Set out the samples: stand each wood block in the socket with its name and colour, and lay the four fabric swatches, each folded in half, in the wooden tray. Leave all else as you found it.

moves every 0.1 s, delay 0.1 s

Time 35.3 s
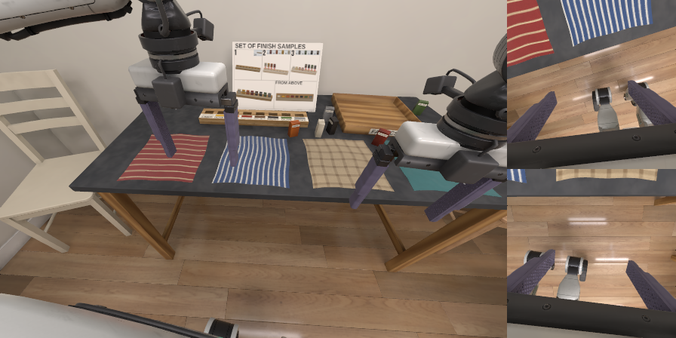C546 R570576294500600500598500480128e627519246 L476563316500600500598500480128e405507294 E512546

hold
E490499
E465496
E432493
E403490
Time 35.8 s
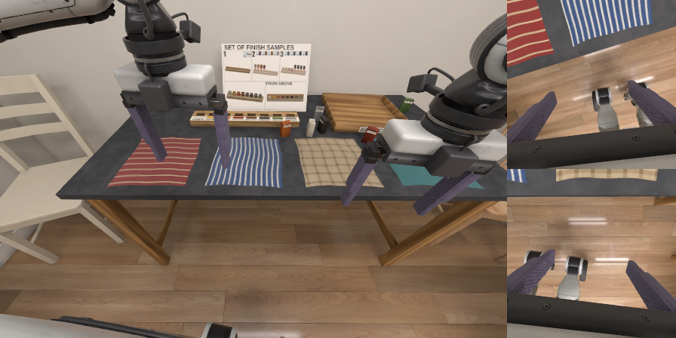C545 R561576301500600500600500493128e624520262 L465563312500600500600500493128e397507281 E504545

E387488
E389488
E408490
E441494
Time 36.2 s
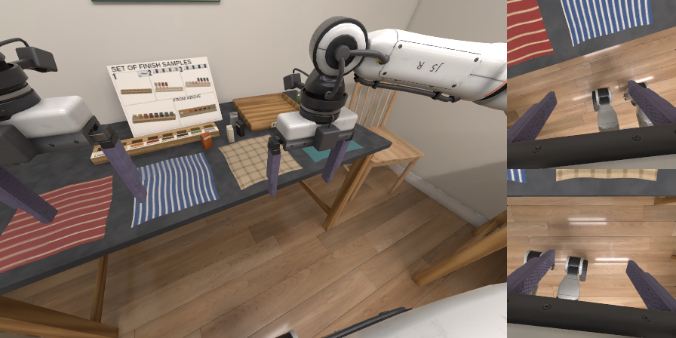C542 R517578319500600500591500542128e591521315 L428565281500600500591500542128e384508221 E475542

hold
hold
hold
hold
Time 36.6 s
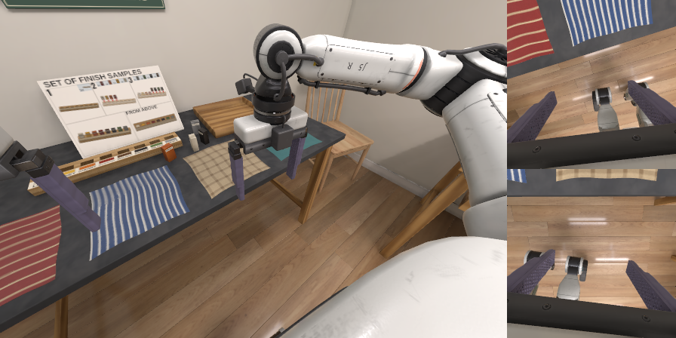C542 R510578320500600500588500548128e585521321 L424565276500600500588500548128e384509214 E471541

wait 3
B500500494
B500500482
B500500469
R501500500 L501500501 B500500456
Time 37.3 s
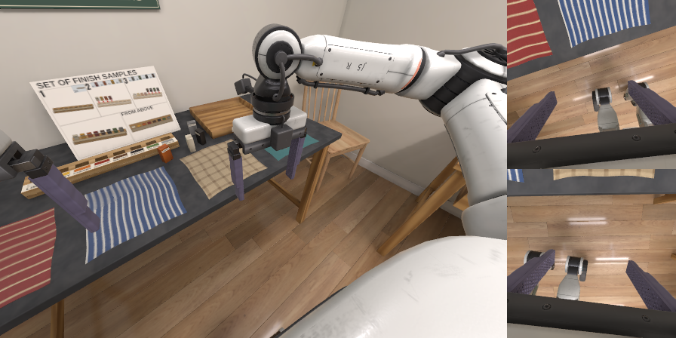C542 R511578320500600500588500548128e587521320 L424565276500600500588500548128e385509215 E471541

R501500500 B500500446
B500500438
R501500500 B500500431
B500500427
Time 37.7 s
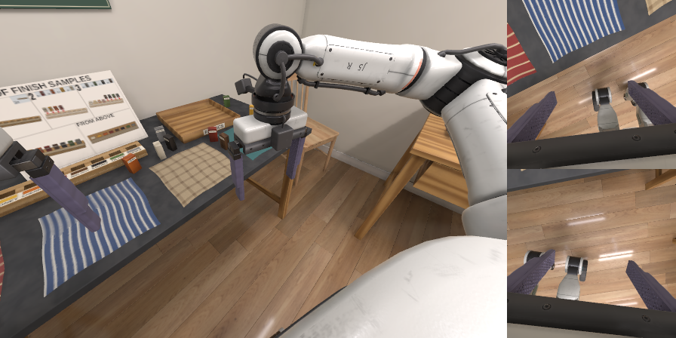C542 R511578320500600500588500548128e588521318 L424565277500600500588500548128e385508217 E471541

L501500500 B500500427
R500500500 B500500429
L500500500 B500500433
B500500440
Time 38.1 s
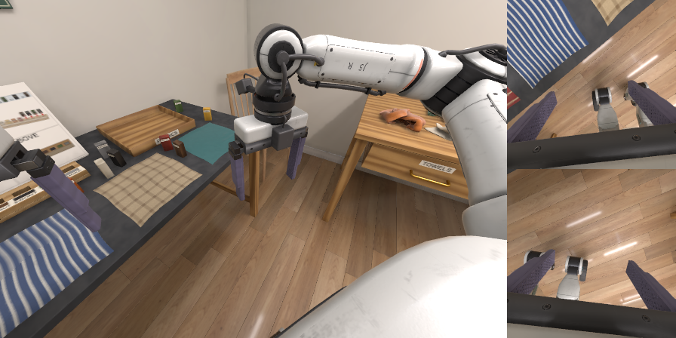C542 R511578320500600500588500548128e588521319 L424565277500600500588500548128e385508217 E471541

B500500449
B500500460
R499500500 B500500472
L499500499 B500500485
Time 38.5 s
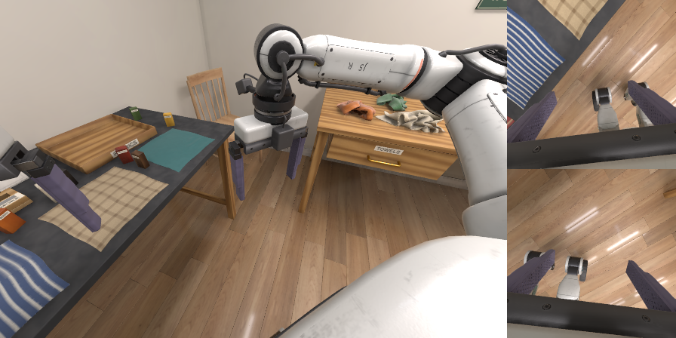C542 R511578320500600500588500548128e586521320 L424565277500600500588500548128e384508215 E471541

R499500500
hold
hold
R500500500
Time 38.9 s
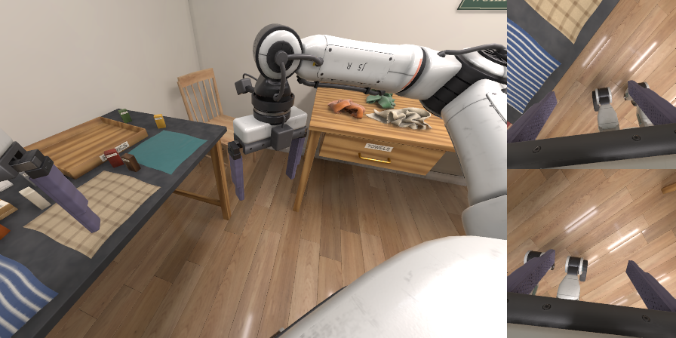C542 R511578320500600500588500548128e585521321 L424565276500600500588500548128e384509214 E471541

hold
hold
B503500500
B511500500
B523500500
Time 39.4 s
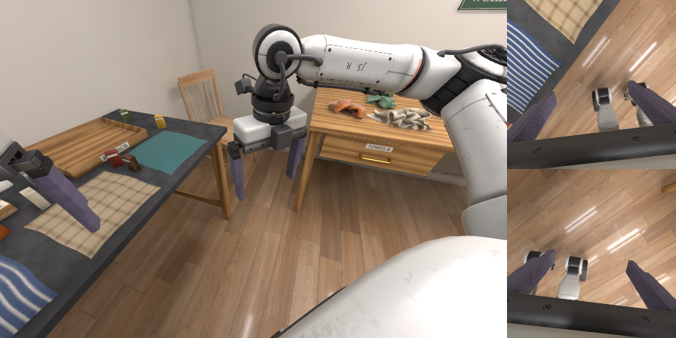C541 R510578320500600500588500548128e585521321 L424565276500600500588500548128e384509214 E471541

B536500500
B546500500
B553500500
B559500500
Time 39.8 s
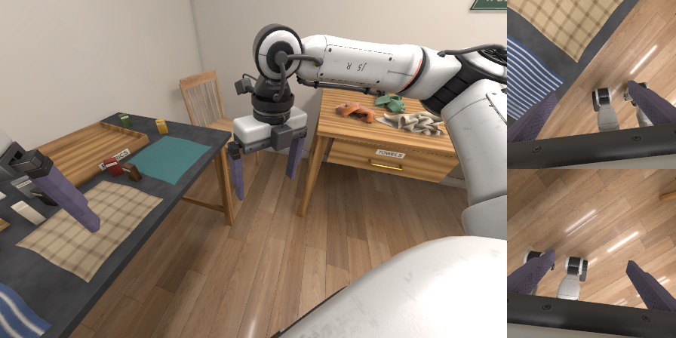C542 R510578320500600500588500548128e585521321 L424565276500600500588500548128e384509214 E471541

B562500500
B563500500
B561500500
B556500500
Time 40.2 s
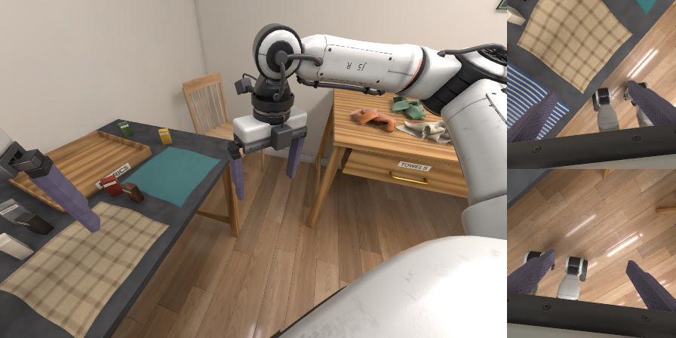C542 R511578320500600500588500548128e585521321 L424565276500600500588500548128e384509214 E471541

B549500500
B541500500
B531500500
B519500500
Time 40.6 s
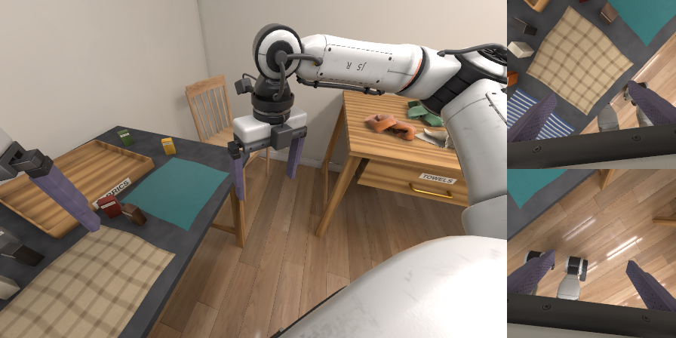C542 R511578320500600500588500548128e585521320 L424565276500600500588500548128e385508213 E471541

hold
B501500500
hold
B502500500
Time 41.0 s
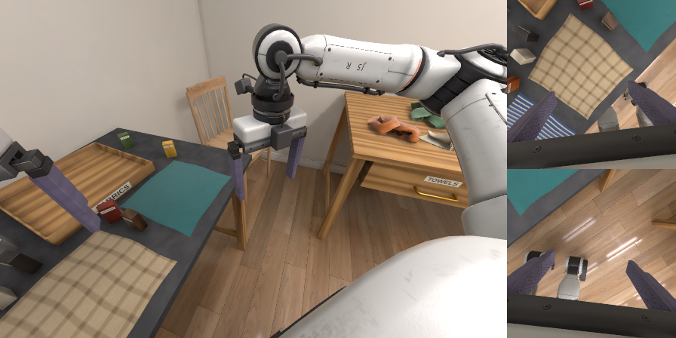C541 R510578320500600500588500548128e585521321 L424565276500600500588500548128e384509214 E471541

B504500500
B505500500
B505500501
B506500501
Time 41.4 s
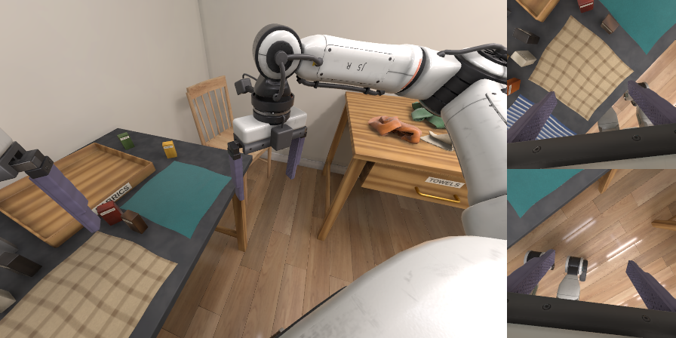C542 R510578320500600500588500548128e585521321 L424565276500600500588500548128e384509214 E471541

B507500500
B508500499
B508500500
B508500500
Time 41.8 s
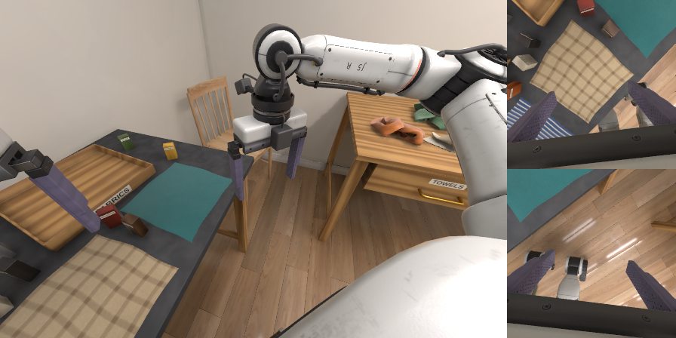C542 R510578320500600500588500548128e585521321 L424565276500600500588500548128e384509214 E471541

B509500500
B509500500
B510500500
B510500500
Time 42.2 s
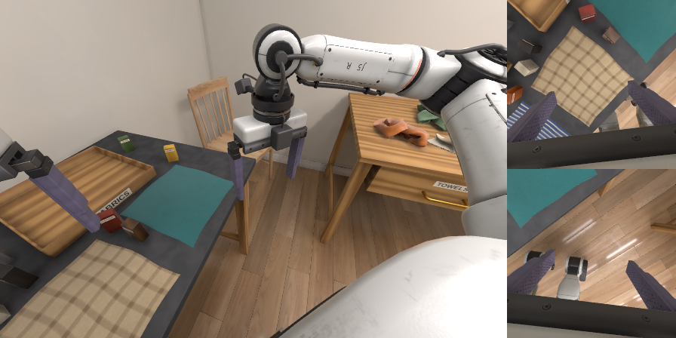C542 R511578320500600500588500548128e585521321 L424565276500600500588500548128e384509214 E471541

B510500500
B510500500
B511500500
B511500500
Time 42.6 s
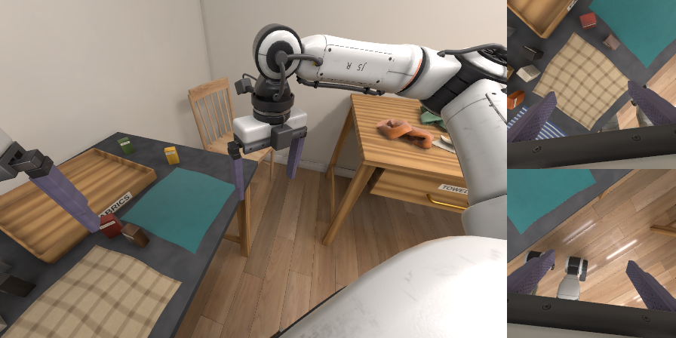C542 R510578320500600500588500548128e585521321 L424565276500600500588500548128e384509214 E471541

B510500500
B510500500
B510500500
B510500500
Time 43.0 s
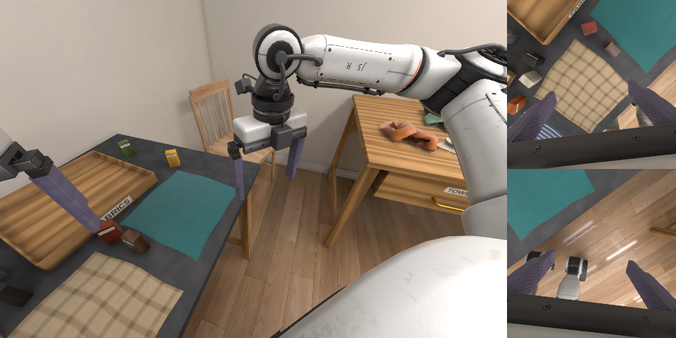C542 R510578320500600500588500548128e585521321 L424565276500600500588500548128e384509214 E471541

B509500500
B509500500
B508500500
B508500500
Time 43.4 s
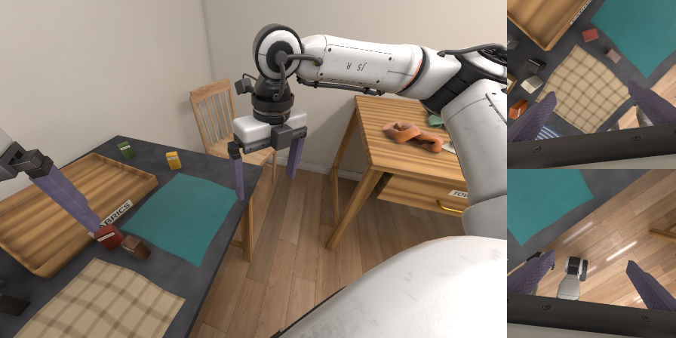C542 R511578320500600500588500548128e585521320 L424565276500600500588500548128e385509213 E471541

B507500500
B506500500
B505500500
B505500500
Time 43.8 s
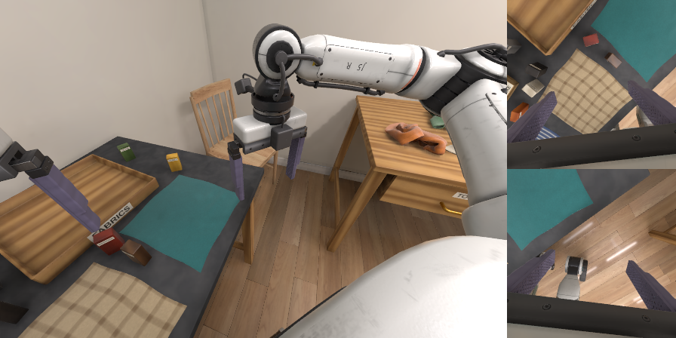C542 R511578320500600500588500548128e585521321 L424565276500600500588500548128e384509214 E471541

B504500500
B503500500
hold
hold
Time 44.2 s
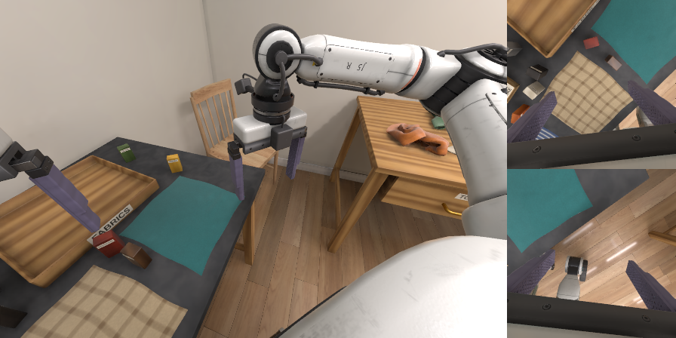C542 R511578320500600500588500548128e585521321 L424565276500600500588500548128e384509214 E471541

hold
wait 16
L501504511502501501460
L502508524505502502460
L503512535507502503460
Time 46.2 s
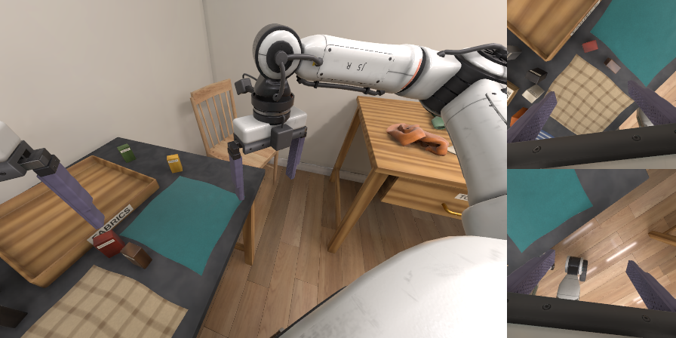C542 R511578320500600500588500548128e585521321 L425566281498600504588500547128e385509217 E471541

L504514543509502504500
L504515546510503504500
L504515547511504504460e510503521
L504515547511503504476
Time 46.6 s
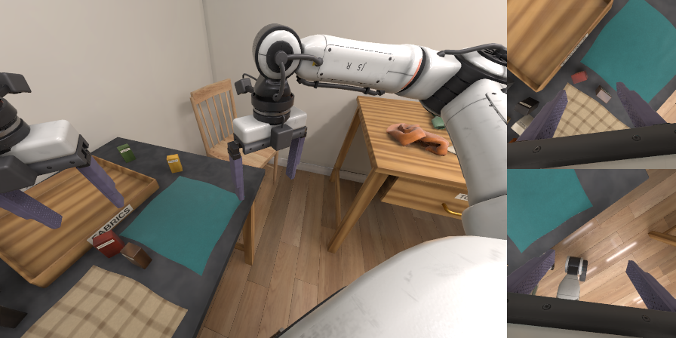C542 R511578320500600500588500548128e585521321 L426573301493598517590499543070e389511227 E471541

L504515547511503504500
L504515547511503504500
L504514548511503504500
L505514548510503504500
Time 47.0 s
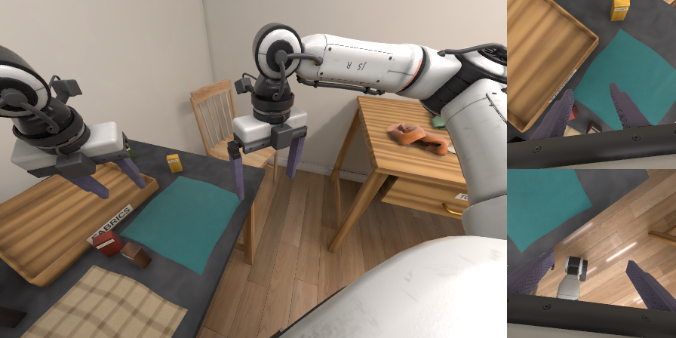C542 R511578320500600500588500548128e585521321 L428579322488594532592498539065e395514237 E471541

L504514547510504504500
L504514547511504504500
L504514547511503504500
L505514547511503504500
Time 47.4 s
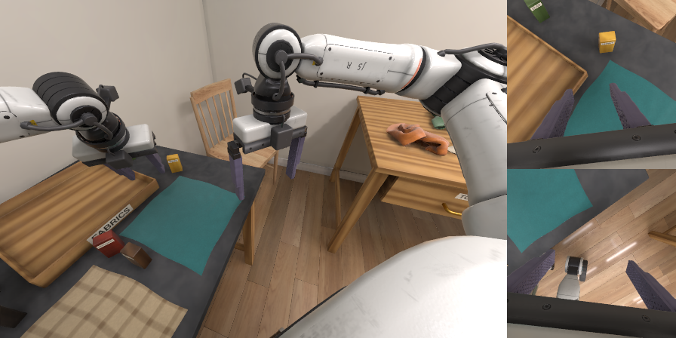C542 R511578320500600500588500548128e585521321 L430587345484587547594499533065e402520247 E471541

L505514546511503504500
L504512542510503504500
L503510536508503503500
L502507528507502502500
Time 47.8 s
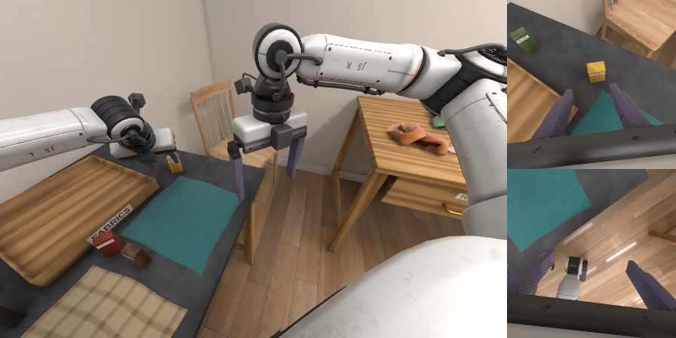C542 R510578320500600500588500548128e585521321 L432591361482580558596500529065e410527255 E471541

L502505520505501502500
L501502511503501501500
L500501504
L499500501501500500500
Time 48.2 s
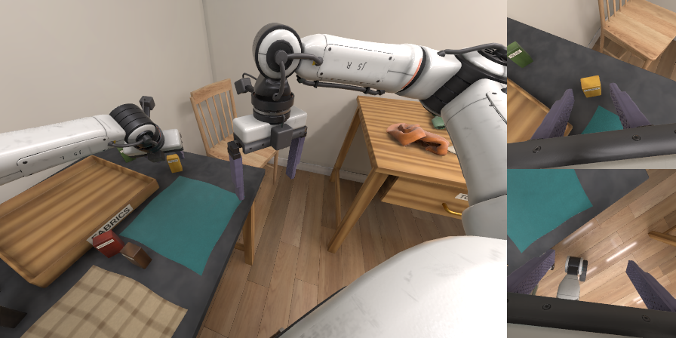C542 R510578320500600500588500548128e585521321 L432593366482577561596500528065e413529258 E471541

L500500500
hold
L500500500
L499503503
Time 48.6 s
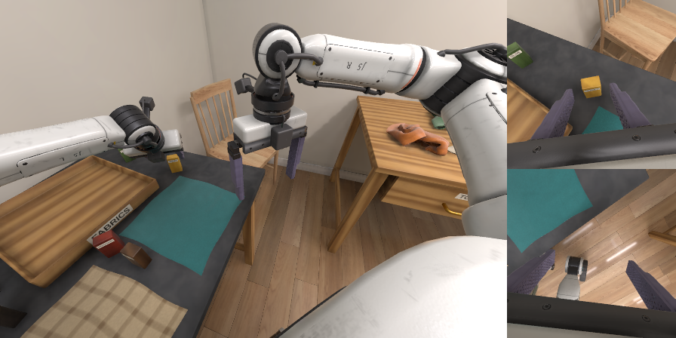C542 R510578320500600500588500548128e585521321 L432593367482577562596500528065e413529258 E471541

L498508506500499500500
L497512510500498500500
L496515512500498500500
L496516513500498500500
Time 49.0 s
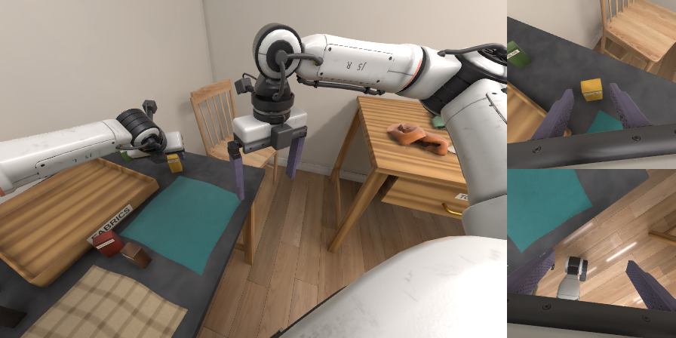C542 R511578320500600500588500548128e585521321 L431598371481577561595500530065e417533260 E471541

L496515513500498500500
L497511510
L498507506501499500500
L499503503
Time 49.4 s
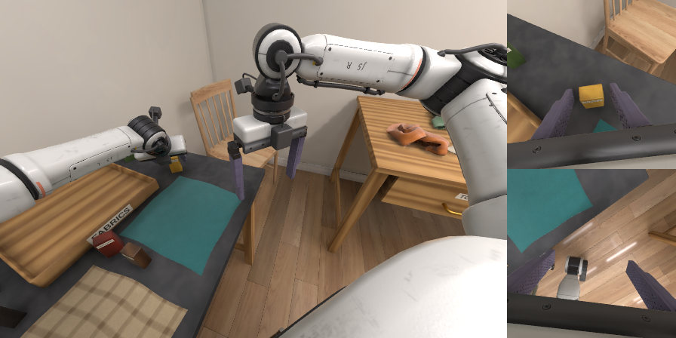C542 R511578320500600500588500548128e585521321 L430603375480577561595500532065e423538263 E471541

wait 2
L500500500500500500460
L500500500500500500460
L500500500500500500460
hold
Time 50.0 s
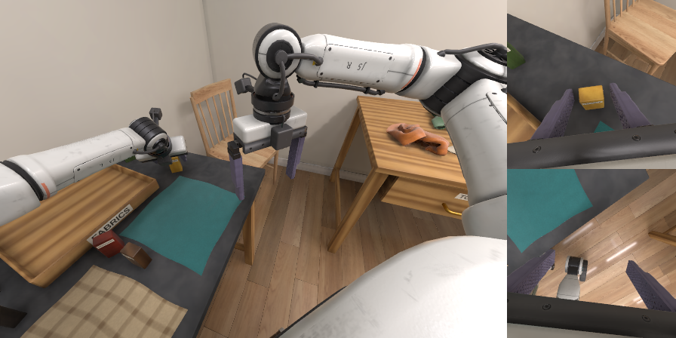C542 R510578320500600500588500548128e585521321 L429603375479576561595500532050e423538263 E471541

L500500500500500500460
L500500500500500500461
hold
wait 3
L501488498
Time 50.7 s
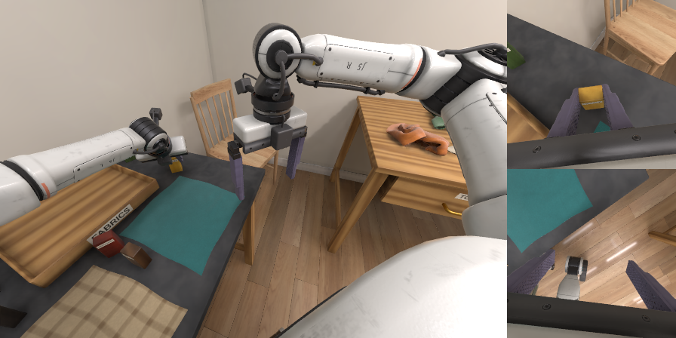C542 R511578320500600500588500548128e585521321 L429603375479576561595500532037e423538263 E471541

L502475495
L502461492
L503455488
L497458478499499500500
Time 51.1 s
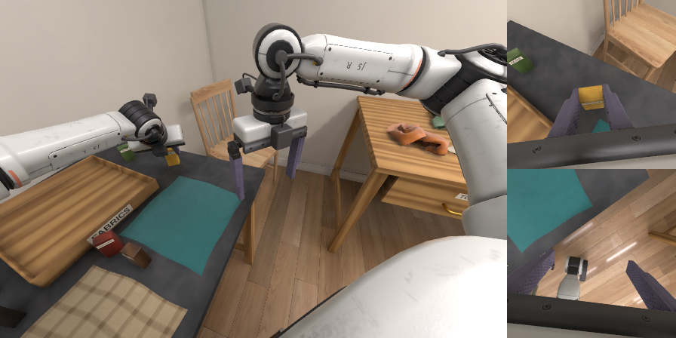C542 R510578320500600500588500548128e585521321 L430588372479576561595500532037e418529260 E471541

L490467467499497500500
L483480459500497500500
L480490455500496500500e465481469
L478495453499496499500e467485467
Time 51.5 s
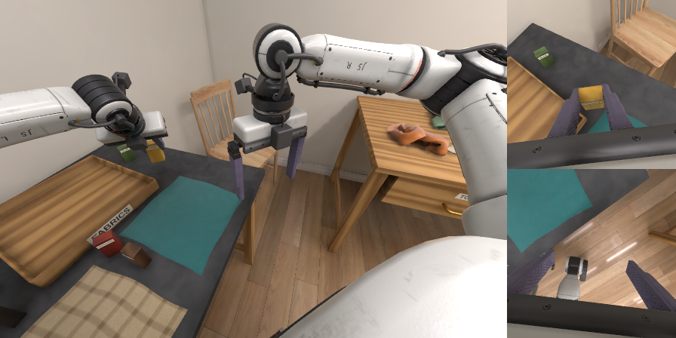C542 R511578320500600500588500548128e585521321 L424578355476576561593500537037e404519249 E471541

L478496452498496499500e470488466
L478497452499496500500
L478497452499496500500
L478497452499496500500
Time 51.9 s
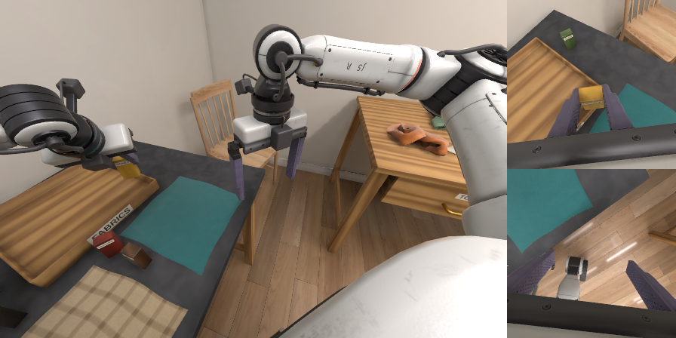C542 R511578320500600500588500548128e585521321 L415576334473576559591499542037e391515232 E471541

L478497453499496500500
L480497458499496500500
L483498463499496500500
L487498471
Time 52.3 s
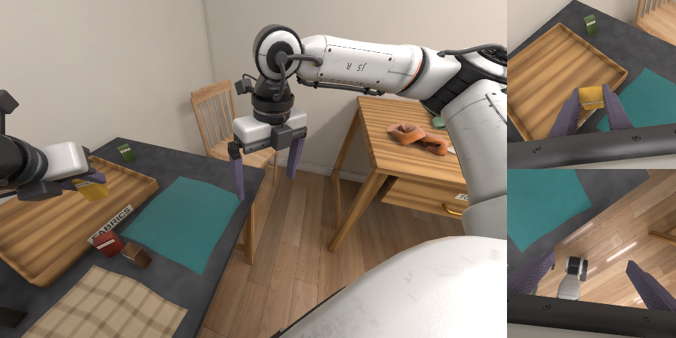C542 R511578320500600500588500548128e585521321 L407574315470576557588499547037e383514216 E471541

L490499479499498500500
L494500489
hold
hold
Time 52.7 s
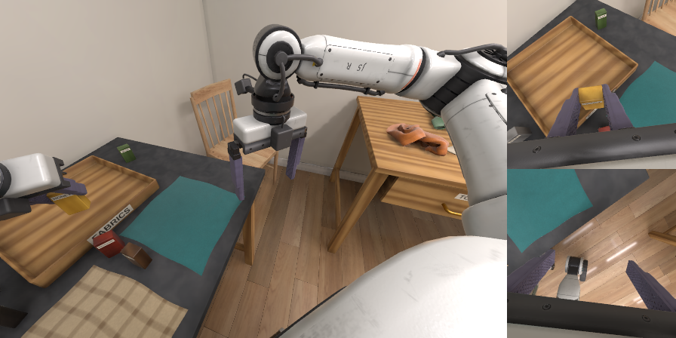C542 R511578320500600500588500548128e585521321 L404573309469577556588500548037e381515210 E471541

hold
hold
B500500506
B500500516
B500500527
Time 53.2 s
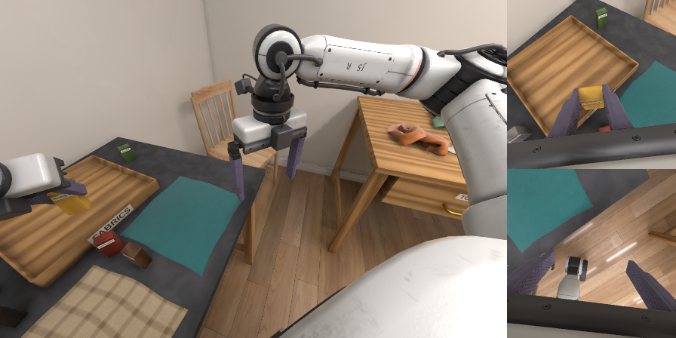C542 R510578320500600500588500548128e584521321 L404574309469577556587500548037e381515209 E471541

R499500500 B500500537
L499499499 B500500547
B500500555
B500500562
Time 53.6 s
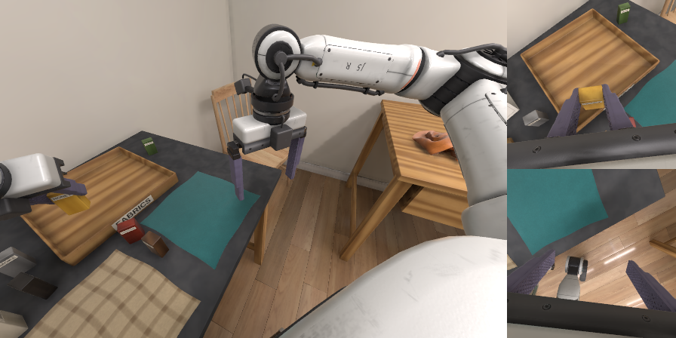C542 R510578320500600500588500548128e582521322 L404573309469577556587500548037e381515207 E471541

R499500500 B500500569
B500500573
L499501499 B500500576
B500500577
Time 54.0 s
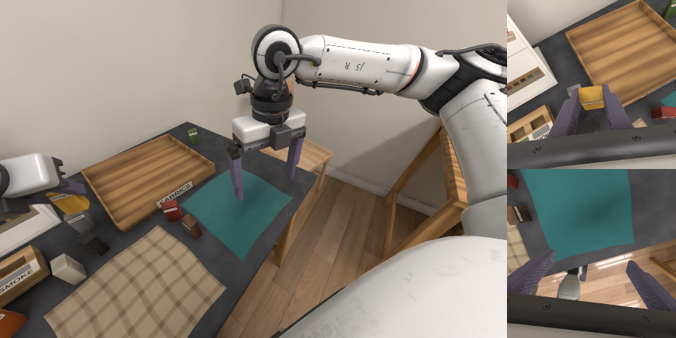C542 R510578320500600500588500548128e581521323 L404573309469577556588500548037e381515206 E471541

B500500576
B500500574
B500500570
B500500565
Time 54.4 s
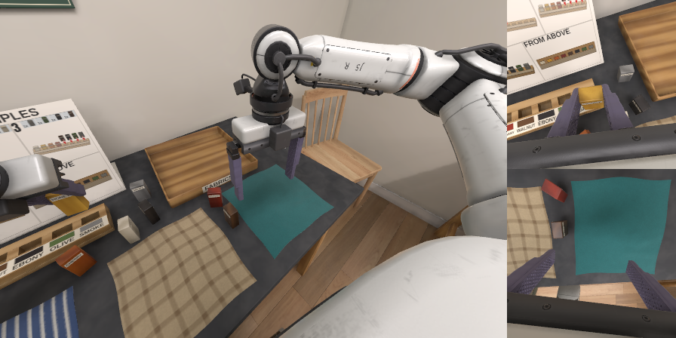C542 R510578320500600500588500548128e581521323 L403574309469577556588500548037e381515206 E471541

B500500558
L501499501 B500500551
R501500500 B500500542
B500500531
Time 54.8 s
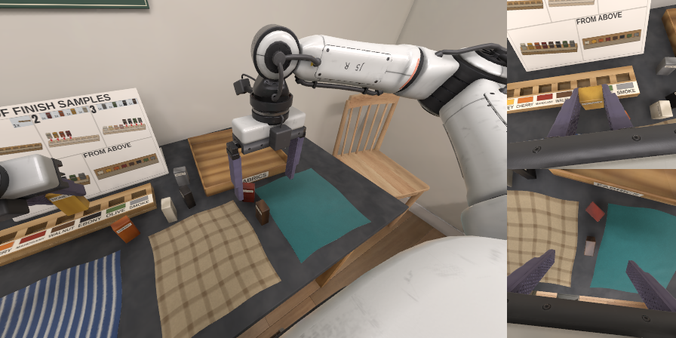C542 R510578320500600500588500548128e583521322 L404573309469577556588500548037e381515208 E471541

B500500520
R501500500 B500500510
L501500501
hold
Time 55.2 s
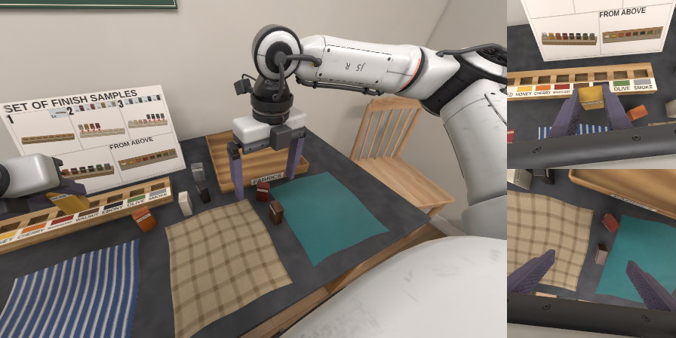C542 R510578320500600500588500548128e585521321 L404573309469577556588500548037e381515210 E471541

hold
hold
hold
E512500
E538500
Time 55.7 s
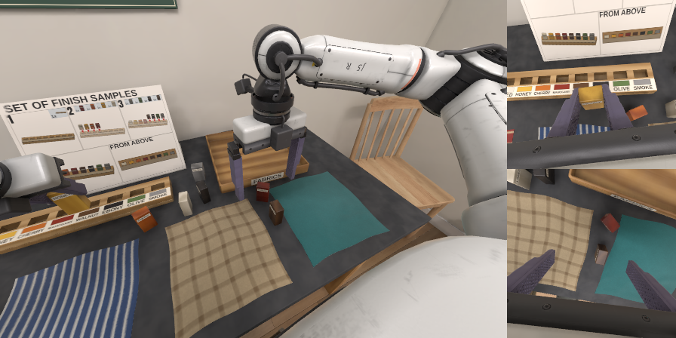C542 R511578320500600500588500547128e586521320 L405573310470577557588500547037e381515212 E472541

E572500
E602500
E620500
E622500
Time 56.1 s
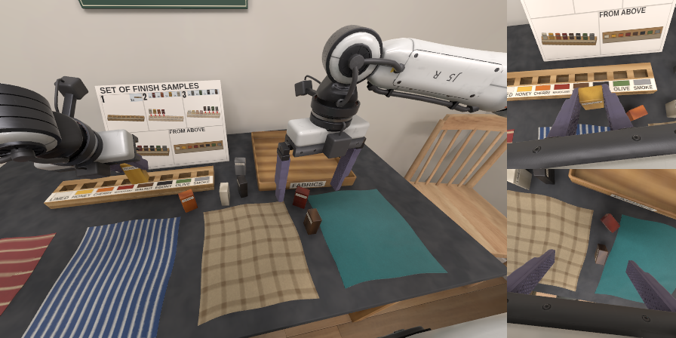C542 R546578310500600500599500511128e615521282 L444573341493577564599500511037e385515258 E494541

E607500
E577500
hold
hold
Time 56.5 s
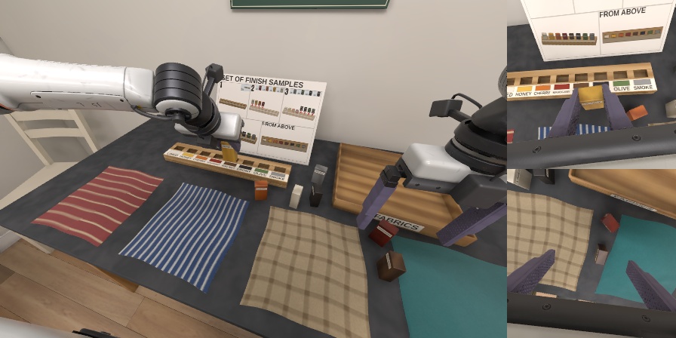C542 R576578287500600500596500472128e629521235 L493573355518577562596500472037e407515301 E516541

hold
hold
hold
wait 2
R511499501502502499500 L493502508
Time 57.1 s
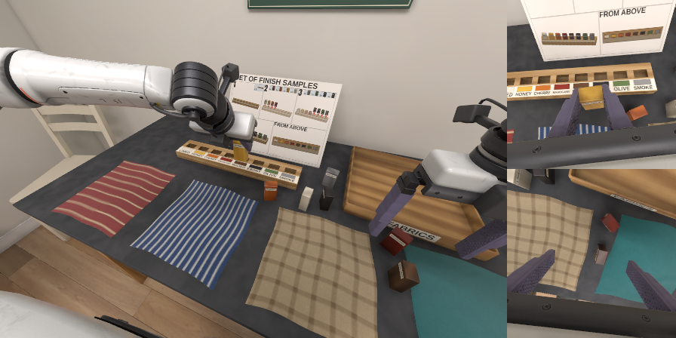C542 R576578286500600500596500471128e629521233 L494573355519577561596500471037e408515302 E517541

R524498503504505497500 L485504516500501500500
R536496505507508496500 L477505524500502500500
R543496507508509495500 L471507530500502500500
R547496507508510494500 L469508532501502500500
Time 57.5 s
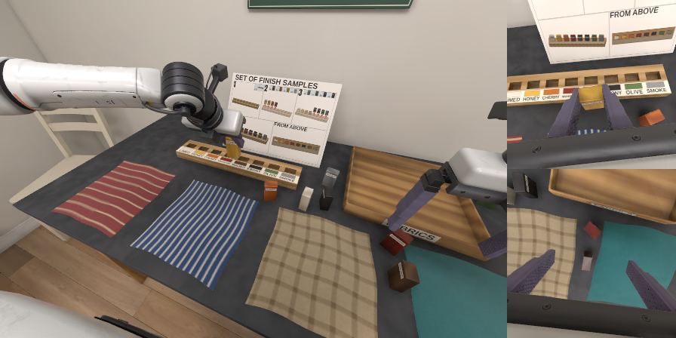C542 R591577288506599509592498461128e633524224 L485576365520577561595500469037e401519299 E517541

R548495507509510494500 L469508533501502500500
R548495506509510494500 L469507533500502500500
R548495506509510494500 L469507532500502500500
R548495507509510494500e503503478 L470507533501502500500e493505495
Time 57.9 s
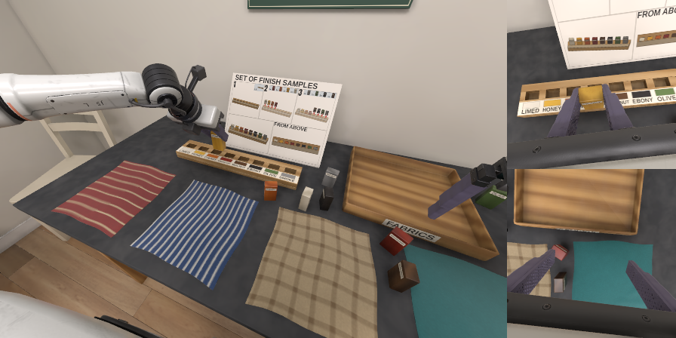C542 R612575291516596521584497446128e636527212 L471579379522577560594500465037e395524296 E517541

R547495506508510494500 L470508533501502500500e496503497
R548494506508511494500 L470508532501502500500
R547494506509510494500 L470511530
R542495506508509495500 L477516525500501500500
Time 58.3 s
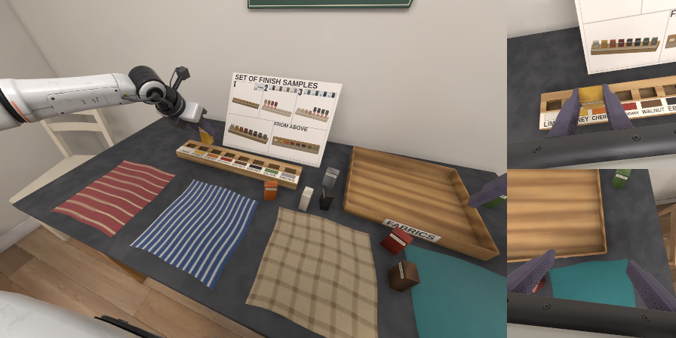C542 R634572294528591529575498434128e637529204 L458583394524576560593500463037e394526295 E517541

R537496504507508495500 L485522517
R529497503505506496500 L491523511
R521497502504504497500 L494518506
R511498501 L497509503
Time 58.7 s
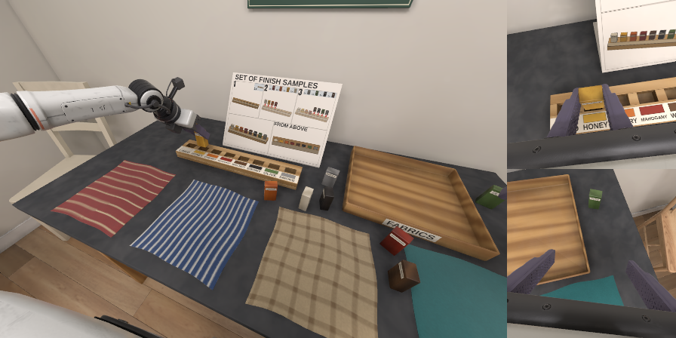C542 R647570295536587533568500427128e637530201 L453592399525577559593499462037e395530297 E517541

R503500500501501499500
hold
hold
hold
hold
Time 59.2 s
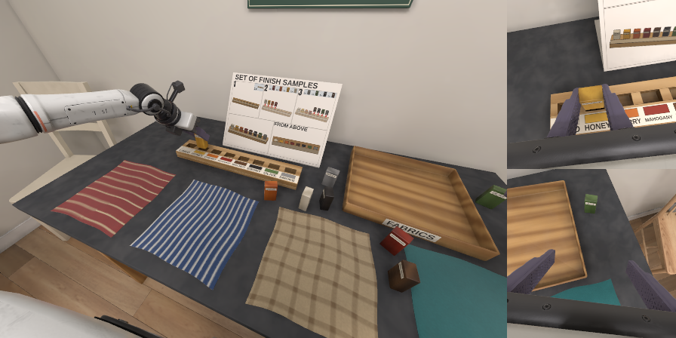C542 R648570295537586534567500426128e637531201 L452593399525577560593500462037e395530297 E517541

L501501500
L501503500501500500500
L500504500
L500505500
L500505500
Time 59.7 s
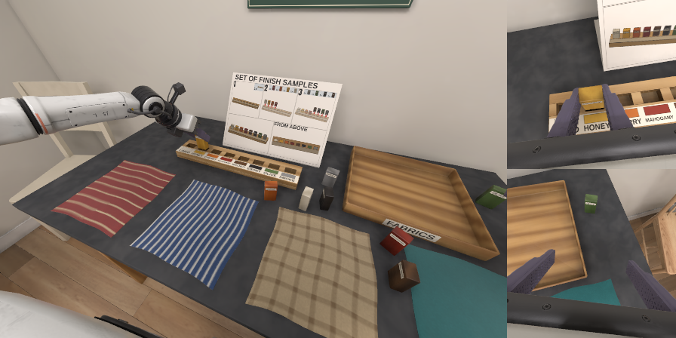C542 R648570295537586534567500426128e637531201 L453595400525576560593500462037e395531297 E517541

L500505500
L500505500
L500505500
L500505500
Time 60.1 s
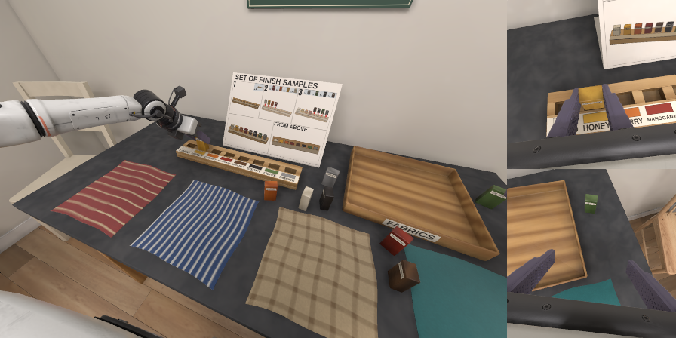C542 R648570295537586534567500426128e637531201 L453597399525576560593500462037e395532298 E517541

L500505500
L500505500
L500505500
L500505500
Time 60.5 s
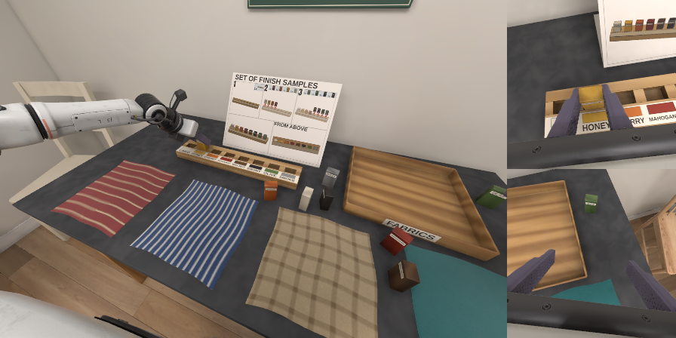C542 R648570295537586534567500426128e637531201 L453599400525576560593500462037e395532298 E517541

L500505500
L500504500
hold
L500501500
hold
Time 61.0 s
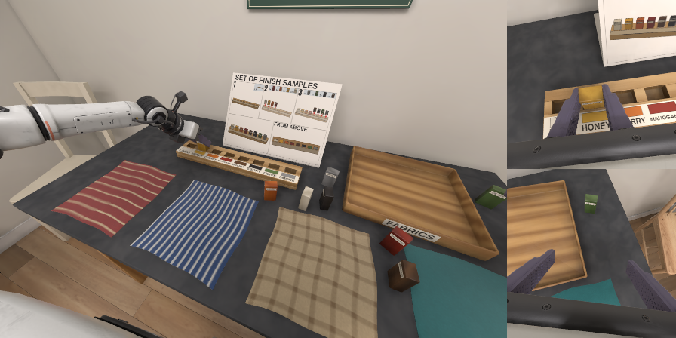C542 R648570295537586534567500426128e637531201 L453600400524576560593500462037e395533298 E517541

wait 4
L500501500500500500510
L500501500500500500509
hold
hold
hold
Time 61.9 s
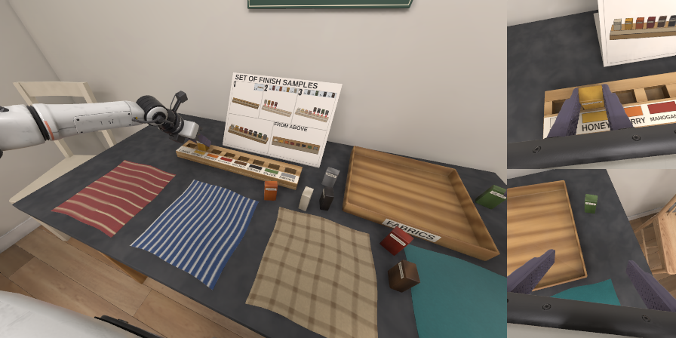C542 R648570295537586534567500426128e637531201 L453600400524576560593500462047e395533298 E517541

hold
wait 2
L499487497
L498475491
L502468482500499500500
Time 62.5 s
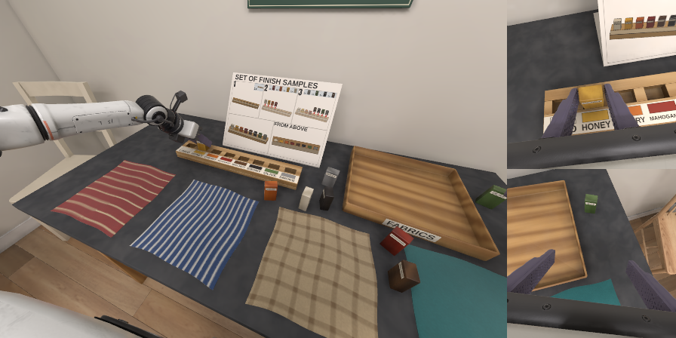C542 R648570295537586534567500426128e637531201 L453596398525576560593500462046e393531296 E517541

L509468475500497500500
L521479468499496500500
L531492464499495500514
L535499463500494500500
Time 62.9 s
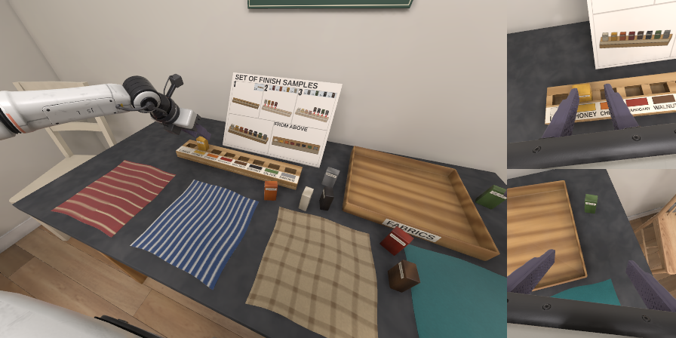C542 R648570295537586534567500426128e637531201 L459585386522576561594500467046e391528293 E517541

L536500462500494500500e510493508
L536500462499495500500e515489511
L535500462499494500500
L535501462499494500500
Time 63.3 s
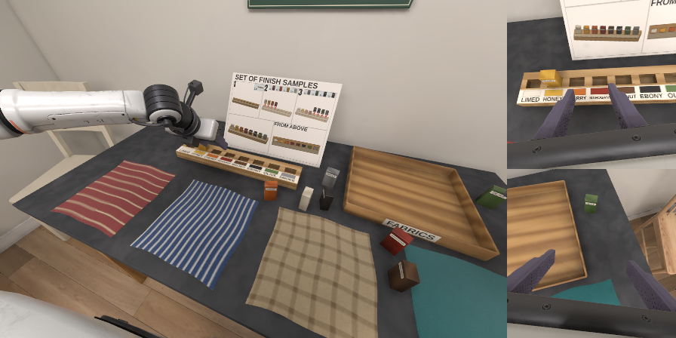C542 R648570295537586534567500426128e637531201 L475585369516576563597501475060e397524298 E517541

L535500462499494500500
L535500462499494500500
L535500462499495499500
L535501462499495499500
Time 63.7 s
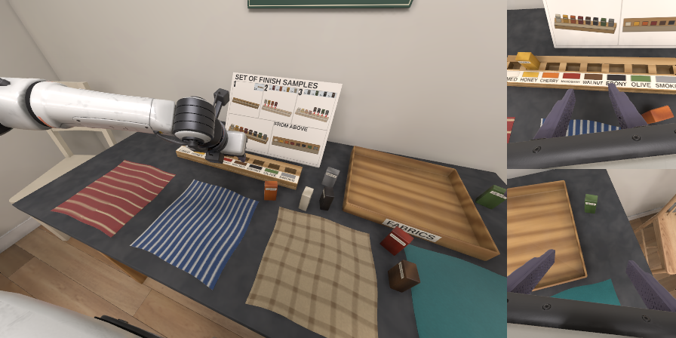C542 R648570295537586534567500426128e637531201 L490585353510576564599500484060e412521306 E517541

L535500462500494500500
L536500462500494500500
L535501464499495500500e555492508
L530509477499496500500
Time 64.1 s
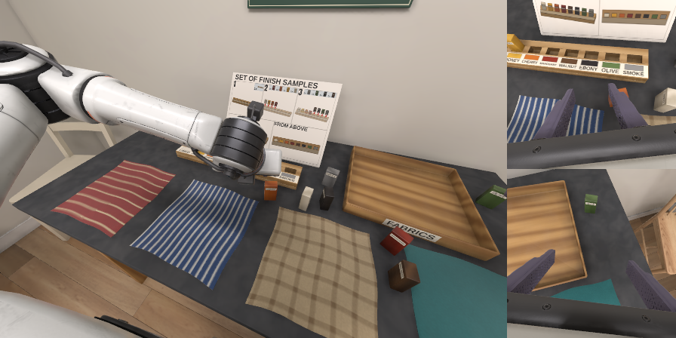C542 R648570295537586534567500426128e637531201 L506585336505576565600500493060e435517312 E517541

L524517492500497500500
L516520503
L510517508
L504510506
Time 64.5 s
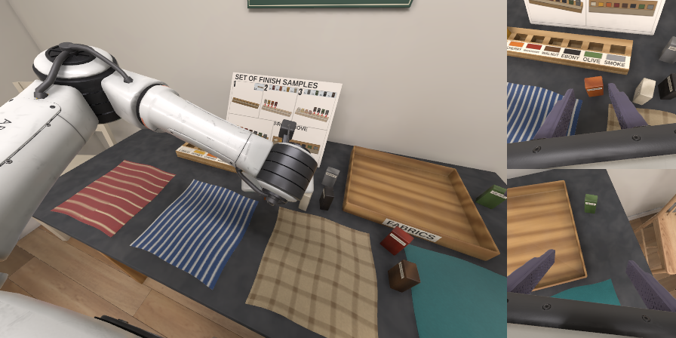C542 R648570295537586534567500426128e637530201 L516592333502576565600501497060e446521313 E517541

hold
hold
hold
L500503503
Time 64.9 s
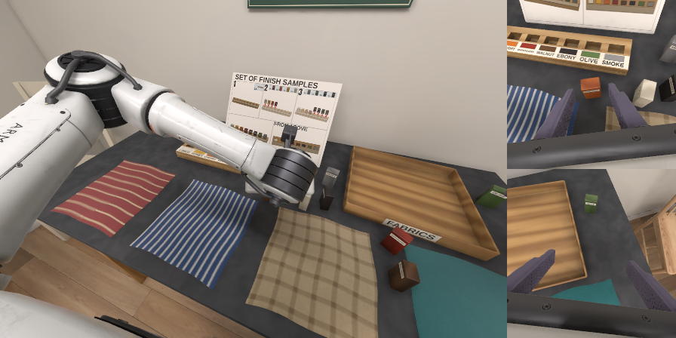C542 R648570295537586534567500426128e637531201 L516593334502576565600500497060e446522314 E517541

L500507507
L500512510
L500514512
L500514512500500499500
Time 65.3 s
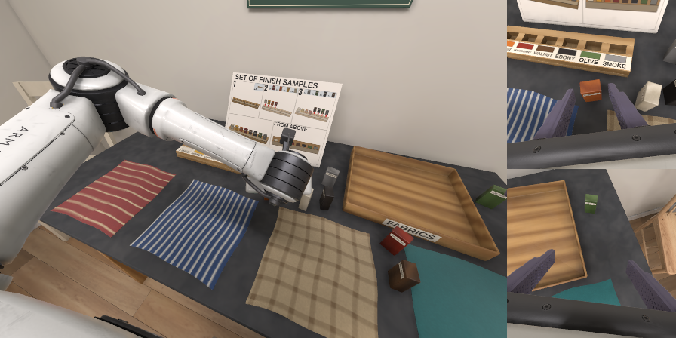C542 R648570295537586534567500426128e637531201 L516598338502576564600500496060e446524314 E517541

L500514512
L500511509
L500507506
hold
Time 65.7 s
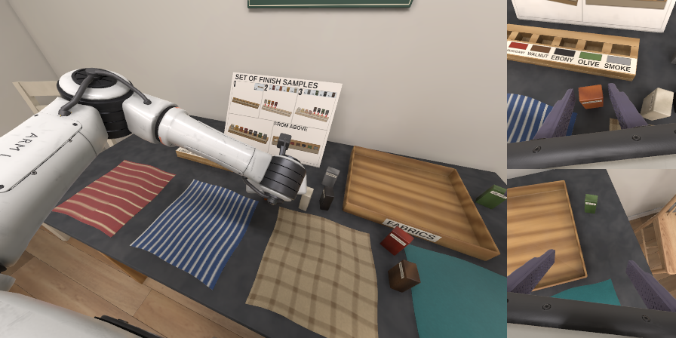C542 R648570295537586534567500426128e637531201 L516603342503576564600500497060e445527315 E517541

hold
L500500500500499500460
L500500500500499500460
L500500500500500500460
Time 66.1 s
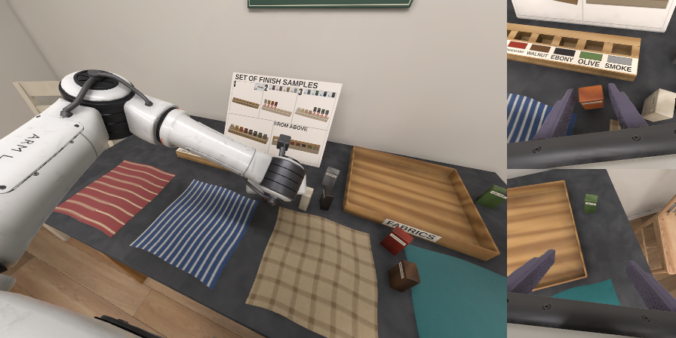C542 R648570295537586534567500426128e637531201 L516603342502576564600500497060e445527315 E517541

hold
L500500500500500500460
L500500500500500500490
L500500500500500500490
L500500500500500500490
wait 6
L500488500
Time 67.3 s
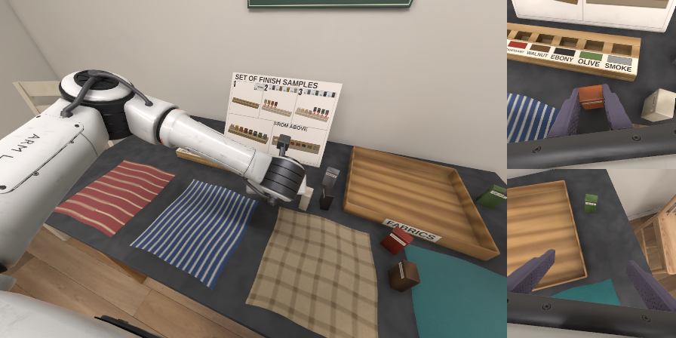C542 R648570295537586534567500426128e637531201 L516603342502576564600500497037e445527315 E517541

L500475501
L497464503499501500500
L492460508499502500500
L481471519500504500500
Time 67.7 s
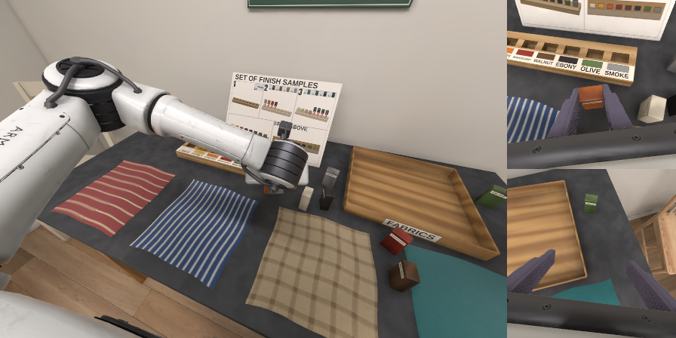C542 R648570295537586534567500426128e637531201 L515591343503577564600499496037e440520313 E517541

L471485528501506500500
L467494533500507500500
L466497534500507500500
L466498534501506500500
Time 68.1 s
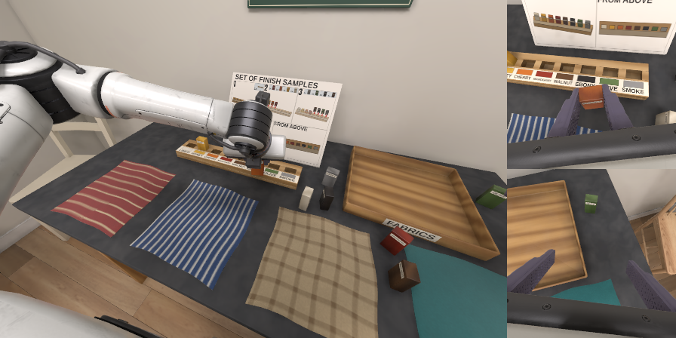C542 R648570295537586534567500426128e637531201 L503585356509577563599499487037e420520309 E517541

L466498534501506500500
L466498534500507500500
L467498533500507500500
L467498533500507500500e477502487
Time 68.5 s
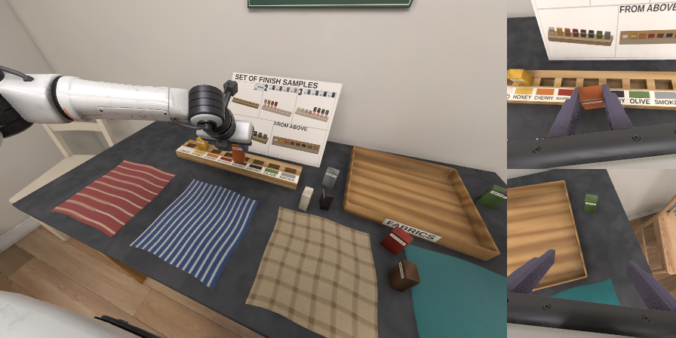C542 R648570295537586534567500426128e637531201 L487584371516577562597499476037e405524303 E517541

L466498533500507500500e480503488
L466498534501507500500e482506489
L468501532501507500500
L476511527
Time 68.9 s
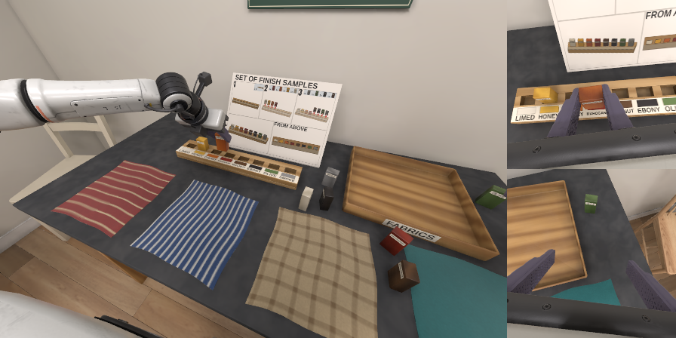C542 R648570295537586534567500426128e637531201 L471584387524577560594499465037e398526299 E517541

L486521520500502501500
L493523513
L497518507
L500510503501500500500
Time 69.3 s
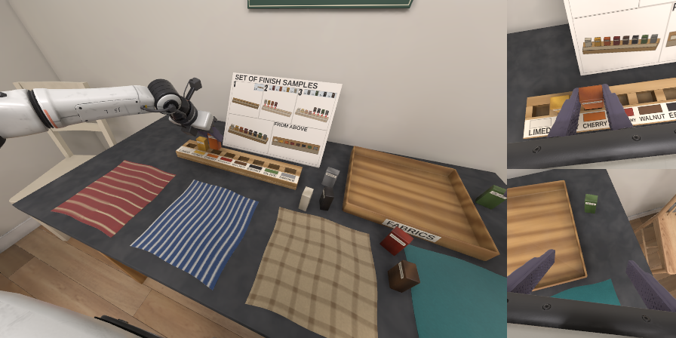C542 R648571295537586534567500426128e637531201 L466592393524577559593499463037e399530300 E517541

hold
hold
hold
L500500500
L500502500
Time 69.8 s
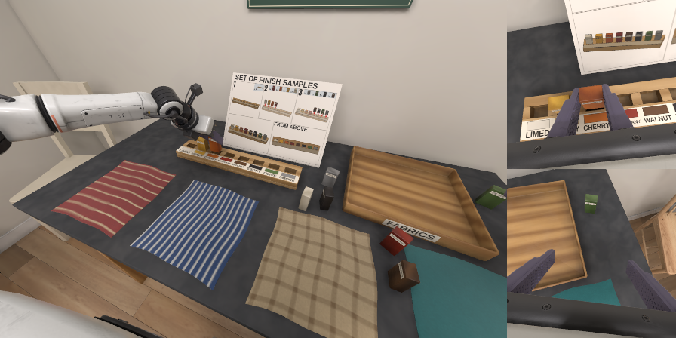C542 R648570295537586534567500426128e637531201 L467593394524576560593500463037e399530300 E517541

L500504500500501499500
L500504500
L500504500
L500504500
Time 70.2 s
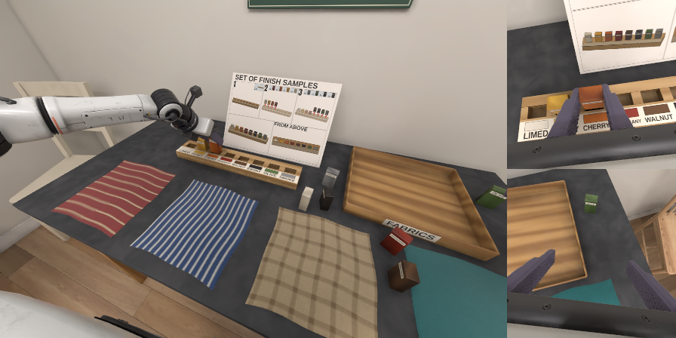C542 R648570295537586534567500426128e637531201 L467595394525576560593499462037e399531300 E517541

L500505500
L500505500
L500506501
L500505500
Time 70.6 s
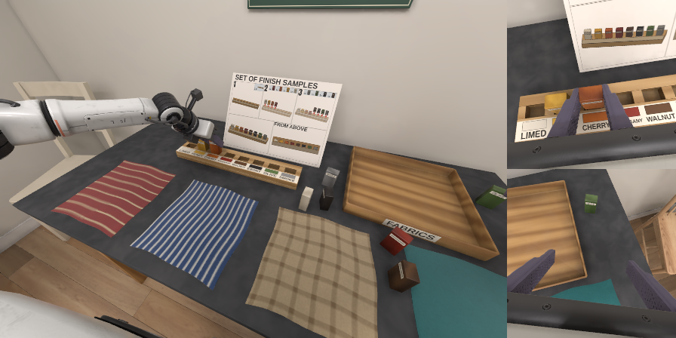C542 R648570295537586534567500426128e637531201 L467597394525576559593499462037e399532300 E517541

L500504500
L500505500
L500504500
L500504500
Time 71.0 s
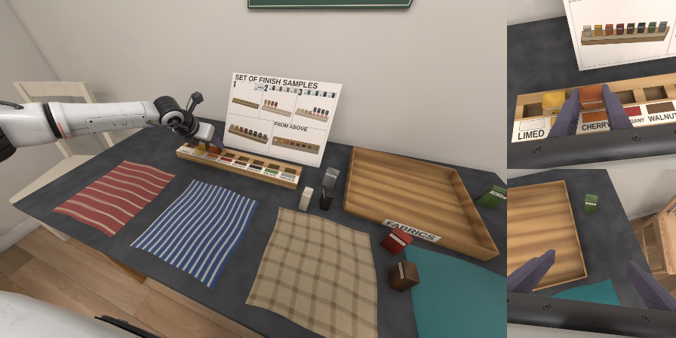C542 R648570295537586534567500426128e637531201 L467599394525576560593499462037e399532300 E517541

L500504500
L500503500
hold
L500500500
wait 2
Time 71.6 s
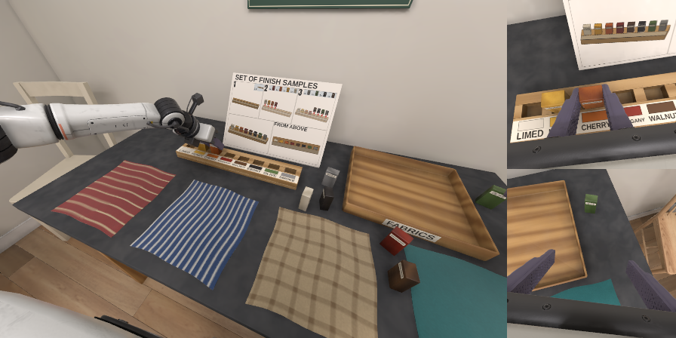C542 R648570295537586534567500426128e637531201 L467600394525576560593499462037e399533301 E517541

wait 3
L500501500500500500510
L500501500499500500509
hold
L500500501500500500500
L500499500
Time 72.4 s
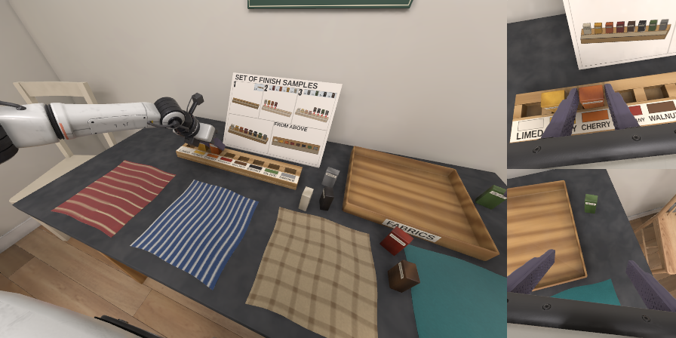C542 R648570295537586534567500426128e637531201 L467600394525577559593499462046e399533301 E517541

hold
hold
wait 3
L499489497
L498476492
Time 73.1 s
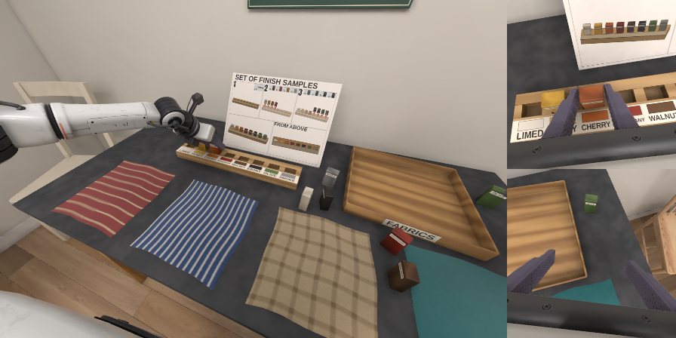C542 R648571295537586534567500426128e637531201 L467599394525577559593499462046e398532300 E517541

L503467484500501500500
L511467476500502501500
L524479470500504501500
L535493467500506500514
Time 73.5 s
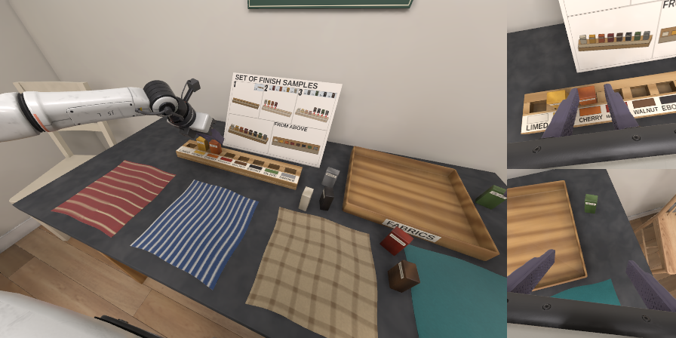C542 R648570295537586534567500426128e637531201 L470586385526576559592500460046e395528297 E517541

L540500466500506500500
L540500466499506500500e511492507
L540500466499507500500
L540500466500507500500
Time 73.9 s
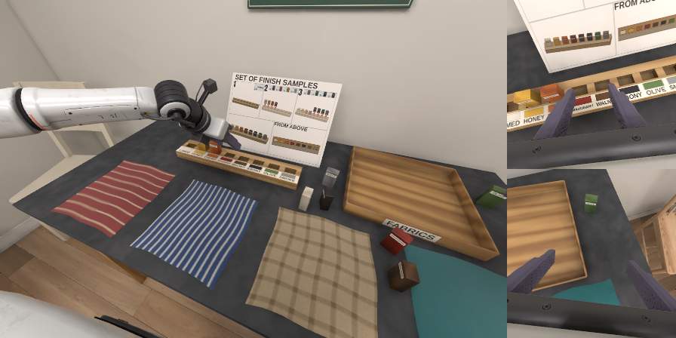C542 R648570295537586534567500426128e637531201 L487585370531577556588500452060e400525300 E517541

L540500465500506500500
L540500465500506500500
L540500466500507500500
L539500466499507500500
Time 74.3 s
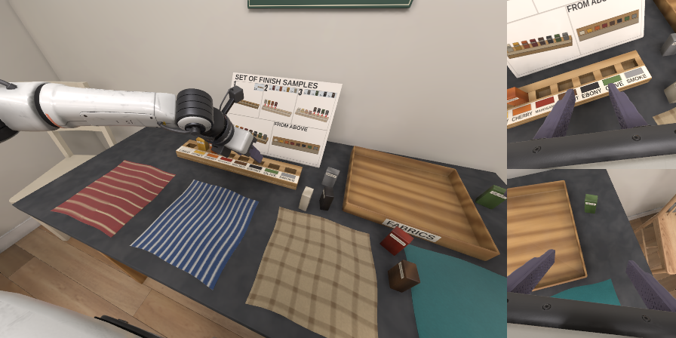C542 R648570295537586534567500426128e637531201 L505585355536576553583500444060e409524305 E517541

L539500465499506500500e529493512
L540500465500506500500e532491511
L540499466500506500500
L539500466500506500500
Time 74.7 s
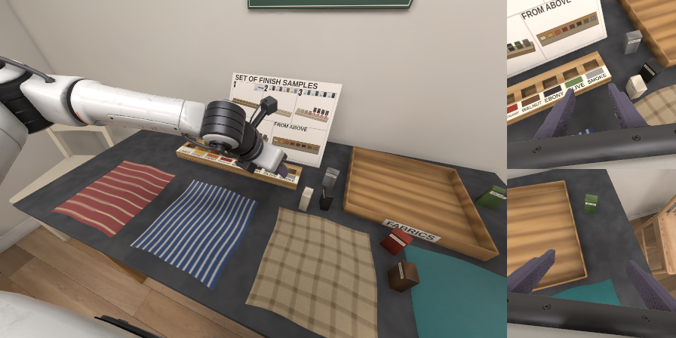C542 R648570295537586534567500426128e637531201 L523585340541577549577500436060e423521311 E517541

L539500465500507499500
L539500465500507500500
L540499465500507500500
L540499465500506500500
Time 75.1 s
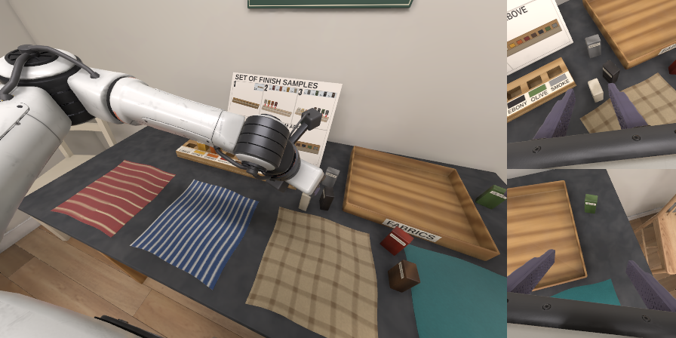C542 R648570295537586534567500426128e637531201 L540584324545577545570500429060e441520313 E517541

L539500466500506500500
L539500466500506500500
L540500465500507499500
L540500465500507499500
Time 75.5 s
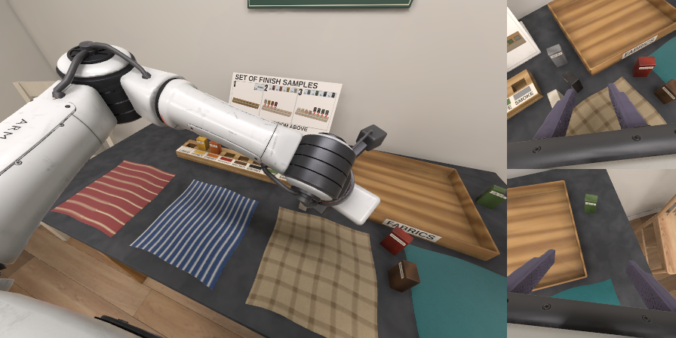C542 R648570295537586534567500426128e637531201 L558584309549577541563501423060e460519311 E517541

L540501467500506500500
L540505471500505500500
L536513484500504499500
L530520497
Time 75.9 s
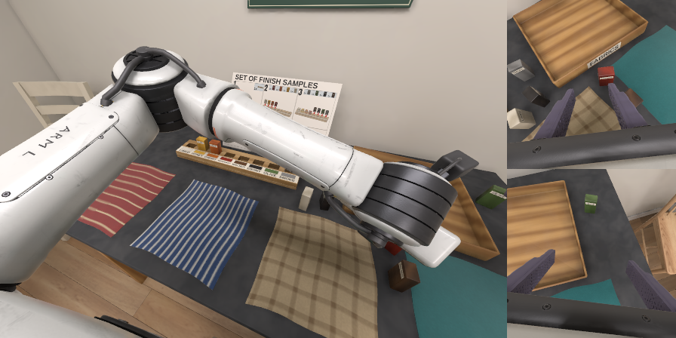C542 R648570295537586534567500426128e637531201 L576586295552577537557501418060e477522306 E517541

L522519503
L516515504
L508508503
hold
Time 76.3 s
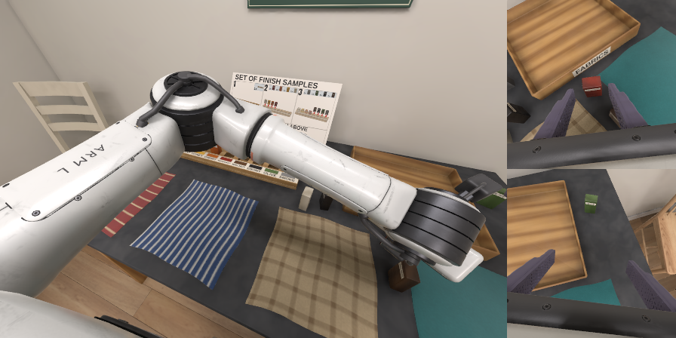C542 R648570295537586534567500426128e637531201 L585594296553577536556500417060e483526304 E517541

hold
hold
hold
L506509504
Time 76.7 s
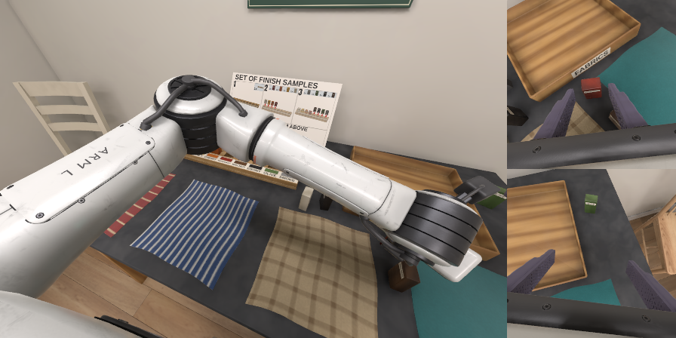C542 R648570295537586534567500426128e637531201 L585594296553576536556500417060e483527304 E517541

L512518508
L515521510499501501500
L514519509
L507512505
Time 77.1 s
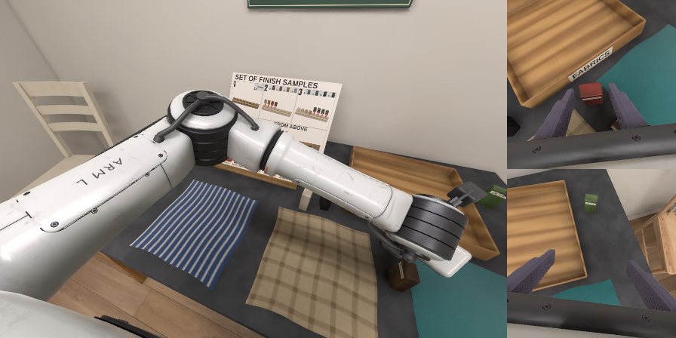C542 R648570295537586534567500426128e637531201 L591602300553577535555500417060e487532302 E517541

L502504501
hold
L500499500500500499460
L500499500500500499460
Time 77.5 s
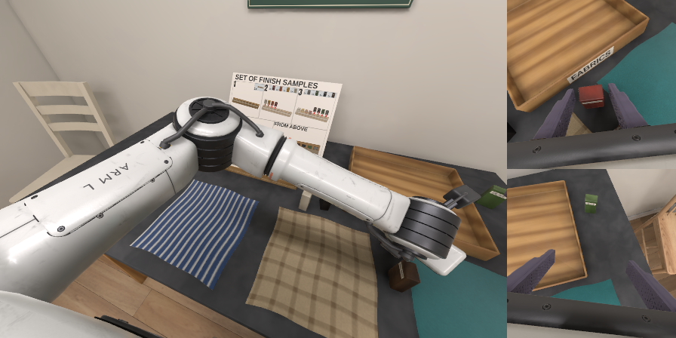C542 R648570295537586534567500426128e637531201 L591603300553577535555500417060e487533302 E517541

L500500500500500500460
hold
L500500500500500500460
L500500500500500500463
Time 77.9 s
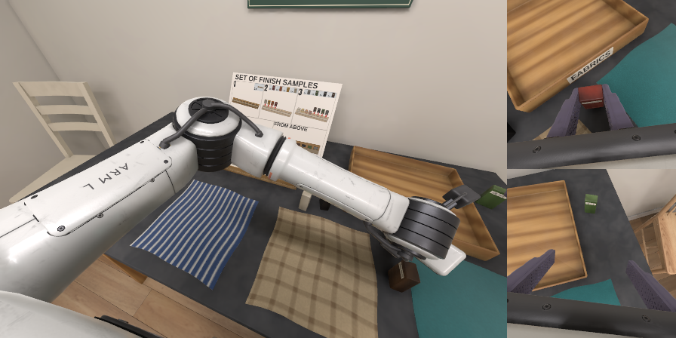C542 R648570295537586534567500426128e637531201 L591603300554577535555500417037e487533302 E517541

hold
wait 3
L500488500
L500474500
L499461500
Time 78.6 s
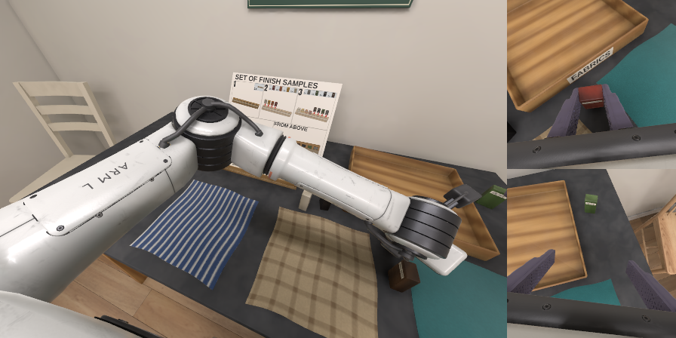C542 R648570295537586534567500426128e637531201 L592599300554577535555500416037e486530302 E517541

L497454502500499500500
L489456509500498500500
L478464517500496500500
L468479525500495500500
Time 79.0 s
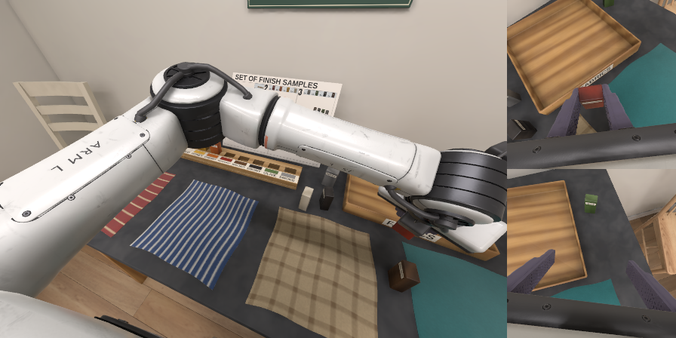C542 R648570295537586534567500426128e637531201 L588581303553577536557500418037e480519304 E517541

L461494530500494500500
L459501532500493500500
L459502532500493501500
L459502532500493501500
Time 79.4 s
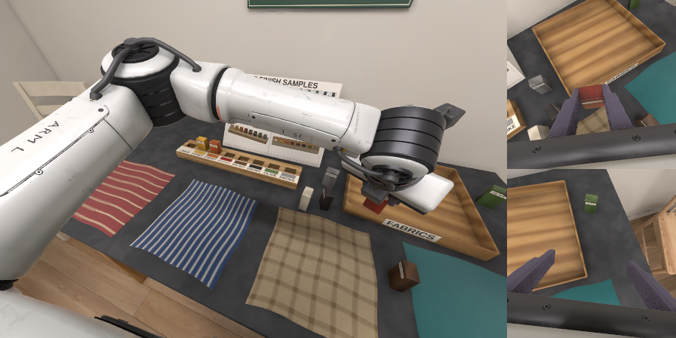C542 R648570295537586534567500426128e637531201 L571577316550577541564499424037e464518310 E517541

L458502532500493501500
L458502531500493500500
L459502531500493500500
L459502532500494501500
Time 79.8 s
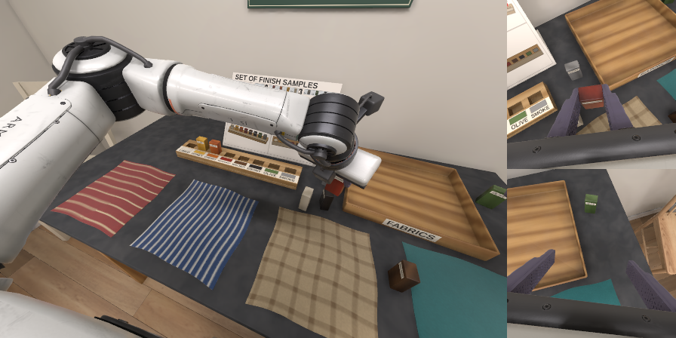C542 R648570295537586534567500426128e637531201 L552578330545577546572499431037e446519313 E517541

L459502532500494501500
L459502531500493500500
L458502531500493500500
L458502531500493500500
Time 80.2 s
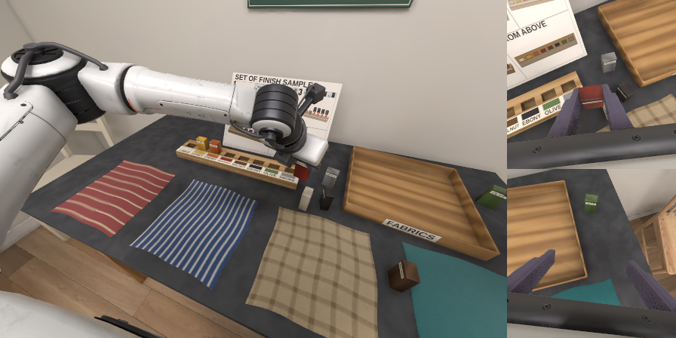C542 R648570295537586534567500426128e637531201 L531579346539577550579499439037e430521312 E517541

L459501532500493501500e470500493
L459501532500493501500
L458501531501493500500
L458502531501493500500
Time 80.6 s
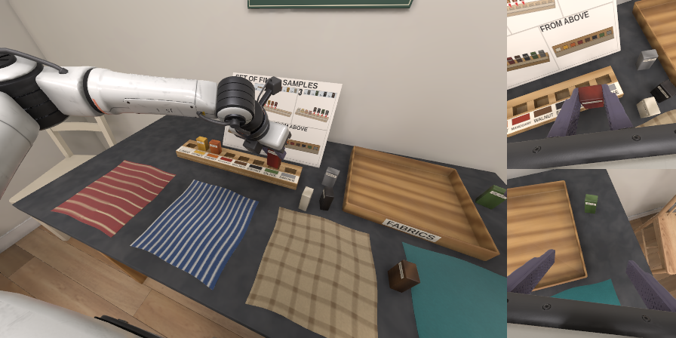C542 R648570295537586534567500426128e637531201 L515580358534577554585500447037e416522309 E517541

L459501531500493500500
L459501531500493500500
L458502531500493500500
L458503532500493501500
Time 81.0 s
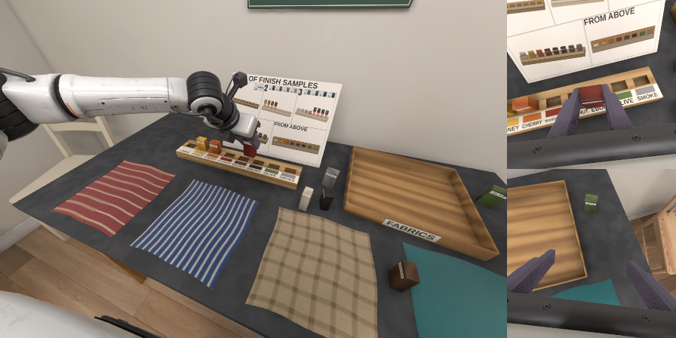C542 R648570295537586534567500426128e637531201 L496581372529577557590500456037e406525304 E517541

L461505531501494501500
L472515526501496500500e492505496
L483524520500497500500
L492524514
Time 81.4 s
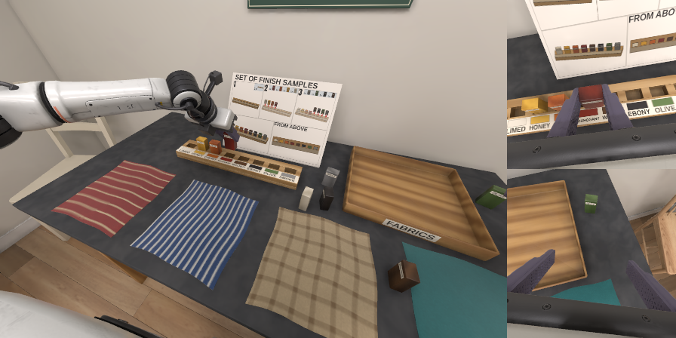C542 R648570295537586534567500426128e637531201 L482586384524577559593500463037e403528303 E517541

L497519509
L498510504
hold
hold
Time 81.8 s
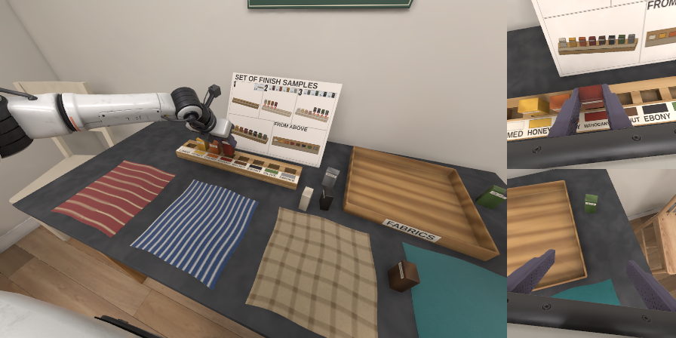C542 R648570295537586534567500426128e637531201 L480593388523577560593500463037e404530304 E517541

hold
L501500500
L502502501500500499500
L502504501
L501505501
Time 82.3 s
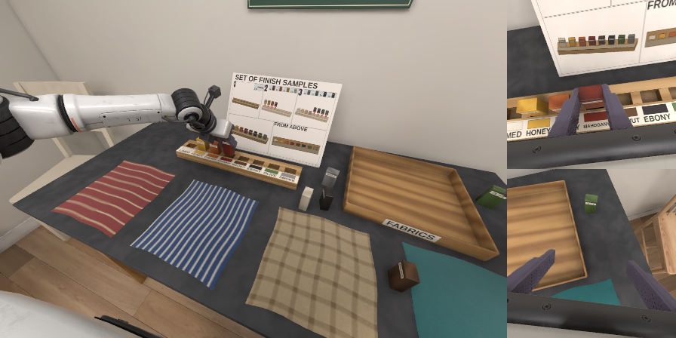C542 R648570295537586534567500426128e637531201 L480593388524577559593499463037e404531304 E517541

L500505500500501500500
L500504500
L500504500
L500505500
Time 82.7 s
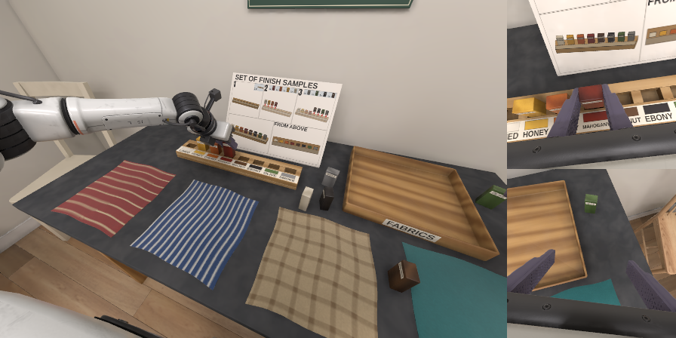C542 R648570295537586534567500426128e637531201 L481596388524577559593499463037e404532304 E517541

L500506500
L500505500
L500505500
L500505500
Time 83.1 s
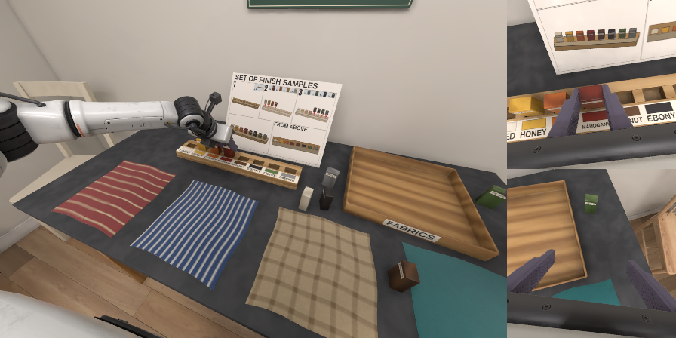C542 R648570295537586534567500426128e637531201 L480598388524577559593499463037e404533304 E517541

L500505500
L500505500
L500505500
hold
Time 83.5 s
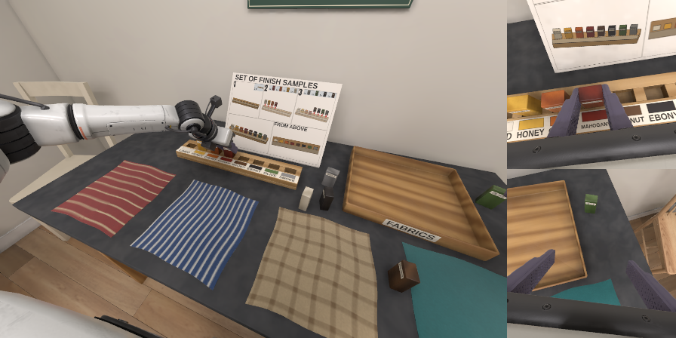C542 R648570295537586534567500426128e637531201 L480600388524577559593500463037e405533305 E517541

hold
L500502500500500500510
L500502500500500500509
hold
hold
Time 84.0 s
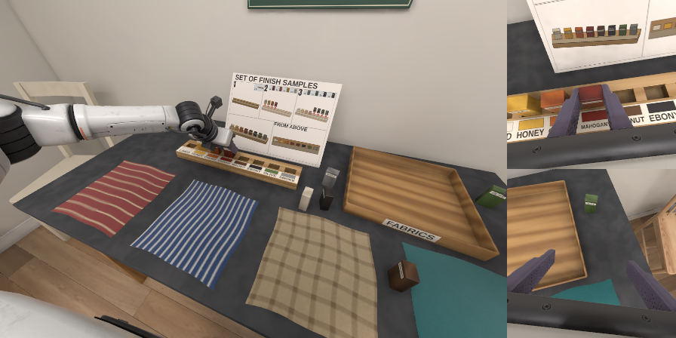C542 R648571295537586534567500426128e637531201 L480600388524577560593500463041e405534305 E517541

hold
hold
hold
hold
L499489496
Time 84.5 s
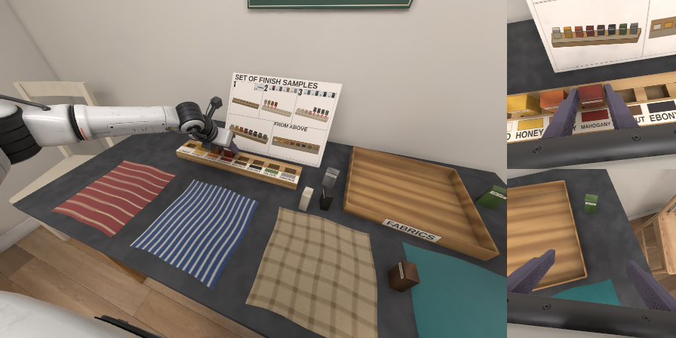C542 R648570295537586534567500426128e637531201 L481600388524577559593500463046e405534304 E517541

L498476492499499500500
L500468486496496499500
L505469482493494497500
L511480482490491497500
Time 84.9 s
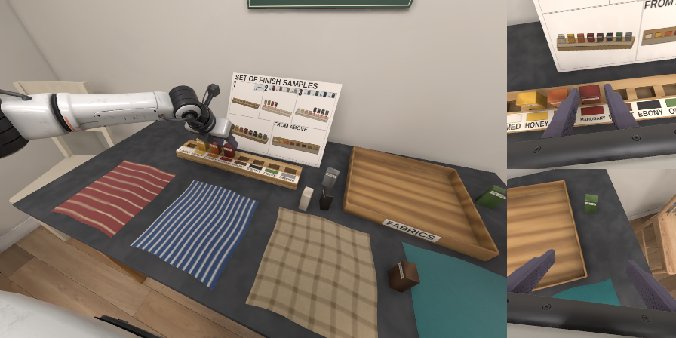C542 R648570295537586534567500426128e637531201 L481588382523579556595496468046e403529303 E517541

L515491483488488496512
L516498484488487496500
L517500484488488496500e519491508
L517501484487488496500
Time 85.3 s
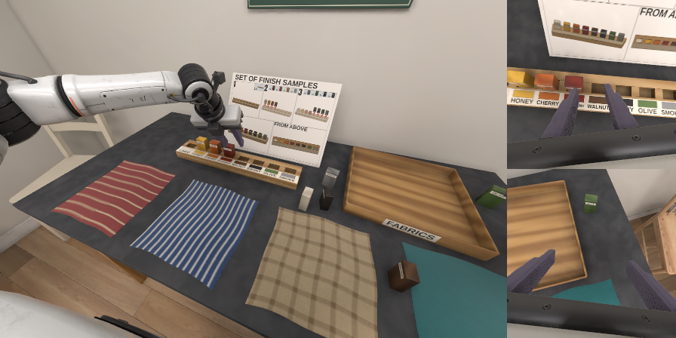C542 R648570295537586534567500426128e637531201 L488586375519587545598486487056e411525307 E517541

L517500484487488496500
L518499484488488495500
L518500484488488496500
L518500484487488496500
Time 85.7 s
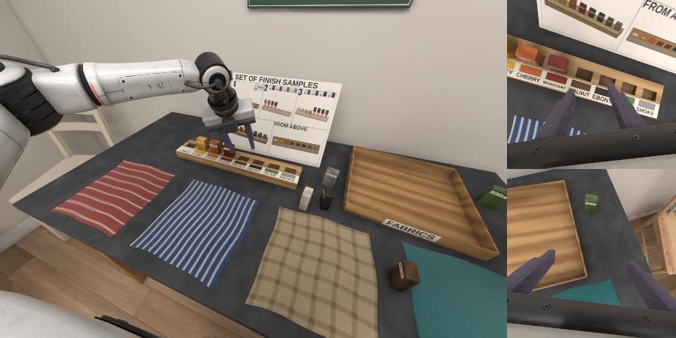C542 R648570295537586534567500426128e637531201 L496586368517594531597479510058e419523310 E517541

L518499484487488495500
L518499484488488495500
L518500484488488496500
L518500484488488496500
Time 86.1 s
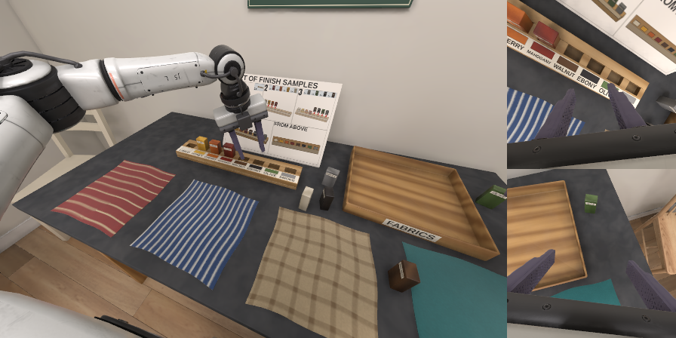C542 R648570295537586534567500426128e637531201 L504585361520597516592476532058e426523312 E517541

L518499483488488496500
L518498483487488496500
L518498484487488496500
L519499485488487495500
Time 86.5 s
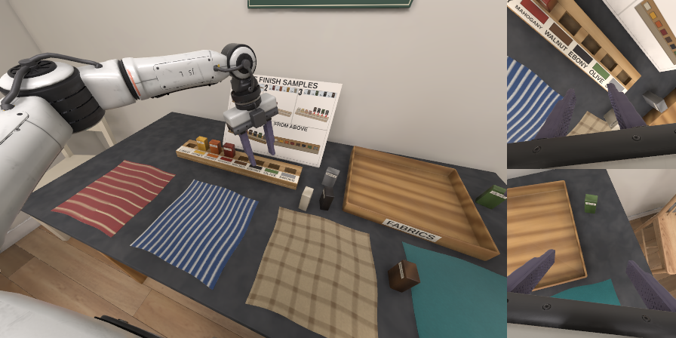C542 R648570295537586534567500426128e637531201 L512585353524597501582479553058e432524313 E517541

L519499484488487495500
L519498484488488495500
L519498484488488496500
L520498484487488496500
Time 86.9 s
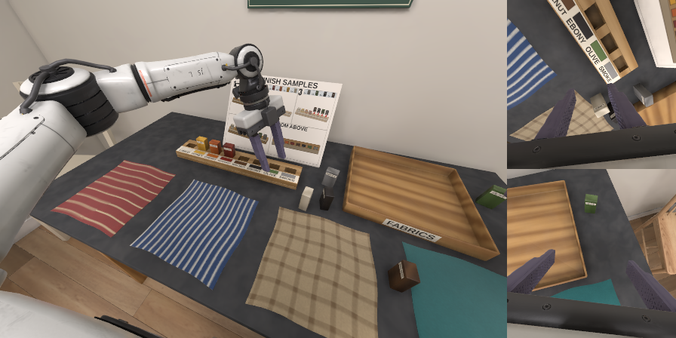C542 R648570295537586534567500426128e637531201 L520584346532594489568486571058e436527314 E517541

L520498485487488495500
L520499484488488495500
L521502483489488496500e503506501
L523510484491491497500e507505501
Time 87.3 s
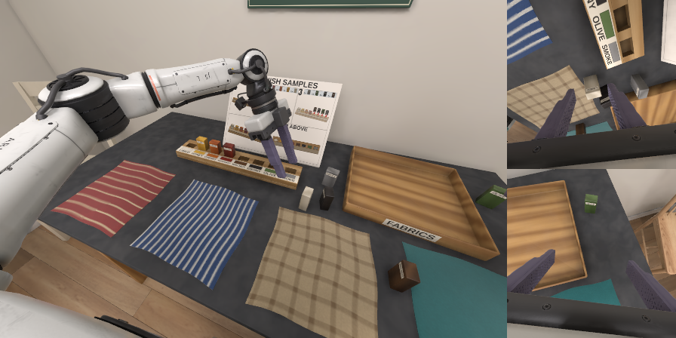C542 R648570295537586534567500426128e637531201 L530584339541589478553497585058e438530315 E517541

L523519485494495498500e509510501
L519520489
L513516493
L506509496
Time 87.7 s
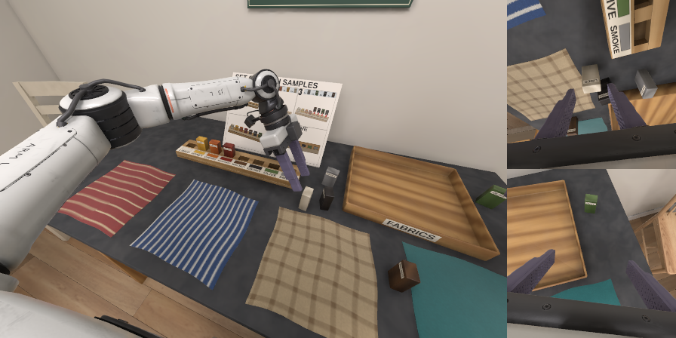C542 R648570295537586534567500426128e637531201 L538592334543587475549501587058e443533315 E517541

L502503499500500499500
hold
hold
L502504499
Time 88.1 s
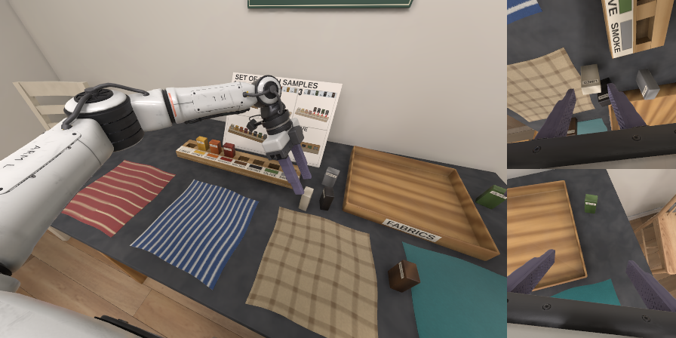C542 R648570295537586534567500426128e637531201 L539592334544586475549500587058e443534315 E517541

L504509498
L505513496
L506516496
L508517496500499501500
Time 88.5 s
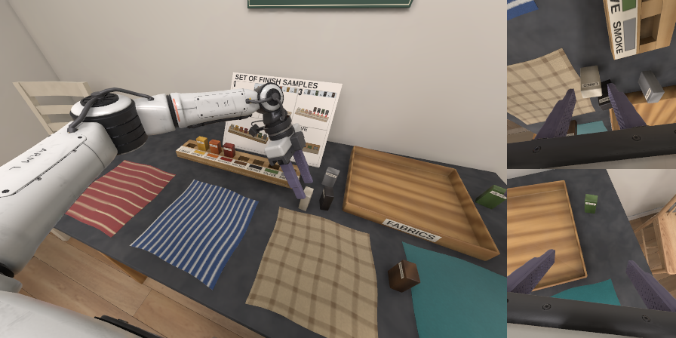C542 R648570295537586534567500426128e637531201 L541598332544586475549500587058e444537315 E517541

L507516496
L506513497501500500500
L503509498
L501504499
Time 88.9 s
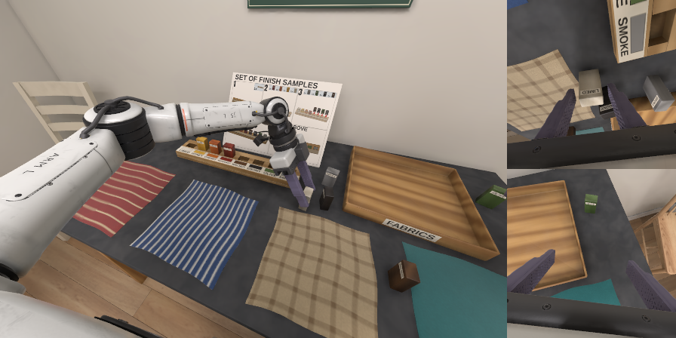C542 R648570295537586534567500426128e637531201 L543603331543587476549500587058e446539315 E517541

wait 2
L500500500500500500460
L500500500500500500460
L500500500500500500460
hold
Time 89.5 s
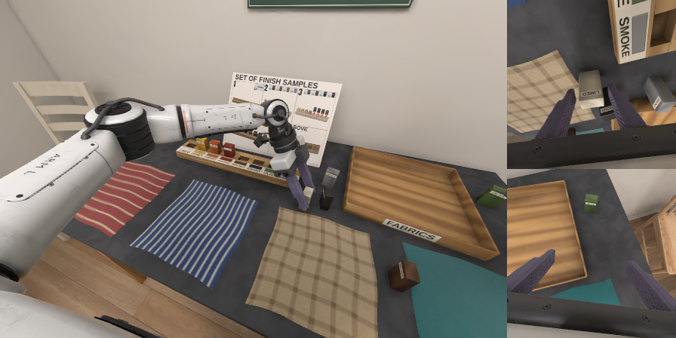C542 R648570295537586534567500426128e637531201 L543604331544587476549500587043e446539315 E517541

L500500500500500500460
L500500500500500500490
L500500500500500500490
L500500500500500500490
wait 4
L500488500
L500474500
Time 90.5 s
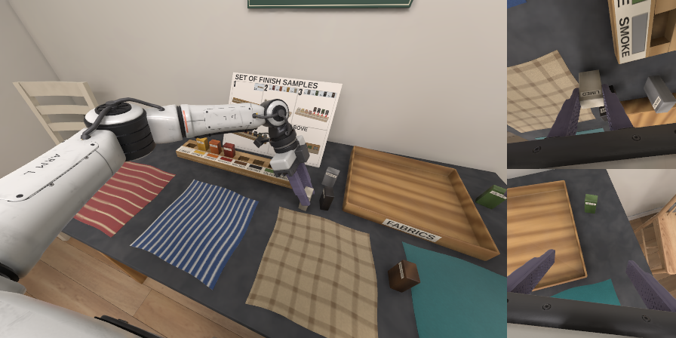C542 R648570295537586534567500426128e637531201 L543602331544587476549500587037e446538315 E517541

L500462500
L498455501500499500500
L491454507499495500500
L482460512499492500500
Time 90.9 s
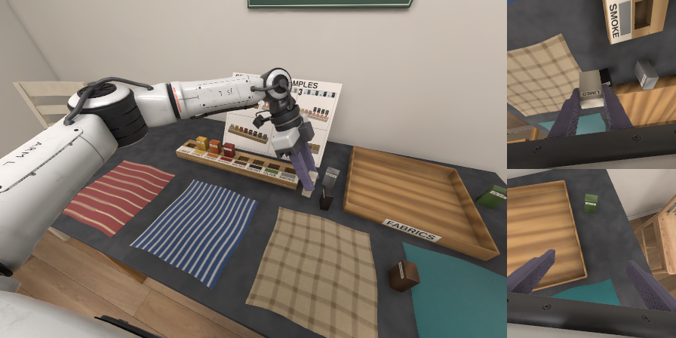C542 R648570295537586534567500426128e637531201 L542583332544587477545500589037e444530315 E517541

L473475519500488500500e473484497
L467490523500484500500e466490496
L465498525500482500500e465495495
L464501525500483500500
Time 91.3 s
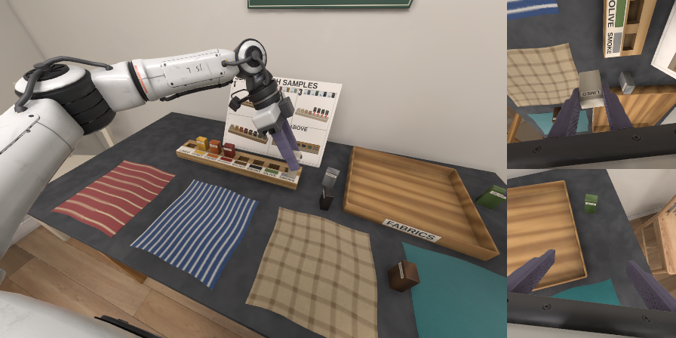C542 R648570295537586534567500426128e637531201 L528577342548587488524500597037e430525313 E517541

L464501525500483500500
L465501525500483500500
L464501525500483501500
L464501525500482501500
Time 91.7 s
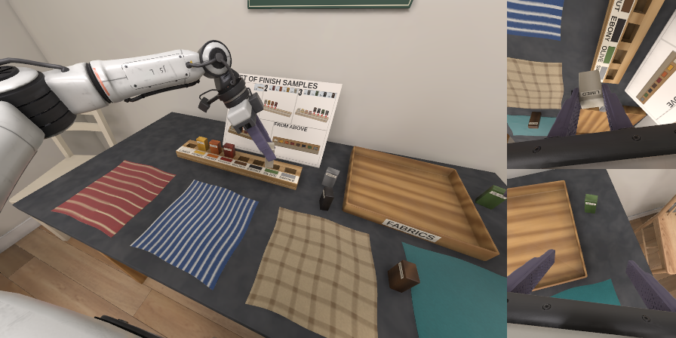C542 R648571295537586534567500426128e637531201 L512577353550587501498500600037e417525309 E517541

L464501525500482500500
L463501525500483500500
L463501525500483500500
L463501525500483501500e483497490
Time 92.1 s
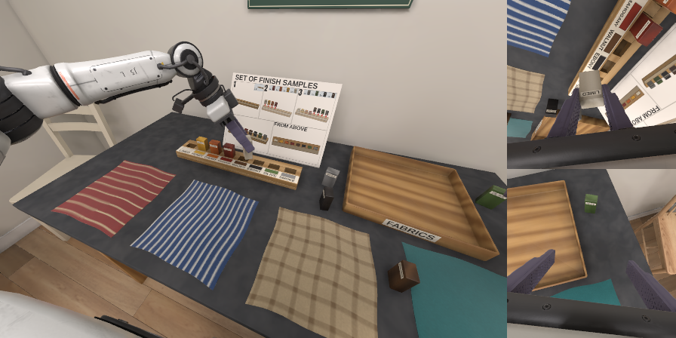C542 R648571295537586534567500426128e637531201 L496578364548587514471500596037e407526305 E517541

L463501525500483501500e486496491
L463500525500482500500
L463501525500482500500
L462501525500483501500
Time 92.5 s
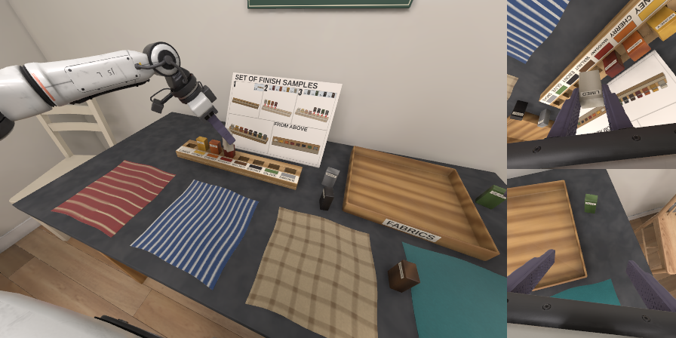C542 R648570295537586534567500426128e637531201 L479578375542587526446500584037e401525301 E517541

L462500525501483501500
L463500524501483500500
L462501524500482500500
L462501524500482500500
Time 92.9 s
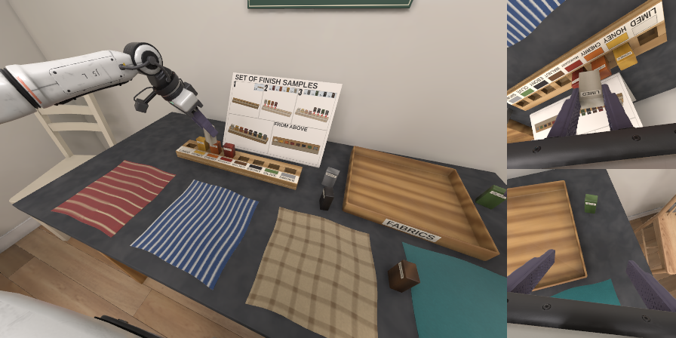C542 R648570295537586534567500426128e637531201 L462578386533587537426500567037e398526299 E517541

L462501524500483500500
L462502524500483501500e501497500
L463507525500483501500e503498501
L466512525501485500500e504502503
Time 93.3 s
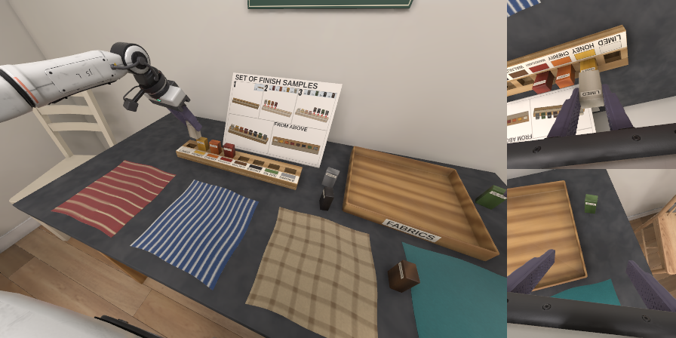C542 R648571295537586534567500426128e637531201 L443581398521587544410500543037e398526299 E517541

L477523519501490500500
L490530514
L497528509
L499520506
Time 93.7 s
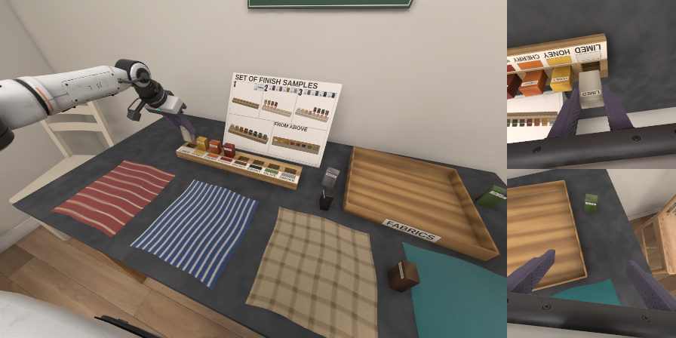C542 R648571295537586534567500426128e637531201 L438591403518587546407500537037e401530301 E517541

L500510503
hold
L500500500
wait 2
L500502500500499500500
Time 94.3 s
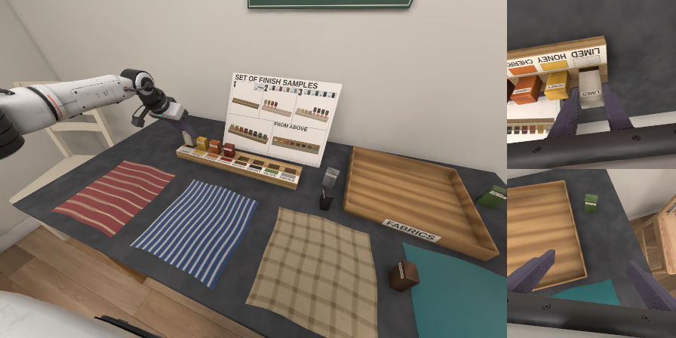C542 R648570295537586534567500426128e637531201 L438594404519587546407500537037e401531302 E517541

L500504500
L500505500
L500504500
L500504500
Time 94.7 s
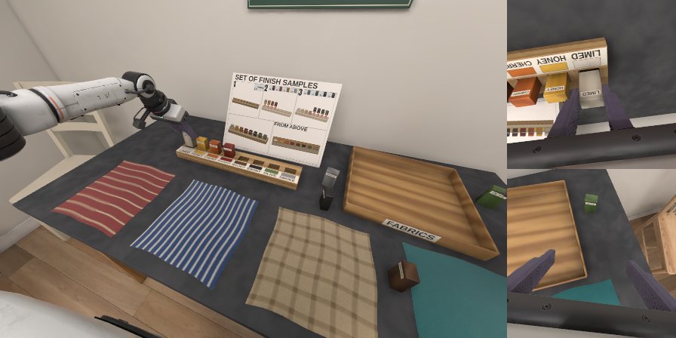C542 R648570295537586534567500426128e637531201 L438596404518587546407500537037e401532302 E517541

L500504500
L500505500
L500505500
L500504500
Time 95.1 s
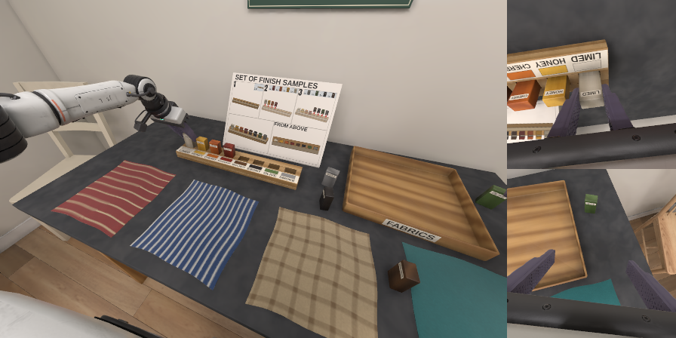C542 R648570295537586534567500426128e637531201 L438598404518587547407500537037e401532302 E517541

L500504500
L500505500
L500505500
L500504500
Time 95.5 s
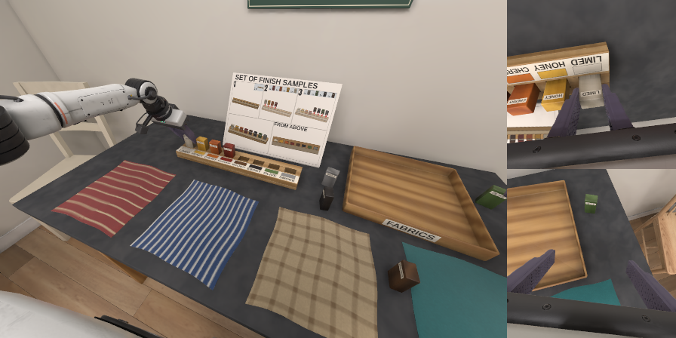C542 R648570295537586534567500426128e637531201 L438600404518587546407500537037e401533302 E517541

L500504500
hold
hold
L500501500
hold
hold
hold
L500500500
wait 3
L500500500500500500510
L500500500500500500509
hold
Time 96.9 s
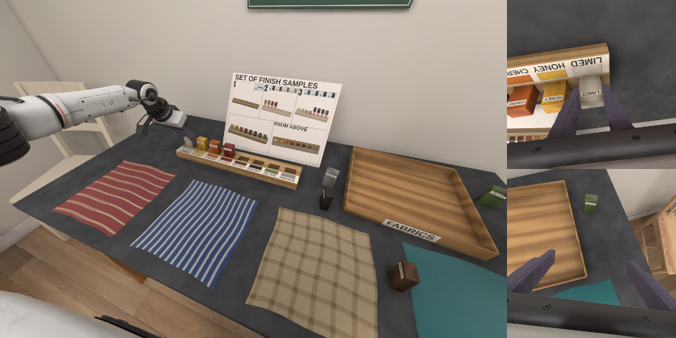C542 R648570295537586534567500426128e637531201 L438600404518587547407500537037e401533302 E517541

hold
hold
hold
L499490497
L499479494
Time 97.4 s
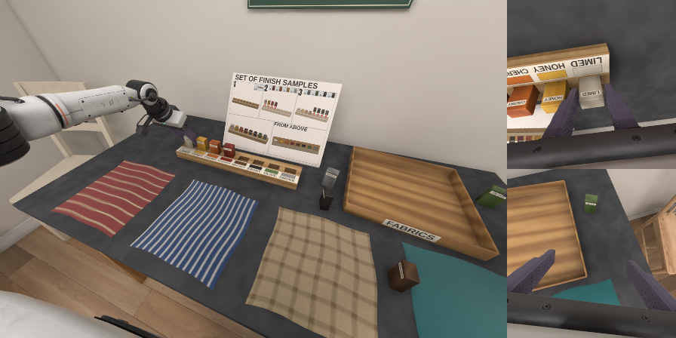C542 R648571295537586534567500426128e637531201 L438599404518587546407500537046e401533302 E517541

L504468488500502500500
L510465481499505500500
L523476474499509500500
L534491469500511500512
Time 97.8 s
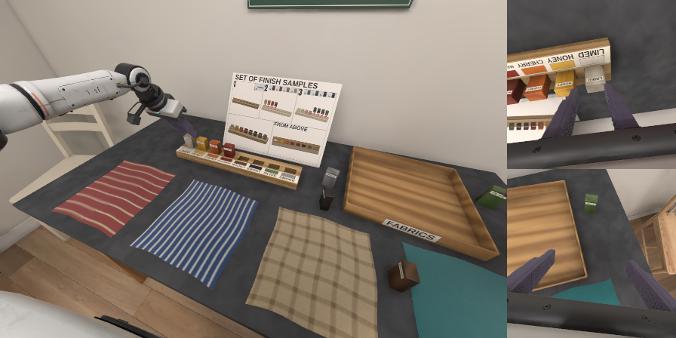C542 R648570295537586534567500426128e637531201 L441586398520587545409500541046e396528298 E517541

L539499467500513500500
L540499467499514500500
L540499467499514499500e499496499
L540500466500513499500
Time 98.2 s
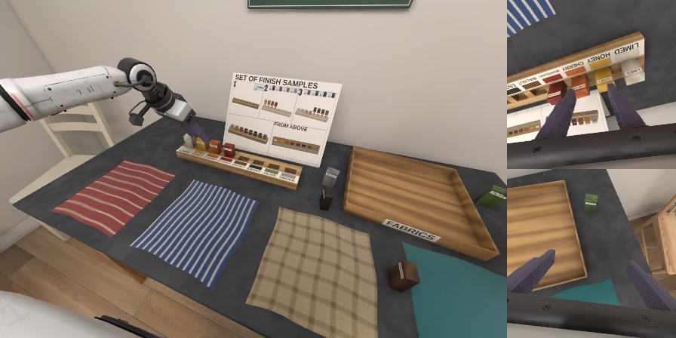C542 R648571295537586534567500426128e637530201 L459585383529587540419499559058e394527296 E517541

L539500466500513500500
L539500467499514500500
L540500467499514500500
L539500466499513499500
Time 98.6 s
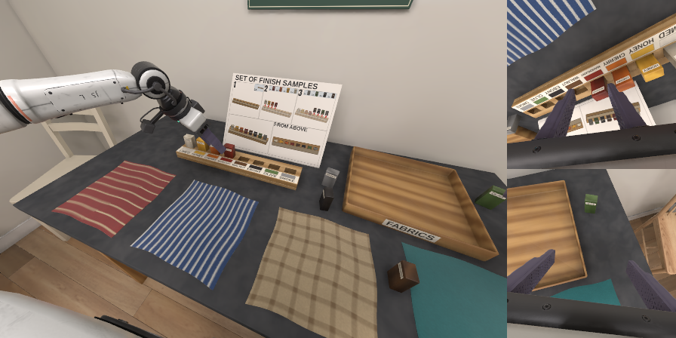C542 R648571295537586534567500426128e637531201 L476586368536587534433499574058e395527297 E517541

L539499466499513499500e509495506
L539499466500513500500
L539499466500514500500
L539500466499514499500
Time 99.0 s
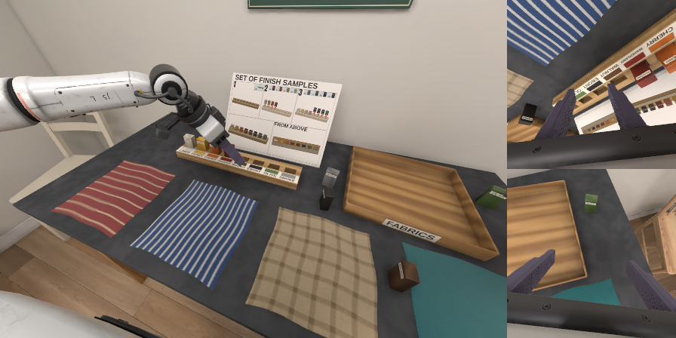C542 R648571295537586534567500426128e637531201 L494585353542587526449499586058e400525300 E517541

L539500467499513499500
L539499467500513500500
L539499466500514500500e522493511
L538499466500514500500
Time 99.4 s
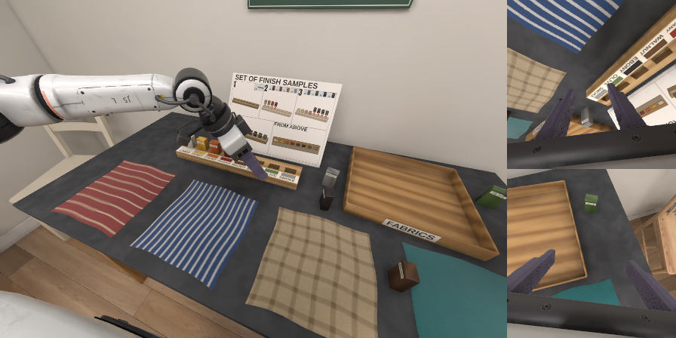C542 R648571295537586534567500426128e637531201 L511585338547587516468500595058e409523306 E517541

L538499466500513500500
L538500466500513499500
L538499466500513499500
L538499466499513500500
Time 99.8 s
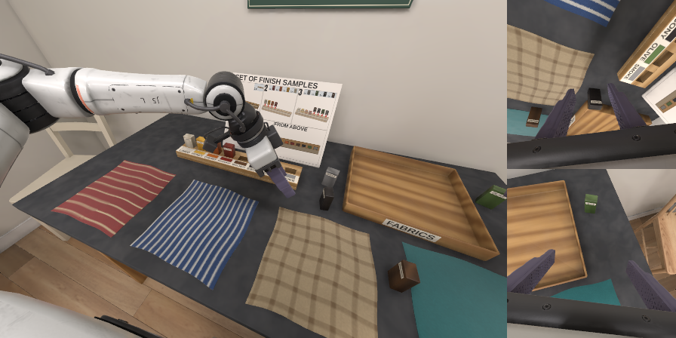C542 R648570295537586534567500426128e637531201 L528584323549587506488500599058e422522311 E517541

L538499466499513500500e536498508
L538499466500514499500e536498506
L538499467500514499500e538499504
L538500466500513499500
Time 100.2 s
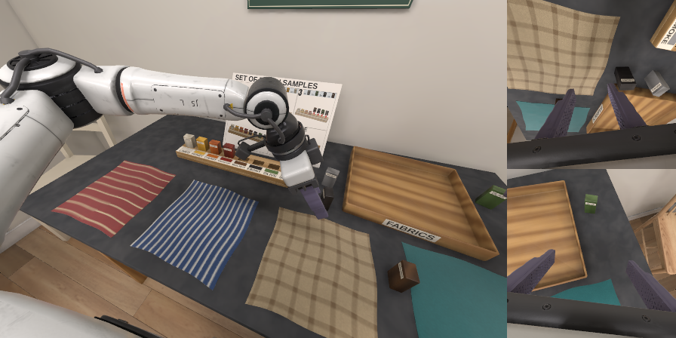C542 R648571295537586534567500426128e637531201 L545584308549587495509500600058e439522313 E517541

L537499466500513499500
L537499466500513500500
L537501467500513500500
L537504469500512499500
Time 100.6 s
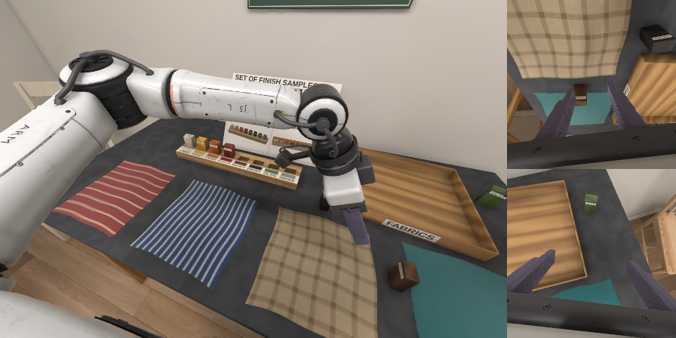C542 R648571295537586534567500426128e637531201 L562584292547587485529500596058e459523313 E517541

L531513476500507499500
L525520483500503499500
L519520490
L513516495
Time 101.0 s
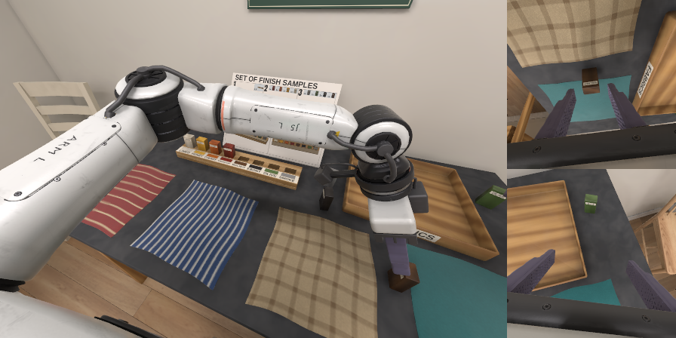C542 R648571295537586534567500426128e637531201 L575591283546587480538501592058e471528310 E517541

L506508497
hold
L500500500
hold
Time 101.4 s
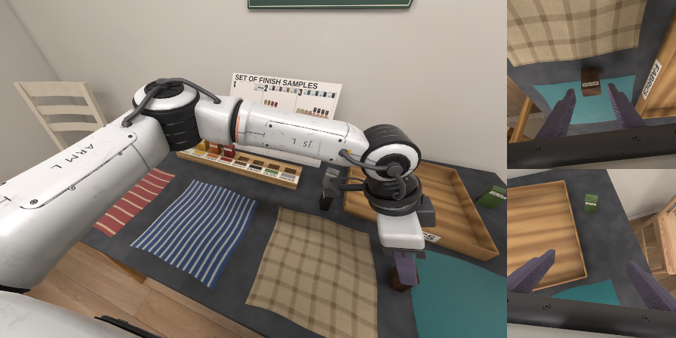C542 R648571295537586534567500426128e637531201 L578594282546586481538500593058e473529309 E517541

L501502500
L505510498
L510519496
L513523494500501500500
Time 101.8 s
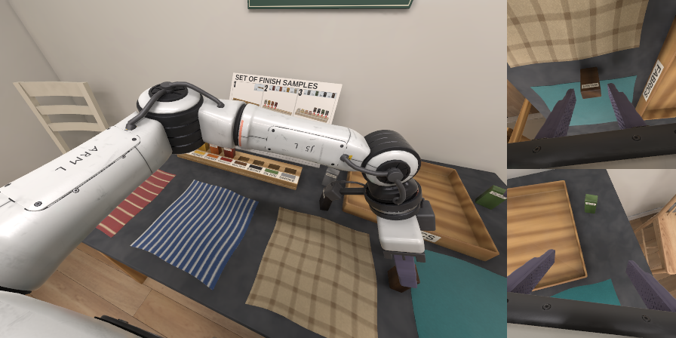C542 R648571295537586534567500426128e637531201 L580598281546586481538500592058e476531308 E517541

L512522495
L507514497501500500500
hold
hold
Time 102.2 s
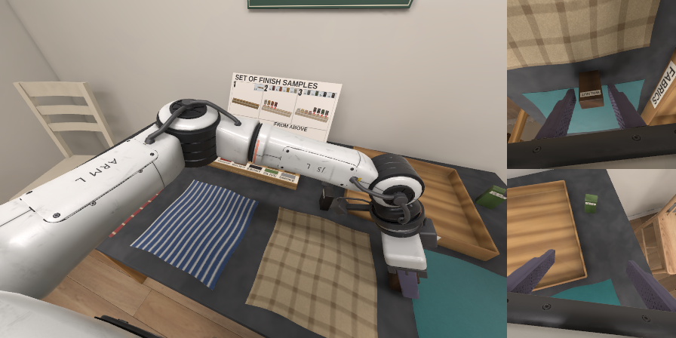C542 R648571295537586534567500426128e637531201 L583604279546587481539500592058e479535307 E517541

L500500501500500500460
L500500501500500500460
L500500500500500500460
L500500500500500500460
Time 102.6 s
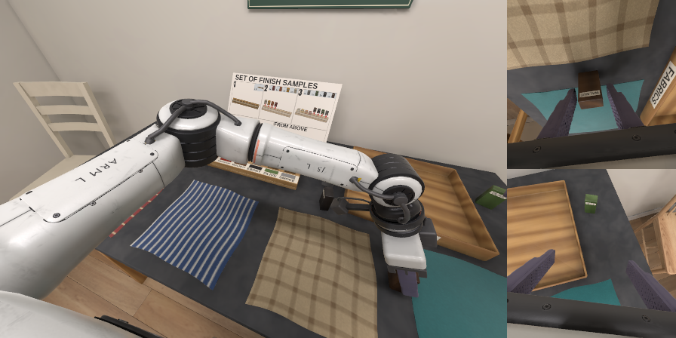C542 R648571295537586534567500426128e637531201 L583604279546587481539500592038e479535307 E517541

L500500500500500500463
hold
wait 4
L500488500
L500474500
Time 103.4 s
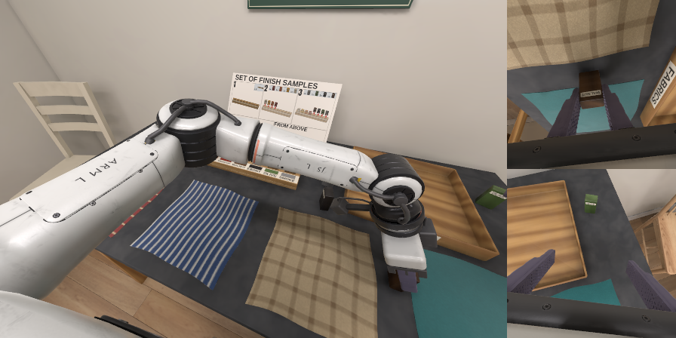C542 R648571295537586534567500426128e637531201 L583604279546587481539500592037e479534307 E517541

L500461500
L498454502500499500500e498473498
L492454510500495500500
L484461519499491500500
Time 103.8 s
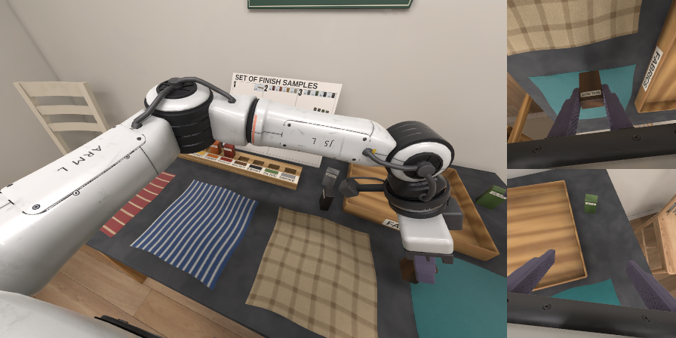C542 R648571295537586534567500426128e637531201 L583586280547587482537499593037e476523307 E517541

L476476528499487500500
L470491535500484500500
L467499538500483501500
L467501538500483501500
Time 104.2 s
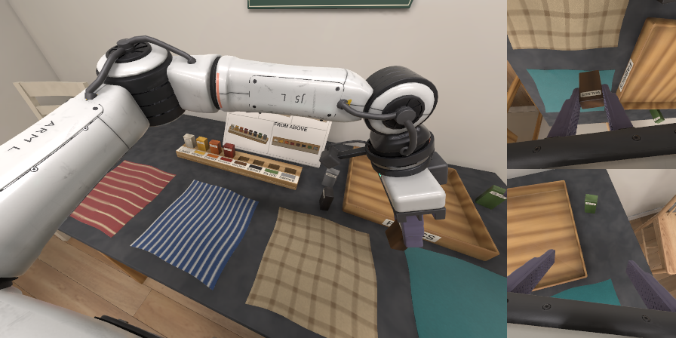C542 R648571295537586534567500426128e637531201 L571577294550586492516500599037e461517310 E517541

L467502538500483501500
L466502538500482500500
L466502538500482500500
L466502538500482501500
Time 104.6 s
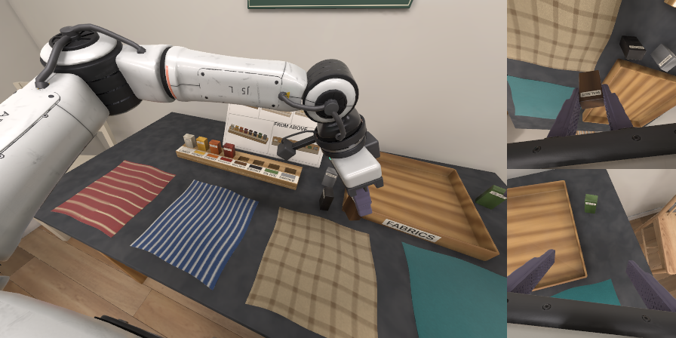C542 R648571295537586534567500426128e637531201 L556578311550586505489500599037e446515312 E517541

L466502538500482501500e473493497
L466501537500483500500
L466501537500483500500
L465502538500482501500
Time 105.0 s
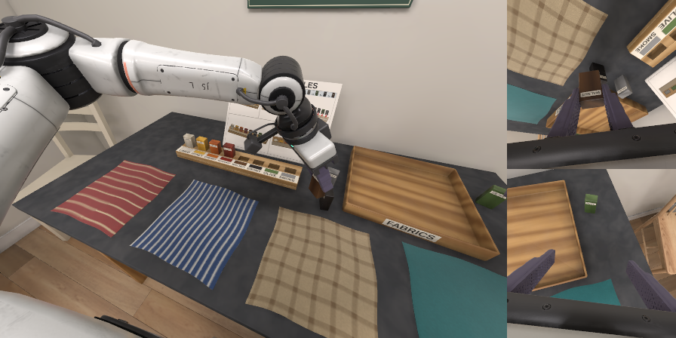C542 R648570295537586534567500426128e637531201 L541578327547587518463500593037e433514311 E517541

L466502538501482501500
L466501538501482501500
L465501537500482500500e483498495
L465501537500482500500
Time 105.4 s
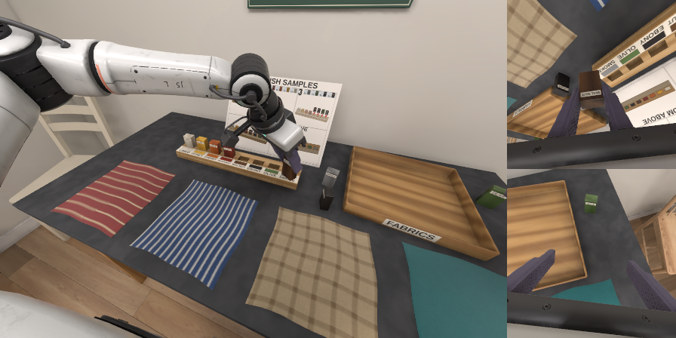C542 R648570295537586534567500426128e637531201 L525579344539587531439500579037e424513309 E517541

L465501537500482500500
L464502537500483501500
L464502537500483501500
L465502537501482500500
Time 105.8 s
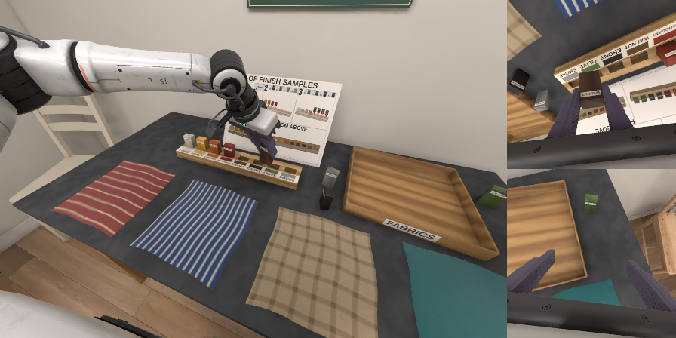C542 R648570295537586534567500426128e637531201 L509580361530587539420500560037e419515307 E517541

L466505537501483500500e496501499
L469511535500485500500
L479520528500490501500
L490529520501495501500
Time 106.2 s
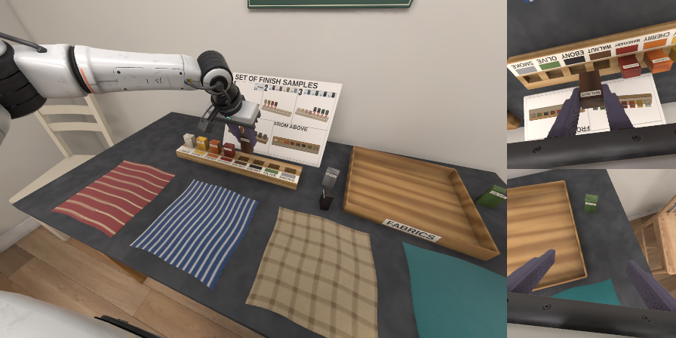C542 R648570295537586534567500426128e637531201 L495583376519587545408500539037e418517308 E517541

L497527513
L500520509
L501510504
hold
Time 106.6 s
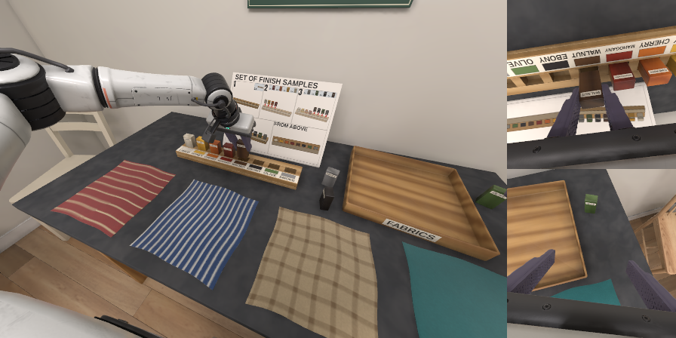C542 R648570295537586534567500426128e637531201 L494594382517587546407499536037e420522310 E517541

hold
hold
L500500500
L500502500
L501503500
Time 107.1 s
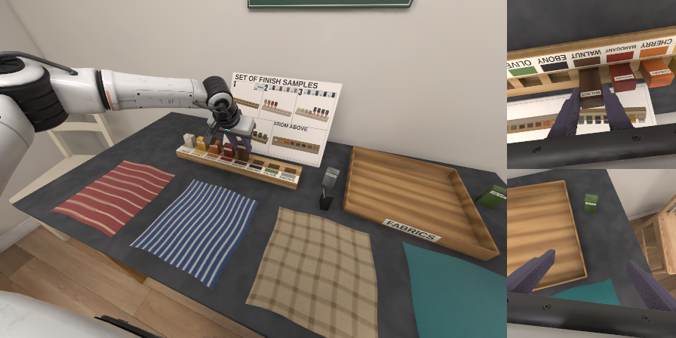C542 R648570295537586534567500426128e637531201 L494594382518587546407499537037e420522310 E517541

L501504500
L501504500
L500505500
L500505500
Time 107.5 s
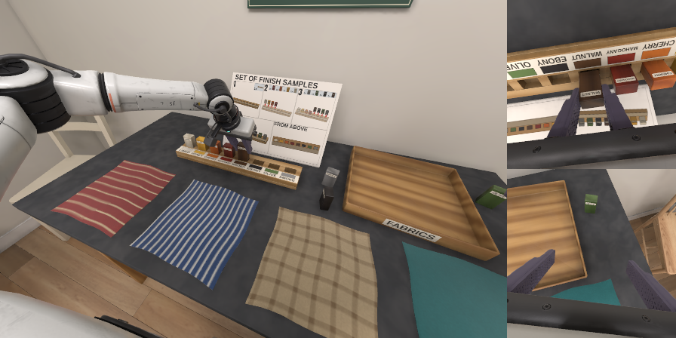C542 R648570295537586534567500426128e637531201 L494596382518587546407499537037e421523310 E517541

L500504500
L499504500
L499505500
L500505500
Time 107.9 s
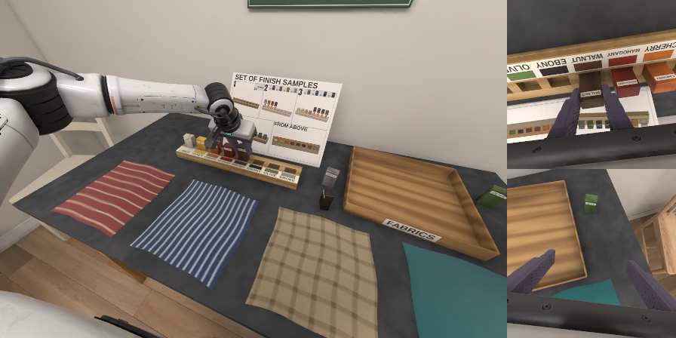C542 R648570295537586534567500426128e637531201 L494598382518587546407499537037e421524310 E517541

L500504500
L500504500
L500504500
L500504500
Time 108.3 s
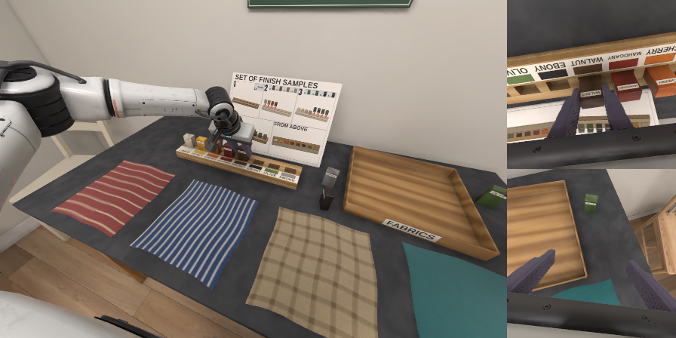C542 R648570295537586534567500426128e637531201 L494600382518587546407499537037e421524311 E517541

hold
hold
L500502500499501500510
L500502500499501500509
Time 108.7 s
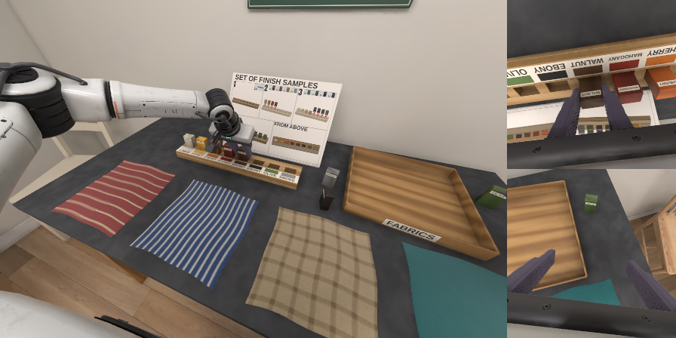C542 R648570295537586534567500426128e637531201 L494600382518587546407499537037e421525311 E517541

L500502499500500500500
hold
L500501500
hold
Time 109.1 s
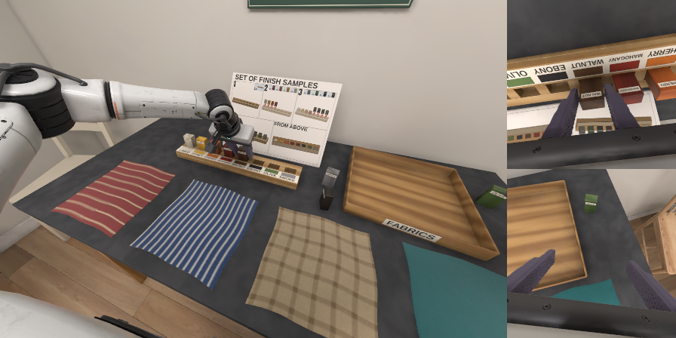C542 R648570295537586534567500426128e637531201 L494601382518587546407500537046e420525311 E517541

hold
hold
L499488497
L499475494
L503466489500504500500e493482494
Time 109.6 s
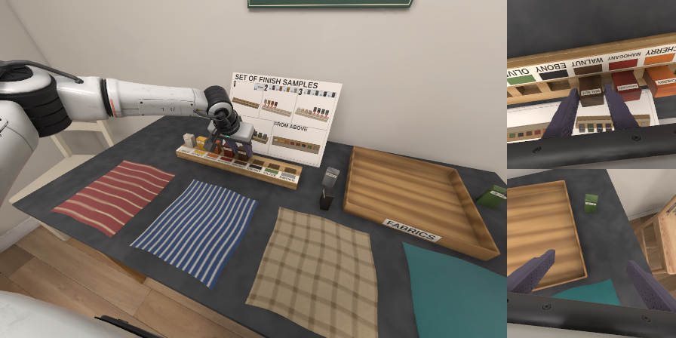C542 R648570295537586534567500426128e637531201 L494594380519587546408500538046e419523310 E517541

L509466483500509500500
L516477481500513500500
L522491481499517500512
L525498481499518500500
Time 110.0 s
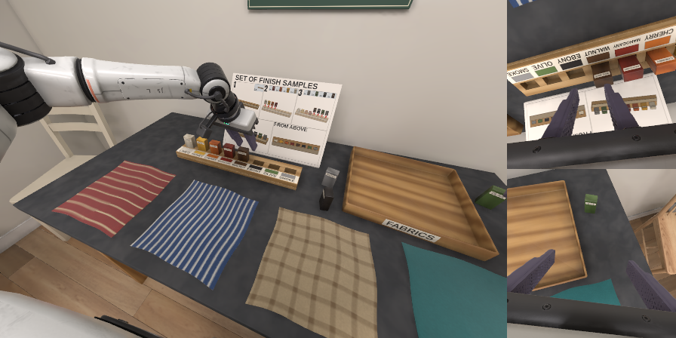C542 R648571295537586534567500426128e637531201 L500586373527587542416500554046e417519308 E517541

L526499481500518500500
L525499481500518500500
L525500481500518499500
L525500481500518499500
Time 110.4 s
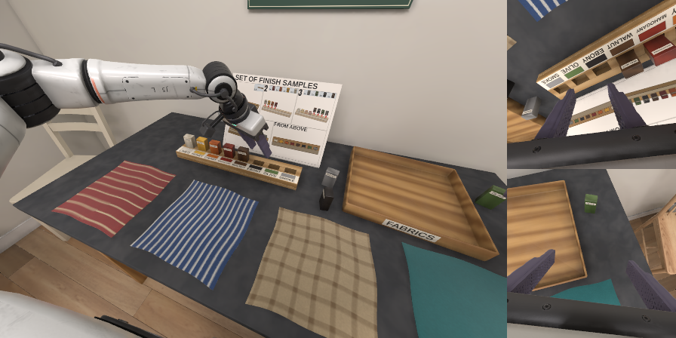C542 R648571295537586534567500426128e637531201 L512585364537587533434500575058e419520309 E517541

L524499480500518500500
L524500480500518500500
L524500481500518500500e510502503
L524499481500518500500
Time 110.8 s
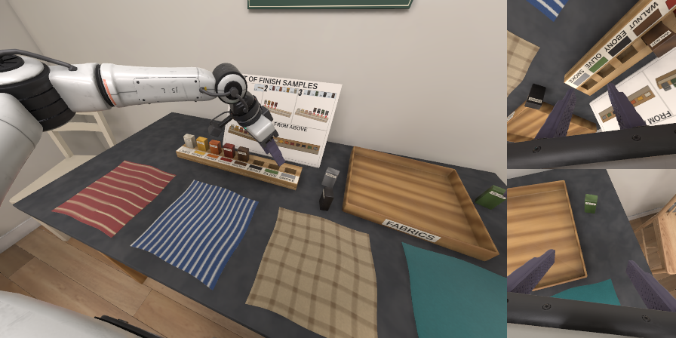C542 R648571295537586534567500426128e637531201 L522585355545587521458500591058e423522311 E517541

L524499480499518500500
L523500480499518499500
L523499480500518499500
L523499480500518500500
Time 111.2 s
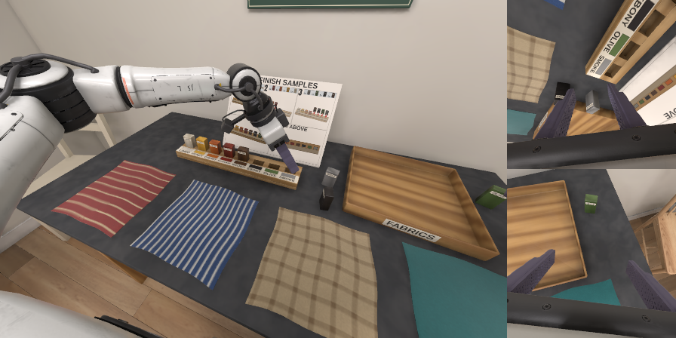C542 R648570295537586534567500426128e637531201 L533585346549587508484500599058e430524313 E517541

L524499480500518500500
L523501480500518500500
L523502480500517500500
L525509483500513499500
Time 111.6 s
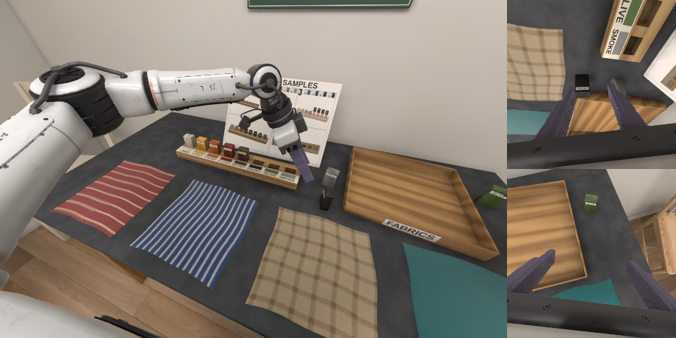C542 R648570295537586534567500426128e637531201 L543585337549587494512500599058e440527314 E517541

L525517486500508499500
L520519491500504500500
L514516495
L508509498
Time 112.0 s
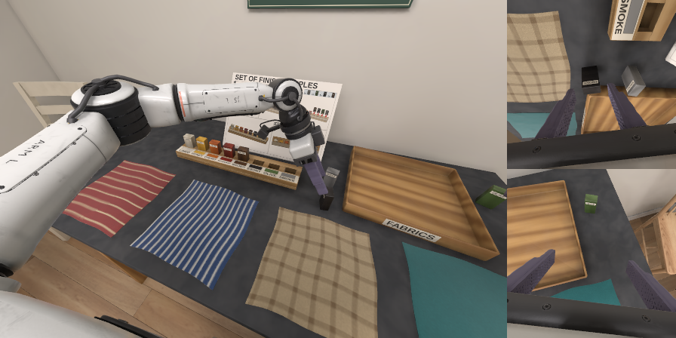C542 R648570295537586534567500426128e637531201 L552592333549587490520500598058e449532315 E517541

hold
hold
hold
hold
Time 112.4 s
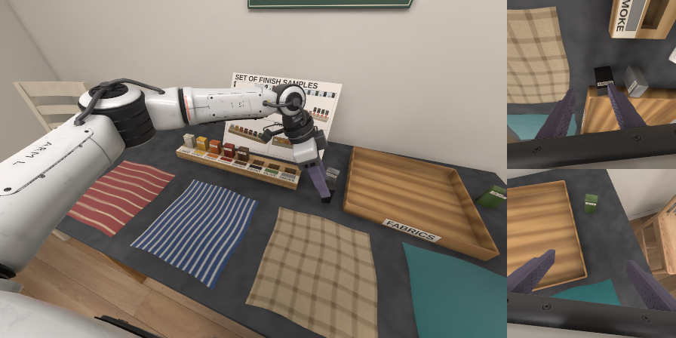C542 R648570295537586534567500426128e637531201 L553593333549587490520500598058e449532315 E517541

L501500503
L502500506
L504501509
L506502511
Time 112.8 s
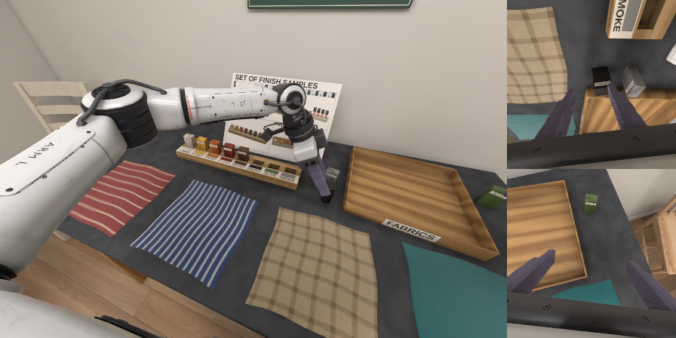C542 R648570295537586534567500426128e637531201 L554593335549587490520500598058e451532315 E517541

L507506508
L508509504
L507511502
L507511500
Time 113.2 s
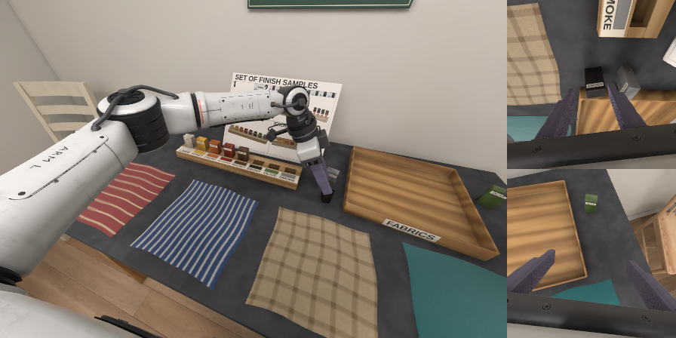C542 R648570295537586534567500426128e637531201 L557596338549587490520500598058e456535314 E517541

L507512499
L507512499
L506510499
L505509499
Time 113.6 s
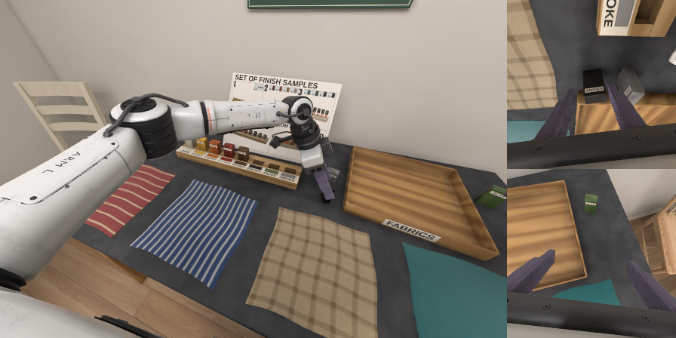C542 R648570295537586534567500426128e637531201 L560601337549587490520500598058e459538314 E517541

L504507499
L503505500
hold
L500501500
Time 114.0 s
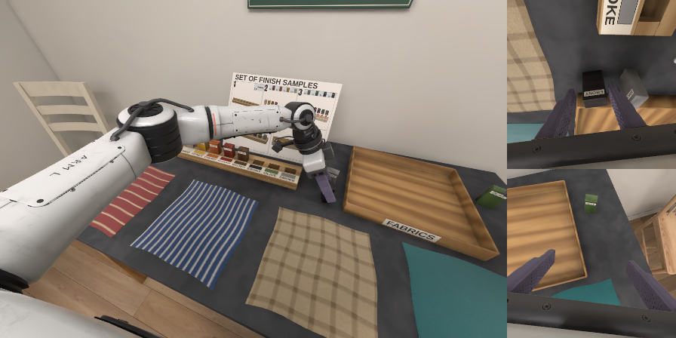C542 R648570295537586534567500426128e637531201 L561604337549587490520500598058e460539314 E517541

L500500500501500500460
L500500500501500500460
L500500500500500500460
L500500500500500500460
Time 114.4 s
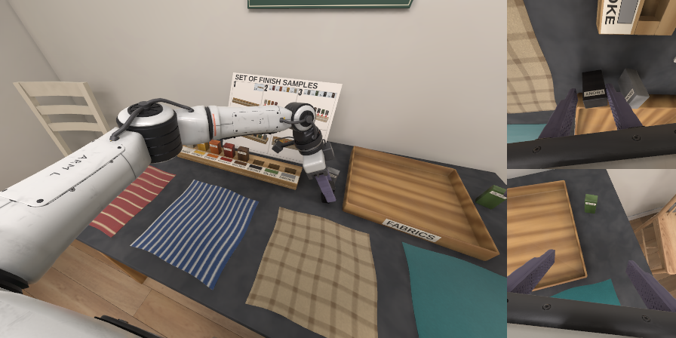C542 R648570295537586534567500426128e637531201 L562604337549587490520500598038e460539314 E517541

L500500500500500500490
L500500500500500500490
L500500500500500500490
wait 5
L500488500
L500475500e500483500
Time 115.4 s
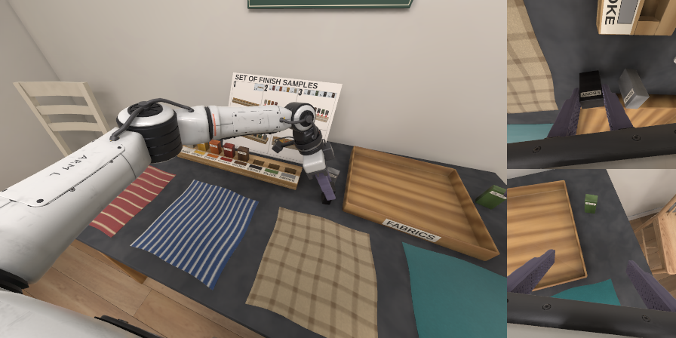C542 R648570295537586534567500426128e637531201 L561602337549587490520500598037e460538314 E517541

L499462500500499500500
L497455501500498500500
L490458507499493500500
L483468512499487500500
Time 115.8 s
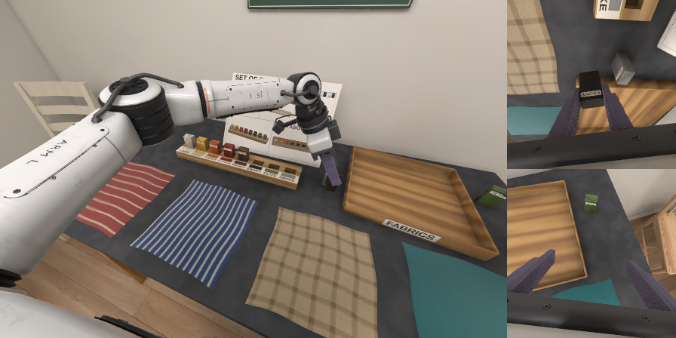C542 R648571295537586534567500426128e637531201 L558583339550587494511500599037e457527314 E517541

L479482514500483500500
L478492515500482500500
L478498515500483500500
L478500516500483500500
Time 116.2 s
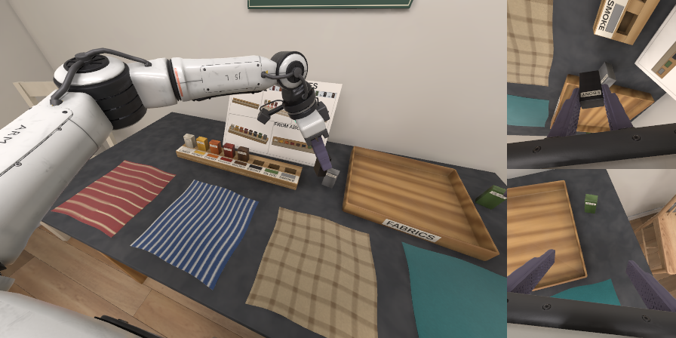C542 R648571295537586534567500426128e637531201 L550579345550587506488500599037e446522314 E517541

L477501516500483500500
L477501515500483500500
L477500515500482500500
L477501515500482501500
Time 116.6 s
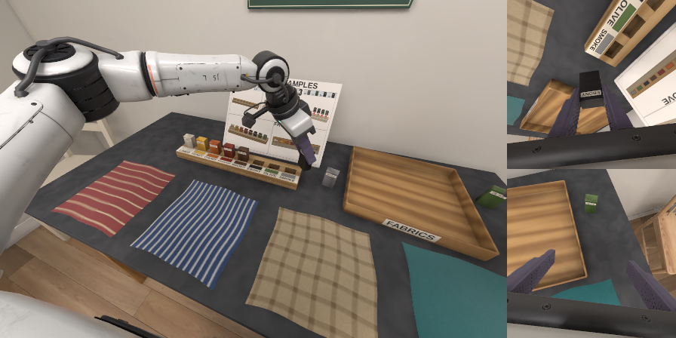C542 R648571295537586534567500426128e637531201 L538579353546586521458500591037e438518313 E517541

L477500515500482501500
L476501515500482500500e489488495
L476501515500483500500e490491496
L476500515499483500500e491493496
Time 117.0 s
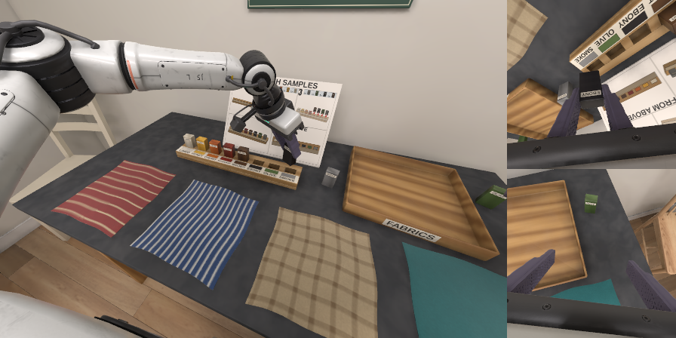C542 R648570295537586534567500426128e637531201 L529580358539586531438500579037e433514311 E517541

L476500515499482501500
L476500514500482501500
L476501514501482500500
L476501515500482500500
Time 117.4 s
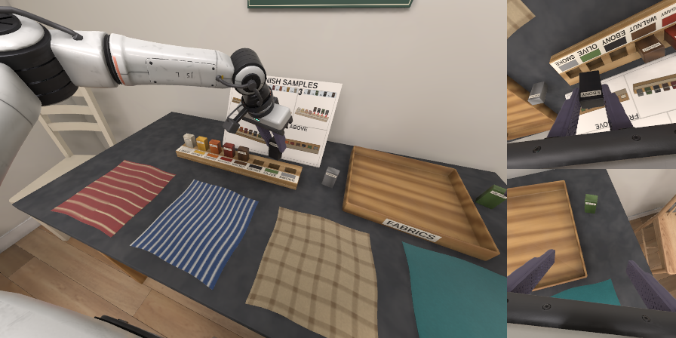C542 R648570295537586534567500426128e637531201 L518580365529587541419500559037e430511309 E517541

L475505516500483500500
L476510517500484500500
L483520517500488500500
L491528516500494501500
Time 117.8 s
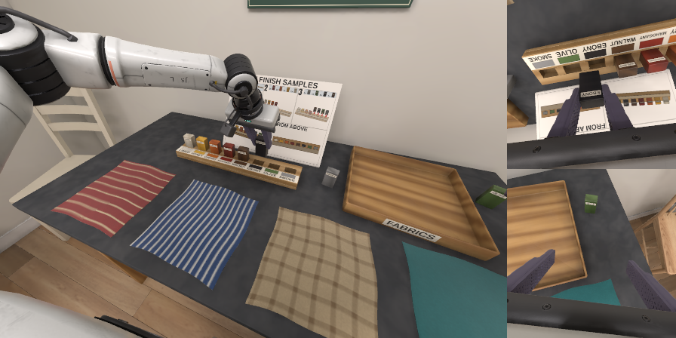C542 R648570295537586534567500426128e637531201 L508586373519587546407500537037e429512310 E517541

L497528512
L499520508
L500510504
L500503501
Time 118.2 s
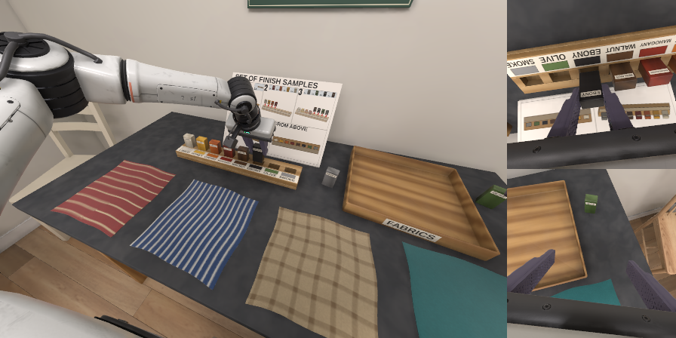C542 R648570295537586534567500426128e637531201 L508594376518587546407500537037e431517311 E517541

hold
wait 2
L500502500
L500503500
L500504499501499499500
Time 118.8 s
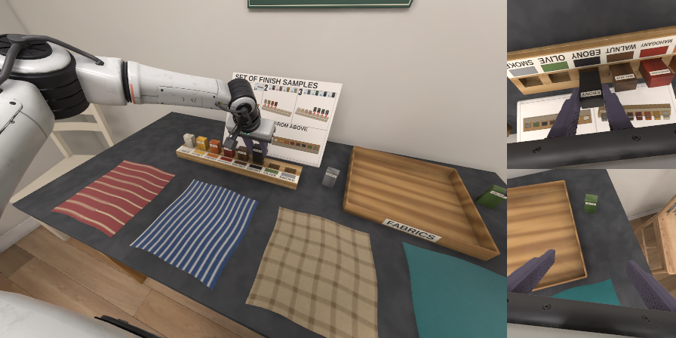C542 R648570295537586534567500426128e637531201 L508594376518587546407500537037e431517311 E517541

L500505499
L500505500500500500500
L500504501
L500504500
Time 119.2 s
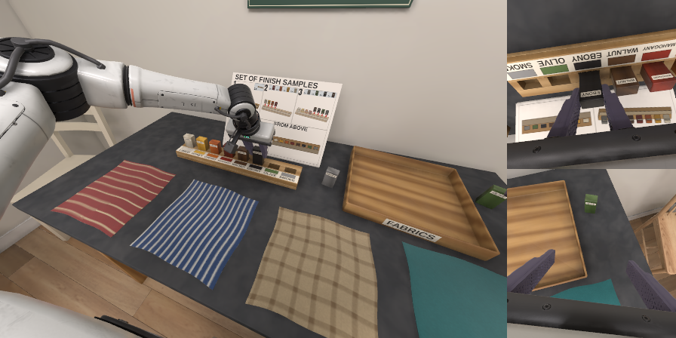C542 R648570295537586534567500426128e637531201 L508596376518587547407500537037e431518312 E517541

L500504500
L500504500
L500504500
L500504500
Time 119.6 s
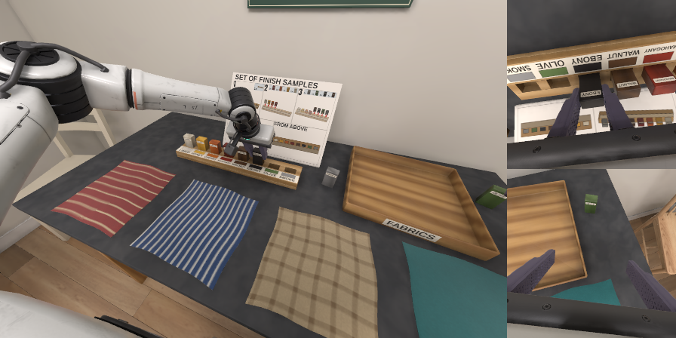C542 R648570295537586534567500426128e637531201 L508598376518587547407500536037e431519312 E517541

L501504500e502498500
L501504500
L500504500
hold
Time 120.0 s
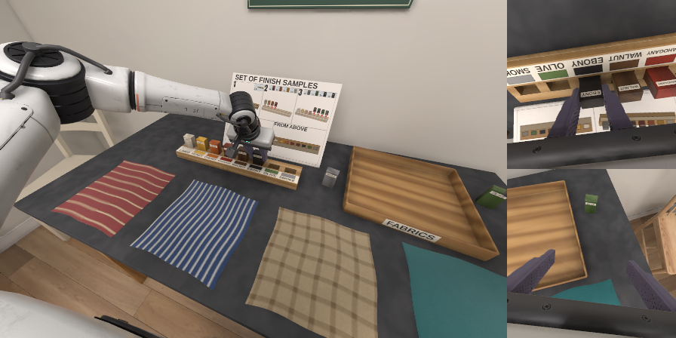C542 R648571295537586534567500426128e637531201 L508600376518587547407500537037e432519312 E517541

hold
L499502500500500500510
L499502500500500500509
hold
hold
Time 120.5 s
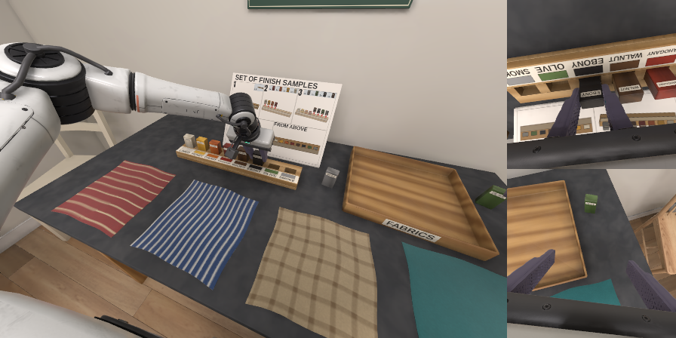C542 R648571295537586534567500426128e637531201 L508601376518586547407500537046e432519312 E517541

hold
hold
hold
hold
R503501503500500499460 L499488497
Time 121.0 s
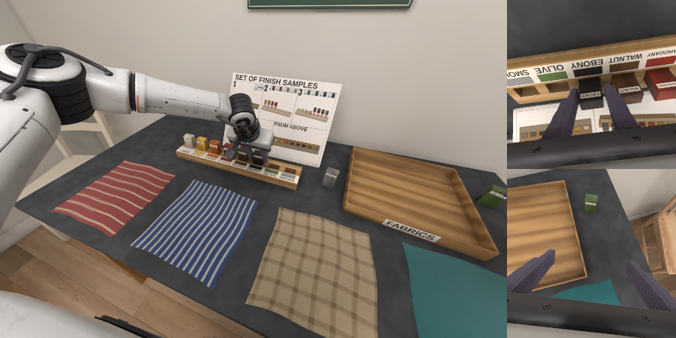C542 R648571295537586534567500426128e637531201 L508601376518586547407500537046e432519312 E517541

R506503507501500499460 L497475494499499500500
R508505510502500499460 L491466489498496499500
R511506512502500498460 L485465485497492499500
R512505514502500498470 L479475484496488499500
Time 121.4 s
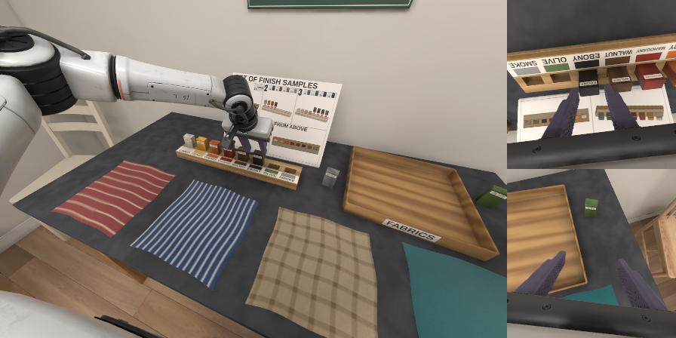C542 R651572300539585536567500426088e637531203 L504587372516587546405502531046e426513309 E517541

R512505514502500498500 L475488484494485498504
R511506514502500497500 L473495485493483497500
R511506514502500497500 L473496485494483498500e486492492
R512506514502500498500 L474496485494483498500
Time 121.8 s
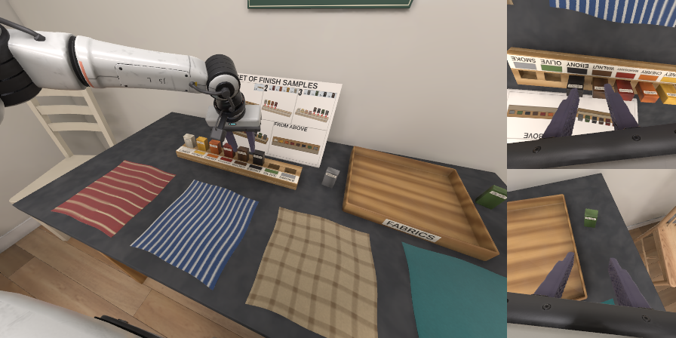C542 R656575306542582538567500426061e637531206 L492583365509591542400507506047e419509305 E517541

R512506514502500498500 L474497485494483498500
R511505514502500498500 L474497484493483498500
R511505514502499498500 L474496484493483498500
R512506513503500497500 L474496485494483498500
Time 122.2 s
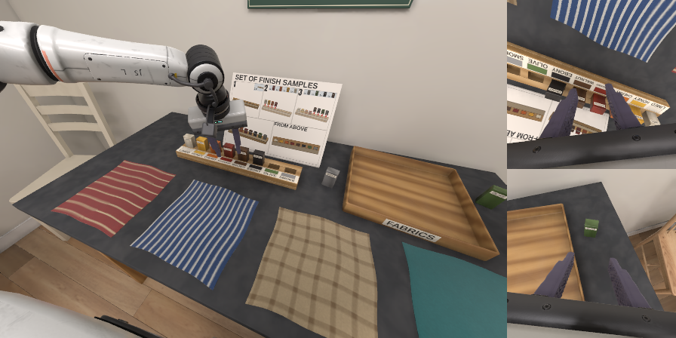C542 R662577312544580540568500426061e636532210 L481582358503594534403510479050e412508302 E517541

R512505514503500497500 L474497485494483498500
R511505515502500498500 L474496484494483498500
R512506514502500498500 L474496484494483498500
R512506513502500498500 L475496484493483498500
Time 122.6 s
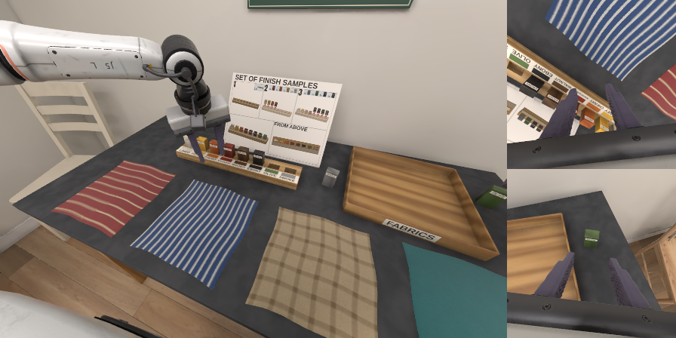C542 R667580319547577543568500426061e636533215 L469580350498597526412511453050e404509298 E517541

R511507512502500498500 L475497484493483498500e485500489
R510508513502500498500 L475497484494483498500e484500488
R510509512 L475496484494483498500e483503488
R510511510501500499500 L475496484494483498500e483505488
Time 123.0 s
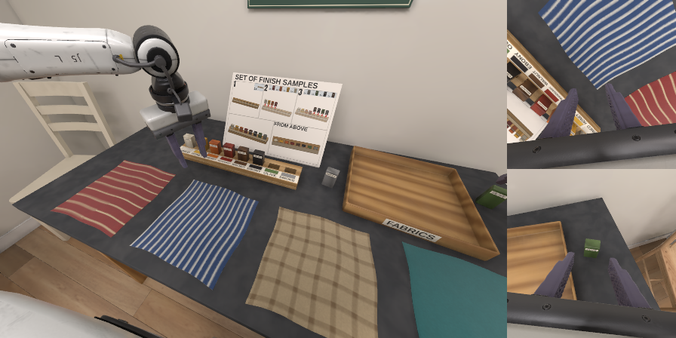C542 R672583324549575545567500426061e635534219 L458578343497599516428509431050e397509292 E517541

R509513509 L475496485494483498500e483505487
R509513508 L475496484494483497500
R508514508 L476495484494484498500
R507513507 L478496486494485498500
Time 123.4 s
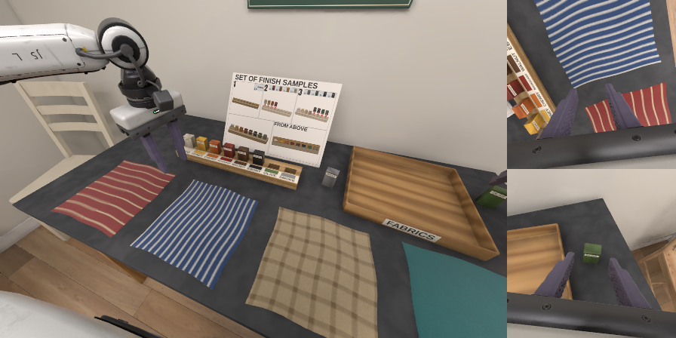C542 R676589328549575545568500426061e634536223 L447576336498600507449505414050e389513286 E517541

R506512505 L481497488495487498500
R504509504 L485498490496490499500
R503506503 L490498493497493500500
R502504501 L495499497498496500500
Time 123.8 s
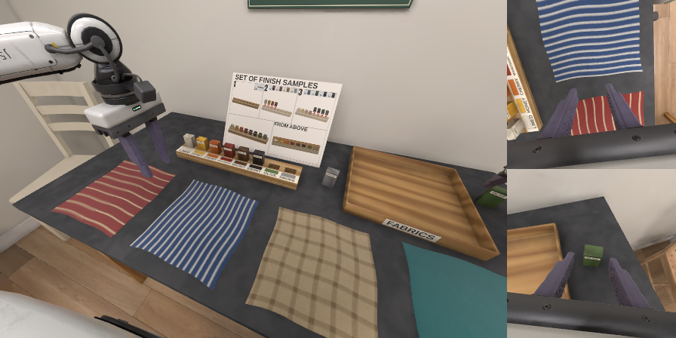C542 R678594330549575545568500426061e634537225 L440575332500600500464500407050e384516282 E517541

hold
hold
hold
R503503503 L500500500
R505507505500500499500
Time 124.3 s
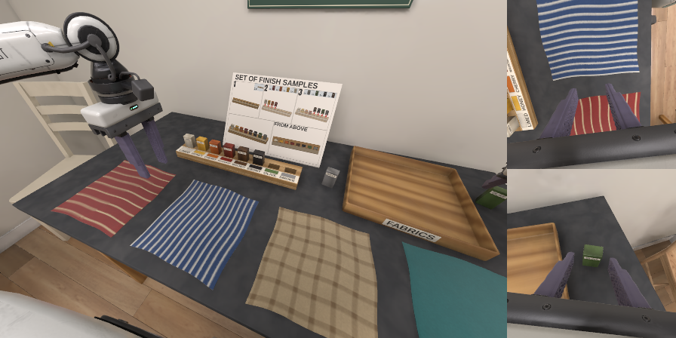C542 R678594330549575545568500426061e633537226 L440575332500600500464500407050e384516282 E517541

R507511507
R509512507
R510514508
R510513508e495503512
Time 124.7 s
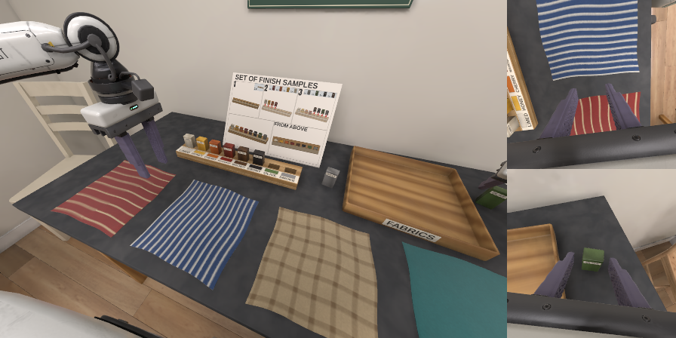C542 R681599333549574545568500426061e632540231 L440575332500600500464500407050e384516282 E517541

R507510507e495501508
R505506504
hold
hold
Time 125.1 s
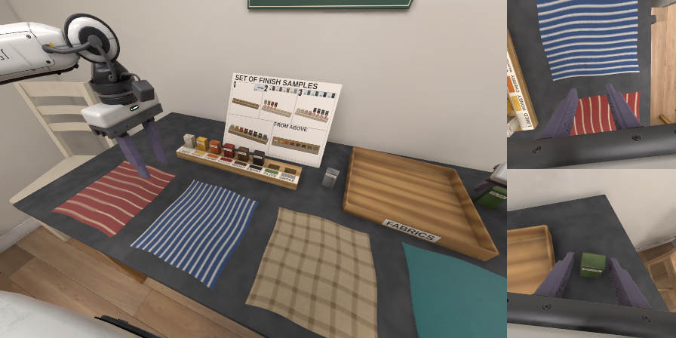C542 R684604336550574545568500426061e630541234 L440575332500600500464500407050e384516282 E517541

R500500500501499500460
R500500500500499500460
R500500500500500500460
hold
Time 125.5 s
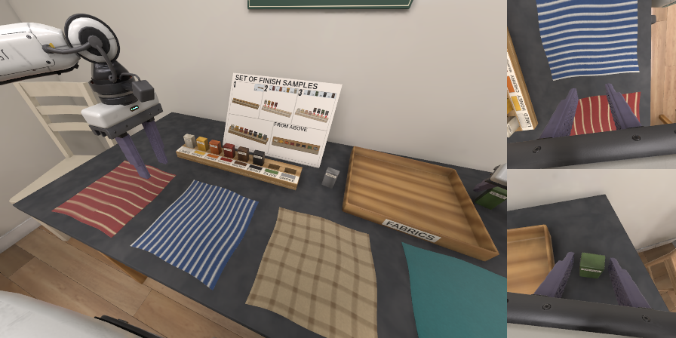C542 R684604336549574546568500427061e630541234 L440575332500600500464500407050e384516282 E517541

hold
hold
hold
R500500500500500500460
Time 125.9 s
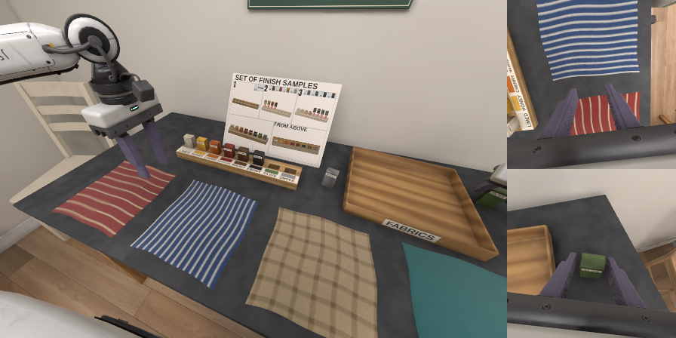C542 R684603336549574546568500427037e630541234 L440575332500600500464500407050e384516282 E517541

R500500500500500500490
R500500500500500500490
R500500500500500500490
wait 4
R500488500
R500475500
R499462500
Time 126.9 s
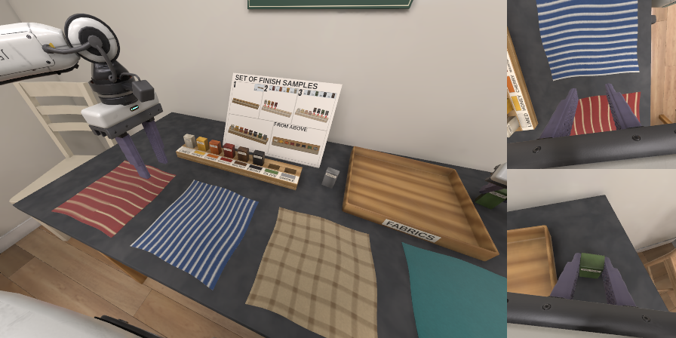C542 R684600336549574546568500427036e631539233 L440575332500600500464500407050e384516282 E517541

R497455501
R487456502500499500500
R474463502500498500500
R462477503500497500500
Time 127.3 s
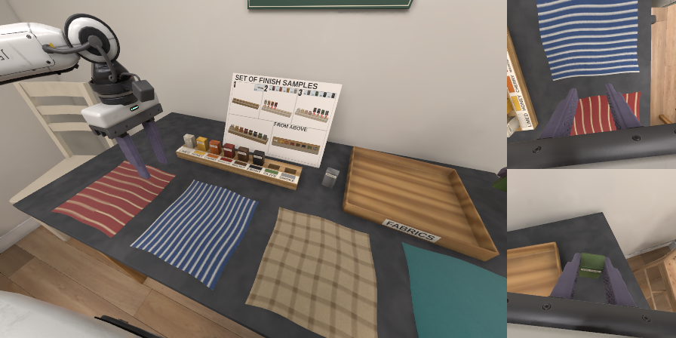C542 R680581336549574547569500428036e631532231 L440575332500600500464500407050e384516282 E517541

R455491504499497500500
R451499505499496500500
R449501505500496500500
R449501505500496501500
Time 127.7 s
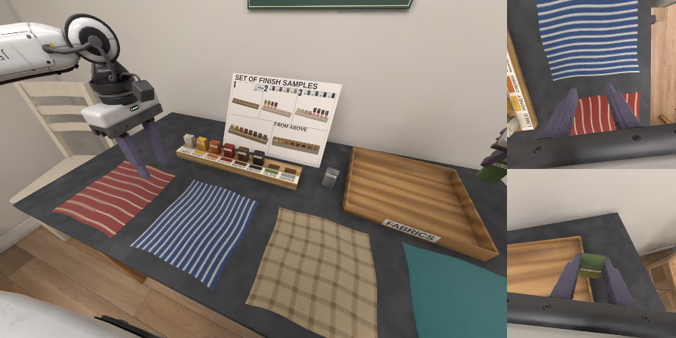C542 R660577338547574549573499431036e632531230 L440575332500600500464500407050e384516282 E517541

R450501505500496501500e497495506
R450501505500496500500e496495508
R450501504500496500500e494496513
R450501505499496501500
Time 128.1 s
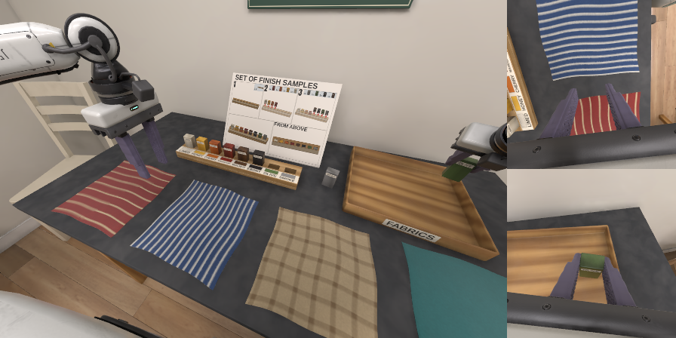C542 R637577340544574552577500436036e630529234 L440575332500600500464500407050e384516282 E517541

R450501505499496501500
R450501504500496500500
R450501504500496500500
R450501505500496501500
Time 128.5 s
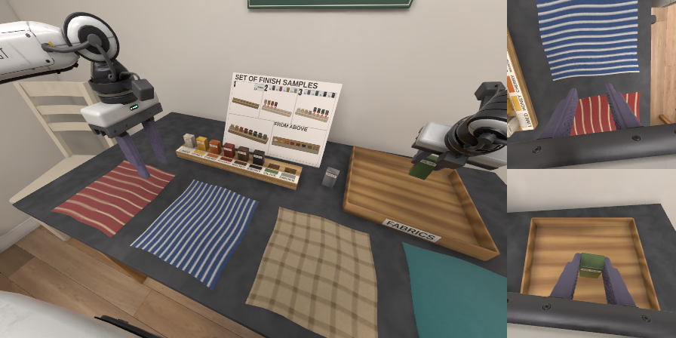C542 R615578342540574554580500440036e626527242 L440575332500600500464500407050e384516282 E517541

R450501505500496501500
R450501506500496500500
R450500507500496500500
R450500509500496500500
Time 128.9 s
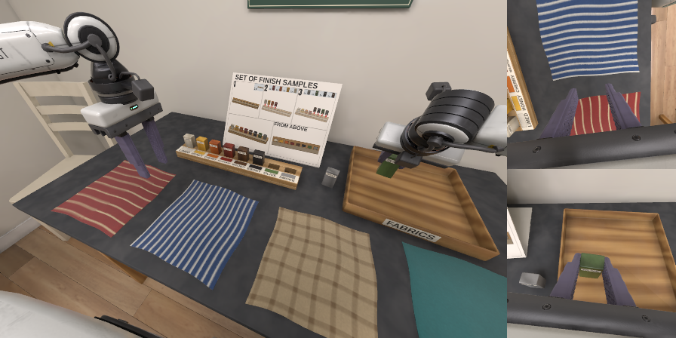C542 R592578344537574556584500445036e618527253 L440575332500600500464500407050e384516282 E517541

R451501510500496500500
R451502512500496500500
R452501514500495500500
R452501516500495501500
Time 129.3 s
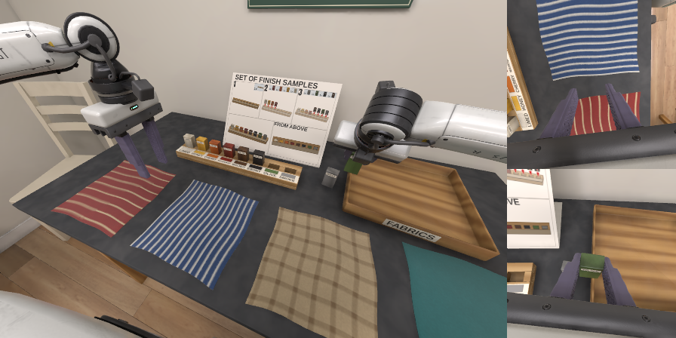C542 R570579349534574558587499450036e605526264 L440575332500600500464500407050e384516282 E517541

R453502517501496501500
R453502518501496500500
R453501519500495500500
R453501519500495500500
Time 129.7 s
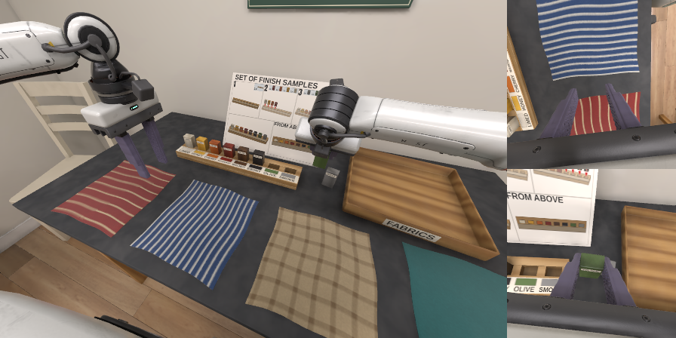C542 R549579356530574560590500456036e588526274 L440575332500600500464500407050e384516282 E517541

R453502519501496500500
R454505519501496500500
R458509520501496500500
R472519518501497500500
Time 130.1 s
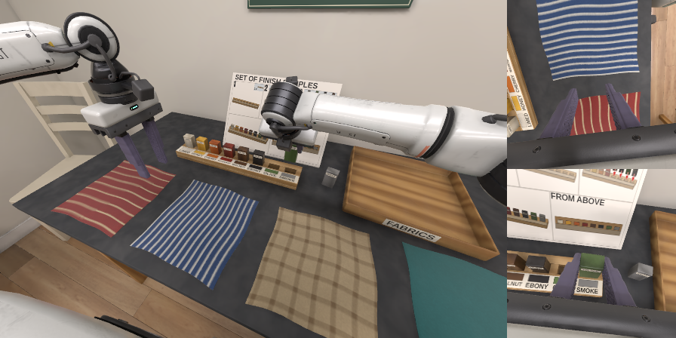C542 R529581365526574561592499461036e569529279 L440575332500600500464500407050e384516282 E517541

R486527516
R495526513
R497519509
R499510504
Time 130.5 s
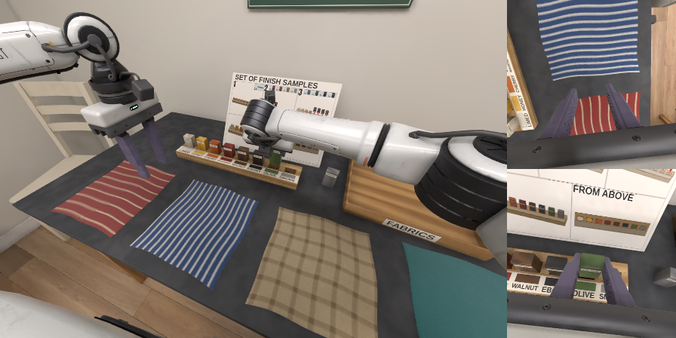C542 R522592371525574562593500463036e561535280 L440575332500600500464500407050e384516282 E517541

hold
hold
R500500500
R500501500
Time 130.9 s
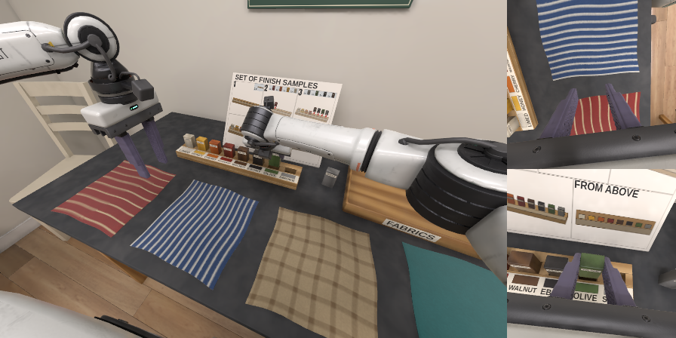C542 R522593372525574563593500463036e561536280 L440575332500600500464500407050e384516282 E517541

R499502499
R499504498
R500505499
R500505500
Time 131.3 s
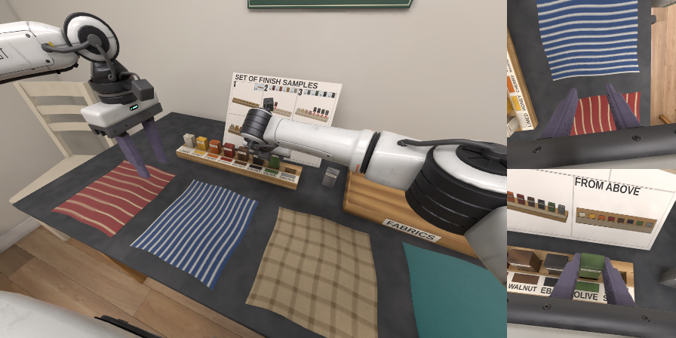C542 R522595371525574563593500463036e561536280 L440575332500600500464500407050e384516282 E517541

R500504500
R500504500
R500504500
R500504500
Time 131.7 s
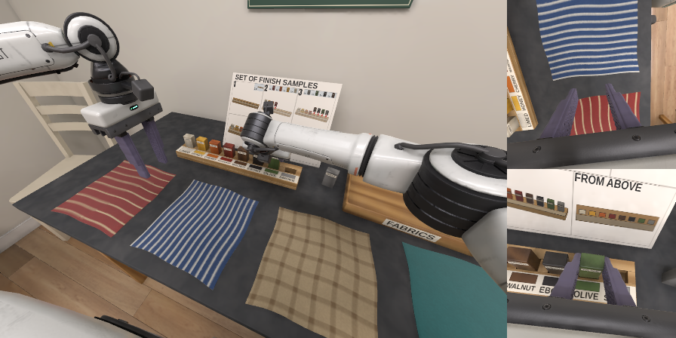C542 R522597372525574563593500463036e561537280 L440575332500600500464500407050e384516282 E517541

R500505500
R500505500
R500504500
R500504500
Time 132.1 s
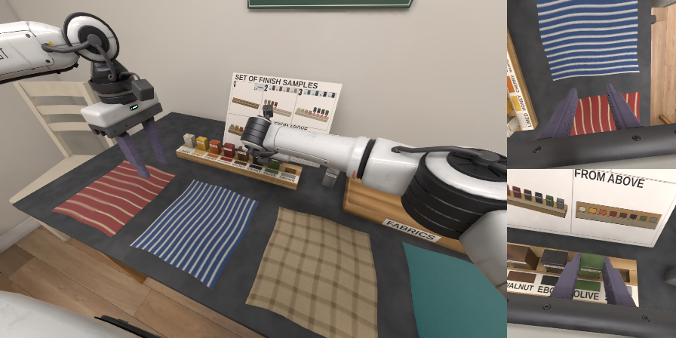C542 R522599372525574563593500463036e561538280 L440575332500600500464500407050e384516282 E517541

R500505500
R500505500
hold
R500500500
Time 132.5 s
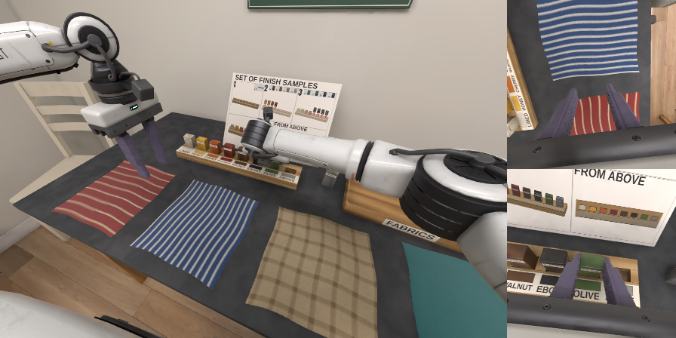C541 R522600372525574563593500463036e561539280 L440575332500600500464500407050e384516282 E517541

hold
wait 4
R500501500500500500510
R500501500499500500509
hold
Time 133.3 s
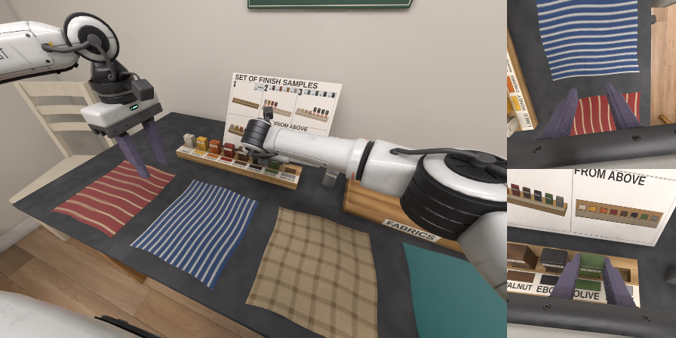C542 R522600372525574563593500463036e561539280 L440575332500600500464500407050e384516282 E517541

R500501500500500500500
R500499500
hold
hold
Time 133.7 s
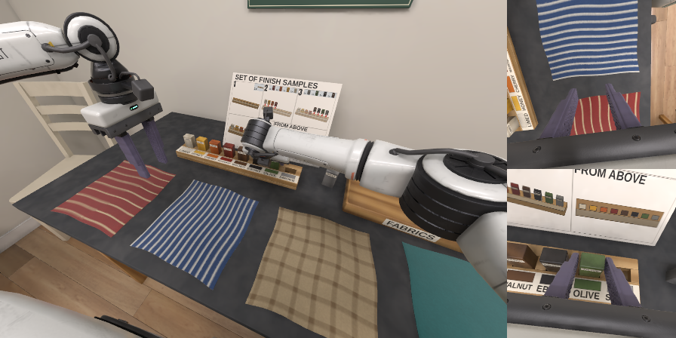C542 R522600372525574562593500463045e561539280 L440575332500600500464500407050e384516282 E517541

hold
R499489496
R498476492
R504468485500502500500
R514468479500503500500
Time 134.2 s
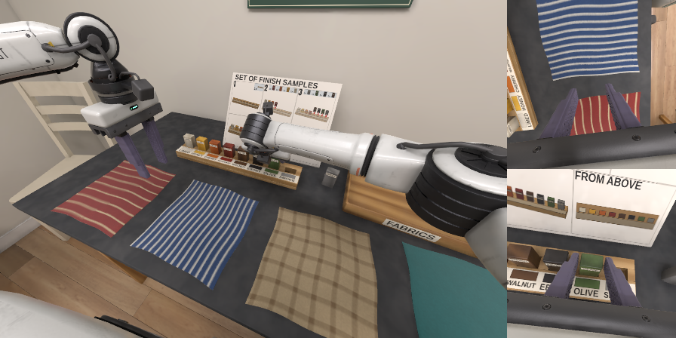C542 R522593369525574562593500463045e564533280 L440575332500600500464500407050e384516282 E517541

R529479476500505500500
R541493474499506500509
R546500474499507500500
R548501474499507500500
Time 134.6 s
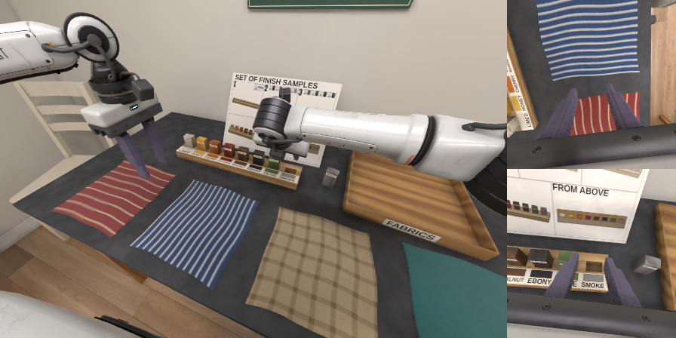C542 R536585358529574561590500456047e581528276 L440575332500600500464500407050e384516282 E517541

R548502473499507500500
R546504475499507500500
R539511487499506500500e528508487
R531519499499504500500
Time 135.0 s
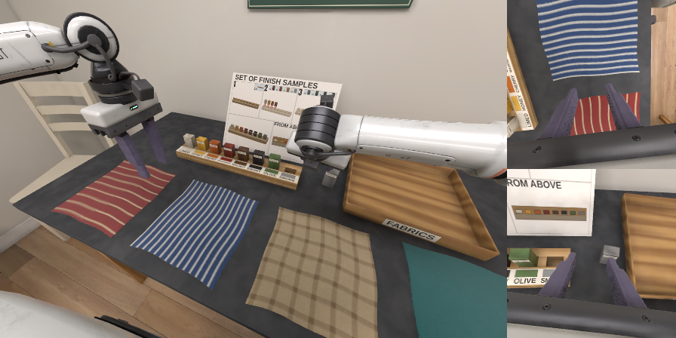C542 R556586348535574557585501448054e597528270 L440575332500600500464500407050e384516282 E517541

R522521505
R514516506
R506509504
hold
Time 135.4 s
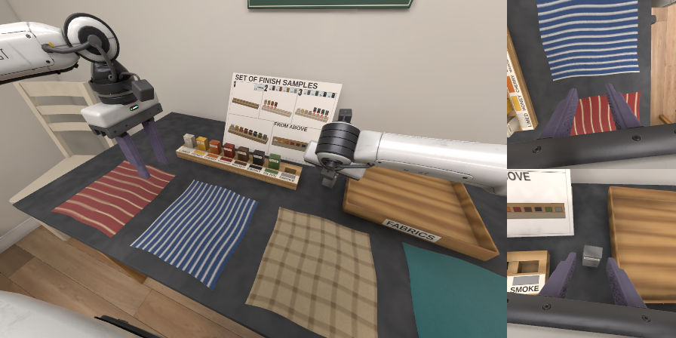C542 R564594350536575556584500445054e600532269 L440575332500600500464500407050e384516282 E517541

hold
R500500500
R501501501
R504509507
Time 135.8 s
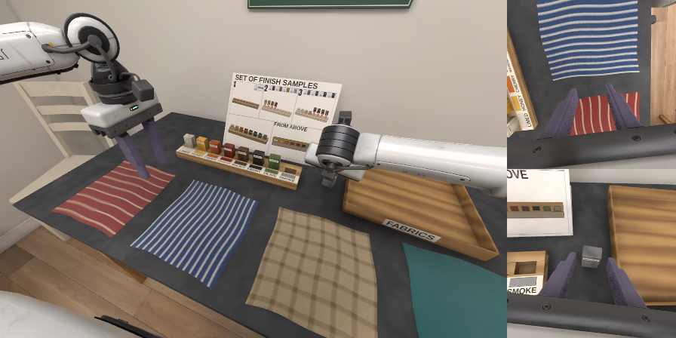C542 R564594350536575556584500445054e600532269 L440575332500600500464500407050e384516282 E517541

R508517513
R510521516501500500500
R510520515
R506511509
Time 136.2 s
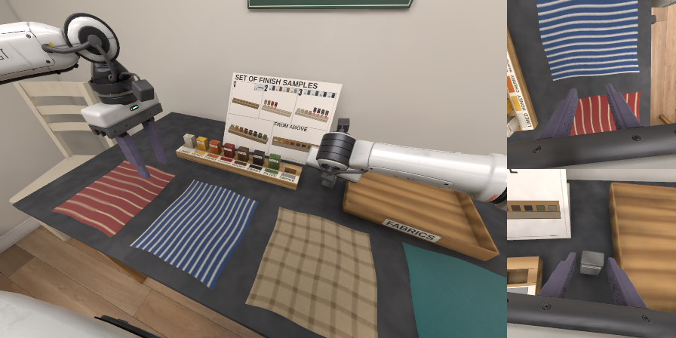C542 R568603356536574556584500445054e599537269 L440575332500600500464500407050e384516282 E517541

R502503503
hold
R500500499500500499460
R500500500500500499460
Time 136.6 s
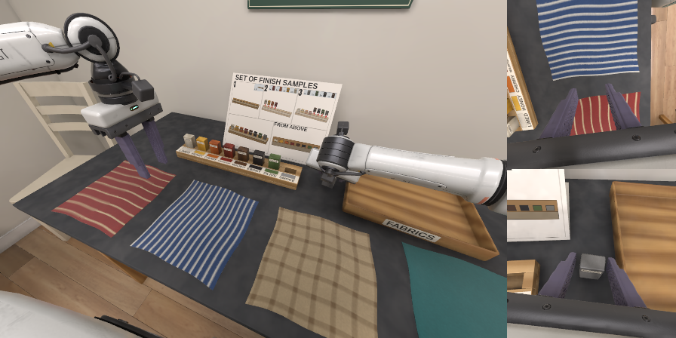C542 R569604357537574556584500445054e598538270 L440575332500600500464500407050e384516282 E517541

R500500500500500500460
hold
R500500500500500500463
hold
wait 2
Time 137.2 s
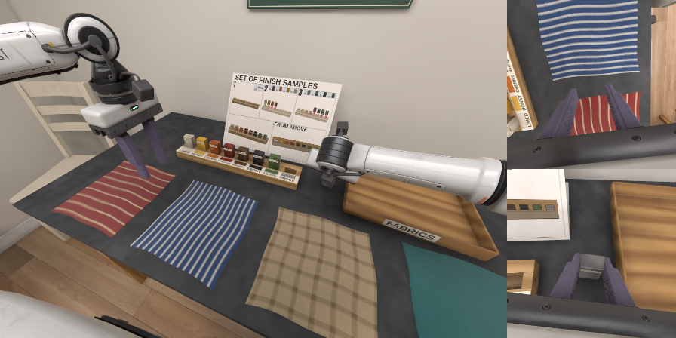C542 R569604357537574556584500445036e598538270 L440575332500600500464500407050e384516282 E517541

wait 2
R500487500
R499474500
R495462501500499501500
R487457503500497500500
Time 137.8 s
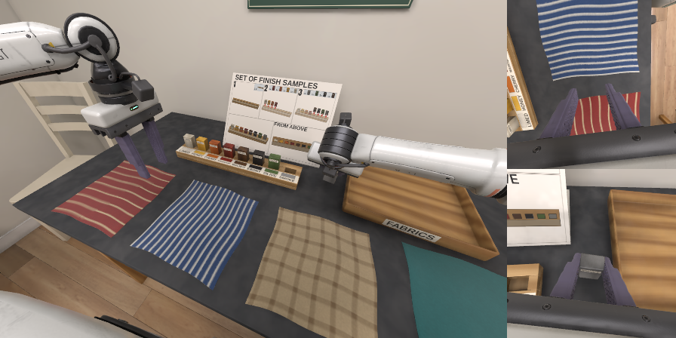C542 R568593357536574557584500446036e599532269 L440575332500600500464500407050e384516282 E517541

R471468508500495500500
R456485512500492500500
R449494514500490500500
R449499513500491500500
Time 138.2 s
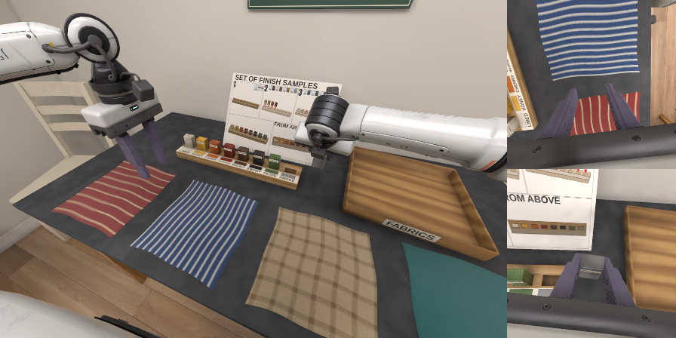C542 R551584362530574560590500456036e589528274 L440575332500600500464500407050e384516282 E517541

R458508511501493500500
R470518509501495500500
R484521507500497500500
R492519505
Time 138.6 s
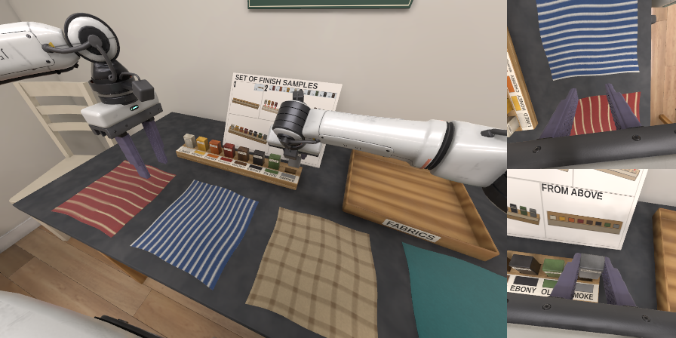C542 R537590366525574562593500463036e578532278 L440575332500600500464500407050e384516282 E517541

R497511502
hold
hold
hold
R500501500
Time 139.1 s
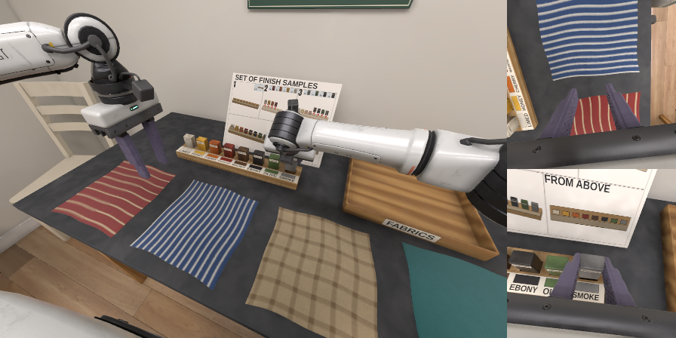C542 R536593366525574562593500463036e578533278 L440575332500600500464500407050e384516282 E517541

R501502499
R501504499
R501505500
R500505500
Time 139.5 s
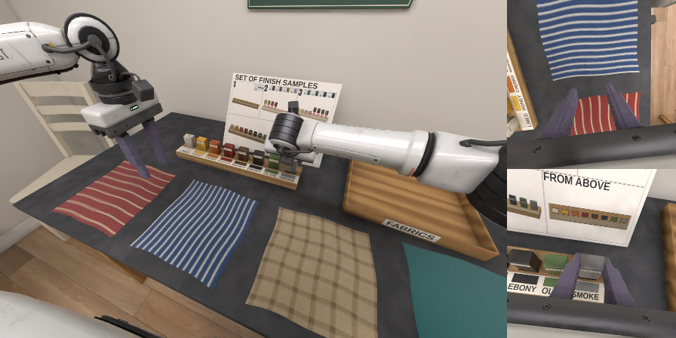C542 R536595366525574562593500463036e578534278 L440575332500600500464500407050e384516282 E517541

R500504500
R500504500
R500504500
R500505500
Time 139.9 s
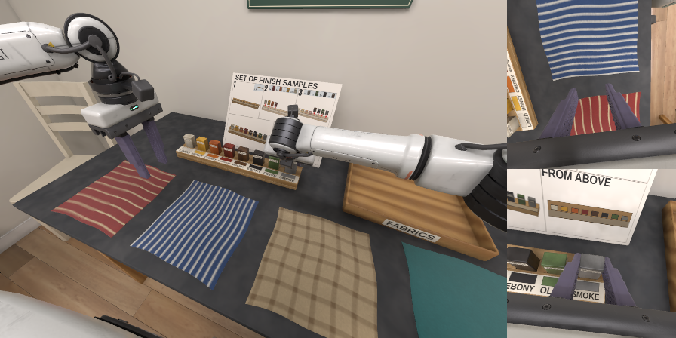C542 R536597366525574562593500463036e578535278 L440575332500600500464500407050e384516282 E517541

R500505500
R500505500
R500505500
R500505500
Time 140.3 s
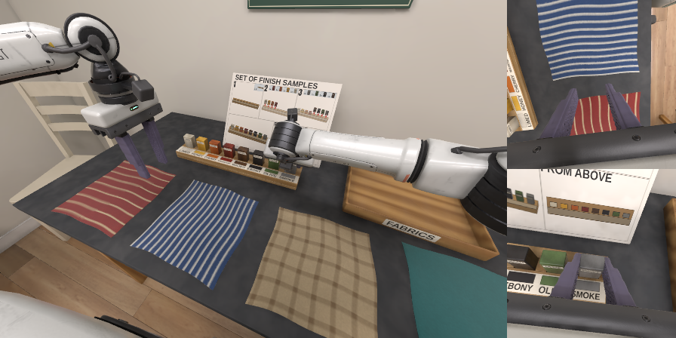C542 R536599366525574562593500463036e578536278 L440575332500600500464500407050e384516282 E517541

R500505500
R500504500
hold
hold
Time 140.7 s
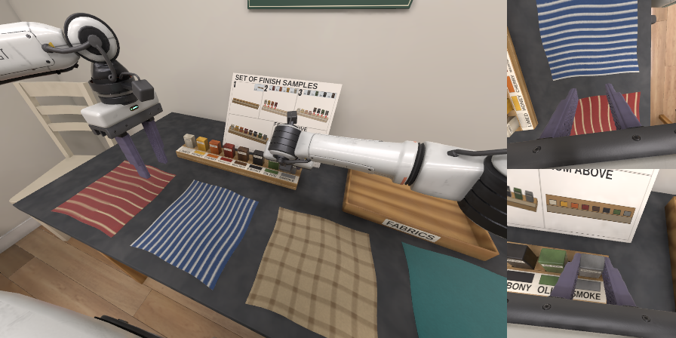C542 R536600366525574562593500463036e577537278 L440575332500600500464500407050e384516282 E517541

R500500500
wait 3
R500500500500500500510
R500500500500500500509
hold
hold
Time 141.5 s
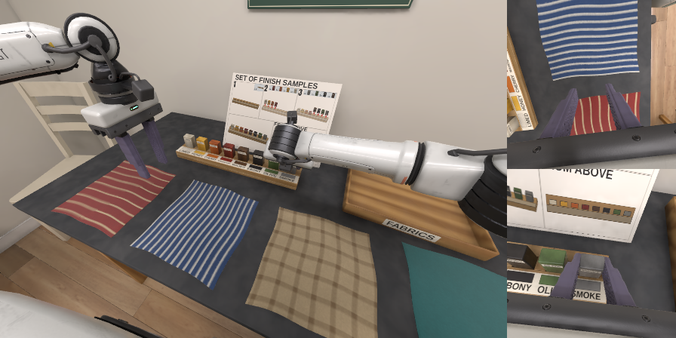C542 R536600366525574562593500463045e577537278 L440575332500600500464500407050e384516282 E517541

hold
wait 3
R498490496 L501502499500500500496
R496479491500501501500 L501505499
R492472485499504502500 L501508498500501500500
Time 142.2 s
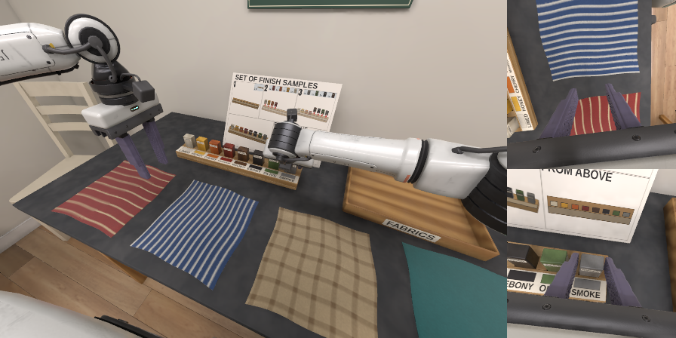C542 R535596364525574562593501462045e578534278 L440576331500600500464500407050e384516282 E517541

R489471480498508504500 L502510497
R486481478498512506500 L502510498
R486493479497515507500 L502510498500501500500
R485500480496515508500 L502510497
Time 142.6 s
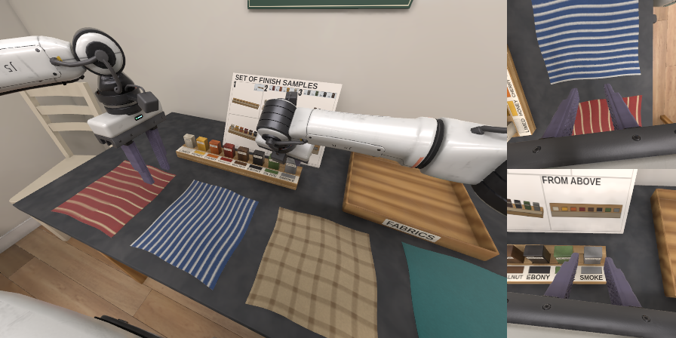C542 R530587355528578555585507447045e575530278 L441581330500600500463499407046e384518282 E517541

R485502480497515508500 L503510497
R485502480497516507500 L503510498
R485502481496516507500 L502510498500501500500
R485502481496516508500 L501510498
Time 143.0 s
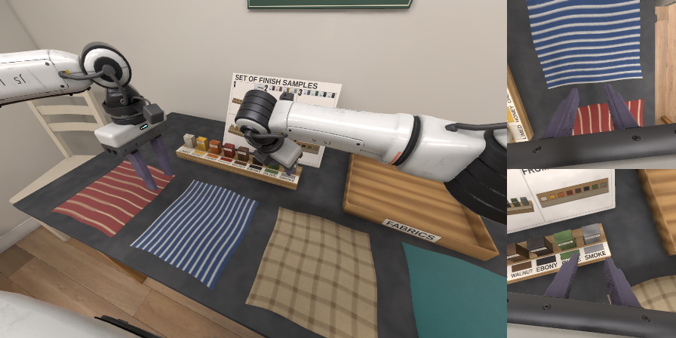C542 R523588346531585544568512428045e568530279 L442585329500600500462499407046e384519283 E517541

R485502480497516508500 L502510497
R484502480497515508500 L502510497500501500500
R484502481497515508500 L502511498e498508501
R485502481497516508500 L501511499
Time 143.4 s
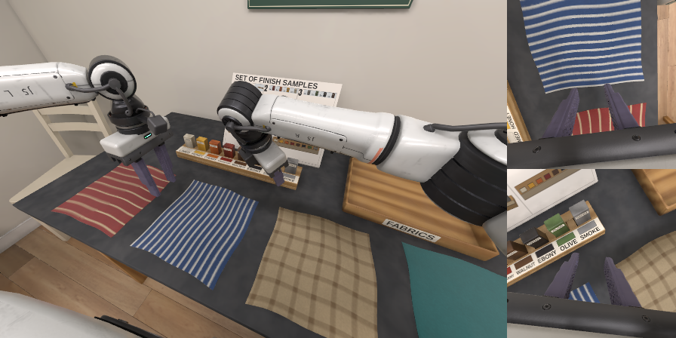C542 R516589337529590532547516413045e563532280 L443590328500600500461499408046e383521283 E517541

R484502481496516508500e490495500 L501511499
R484502481496515507500e491490499 L501510499501501500500
R484501481497515507500e494492499 L501510498
R483501480497516508500e497497499 L501510499
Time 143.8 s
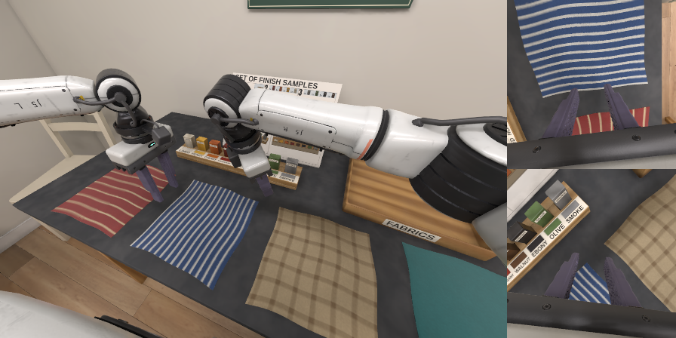C542 R509589329525595521523515404045e559529280 L443595327500600500460500408046e383523283 E517541

R483501480497516508500e498497499 L501511499
R483501481497515508500e499495499 L501511499
R483501481497515508500e499499500 L500510500
R483502481496515508500e500503500 L500511500
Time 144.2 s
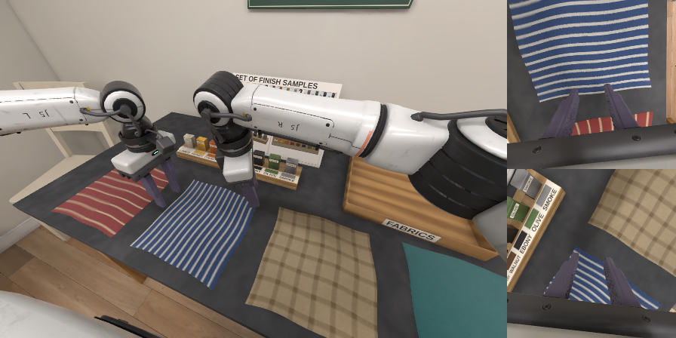C542 R502590320517598512497512401045e558528280 L444599327500600500460500408046e383524284 E517541

R483502481496515508500 L500511500
R483502481497516508500 L500510500
R483505482497516508500 L500510500
R483515483496515508500 L500511500
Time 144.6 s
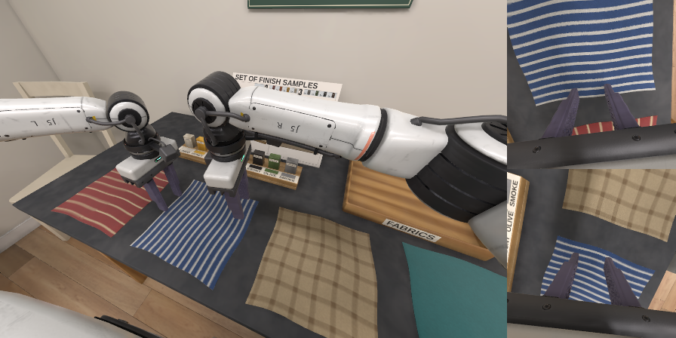C542 R494591312506600504472506404045e559531280 L444604327500600500460500408046e383525284 E517541

R485526485497513507500 L500511500e499507501
R492533490498508504500 L500510500
R497535496 L500508500
R499530500 L500506500
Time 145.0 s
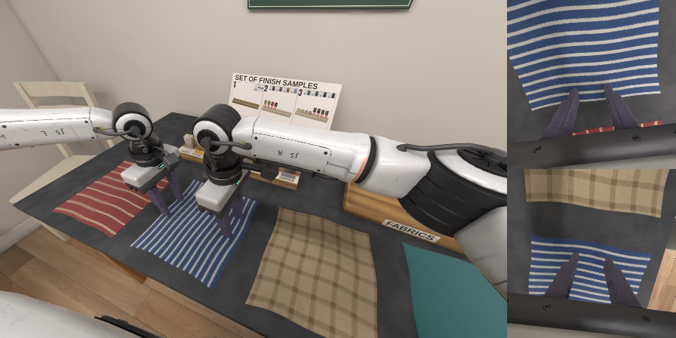C542 R490605307500600500460500408045e560539280 L444609327500600500460500408046e383528285 E517541

R500522501 L500505500
R500512500
hold
hold
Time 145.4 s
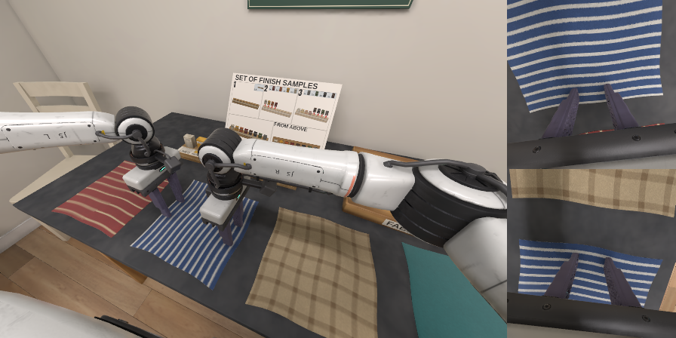C542 R490611307500600500460500408045e560542280 L444610327500600500460500408046e383528285 E517541

hold
R500501501 L500502500
R500504501 L500506500
R500506500 L500509500
R500507500 L500509500
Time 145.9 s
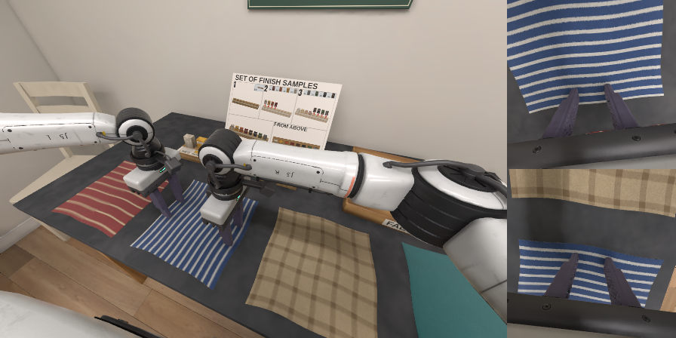C542 R490612307500600500460500408045e560543280 L444612327500600500460500408046e383528285 E517541

R500505500 L500507500
L500505500
R500502500
hold
R500503500 L500504500
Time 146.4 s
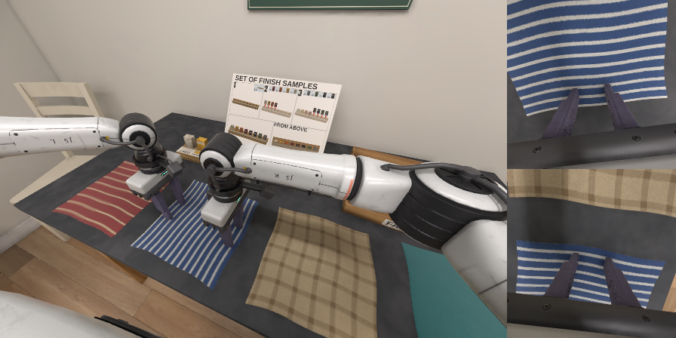C541 R490613307500600500460500408045e560543280 L444613327499600500460500408046e384529286 E517541

hold
L500503500
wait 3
R500503500500500500490 L500504500499500499490
R500503500500500500490 L500504500499500499490
R500503500500500500490 L500503500500500500490
L500503500500500500490
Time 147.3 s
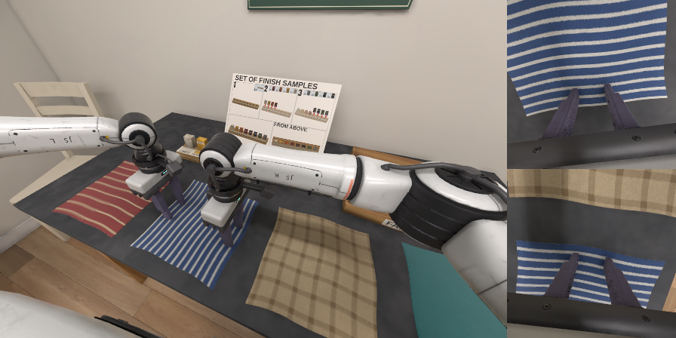C541 R490613307500600500460500408037e560544280 L444613328500600500460500408037e384529286 E517541

R501503501500500500490 L499504500499500500490
R501503501500500500490 L499504500499500500490
R500503500500500500490 L499503499500500500490
L499503499500500500490
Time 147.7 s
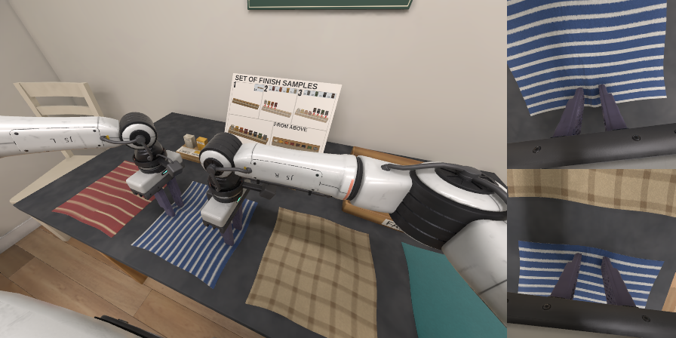C541 R489613307500600500460500408032e560544280 L444613328500600500460500408027e383529286 E517541

R500503501500500500490 L499504499499500500490
R501503501500500500490 L500504499499500500490
R501504501500500500491 L500504500499500500491
R500504501500500500491 L499503500499500500492
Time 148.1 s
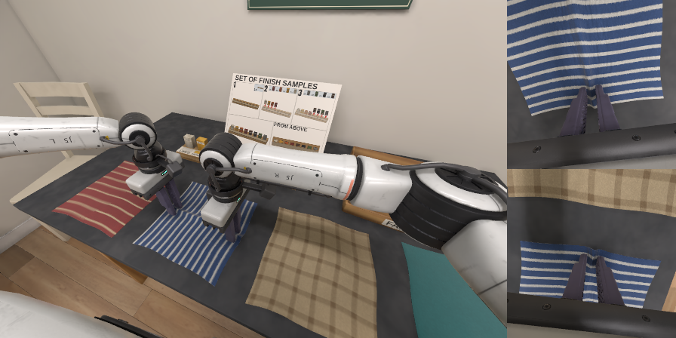C541 R490613307500600500460500408008e560544280 L444613328500600500460500408008e384529286 E517541

R500504500 L499504499
R500504500500500500495 L499504499500500500495
hold
R501504500
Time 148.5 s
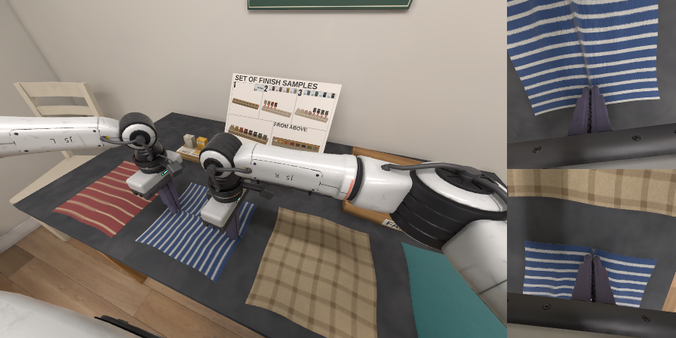C541 R489613307499600501460500408002e560544280 L444613328500600501460501408003e384529286 E517541

hold
L499503499
hold
R501503500
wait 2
R501495500 L499495499
R501485500499501499500 L499484499499500500500
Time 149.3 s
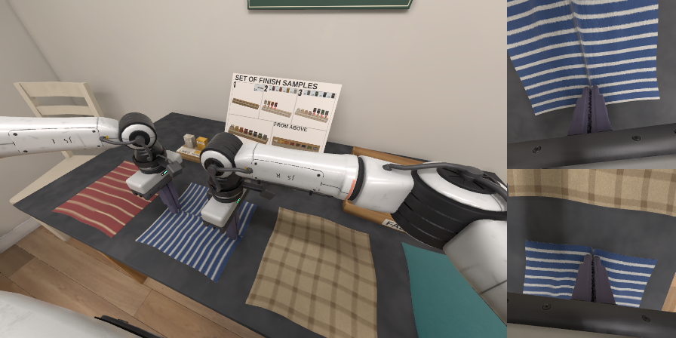C542 R489612307499600501460500408002e560543280 L444612327500600500460500408003e383529285 E517541

R500473500 L499472500
R500465499500500499500 L499464501
R500462500500500499500 L500462501
R500463500 L500462500499500500500
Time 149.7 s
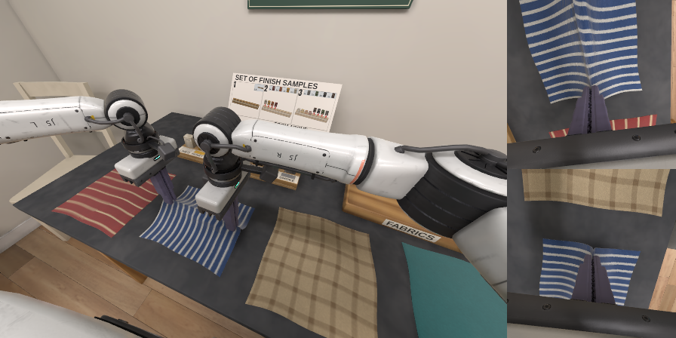C542 R489596307500600500460500409002e559535280 L444596327500600500460500408003e382526284 E517541

R501463500 L500463500
R502463500e497475498 L501463500
R505464500e501471496 L505464500
R511466500 L510466499e510482506
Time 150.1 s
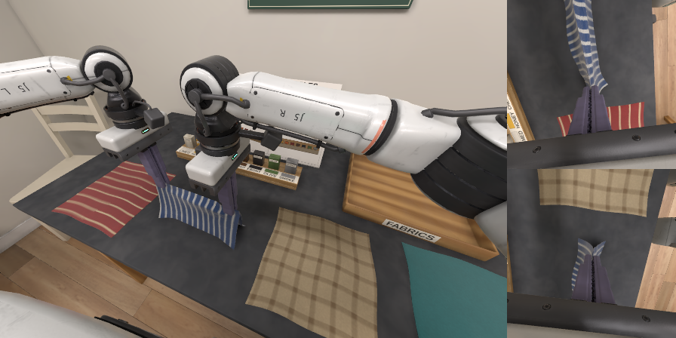C542 R490581307501600500460500409002e559524279 L445581327501600500460500408003e384522284 E517541

R521473500499499500500 L520473498500499501500
R531481499499498500500e527482494 L529481497500498500500
R536490500500498500500e533485493 L534490496499497500500
R538496499500498500500 L536496496500497500500
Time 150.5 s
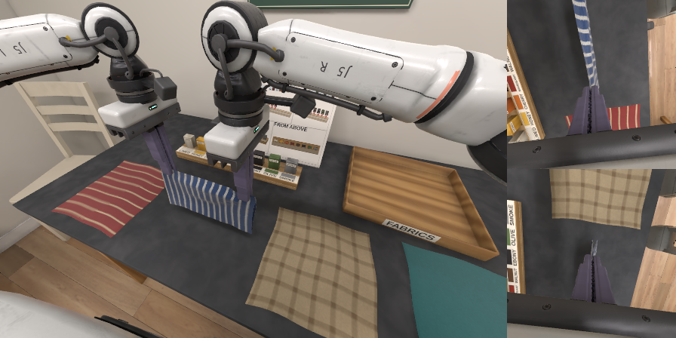C542 R502572307500600500462500408002e570517277 L456572326500600499462499407003e392514290 E517541

R539499499499497499500 L537499496500497500500
R539499499499497499500 L537499495
R538498499 L537499496500498499500
R538498499500498500500 L537499496500497499500e528487512
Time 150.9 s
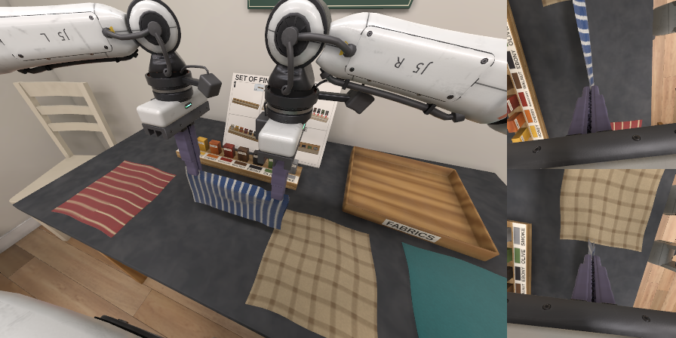C542 R520571307500600500465500406002e585518273 L473571324500600499466499406003e403508297 E517541

R539499499499497500500 L537499496500497500500
R538499499499497499500e528496485 L536499495501497500500
R534499499500498499500e523489484 L533499496
R529498499500498499500e520494486 L528499496500498499500
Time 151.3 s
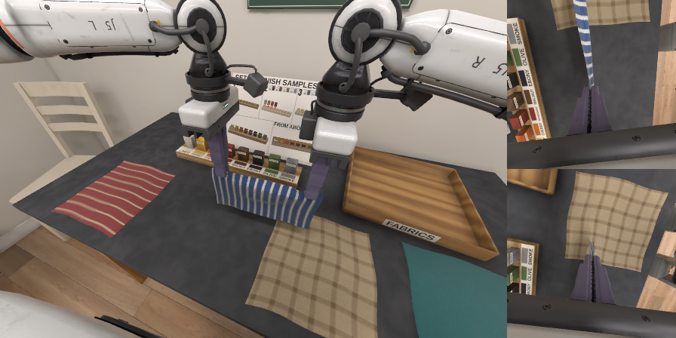C542 R536571306500600500469500405002e598517267 L488570322499600500469499405003e417503302 E517541

R523498500e515500490 L522500498
R517499500500499500500e511501493 L516500499
R509500500 L508500499500499500500
hold
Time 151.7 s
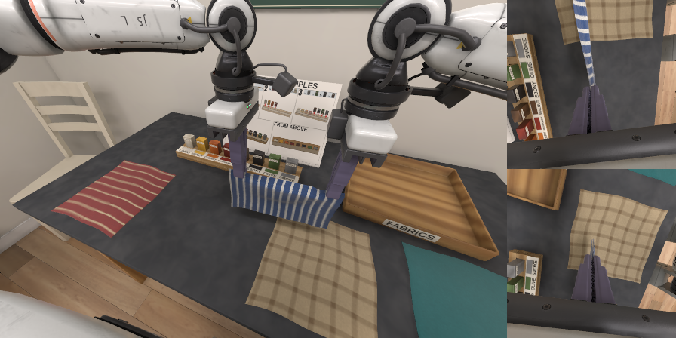C542 R544570306500600500470500404002e603517263 L496570321500600499471499404003e423502303 E517541

hold
hold
hold
hold
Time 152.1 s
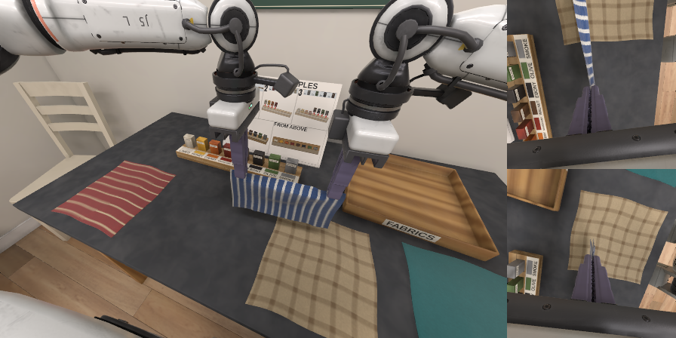C542 R544570307500600500470500404002e603517263 L496570321500600499471499404003e423502303 E517541

hold
hold
hold
hold
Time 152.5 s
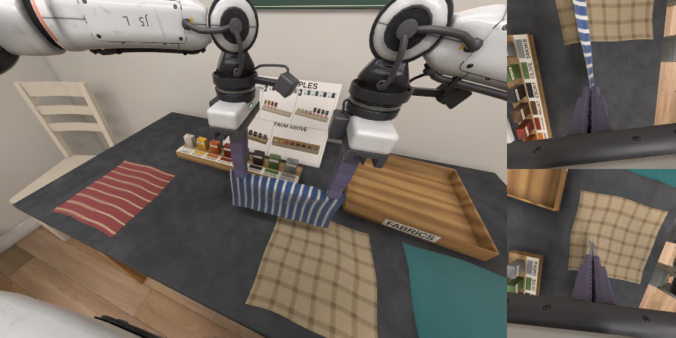C542 R544570307500600500470500405002e603517263 L496570321500600499471499404003e423502303 E517541

hold
hold
hold
B500500498
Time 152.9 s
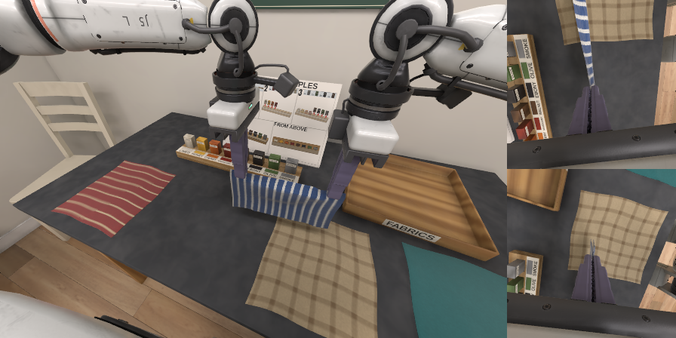C542 R544570307500600500470500405002e603517263 L496570321500600499471499404003e423502303 E517541

B500500489
B500500476
R501500499 L501499500 B500500464
B500500453
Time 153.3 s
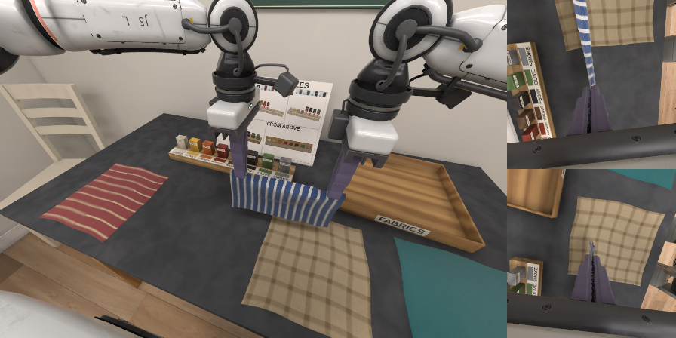C542 R544570306501600500470500404002e603517263 L496570321500600499471499404003e423502303 E517541

R501500499 L501500500 B500500443
B500500435
R501500500 L501500500 B500500430
R501500500 B500500427
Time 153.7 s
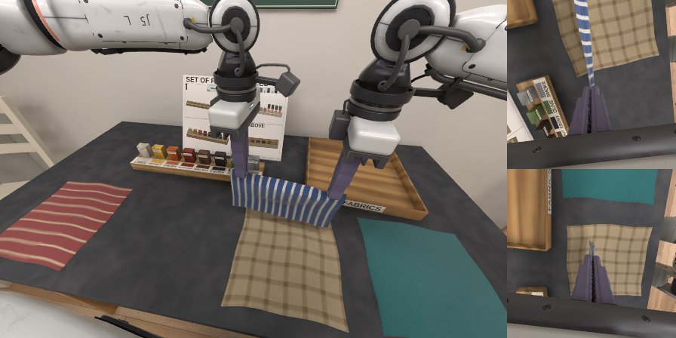C542 R544570306500600500470500404002e604517263 L496570321500600499471499404003e423502303 E517541

B500500427
B500500429
B500500433
B500500439
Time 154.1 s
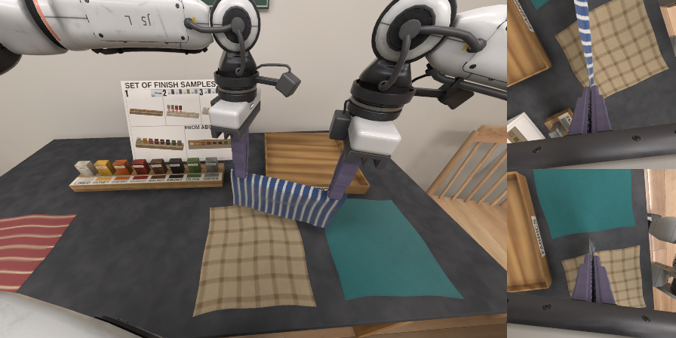C542 R544570306500600500470500404002e604517263 L496570321500600499471499404003e424502303 E517541

B500500447
B500500458
R499500500499500499500 L499500500 B500500469
B500500482
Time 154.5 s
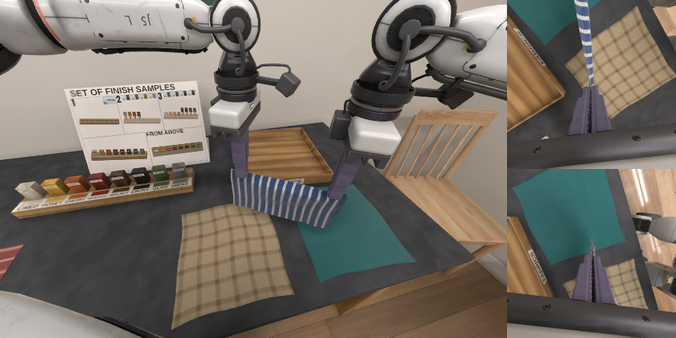C542 R544570306500600500471500404002e603517263 L496570321500600499471499404003e423502303 E517541

hold
R499500500 L499500500 B500500499
B500500498
B500500496
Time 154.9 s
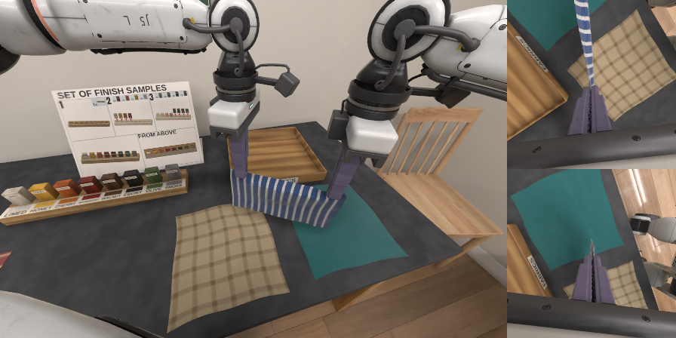C542 R544570306501600499471500404002e603517263 L496570321500600499472499404003e423502303 E517541

L500500500 B500500495
B500500493
B500500491
B500500490
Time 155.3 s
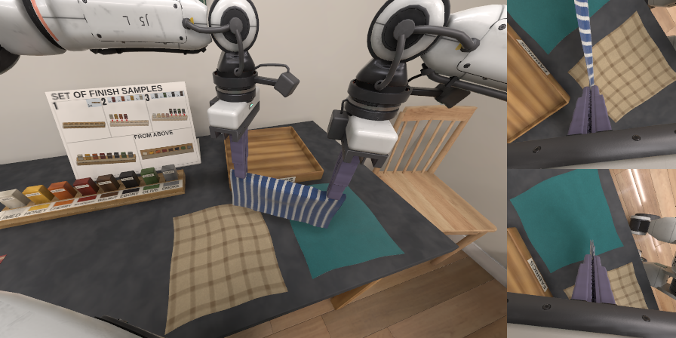C542 R544570306501600499471500404002e603517263 L496570321500600499471499404003e423502303 E517541

B500500489
B500500488
B500500487
B500500486
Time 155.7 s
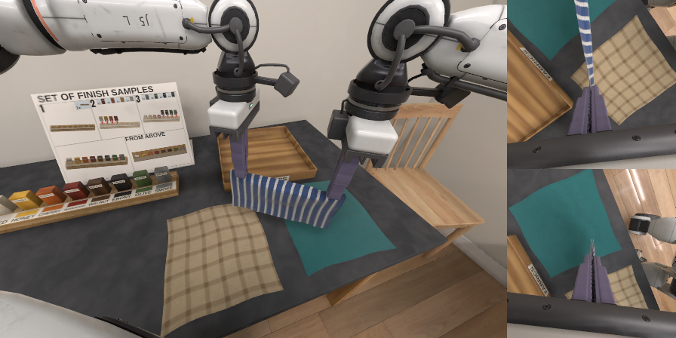C542 R544570306501600499471500404002e603517263 L496570321500600499471499404003e423502303 E517541

B500500486
B500500485
B500500484
B500500483
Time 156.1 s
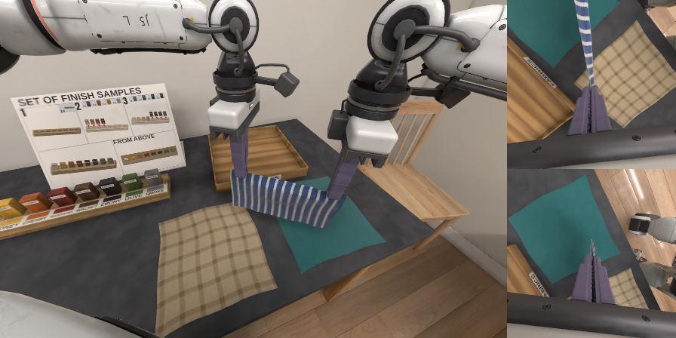C542 R544570306501600499471500404002e603517263 L496570321500600499471499404003e423502303 E517541

B500500483
B500500483
B500500483
B500500483
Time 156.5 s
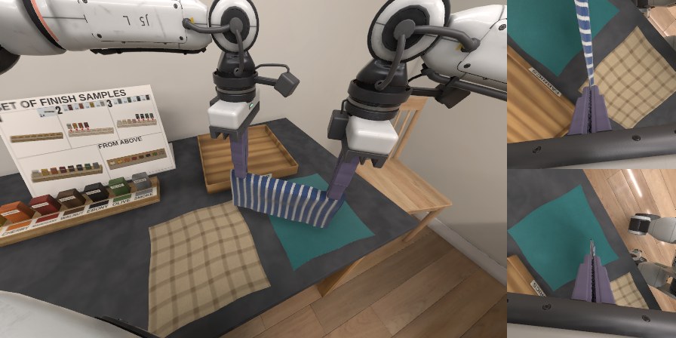C542 R544570306501600499471500404002e603517263 L496570321500600499471499404003e423502303 E517541

B500500483
B500500483
B500500484
B500500484
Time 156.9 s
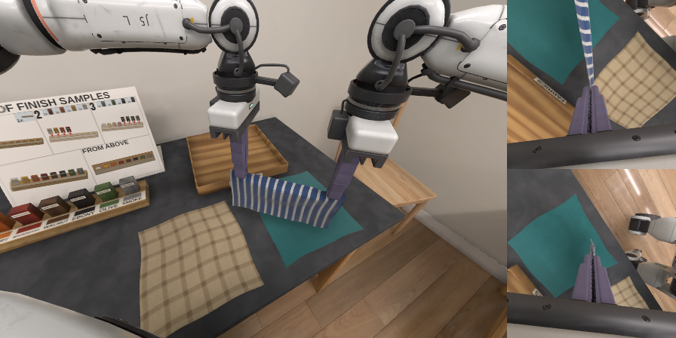C542 R544570306501600499471500404002e603517263 L496570321500600499471499404003e423502303 E517541

B500500485
B500500486
B500500487
B500500488
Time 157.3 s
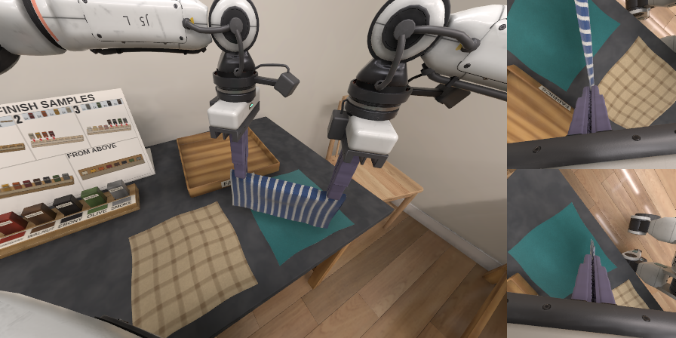C542 R544570306501600499471500404002e603517263 L496570321500600499471499404003e423502303 E517541

B500500489
B500500490
B500500491
B500500492
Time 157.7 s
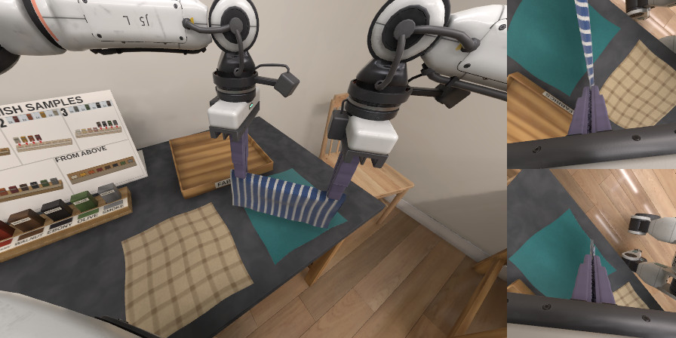C542 R544570306501600499471500404002e603517263 L496570321500600499471499404003e423502303 E517541

B500500494
B500500496
B500500497
hold
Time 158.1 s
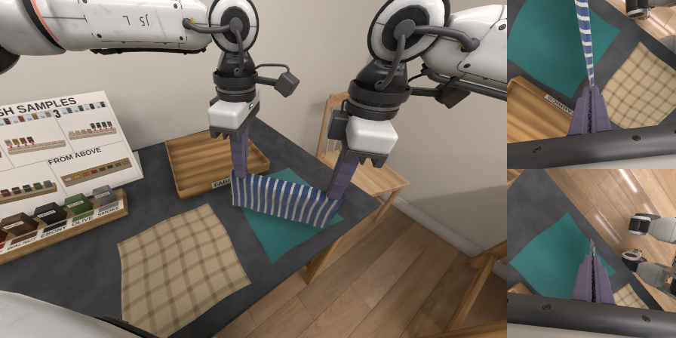C542 R544570306501600499471500404002e603517263 L496570321500600499471499404003e423502303 E517541

hold
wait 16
E490502
E468508
E444514
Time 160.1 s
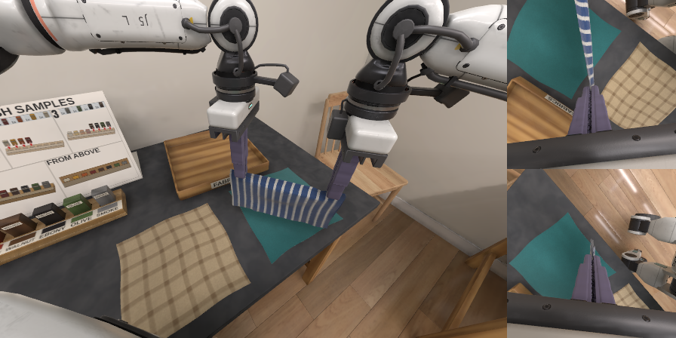C542 R542570307501600499473500404002e602517266 L494570321500600499474499404003e421502302 E516542

E434517
E446514
hold
hold
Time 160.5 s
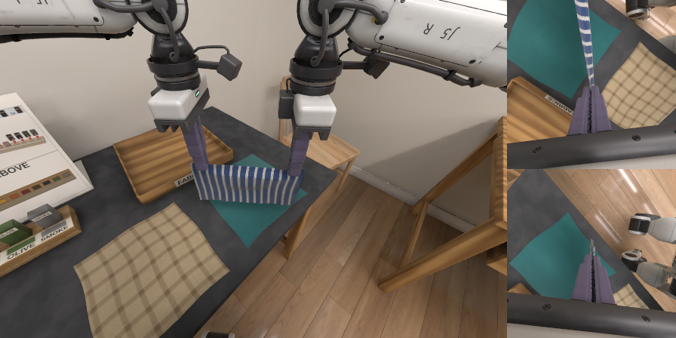C545 R520568315501600500497500400002e589515290 L470569317500600499498499400003e405500280 E502545

hold
hold
hold
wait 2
B495500500
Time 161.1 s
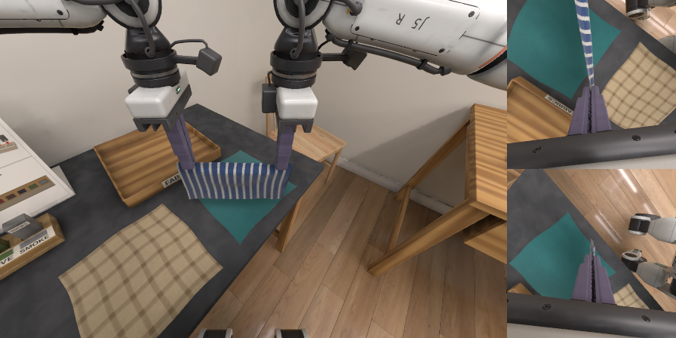C546 R518568316501600500500500400002e587515292 L468568316500600499501499400003e403500277 E500546

B483500500
B470500500
B466500500
B473500500
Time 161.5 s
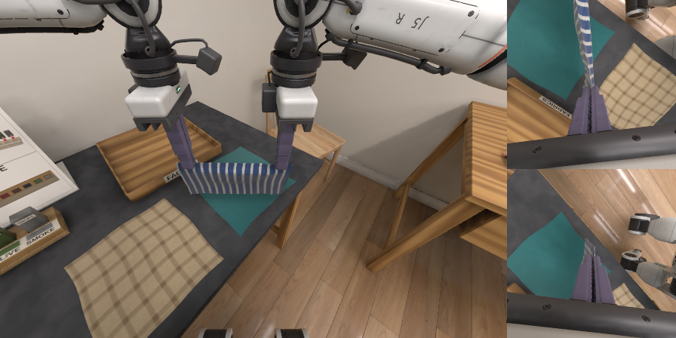C546 R518568316501600499500499400002e587515290 L468569316500600499501499400003e404500275 E500546

B488500499
B499500493
B503500482
B502500469
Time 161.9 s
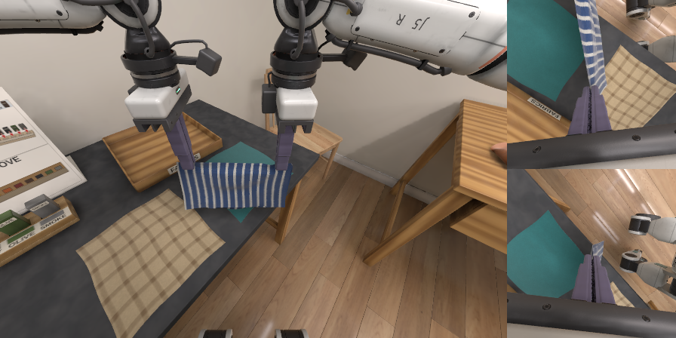C546 R518568315501600499500499400002e587515292 L468569316500600499501499400003e404500277 E500546

L501499499 B500500458
L501500500 B500500449
R501500500 B500500440
L501500501 B500500433
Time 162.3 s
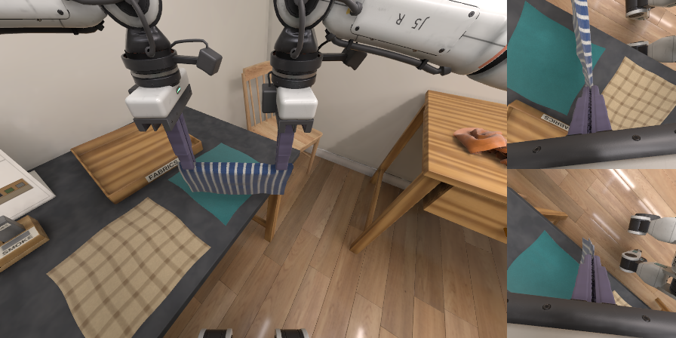C546 R518568316501600500500500400002e589515290 L468569316500600499501499400003e406500280 E500546

B499500429
R501500499 B500500426
B500500425
B500500426
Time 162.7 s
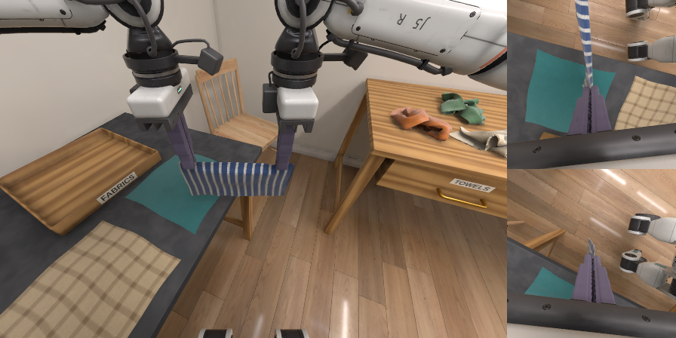C546 R518568315501600500500500400002e590515289 L468568316500600499501499400003e406500280 E500546

B500500429
B500500434
B500500441
B500500450
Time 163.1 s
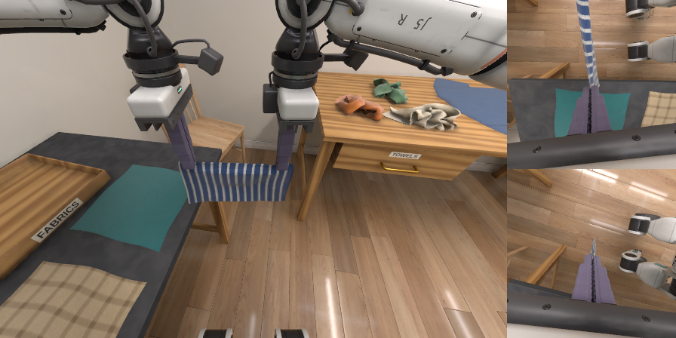C546 R518568315501600500500500400002e589515290 L468568316500600499501499400003e405500279 E500546

B500500460
R499500500 B500500470
L499500499 B500500482
B501500493
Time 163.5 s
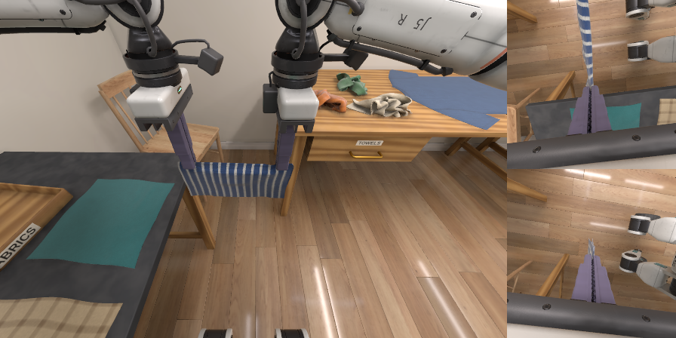C546 R518568315501600500500500400002e587515292 L468568316500600499501499400003e404500278 E500546

R499500500 L498500500 B509500500
R499500501 B523500501
B538500500
B549500500
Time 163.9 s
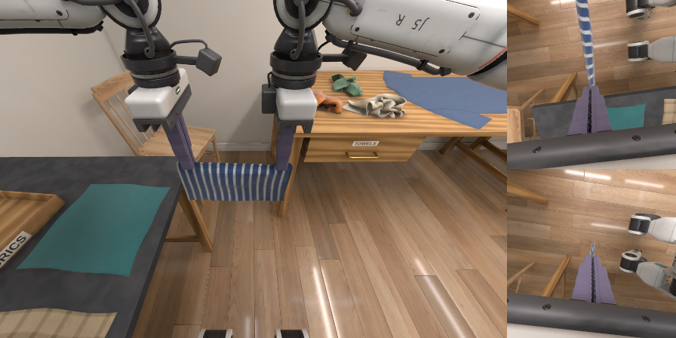C546 R518568316501600500500500400002e587515295 L468568316500600500501500400003e403500280 E500546

B555500500
B556500499
B554500499
B547500500
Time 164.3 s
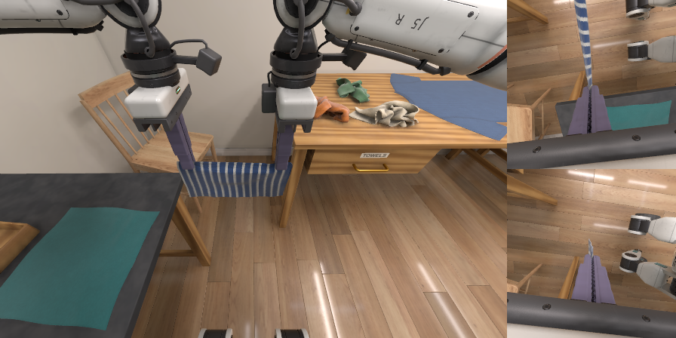C546 R518568316501600500500500400002e587515295 L468569316500600499501499400003e403500280 E500546

B536500500
B522500500
B508500501
B500500504
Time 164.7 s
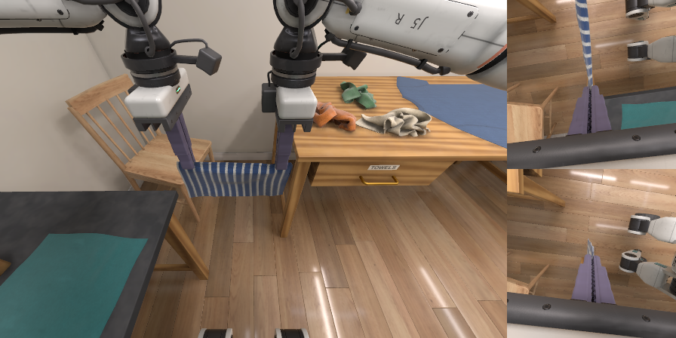C546 R518569315501600499500499400002e587515292 L468569316500600499501499400003e403500277 E500546

B500500510
B502500518
B504500525
B505500532
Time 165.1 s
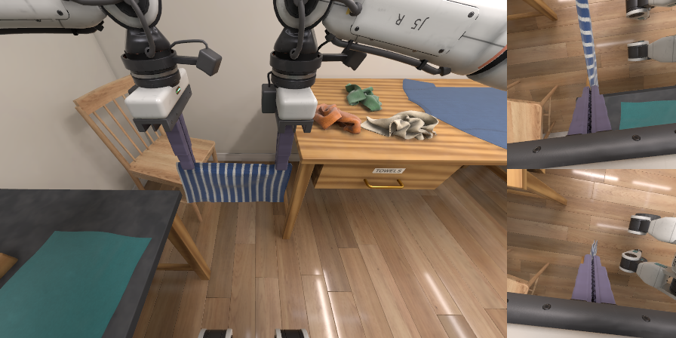C546 R518568316501600500500500400002e587515292 L468569316500600499501499400003e403500277 E500546

B505500538
R499500500 L499500500 B506500545
B507500551
B508500556
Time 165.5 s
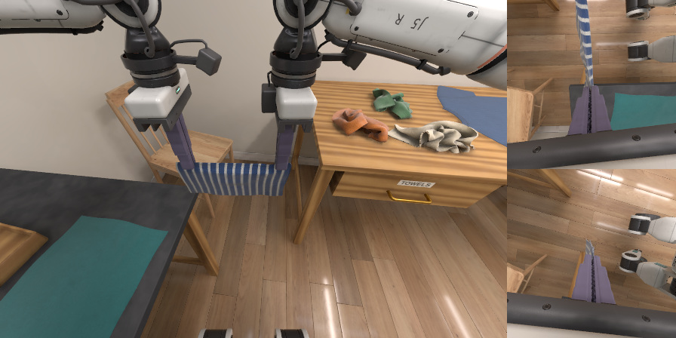C546 R517568316501600500500500400002e585515294 L467568316500600499501499400003e402500275 E500546

B508501560
B509501565
B509501569
L499500500 B510500573
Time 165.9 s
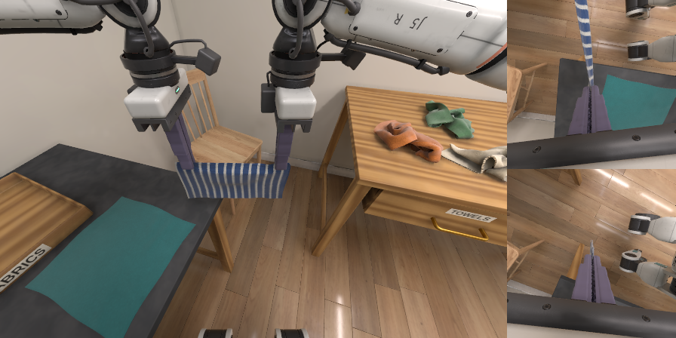C546 R517568316501600499500499400002e584515295 L467568316500600499501499400003e401500275 E500546

B510500576
L500500500500499500500 B510501579
R499500500500499500500 B510501580
L499500499 B511501581
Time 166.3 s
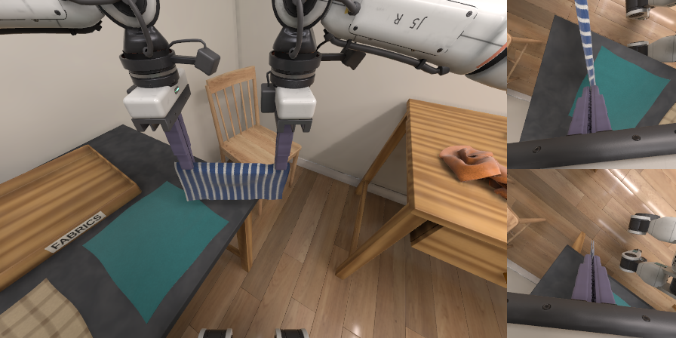C546 R517568316501600499500499400002e584515295 L467569316501600499501499400003e401500274 E500546

B511501582
B511501582
B511501581
B510501580
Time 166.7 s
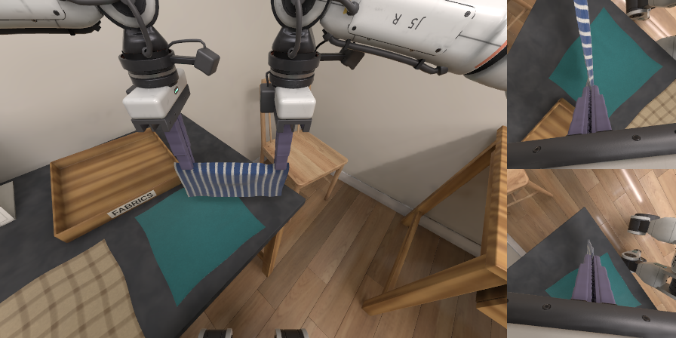C546 R517568316501600499501499400002e584515295 L467569316501600499502499400003e401500274 E500546

B510501578
B510500576
B510500573
R501500500 L500500500500500501500 B509501569
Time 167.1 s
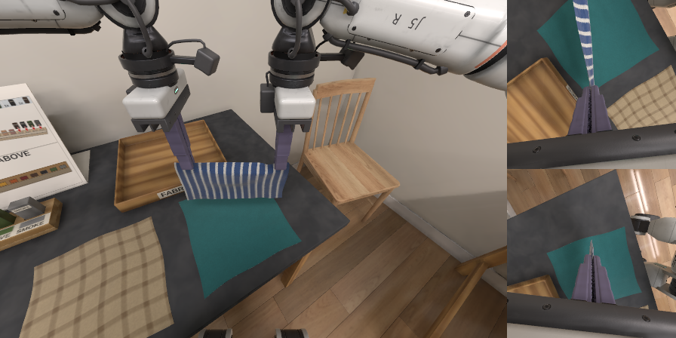C546 R517568316501600499501499400002e584515295 L467569316501600499502499400003e401500274 E500546

L500500500 B508501564
B508500559
B507500555
R501500500 B506500550
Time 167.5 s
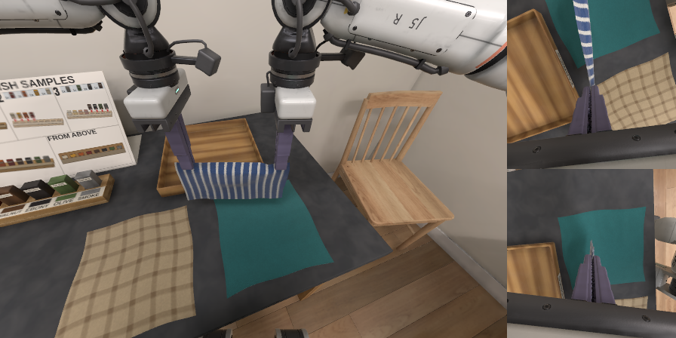C546 R517568316501600499501499400002e585515294 L467569316500600499501499400003e402500275 E500546

L500500500 B506500543
B505500537
B504501531
B503501524
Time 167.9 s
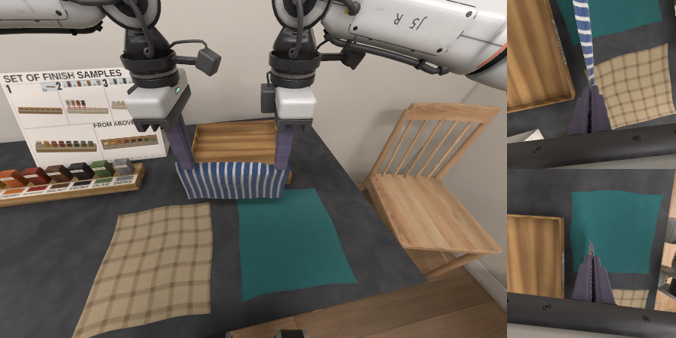C546 R517568316501600499501499400002e585515293 L467569316500600499501499400003e402500276 E500546

L500499500 B502500516
R502500500 B501499509
L502500500
L501500500
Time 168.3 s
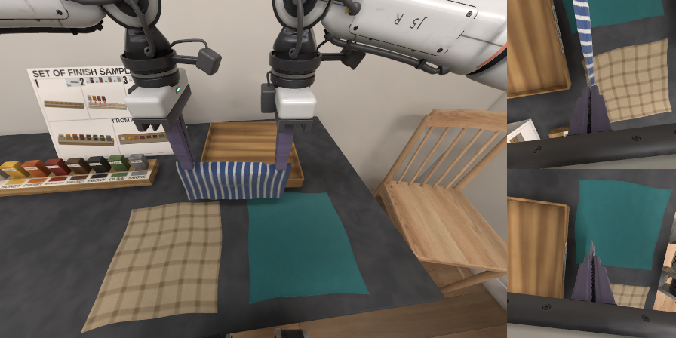C546 R518568316501600499501499400002e587515292 L468568316500600499501499400003e404500277 E500546

hold
hold
L500500500
hold
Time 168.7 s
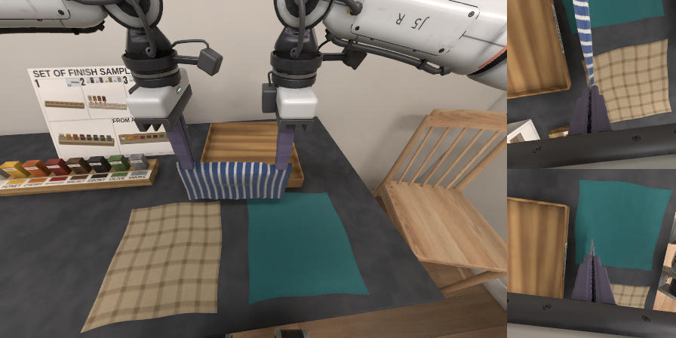C546 R518568316501600499501499400002e587515292 L468568316500600499501499400003e404500277 E500546

hold
hold
hold
hold
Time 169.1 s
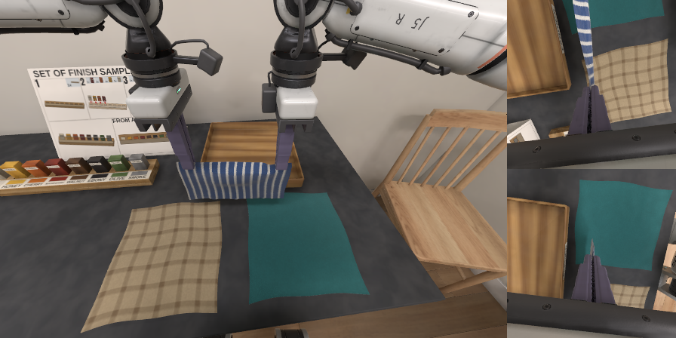C546 R518568316501600499501499400002e587515292 L468568316500600499501499400003e404500277 E500546

R501500509502500500500 L501500508502500500500
R501500518505500500500 L502500518505500500500
R502501527507500501500 L502500527507500500500
R503501534509500501500 L503500533509501500500
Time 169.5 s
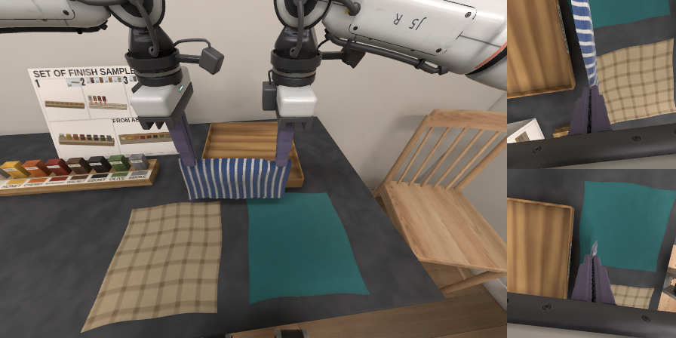C546 R518568321501600504501504400002e587515292 L468568321500600504501504400003e405500278 E500546

R503501537510500501500 L503501536510501500500
R503500537511500501500 L503501536511500500500
R503500536511500500500 L503500536511500500500
R503500536510500500500 L503499536511500500500
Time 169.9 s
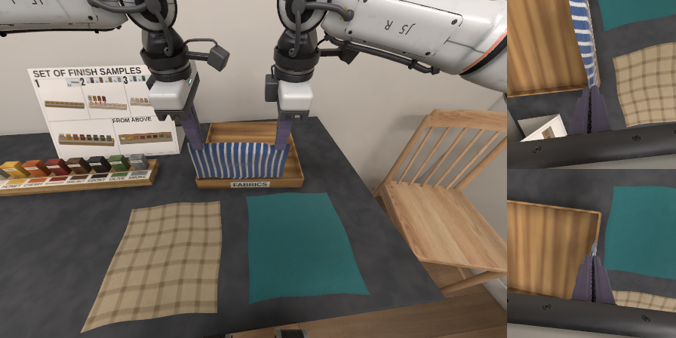C546 R520569337500598519500519402002e586516292 L470569337500598518500518402003e409501281 E500546

R503501537510499500500 L503500536510499500500
R503501537510499500500 L503500536510499500500
R503500536511500500500 L503500536511500500500
R503500536511500500500 L503500535511500500500
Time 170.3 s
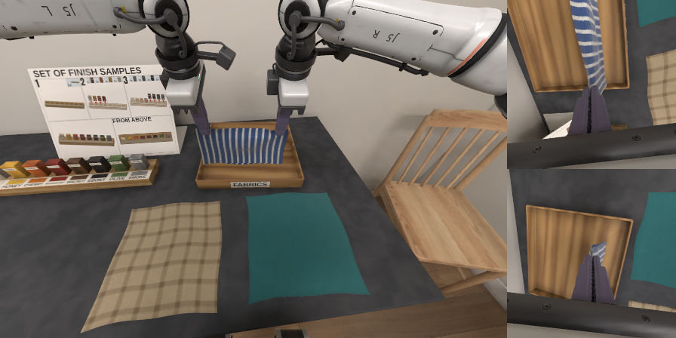C546 R521569353500594533501533406002e585517293 L471569353499594533501533406003e413503284 E500546

R502500536510499500500 L503500535510499500500e511501505
R503500536510499500500 L503500536510499500500
R503500536511500501500 L503500536511500500500
R503500537510500501500 L503501535511500500500
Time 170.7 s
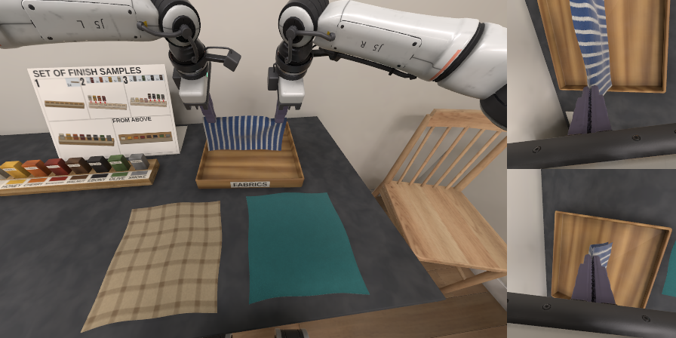C546 R522569369499588547502547412002e583519294 L472569369499588547502547412003e418504287 E500546

R503500536510500500500 L503500536510500500500
R503501536510499500500 L503500536510500500500
R502502536510499500500 L502503535510500500500
R502505536510500500500 L502505535510499500500
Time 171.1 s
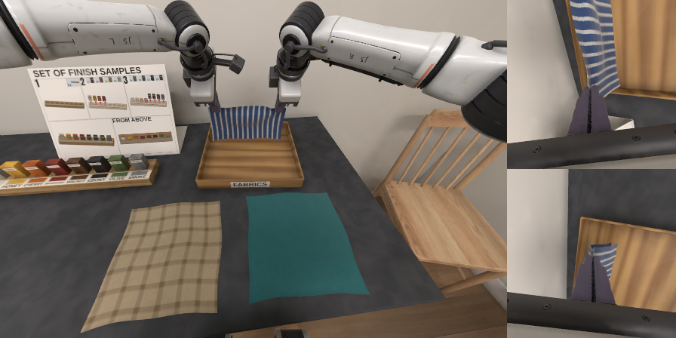C546 R523569386498581559502559419002e579522296 L473569385499581559502559419003e424509291 E500546

R500508535509500500500 L501508535509499500500
R500511533508500500500 L500511534509500500500
R500512530508500501500 L499512530508500500500
R499511526507500501500 L499511525506500500500
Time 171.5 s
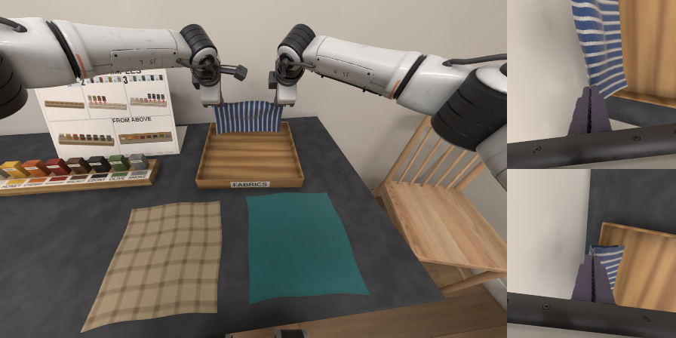C546 R523573401498573569502569427002e573528298 L474573400498572569502569428003e430516294 E500546

R499509520505500500500 L500508519505500501500
R499506514503500500500 L500506514
R500502507 L500503508502500500500
hold
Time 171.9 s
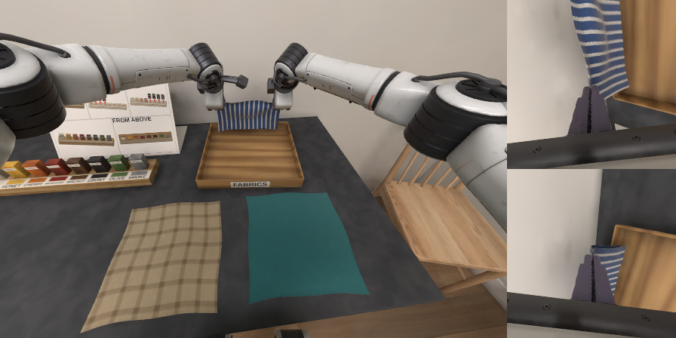C546 R523577409498568573502573432002e568531298 L474577407498569573502573431003e434521296 E500546

hold
hold
hold
hold
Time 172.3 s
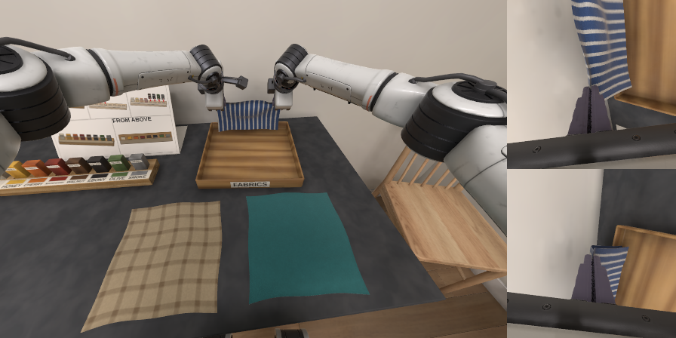C546 R523577409498568573502573432002e568531298 L474577408498568573502573432003e434521296 E500546

hold
hold
hold
hold
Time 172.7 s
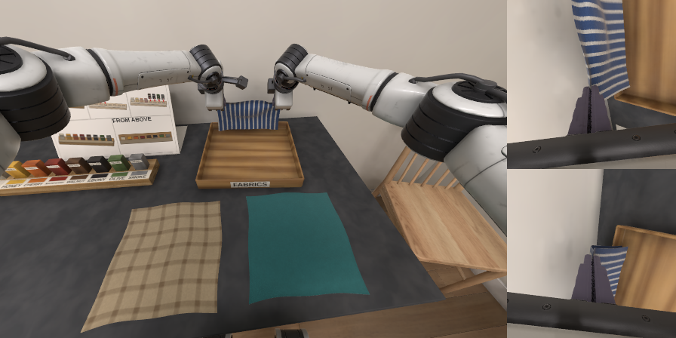C546 R523577409498568573502573432002e568531298 L474577408498568573502573432003e434521296 E500546

hold
hold
hold
hold
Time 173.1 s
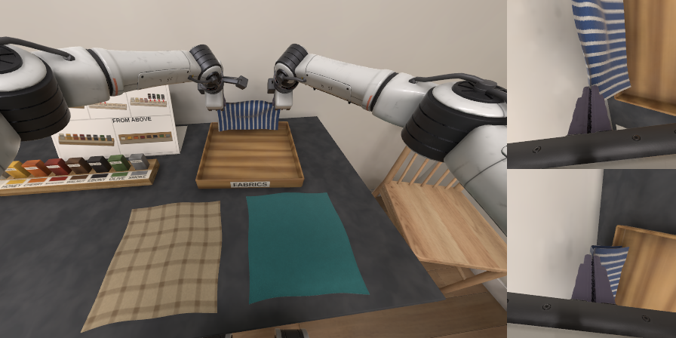C546 R523577409498568573502573432002e568531298 L474577408498568573502573432003e434521296 E500546

hold
R501504501 L501503501
R501507502 L502507502
R502510499 L502510499
R502511494 L502511494499500500500
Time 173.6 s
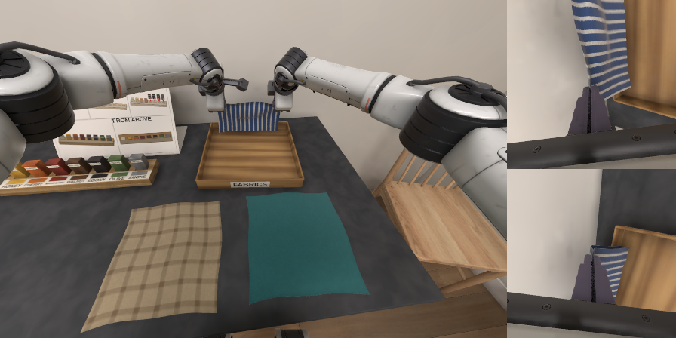C546 R524580409498568573502573432002e569532298 L474580408498568573502573432003e434522296 E500546

R502510490499500500500 L501510490
R501510488 L501510488498500499500e493495498
R500510488498500499500 L500509488
R501510488498500500500 L501509488498500500500
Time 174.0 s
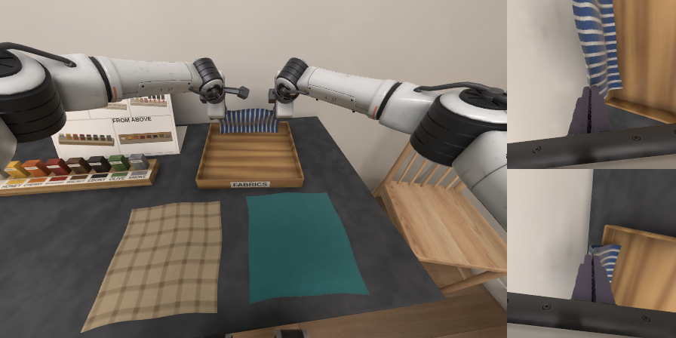C546 R524584404498570572502572430002e573533298 L474584403499570572502572430003e431521296 E500546

R500510488498500500500 L501510487
R501510488 L500510488498500500500
R500510488499500500500 L500510488
R500511488498500500500 L500511488
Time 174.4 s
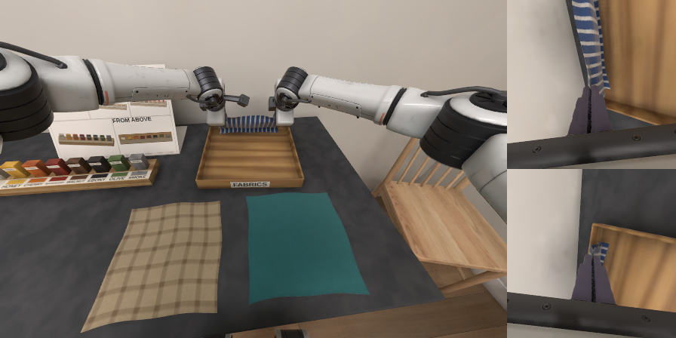C546 R525589398498571570502570429002e578534297 L475589397499571570502570429003e429520295 E500546

R500511488 L500510489499500500500
R500510489499500500500 L500510489498500500500
R501510489498500500500 L501510489498500500500e491508499
R501510489 L501511488
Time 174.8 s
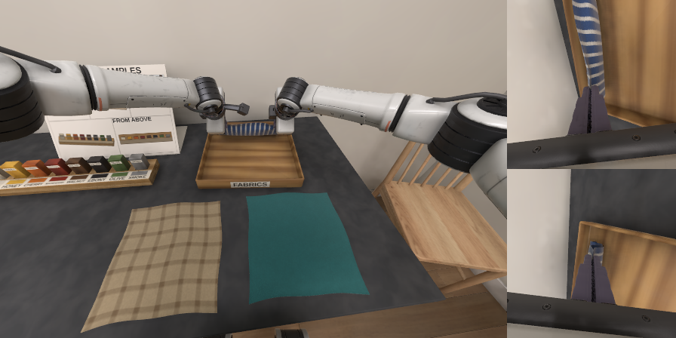C546 R525593394498573569502569427002e581535297 L475593392499573568502568427003e426522295 E500546

R500511489499500500500 L499511489499500500500
R500511488499500500500e505500499 L500511489499500500500e494507500
R500510488499500500500 L500511488498500500500e492512500
R500510489498500500500 L500511488e492509499
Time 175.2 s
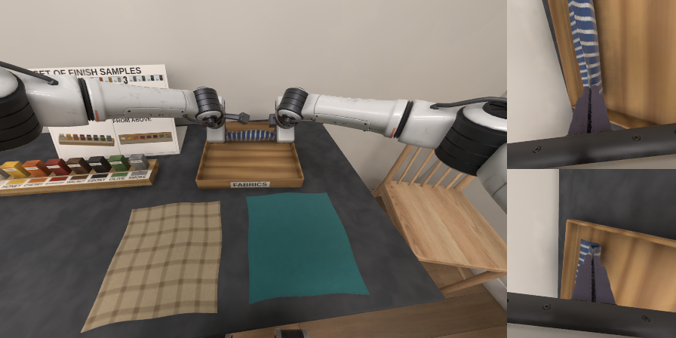C546 R525598388498574568502568426002e583536296 L475598387499574567502567426003e422525295 E500546

R501511489 L500510489499500500500e492510499
R501511488499500500500 L500511489e492512499
R500511488499500500500 L501511489499500500500e494510499
R500511489498500500500 L501510489498500500500e494512499
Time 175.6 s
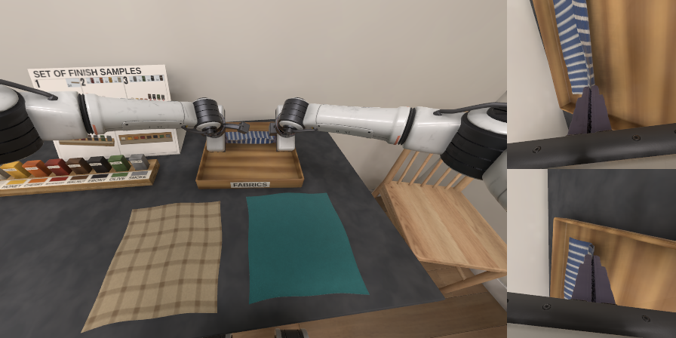C546 R525603383498575566502566425002e586537295 L475603382499575566502566425003e419530294 E500546

R500509490 L500509490e493511498
R500508492 L500509491499500500500e494509498
R500506493499500500500 L500507493e496509499
R500504495 L500504495e496508499
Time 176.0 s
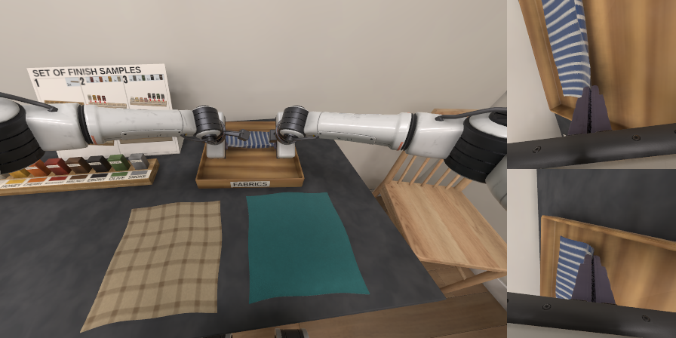C546 R525606379498576565502565424002e587538295 L475606378499576565502565424003e417534294 E500546

L500502497
hold
hold
R500499500500500500520 L500499500500500500520
R500498500 L500498500
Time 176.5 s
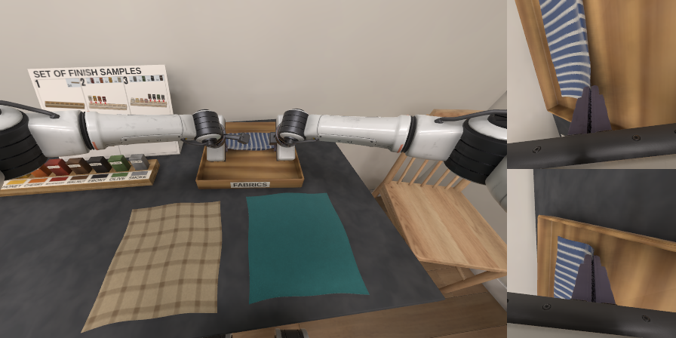C546 R525607379498577564502564424002e587539295 L475607377499576565502565424003e416535293 E500546

R500497500 L500498500
R500497500 L500498500
hold
hold
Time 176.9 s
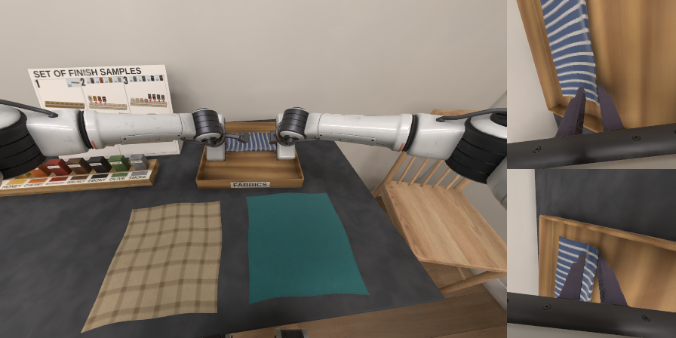C546 R525606379498576564502564424022e587538295 L475606377499576565502565424023e416535293 E500546

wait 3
R500495497 L500495497
R500490493 L500490493499500501500
R501485489 L500484489
R501482488499500499500 L500482488499499500500
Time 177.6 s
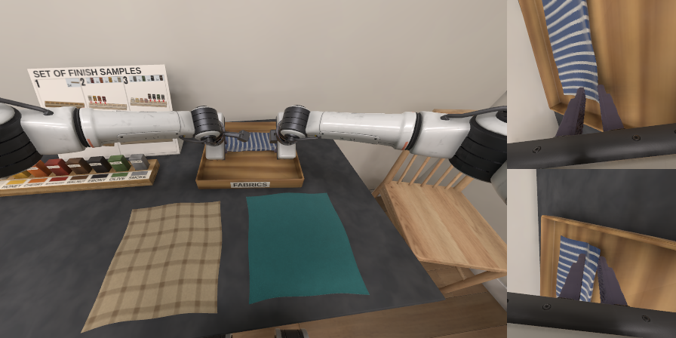C546 R525603377498576564502565424022e590536294 L475603375498577564502564423023e414533293 E500546

R500480487497500499500 L501480488497499500500
R500479487495500500500 L501480487495500500500
R500480487494500500500 L501479488494500500500
R500480489494500500500 L500480488494500500500
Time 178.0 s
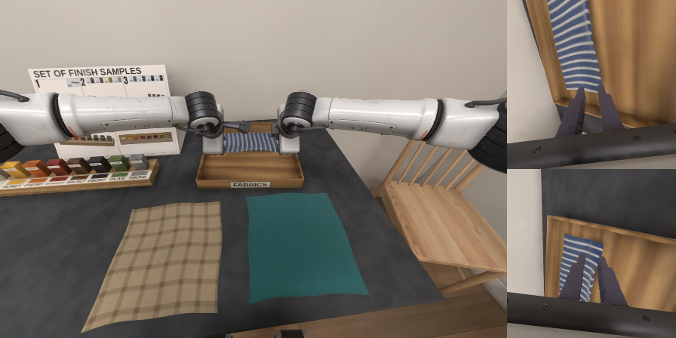C546 R525594371498580561502561421022e591531293 L476594370498580560502560420023e413528292 E500546

R500485491495500500500 L500484491495500500500e500487498
R500490494496500500500 L500490494496500500500
hold
R500499500 L500499500
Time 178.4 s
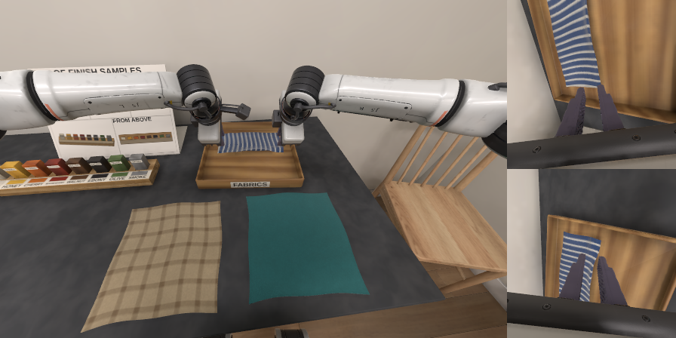C546 R525588367498583555502555417022e591527293 L476588366498584555502555416023e413524291 E500546

R500500500
hold
R499500499500500500524 L499500499500500500524
R495500492498500499500 L494501491498500500500
R489501483496500499500 L487501482496499500500
R482501474495499500500 L481501472495499499500
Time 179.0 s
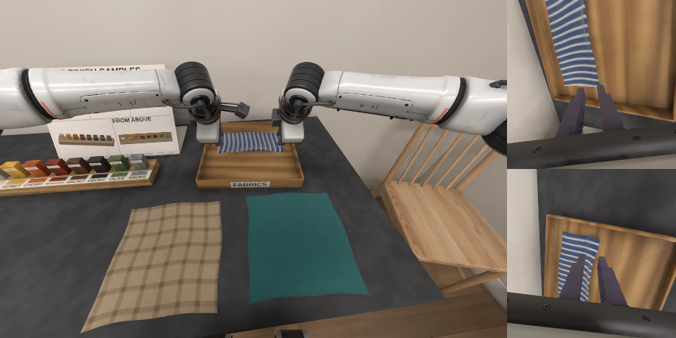C546 R524588365499585553503553415022e590527293 L474588363498585553502553415023e409523289 E500546

R478501467493499500500 L477502465493499499500
R477501464492499499500 L475502462492499499500
R476502464492499499500 L475502462492499500500e474497482
R476502464492499499500 L475502461492498500500e476496481
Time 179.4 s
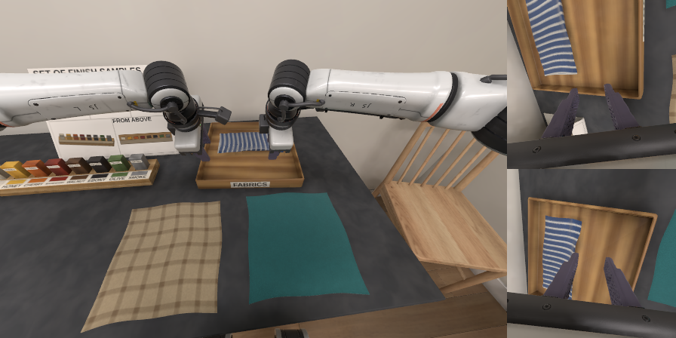C546 R514589350499590544504544410046e585525295 L464589348499590544505544410047e397523282 E500546

R476501465492499500500 L476502461492498500500e476498480
R476501465492499500500 L476502461491499500500e478500480
R475502464492498499500 L476502462491499499500e477500477
R475502464492498499500 L476502462492498499500
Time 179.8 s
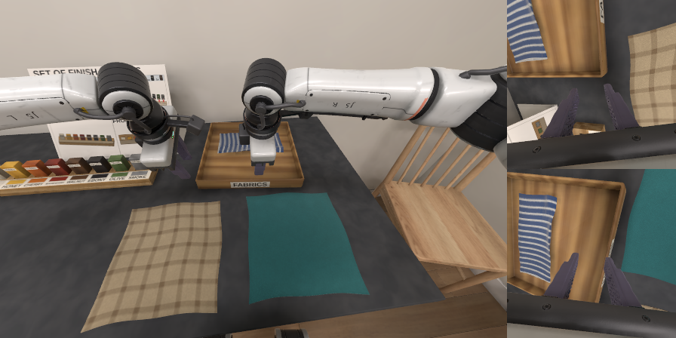C546 R503589334499594533506533406046e576525297 L453589331498594533507533406047e386522272 E500546

R476502465492499500500 L476502462492498500500
R476502465492499500500 L476501462492499500500
R476502465492499500500 L476501462492499500500
R475502464492499500500 L476502462491499500500
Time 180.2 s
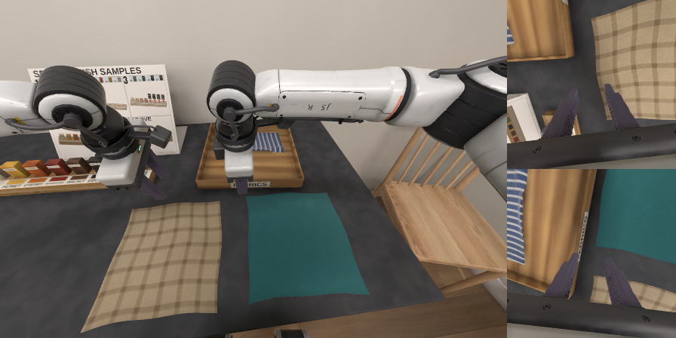C546 R493590319499598522509522403046e567525298 L442590314499597523509523403047e377525260 E500546

R476502464493498499500 L476502462491498500500
R476503465493498499500e474498499 L476502462492498500500
R476506465492499500500e477503499 L477505462492499499500
R481515468493499500500 L482515466493499499500
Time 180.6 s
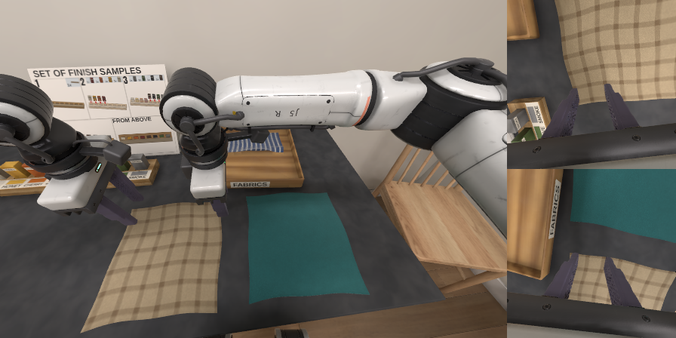C546 R482591303500599511511511401046e556526298 L432591297499599511511511401047e370529245 E500546

R487525472494499500500 L487525471493499500500
R493530480495500500500 L493530479494500500500
R498530487496500500500 L497530486
R500525491 L499525491498500500500
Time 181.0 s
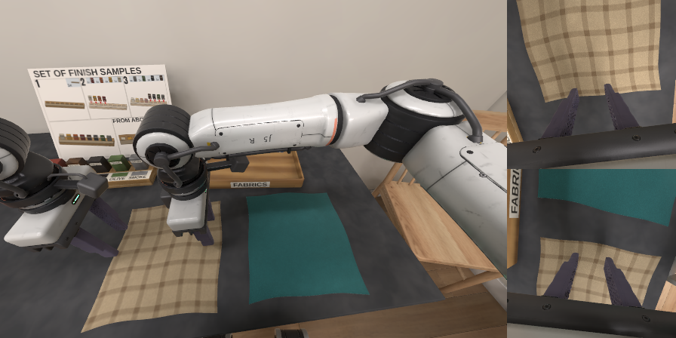C546 R477602292500600502511502401046e551533298 L427602285500600502512502401047e367533238 E500546

R500518494499500500500 L500518494
R499510497499500500500 L500509497499500500500
R500503499
hold
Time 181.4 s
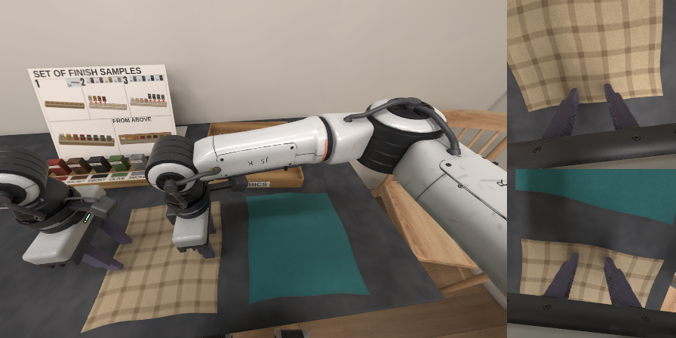C546 R477609289501600500512500401046e551536298 L427609283500600500512500401047e367534238 E500546

hold
R500500500 L500501500
R500503500 L500503500
R500506500 L500506500
R500507500 L500508500
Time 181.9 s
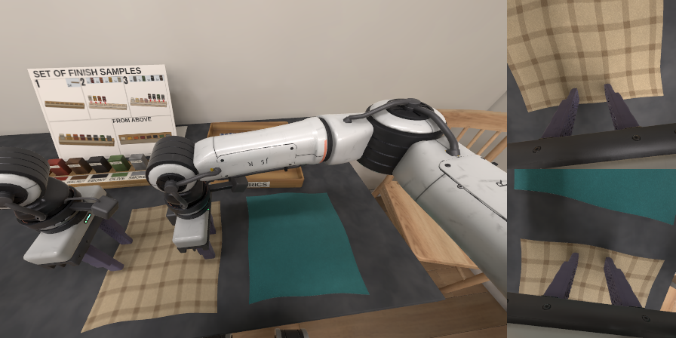C546 R477610289500600500512500401046e551537298 L427610283500600500512500401047e367535238 E500546

R500506500 L500508500
R500505500 L500506500
hold
R500504500 L500504500
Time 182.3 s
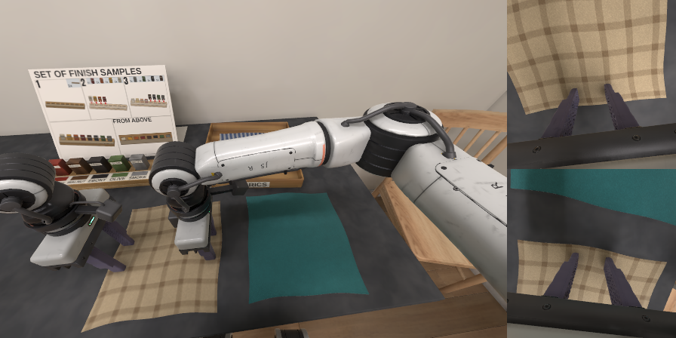C546 R477611290500600500512500401046e551537298 L427611283500600500512500401047e367535238 E500546

R500503500
L500503500
hold
hold
R500502500
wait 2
R500502500500500500490 L500503500500500500490
R500503500500500500490 L500502500500500500490
R500503500500500500490 L500503500500500500490
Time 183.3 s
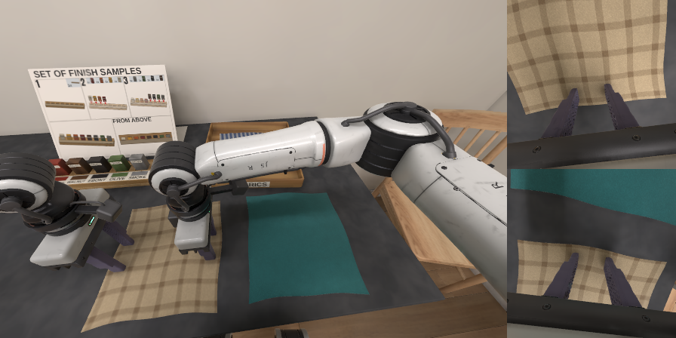C546 R477611289500600500512500401046e551537298 L427611283499600500512500401047e367535238 E500546

hold
R500502501500500500490
R500503501500500500490
R500503501500500500490
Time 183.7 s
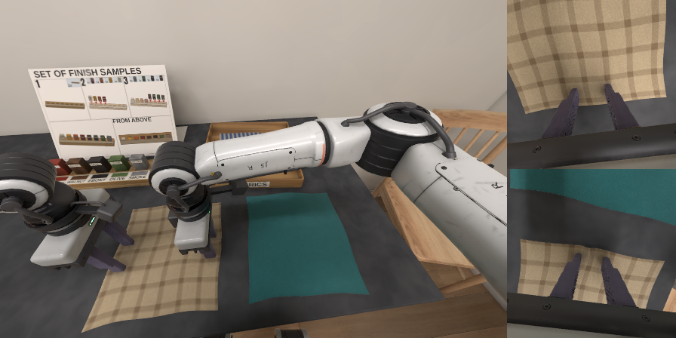C546 R477611289500600500512500401027e551537298 L427611283499600500512500401047e367535239 E500546

R500503501500500500490
R500503501500500500490 L500503500500500499490
R500502501500500500490 L500503500500500499490
L500503500500500500490
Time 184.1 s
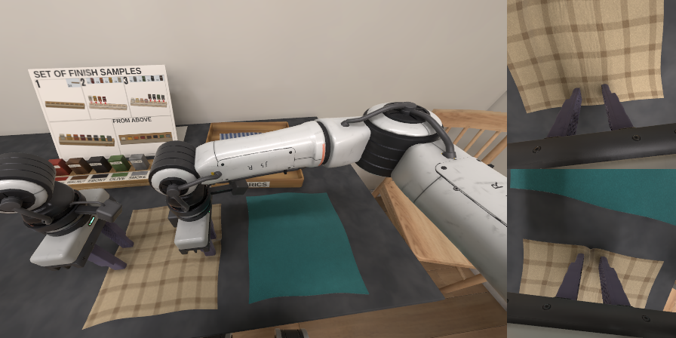C546 R477611290500600500512500401018e551537298 L427611283500600500512500401031e367535238 E500546

R500503500500500500491 L500503500500500500490
R500503500500500500491 L500503500500500499490
R500503500500500500491 L500503501500499499490
R500503500500500500495 L500503501500499500491
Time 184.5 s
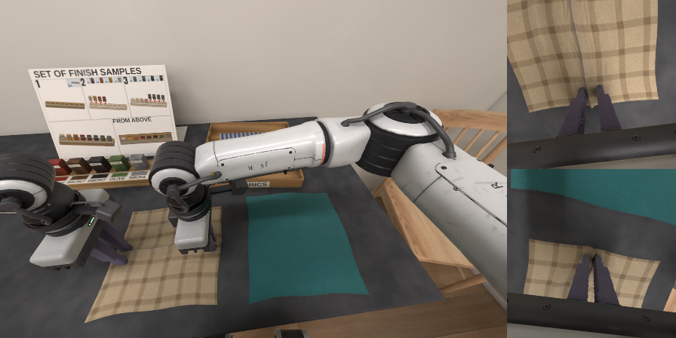C546 R477611290500600500512500401009e551537298 L427611283500600500512500401012e367535238 E500546

L500503500500500500494
L500503500500500500495
hold
hold
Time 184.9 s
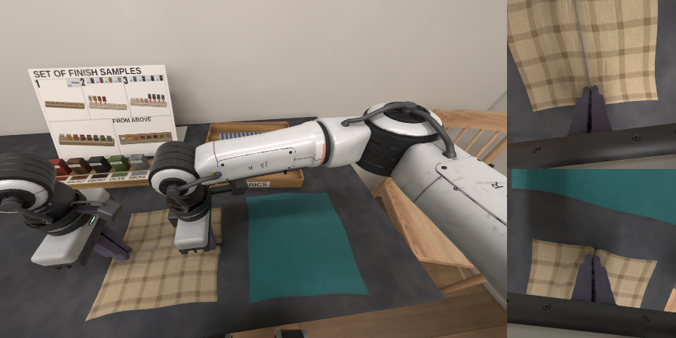C546 R477611290500600501512501401002e551537298 L427611284499600501512501401003e367535239 E500546

hold
R501504500
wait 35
R501494499 L500494498499500499500
R500484499 L500484498
R500471500 L499471500
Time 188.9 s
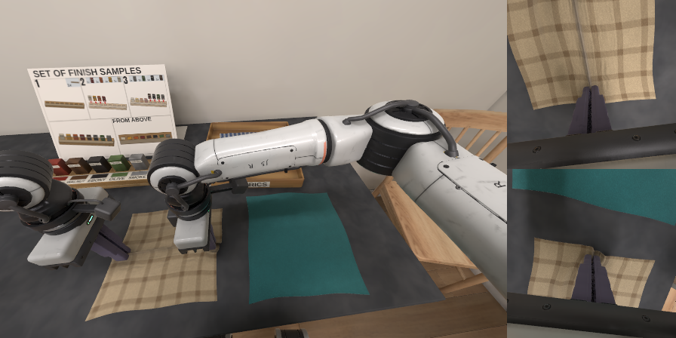C546 R477608289500600500512500401002e551535298 L427608283500600500512500401003e367534237 E500546

R501464500 L500464500
R500461501 L500461501
R500461501 L499461501499501500500
R500461500 L500462500
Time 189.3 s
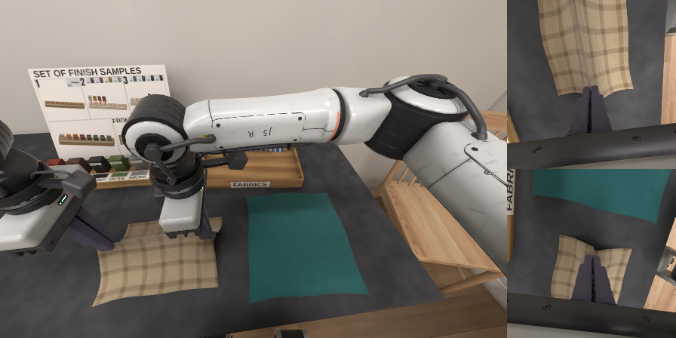C546 R477591289500600500512500401002e551527297 L427591283501600500512500401003e367531237 E500546

R501462501 L500462501
R503463505 L502463506
R505466511501500500500 L505466512501500500500
R510474520504501500500 L510474521503500500500e508483519
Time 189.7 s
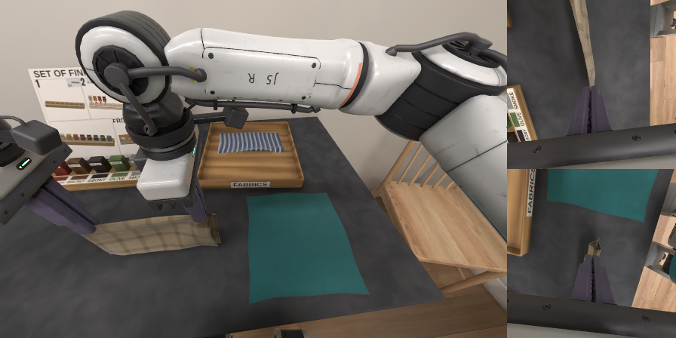C546 R478574292500600501512501401002e552518296 L428574286501600501512500401003e369527243 E500546

R514482528506501500500 L513483529505500501500
R517491532506501500500 L516491534506501501500
R517497534506501500500 L517498536507501500500
R517500535506501500500 L517501537507501500500
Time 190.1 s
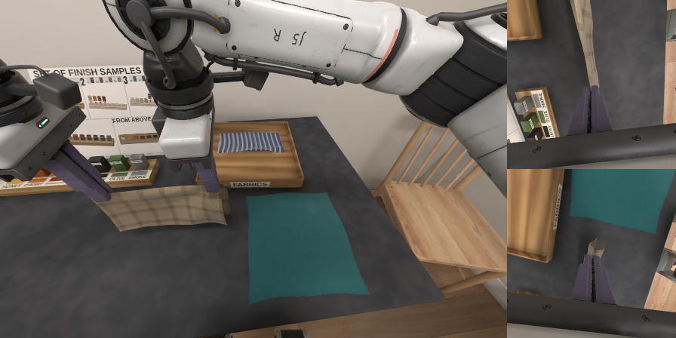C546 R485569305500600510510510401002e559515296 L435569300500600509511509401003e374521253 E500546

R517500534507501500500 L516501536507501501500
R518500534507501500500 L517501537507501501500
R518500534507501500500 L517501537507501500500
R517500535507501501500 L516501536507501500500
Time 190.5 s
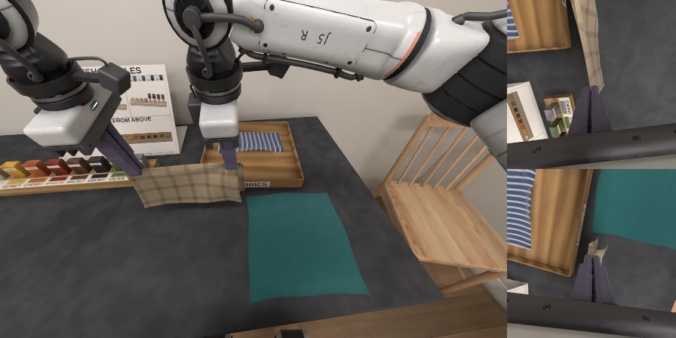C546 R492569321499598520509520402002e566516296 L442569316499598518509518402003e381519264 E500546

R517500534507501501500 L516501536508501500500
R518500534506501500500 L517501537508501500500e516495517
R517500534506501500500 L517501537507501501500
R517500534507501500500 L516500537507501501500
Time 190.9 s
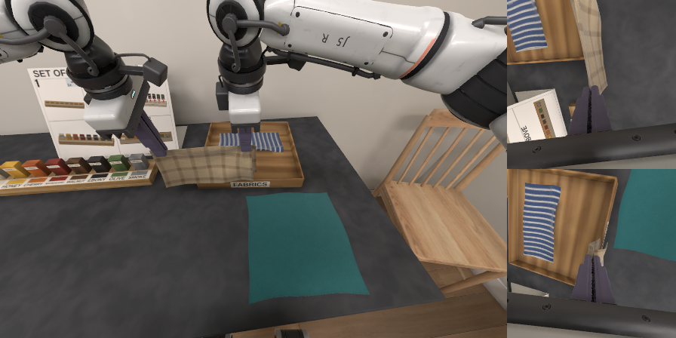C546 R500569336499596529507529404002e572516296 L450569332499596528507528404003e389517273 E500546

R518500535507501500500 L516501536507501500500
R517500534507501500500 L516501536507501500500
R517500534507501501500 L516500536508501500500
R517500534507501501500 L517500536508501500500
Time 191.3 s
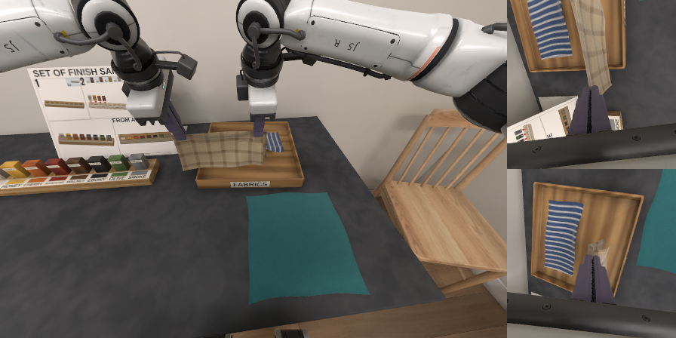C546 R507569351498592538506538408002e577518295 L457569348499593537506537407003e397517280 E500546

R518500534507502500500 L517500537507501501500
R517500534507501500500 L516501537507501501500
R517500535507501500500 L516501537507501500500
R517500534507501500500 L516500537508501500500e522500512
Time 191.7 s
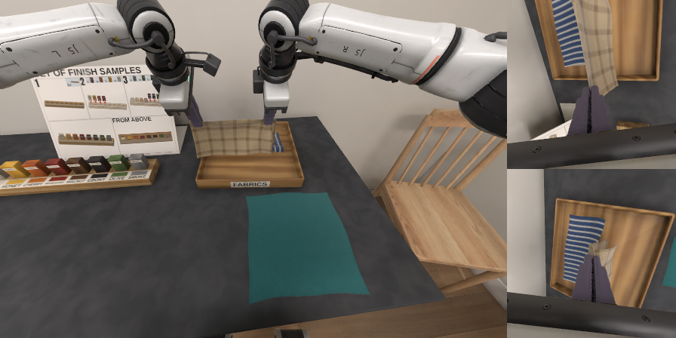C546 R515569367499588547504547412002e579520295 L465570364499589546504546411003e407518287 E500546

R517500534507501501500 L516500537508501500500
R518500534507501501500 L516500536507501501500
R516500535507501500500 L516501537507501501500
R513503536508501500500 L512503538508501500500
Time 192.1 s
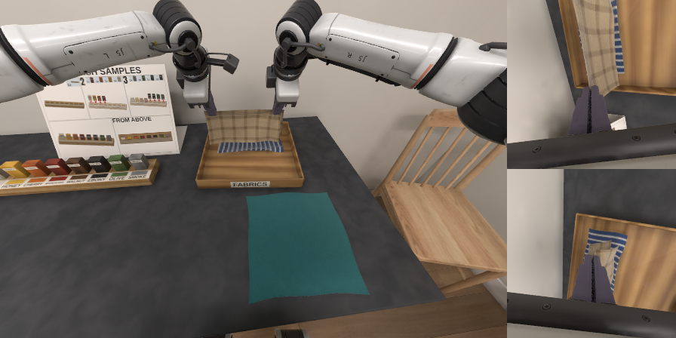C546 R523569382499583556502556417002e580522296 L472570381499584555502555416003e418519292 E500546

R508506536509501500500 L507506538509500500500
R504509537509500500500 L503510538510500500500
R501511537509500500500 L500512538510500500500
R499511533509500500500 L498512534509500500500
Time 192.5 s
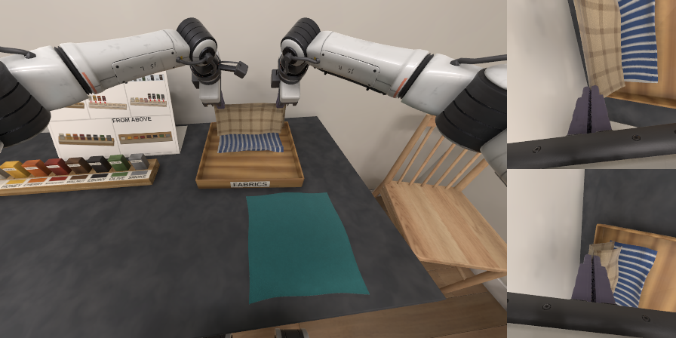C546 R525573398499575566502566425002e575527297 L475573397499576565502565424003e427524296 E500546

R498509528508500501500 L497510529508500500500
R499507522506500501500 L498508523507500501500
R499505516505500500500 L498506517505500501500
R499502509 L498503509503500500500
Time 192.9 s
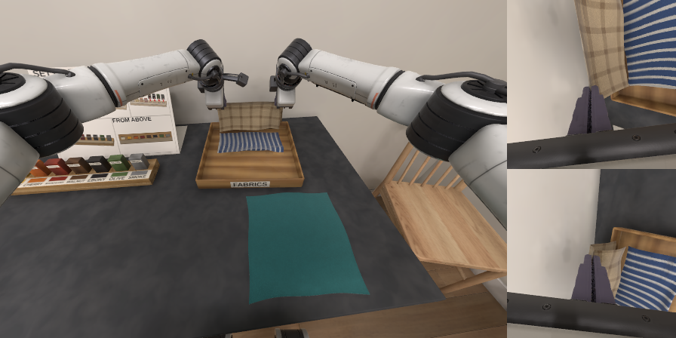C546 R525576409499569573502573431002e569531298 L474577408499569572501572431003e432529297 E500546

hold
hold
hold
hold
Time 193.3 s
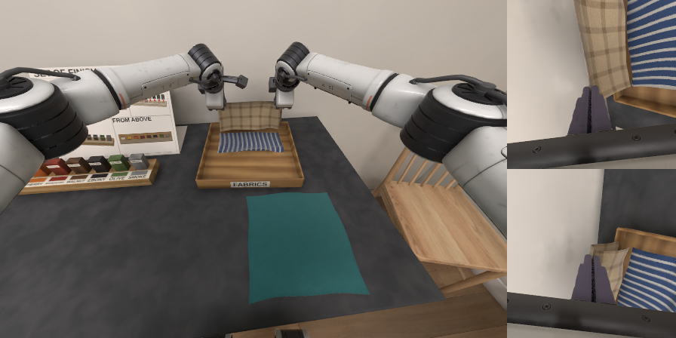C546 R525576409499568573502573432002e568531298 L474577408499569572502572431003e432529297 E500546

hold
hold
hold
hold
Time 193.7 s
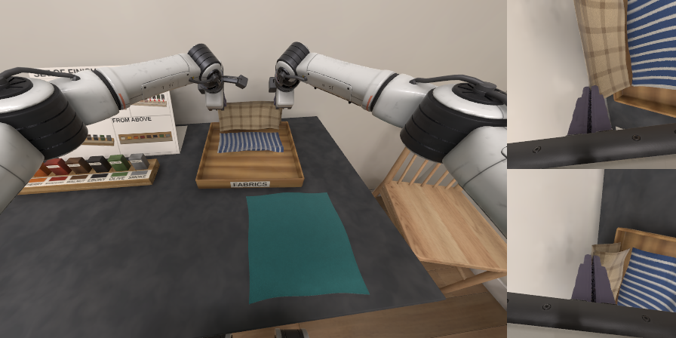C546 R525576409499568573502573432002e568531298 L474577408499569573502573431003e432529297 E500546

hold
hold
hold
hold
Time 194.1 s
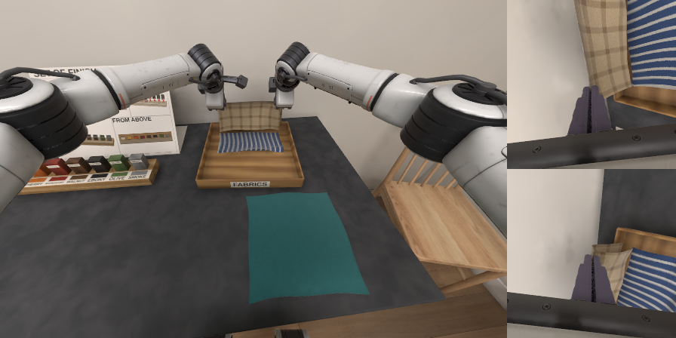C546 R525576409499568573502573432002e568531298 L474577408499569572502572431003e432529297 E500546

hold
hold
hold
hold
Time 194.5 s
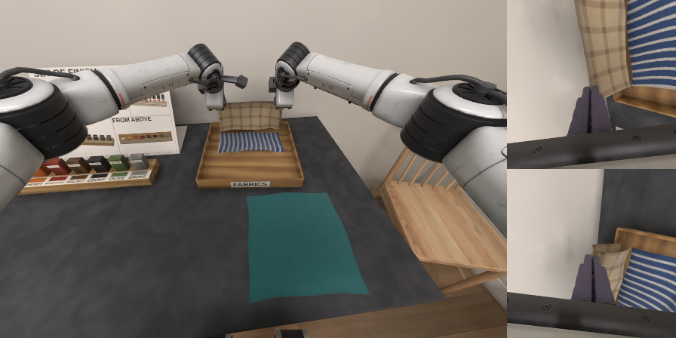C546 R525576409499568573502573432002e568531298 L474577408499569572502572431003e432529297 E500546

hold
hold
hold
hold
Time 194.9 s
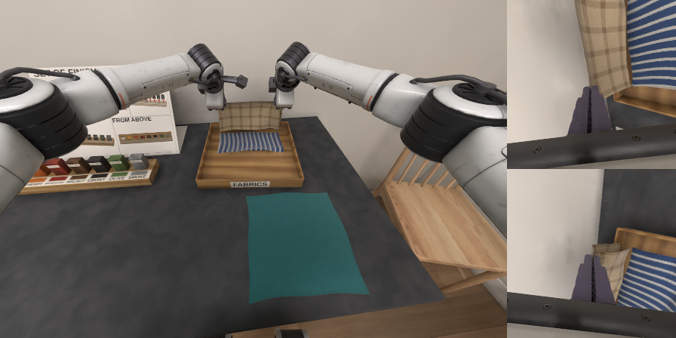C546 R525576409499568573502573432002e568531298 L474577408499569572502572431003e432529297 E500546

hold
hold
hold
hold
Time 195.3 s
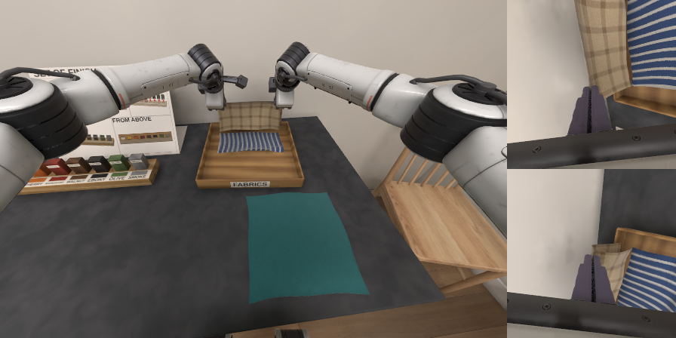C546 R525576409499568573502573432002e568531298 L474577408499569572502572431003e432529297 E500546

hold
hold
hold
R500504501 L500503502
R499508502 L499507502
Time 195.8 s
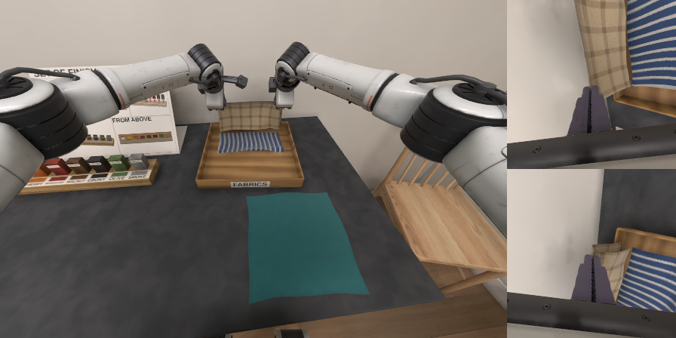C546 R525576409499568573502573432002e568532298 L474577408499569573502573431003e432530297 E500546

R499511498 L499510498500499501500
R499511492500500500500 L500510492
R501511488499500500500 L501509488499499500500
R500511487498500500500 L500509487
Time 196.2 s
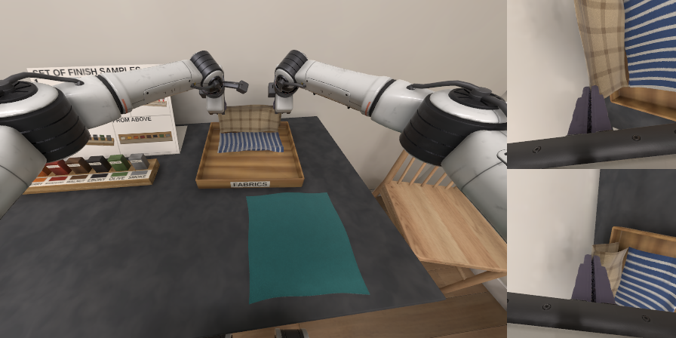C546 R524581407499569573501573431002e571533298 L474581406498569572502572431003e430531297 E500546

R500511487498500500500 L500510487498500500500
R500510487498500500500 L500510487e491498498
R500510487 L501510487498500500500
R501510487499500500500 L500510487
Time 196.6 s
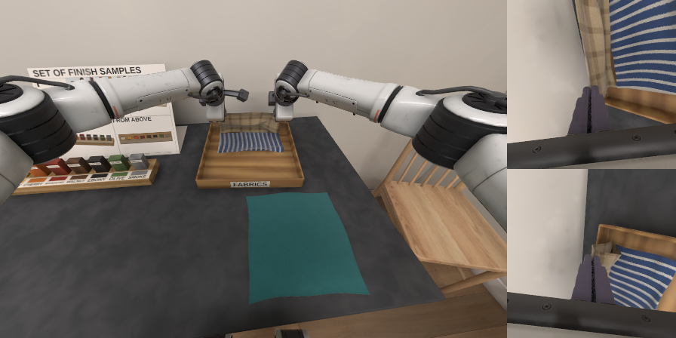C546 R524586401499571571502571429002e576534298 L474586400498571571502571429003e426531296 E500546

R500511487498500500500 L500511488498500500500
R500511488498500500500 L501511488
R500511488498500500500 L500511488498500500500
R501511488 L500511488
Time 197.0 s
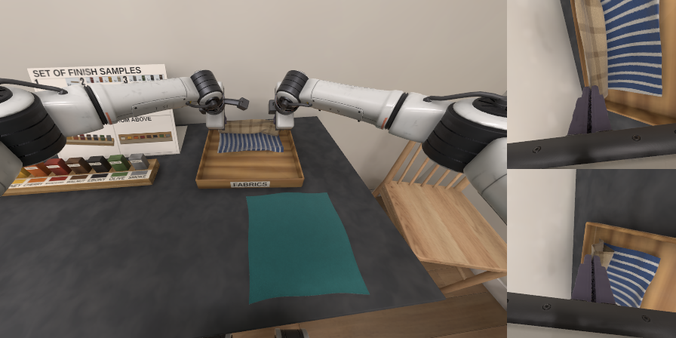C546 R524590396498572569502569428002e580536297 L474590395498572569502569428003e423532295 E500546

R501511488499500500500 L500511488499500500500
R500511488498500500500 L500511488498500500500
R500511488 L500510488
R500511488499500500500 L501510488499500500500
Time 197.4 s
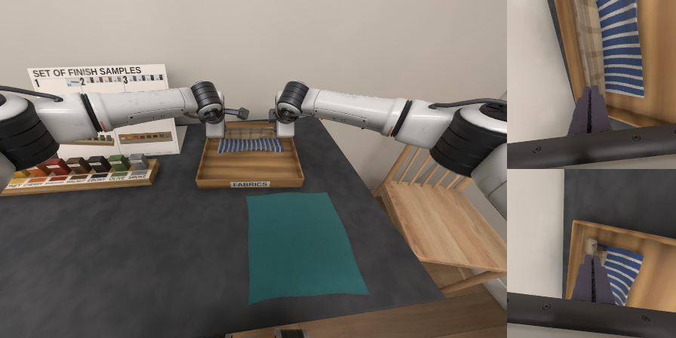C546 R525595391498574568502568426002e583537296 L474595390498574567502567426003e420533295 E500546

R500510488498500500500 L500511488498500500500
R501510488 L500511488
R500511488 L500511487499500500500
R500511488498500500500 L500511488498500500500
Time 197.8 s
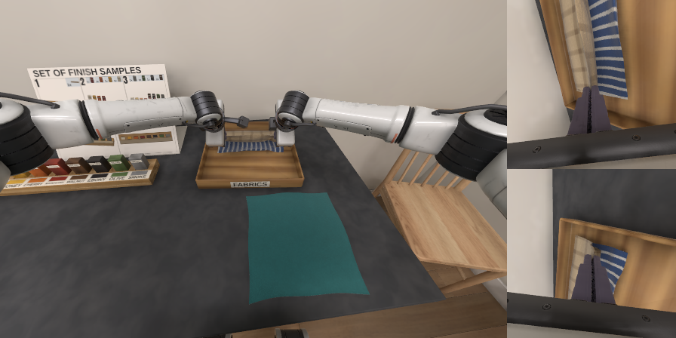C546 R525600385498575566502566425002e586539295 L475600384498575566502566425003e417535294 E500546

R501510489 L500510490e499500500
R501509491 L501509491
R500507493499500500500 L501506493499500500500
R499505494 L500505494
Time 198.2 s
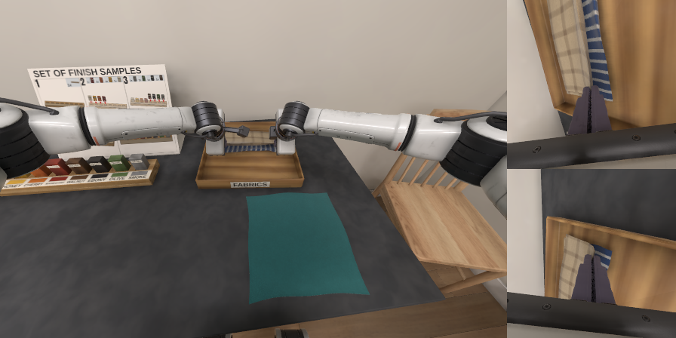C546 R525604381498576565502565424002e587541295 L475604380498576565502565424003e416536294 E500546

R500502497
hold
L500500500
hold
R500500500500500500520 L500500500500500500519
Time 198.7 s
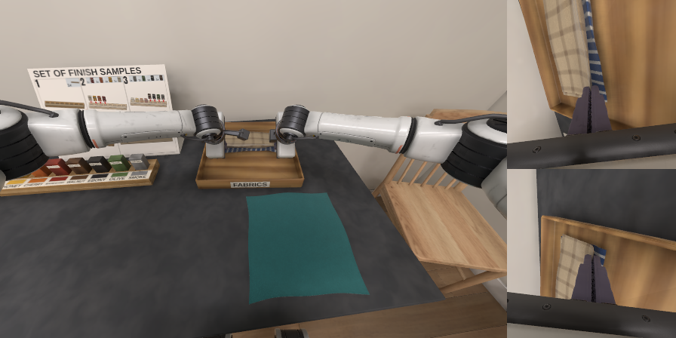C546 R525605380498577564502564423002e588541295 L475605379498577564502564423003e416536293 E500546

R500499500 L500499500
R500498500500501499500 L500498500
R500497500 L500498500
L500498500500501500500
R500499500
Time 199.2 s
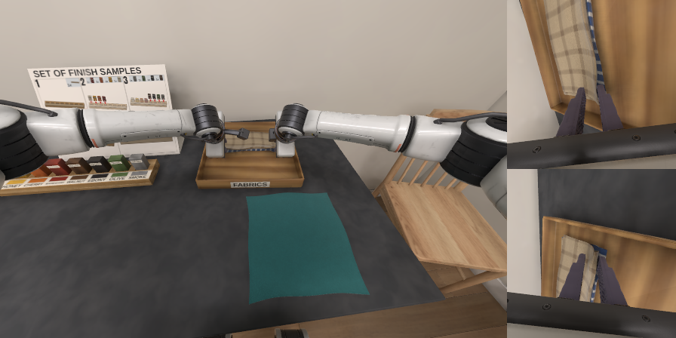C546 R525604380499577564502564423022e587540295 L475604379499577564502564423022e416535293 E500546

L500499500
hold
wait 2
R500495497 L500495497
R500490493 L500490493
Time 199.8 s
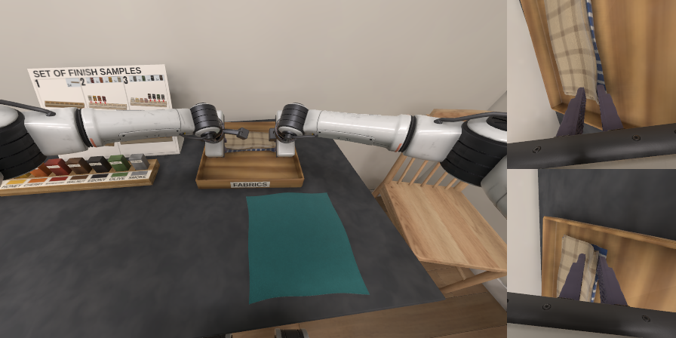C546 R525604379499577564502564423022e587540295 L475603378499577564501564423022e415535293 E500546

R500484489 L500485490
R500482488499500500500 L500482488499500500500
R500480487497500501500 L500480487497500501500
R500479487495500500500 L501480487495500501500
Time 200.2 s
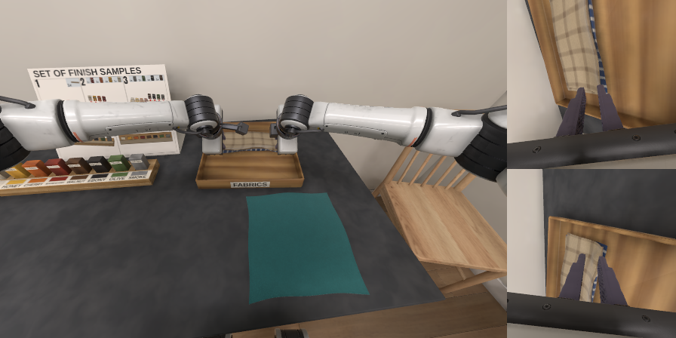C546 R525596374499578563501563422022e591536294 L475596373499578563501563422022e413531292 E500546

R501479488494500500500 L501480487494500500500e499484498
R500481489493500500500 L500481488494500500500
R500485491495500500500 L500485491495500500500
R499490494497500500500 L501490495496500500500
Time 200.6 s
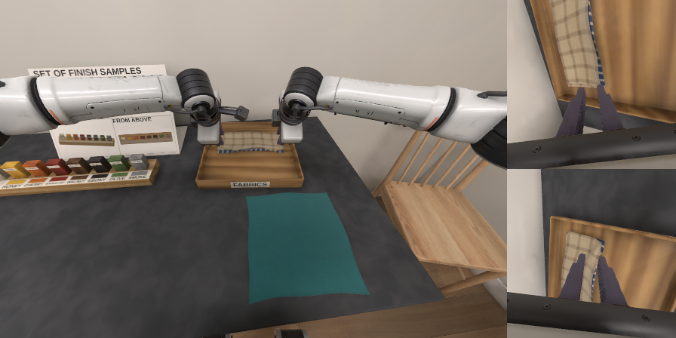C546 R525587369499583556501556417022e591530293 L475588368499583556501556417022e412525291 E500546

R500496498498500500500 L500495498
R500499500
R500500500
hold
hold
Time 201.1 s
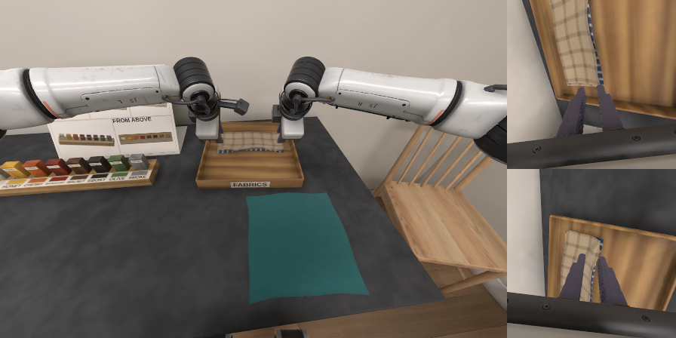C546 R525586368499584555501555416022e591530293 L475586367498584555501555416022e412524291 E500546

Le502490499
Le504481498
Le504479497
Le505480497
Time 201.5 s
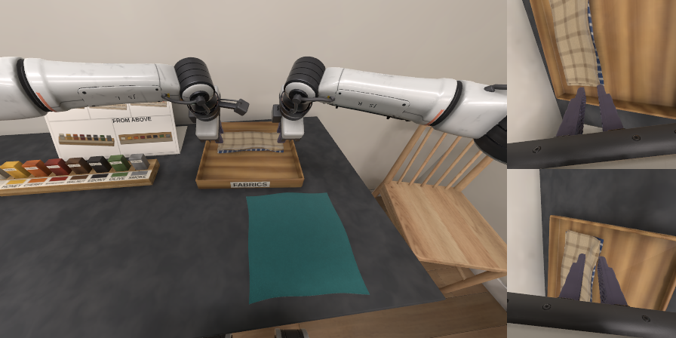C546 R525586368499584555501555416022e591530293 L475586367498584555501555416022e414518290 E500546

R502501496499500500523 L502500496499500499524e506482497
R507501487497500500500 L506501487497500499500e504488498
R512500477495500499500 L510501476495500500500
R517501467492499499500 L515501465492499500500
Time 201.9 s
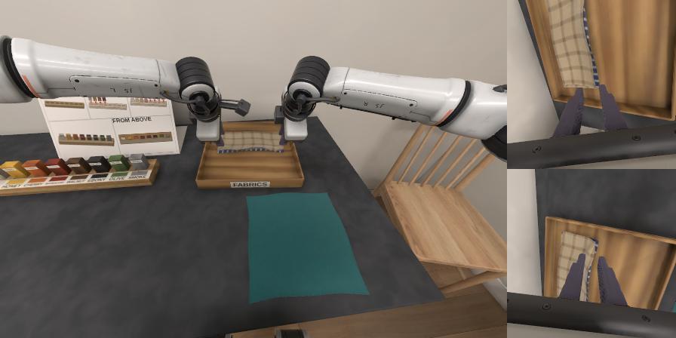C546 R528586363499586551502551414037e594529292 L477587362499586552502552414046e415512289 E500546

R520503460490499500500e523494488 L519503459490499499500
R521503459490500500500 L520503457490499499500
R521502458490500499500 L520502457490499500500
R520502458490499499500 L519502457490500500500e511493501
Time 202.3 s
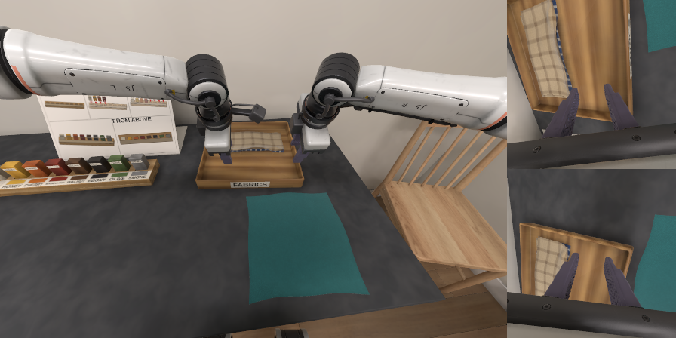C546 R537587345499592539503539408045e605527286 L486588343499592538504538408046e418510290 E500546

R519503460490499500500 L520502459490500500500e519474495
R516502466491500500500 L517503465491500500500e529454486
R514501470492500499500 L514501471493499500500e528457484
R514502470492500499500 L513501470493499499500e523471487
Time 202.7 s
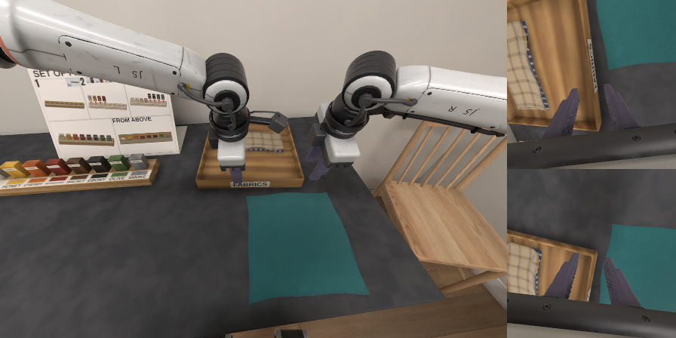C546 R544588329499596527504527404045e613527280 L493588327499596527504527404046e429495285 E500546

R517503465491499500500 L516502464491499499500e522479490
R519503460490499500500 L519502459490500500500e523483491
R520503458490500499500 L521503458490500500500e523486491
R518509460490500499500 L518509460490499499500e523490493
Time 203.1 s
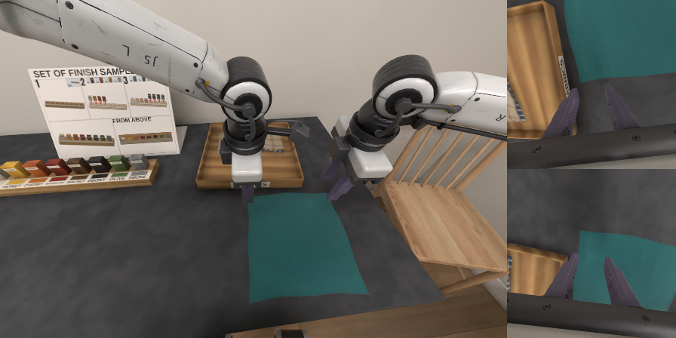C546 R554590310500599512505512401045e621528273 L503590308499599511505511401046e439487281 E500546

R513520465491499500500 L514520464491499499500e524495496
R509529472492499500500 L509529471493500499500e524500499
R504533481495500499500 L504533481495500500500e522504501
R500531488497501499500 L500531488497500500500e518506503
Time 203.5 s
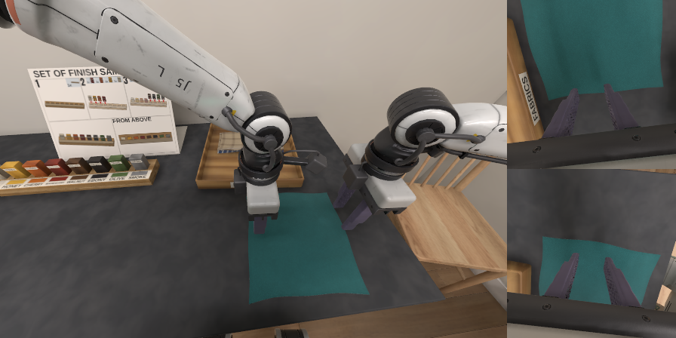C546 R557601300500600503506503400045e625533268 L506601297500600502506502400046e450486280 E500546

R499525491498500500500 L499524492498500499500e513506503
R500516495 L500516494e509504502
R500508498499500500500 L500508497499501500500e505502501
Le501501500
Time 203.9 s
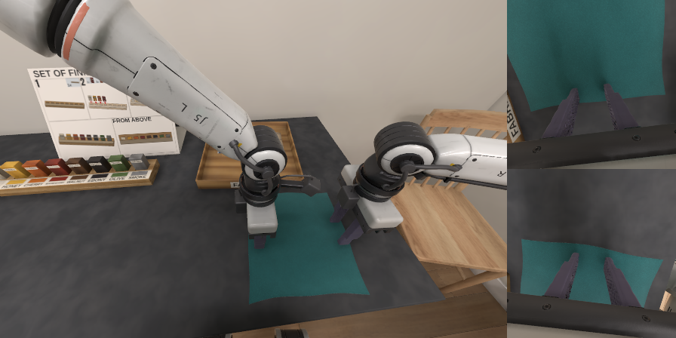C546 R557609297500600500505500400045e625536268 L506609294500600500505500400046e455488281 E500546

R500500500 L500499501500500500500
hold
hold
hold
R500502500 L500503500
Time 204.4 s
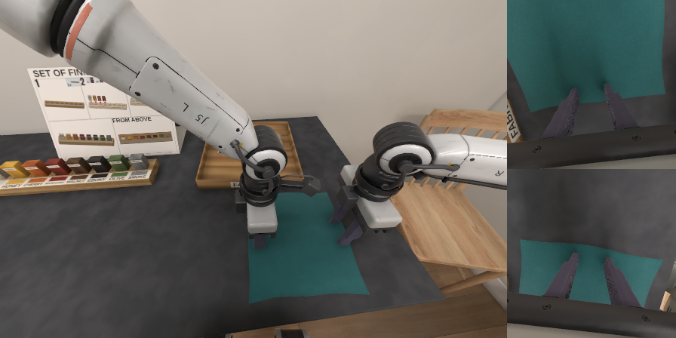C546 R557608297500600500505500400045e625536268 L506608295500600500505500400046e455488280 E500546

R500504500 L500505500
R500505500 L500506500
R500505500 L500505500
L500504500
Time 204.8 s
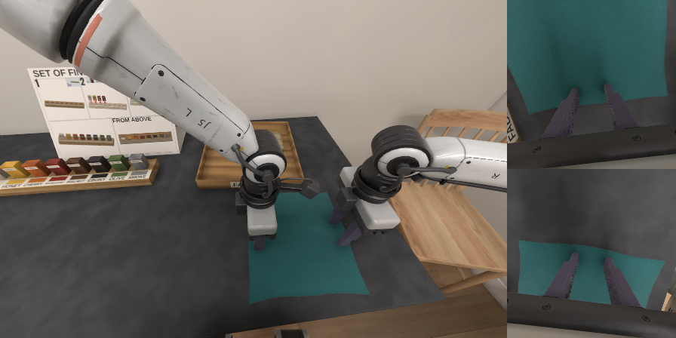C546 R557610297501600500505500400045e625536268 L506611294500600500505500400046e456489281 E500546

L500503500
R500501500 L500503500
R500502500
R500502500
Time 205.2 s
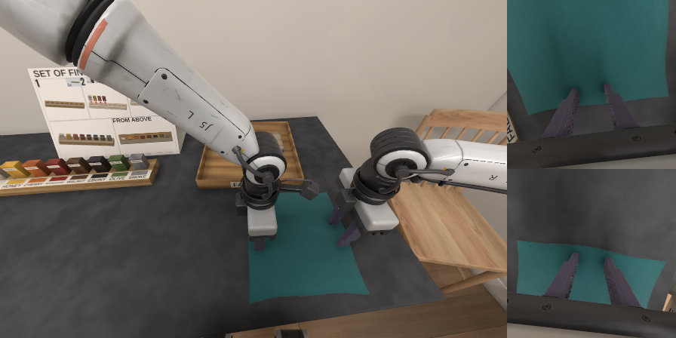C546 R557611297501600500505500400045e625537268 L506611295500600500505500400046e456489281 E500546

R500502500
R500503500
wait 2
R500502500500500500490 L500503500500500500490
R500502500500500500490 L500503500500500500490
R500503500500500500490 L500503500500500500490
R500502500500500501490 L500503500500500500490
R500502501500500501490 L500503500500500500490
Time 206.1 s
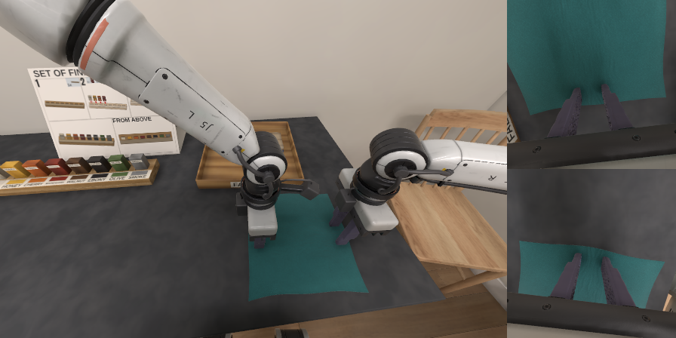C546 R557611297500600500505500400036e625537268 L506611295500600500506500400036e456489281 E500546

R500502501500500500490 L500503500500500500490
R500503500500500500490 L499503500500500500490
R500502500500500500490 L499503500500500500490
R500502500500500500490 L500503500500500500490
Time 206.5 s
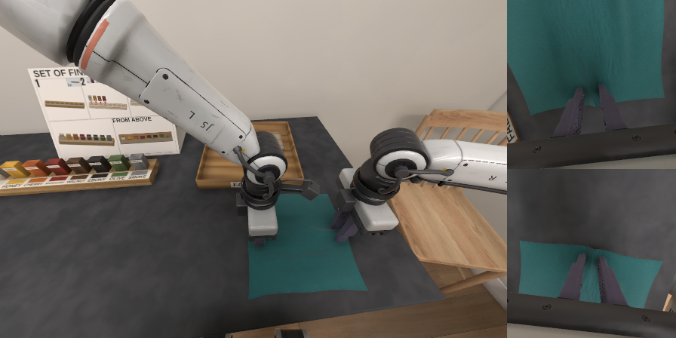C546 R557611297500600500505500400017e625537268 L506611295500600500506500400027e456489281 E500546

R500503501500500500492
R501503501500500500493
L499503501500500500491
R501502501500500500495 L499504501500500500491
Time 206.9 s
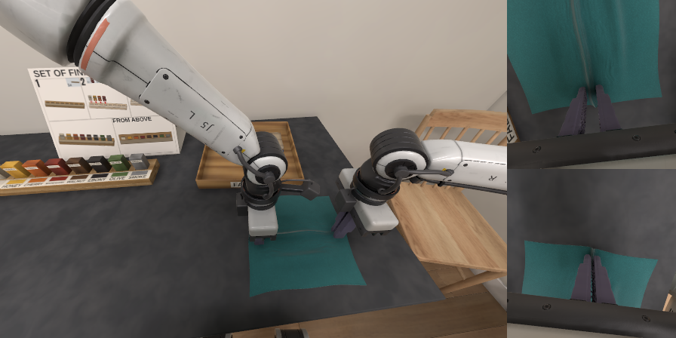C546 R557611297500600500506500400003e625537268 L506611295500600500506500400007e456489281 E500546

R501503501 L499503500500500500495
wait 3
L499504500
hold
hold
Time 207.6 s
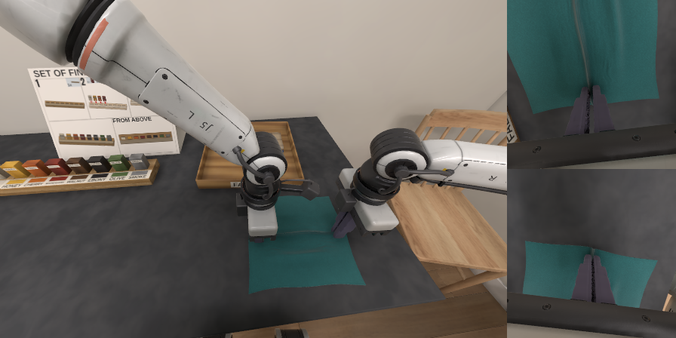C546 R557611297500600500506500400002e625537268 L506611295500600500506500400007e456489281 E500546

R501504501 L499503500
hold
hold
R501503501
L499504500
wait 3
R501494501 L499494500
R501484501 L499484500
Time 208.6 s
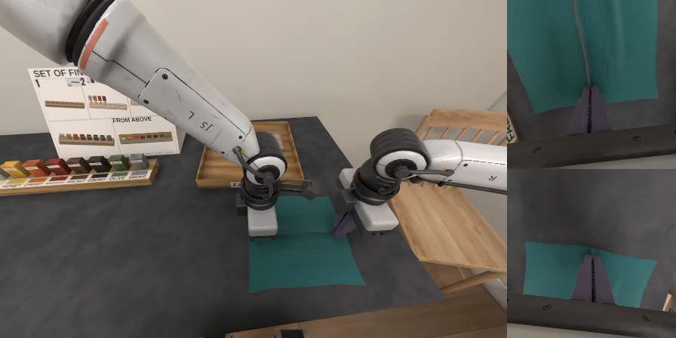C546 R557611297500600500506500400002e625536268 L506611294500600500506500400003e456488281 E500546

R500472500 L500472500
R500464499 L500464500
R500462500 L500462500
R500462500 L500462500
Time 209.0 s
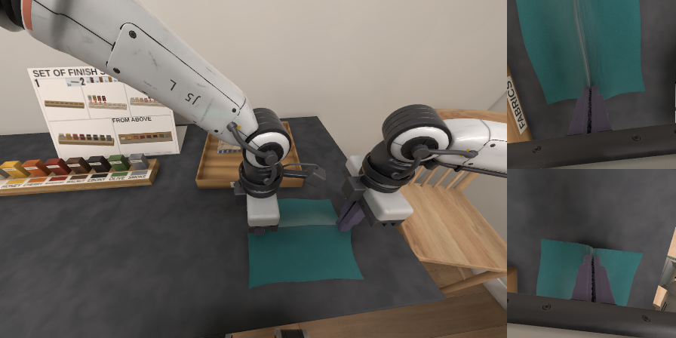C546 R557597297500600501506501400002e626531267 L506597295500600500506500400003e449482276 E500546

R500462500 L500462500
R500462501e499482500 L499462501
R498463504500501500500 L498463505500501500500
R495465509501501500500 L495465510501501500500
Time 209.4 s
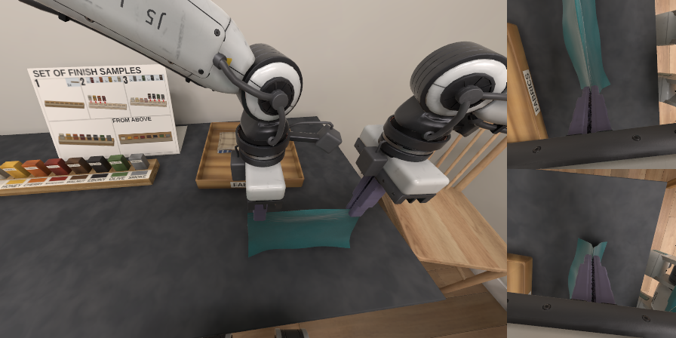C546 R557581298500600501505501400002e624524268 L506581295500600500505500400003e443477271 E500546

R491473518503500500500 L491473518502500500500
R487481526504500500500 L487481526504500501500
R485490532505500500500 L484490533505500501500
R484496534506500500500 L483496535506500500500
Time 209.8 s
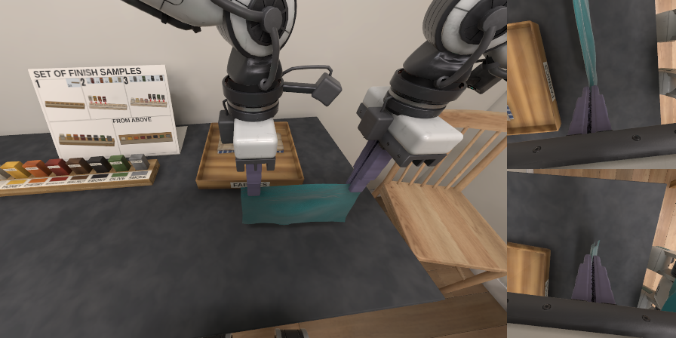C546 R552570307500600505505505400002e618520274 L501570304500600505505505400003e438476270 E500546

R483499534506501500500 L483499535506501500500
R483499534507501500500e482495514 L482500535506501501500
R483500535507500501500e483495512 L483500535506500501500
R483499535507500501500 L483499535507500500500
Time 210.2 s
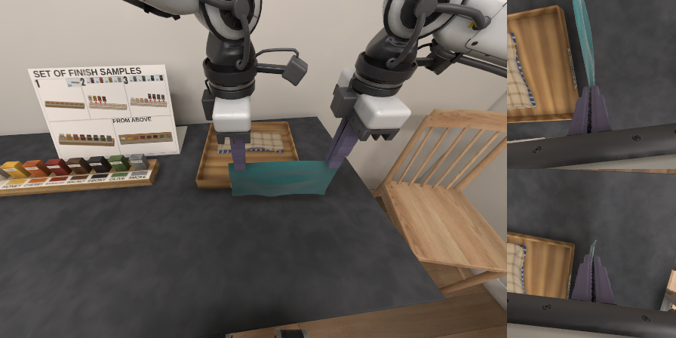C546 R544568322500599513504513401002e609518281 L493569320500599513504513401003e434478272 E500546

R484500534506501500500 L483499535507500500500
R483500534506501500500 L483499535506500500500
R483499535507500501500 L483500535506501501500
R483499535507500501500 L483500535506501501500
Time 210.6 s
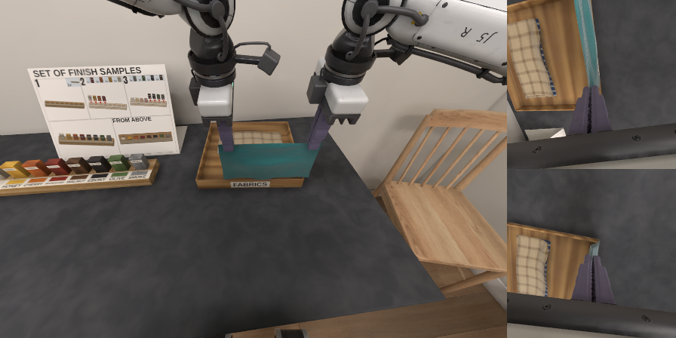C546 R537568337499598522503522402002e600517287 L486568335500598522503522402003e431481274 E500546

R484499534506501500500 L483499535506500500500
R484500534506501500500 L483499535506500500500e489513510
R484501535507500500500 L484500535507501500500e488517512
R487503536508500500500 L486503536508500500500e490518512
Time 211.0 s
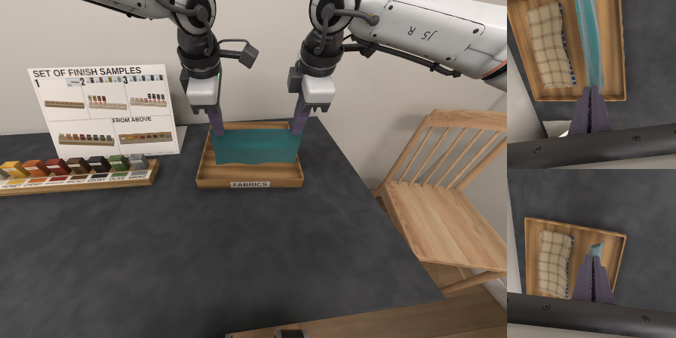C546 R529568352499595530502530405002e590518292 L478568351500595530502530405003e427487279 E500546

R491507536509500500500 L491507536509500501500e496516512
R496511536510500501500 L496510535510500501500e500516512
R499512532510500501500 L499511532509500500500e501516511
R500511528509500500500 L500511528508500500500e502514509
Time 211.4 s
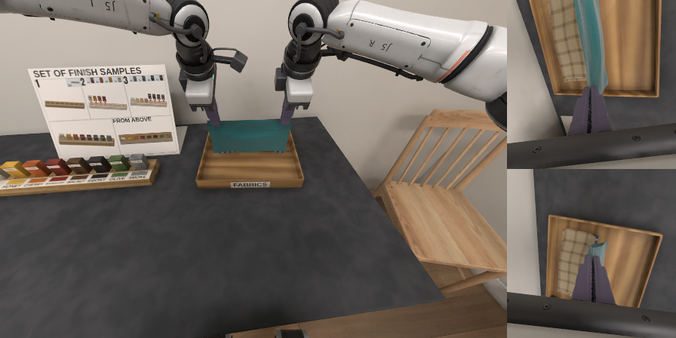C546 R526572368499591542502542409002e585521294 L475572366499591542502542409003e426495284 E500546

R500508522507500500500 L499509521507500500500
R500507515505500500500 L499506515505500500500
R501503508 L500503508503500500500
hold
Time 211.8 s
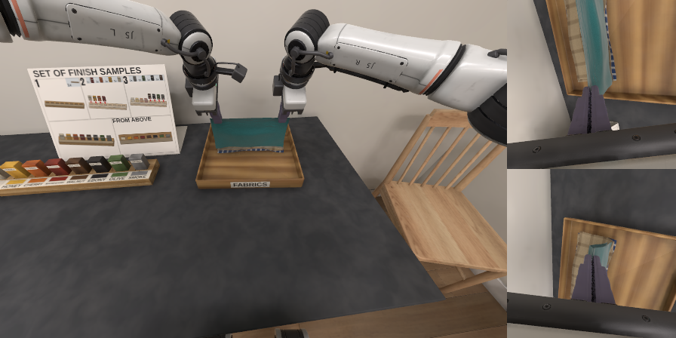C546 R525575376499587550502550413002e584523295 L475575375499587549502549413003e428498287 E500546

R500500500
hold
hold
hold
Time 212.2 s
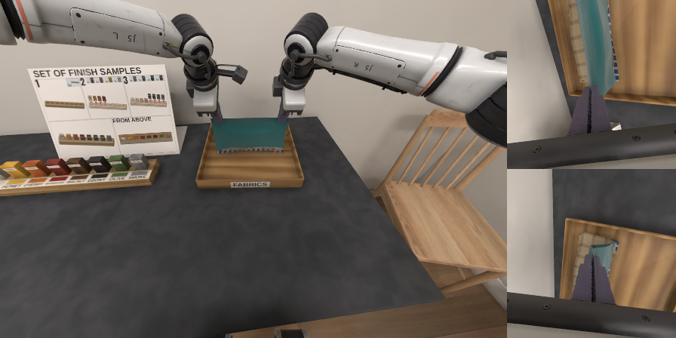C546 R525575376499587550502550413002e584523295 L475576375499587550502550413003e428498287 E500546

hold
hold
hold
hold
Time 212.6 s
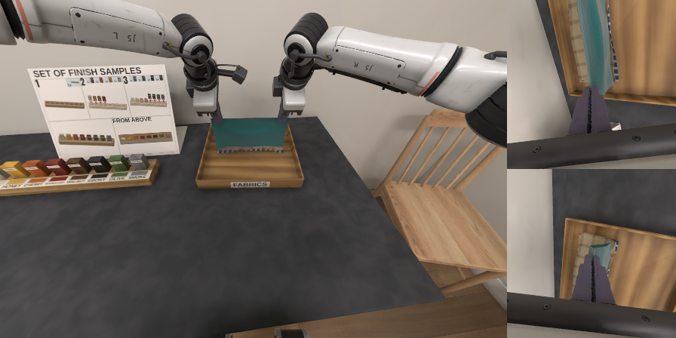C546 R525575376499587550502550413002e584523295 L475575375499587550502550413003e427498287 E500546

hold
hold
hold
hold
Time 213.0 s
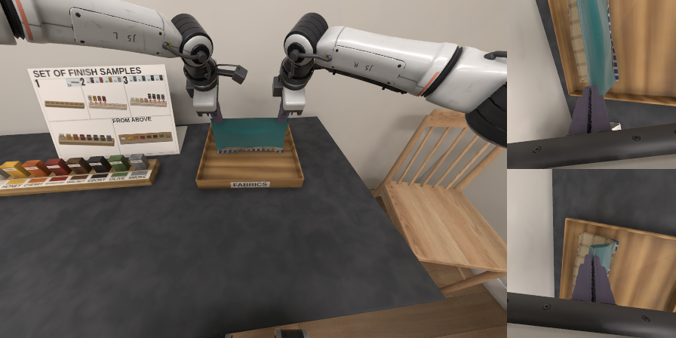C546 R525575376499587550502550413002e584523295 L475575375499587550502550413003e427498287 E500546

hold
hold
hold
hold
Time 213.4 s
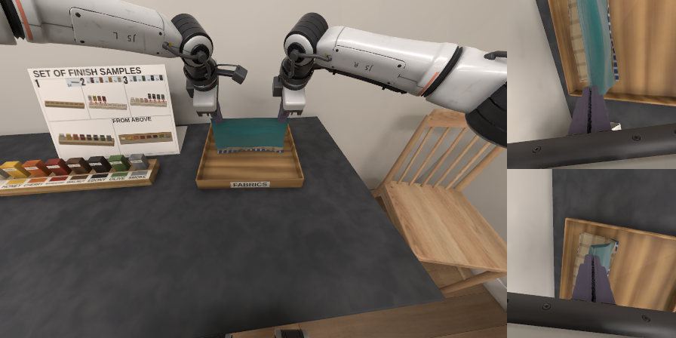C546 R525575376499587550502550413002e584523295 L475575375499587550502550413003e427498287 E500546

R500504499 L500503499
R500508497 L500507498e497505502
R500512495 L499511495500500501500e494508503
R499514493 L499513492e494506502
R500514490 L500513490
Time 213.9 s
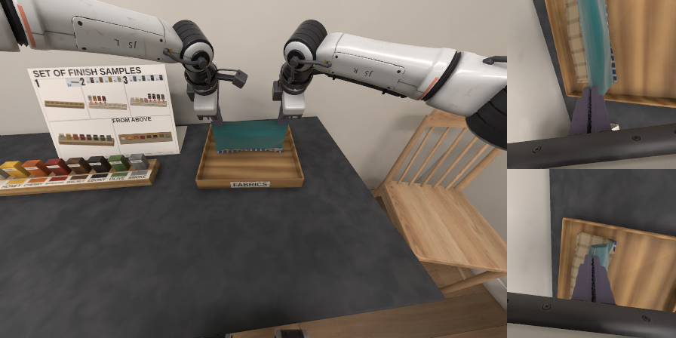C546 R525579375499587550502550413002e585525295 L474579373499587550502550413003e425500287 E500546

R500512488 L500511489
R500511488499500501500 L500510488499499500500
R500511488 L500511487e495504501
R501512488499500500500 L501512488499500500500e491508502
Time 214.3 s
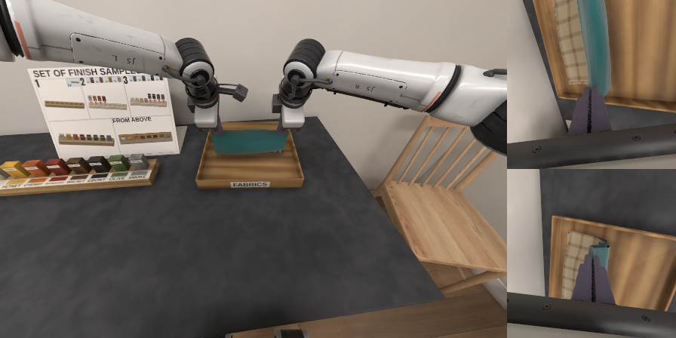C546 R525584370498587549502549413002e589527294 L474584369498587549502549413003e424500287 E500546

R501512488 L500512488
R500512488499500500500 L500512488499500500500
R500512488 L500512488e494507501
R500512489499500500500 L500512488499500500500e491511502
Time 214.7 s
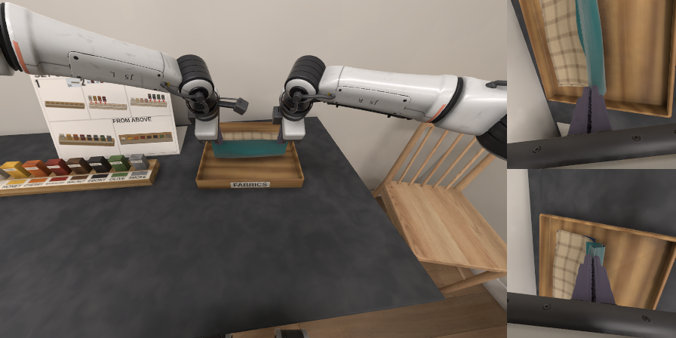C546 R525590364498588548502548413002e591529293 L475590363498588548502548412003e421503287 E500546

R500512489 L500512489e493509502
R500511488 L500512489499500500500e493509502
R500512488499500500500 L500512489e492512502
R500512489 L500512488e493510501
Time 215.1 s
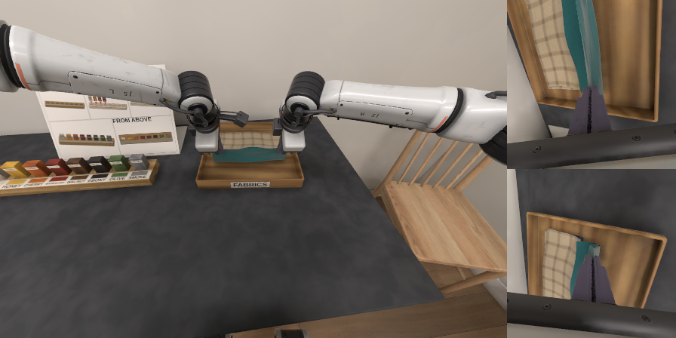C546 R525595359498588548502548412002e593531293 L475595358498588547502547412003e417508288 E500546

R501512489 L501512489e492511501
R501512488 L500512488499500500500e493513502
R500512488499500500500 L500512488e493513502
R500512489 L500512488e489521502
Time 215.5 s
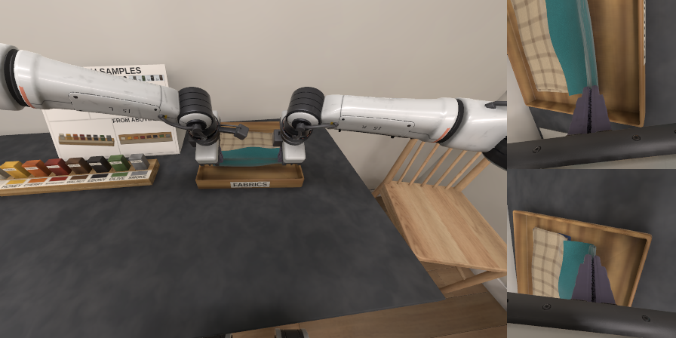C546 R526600354498588547502547412002e595533292 L475600353499589546502546411003e414513289 E500546

R500512489 L501512489e487532503
R500511490 L500512490499500500500e488532502
R500509491499500500500 L500509492e490526500
R500507493 L500507494e494520500
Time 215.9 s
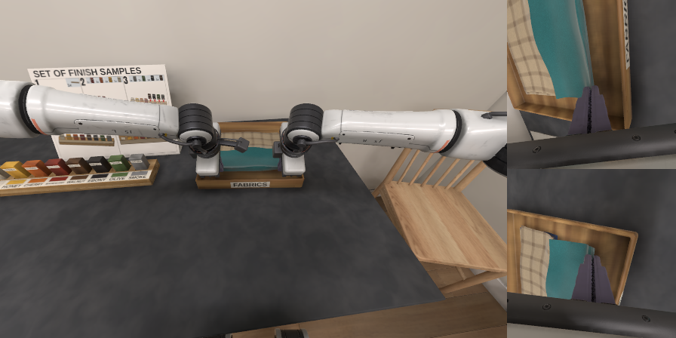C546 R526606349498589546502546411002e596536291 L475605348499589545502545411003e409526290 E500546

R500505495 L500505495e497513500
hold
R500501499
L500500500
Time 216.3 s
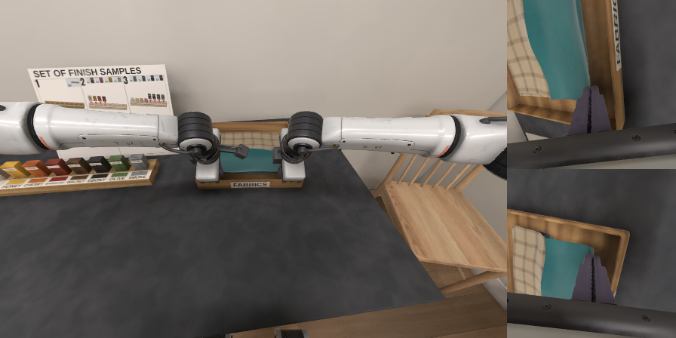C546 R526607347498589545502545411002e597536291 L475607346498589545502545411003e408529289 E500546

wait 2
R500499500500500499518 L500499500500500500518
R500498500
R500497500 L500498500
R500497500 L500498500
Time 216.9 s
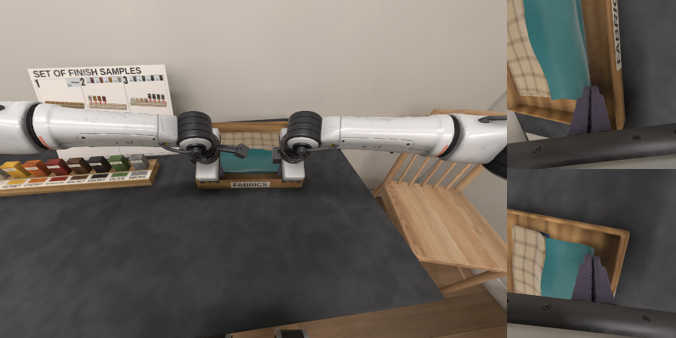C546 R526607347499589545502545411002e596536291 L475607346498589545502545411011e408529289 E500546

hold
hold
hold
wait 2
R500494498 L500495498500501500500
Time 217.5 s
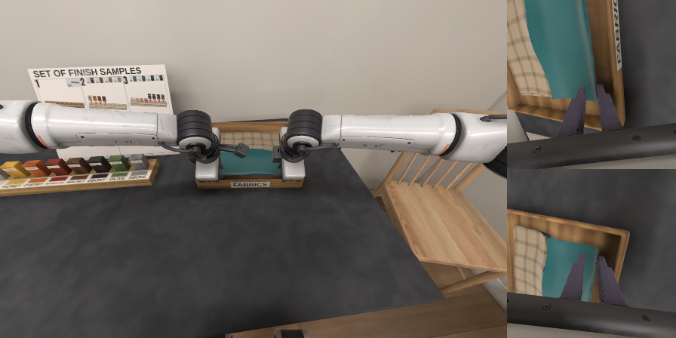C546 R526606347499589545502545411020e596535291 L475606346498589545502545411021e408529289 E500546

R500488495 L500489495
R500483493 L500482492
R500480491499500500500 L500479491499500500500
R501478491497500500500 L500478491496500499500
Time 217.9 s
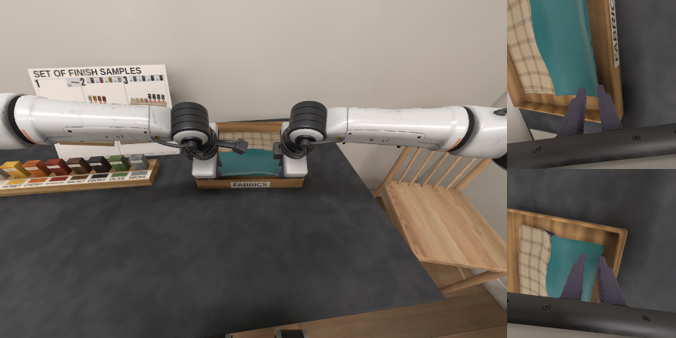C546 R526599344499589545502545411020e597532291 L475599343499589545502545411021e406526288 E500546

R500477491495500500500 L500477491495500499500
R500477491494500500500 L500477491494500500500
R500477492494500500500 L501478492494500500500
R500483494495500500500 L501483494495500500500
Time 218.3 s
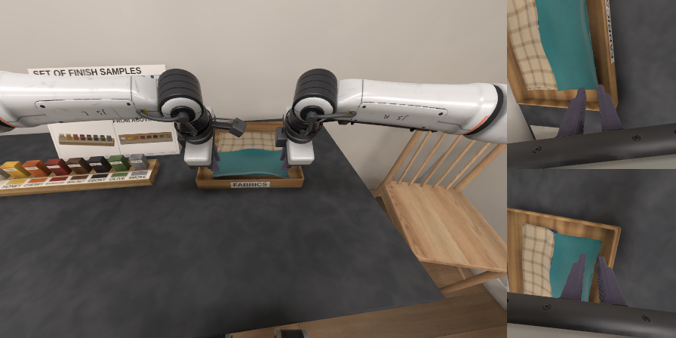C546 R526589340499593538502538407020e598527290 L475589339500593537502537407021e405521287 E500546

R500489496497500500500e496489500 L500489496496500500500
R500495499498500499500e498493500
R500499500
hold
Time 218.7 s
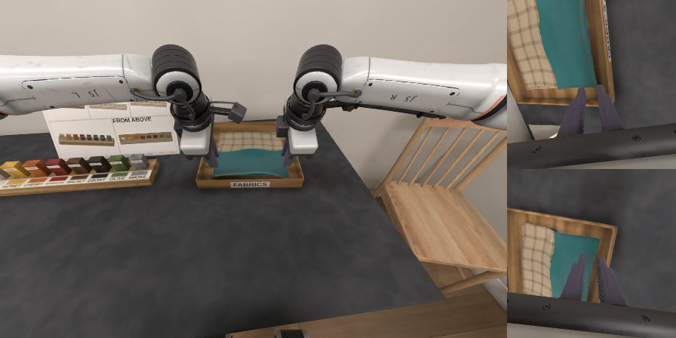C546 R526586339499594535503535406020e597524290 L475586338500594534502534406021e406520287 E500546

L500500500
R500500498500500500526 L500499498500500500526
R498497492497501500500 L498497493497501501500
R496494485492501500500 L496494486493501501500e498493497
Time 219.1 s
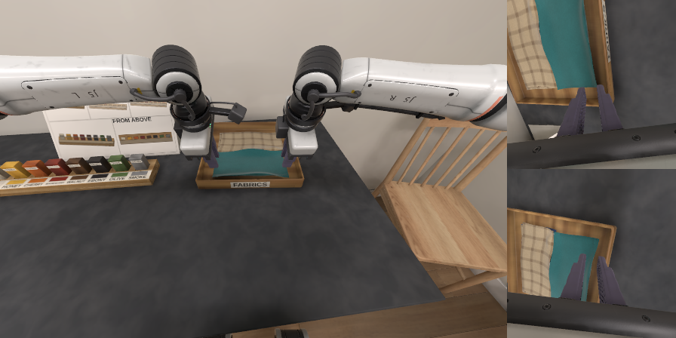C546 R525585338500594533502533406020e596524290 L475585337500595532501532405021e406519287 E500546

R494491477488501500500 L494491478488500500500
R493488471486501501500 L492489471485500500500
R492487468485501500500 L492487469485501500500
R492488469485500500500 L492487471485501500500
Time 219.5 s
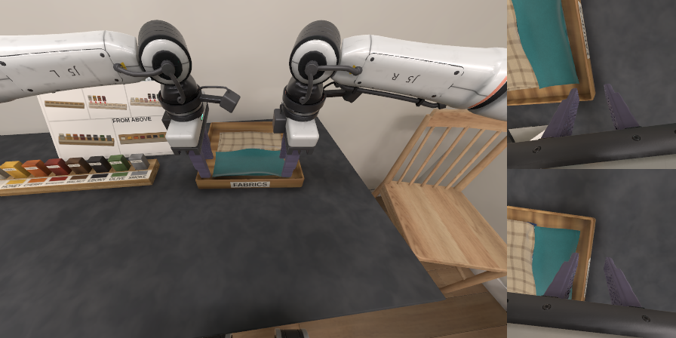C546 R523580326500599513500513401046e593522291 L472580325500599513500513401047e404516285 E500546

R494491476488500500500 L494491477488500501500
R496494485492501500500 L497494485492500501500
R498497492 L499497493
R500499498499500500500 L499499498
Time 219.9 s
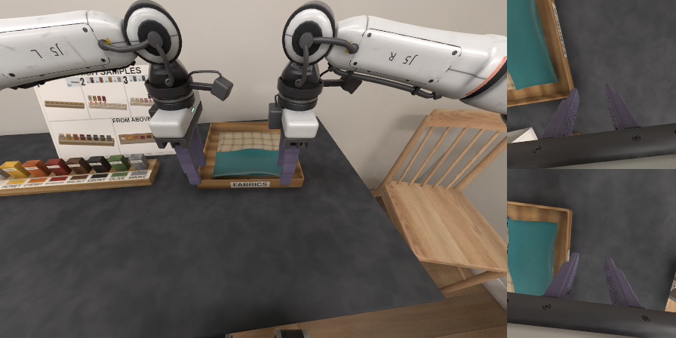C546 R521578318500600500500500400046e591521292 L470577318499600500500500400047e404516284 E500546

hold
hold
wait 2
B500500501
B499500506
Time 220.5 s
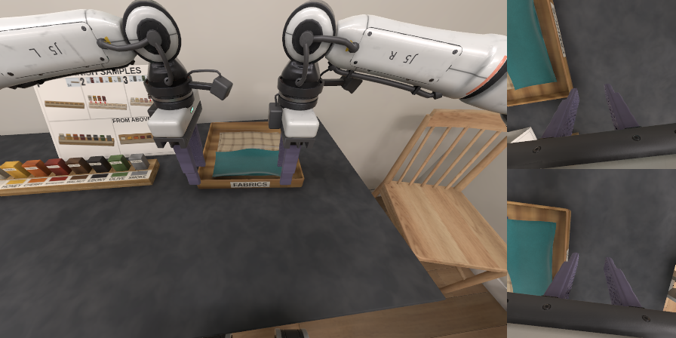C546 R521578318500600500500500400046e591521292 L470577318499600500500500400047e404516285 E500546

B498500512
B498500518
B497500525
R499501500 B497500531
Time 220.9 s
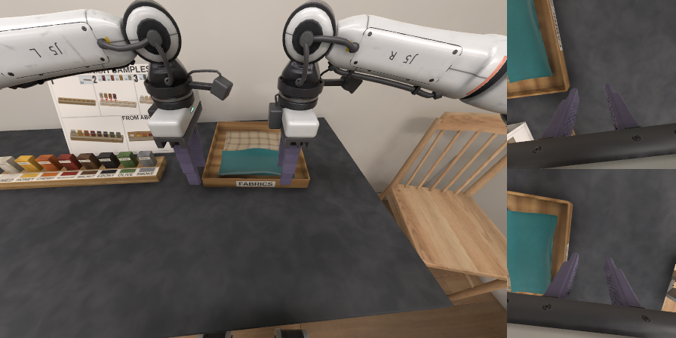C546 R521578318500600500500500400046e591521292 L470577318499600500500500400047e403516284 E500546

L499500500 B496500537
R499500500 B495500542
B494500547
L499500499 B494499552
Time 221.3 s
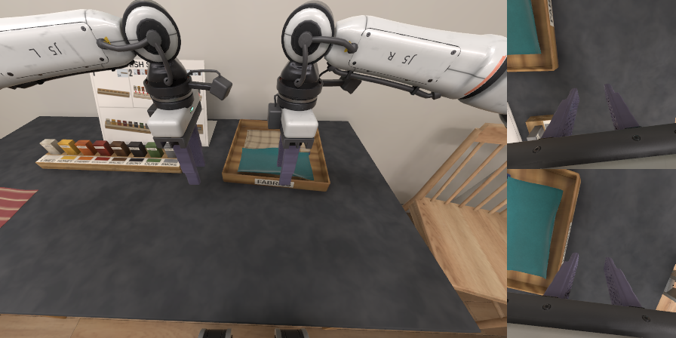C546 R520578318500600500500500400046e590521292 L470577318499600500500500400047e403516284 E500546

B493499557
B493500562
B493500566
R499500500 B492499570
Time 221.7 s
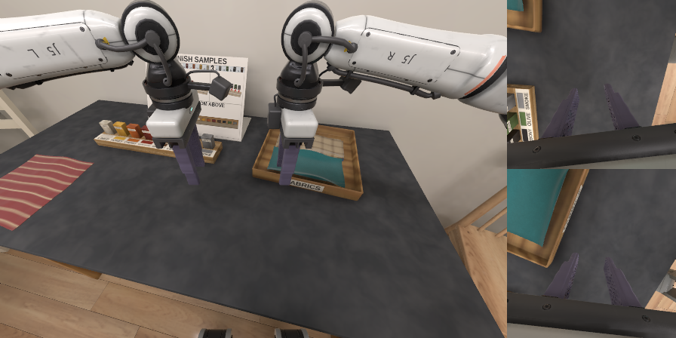C546 R520578318500600500500500400046e590521292 L470578318499600500500500400047e403516284 E500546

B491499573
B491499575
B491500578
B491500580
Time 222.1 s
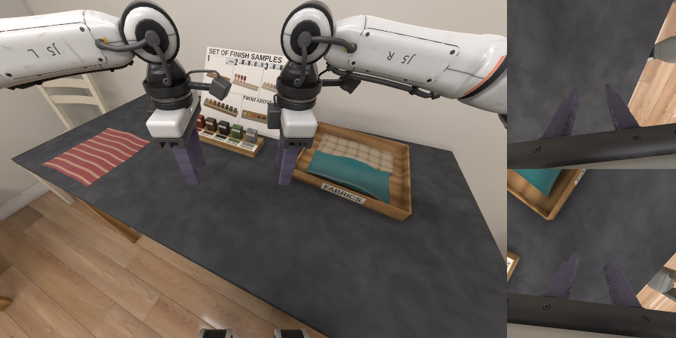C546 R520578318500600500500500400046e590521292 L470577318499600500500500400047e403516284 E500546

B491499581
B490499582
B490499583
B490499583
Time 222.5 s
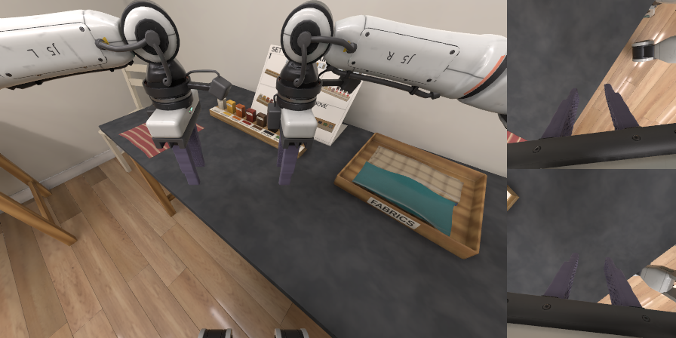C546 R520578318500600500500500400046e590521292 L470577318499600500500500400047e403516284 E500546

B491499583
B491500582
B491500580
B491499578
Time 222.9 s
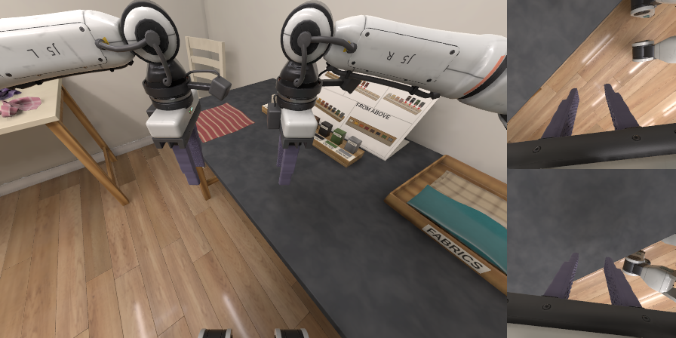C546 R520578318500600500500500400046e590521292 L470578318499600500500500400047e403516284 E500546

B491499576
B491499573
B492500570
B492500566
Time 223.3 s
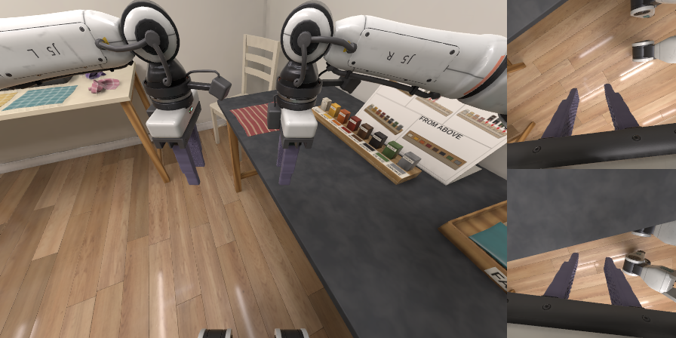C546 R520578318500600500500500400046e590521292 L470577318499600500500500400047e403516284 E500546

B493500562
B493499558
B494499553
B494500548
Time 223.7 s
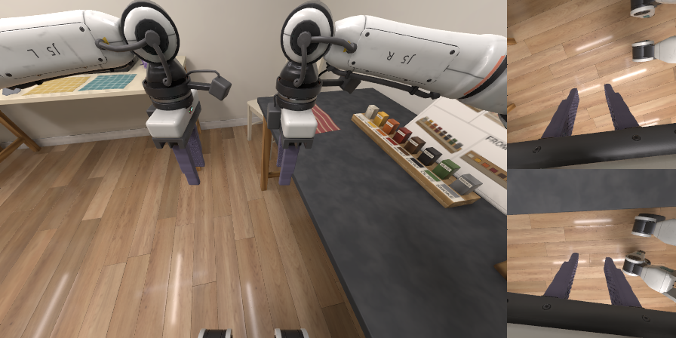C546 R520578318500600500500500400046e590521292 L470577318499600500500500400047e403516284 E500546

B495500543
B496500537
R501500500 L501500500 B497500531
B497500526
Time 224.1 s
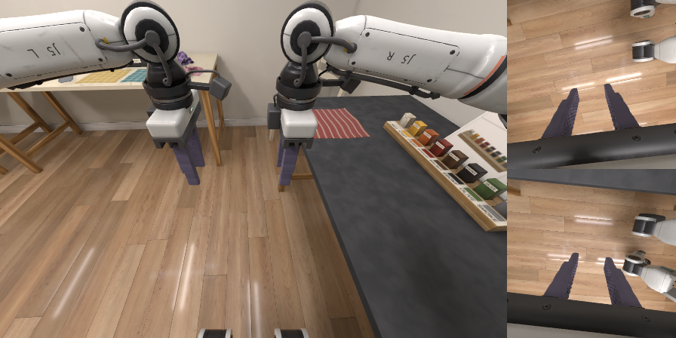C546 R520578318500600500500500400046e590521292 L470577318499600500500500400047e403516284 E500546

B497500520
B498500513
R501500500 L501500501 B499500506
B502500502
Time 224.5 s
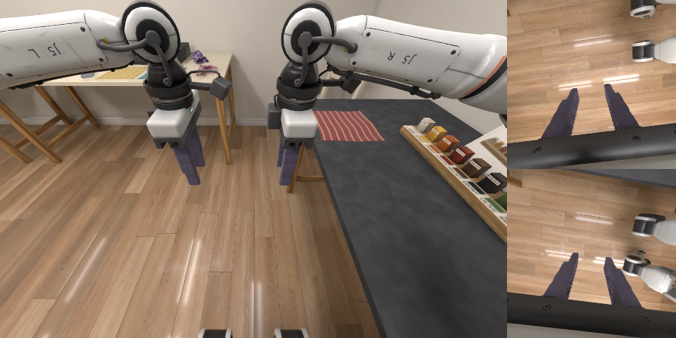C546 R521578318500600500500500400046e591521292 L470577318499600500500500400047e403516284 E500546

B509500500
B517500500
L500501501 B526500500
B535500500
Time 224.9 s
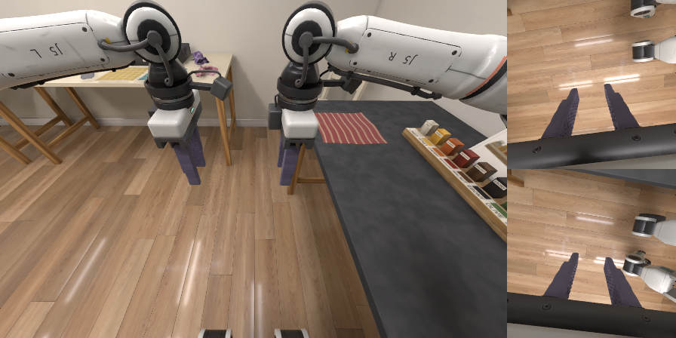C546 R521578318500600501500501400046e591521293 L470577318499600501500501400047e404516285 E500546

B543500500
B549500500
B555500500
B559500500
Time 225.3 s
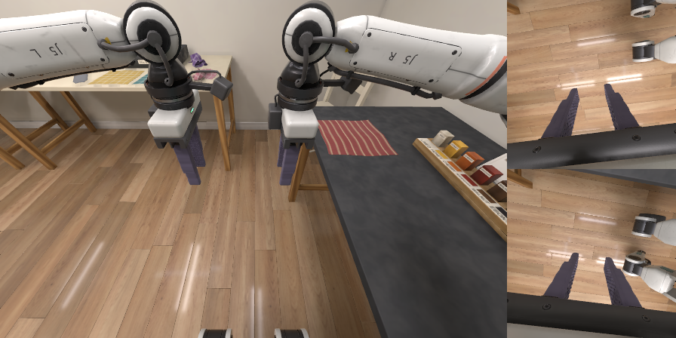C546 R521578318500600500500500400046e591521292 L470577318499600501500501400047e403516285 E500546

B563500500
B566500500
B568500500
B568500500
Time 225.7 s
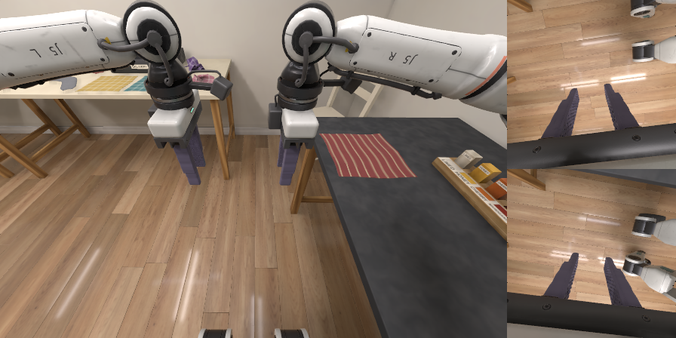C546 R521578318500600500500500400046e591521292 L470577318499600500500500400047e403516284 E500546

B566500501
B564500501
B561500500
B557500500
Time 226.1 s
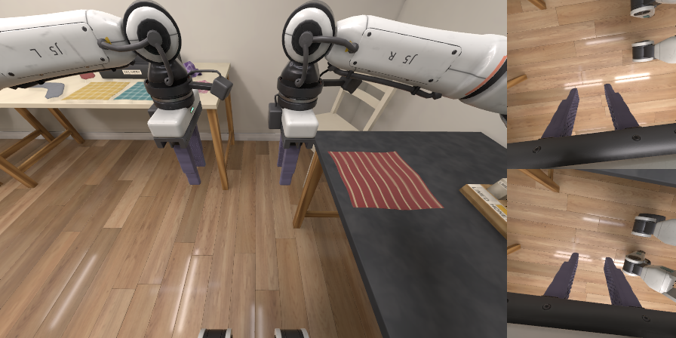C546 R521578318500600500500500400046e591521289 L470578318499600500500500400047e404516281 E500546

B551500500
B544500500
B537500500
B530500500
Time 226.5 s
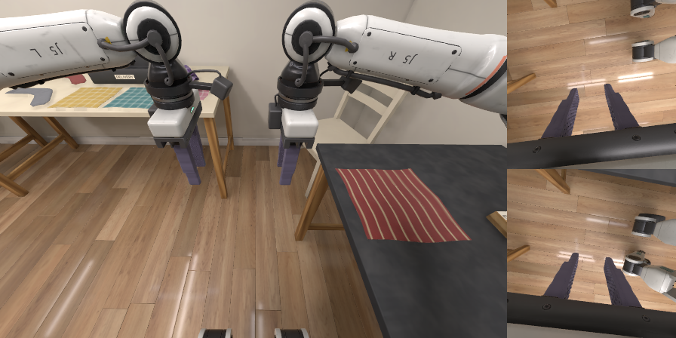C546 R521578318500600500500500400046e591521292 L470578318499600500500500400047e404516284 E500546

B521500500
B512500500
B504500499
B501500493
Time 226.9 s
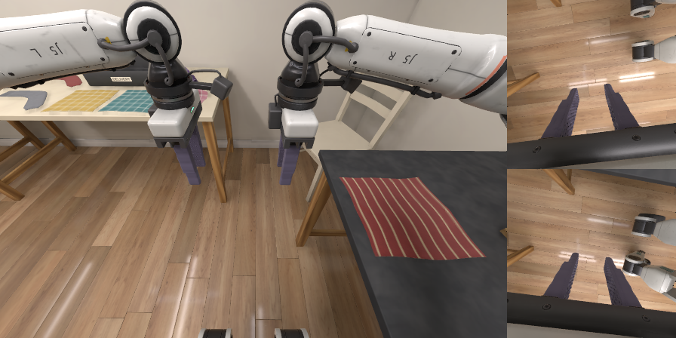C546 R521578318500600500500500400046e591521292 L470578318499600500500500400047e404516284 E500546

B501500484
B503500474
R501500501 B504500465
R501500500 L501500500 B505500456
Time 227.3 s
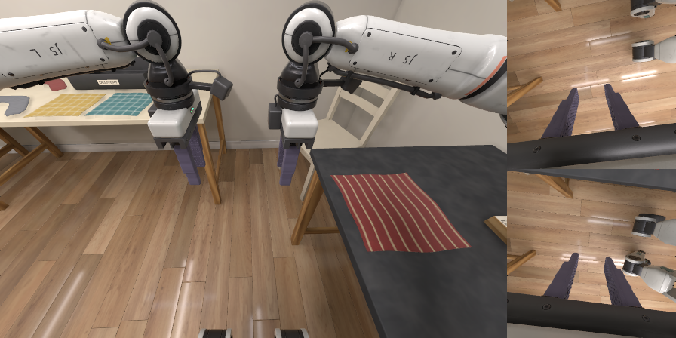C546 R521578318500600500500500400046e591521292 L470578318499600500500500400047e404516284 E500546

B506500448
R501500500 B507500441
B508499435
B508499430
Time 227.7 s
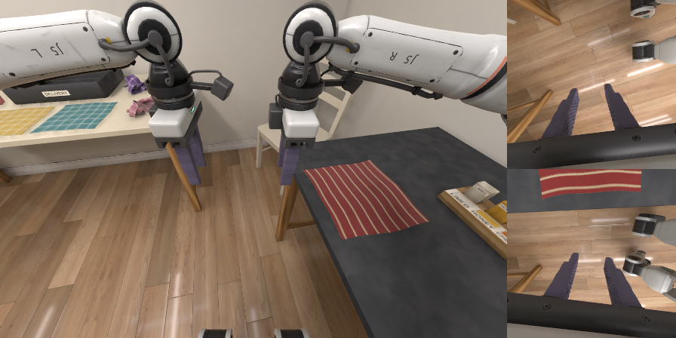C546 R521578318500600500500500400046e591521292 L470578318499600500500500400047e404516285 E500546

R501500500 L501500500 B508499427
B508500424
B508500422
B509499421
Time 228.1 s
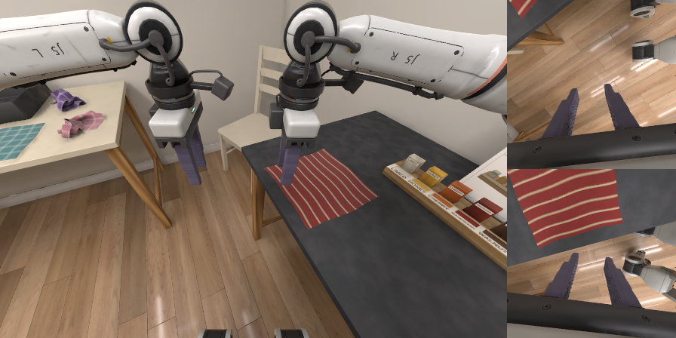C546 R521578318500600500500500400046e591521292 L470578318499600500500500400047e404516285 E500546

B509499423
B508499425
B507500429
B507500433
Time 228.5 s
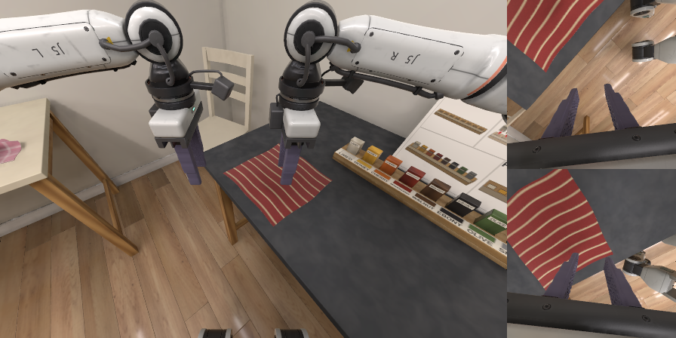C546 R521578318499600500500500400046e591521292 L470578318499600500500500400047e404516285 E500546

B507500439
B506499446
B505499454
B504500462
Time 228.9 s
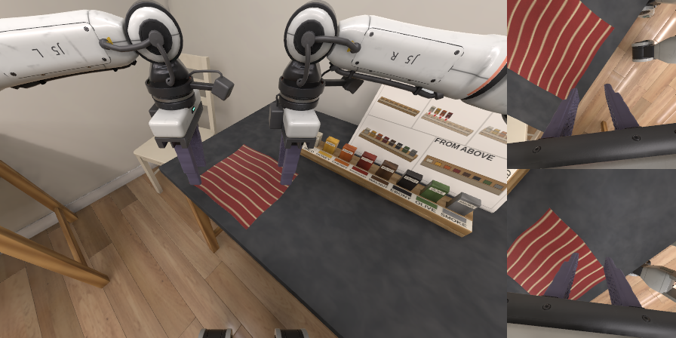C546 R521578318499600500500500400046e591521292 L470578318499600500500500400047e404516285 E500546

R499500500 L499500500 B503500471
B502500481
R499500500 B501500490
L499500500
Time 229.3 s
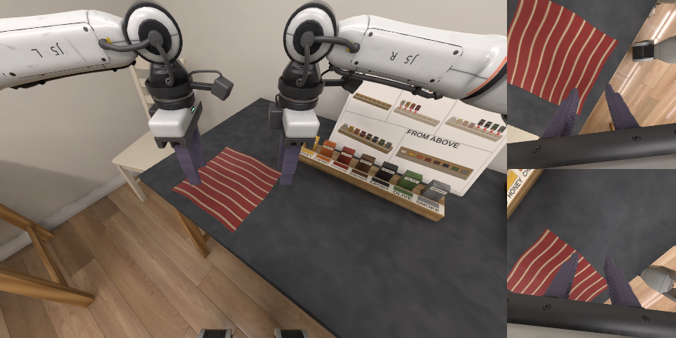C546 R521578318499600500500500400046e591521292 L470578318499600500500500400047e404516284 E500546

hold
hold
R500500500
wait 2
R497504501500503500500 L498504507500503500500
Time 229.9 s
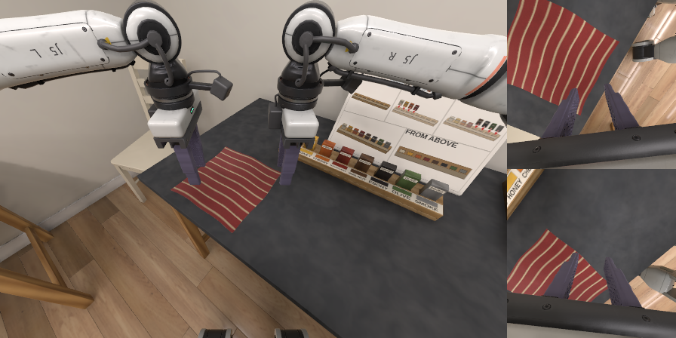C546 R521578318500600500500500400046e591521292 L470578318499600500500500400047e403516284 E500546

R494508502500507500500 L495508514500507500500
R492512503500510500500 L493512521500510500500
R489514503500513500500 L493515526500513499500
R488516503500514500500 L493516528500514499500
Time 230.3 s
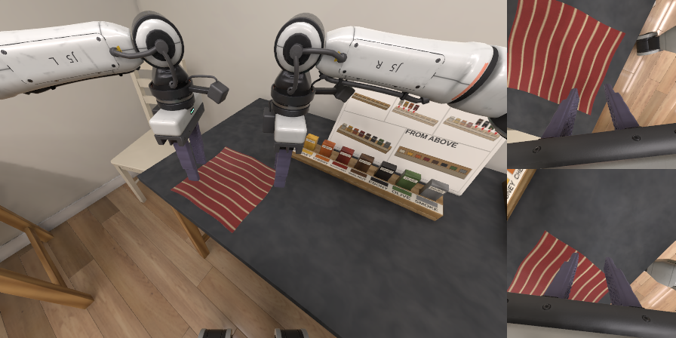C546 R517582319500600500485500401046e587523294 L467582327500600500485500401047e404520286 E500546

R487516504500514500500 L493516528500514500500
R486516503500514500500 L494515527501514500500
R486515504500514500500 L494515527501514500500
R486515504500514500500 L494516527501514500500
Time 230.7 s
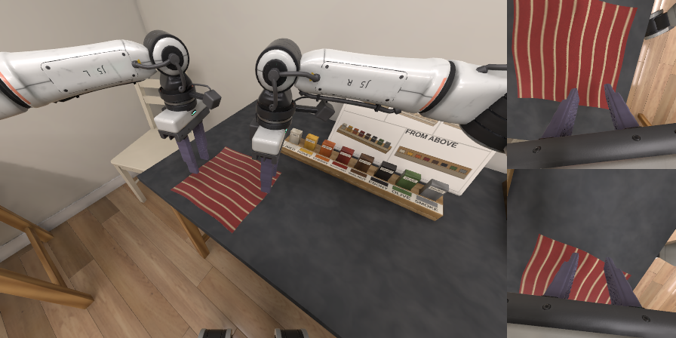C546 R511589321500600500464500407046e582525296 L464589339500600500464500407047e408524289 E500546

R485516504500513500500 L495516527501514500500
R485519506500513500500 L496519527501514500500
R486522507501513501500 L497523526500512500500
R492526507501508501500 L499526520500508500500
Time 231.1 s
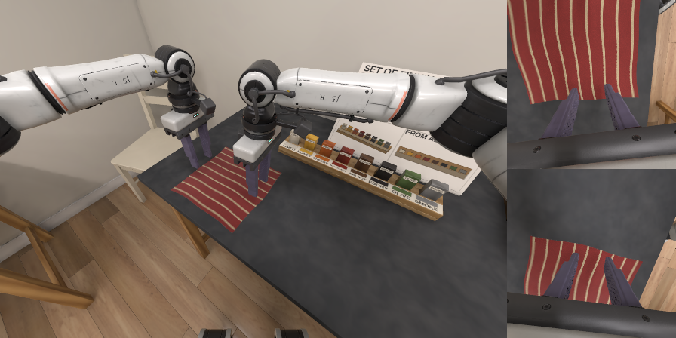C546 R505598323500600500446500416046e575529298 L462598351500600499446499416047e415529293 E500546

R498527507500503500500 L501526512501504500500
R500522505500501500500 L502522507
R501516504 L502516505
R501508502 L501508502
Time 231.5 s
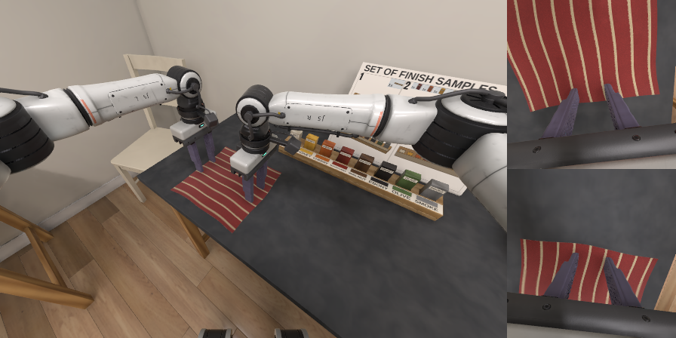C546 R504608326500600500443500418046e574535298 L463608355500600500443500418047e419534294 E500546

hold
R500500500
hold
L500500500
R500503500 L500504500
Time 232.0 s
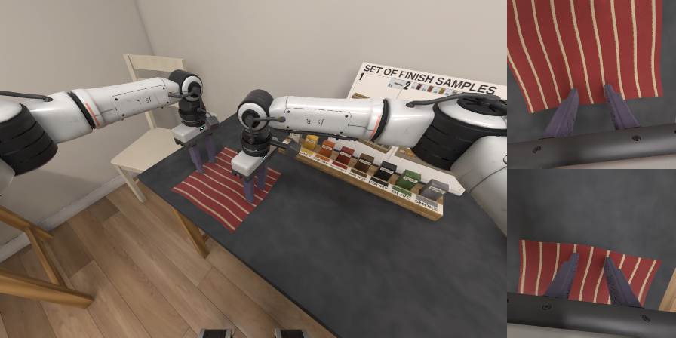C546 R504609326500600500443500418046e574535298 L463608355500600500443500418047e419535294 E500546

R500507500 L500507500
R500509500 L500509500
R500508500 L500508500
R500505500 L500506500
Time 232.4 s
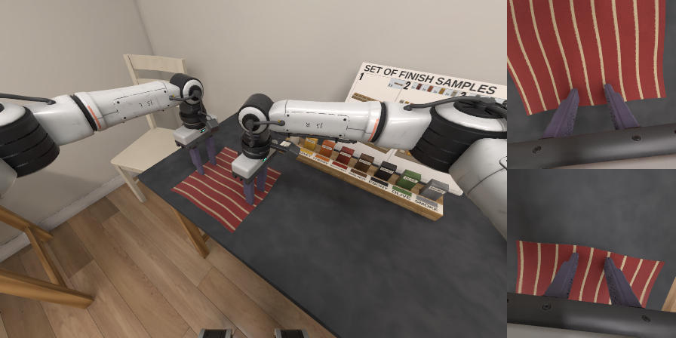C546 R504611326500600500443500418046e574536298 L463611355500600500443500418047e419536295 E500546

L500507500
R500504500 L500506500
hold
L500505500
R500503500
hold
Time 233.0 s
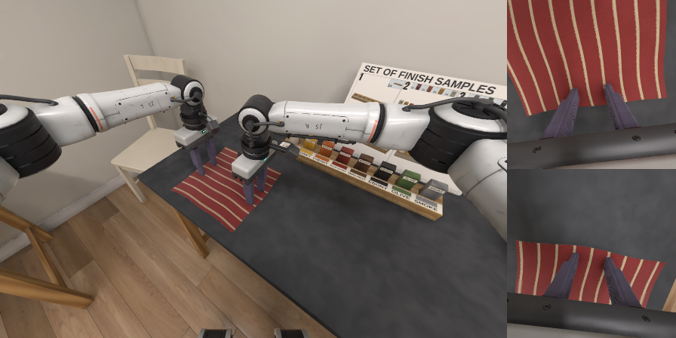C546 R504611326500600500443500418046e573536298 L463611355500600500443500418047e419536295 E500546

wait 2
R500503500500500500490 L500504500500500500490
R500503500500500500490 L500504500500500500490
R500504500500500500490 L500505500500500500490
R500504500500500500490 L500505500499500500490
R500503500500500500490 L500505500499500499490
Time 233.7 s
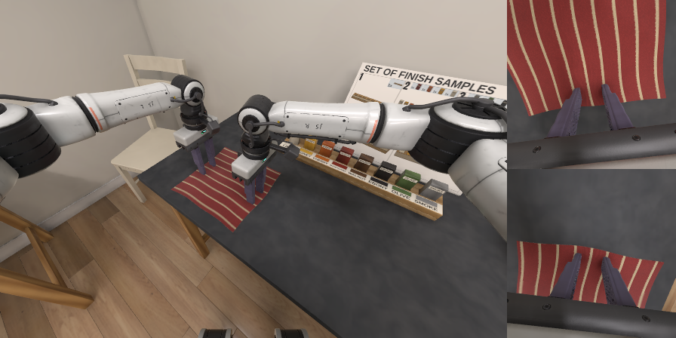C546 R504611326500600500443500418031e574536298 L463611355499600500443500418037e419536295 E500546

R501503500500500500490 L500505499500500499490
R501503500500500500490 L499505499500500500490
R501504500500500500490 L499505499499500500490
R501504501499500499491 L500505500499500500491
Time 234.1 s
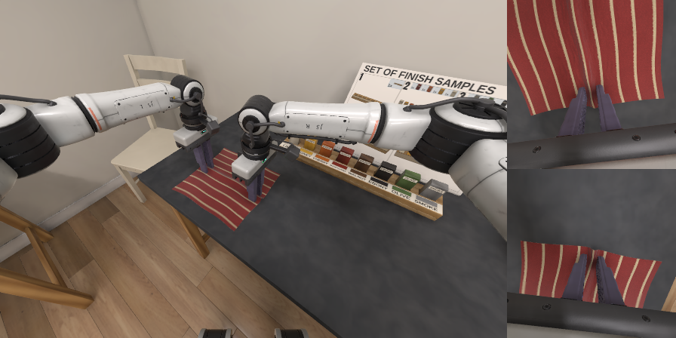C546 R504611326499600501443500418012e574536298 L463611355500600500443500418018e419536295 E500546

R501504500499500499494 L500505500500500500491
L500505500500500500495
hold
hold
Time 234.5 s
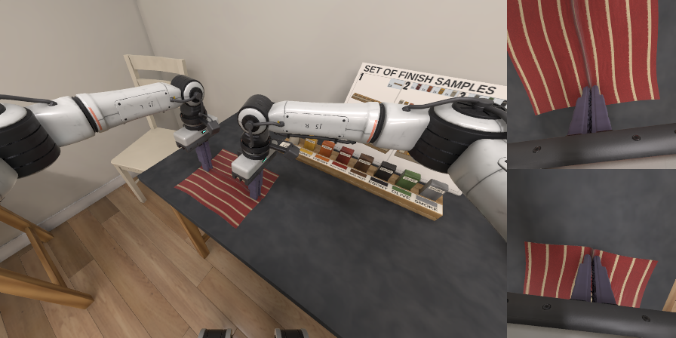C546 R504611327500600500443500418003e573536298 L463611355500600501443501418003e419536295 E500546

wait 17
R500504499
hold
hold
L500506500
hold
hold
L499505500
hold
hold
hold
hold
hold
hold
hold
L500506500
hold
hold
L499505500
hold
hold
hold
hold
hold
hold
hold
hold
R500497499 L500498500
R500488499 L500489500
R500477500500501500495 L500477500
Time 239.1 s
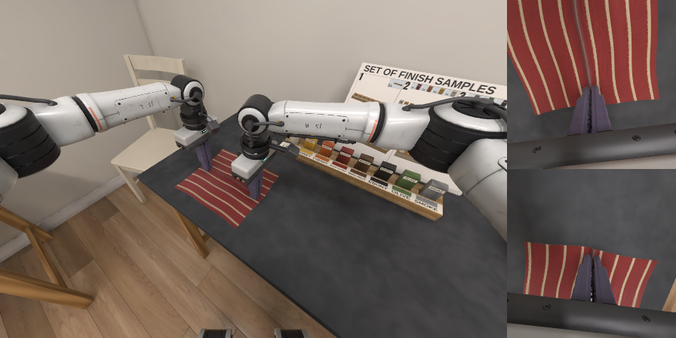C546 R504610326500600500443500418003e573535298 L463610355500600500443500418003e419535294 E500546

R500470500 L500469499
R501468500 L500468500499500500500
R501468500 L499468501
R500468500 L500468500
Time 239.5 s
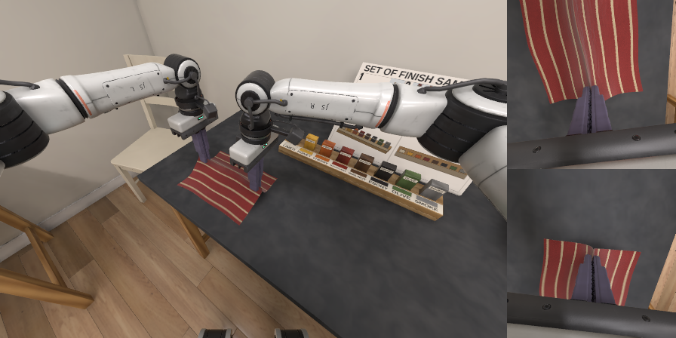C546 R504597326500600500442500418002e574528298 L463597355500600500443500418003e419529294 E500546

R500469500 L500468500
R500469500 L500469501
R500469500 L500469500
R502469499499498500500 L500469497500499500500
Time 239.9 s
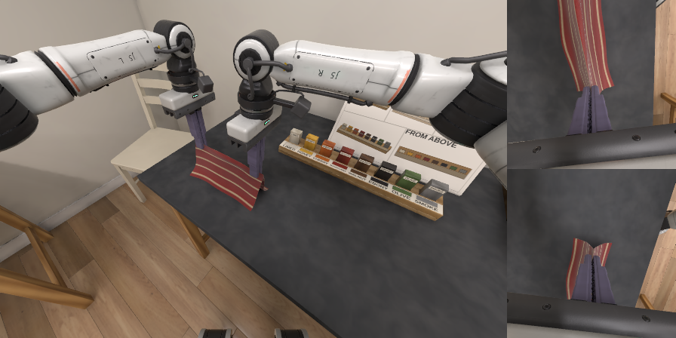C546 R504582326500600500442500418002e573521297 L463583355500600499443500418003e421522294 E500546

R504470498499496500500 L500470493500497500500
R509477496500493500500 L501478485500493500500
R512486494500489500500 L502486478500489500500
R513493494500488500500 L503492475499487500500
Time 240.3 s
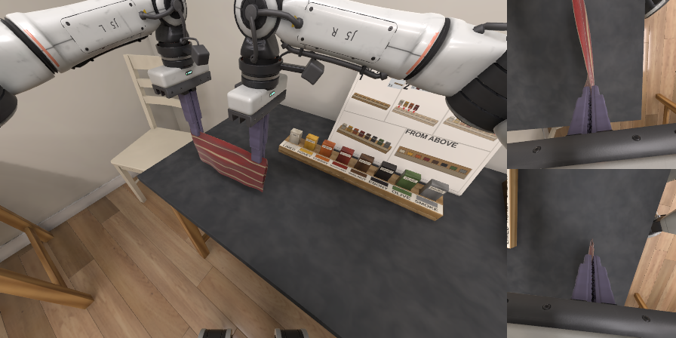C546 R508570325500600500452500412002e576517295 L464571349500600500452500412003e417517291 E500546

R513497494499488500500 L503496475499487500500
R513499494499488500500 L504499475500488500500
R512499494500488500500 L504499474500488500500
R511499494500487499500 L505499474499488500500
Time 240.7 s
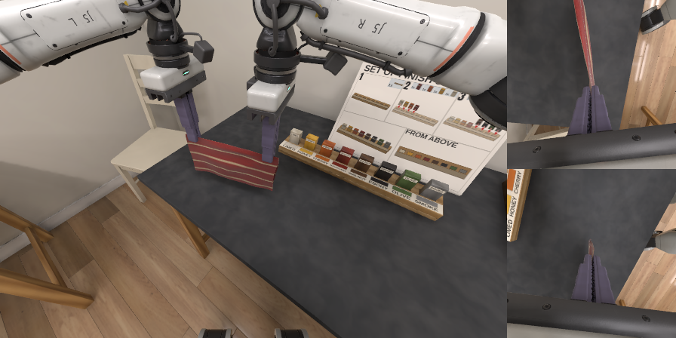C546 R513569322499600499467499406002e582517294 L465570339500600500467500406003e410516288 E500546

R511500494500487499500 L505499474499488500500
R510500495500488500500 L506500474499488500500
R510499495500488500500 L506499474499488500500
R509499495499489500500 L506499476499489500500
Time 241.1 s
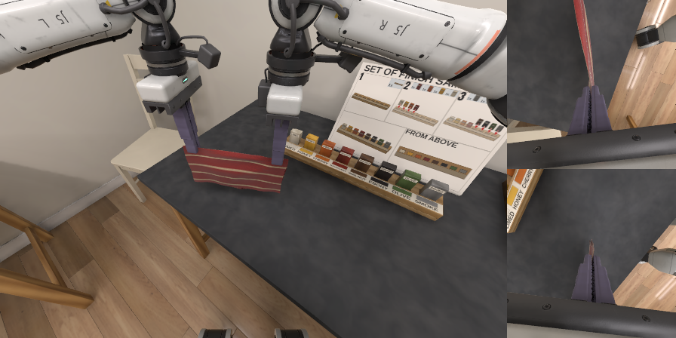C546 R517569320500600500485500401002e586518293 L468569327500600500485500401003e406515285 E500546

R507499496499491500500 L505499480499490500500
R505500497500493500500 L504500484499492500500
R504500498500494500500 L503500489499495500500
R502500499 L502500494
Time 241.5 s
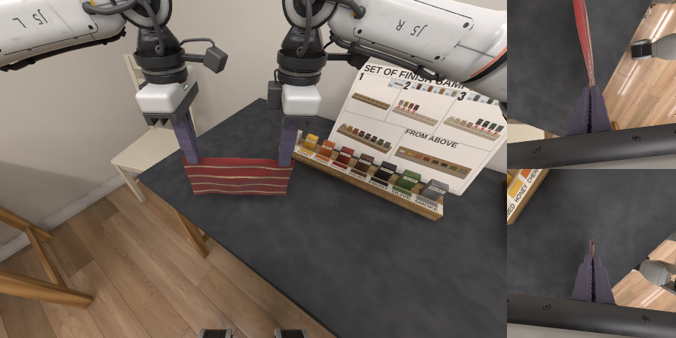C546 R520569318500600500498500400002e589519292 L470569319500600499499499400003e404514284 E500546

L501500498500499500500
hold
hold
hold
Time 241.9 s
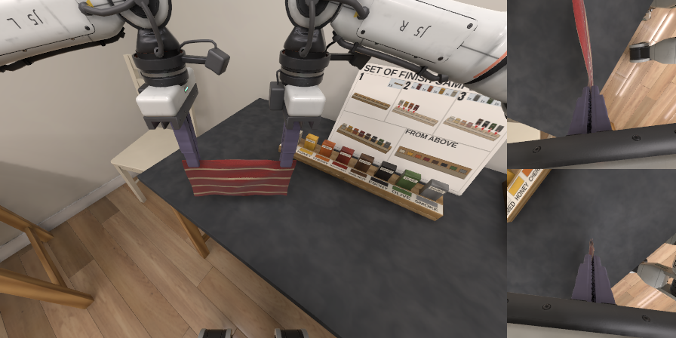C546 R521569318500600499500499400002e589519292 L470569318500600499501499400003e404514284 E500546

hold
hold
hold
hold
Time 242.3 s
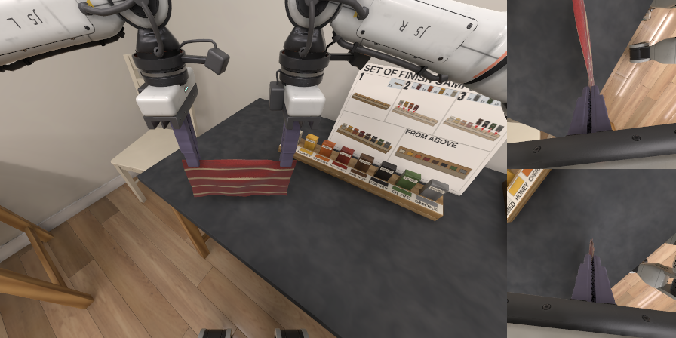C546 R520569318500600499500499400002e589519292 L470569318500600499501499400003e404514284 E500546

hold
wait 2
B499500505
B498500514
B498500524
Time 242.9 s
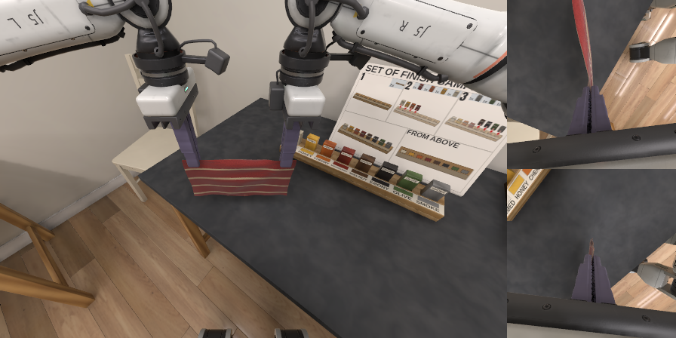C546 R520569318500600499500499400002e589519292 L470569318500600499500499400003e404514284 E500546

R499500500 B497500534
L499500500 B495500542
B494500550
L499499499 B494500558
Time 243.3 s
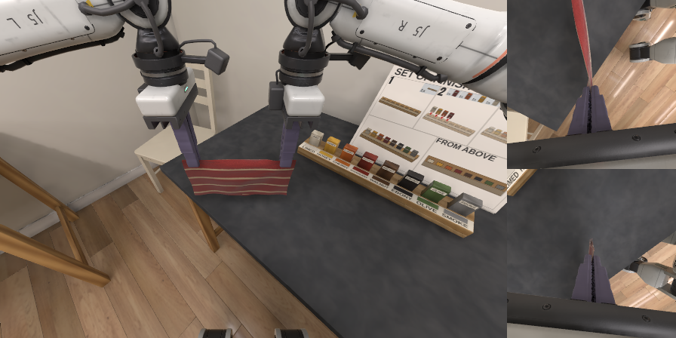C546 R520569318500600499500499400002e589519293 L470569318500600499501499400003e404514284 E500546

B493499564
R499500500 L499500500 B492499569
R499500500501499500500 B492499573
B492500576
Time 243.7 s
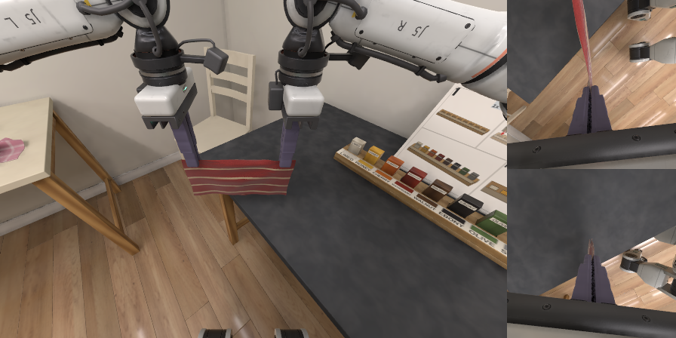C546 R520569318500600500501500400002e588519293 L470569318500600499500499400003e404514284 E500546

R500500500 B492500578
B492499579
B492499578
B492499576
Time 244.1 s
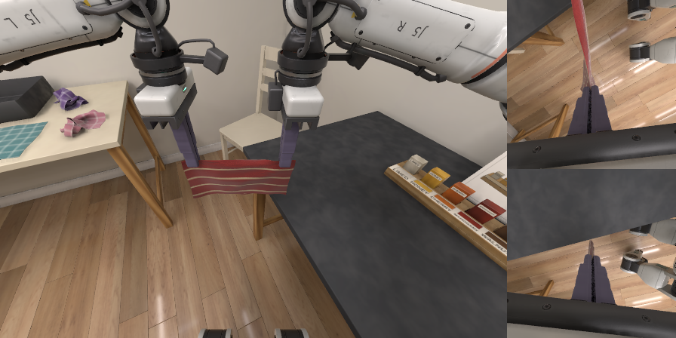C546 R520569318500600500501500400002e588519293 L470569318500600499500499400003e404514284 E500546

B492500573
B492500568
B493500562
R501500500 B494499556
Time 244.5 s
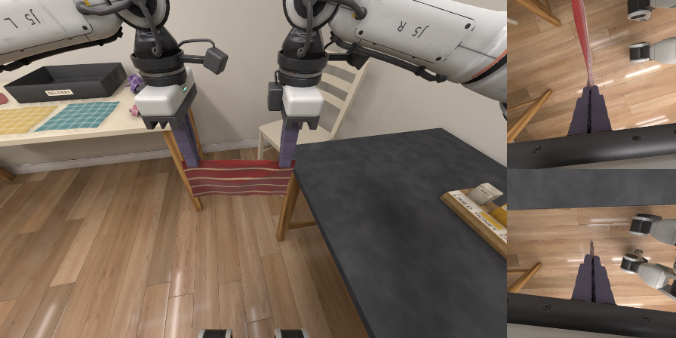C546 R520569318500600500501500400002e589519293 L470569318501600499500499400003e404514284 E500546

B495499549
R501500500 B496500541
L501500500500500501500 B496500532
B497500522
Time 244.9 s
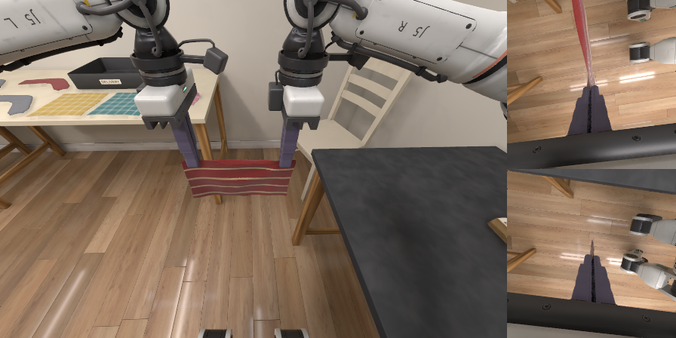C546 R520569318500600500501500400002e589519292 L470569318500600499500499400003e404514284 E500546

B499500512
R502500500 L501500501 B499500504
B493500500
R500500499500500500500 B484500500
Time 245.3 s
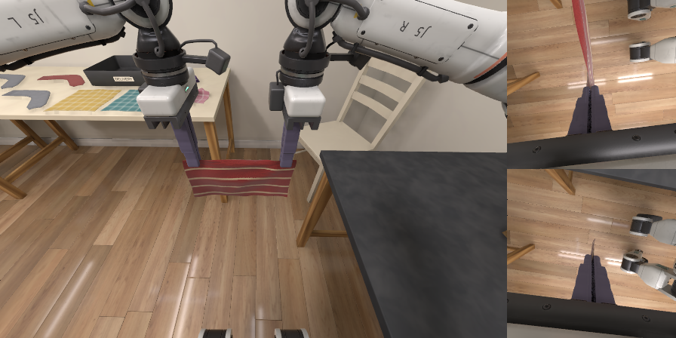C546 R521569318500600499501499400002e589519293 L470569318500600499500499400003e404513285 E500546

B475500500
R500499499 B466500500
B459500500
B452500500
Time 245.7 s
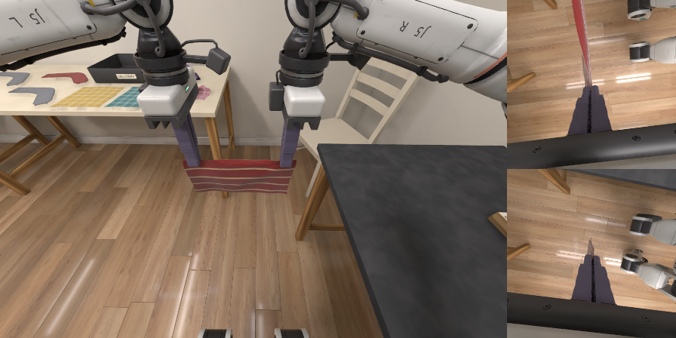C546 R521569318500600500500500400002e589519292 L470569318500600499500499400003e405513284 E500546

B446500500
B440500501
B436500501
B434500500
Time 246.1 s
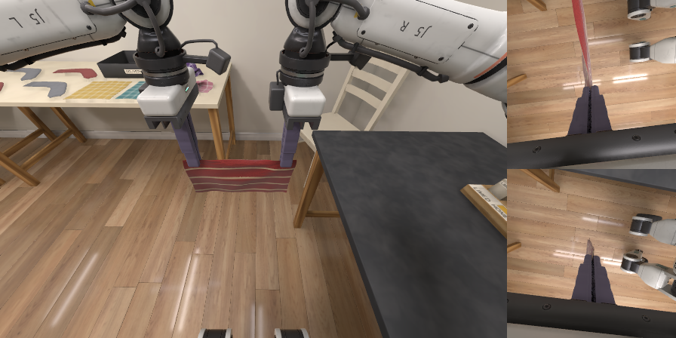C546 R521569318500600500500500400002e589519292 L470569318500600499500499400003e405513284 E500546

B433500500
B433500500
B434500500
B436500500
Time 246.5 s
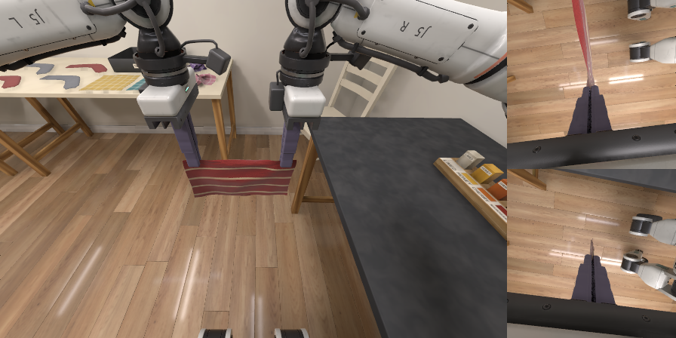C546 R521569318500600500500500400002e589519292 L470569318500600499500499400003e405514284 E500546

B440500500
B445500500
B450500500
B456500500
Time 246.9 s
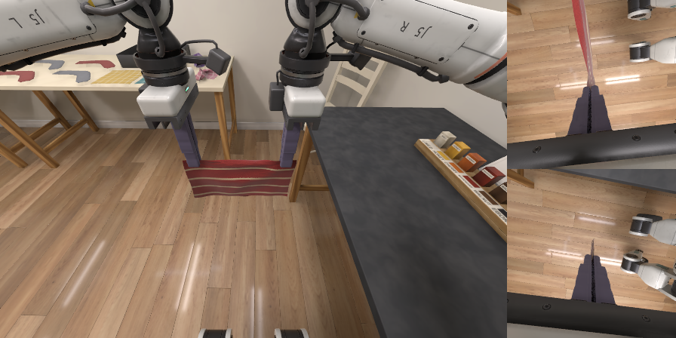C546 R521569318500600500500500400002e589519295 L470569318500600500500500400003e405514287 E500546

B464500500
B473500500
B482500500
B490500501
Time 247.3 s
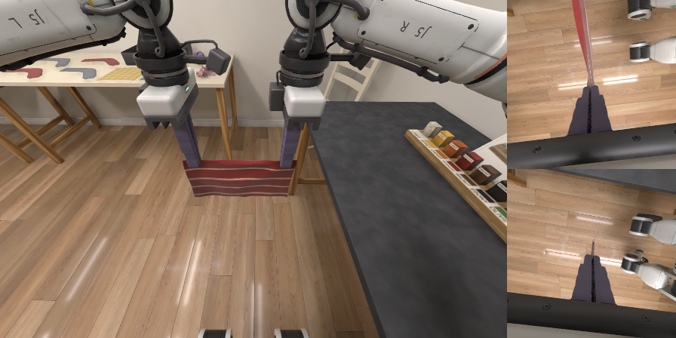C546 R521569318500600500500500400002e589519293 L470569318500600500500500400003e405514285 E500546

B497500499
B501500494
B502500488
B502500482
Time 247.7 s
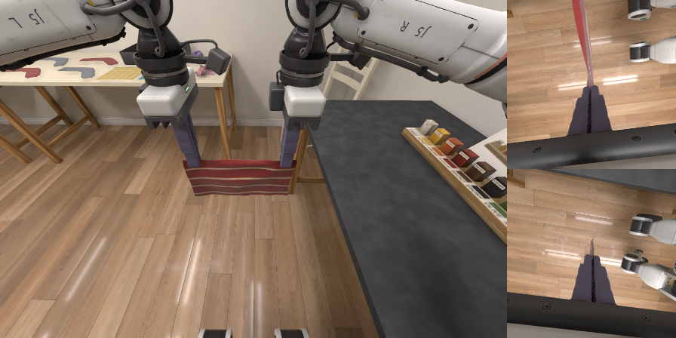C546 R521569318500600500500500400002e589519293 L470569318500600499500499400003e404513283 E500546

B502500475
B502500469
B503500463
B504500458
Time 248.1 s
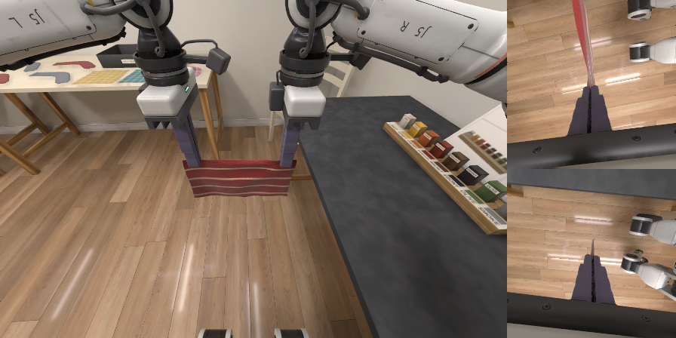C546 R521569318500600500500500400002e589519292 L470569318500600499500499400003e405513284 E500546

R501500500 L501500500 B505500453
B505500447
R501500500500501500500 B505499442
B506499438
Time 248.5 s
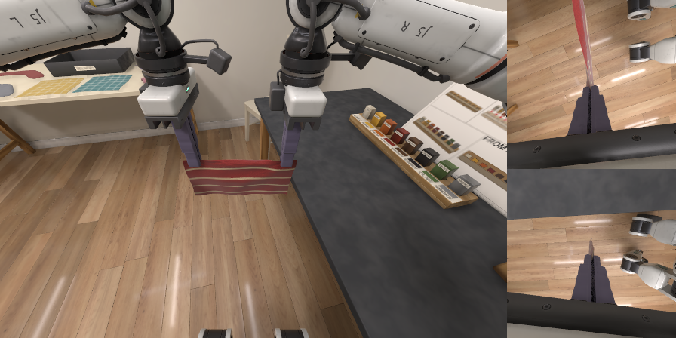C546 R521569318500600500500500400002e590519292 L471569318500600499501499400003e405513284 E500546

B506500434
B506500431
L500500500 B507499428
L501500500500501500500 B508499424
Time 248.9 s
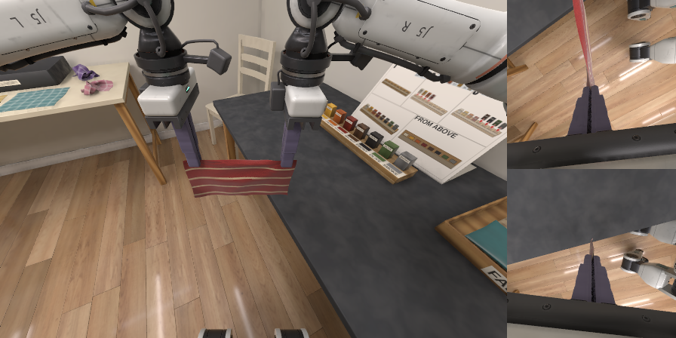C546 R521569318500600500500500400002e590519292 L471569318500600499501499400003e405513285 E500546

B508500421
B507500420
R500500499 B507499419
B508499418
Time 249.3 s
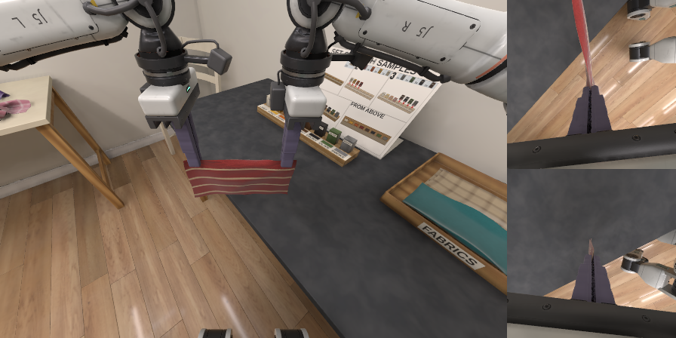C546 R521569318500600500500500400002e587519295 L471569318500600499500499400003e403514281 E500546

R501500500 B508499417
B508500417
B508500417
B508499418
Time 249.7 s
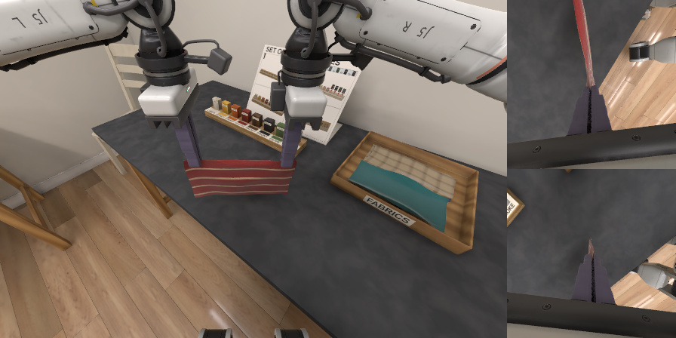C546 R521569318500600500500500400002e590519292 L471569318500600499500499400003e405514285 E500546

B507499420
B507500422
B507500425
B507499427
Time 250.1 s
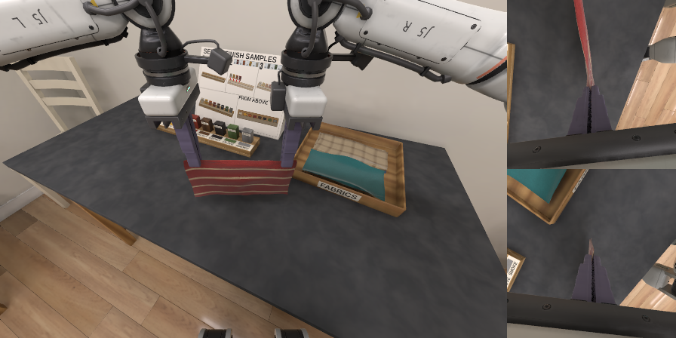C546 R521569318499600500500500400002e590519292 L471569318500600499500499400003e405513285 E500546

B507499430
B506500434
B506500438
B506500443
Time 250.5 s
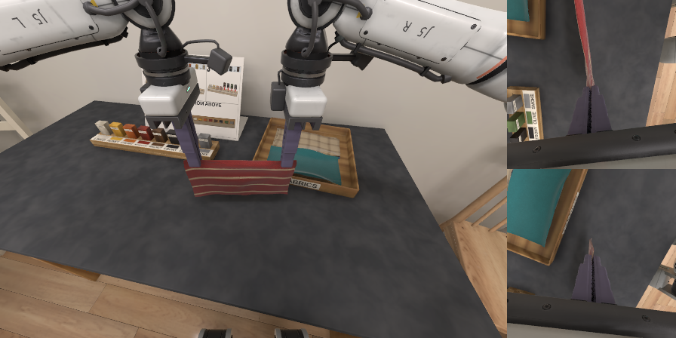C546 R521569318499600500500500400002e590519292 L471569318500600499500499400003e405514285 E500546

R500500500 B505500448
L499500500 B504500452
B504499457
R500500500 B504500463
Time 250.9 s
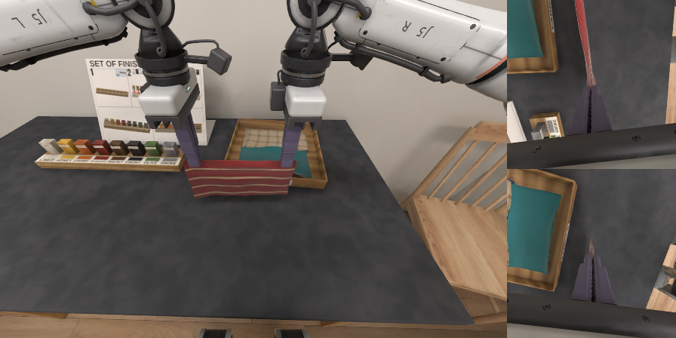C546 R521569318500600500500500400002e590519292 L471569318500600499500499400003e405514285 E500546

B503500469
R499500500 B502500475
B502500482
L499500500 B501500488
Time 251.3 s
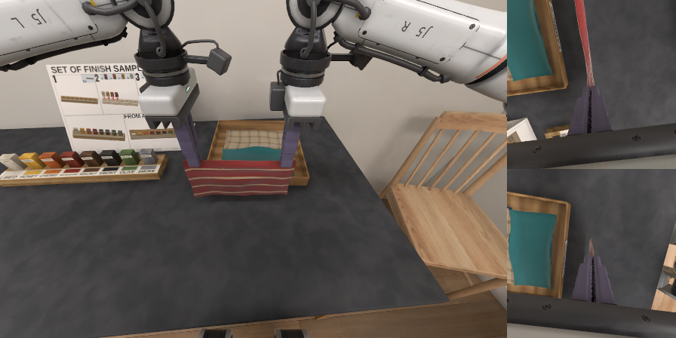C546 R521569318500600500500500400002e589519292 L470569318500600499500499400003e405514285 E500546

R499500501 L498500500 B500500494
hold
hold
hold
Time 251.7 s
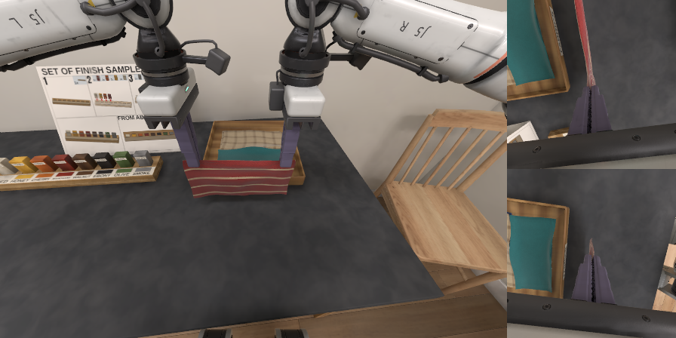C546 R520569318500600500500500400002e589519292 L470569318500600499500499400003e405514284 E500546

L500500500500499500500
hold
hold
R500500500
R500500502 L500500502
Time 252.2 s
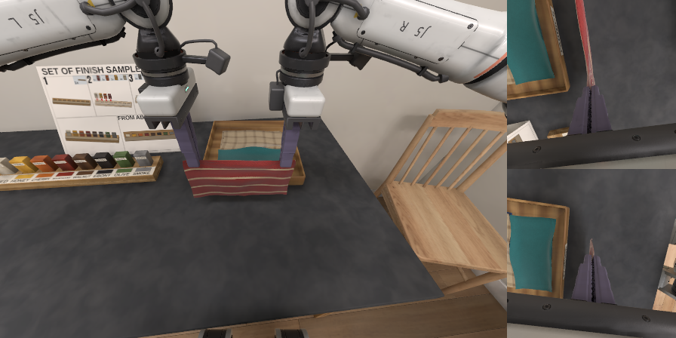C546 R520569318500600500500500400002e589519292 L470569318500600499501499400003e404514284 E500546

R502500509502500500500 L502500509502500500500
R503500518505500500500 L503500518505500500500
R505499527507500500500 L505499527507500500500
R506499533508500499500 L506499533508500500500
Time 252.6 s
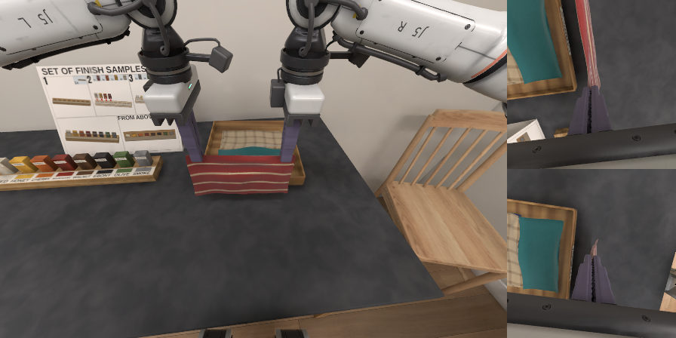C546 R522569325500600506500506400002e589519292 L472569325500600506501506400003e407513286 E500546

R506499536509500499500 L506499535509500501500
R505499536509500500500 L506499535510501501500
R506498536510500500500 L506498535510500500500
R506499536510500500500 L505499535509500499500
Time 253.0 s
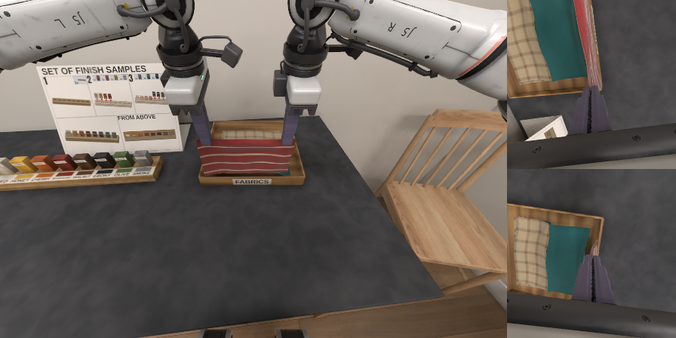C546 R524568341500598519500519402002e588519293 L474568341499598519501519402003e412513288 E500546

R505499535509500500500 L505499535509500500500
R505500535509500500500 L505500536510500500500
R505501536510499500500 L505501535510500500500
R504503536510499500500 L503503535510500500500
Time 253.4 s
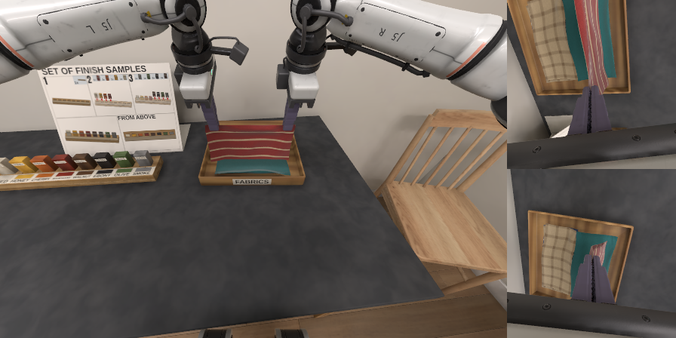C546 R526568357500595532501532405002e586520293 L476568357499595532501532405003e417514291 E500546

R503506535510500500500 L502506535510500500500
R501507534510501500500 L501508534509500500500
R500508530509500500500 L500508531508500500500
R500507526507500500500 L499507526508500500500
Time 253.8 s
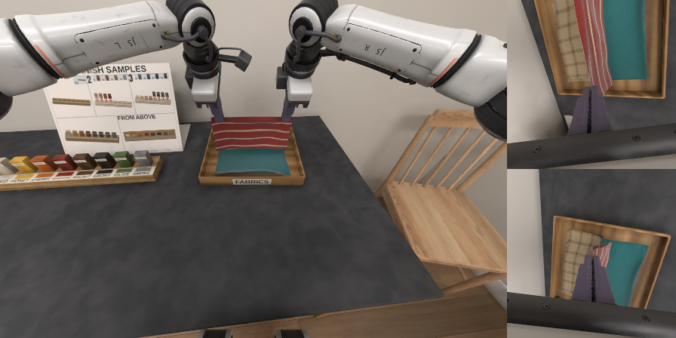C546 R527571372500590544501544410002e584522295 L477571372499590544500544410003e421518293 E500546

R500505520506500500500 L500505520507500500500
R500504514505500500500 L500503514505500500500
R500502507 L500502507
L499501502
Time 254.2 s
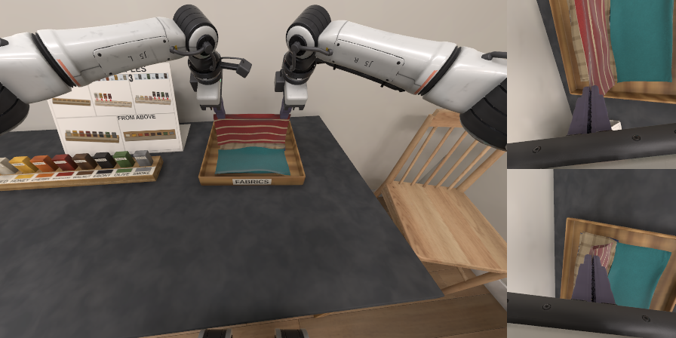C546 R527573379500587550501550413002e583524295 L477573378499587550500550413003e422520294 E500546

hold
hold
hold
hold
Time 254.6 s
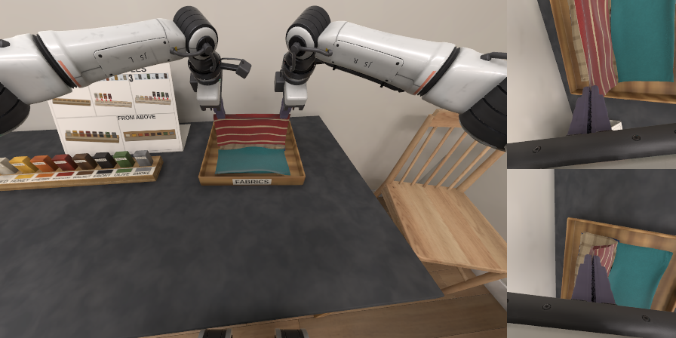C546 R527573379500587550501550413002e583524295 L477573378499587550500550413003e422520294 E500546

hold
hold
hold
hold
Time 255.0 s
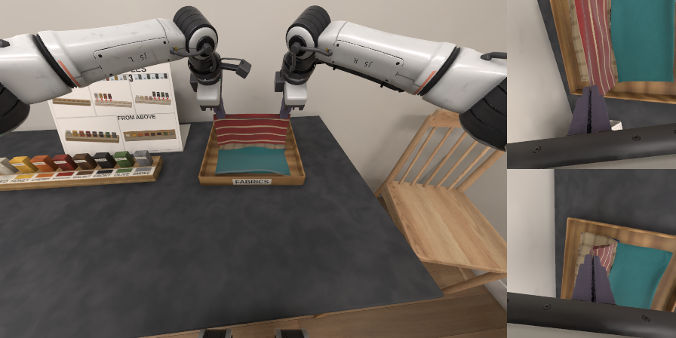C546 R527573378500587550501550413002e583524295 L477573378499587550500550413003e422520294 E500546

hold
hold
hold
hold
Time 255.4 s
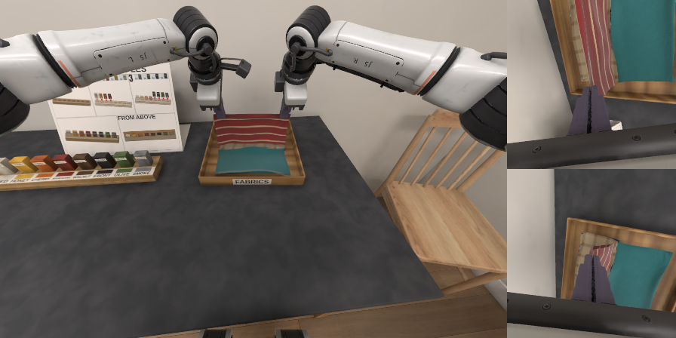C546 R527573378500587550501550413002e583524295 L477573378499587550500550413003e422520293 E500546

hold
hold
hold
hold
hold
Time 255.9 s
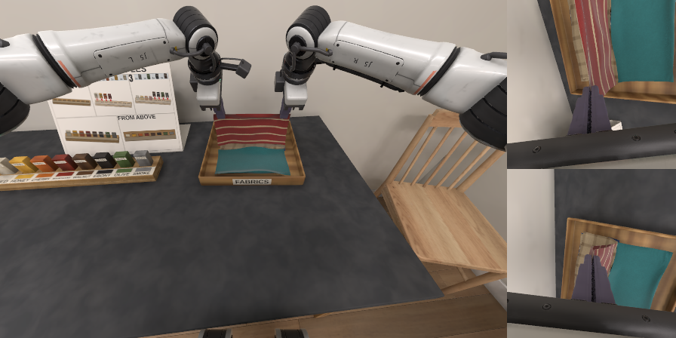C546 R527573378500587550501550413002e583524295 L477573378499587550500550413003e422520293 E500546

hold
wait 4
R500504500 L500504500
R500509500 L500508500
R500513499500500501500 L500512498
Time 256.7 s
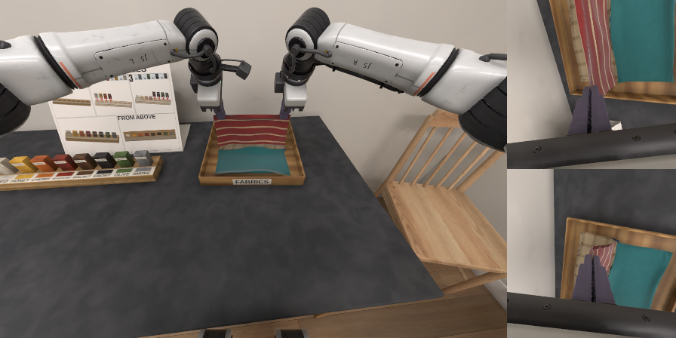C546 R527575378500587550501550413002e583525295 L477575378499587550500550413003e422520294 E500546

R500514496 L500514496500499500500
R500514492 L500514492499499500500
R500512489499500500500 L500512489e494500498
R500510488 L500511487499500500500
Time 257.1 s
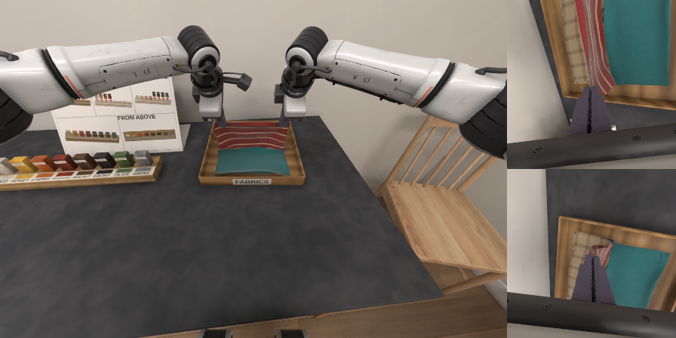C546 R527581375499587549501549413002e586528295 L477581375499587549501549413003e420522293 E500546

R501511487 L500510487
R500512487499500500500 L500511488499500500500
R500512487 L500512488
R500511488 L500512488
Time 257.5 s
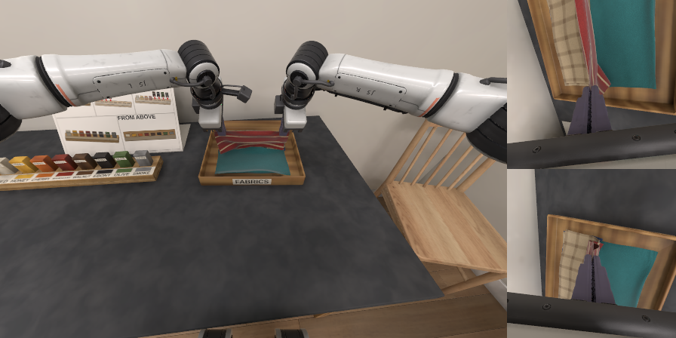C546 R527586369499587548500548413002e589530294 L477586368499587548501548413003e417523292 E500546

R500511488 L500511488
R500512488 L500511488
R500512488 L500512488
R500512489 L500512488
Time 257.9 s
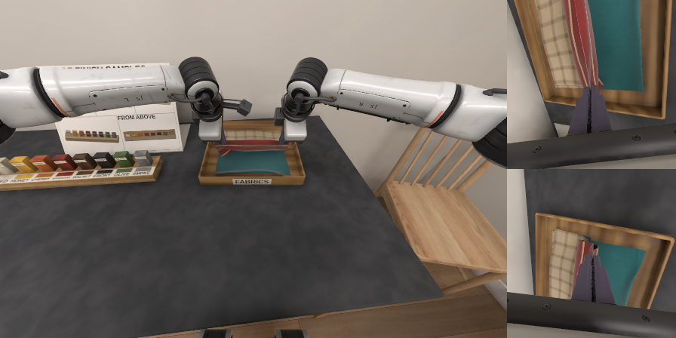C546 R527591364499587549501549413002e592532293 L477591364499587549501549413003e414525292 E500546

R500512489 L500512488
R500512488 L500512488
R500511488 L500512488
R500512488 L500512488
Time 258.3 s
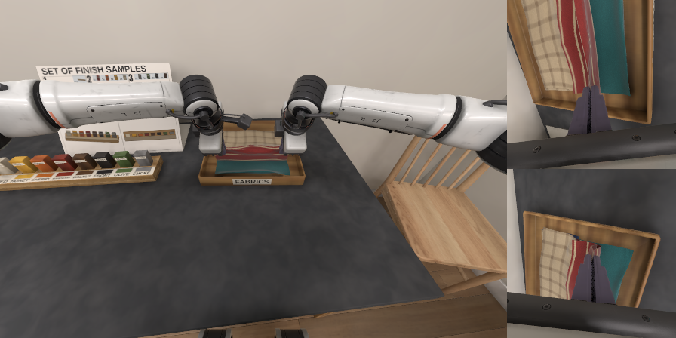C546 R527596359499587548501548413002e594534292 L477596358499587549501549413003e412527291 E500546

R500512488 L500512488
R500511488 L500512489
R500511489 L500511489
R500511490 L500510489
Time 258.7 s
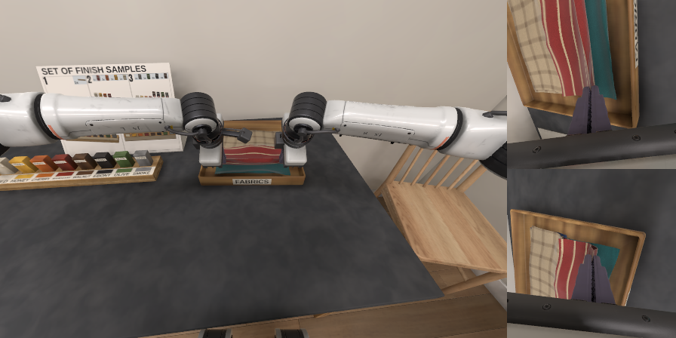C546 R527601354499587549500549413002e596536291 L477601353499587549501549413003e410529291 E500546

R500510491e503501499 L500509490e498499499
R500507493 L500508493e500500500
R500504495 L501505495
R500503497
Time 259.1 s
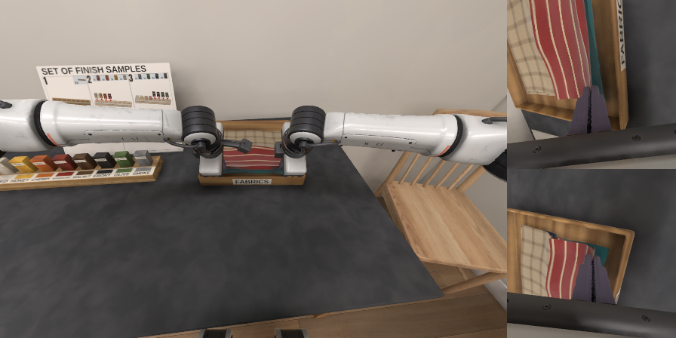C546 R527605351499587548501548413002e597537291 L477605350499587549501549413003e409530290 E500546

R501501499
hold
L500500500
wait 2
R500499500500500500518 L500499500500500500518
R500498500 L500498500
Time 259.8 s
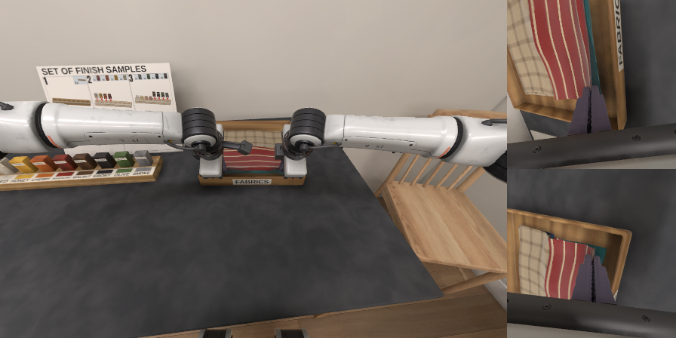C546 R527605350499588548501548412002e597537291 L477605350499588548501548412003e409530290 E500546

R500497500 L500498500
R500497500 L500498500
hold
hold
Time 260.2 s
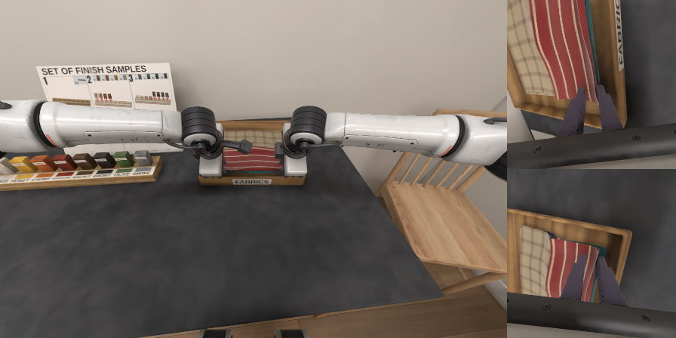C546 R527604350499588548501548412020e597537291 L477604350499588548501548412021e409530290 E500546

hold
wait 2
R500495498 L500495497
R500489495 L500489494
R500483492500500499500 L500483492
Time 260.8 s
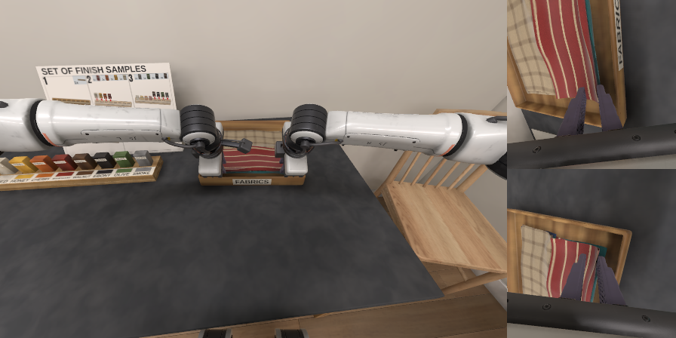C546 R527601349499587548501548413020e598535291 L477602348499588548501548412021e409528290 E500546

R500480490499500499500 L499479491499501500500
R500478490497500500500 L499478490496501500500
R500478490495500500500 L500477491495500499500
R500478491494500500500 L500477491494500500500
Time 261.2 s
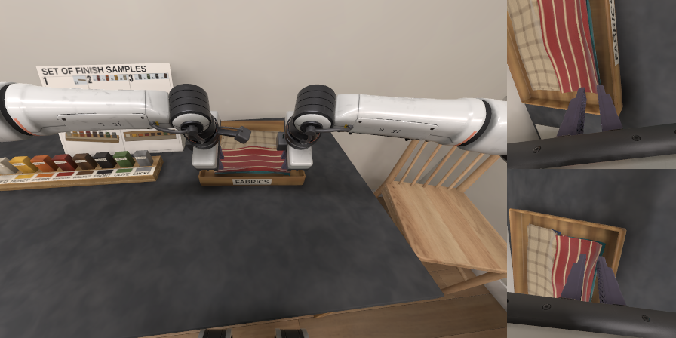C546 R527592345500589545501545411020e599531290 L477592344500590545501545410021e407524288 E500546

R500478492494500500500 L500478492494500500500e502485498
R500483493495500500500 L501484493495500500500
R500490495497500499500 L500489495497500500500
R500495499 L500495498498500500500
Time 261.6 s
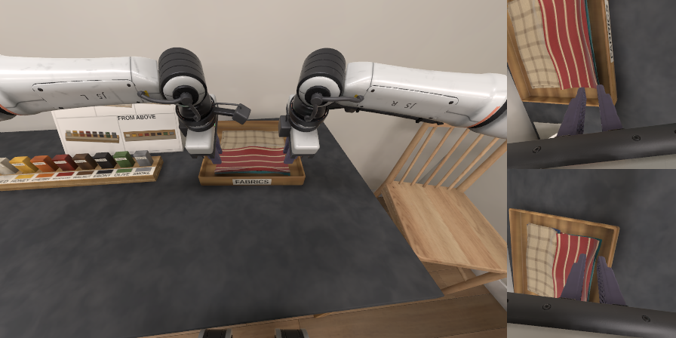C546 R527585342500592539501539408020e598527290 L477584341500592538501538408021e407519288 E500546

R500498500499500500500
R500500500
hold
R500500499500500500540 L499500499500500500540
R504498494498500500540 L496497494498500500540
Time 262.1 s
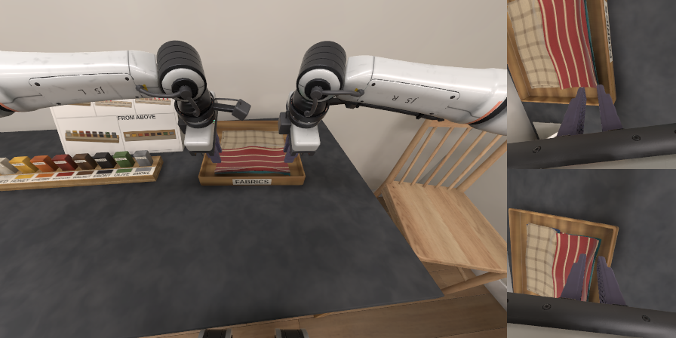C546 R527584342500593538501538407020e598526290 L477584341500593537500537407021e407519288 E500546

R509494488496500500540 L492494488496500500540
R514490481494500500540 L487490481494500500540
R517488476492500500540 L484488476492500500540
R517487473491500500540 L483487474491500500540
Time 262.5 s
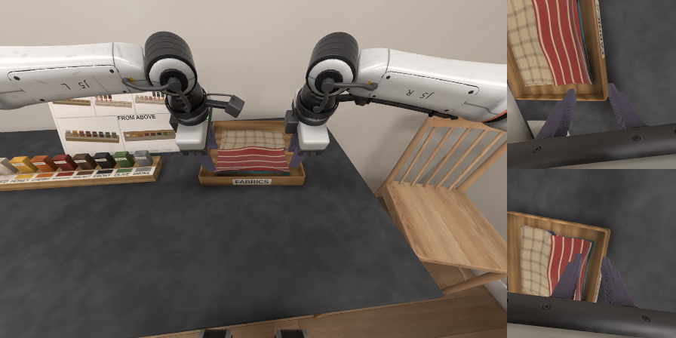C546 R532581335500595531501531405056e603525287 L473581334500595531500531405075e402518284 E500546

R518488473491501500540 L483487474491500500540
R519487474491501500540 L483488474491500501524
R519487474490500500524 L483487474491499501500
R518487474490500500500 L483487474491500500500
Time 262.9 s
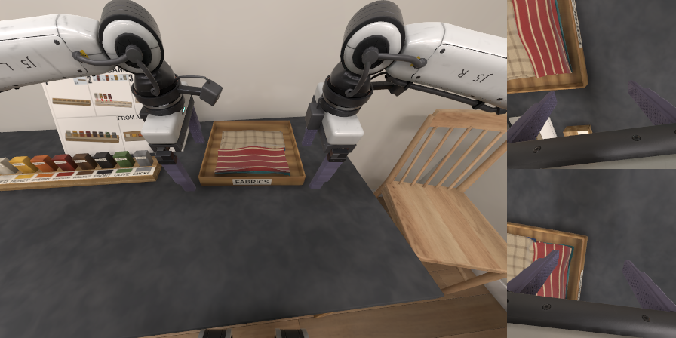C546 R540575323499598518500518402128e609523282 L465575323500598518501518402128e396516279 E500546

R517488474491500499500 L483488474491500500500
R516488477492500499500 L485488477492500500500
R514490480493500500500 L487489480493500501500
R511493484494500500500e508496492 L490492485494500501500
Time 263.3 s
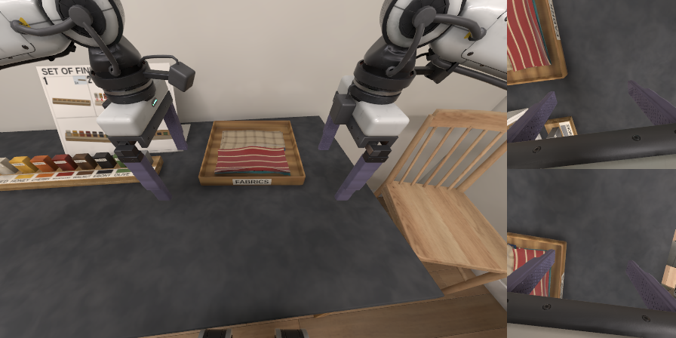C546 R547570313500600505501505400128e614522278 L458570312500600506501506400128e391515275 E500546

R508495488496501499500 L493495489496500500500
R504497494 L496497494498500500500
R501499498499500500500
hold
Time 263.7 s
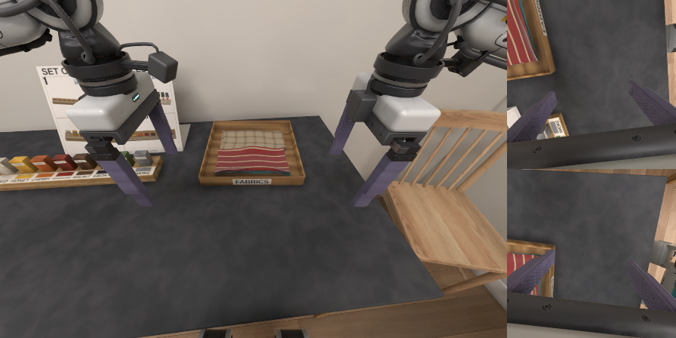C546 R550568308500600501500501400128e616520277 L455567308500600501500501400128e390515274 E500546

R500500501
hold
hold
hold
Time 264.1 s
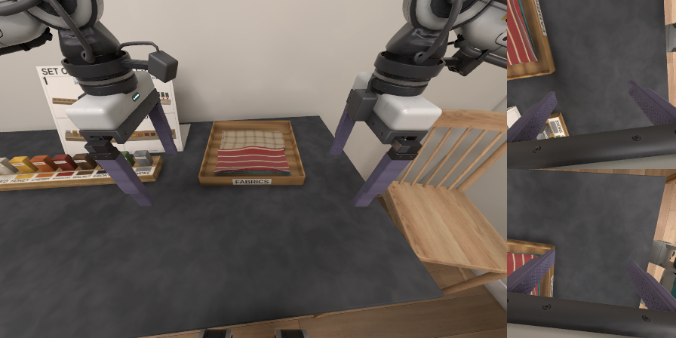C546 R550568308500600500500500400128e615520277 L456567308500600501501501400128e390515274 E500546

hold
hold
hold
hold
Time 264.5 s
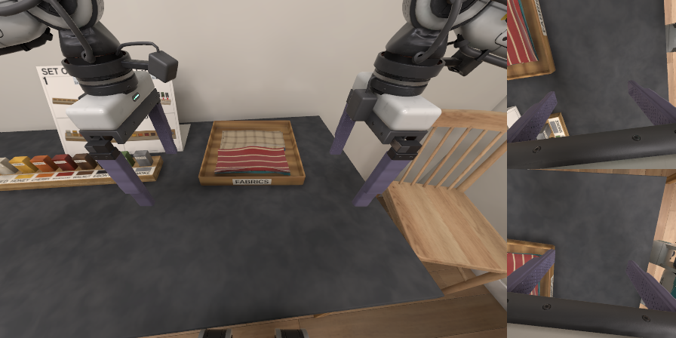C546 R550568308500600500500500400128e615520277 L456567308500600501501501400128e390515274 E500546

hold
hold
hold
hold
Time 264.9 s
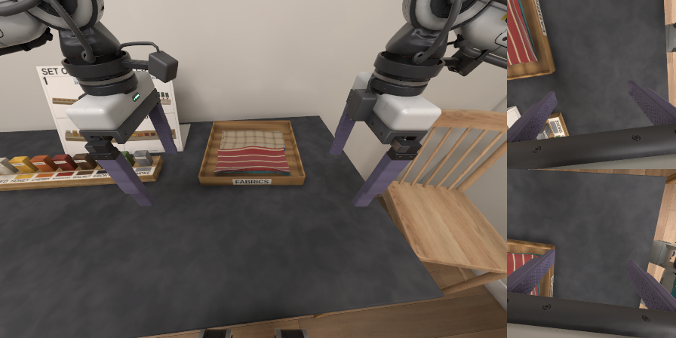C546 R550568308500600500500500400128e615520277 L456567308500600501501501400128e390515274 E500546

done
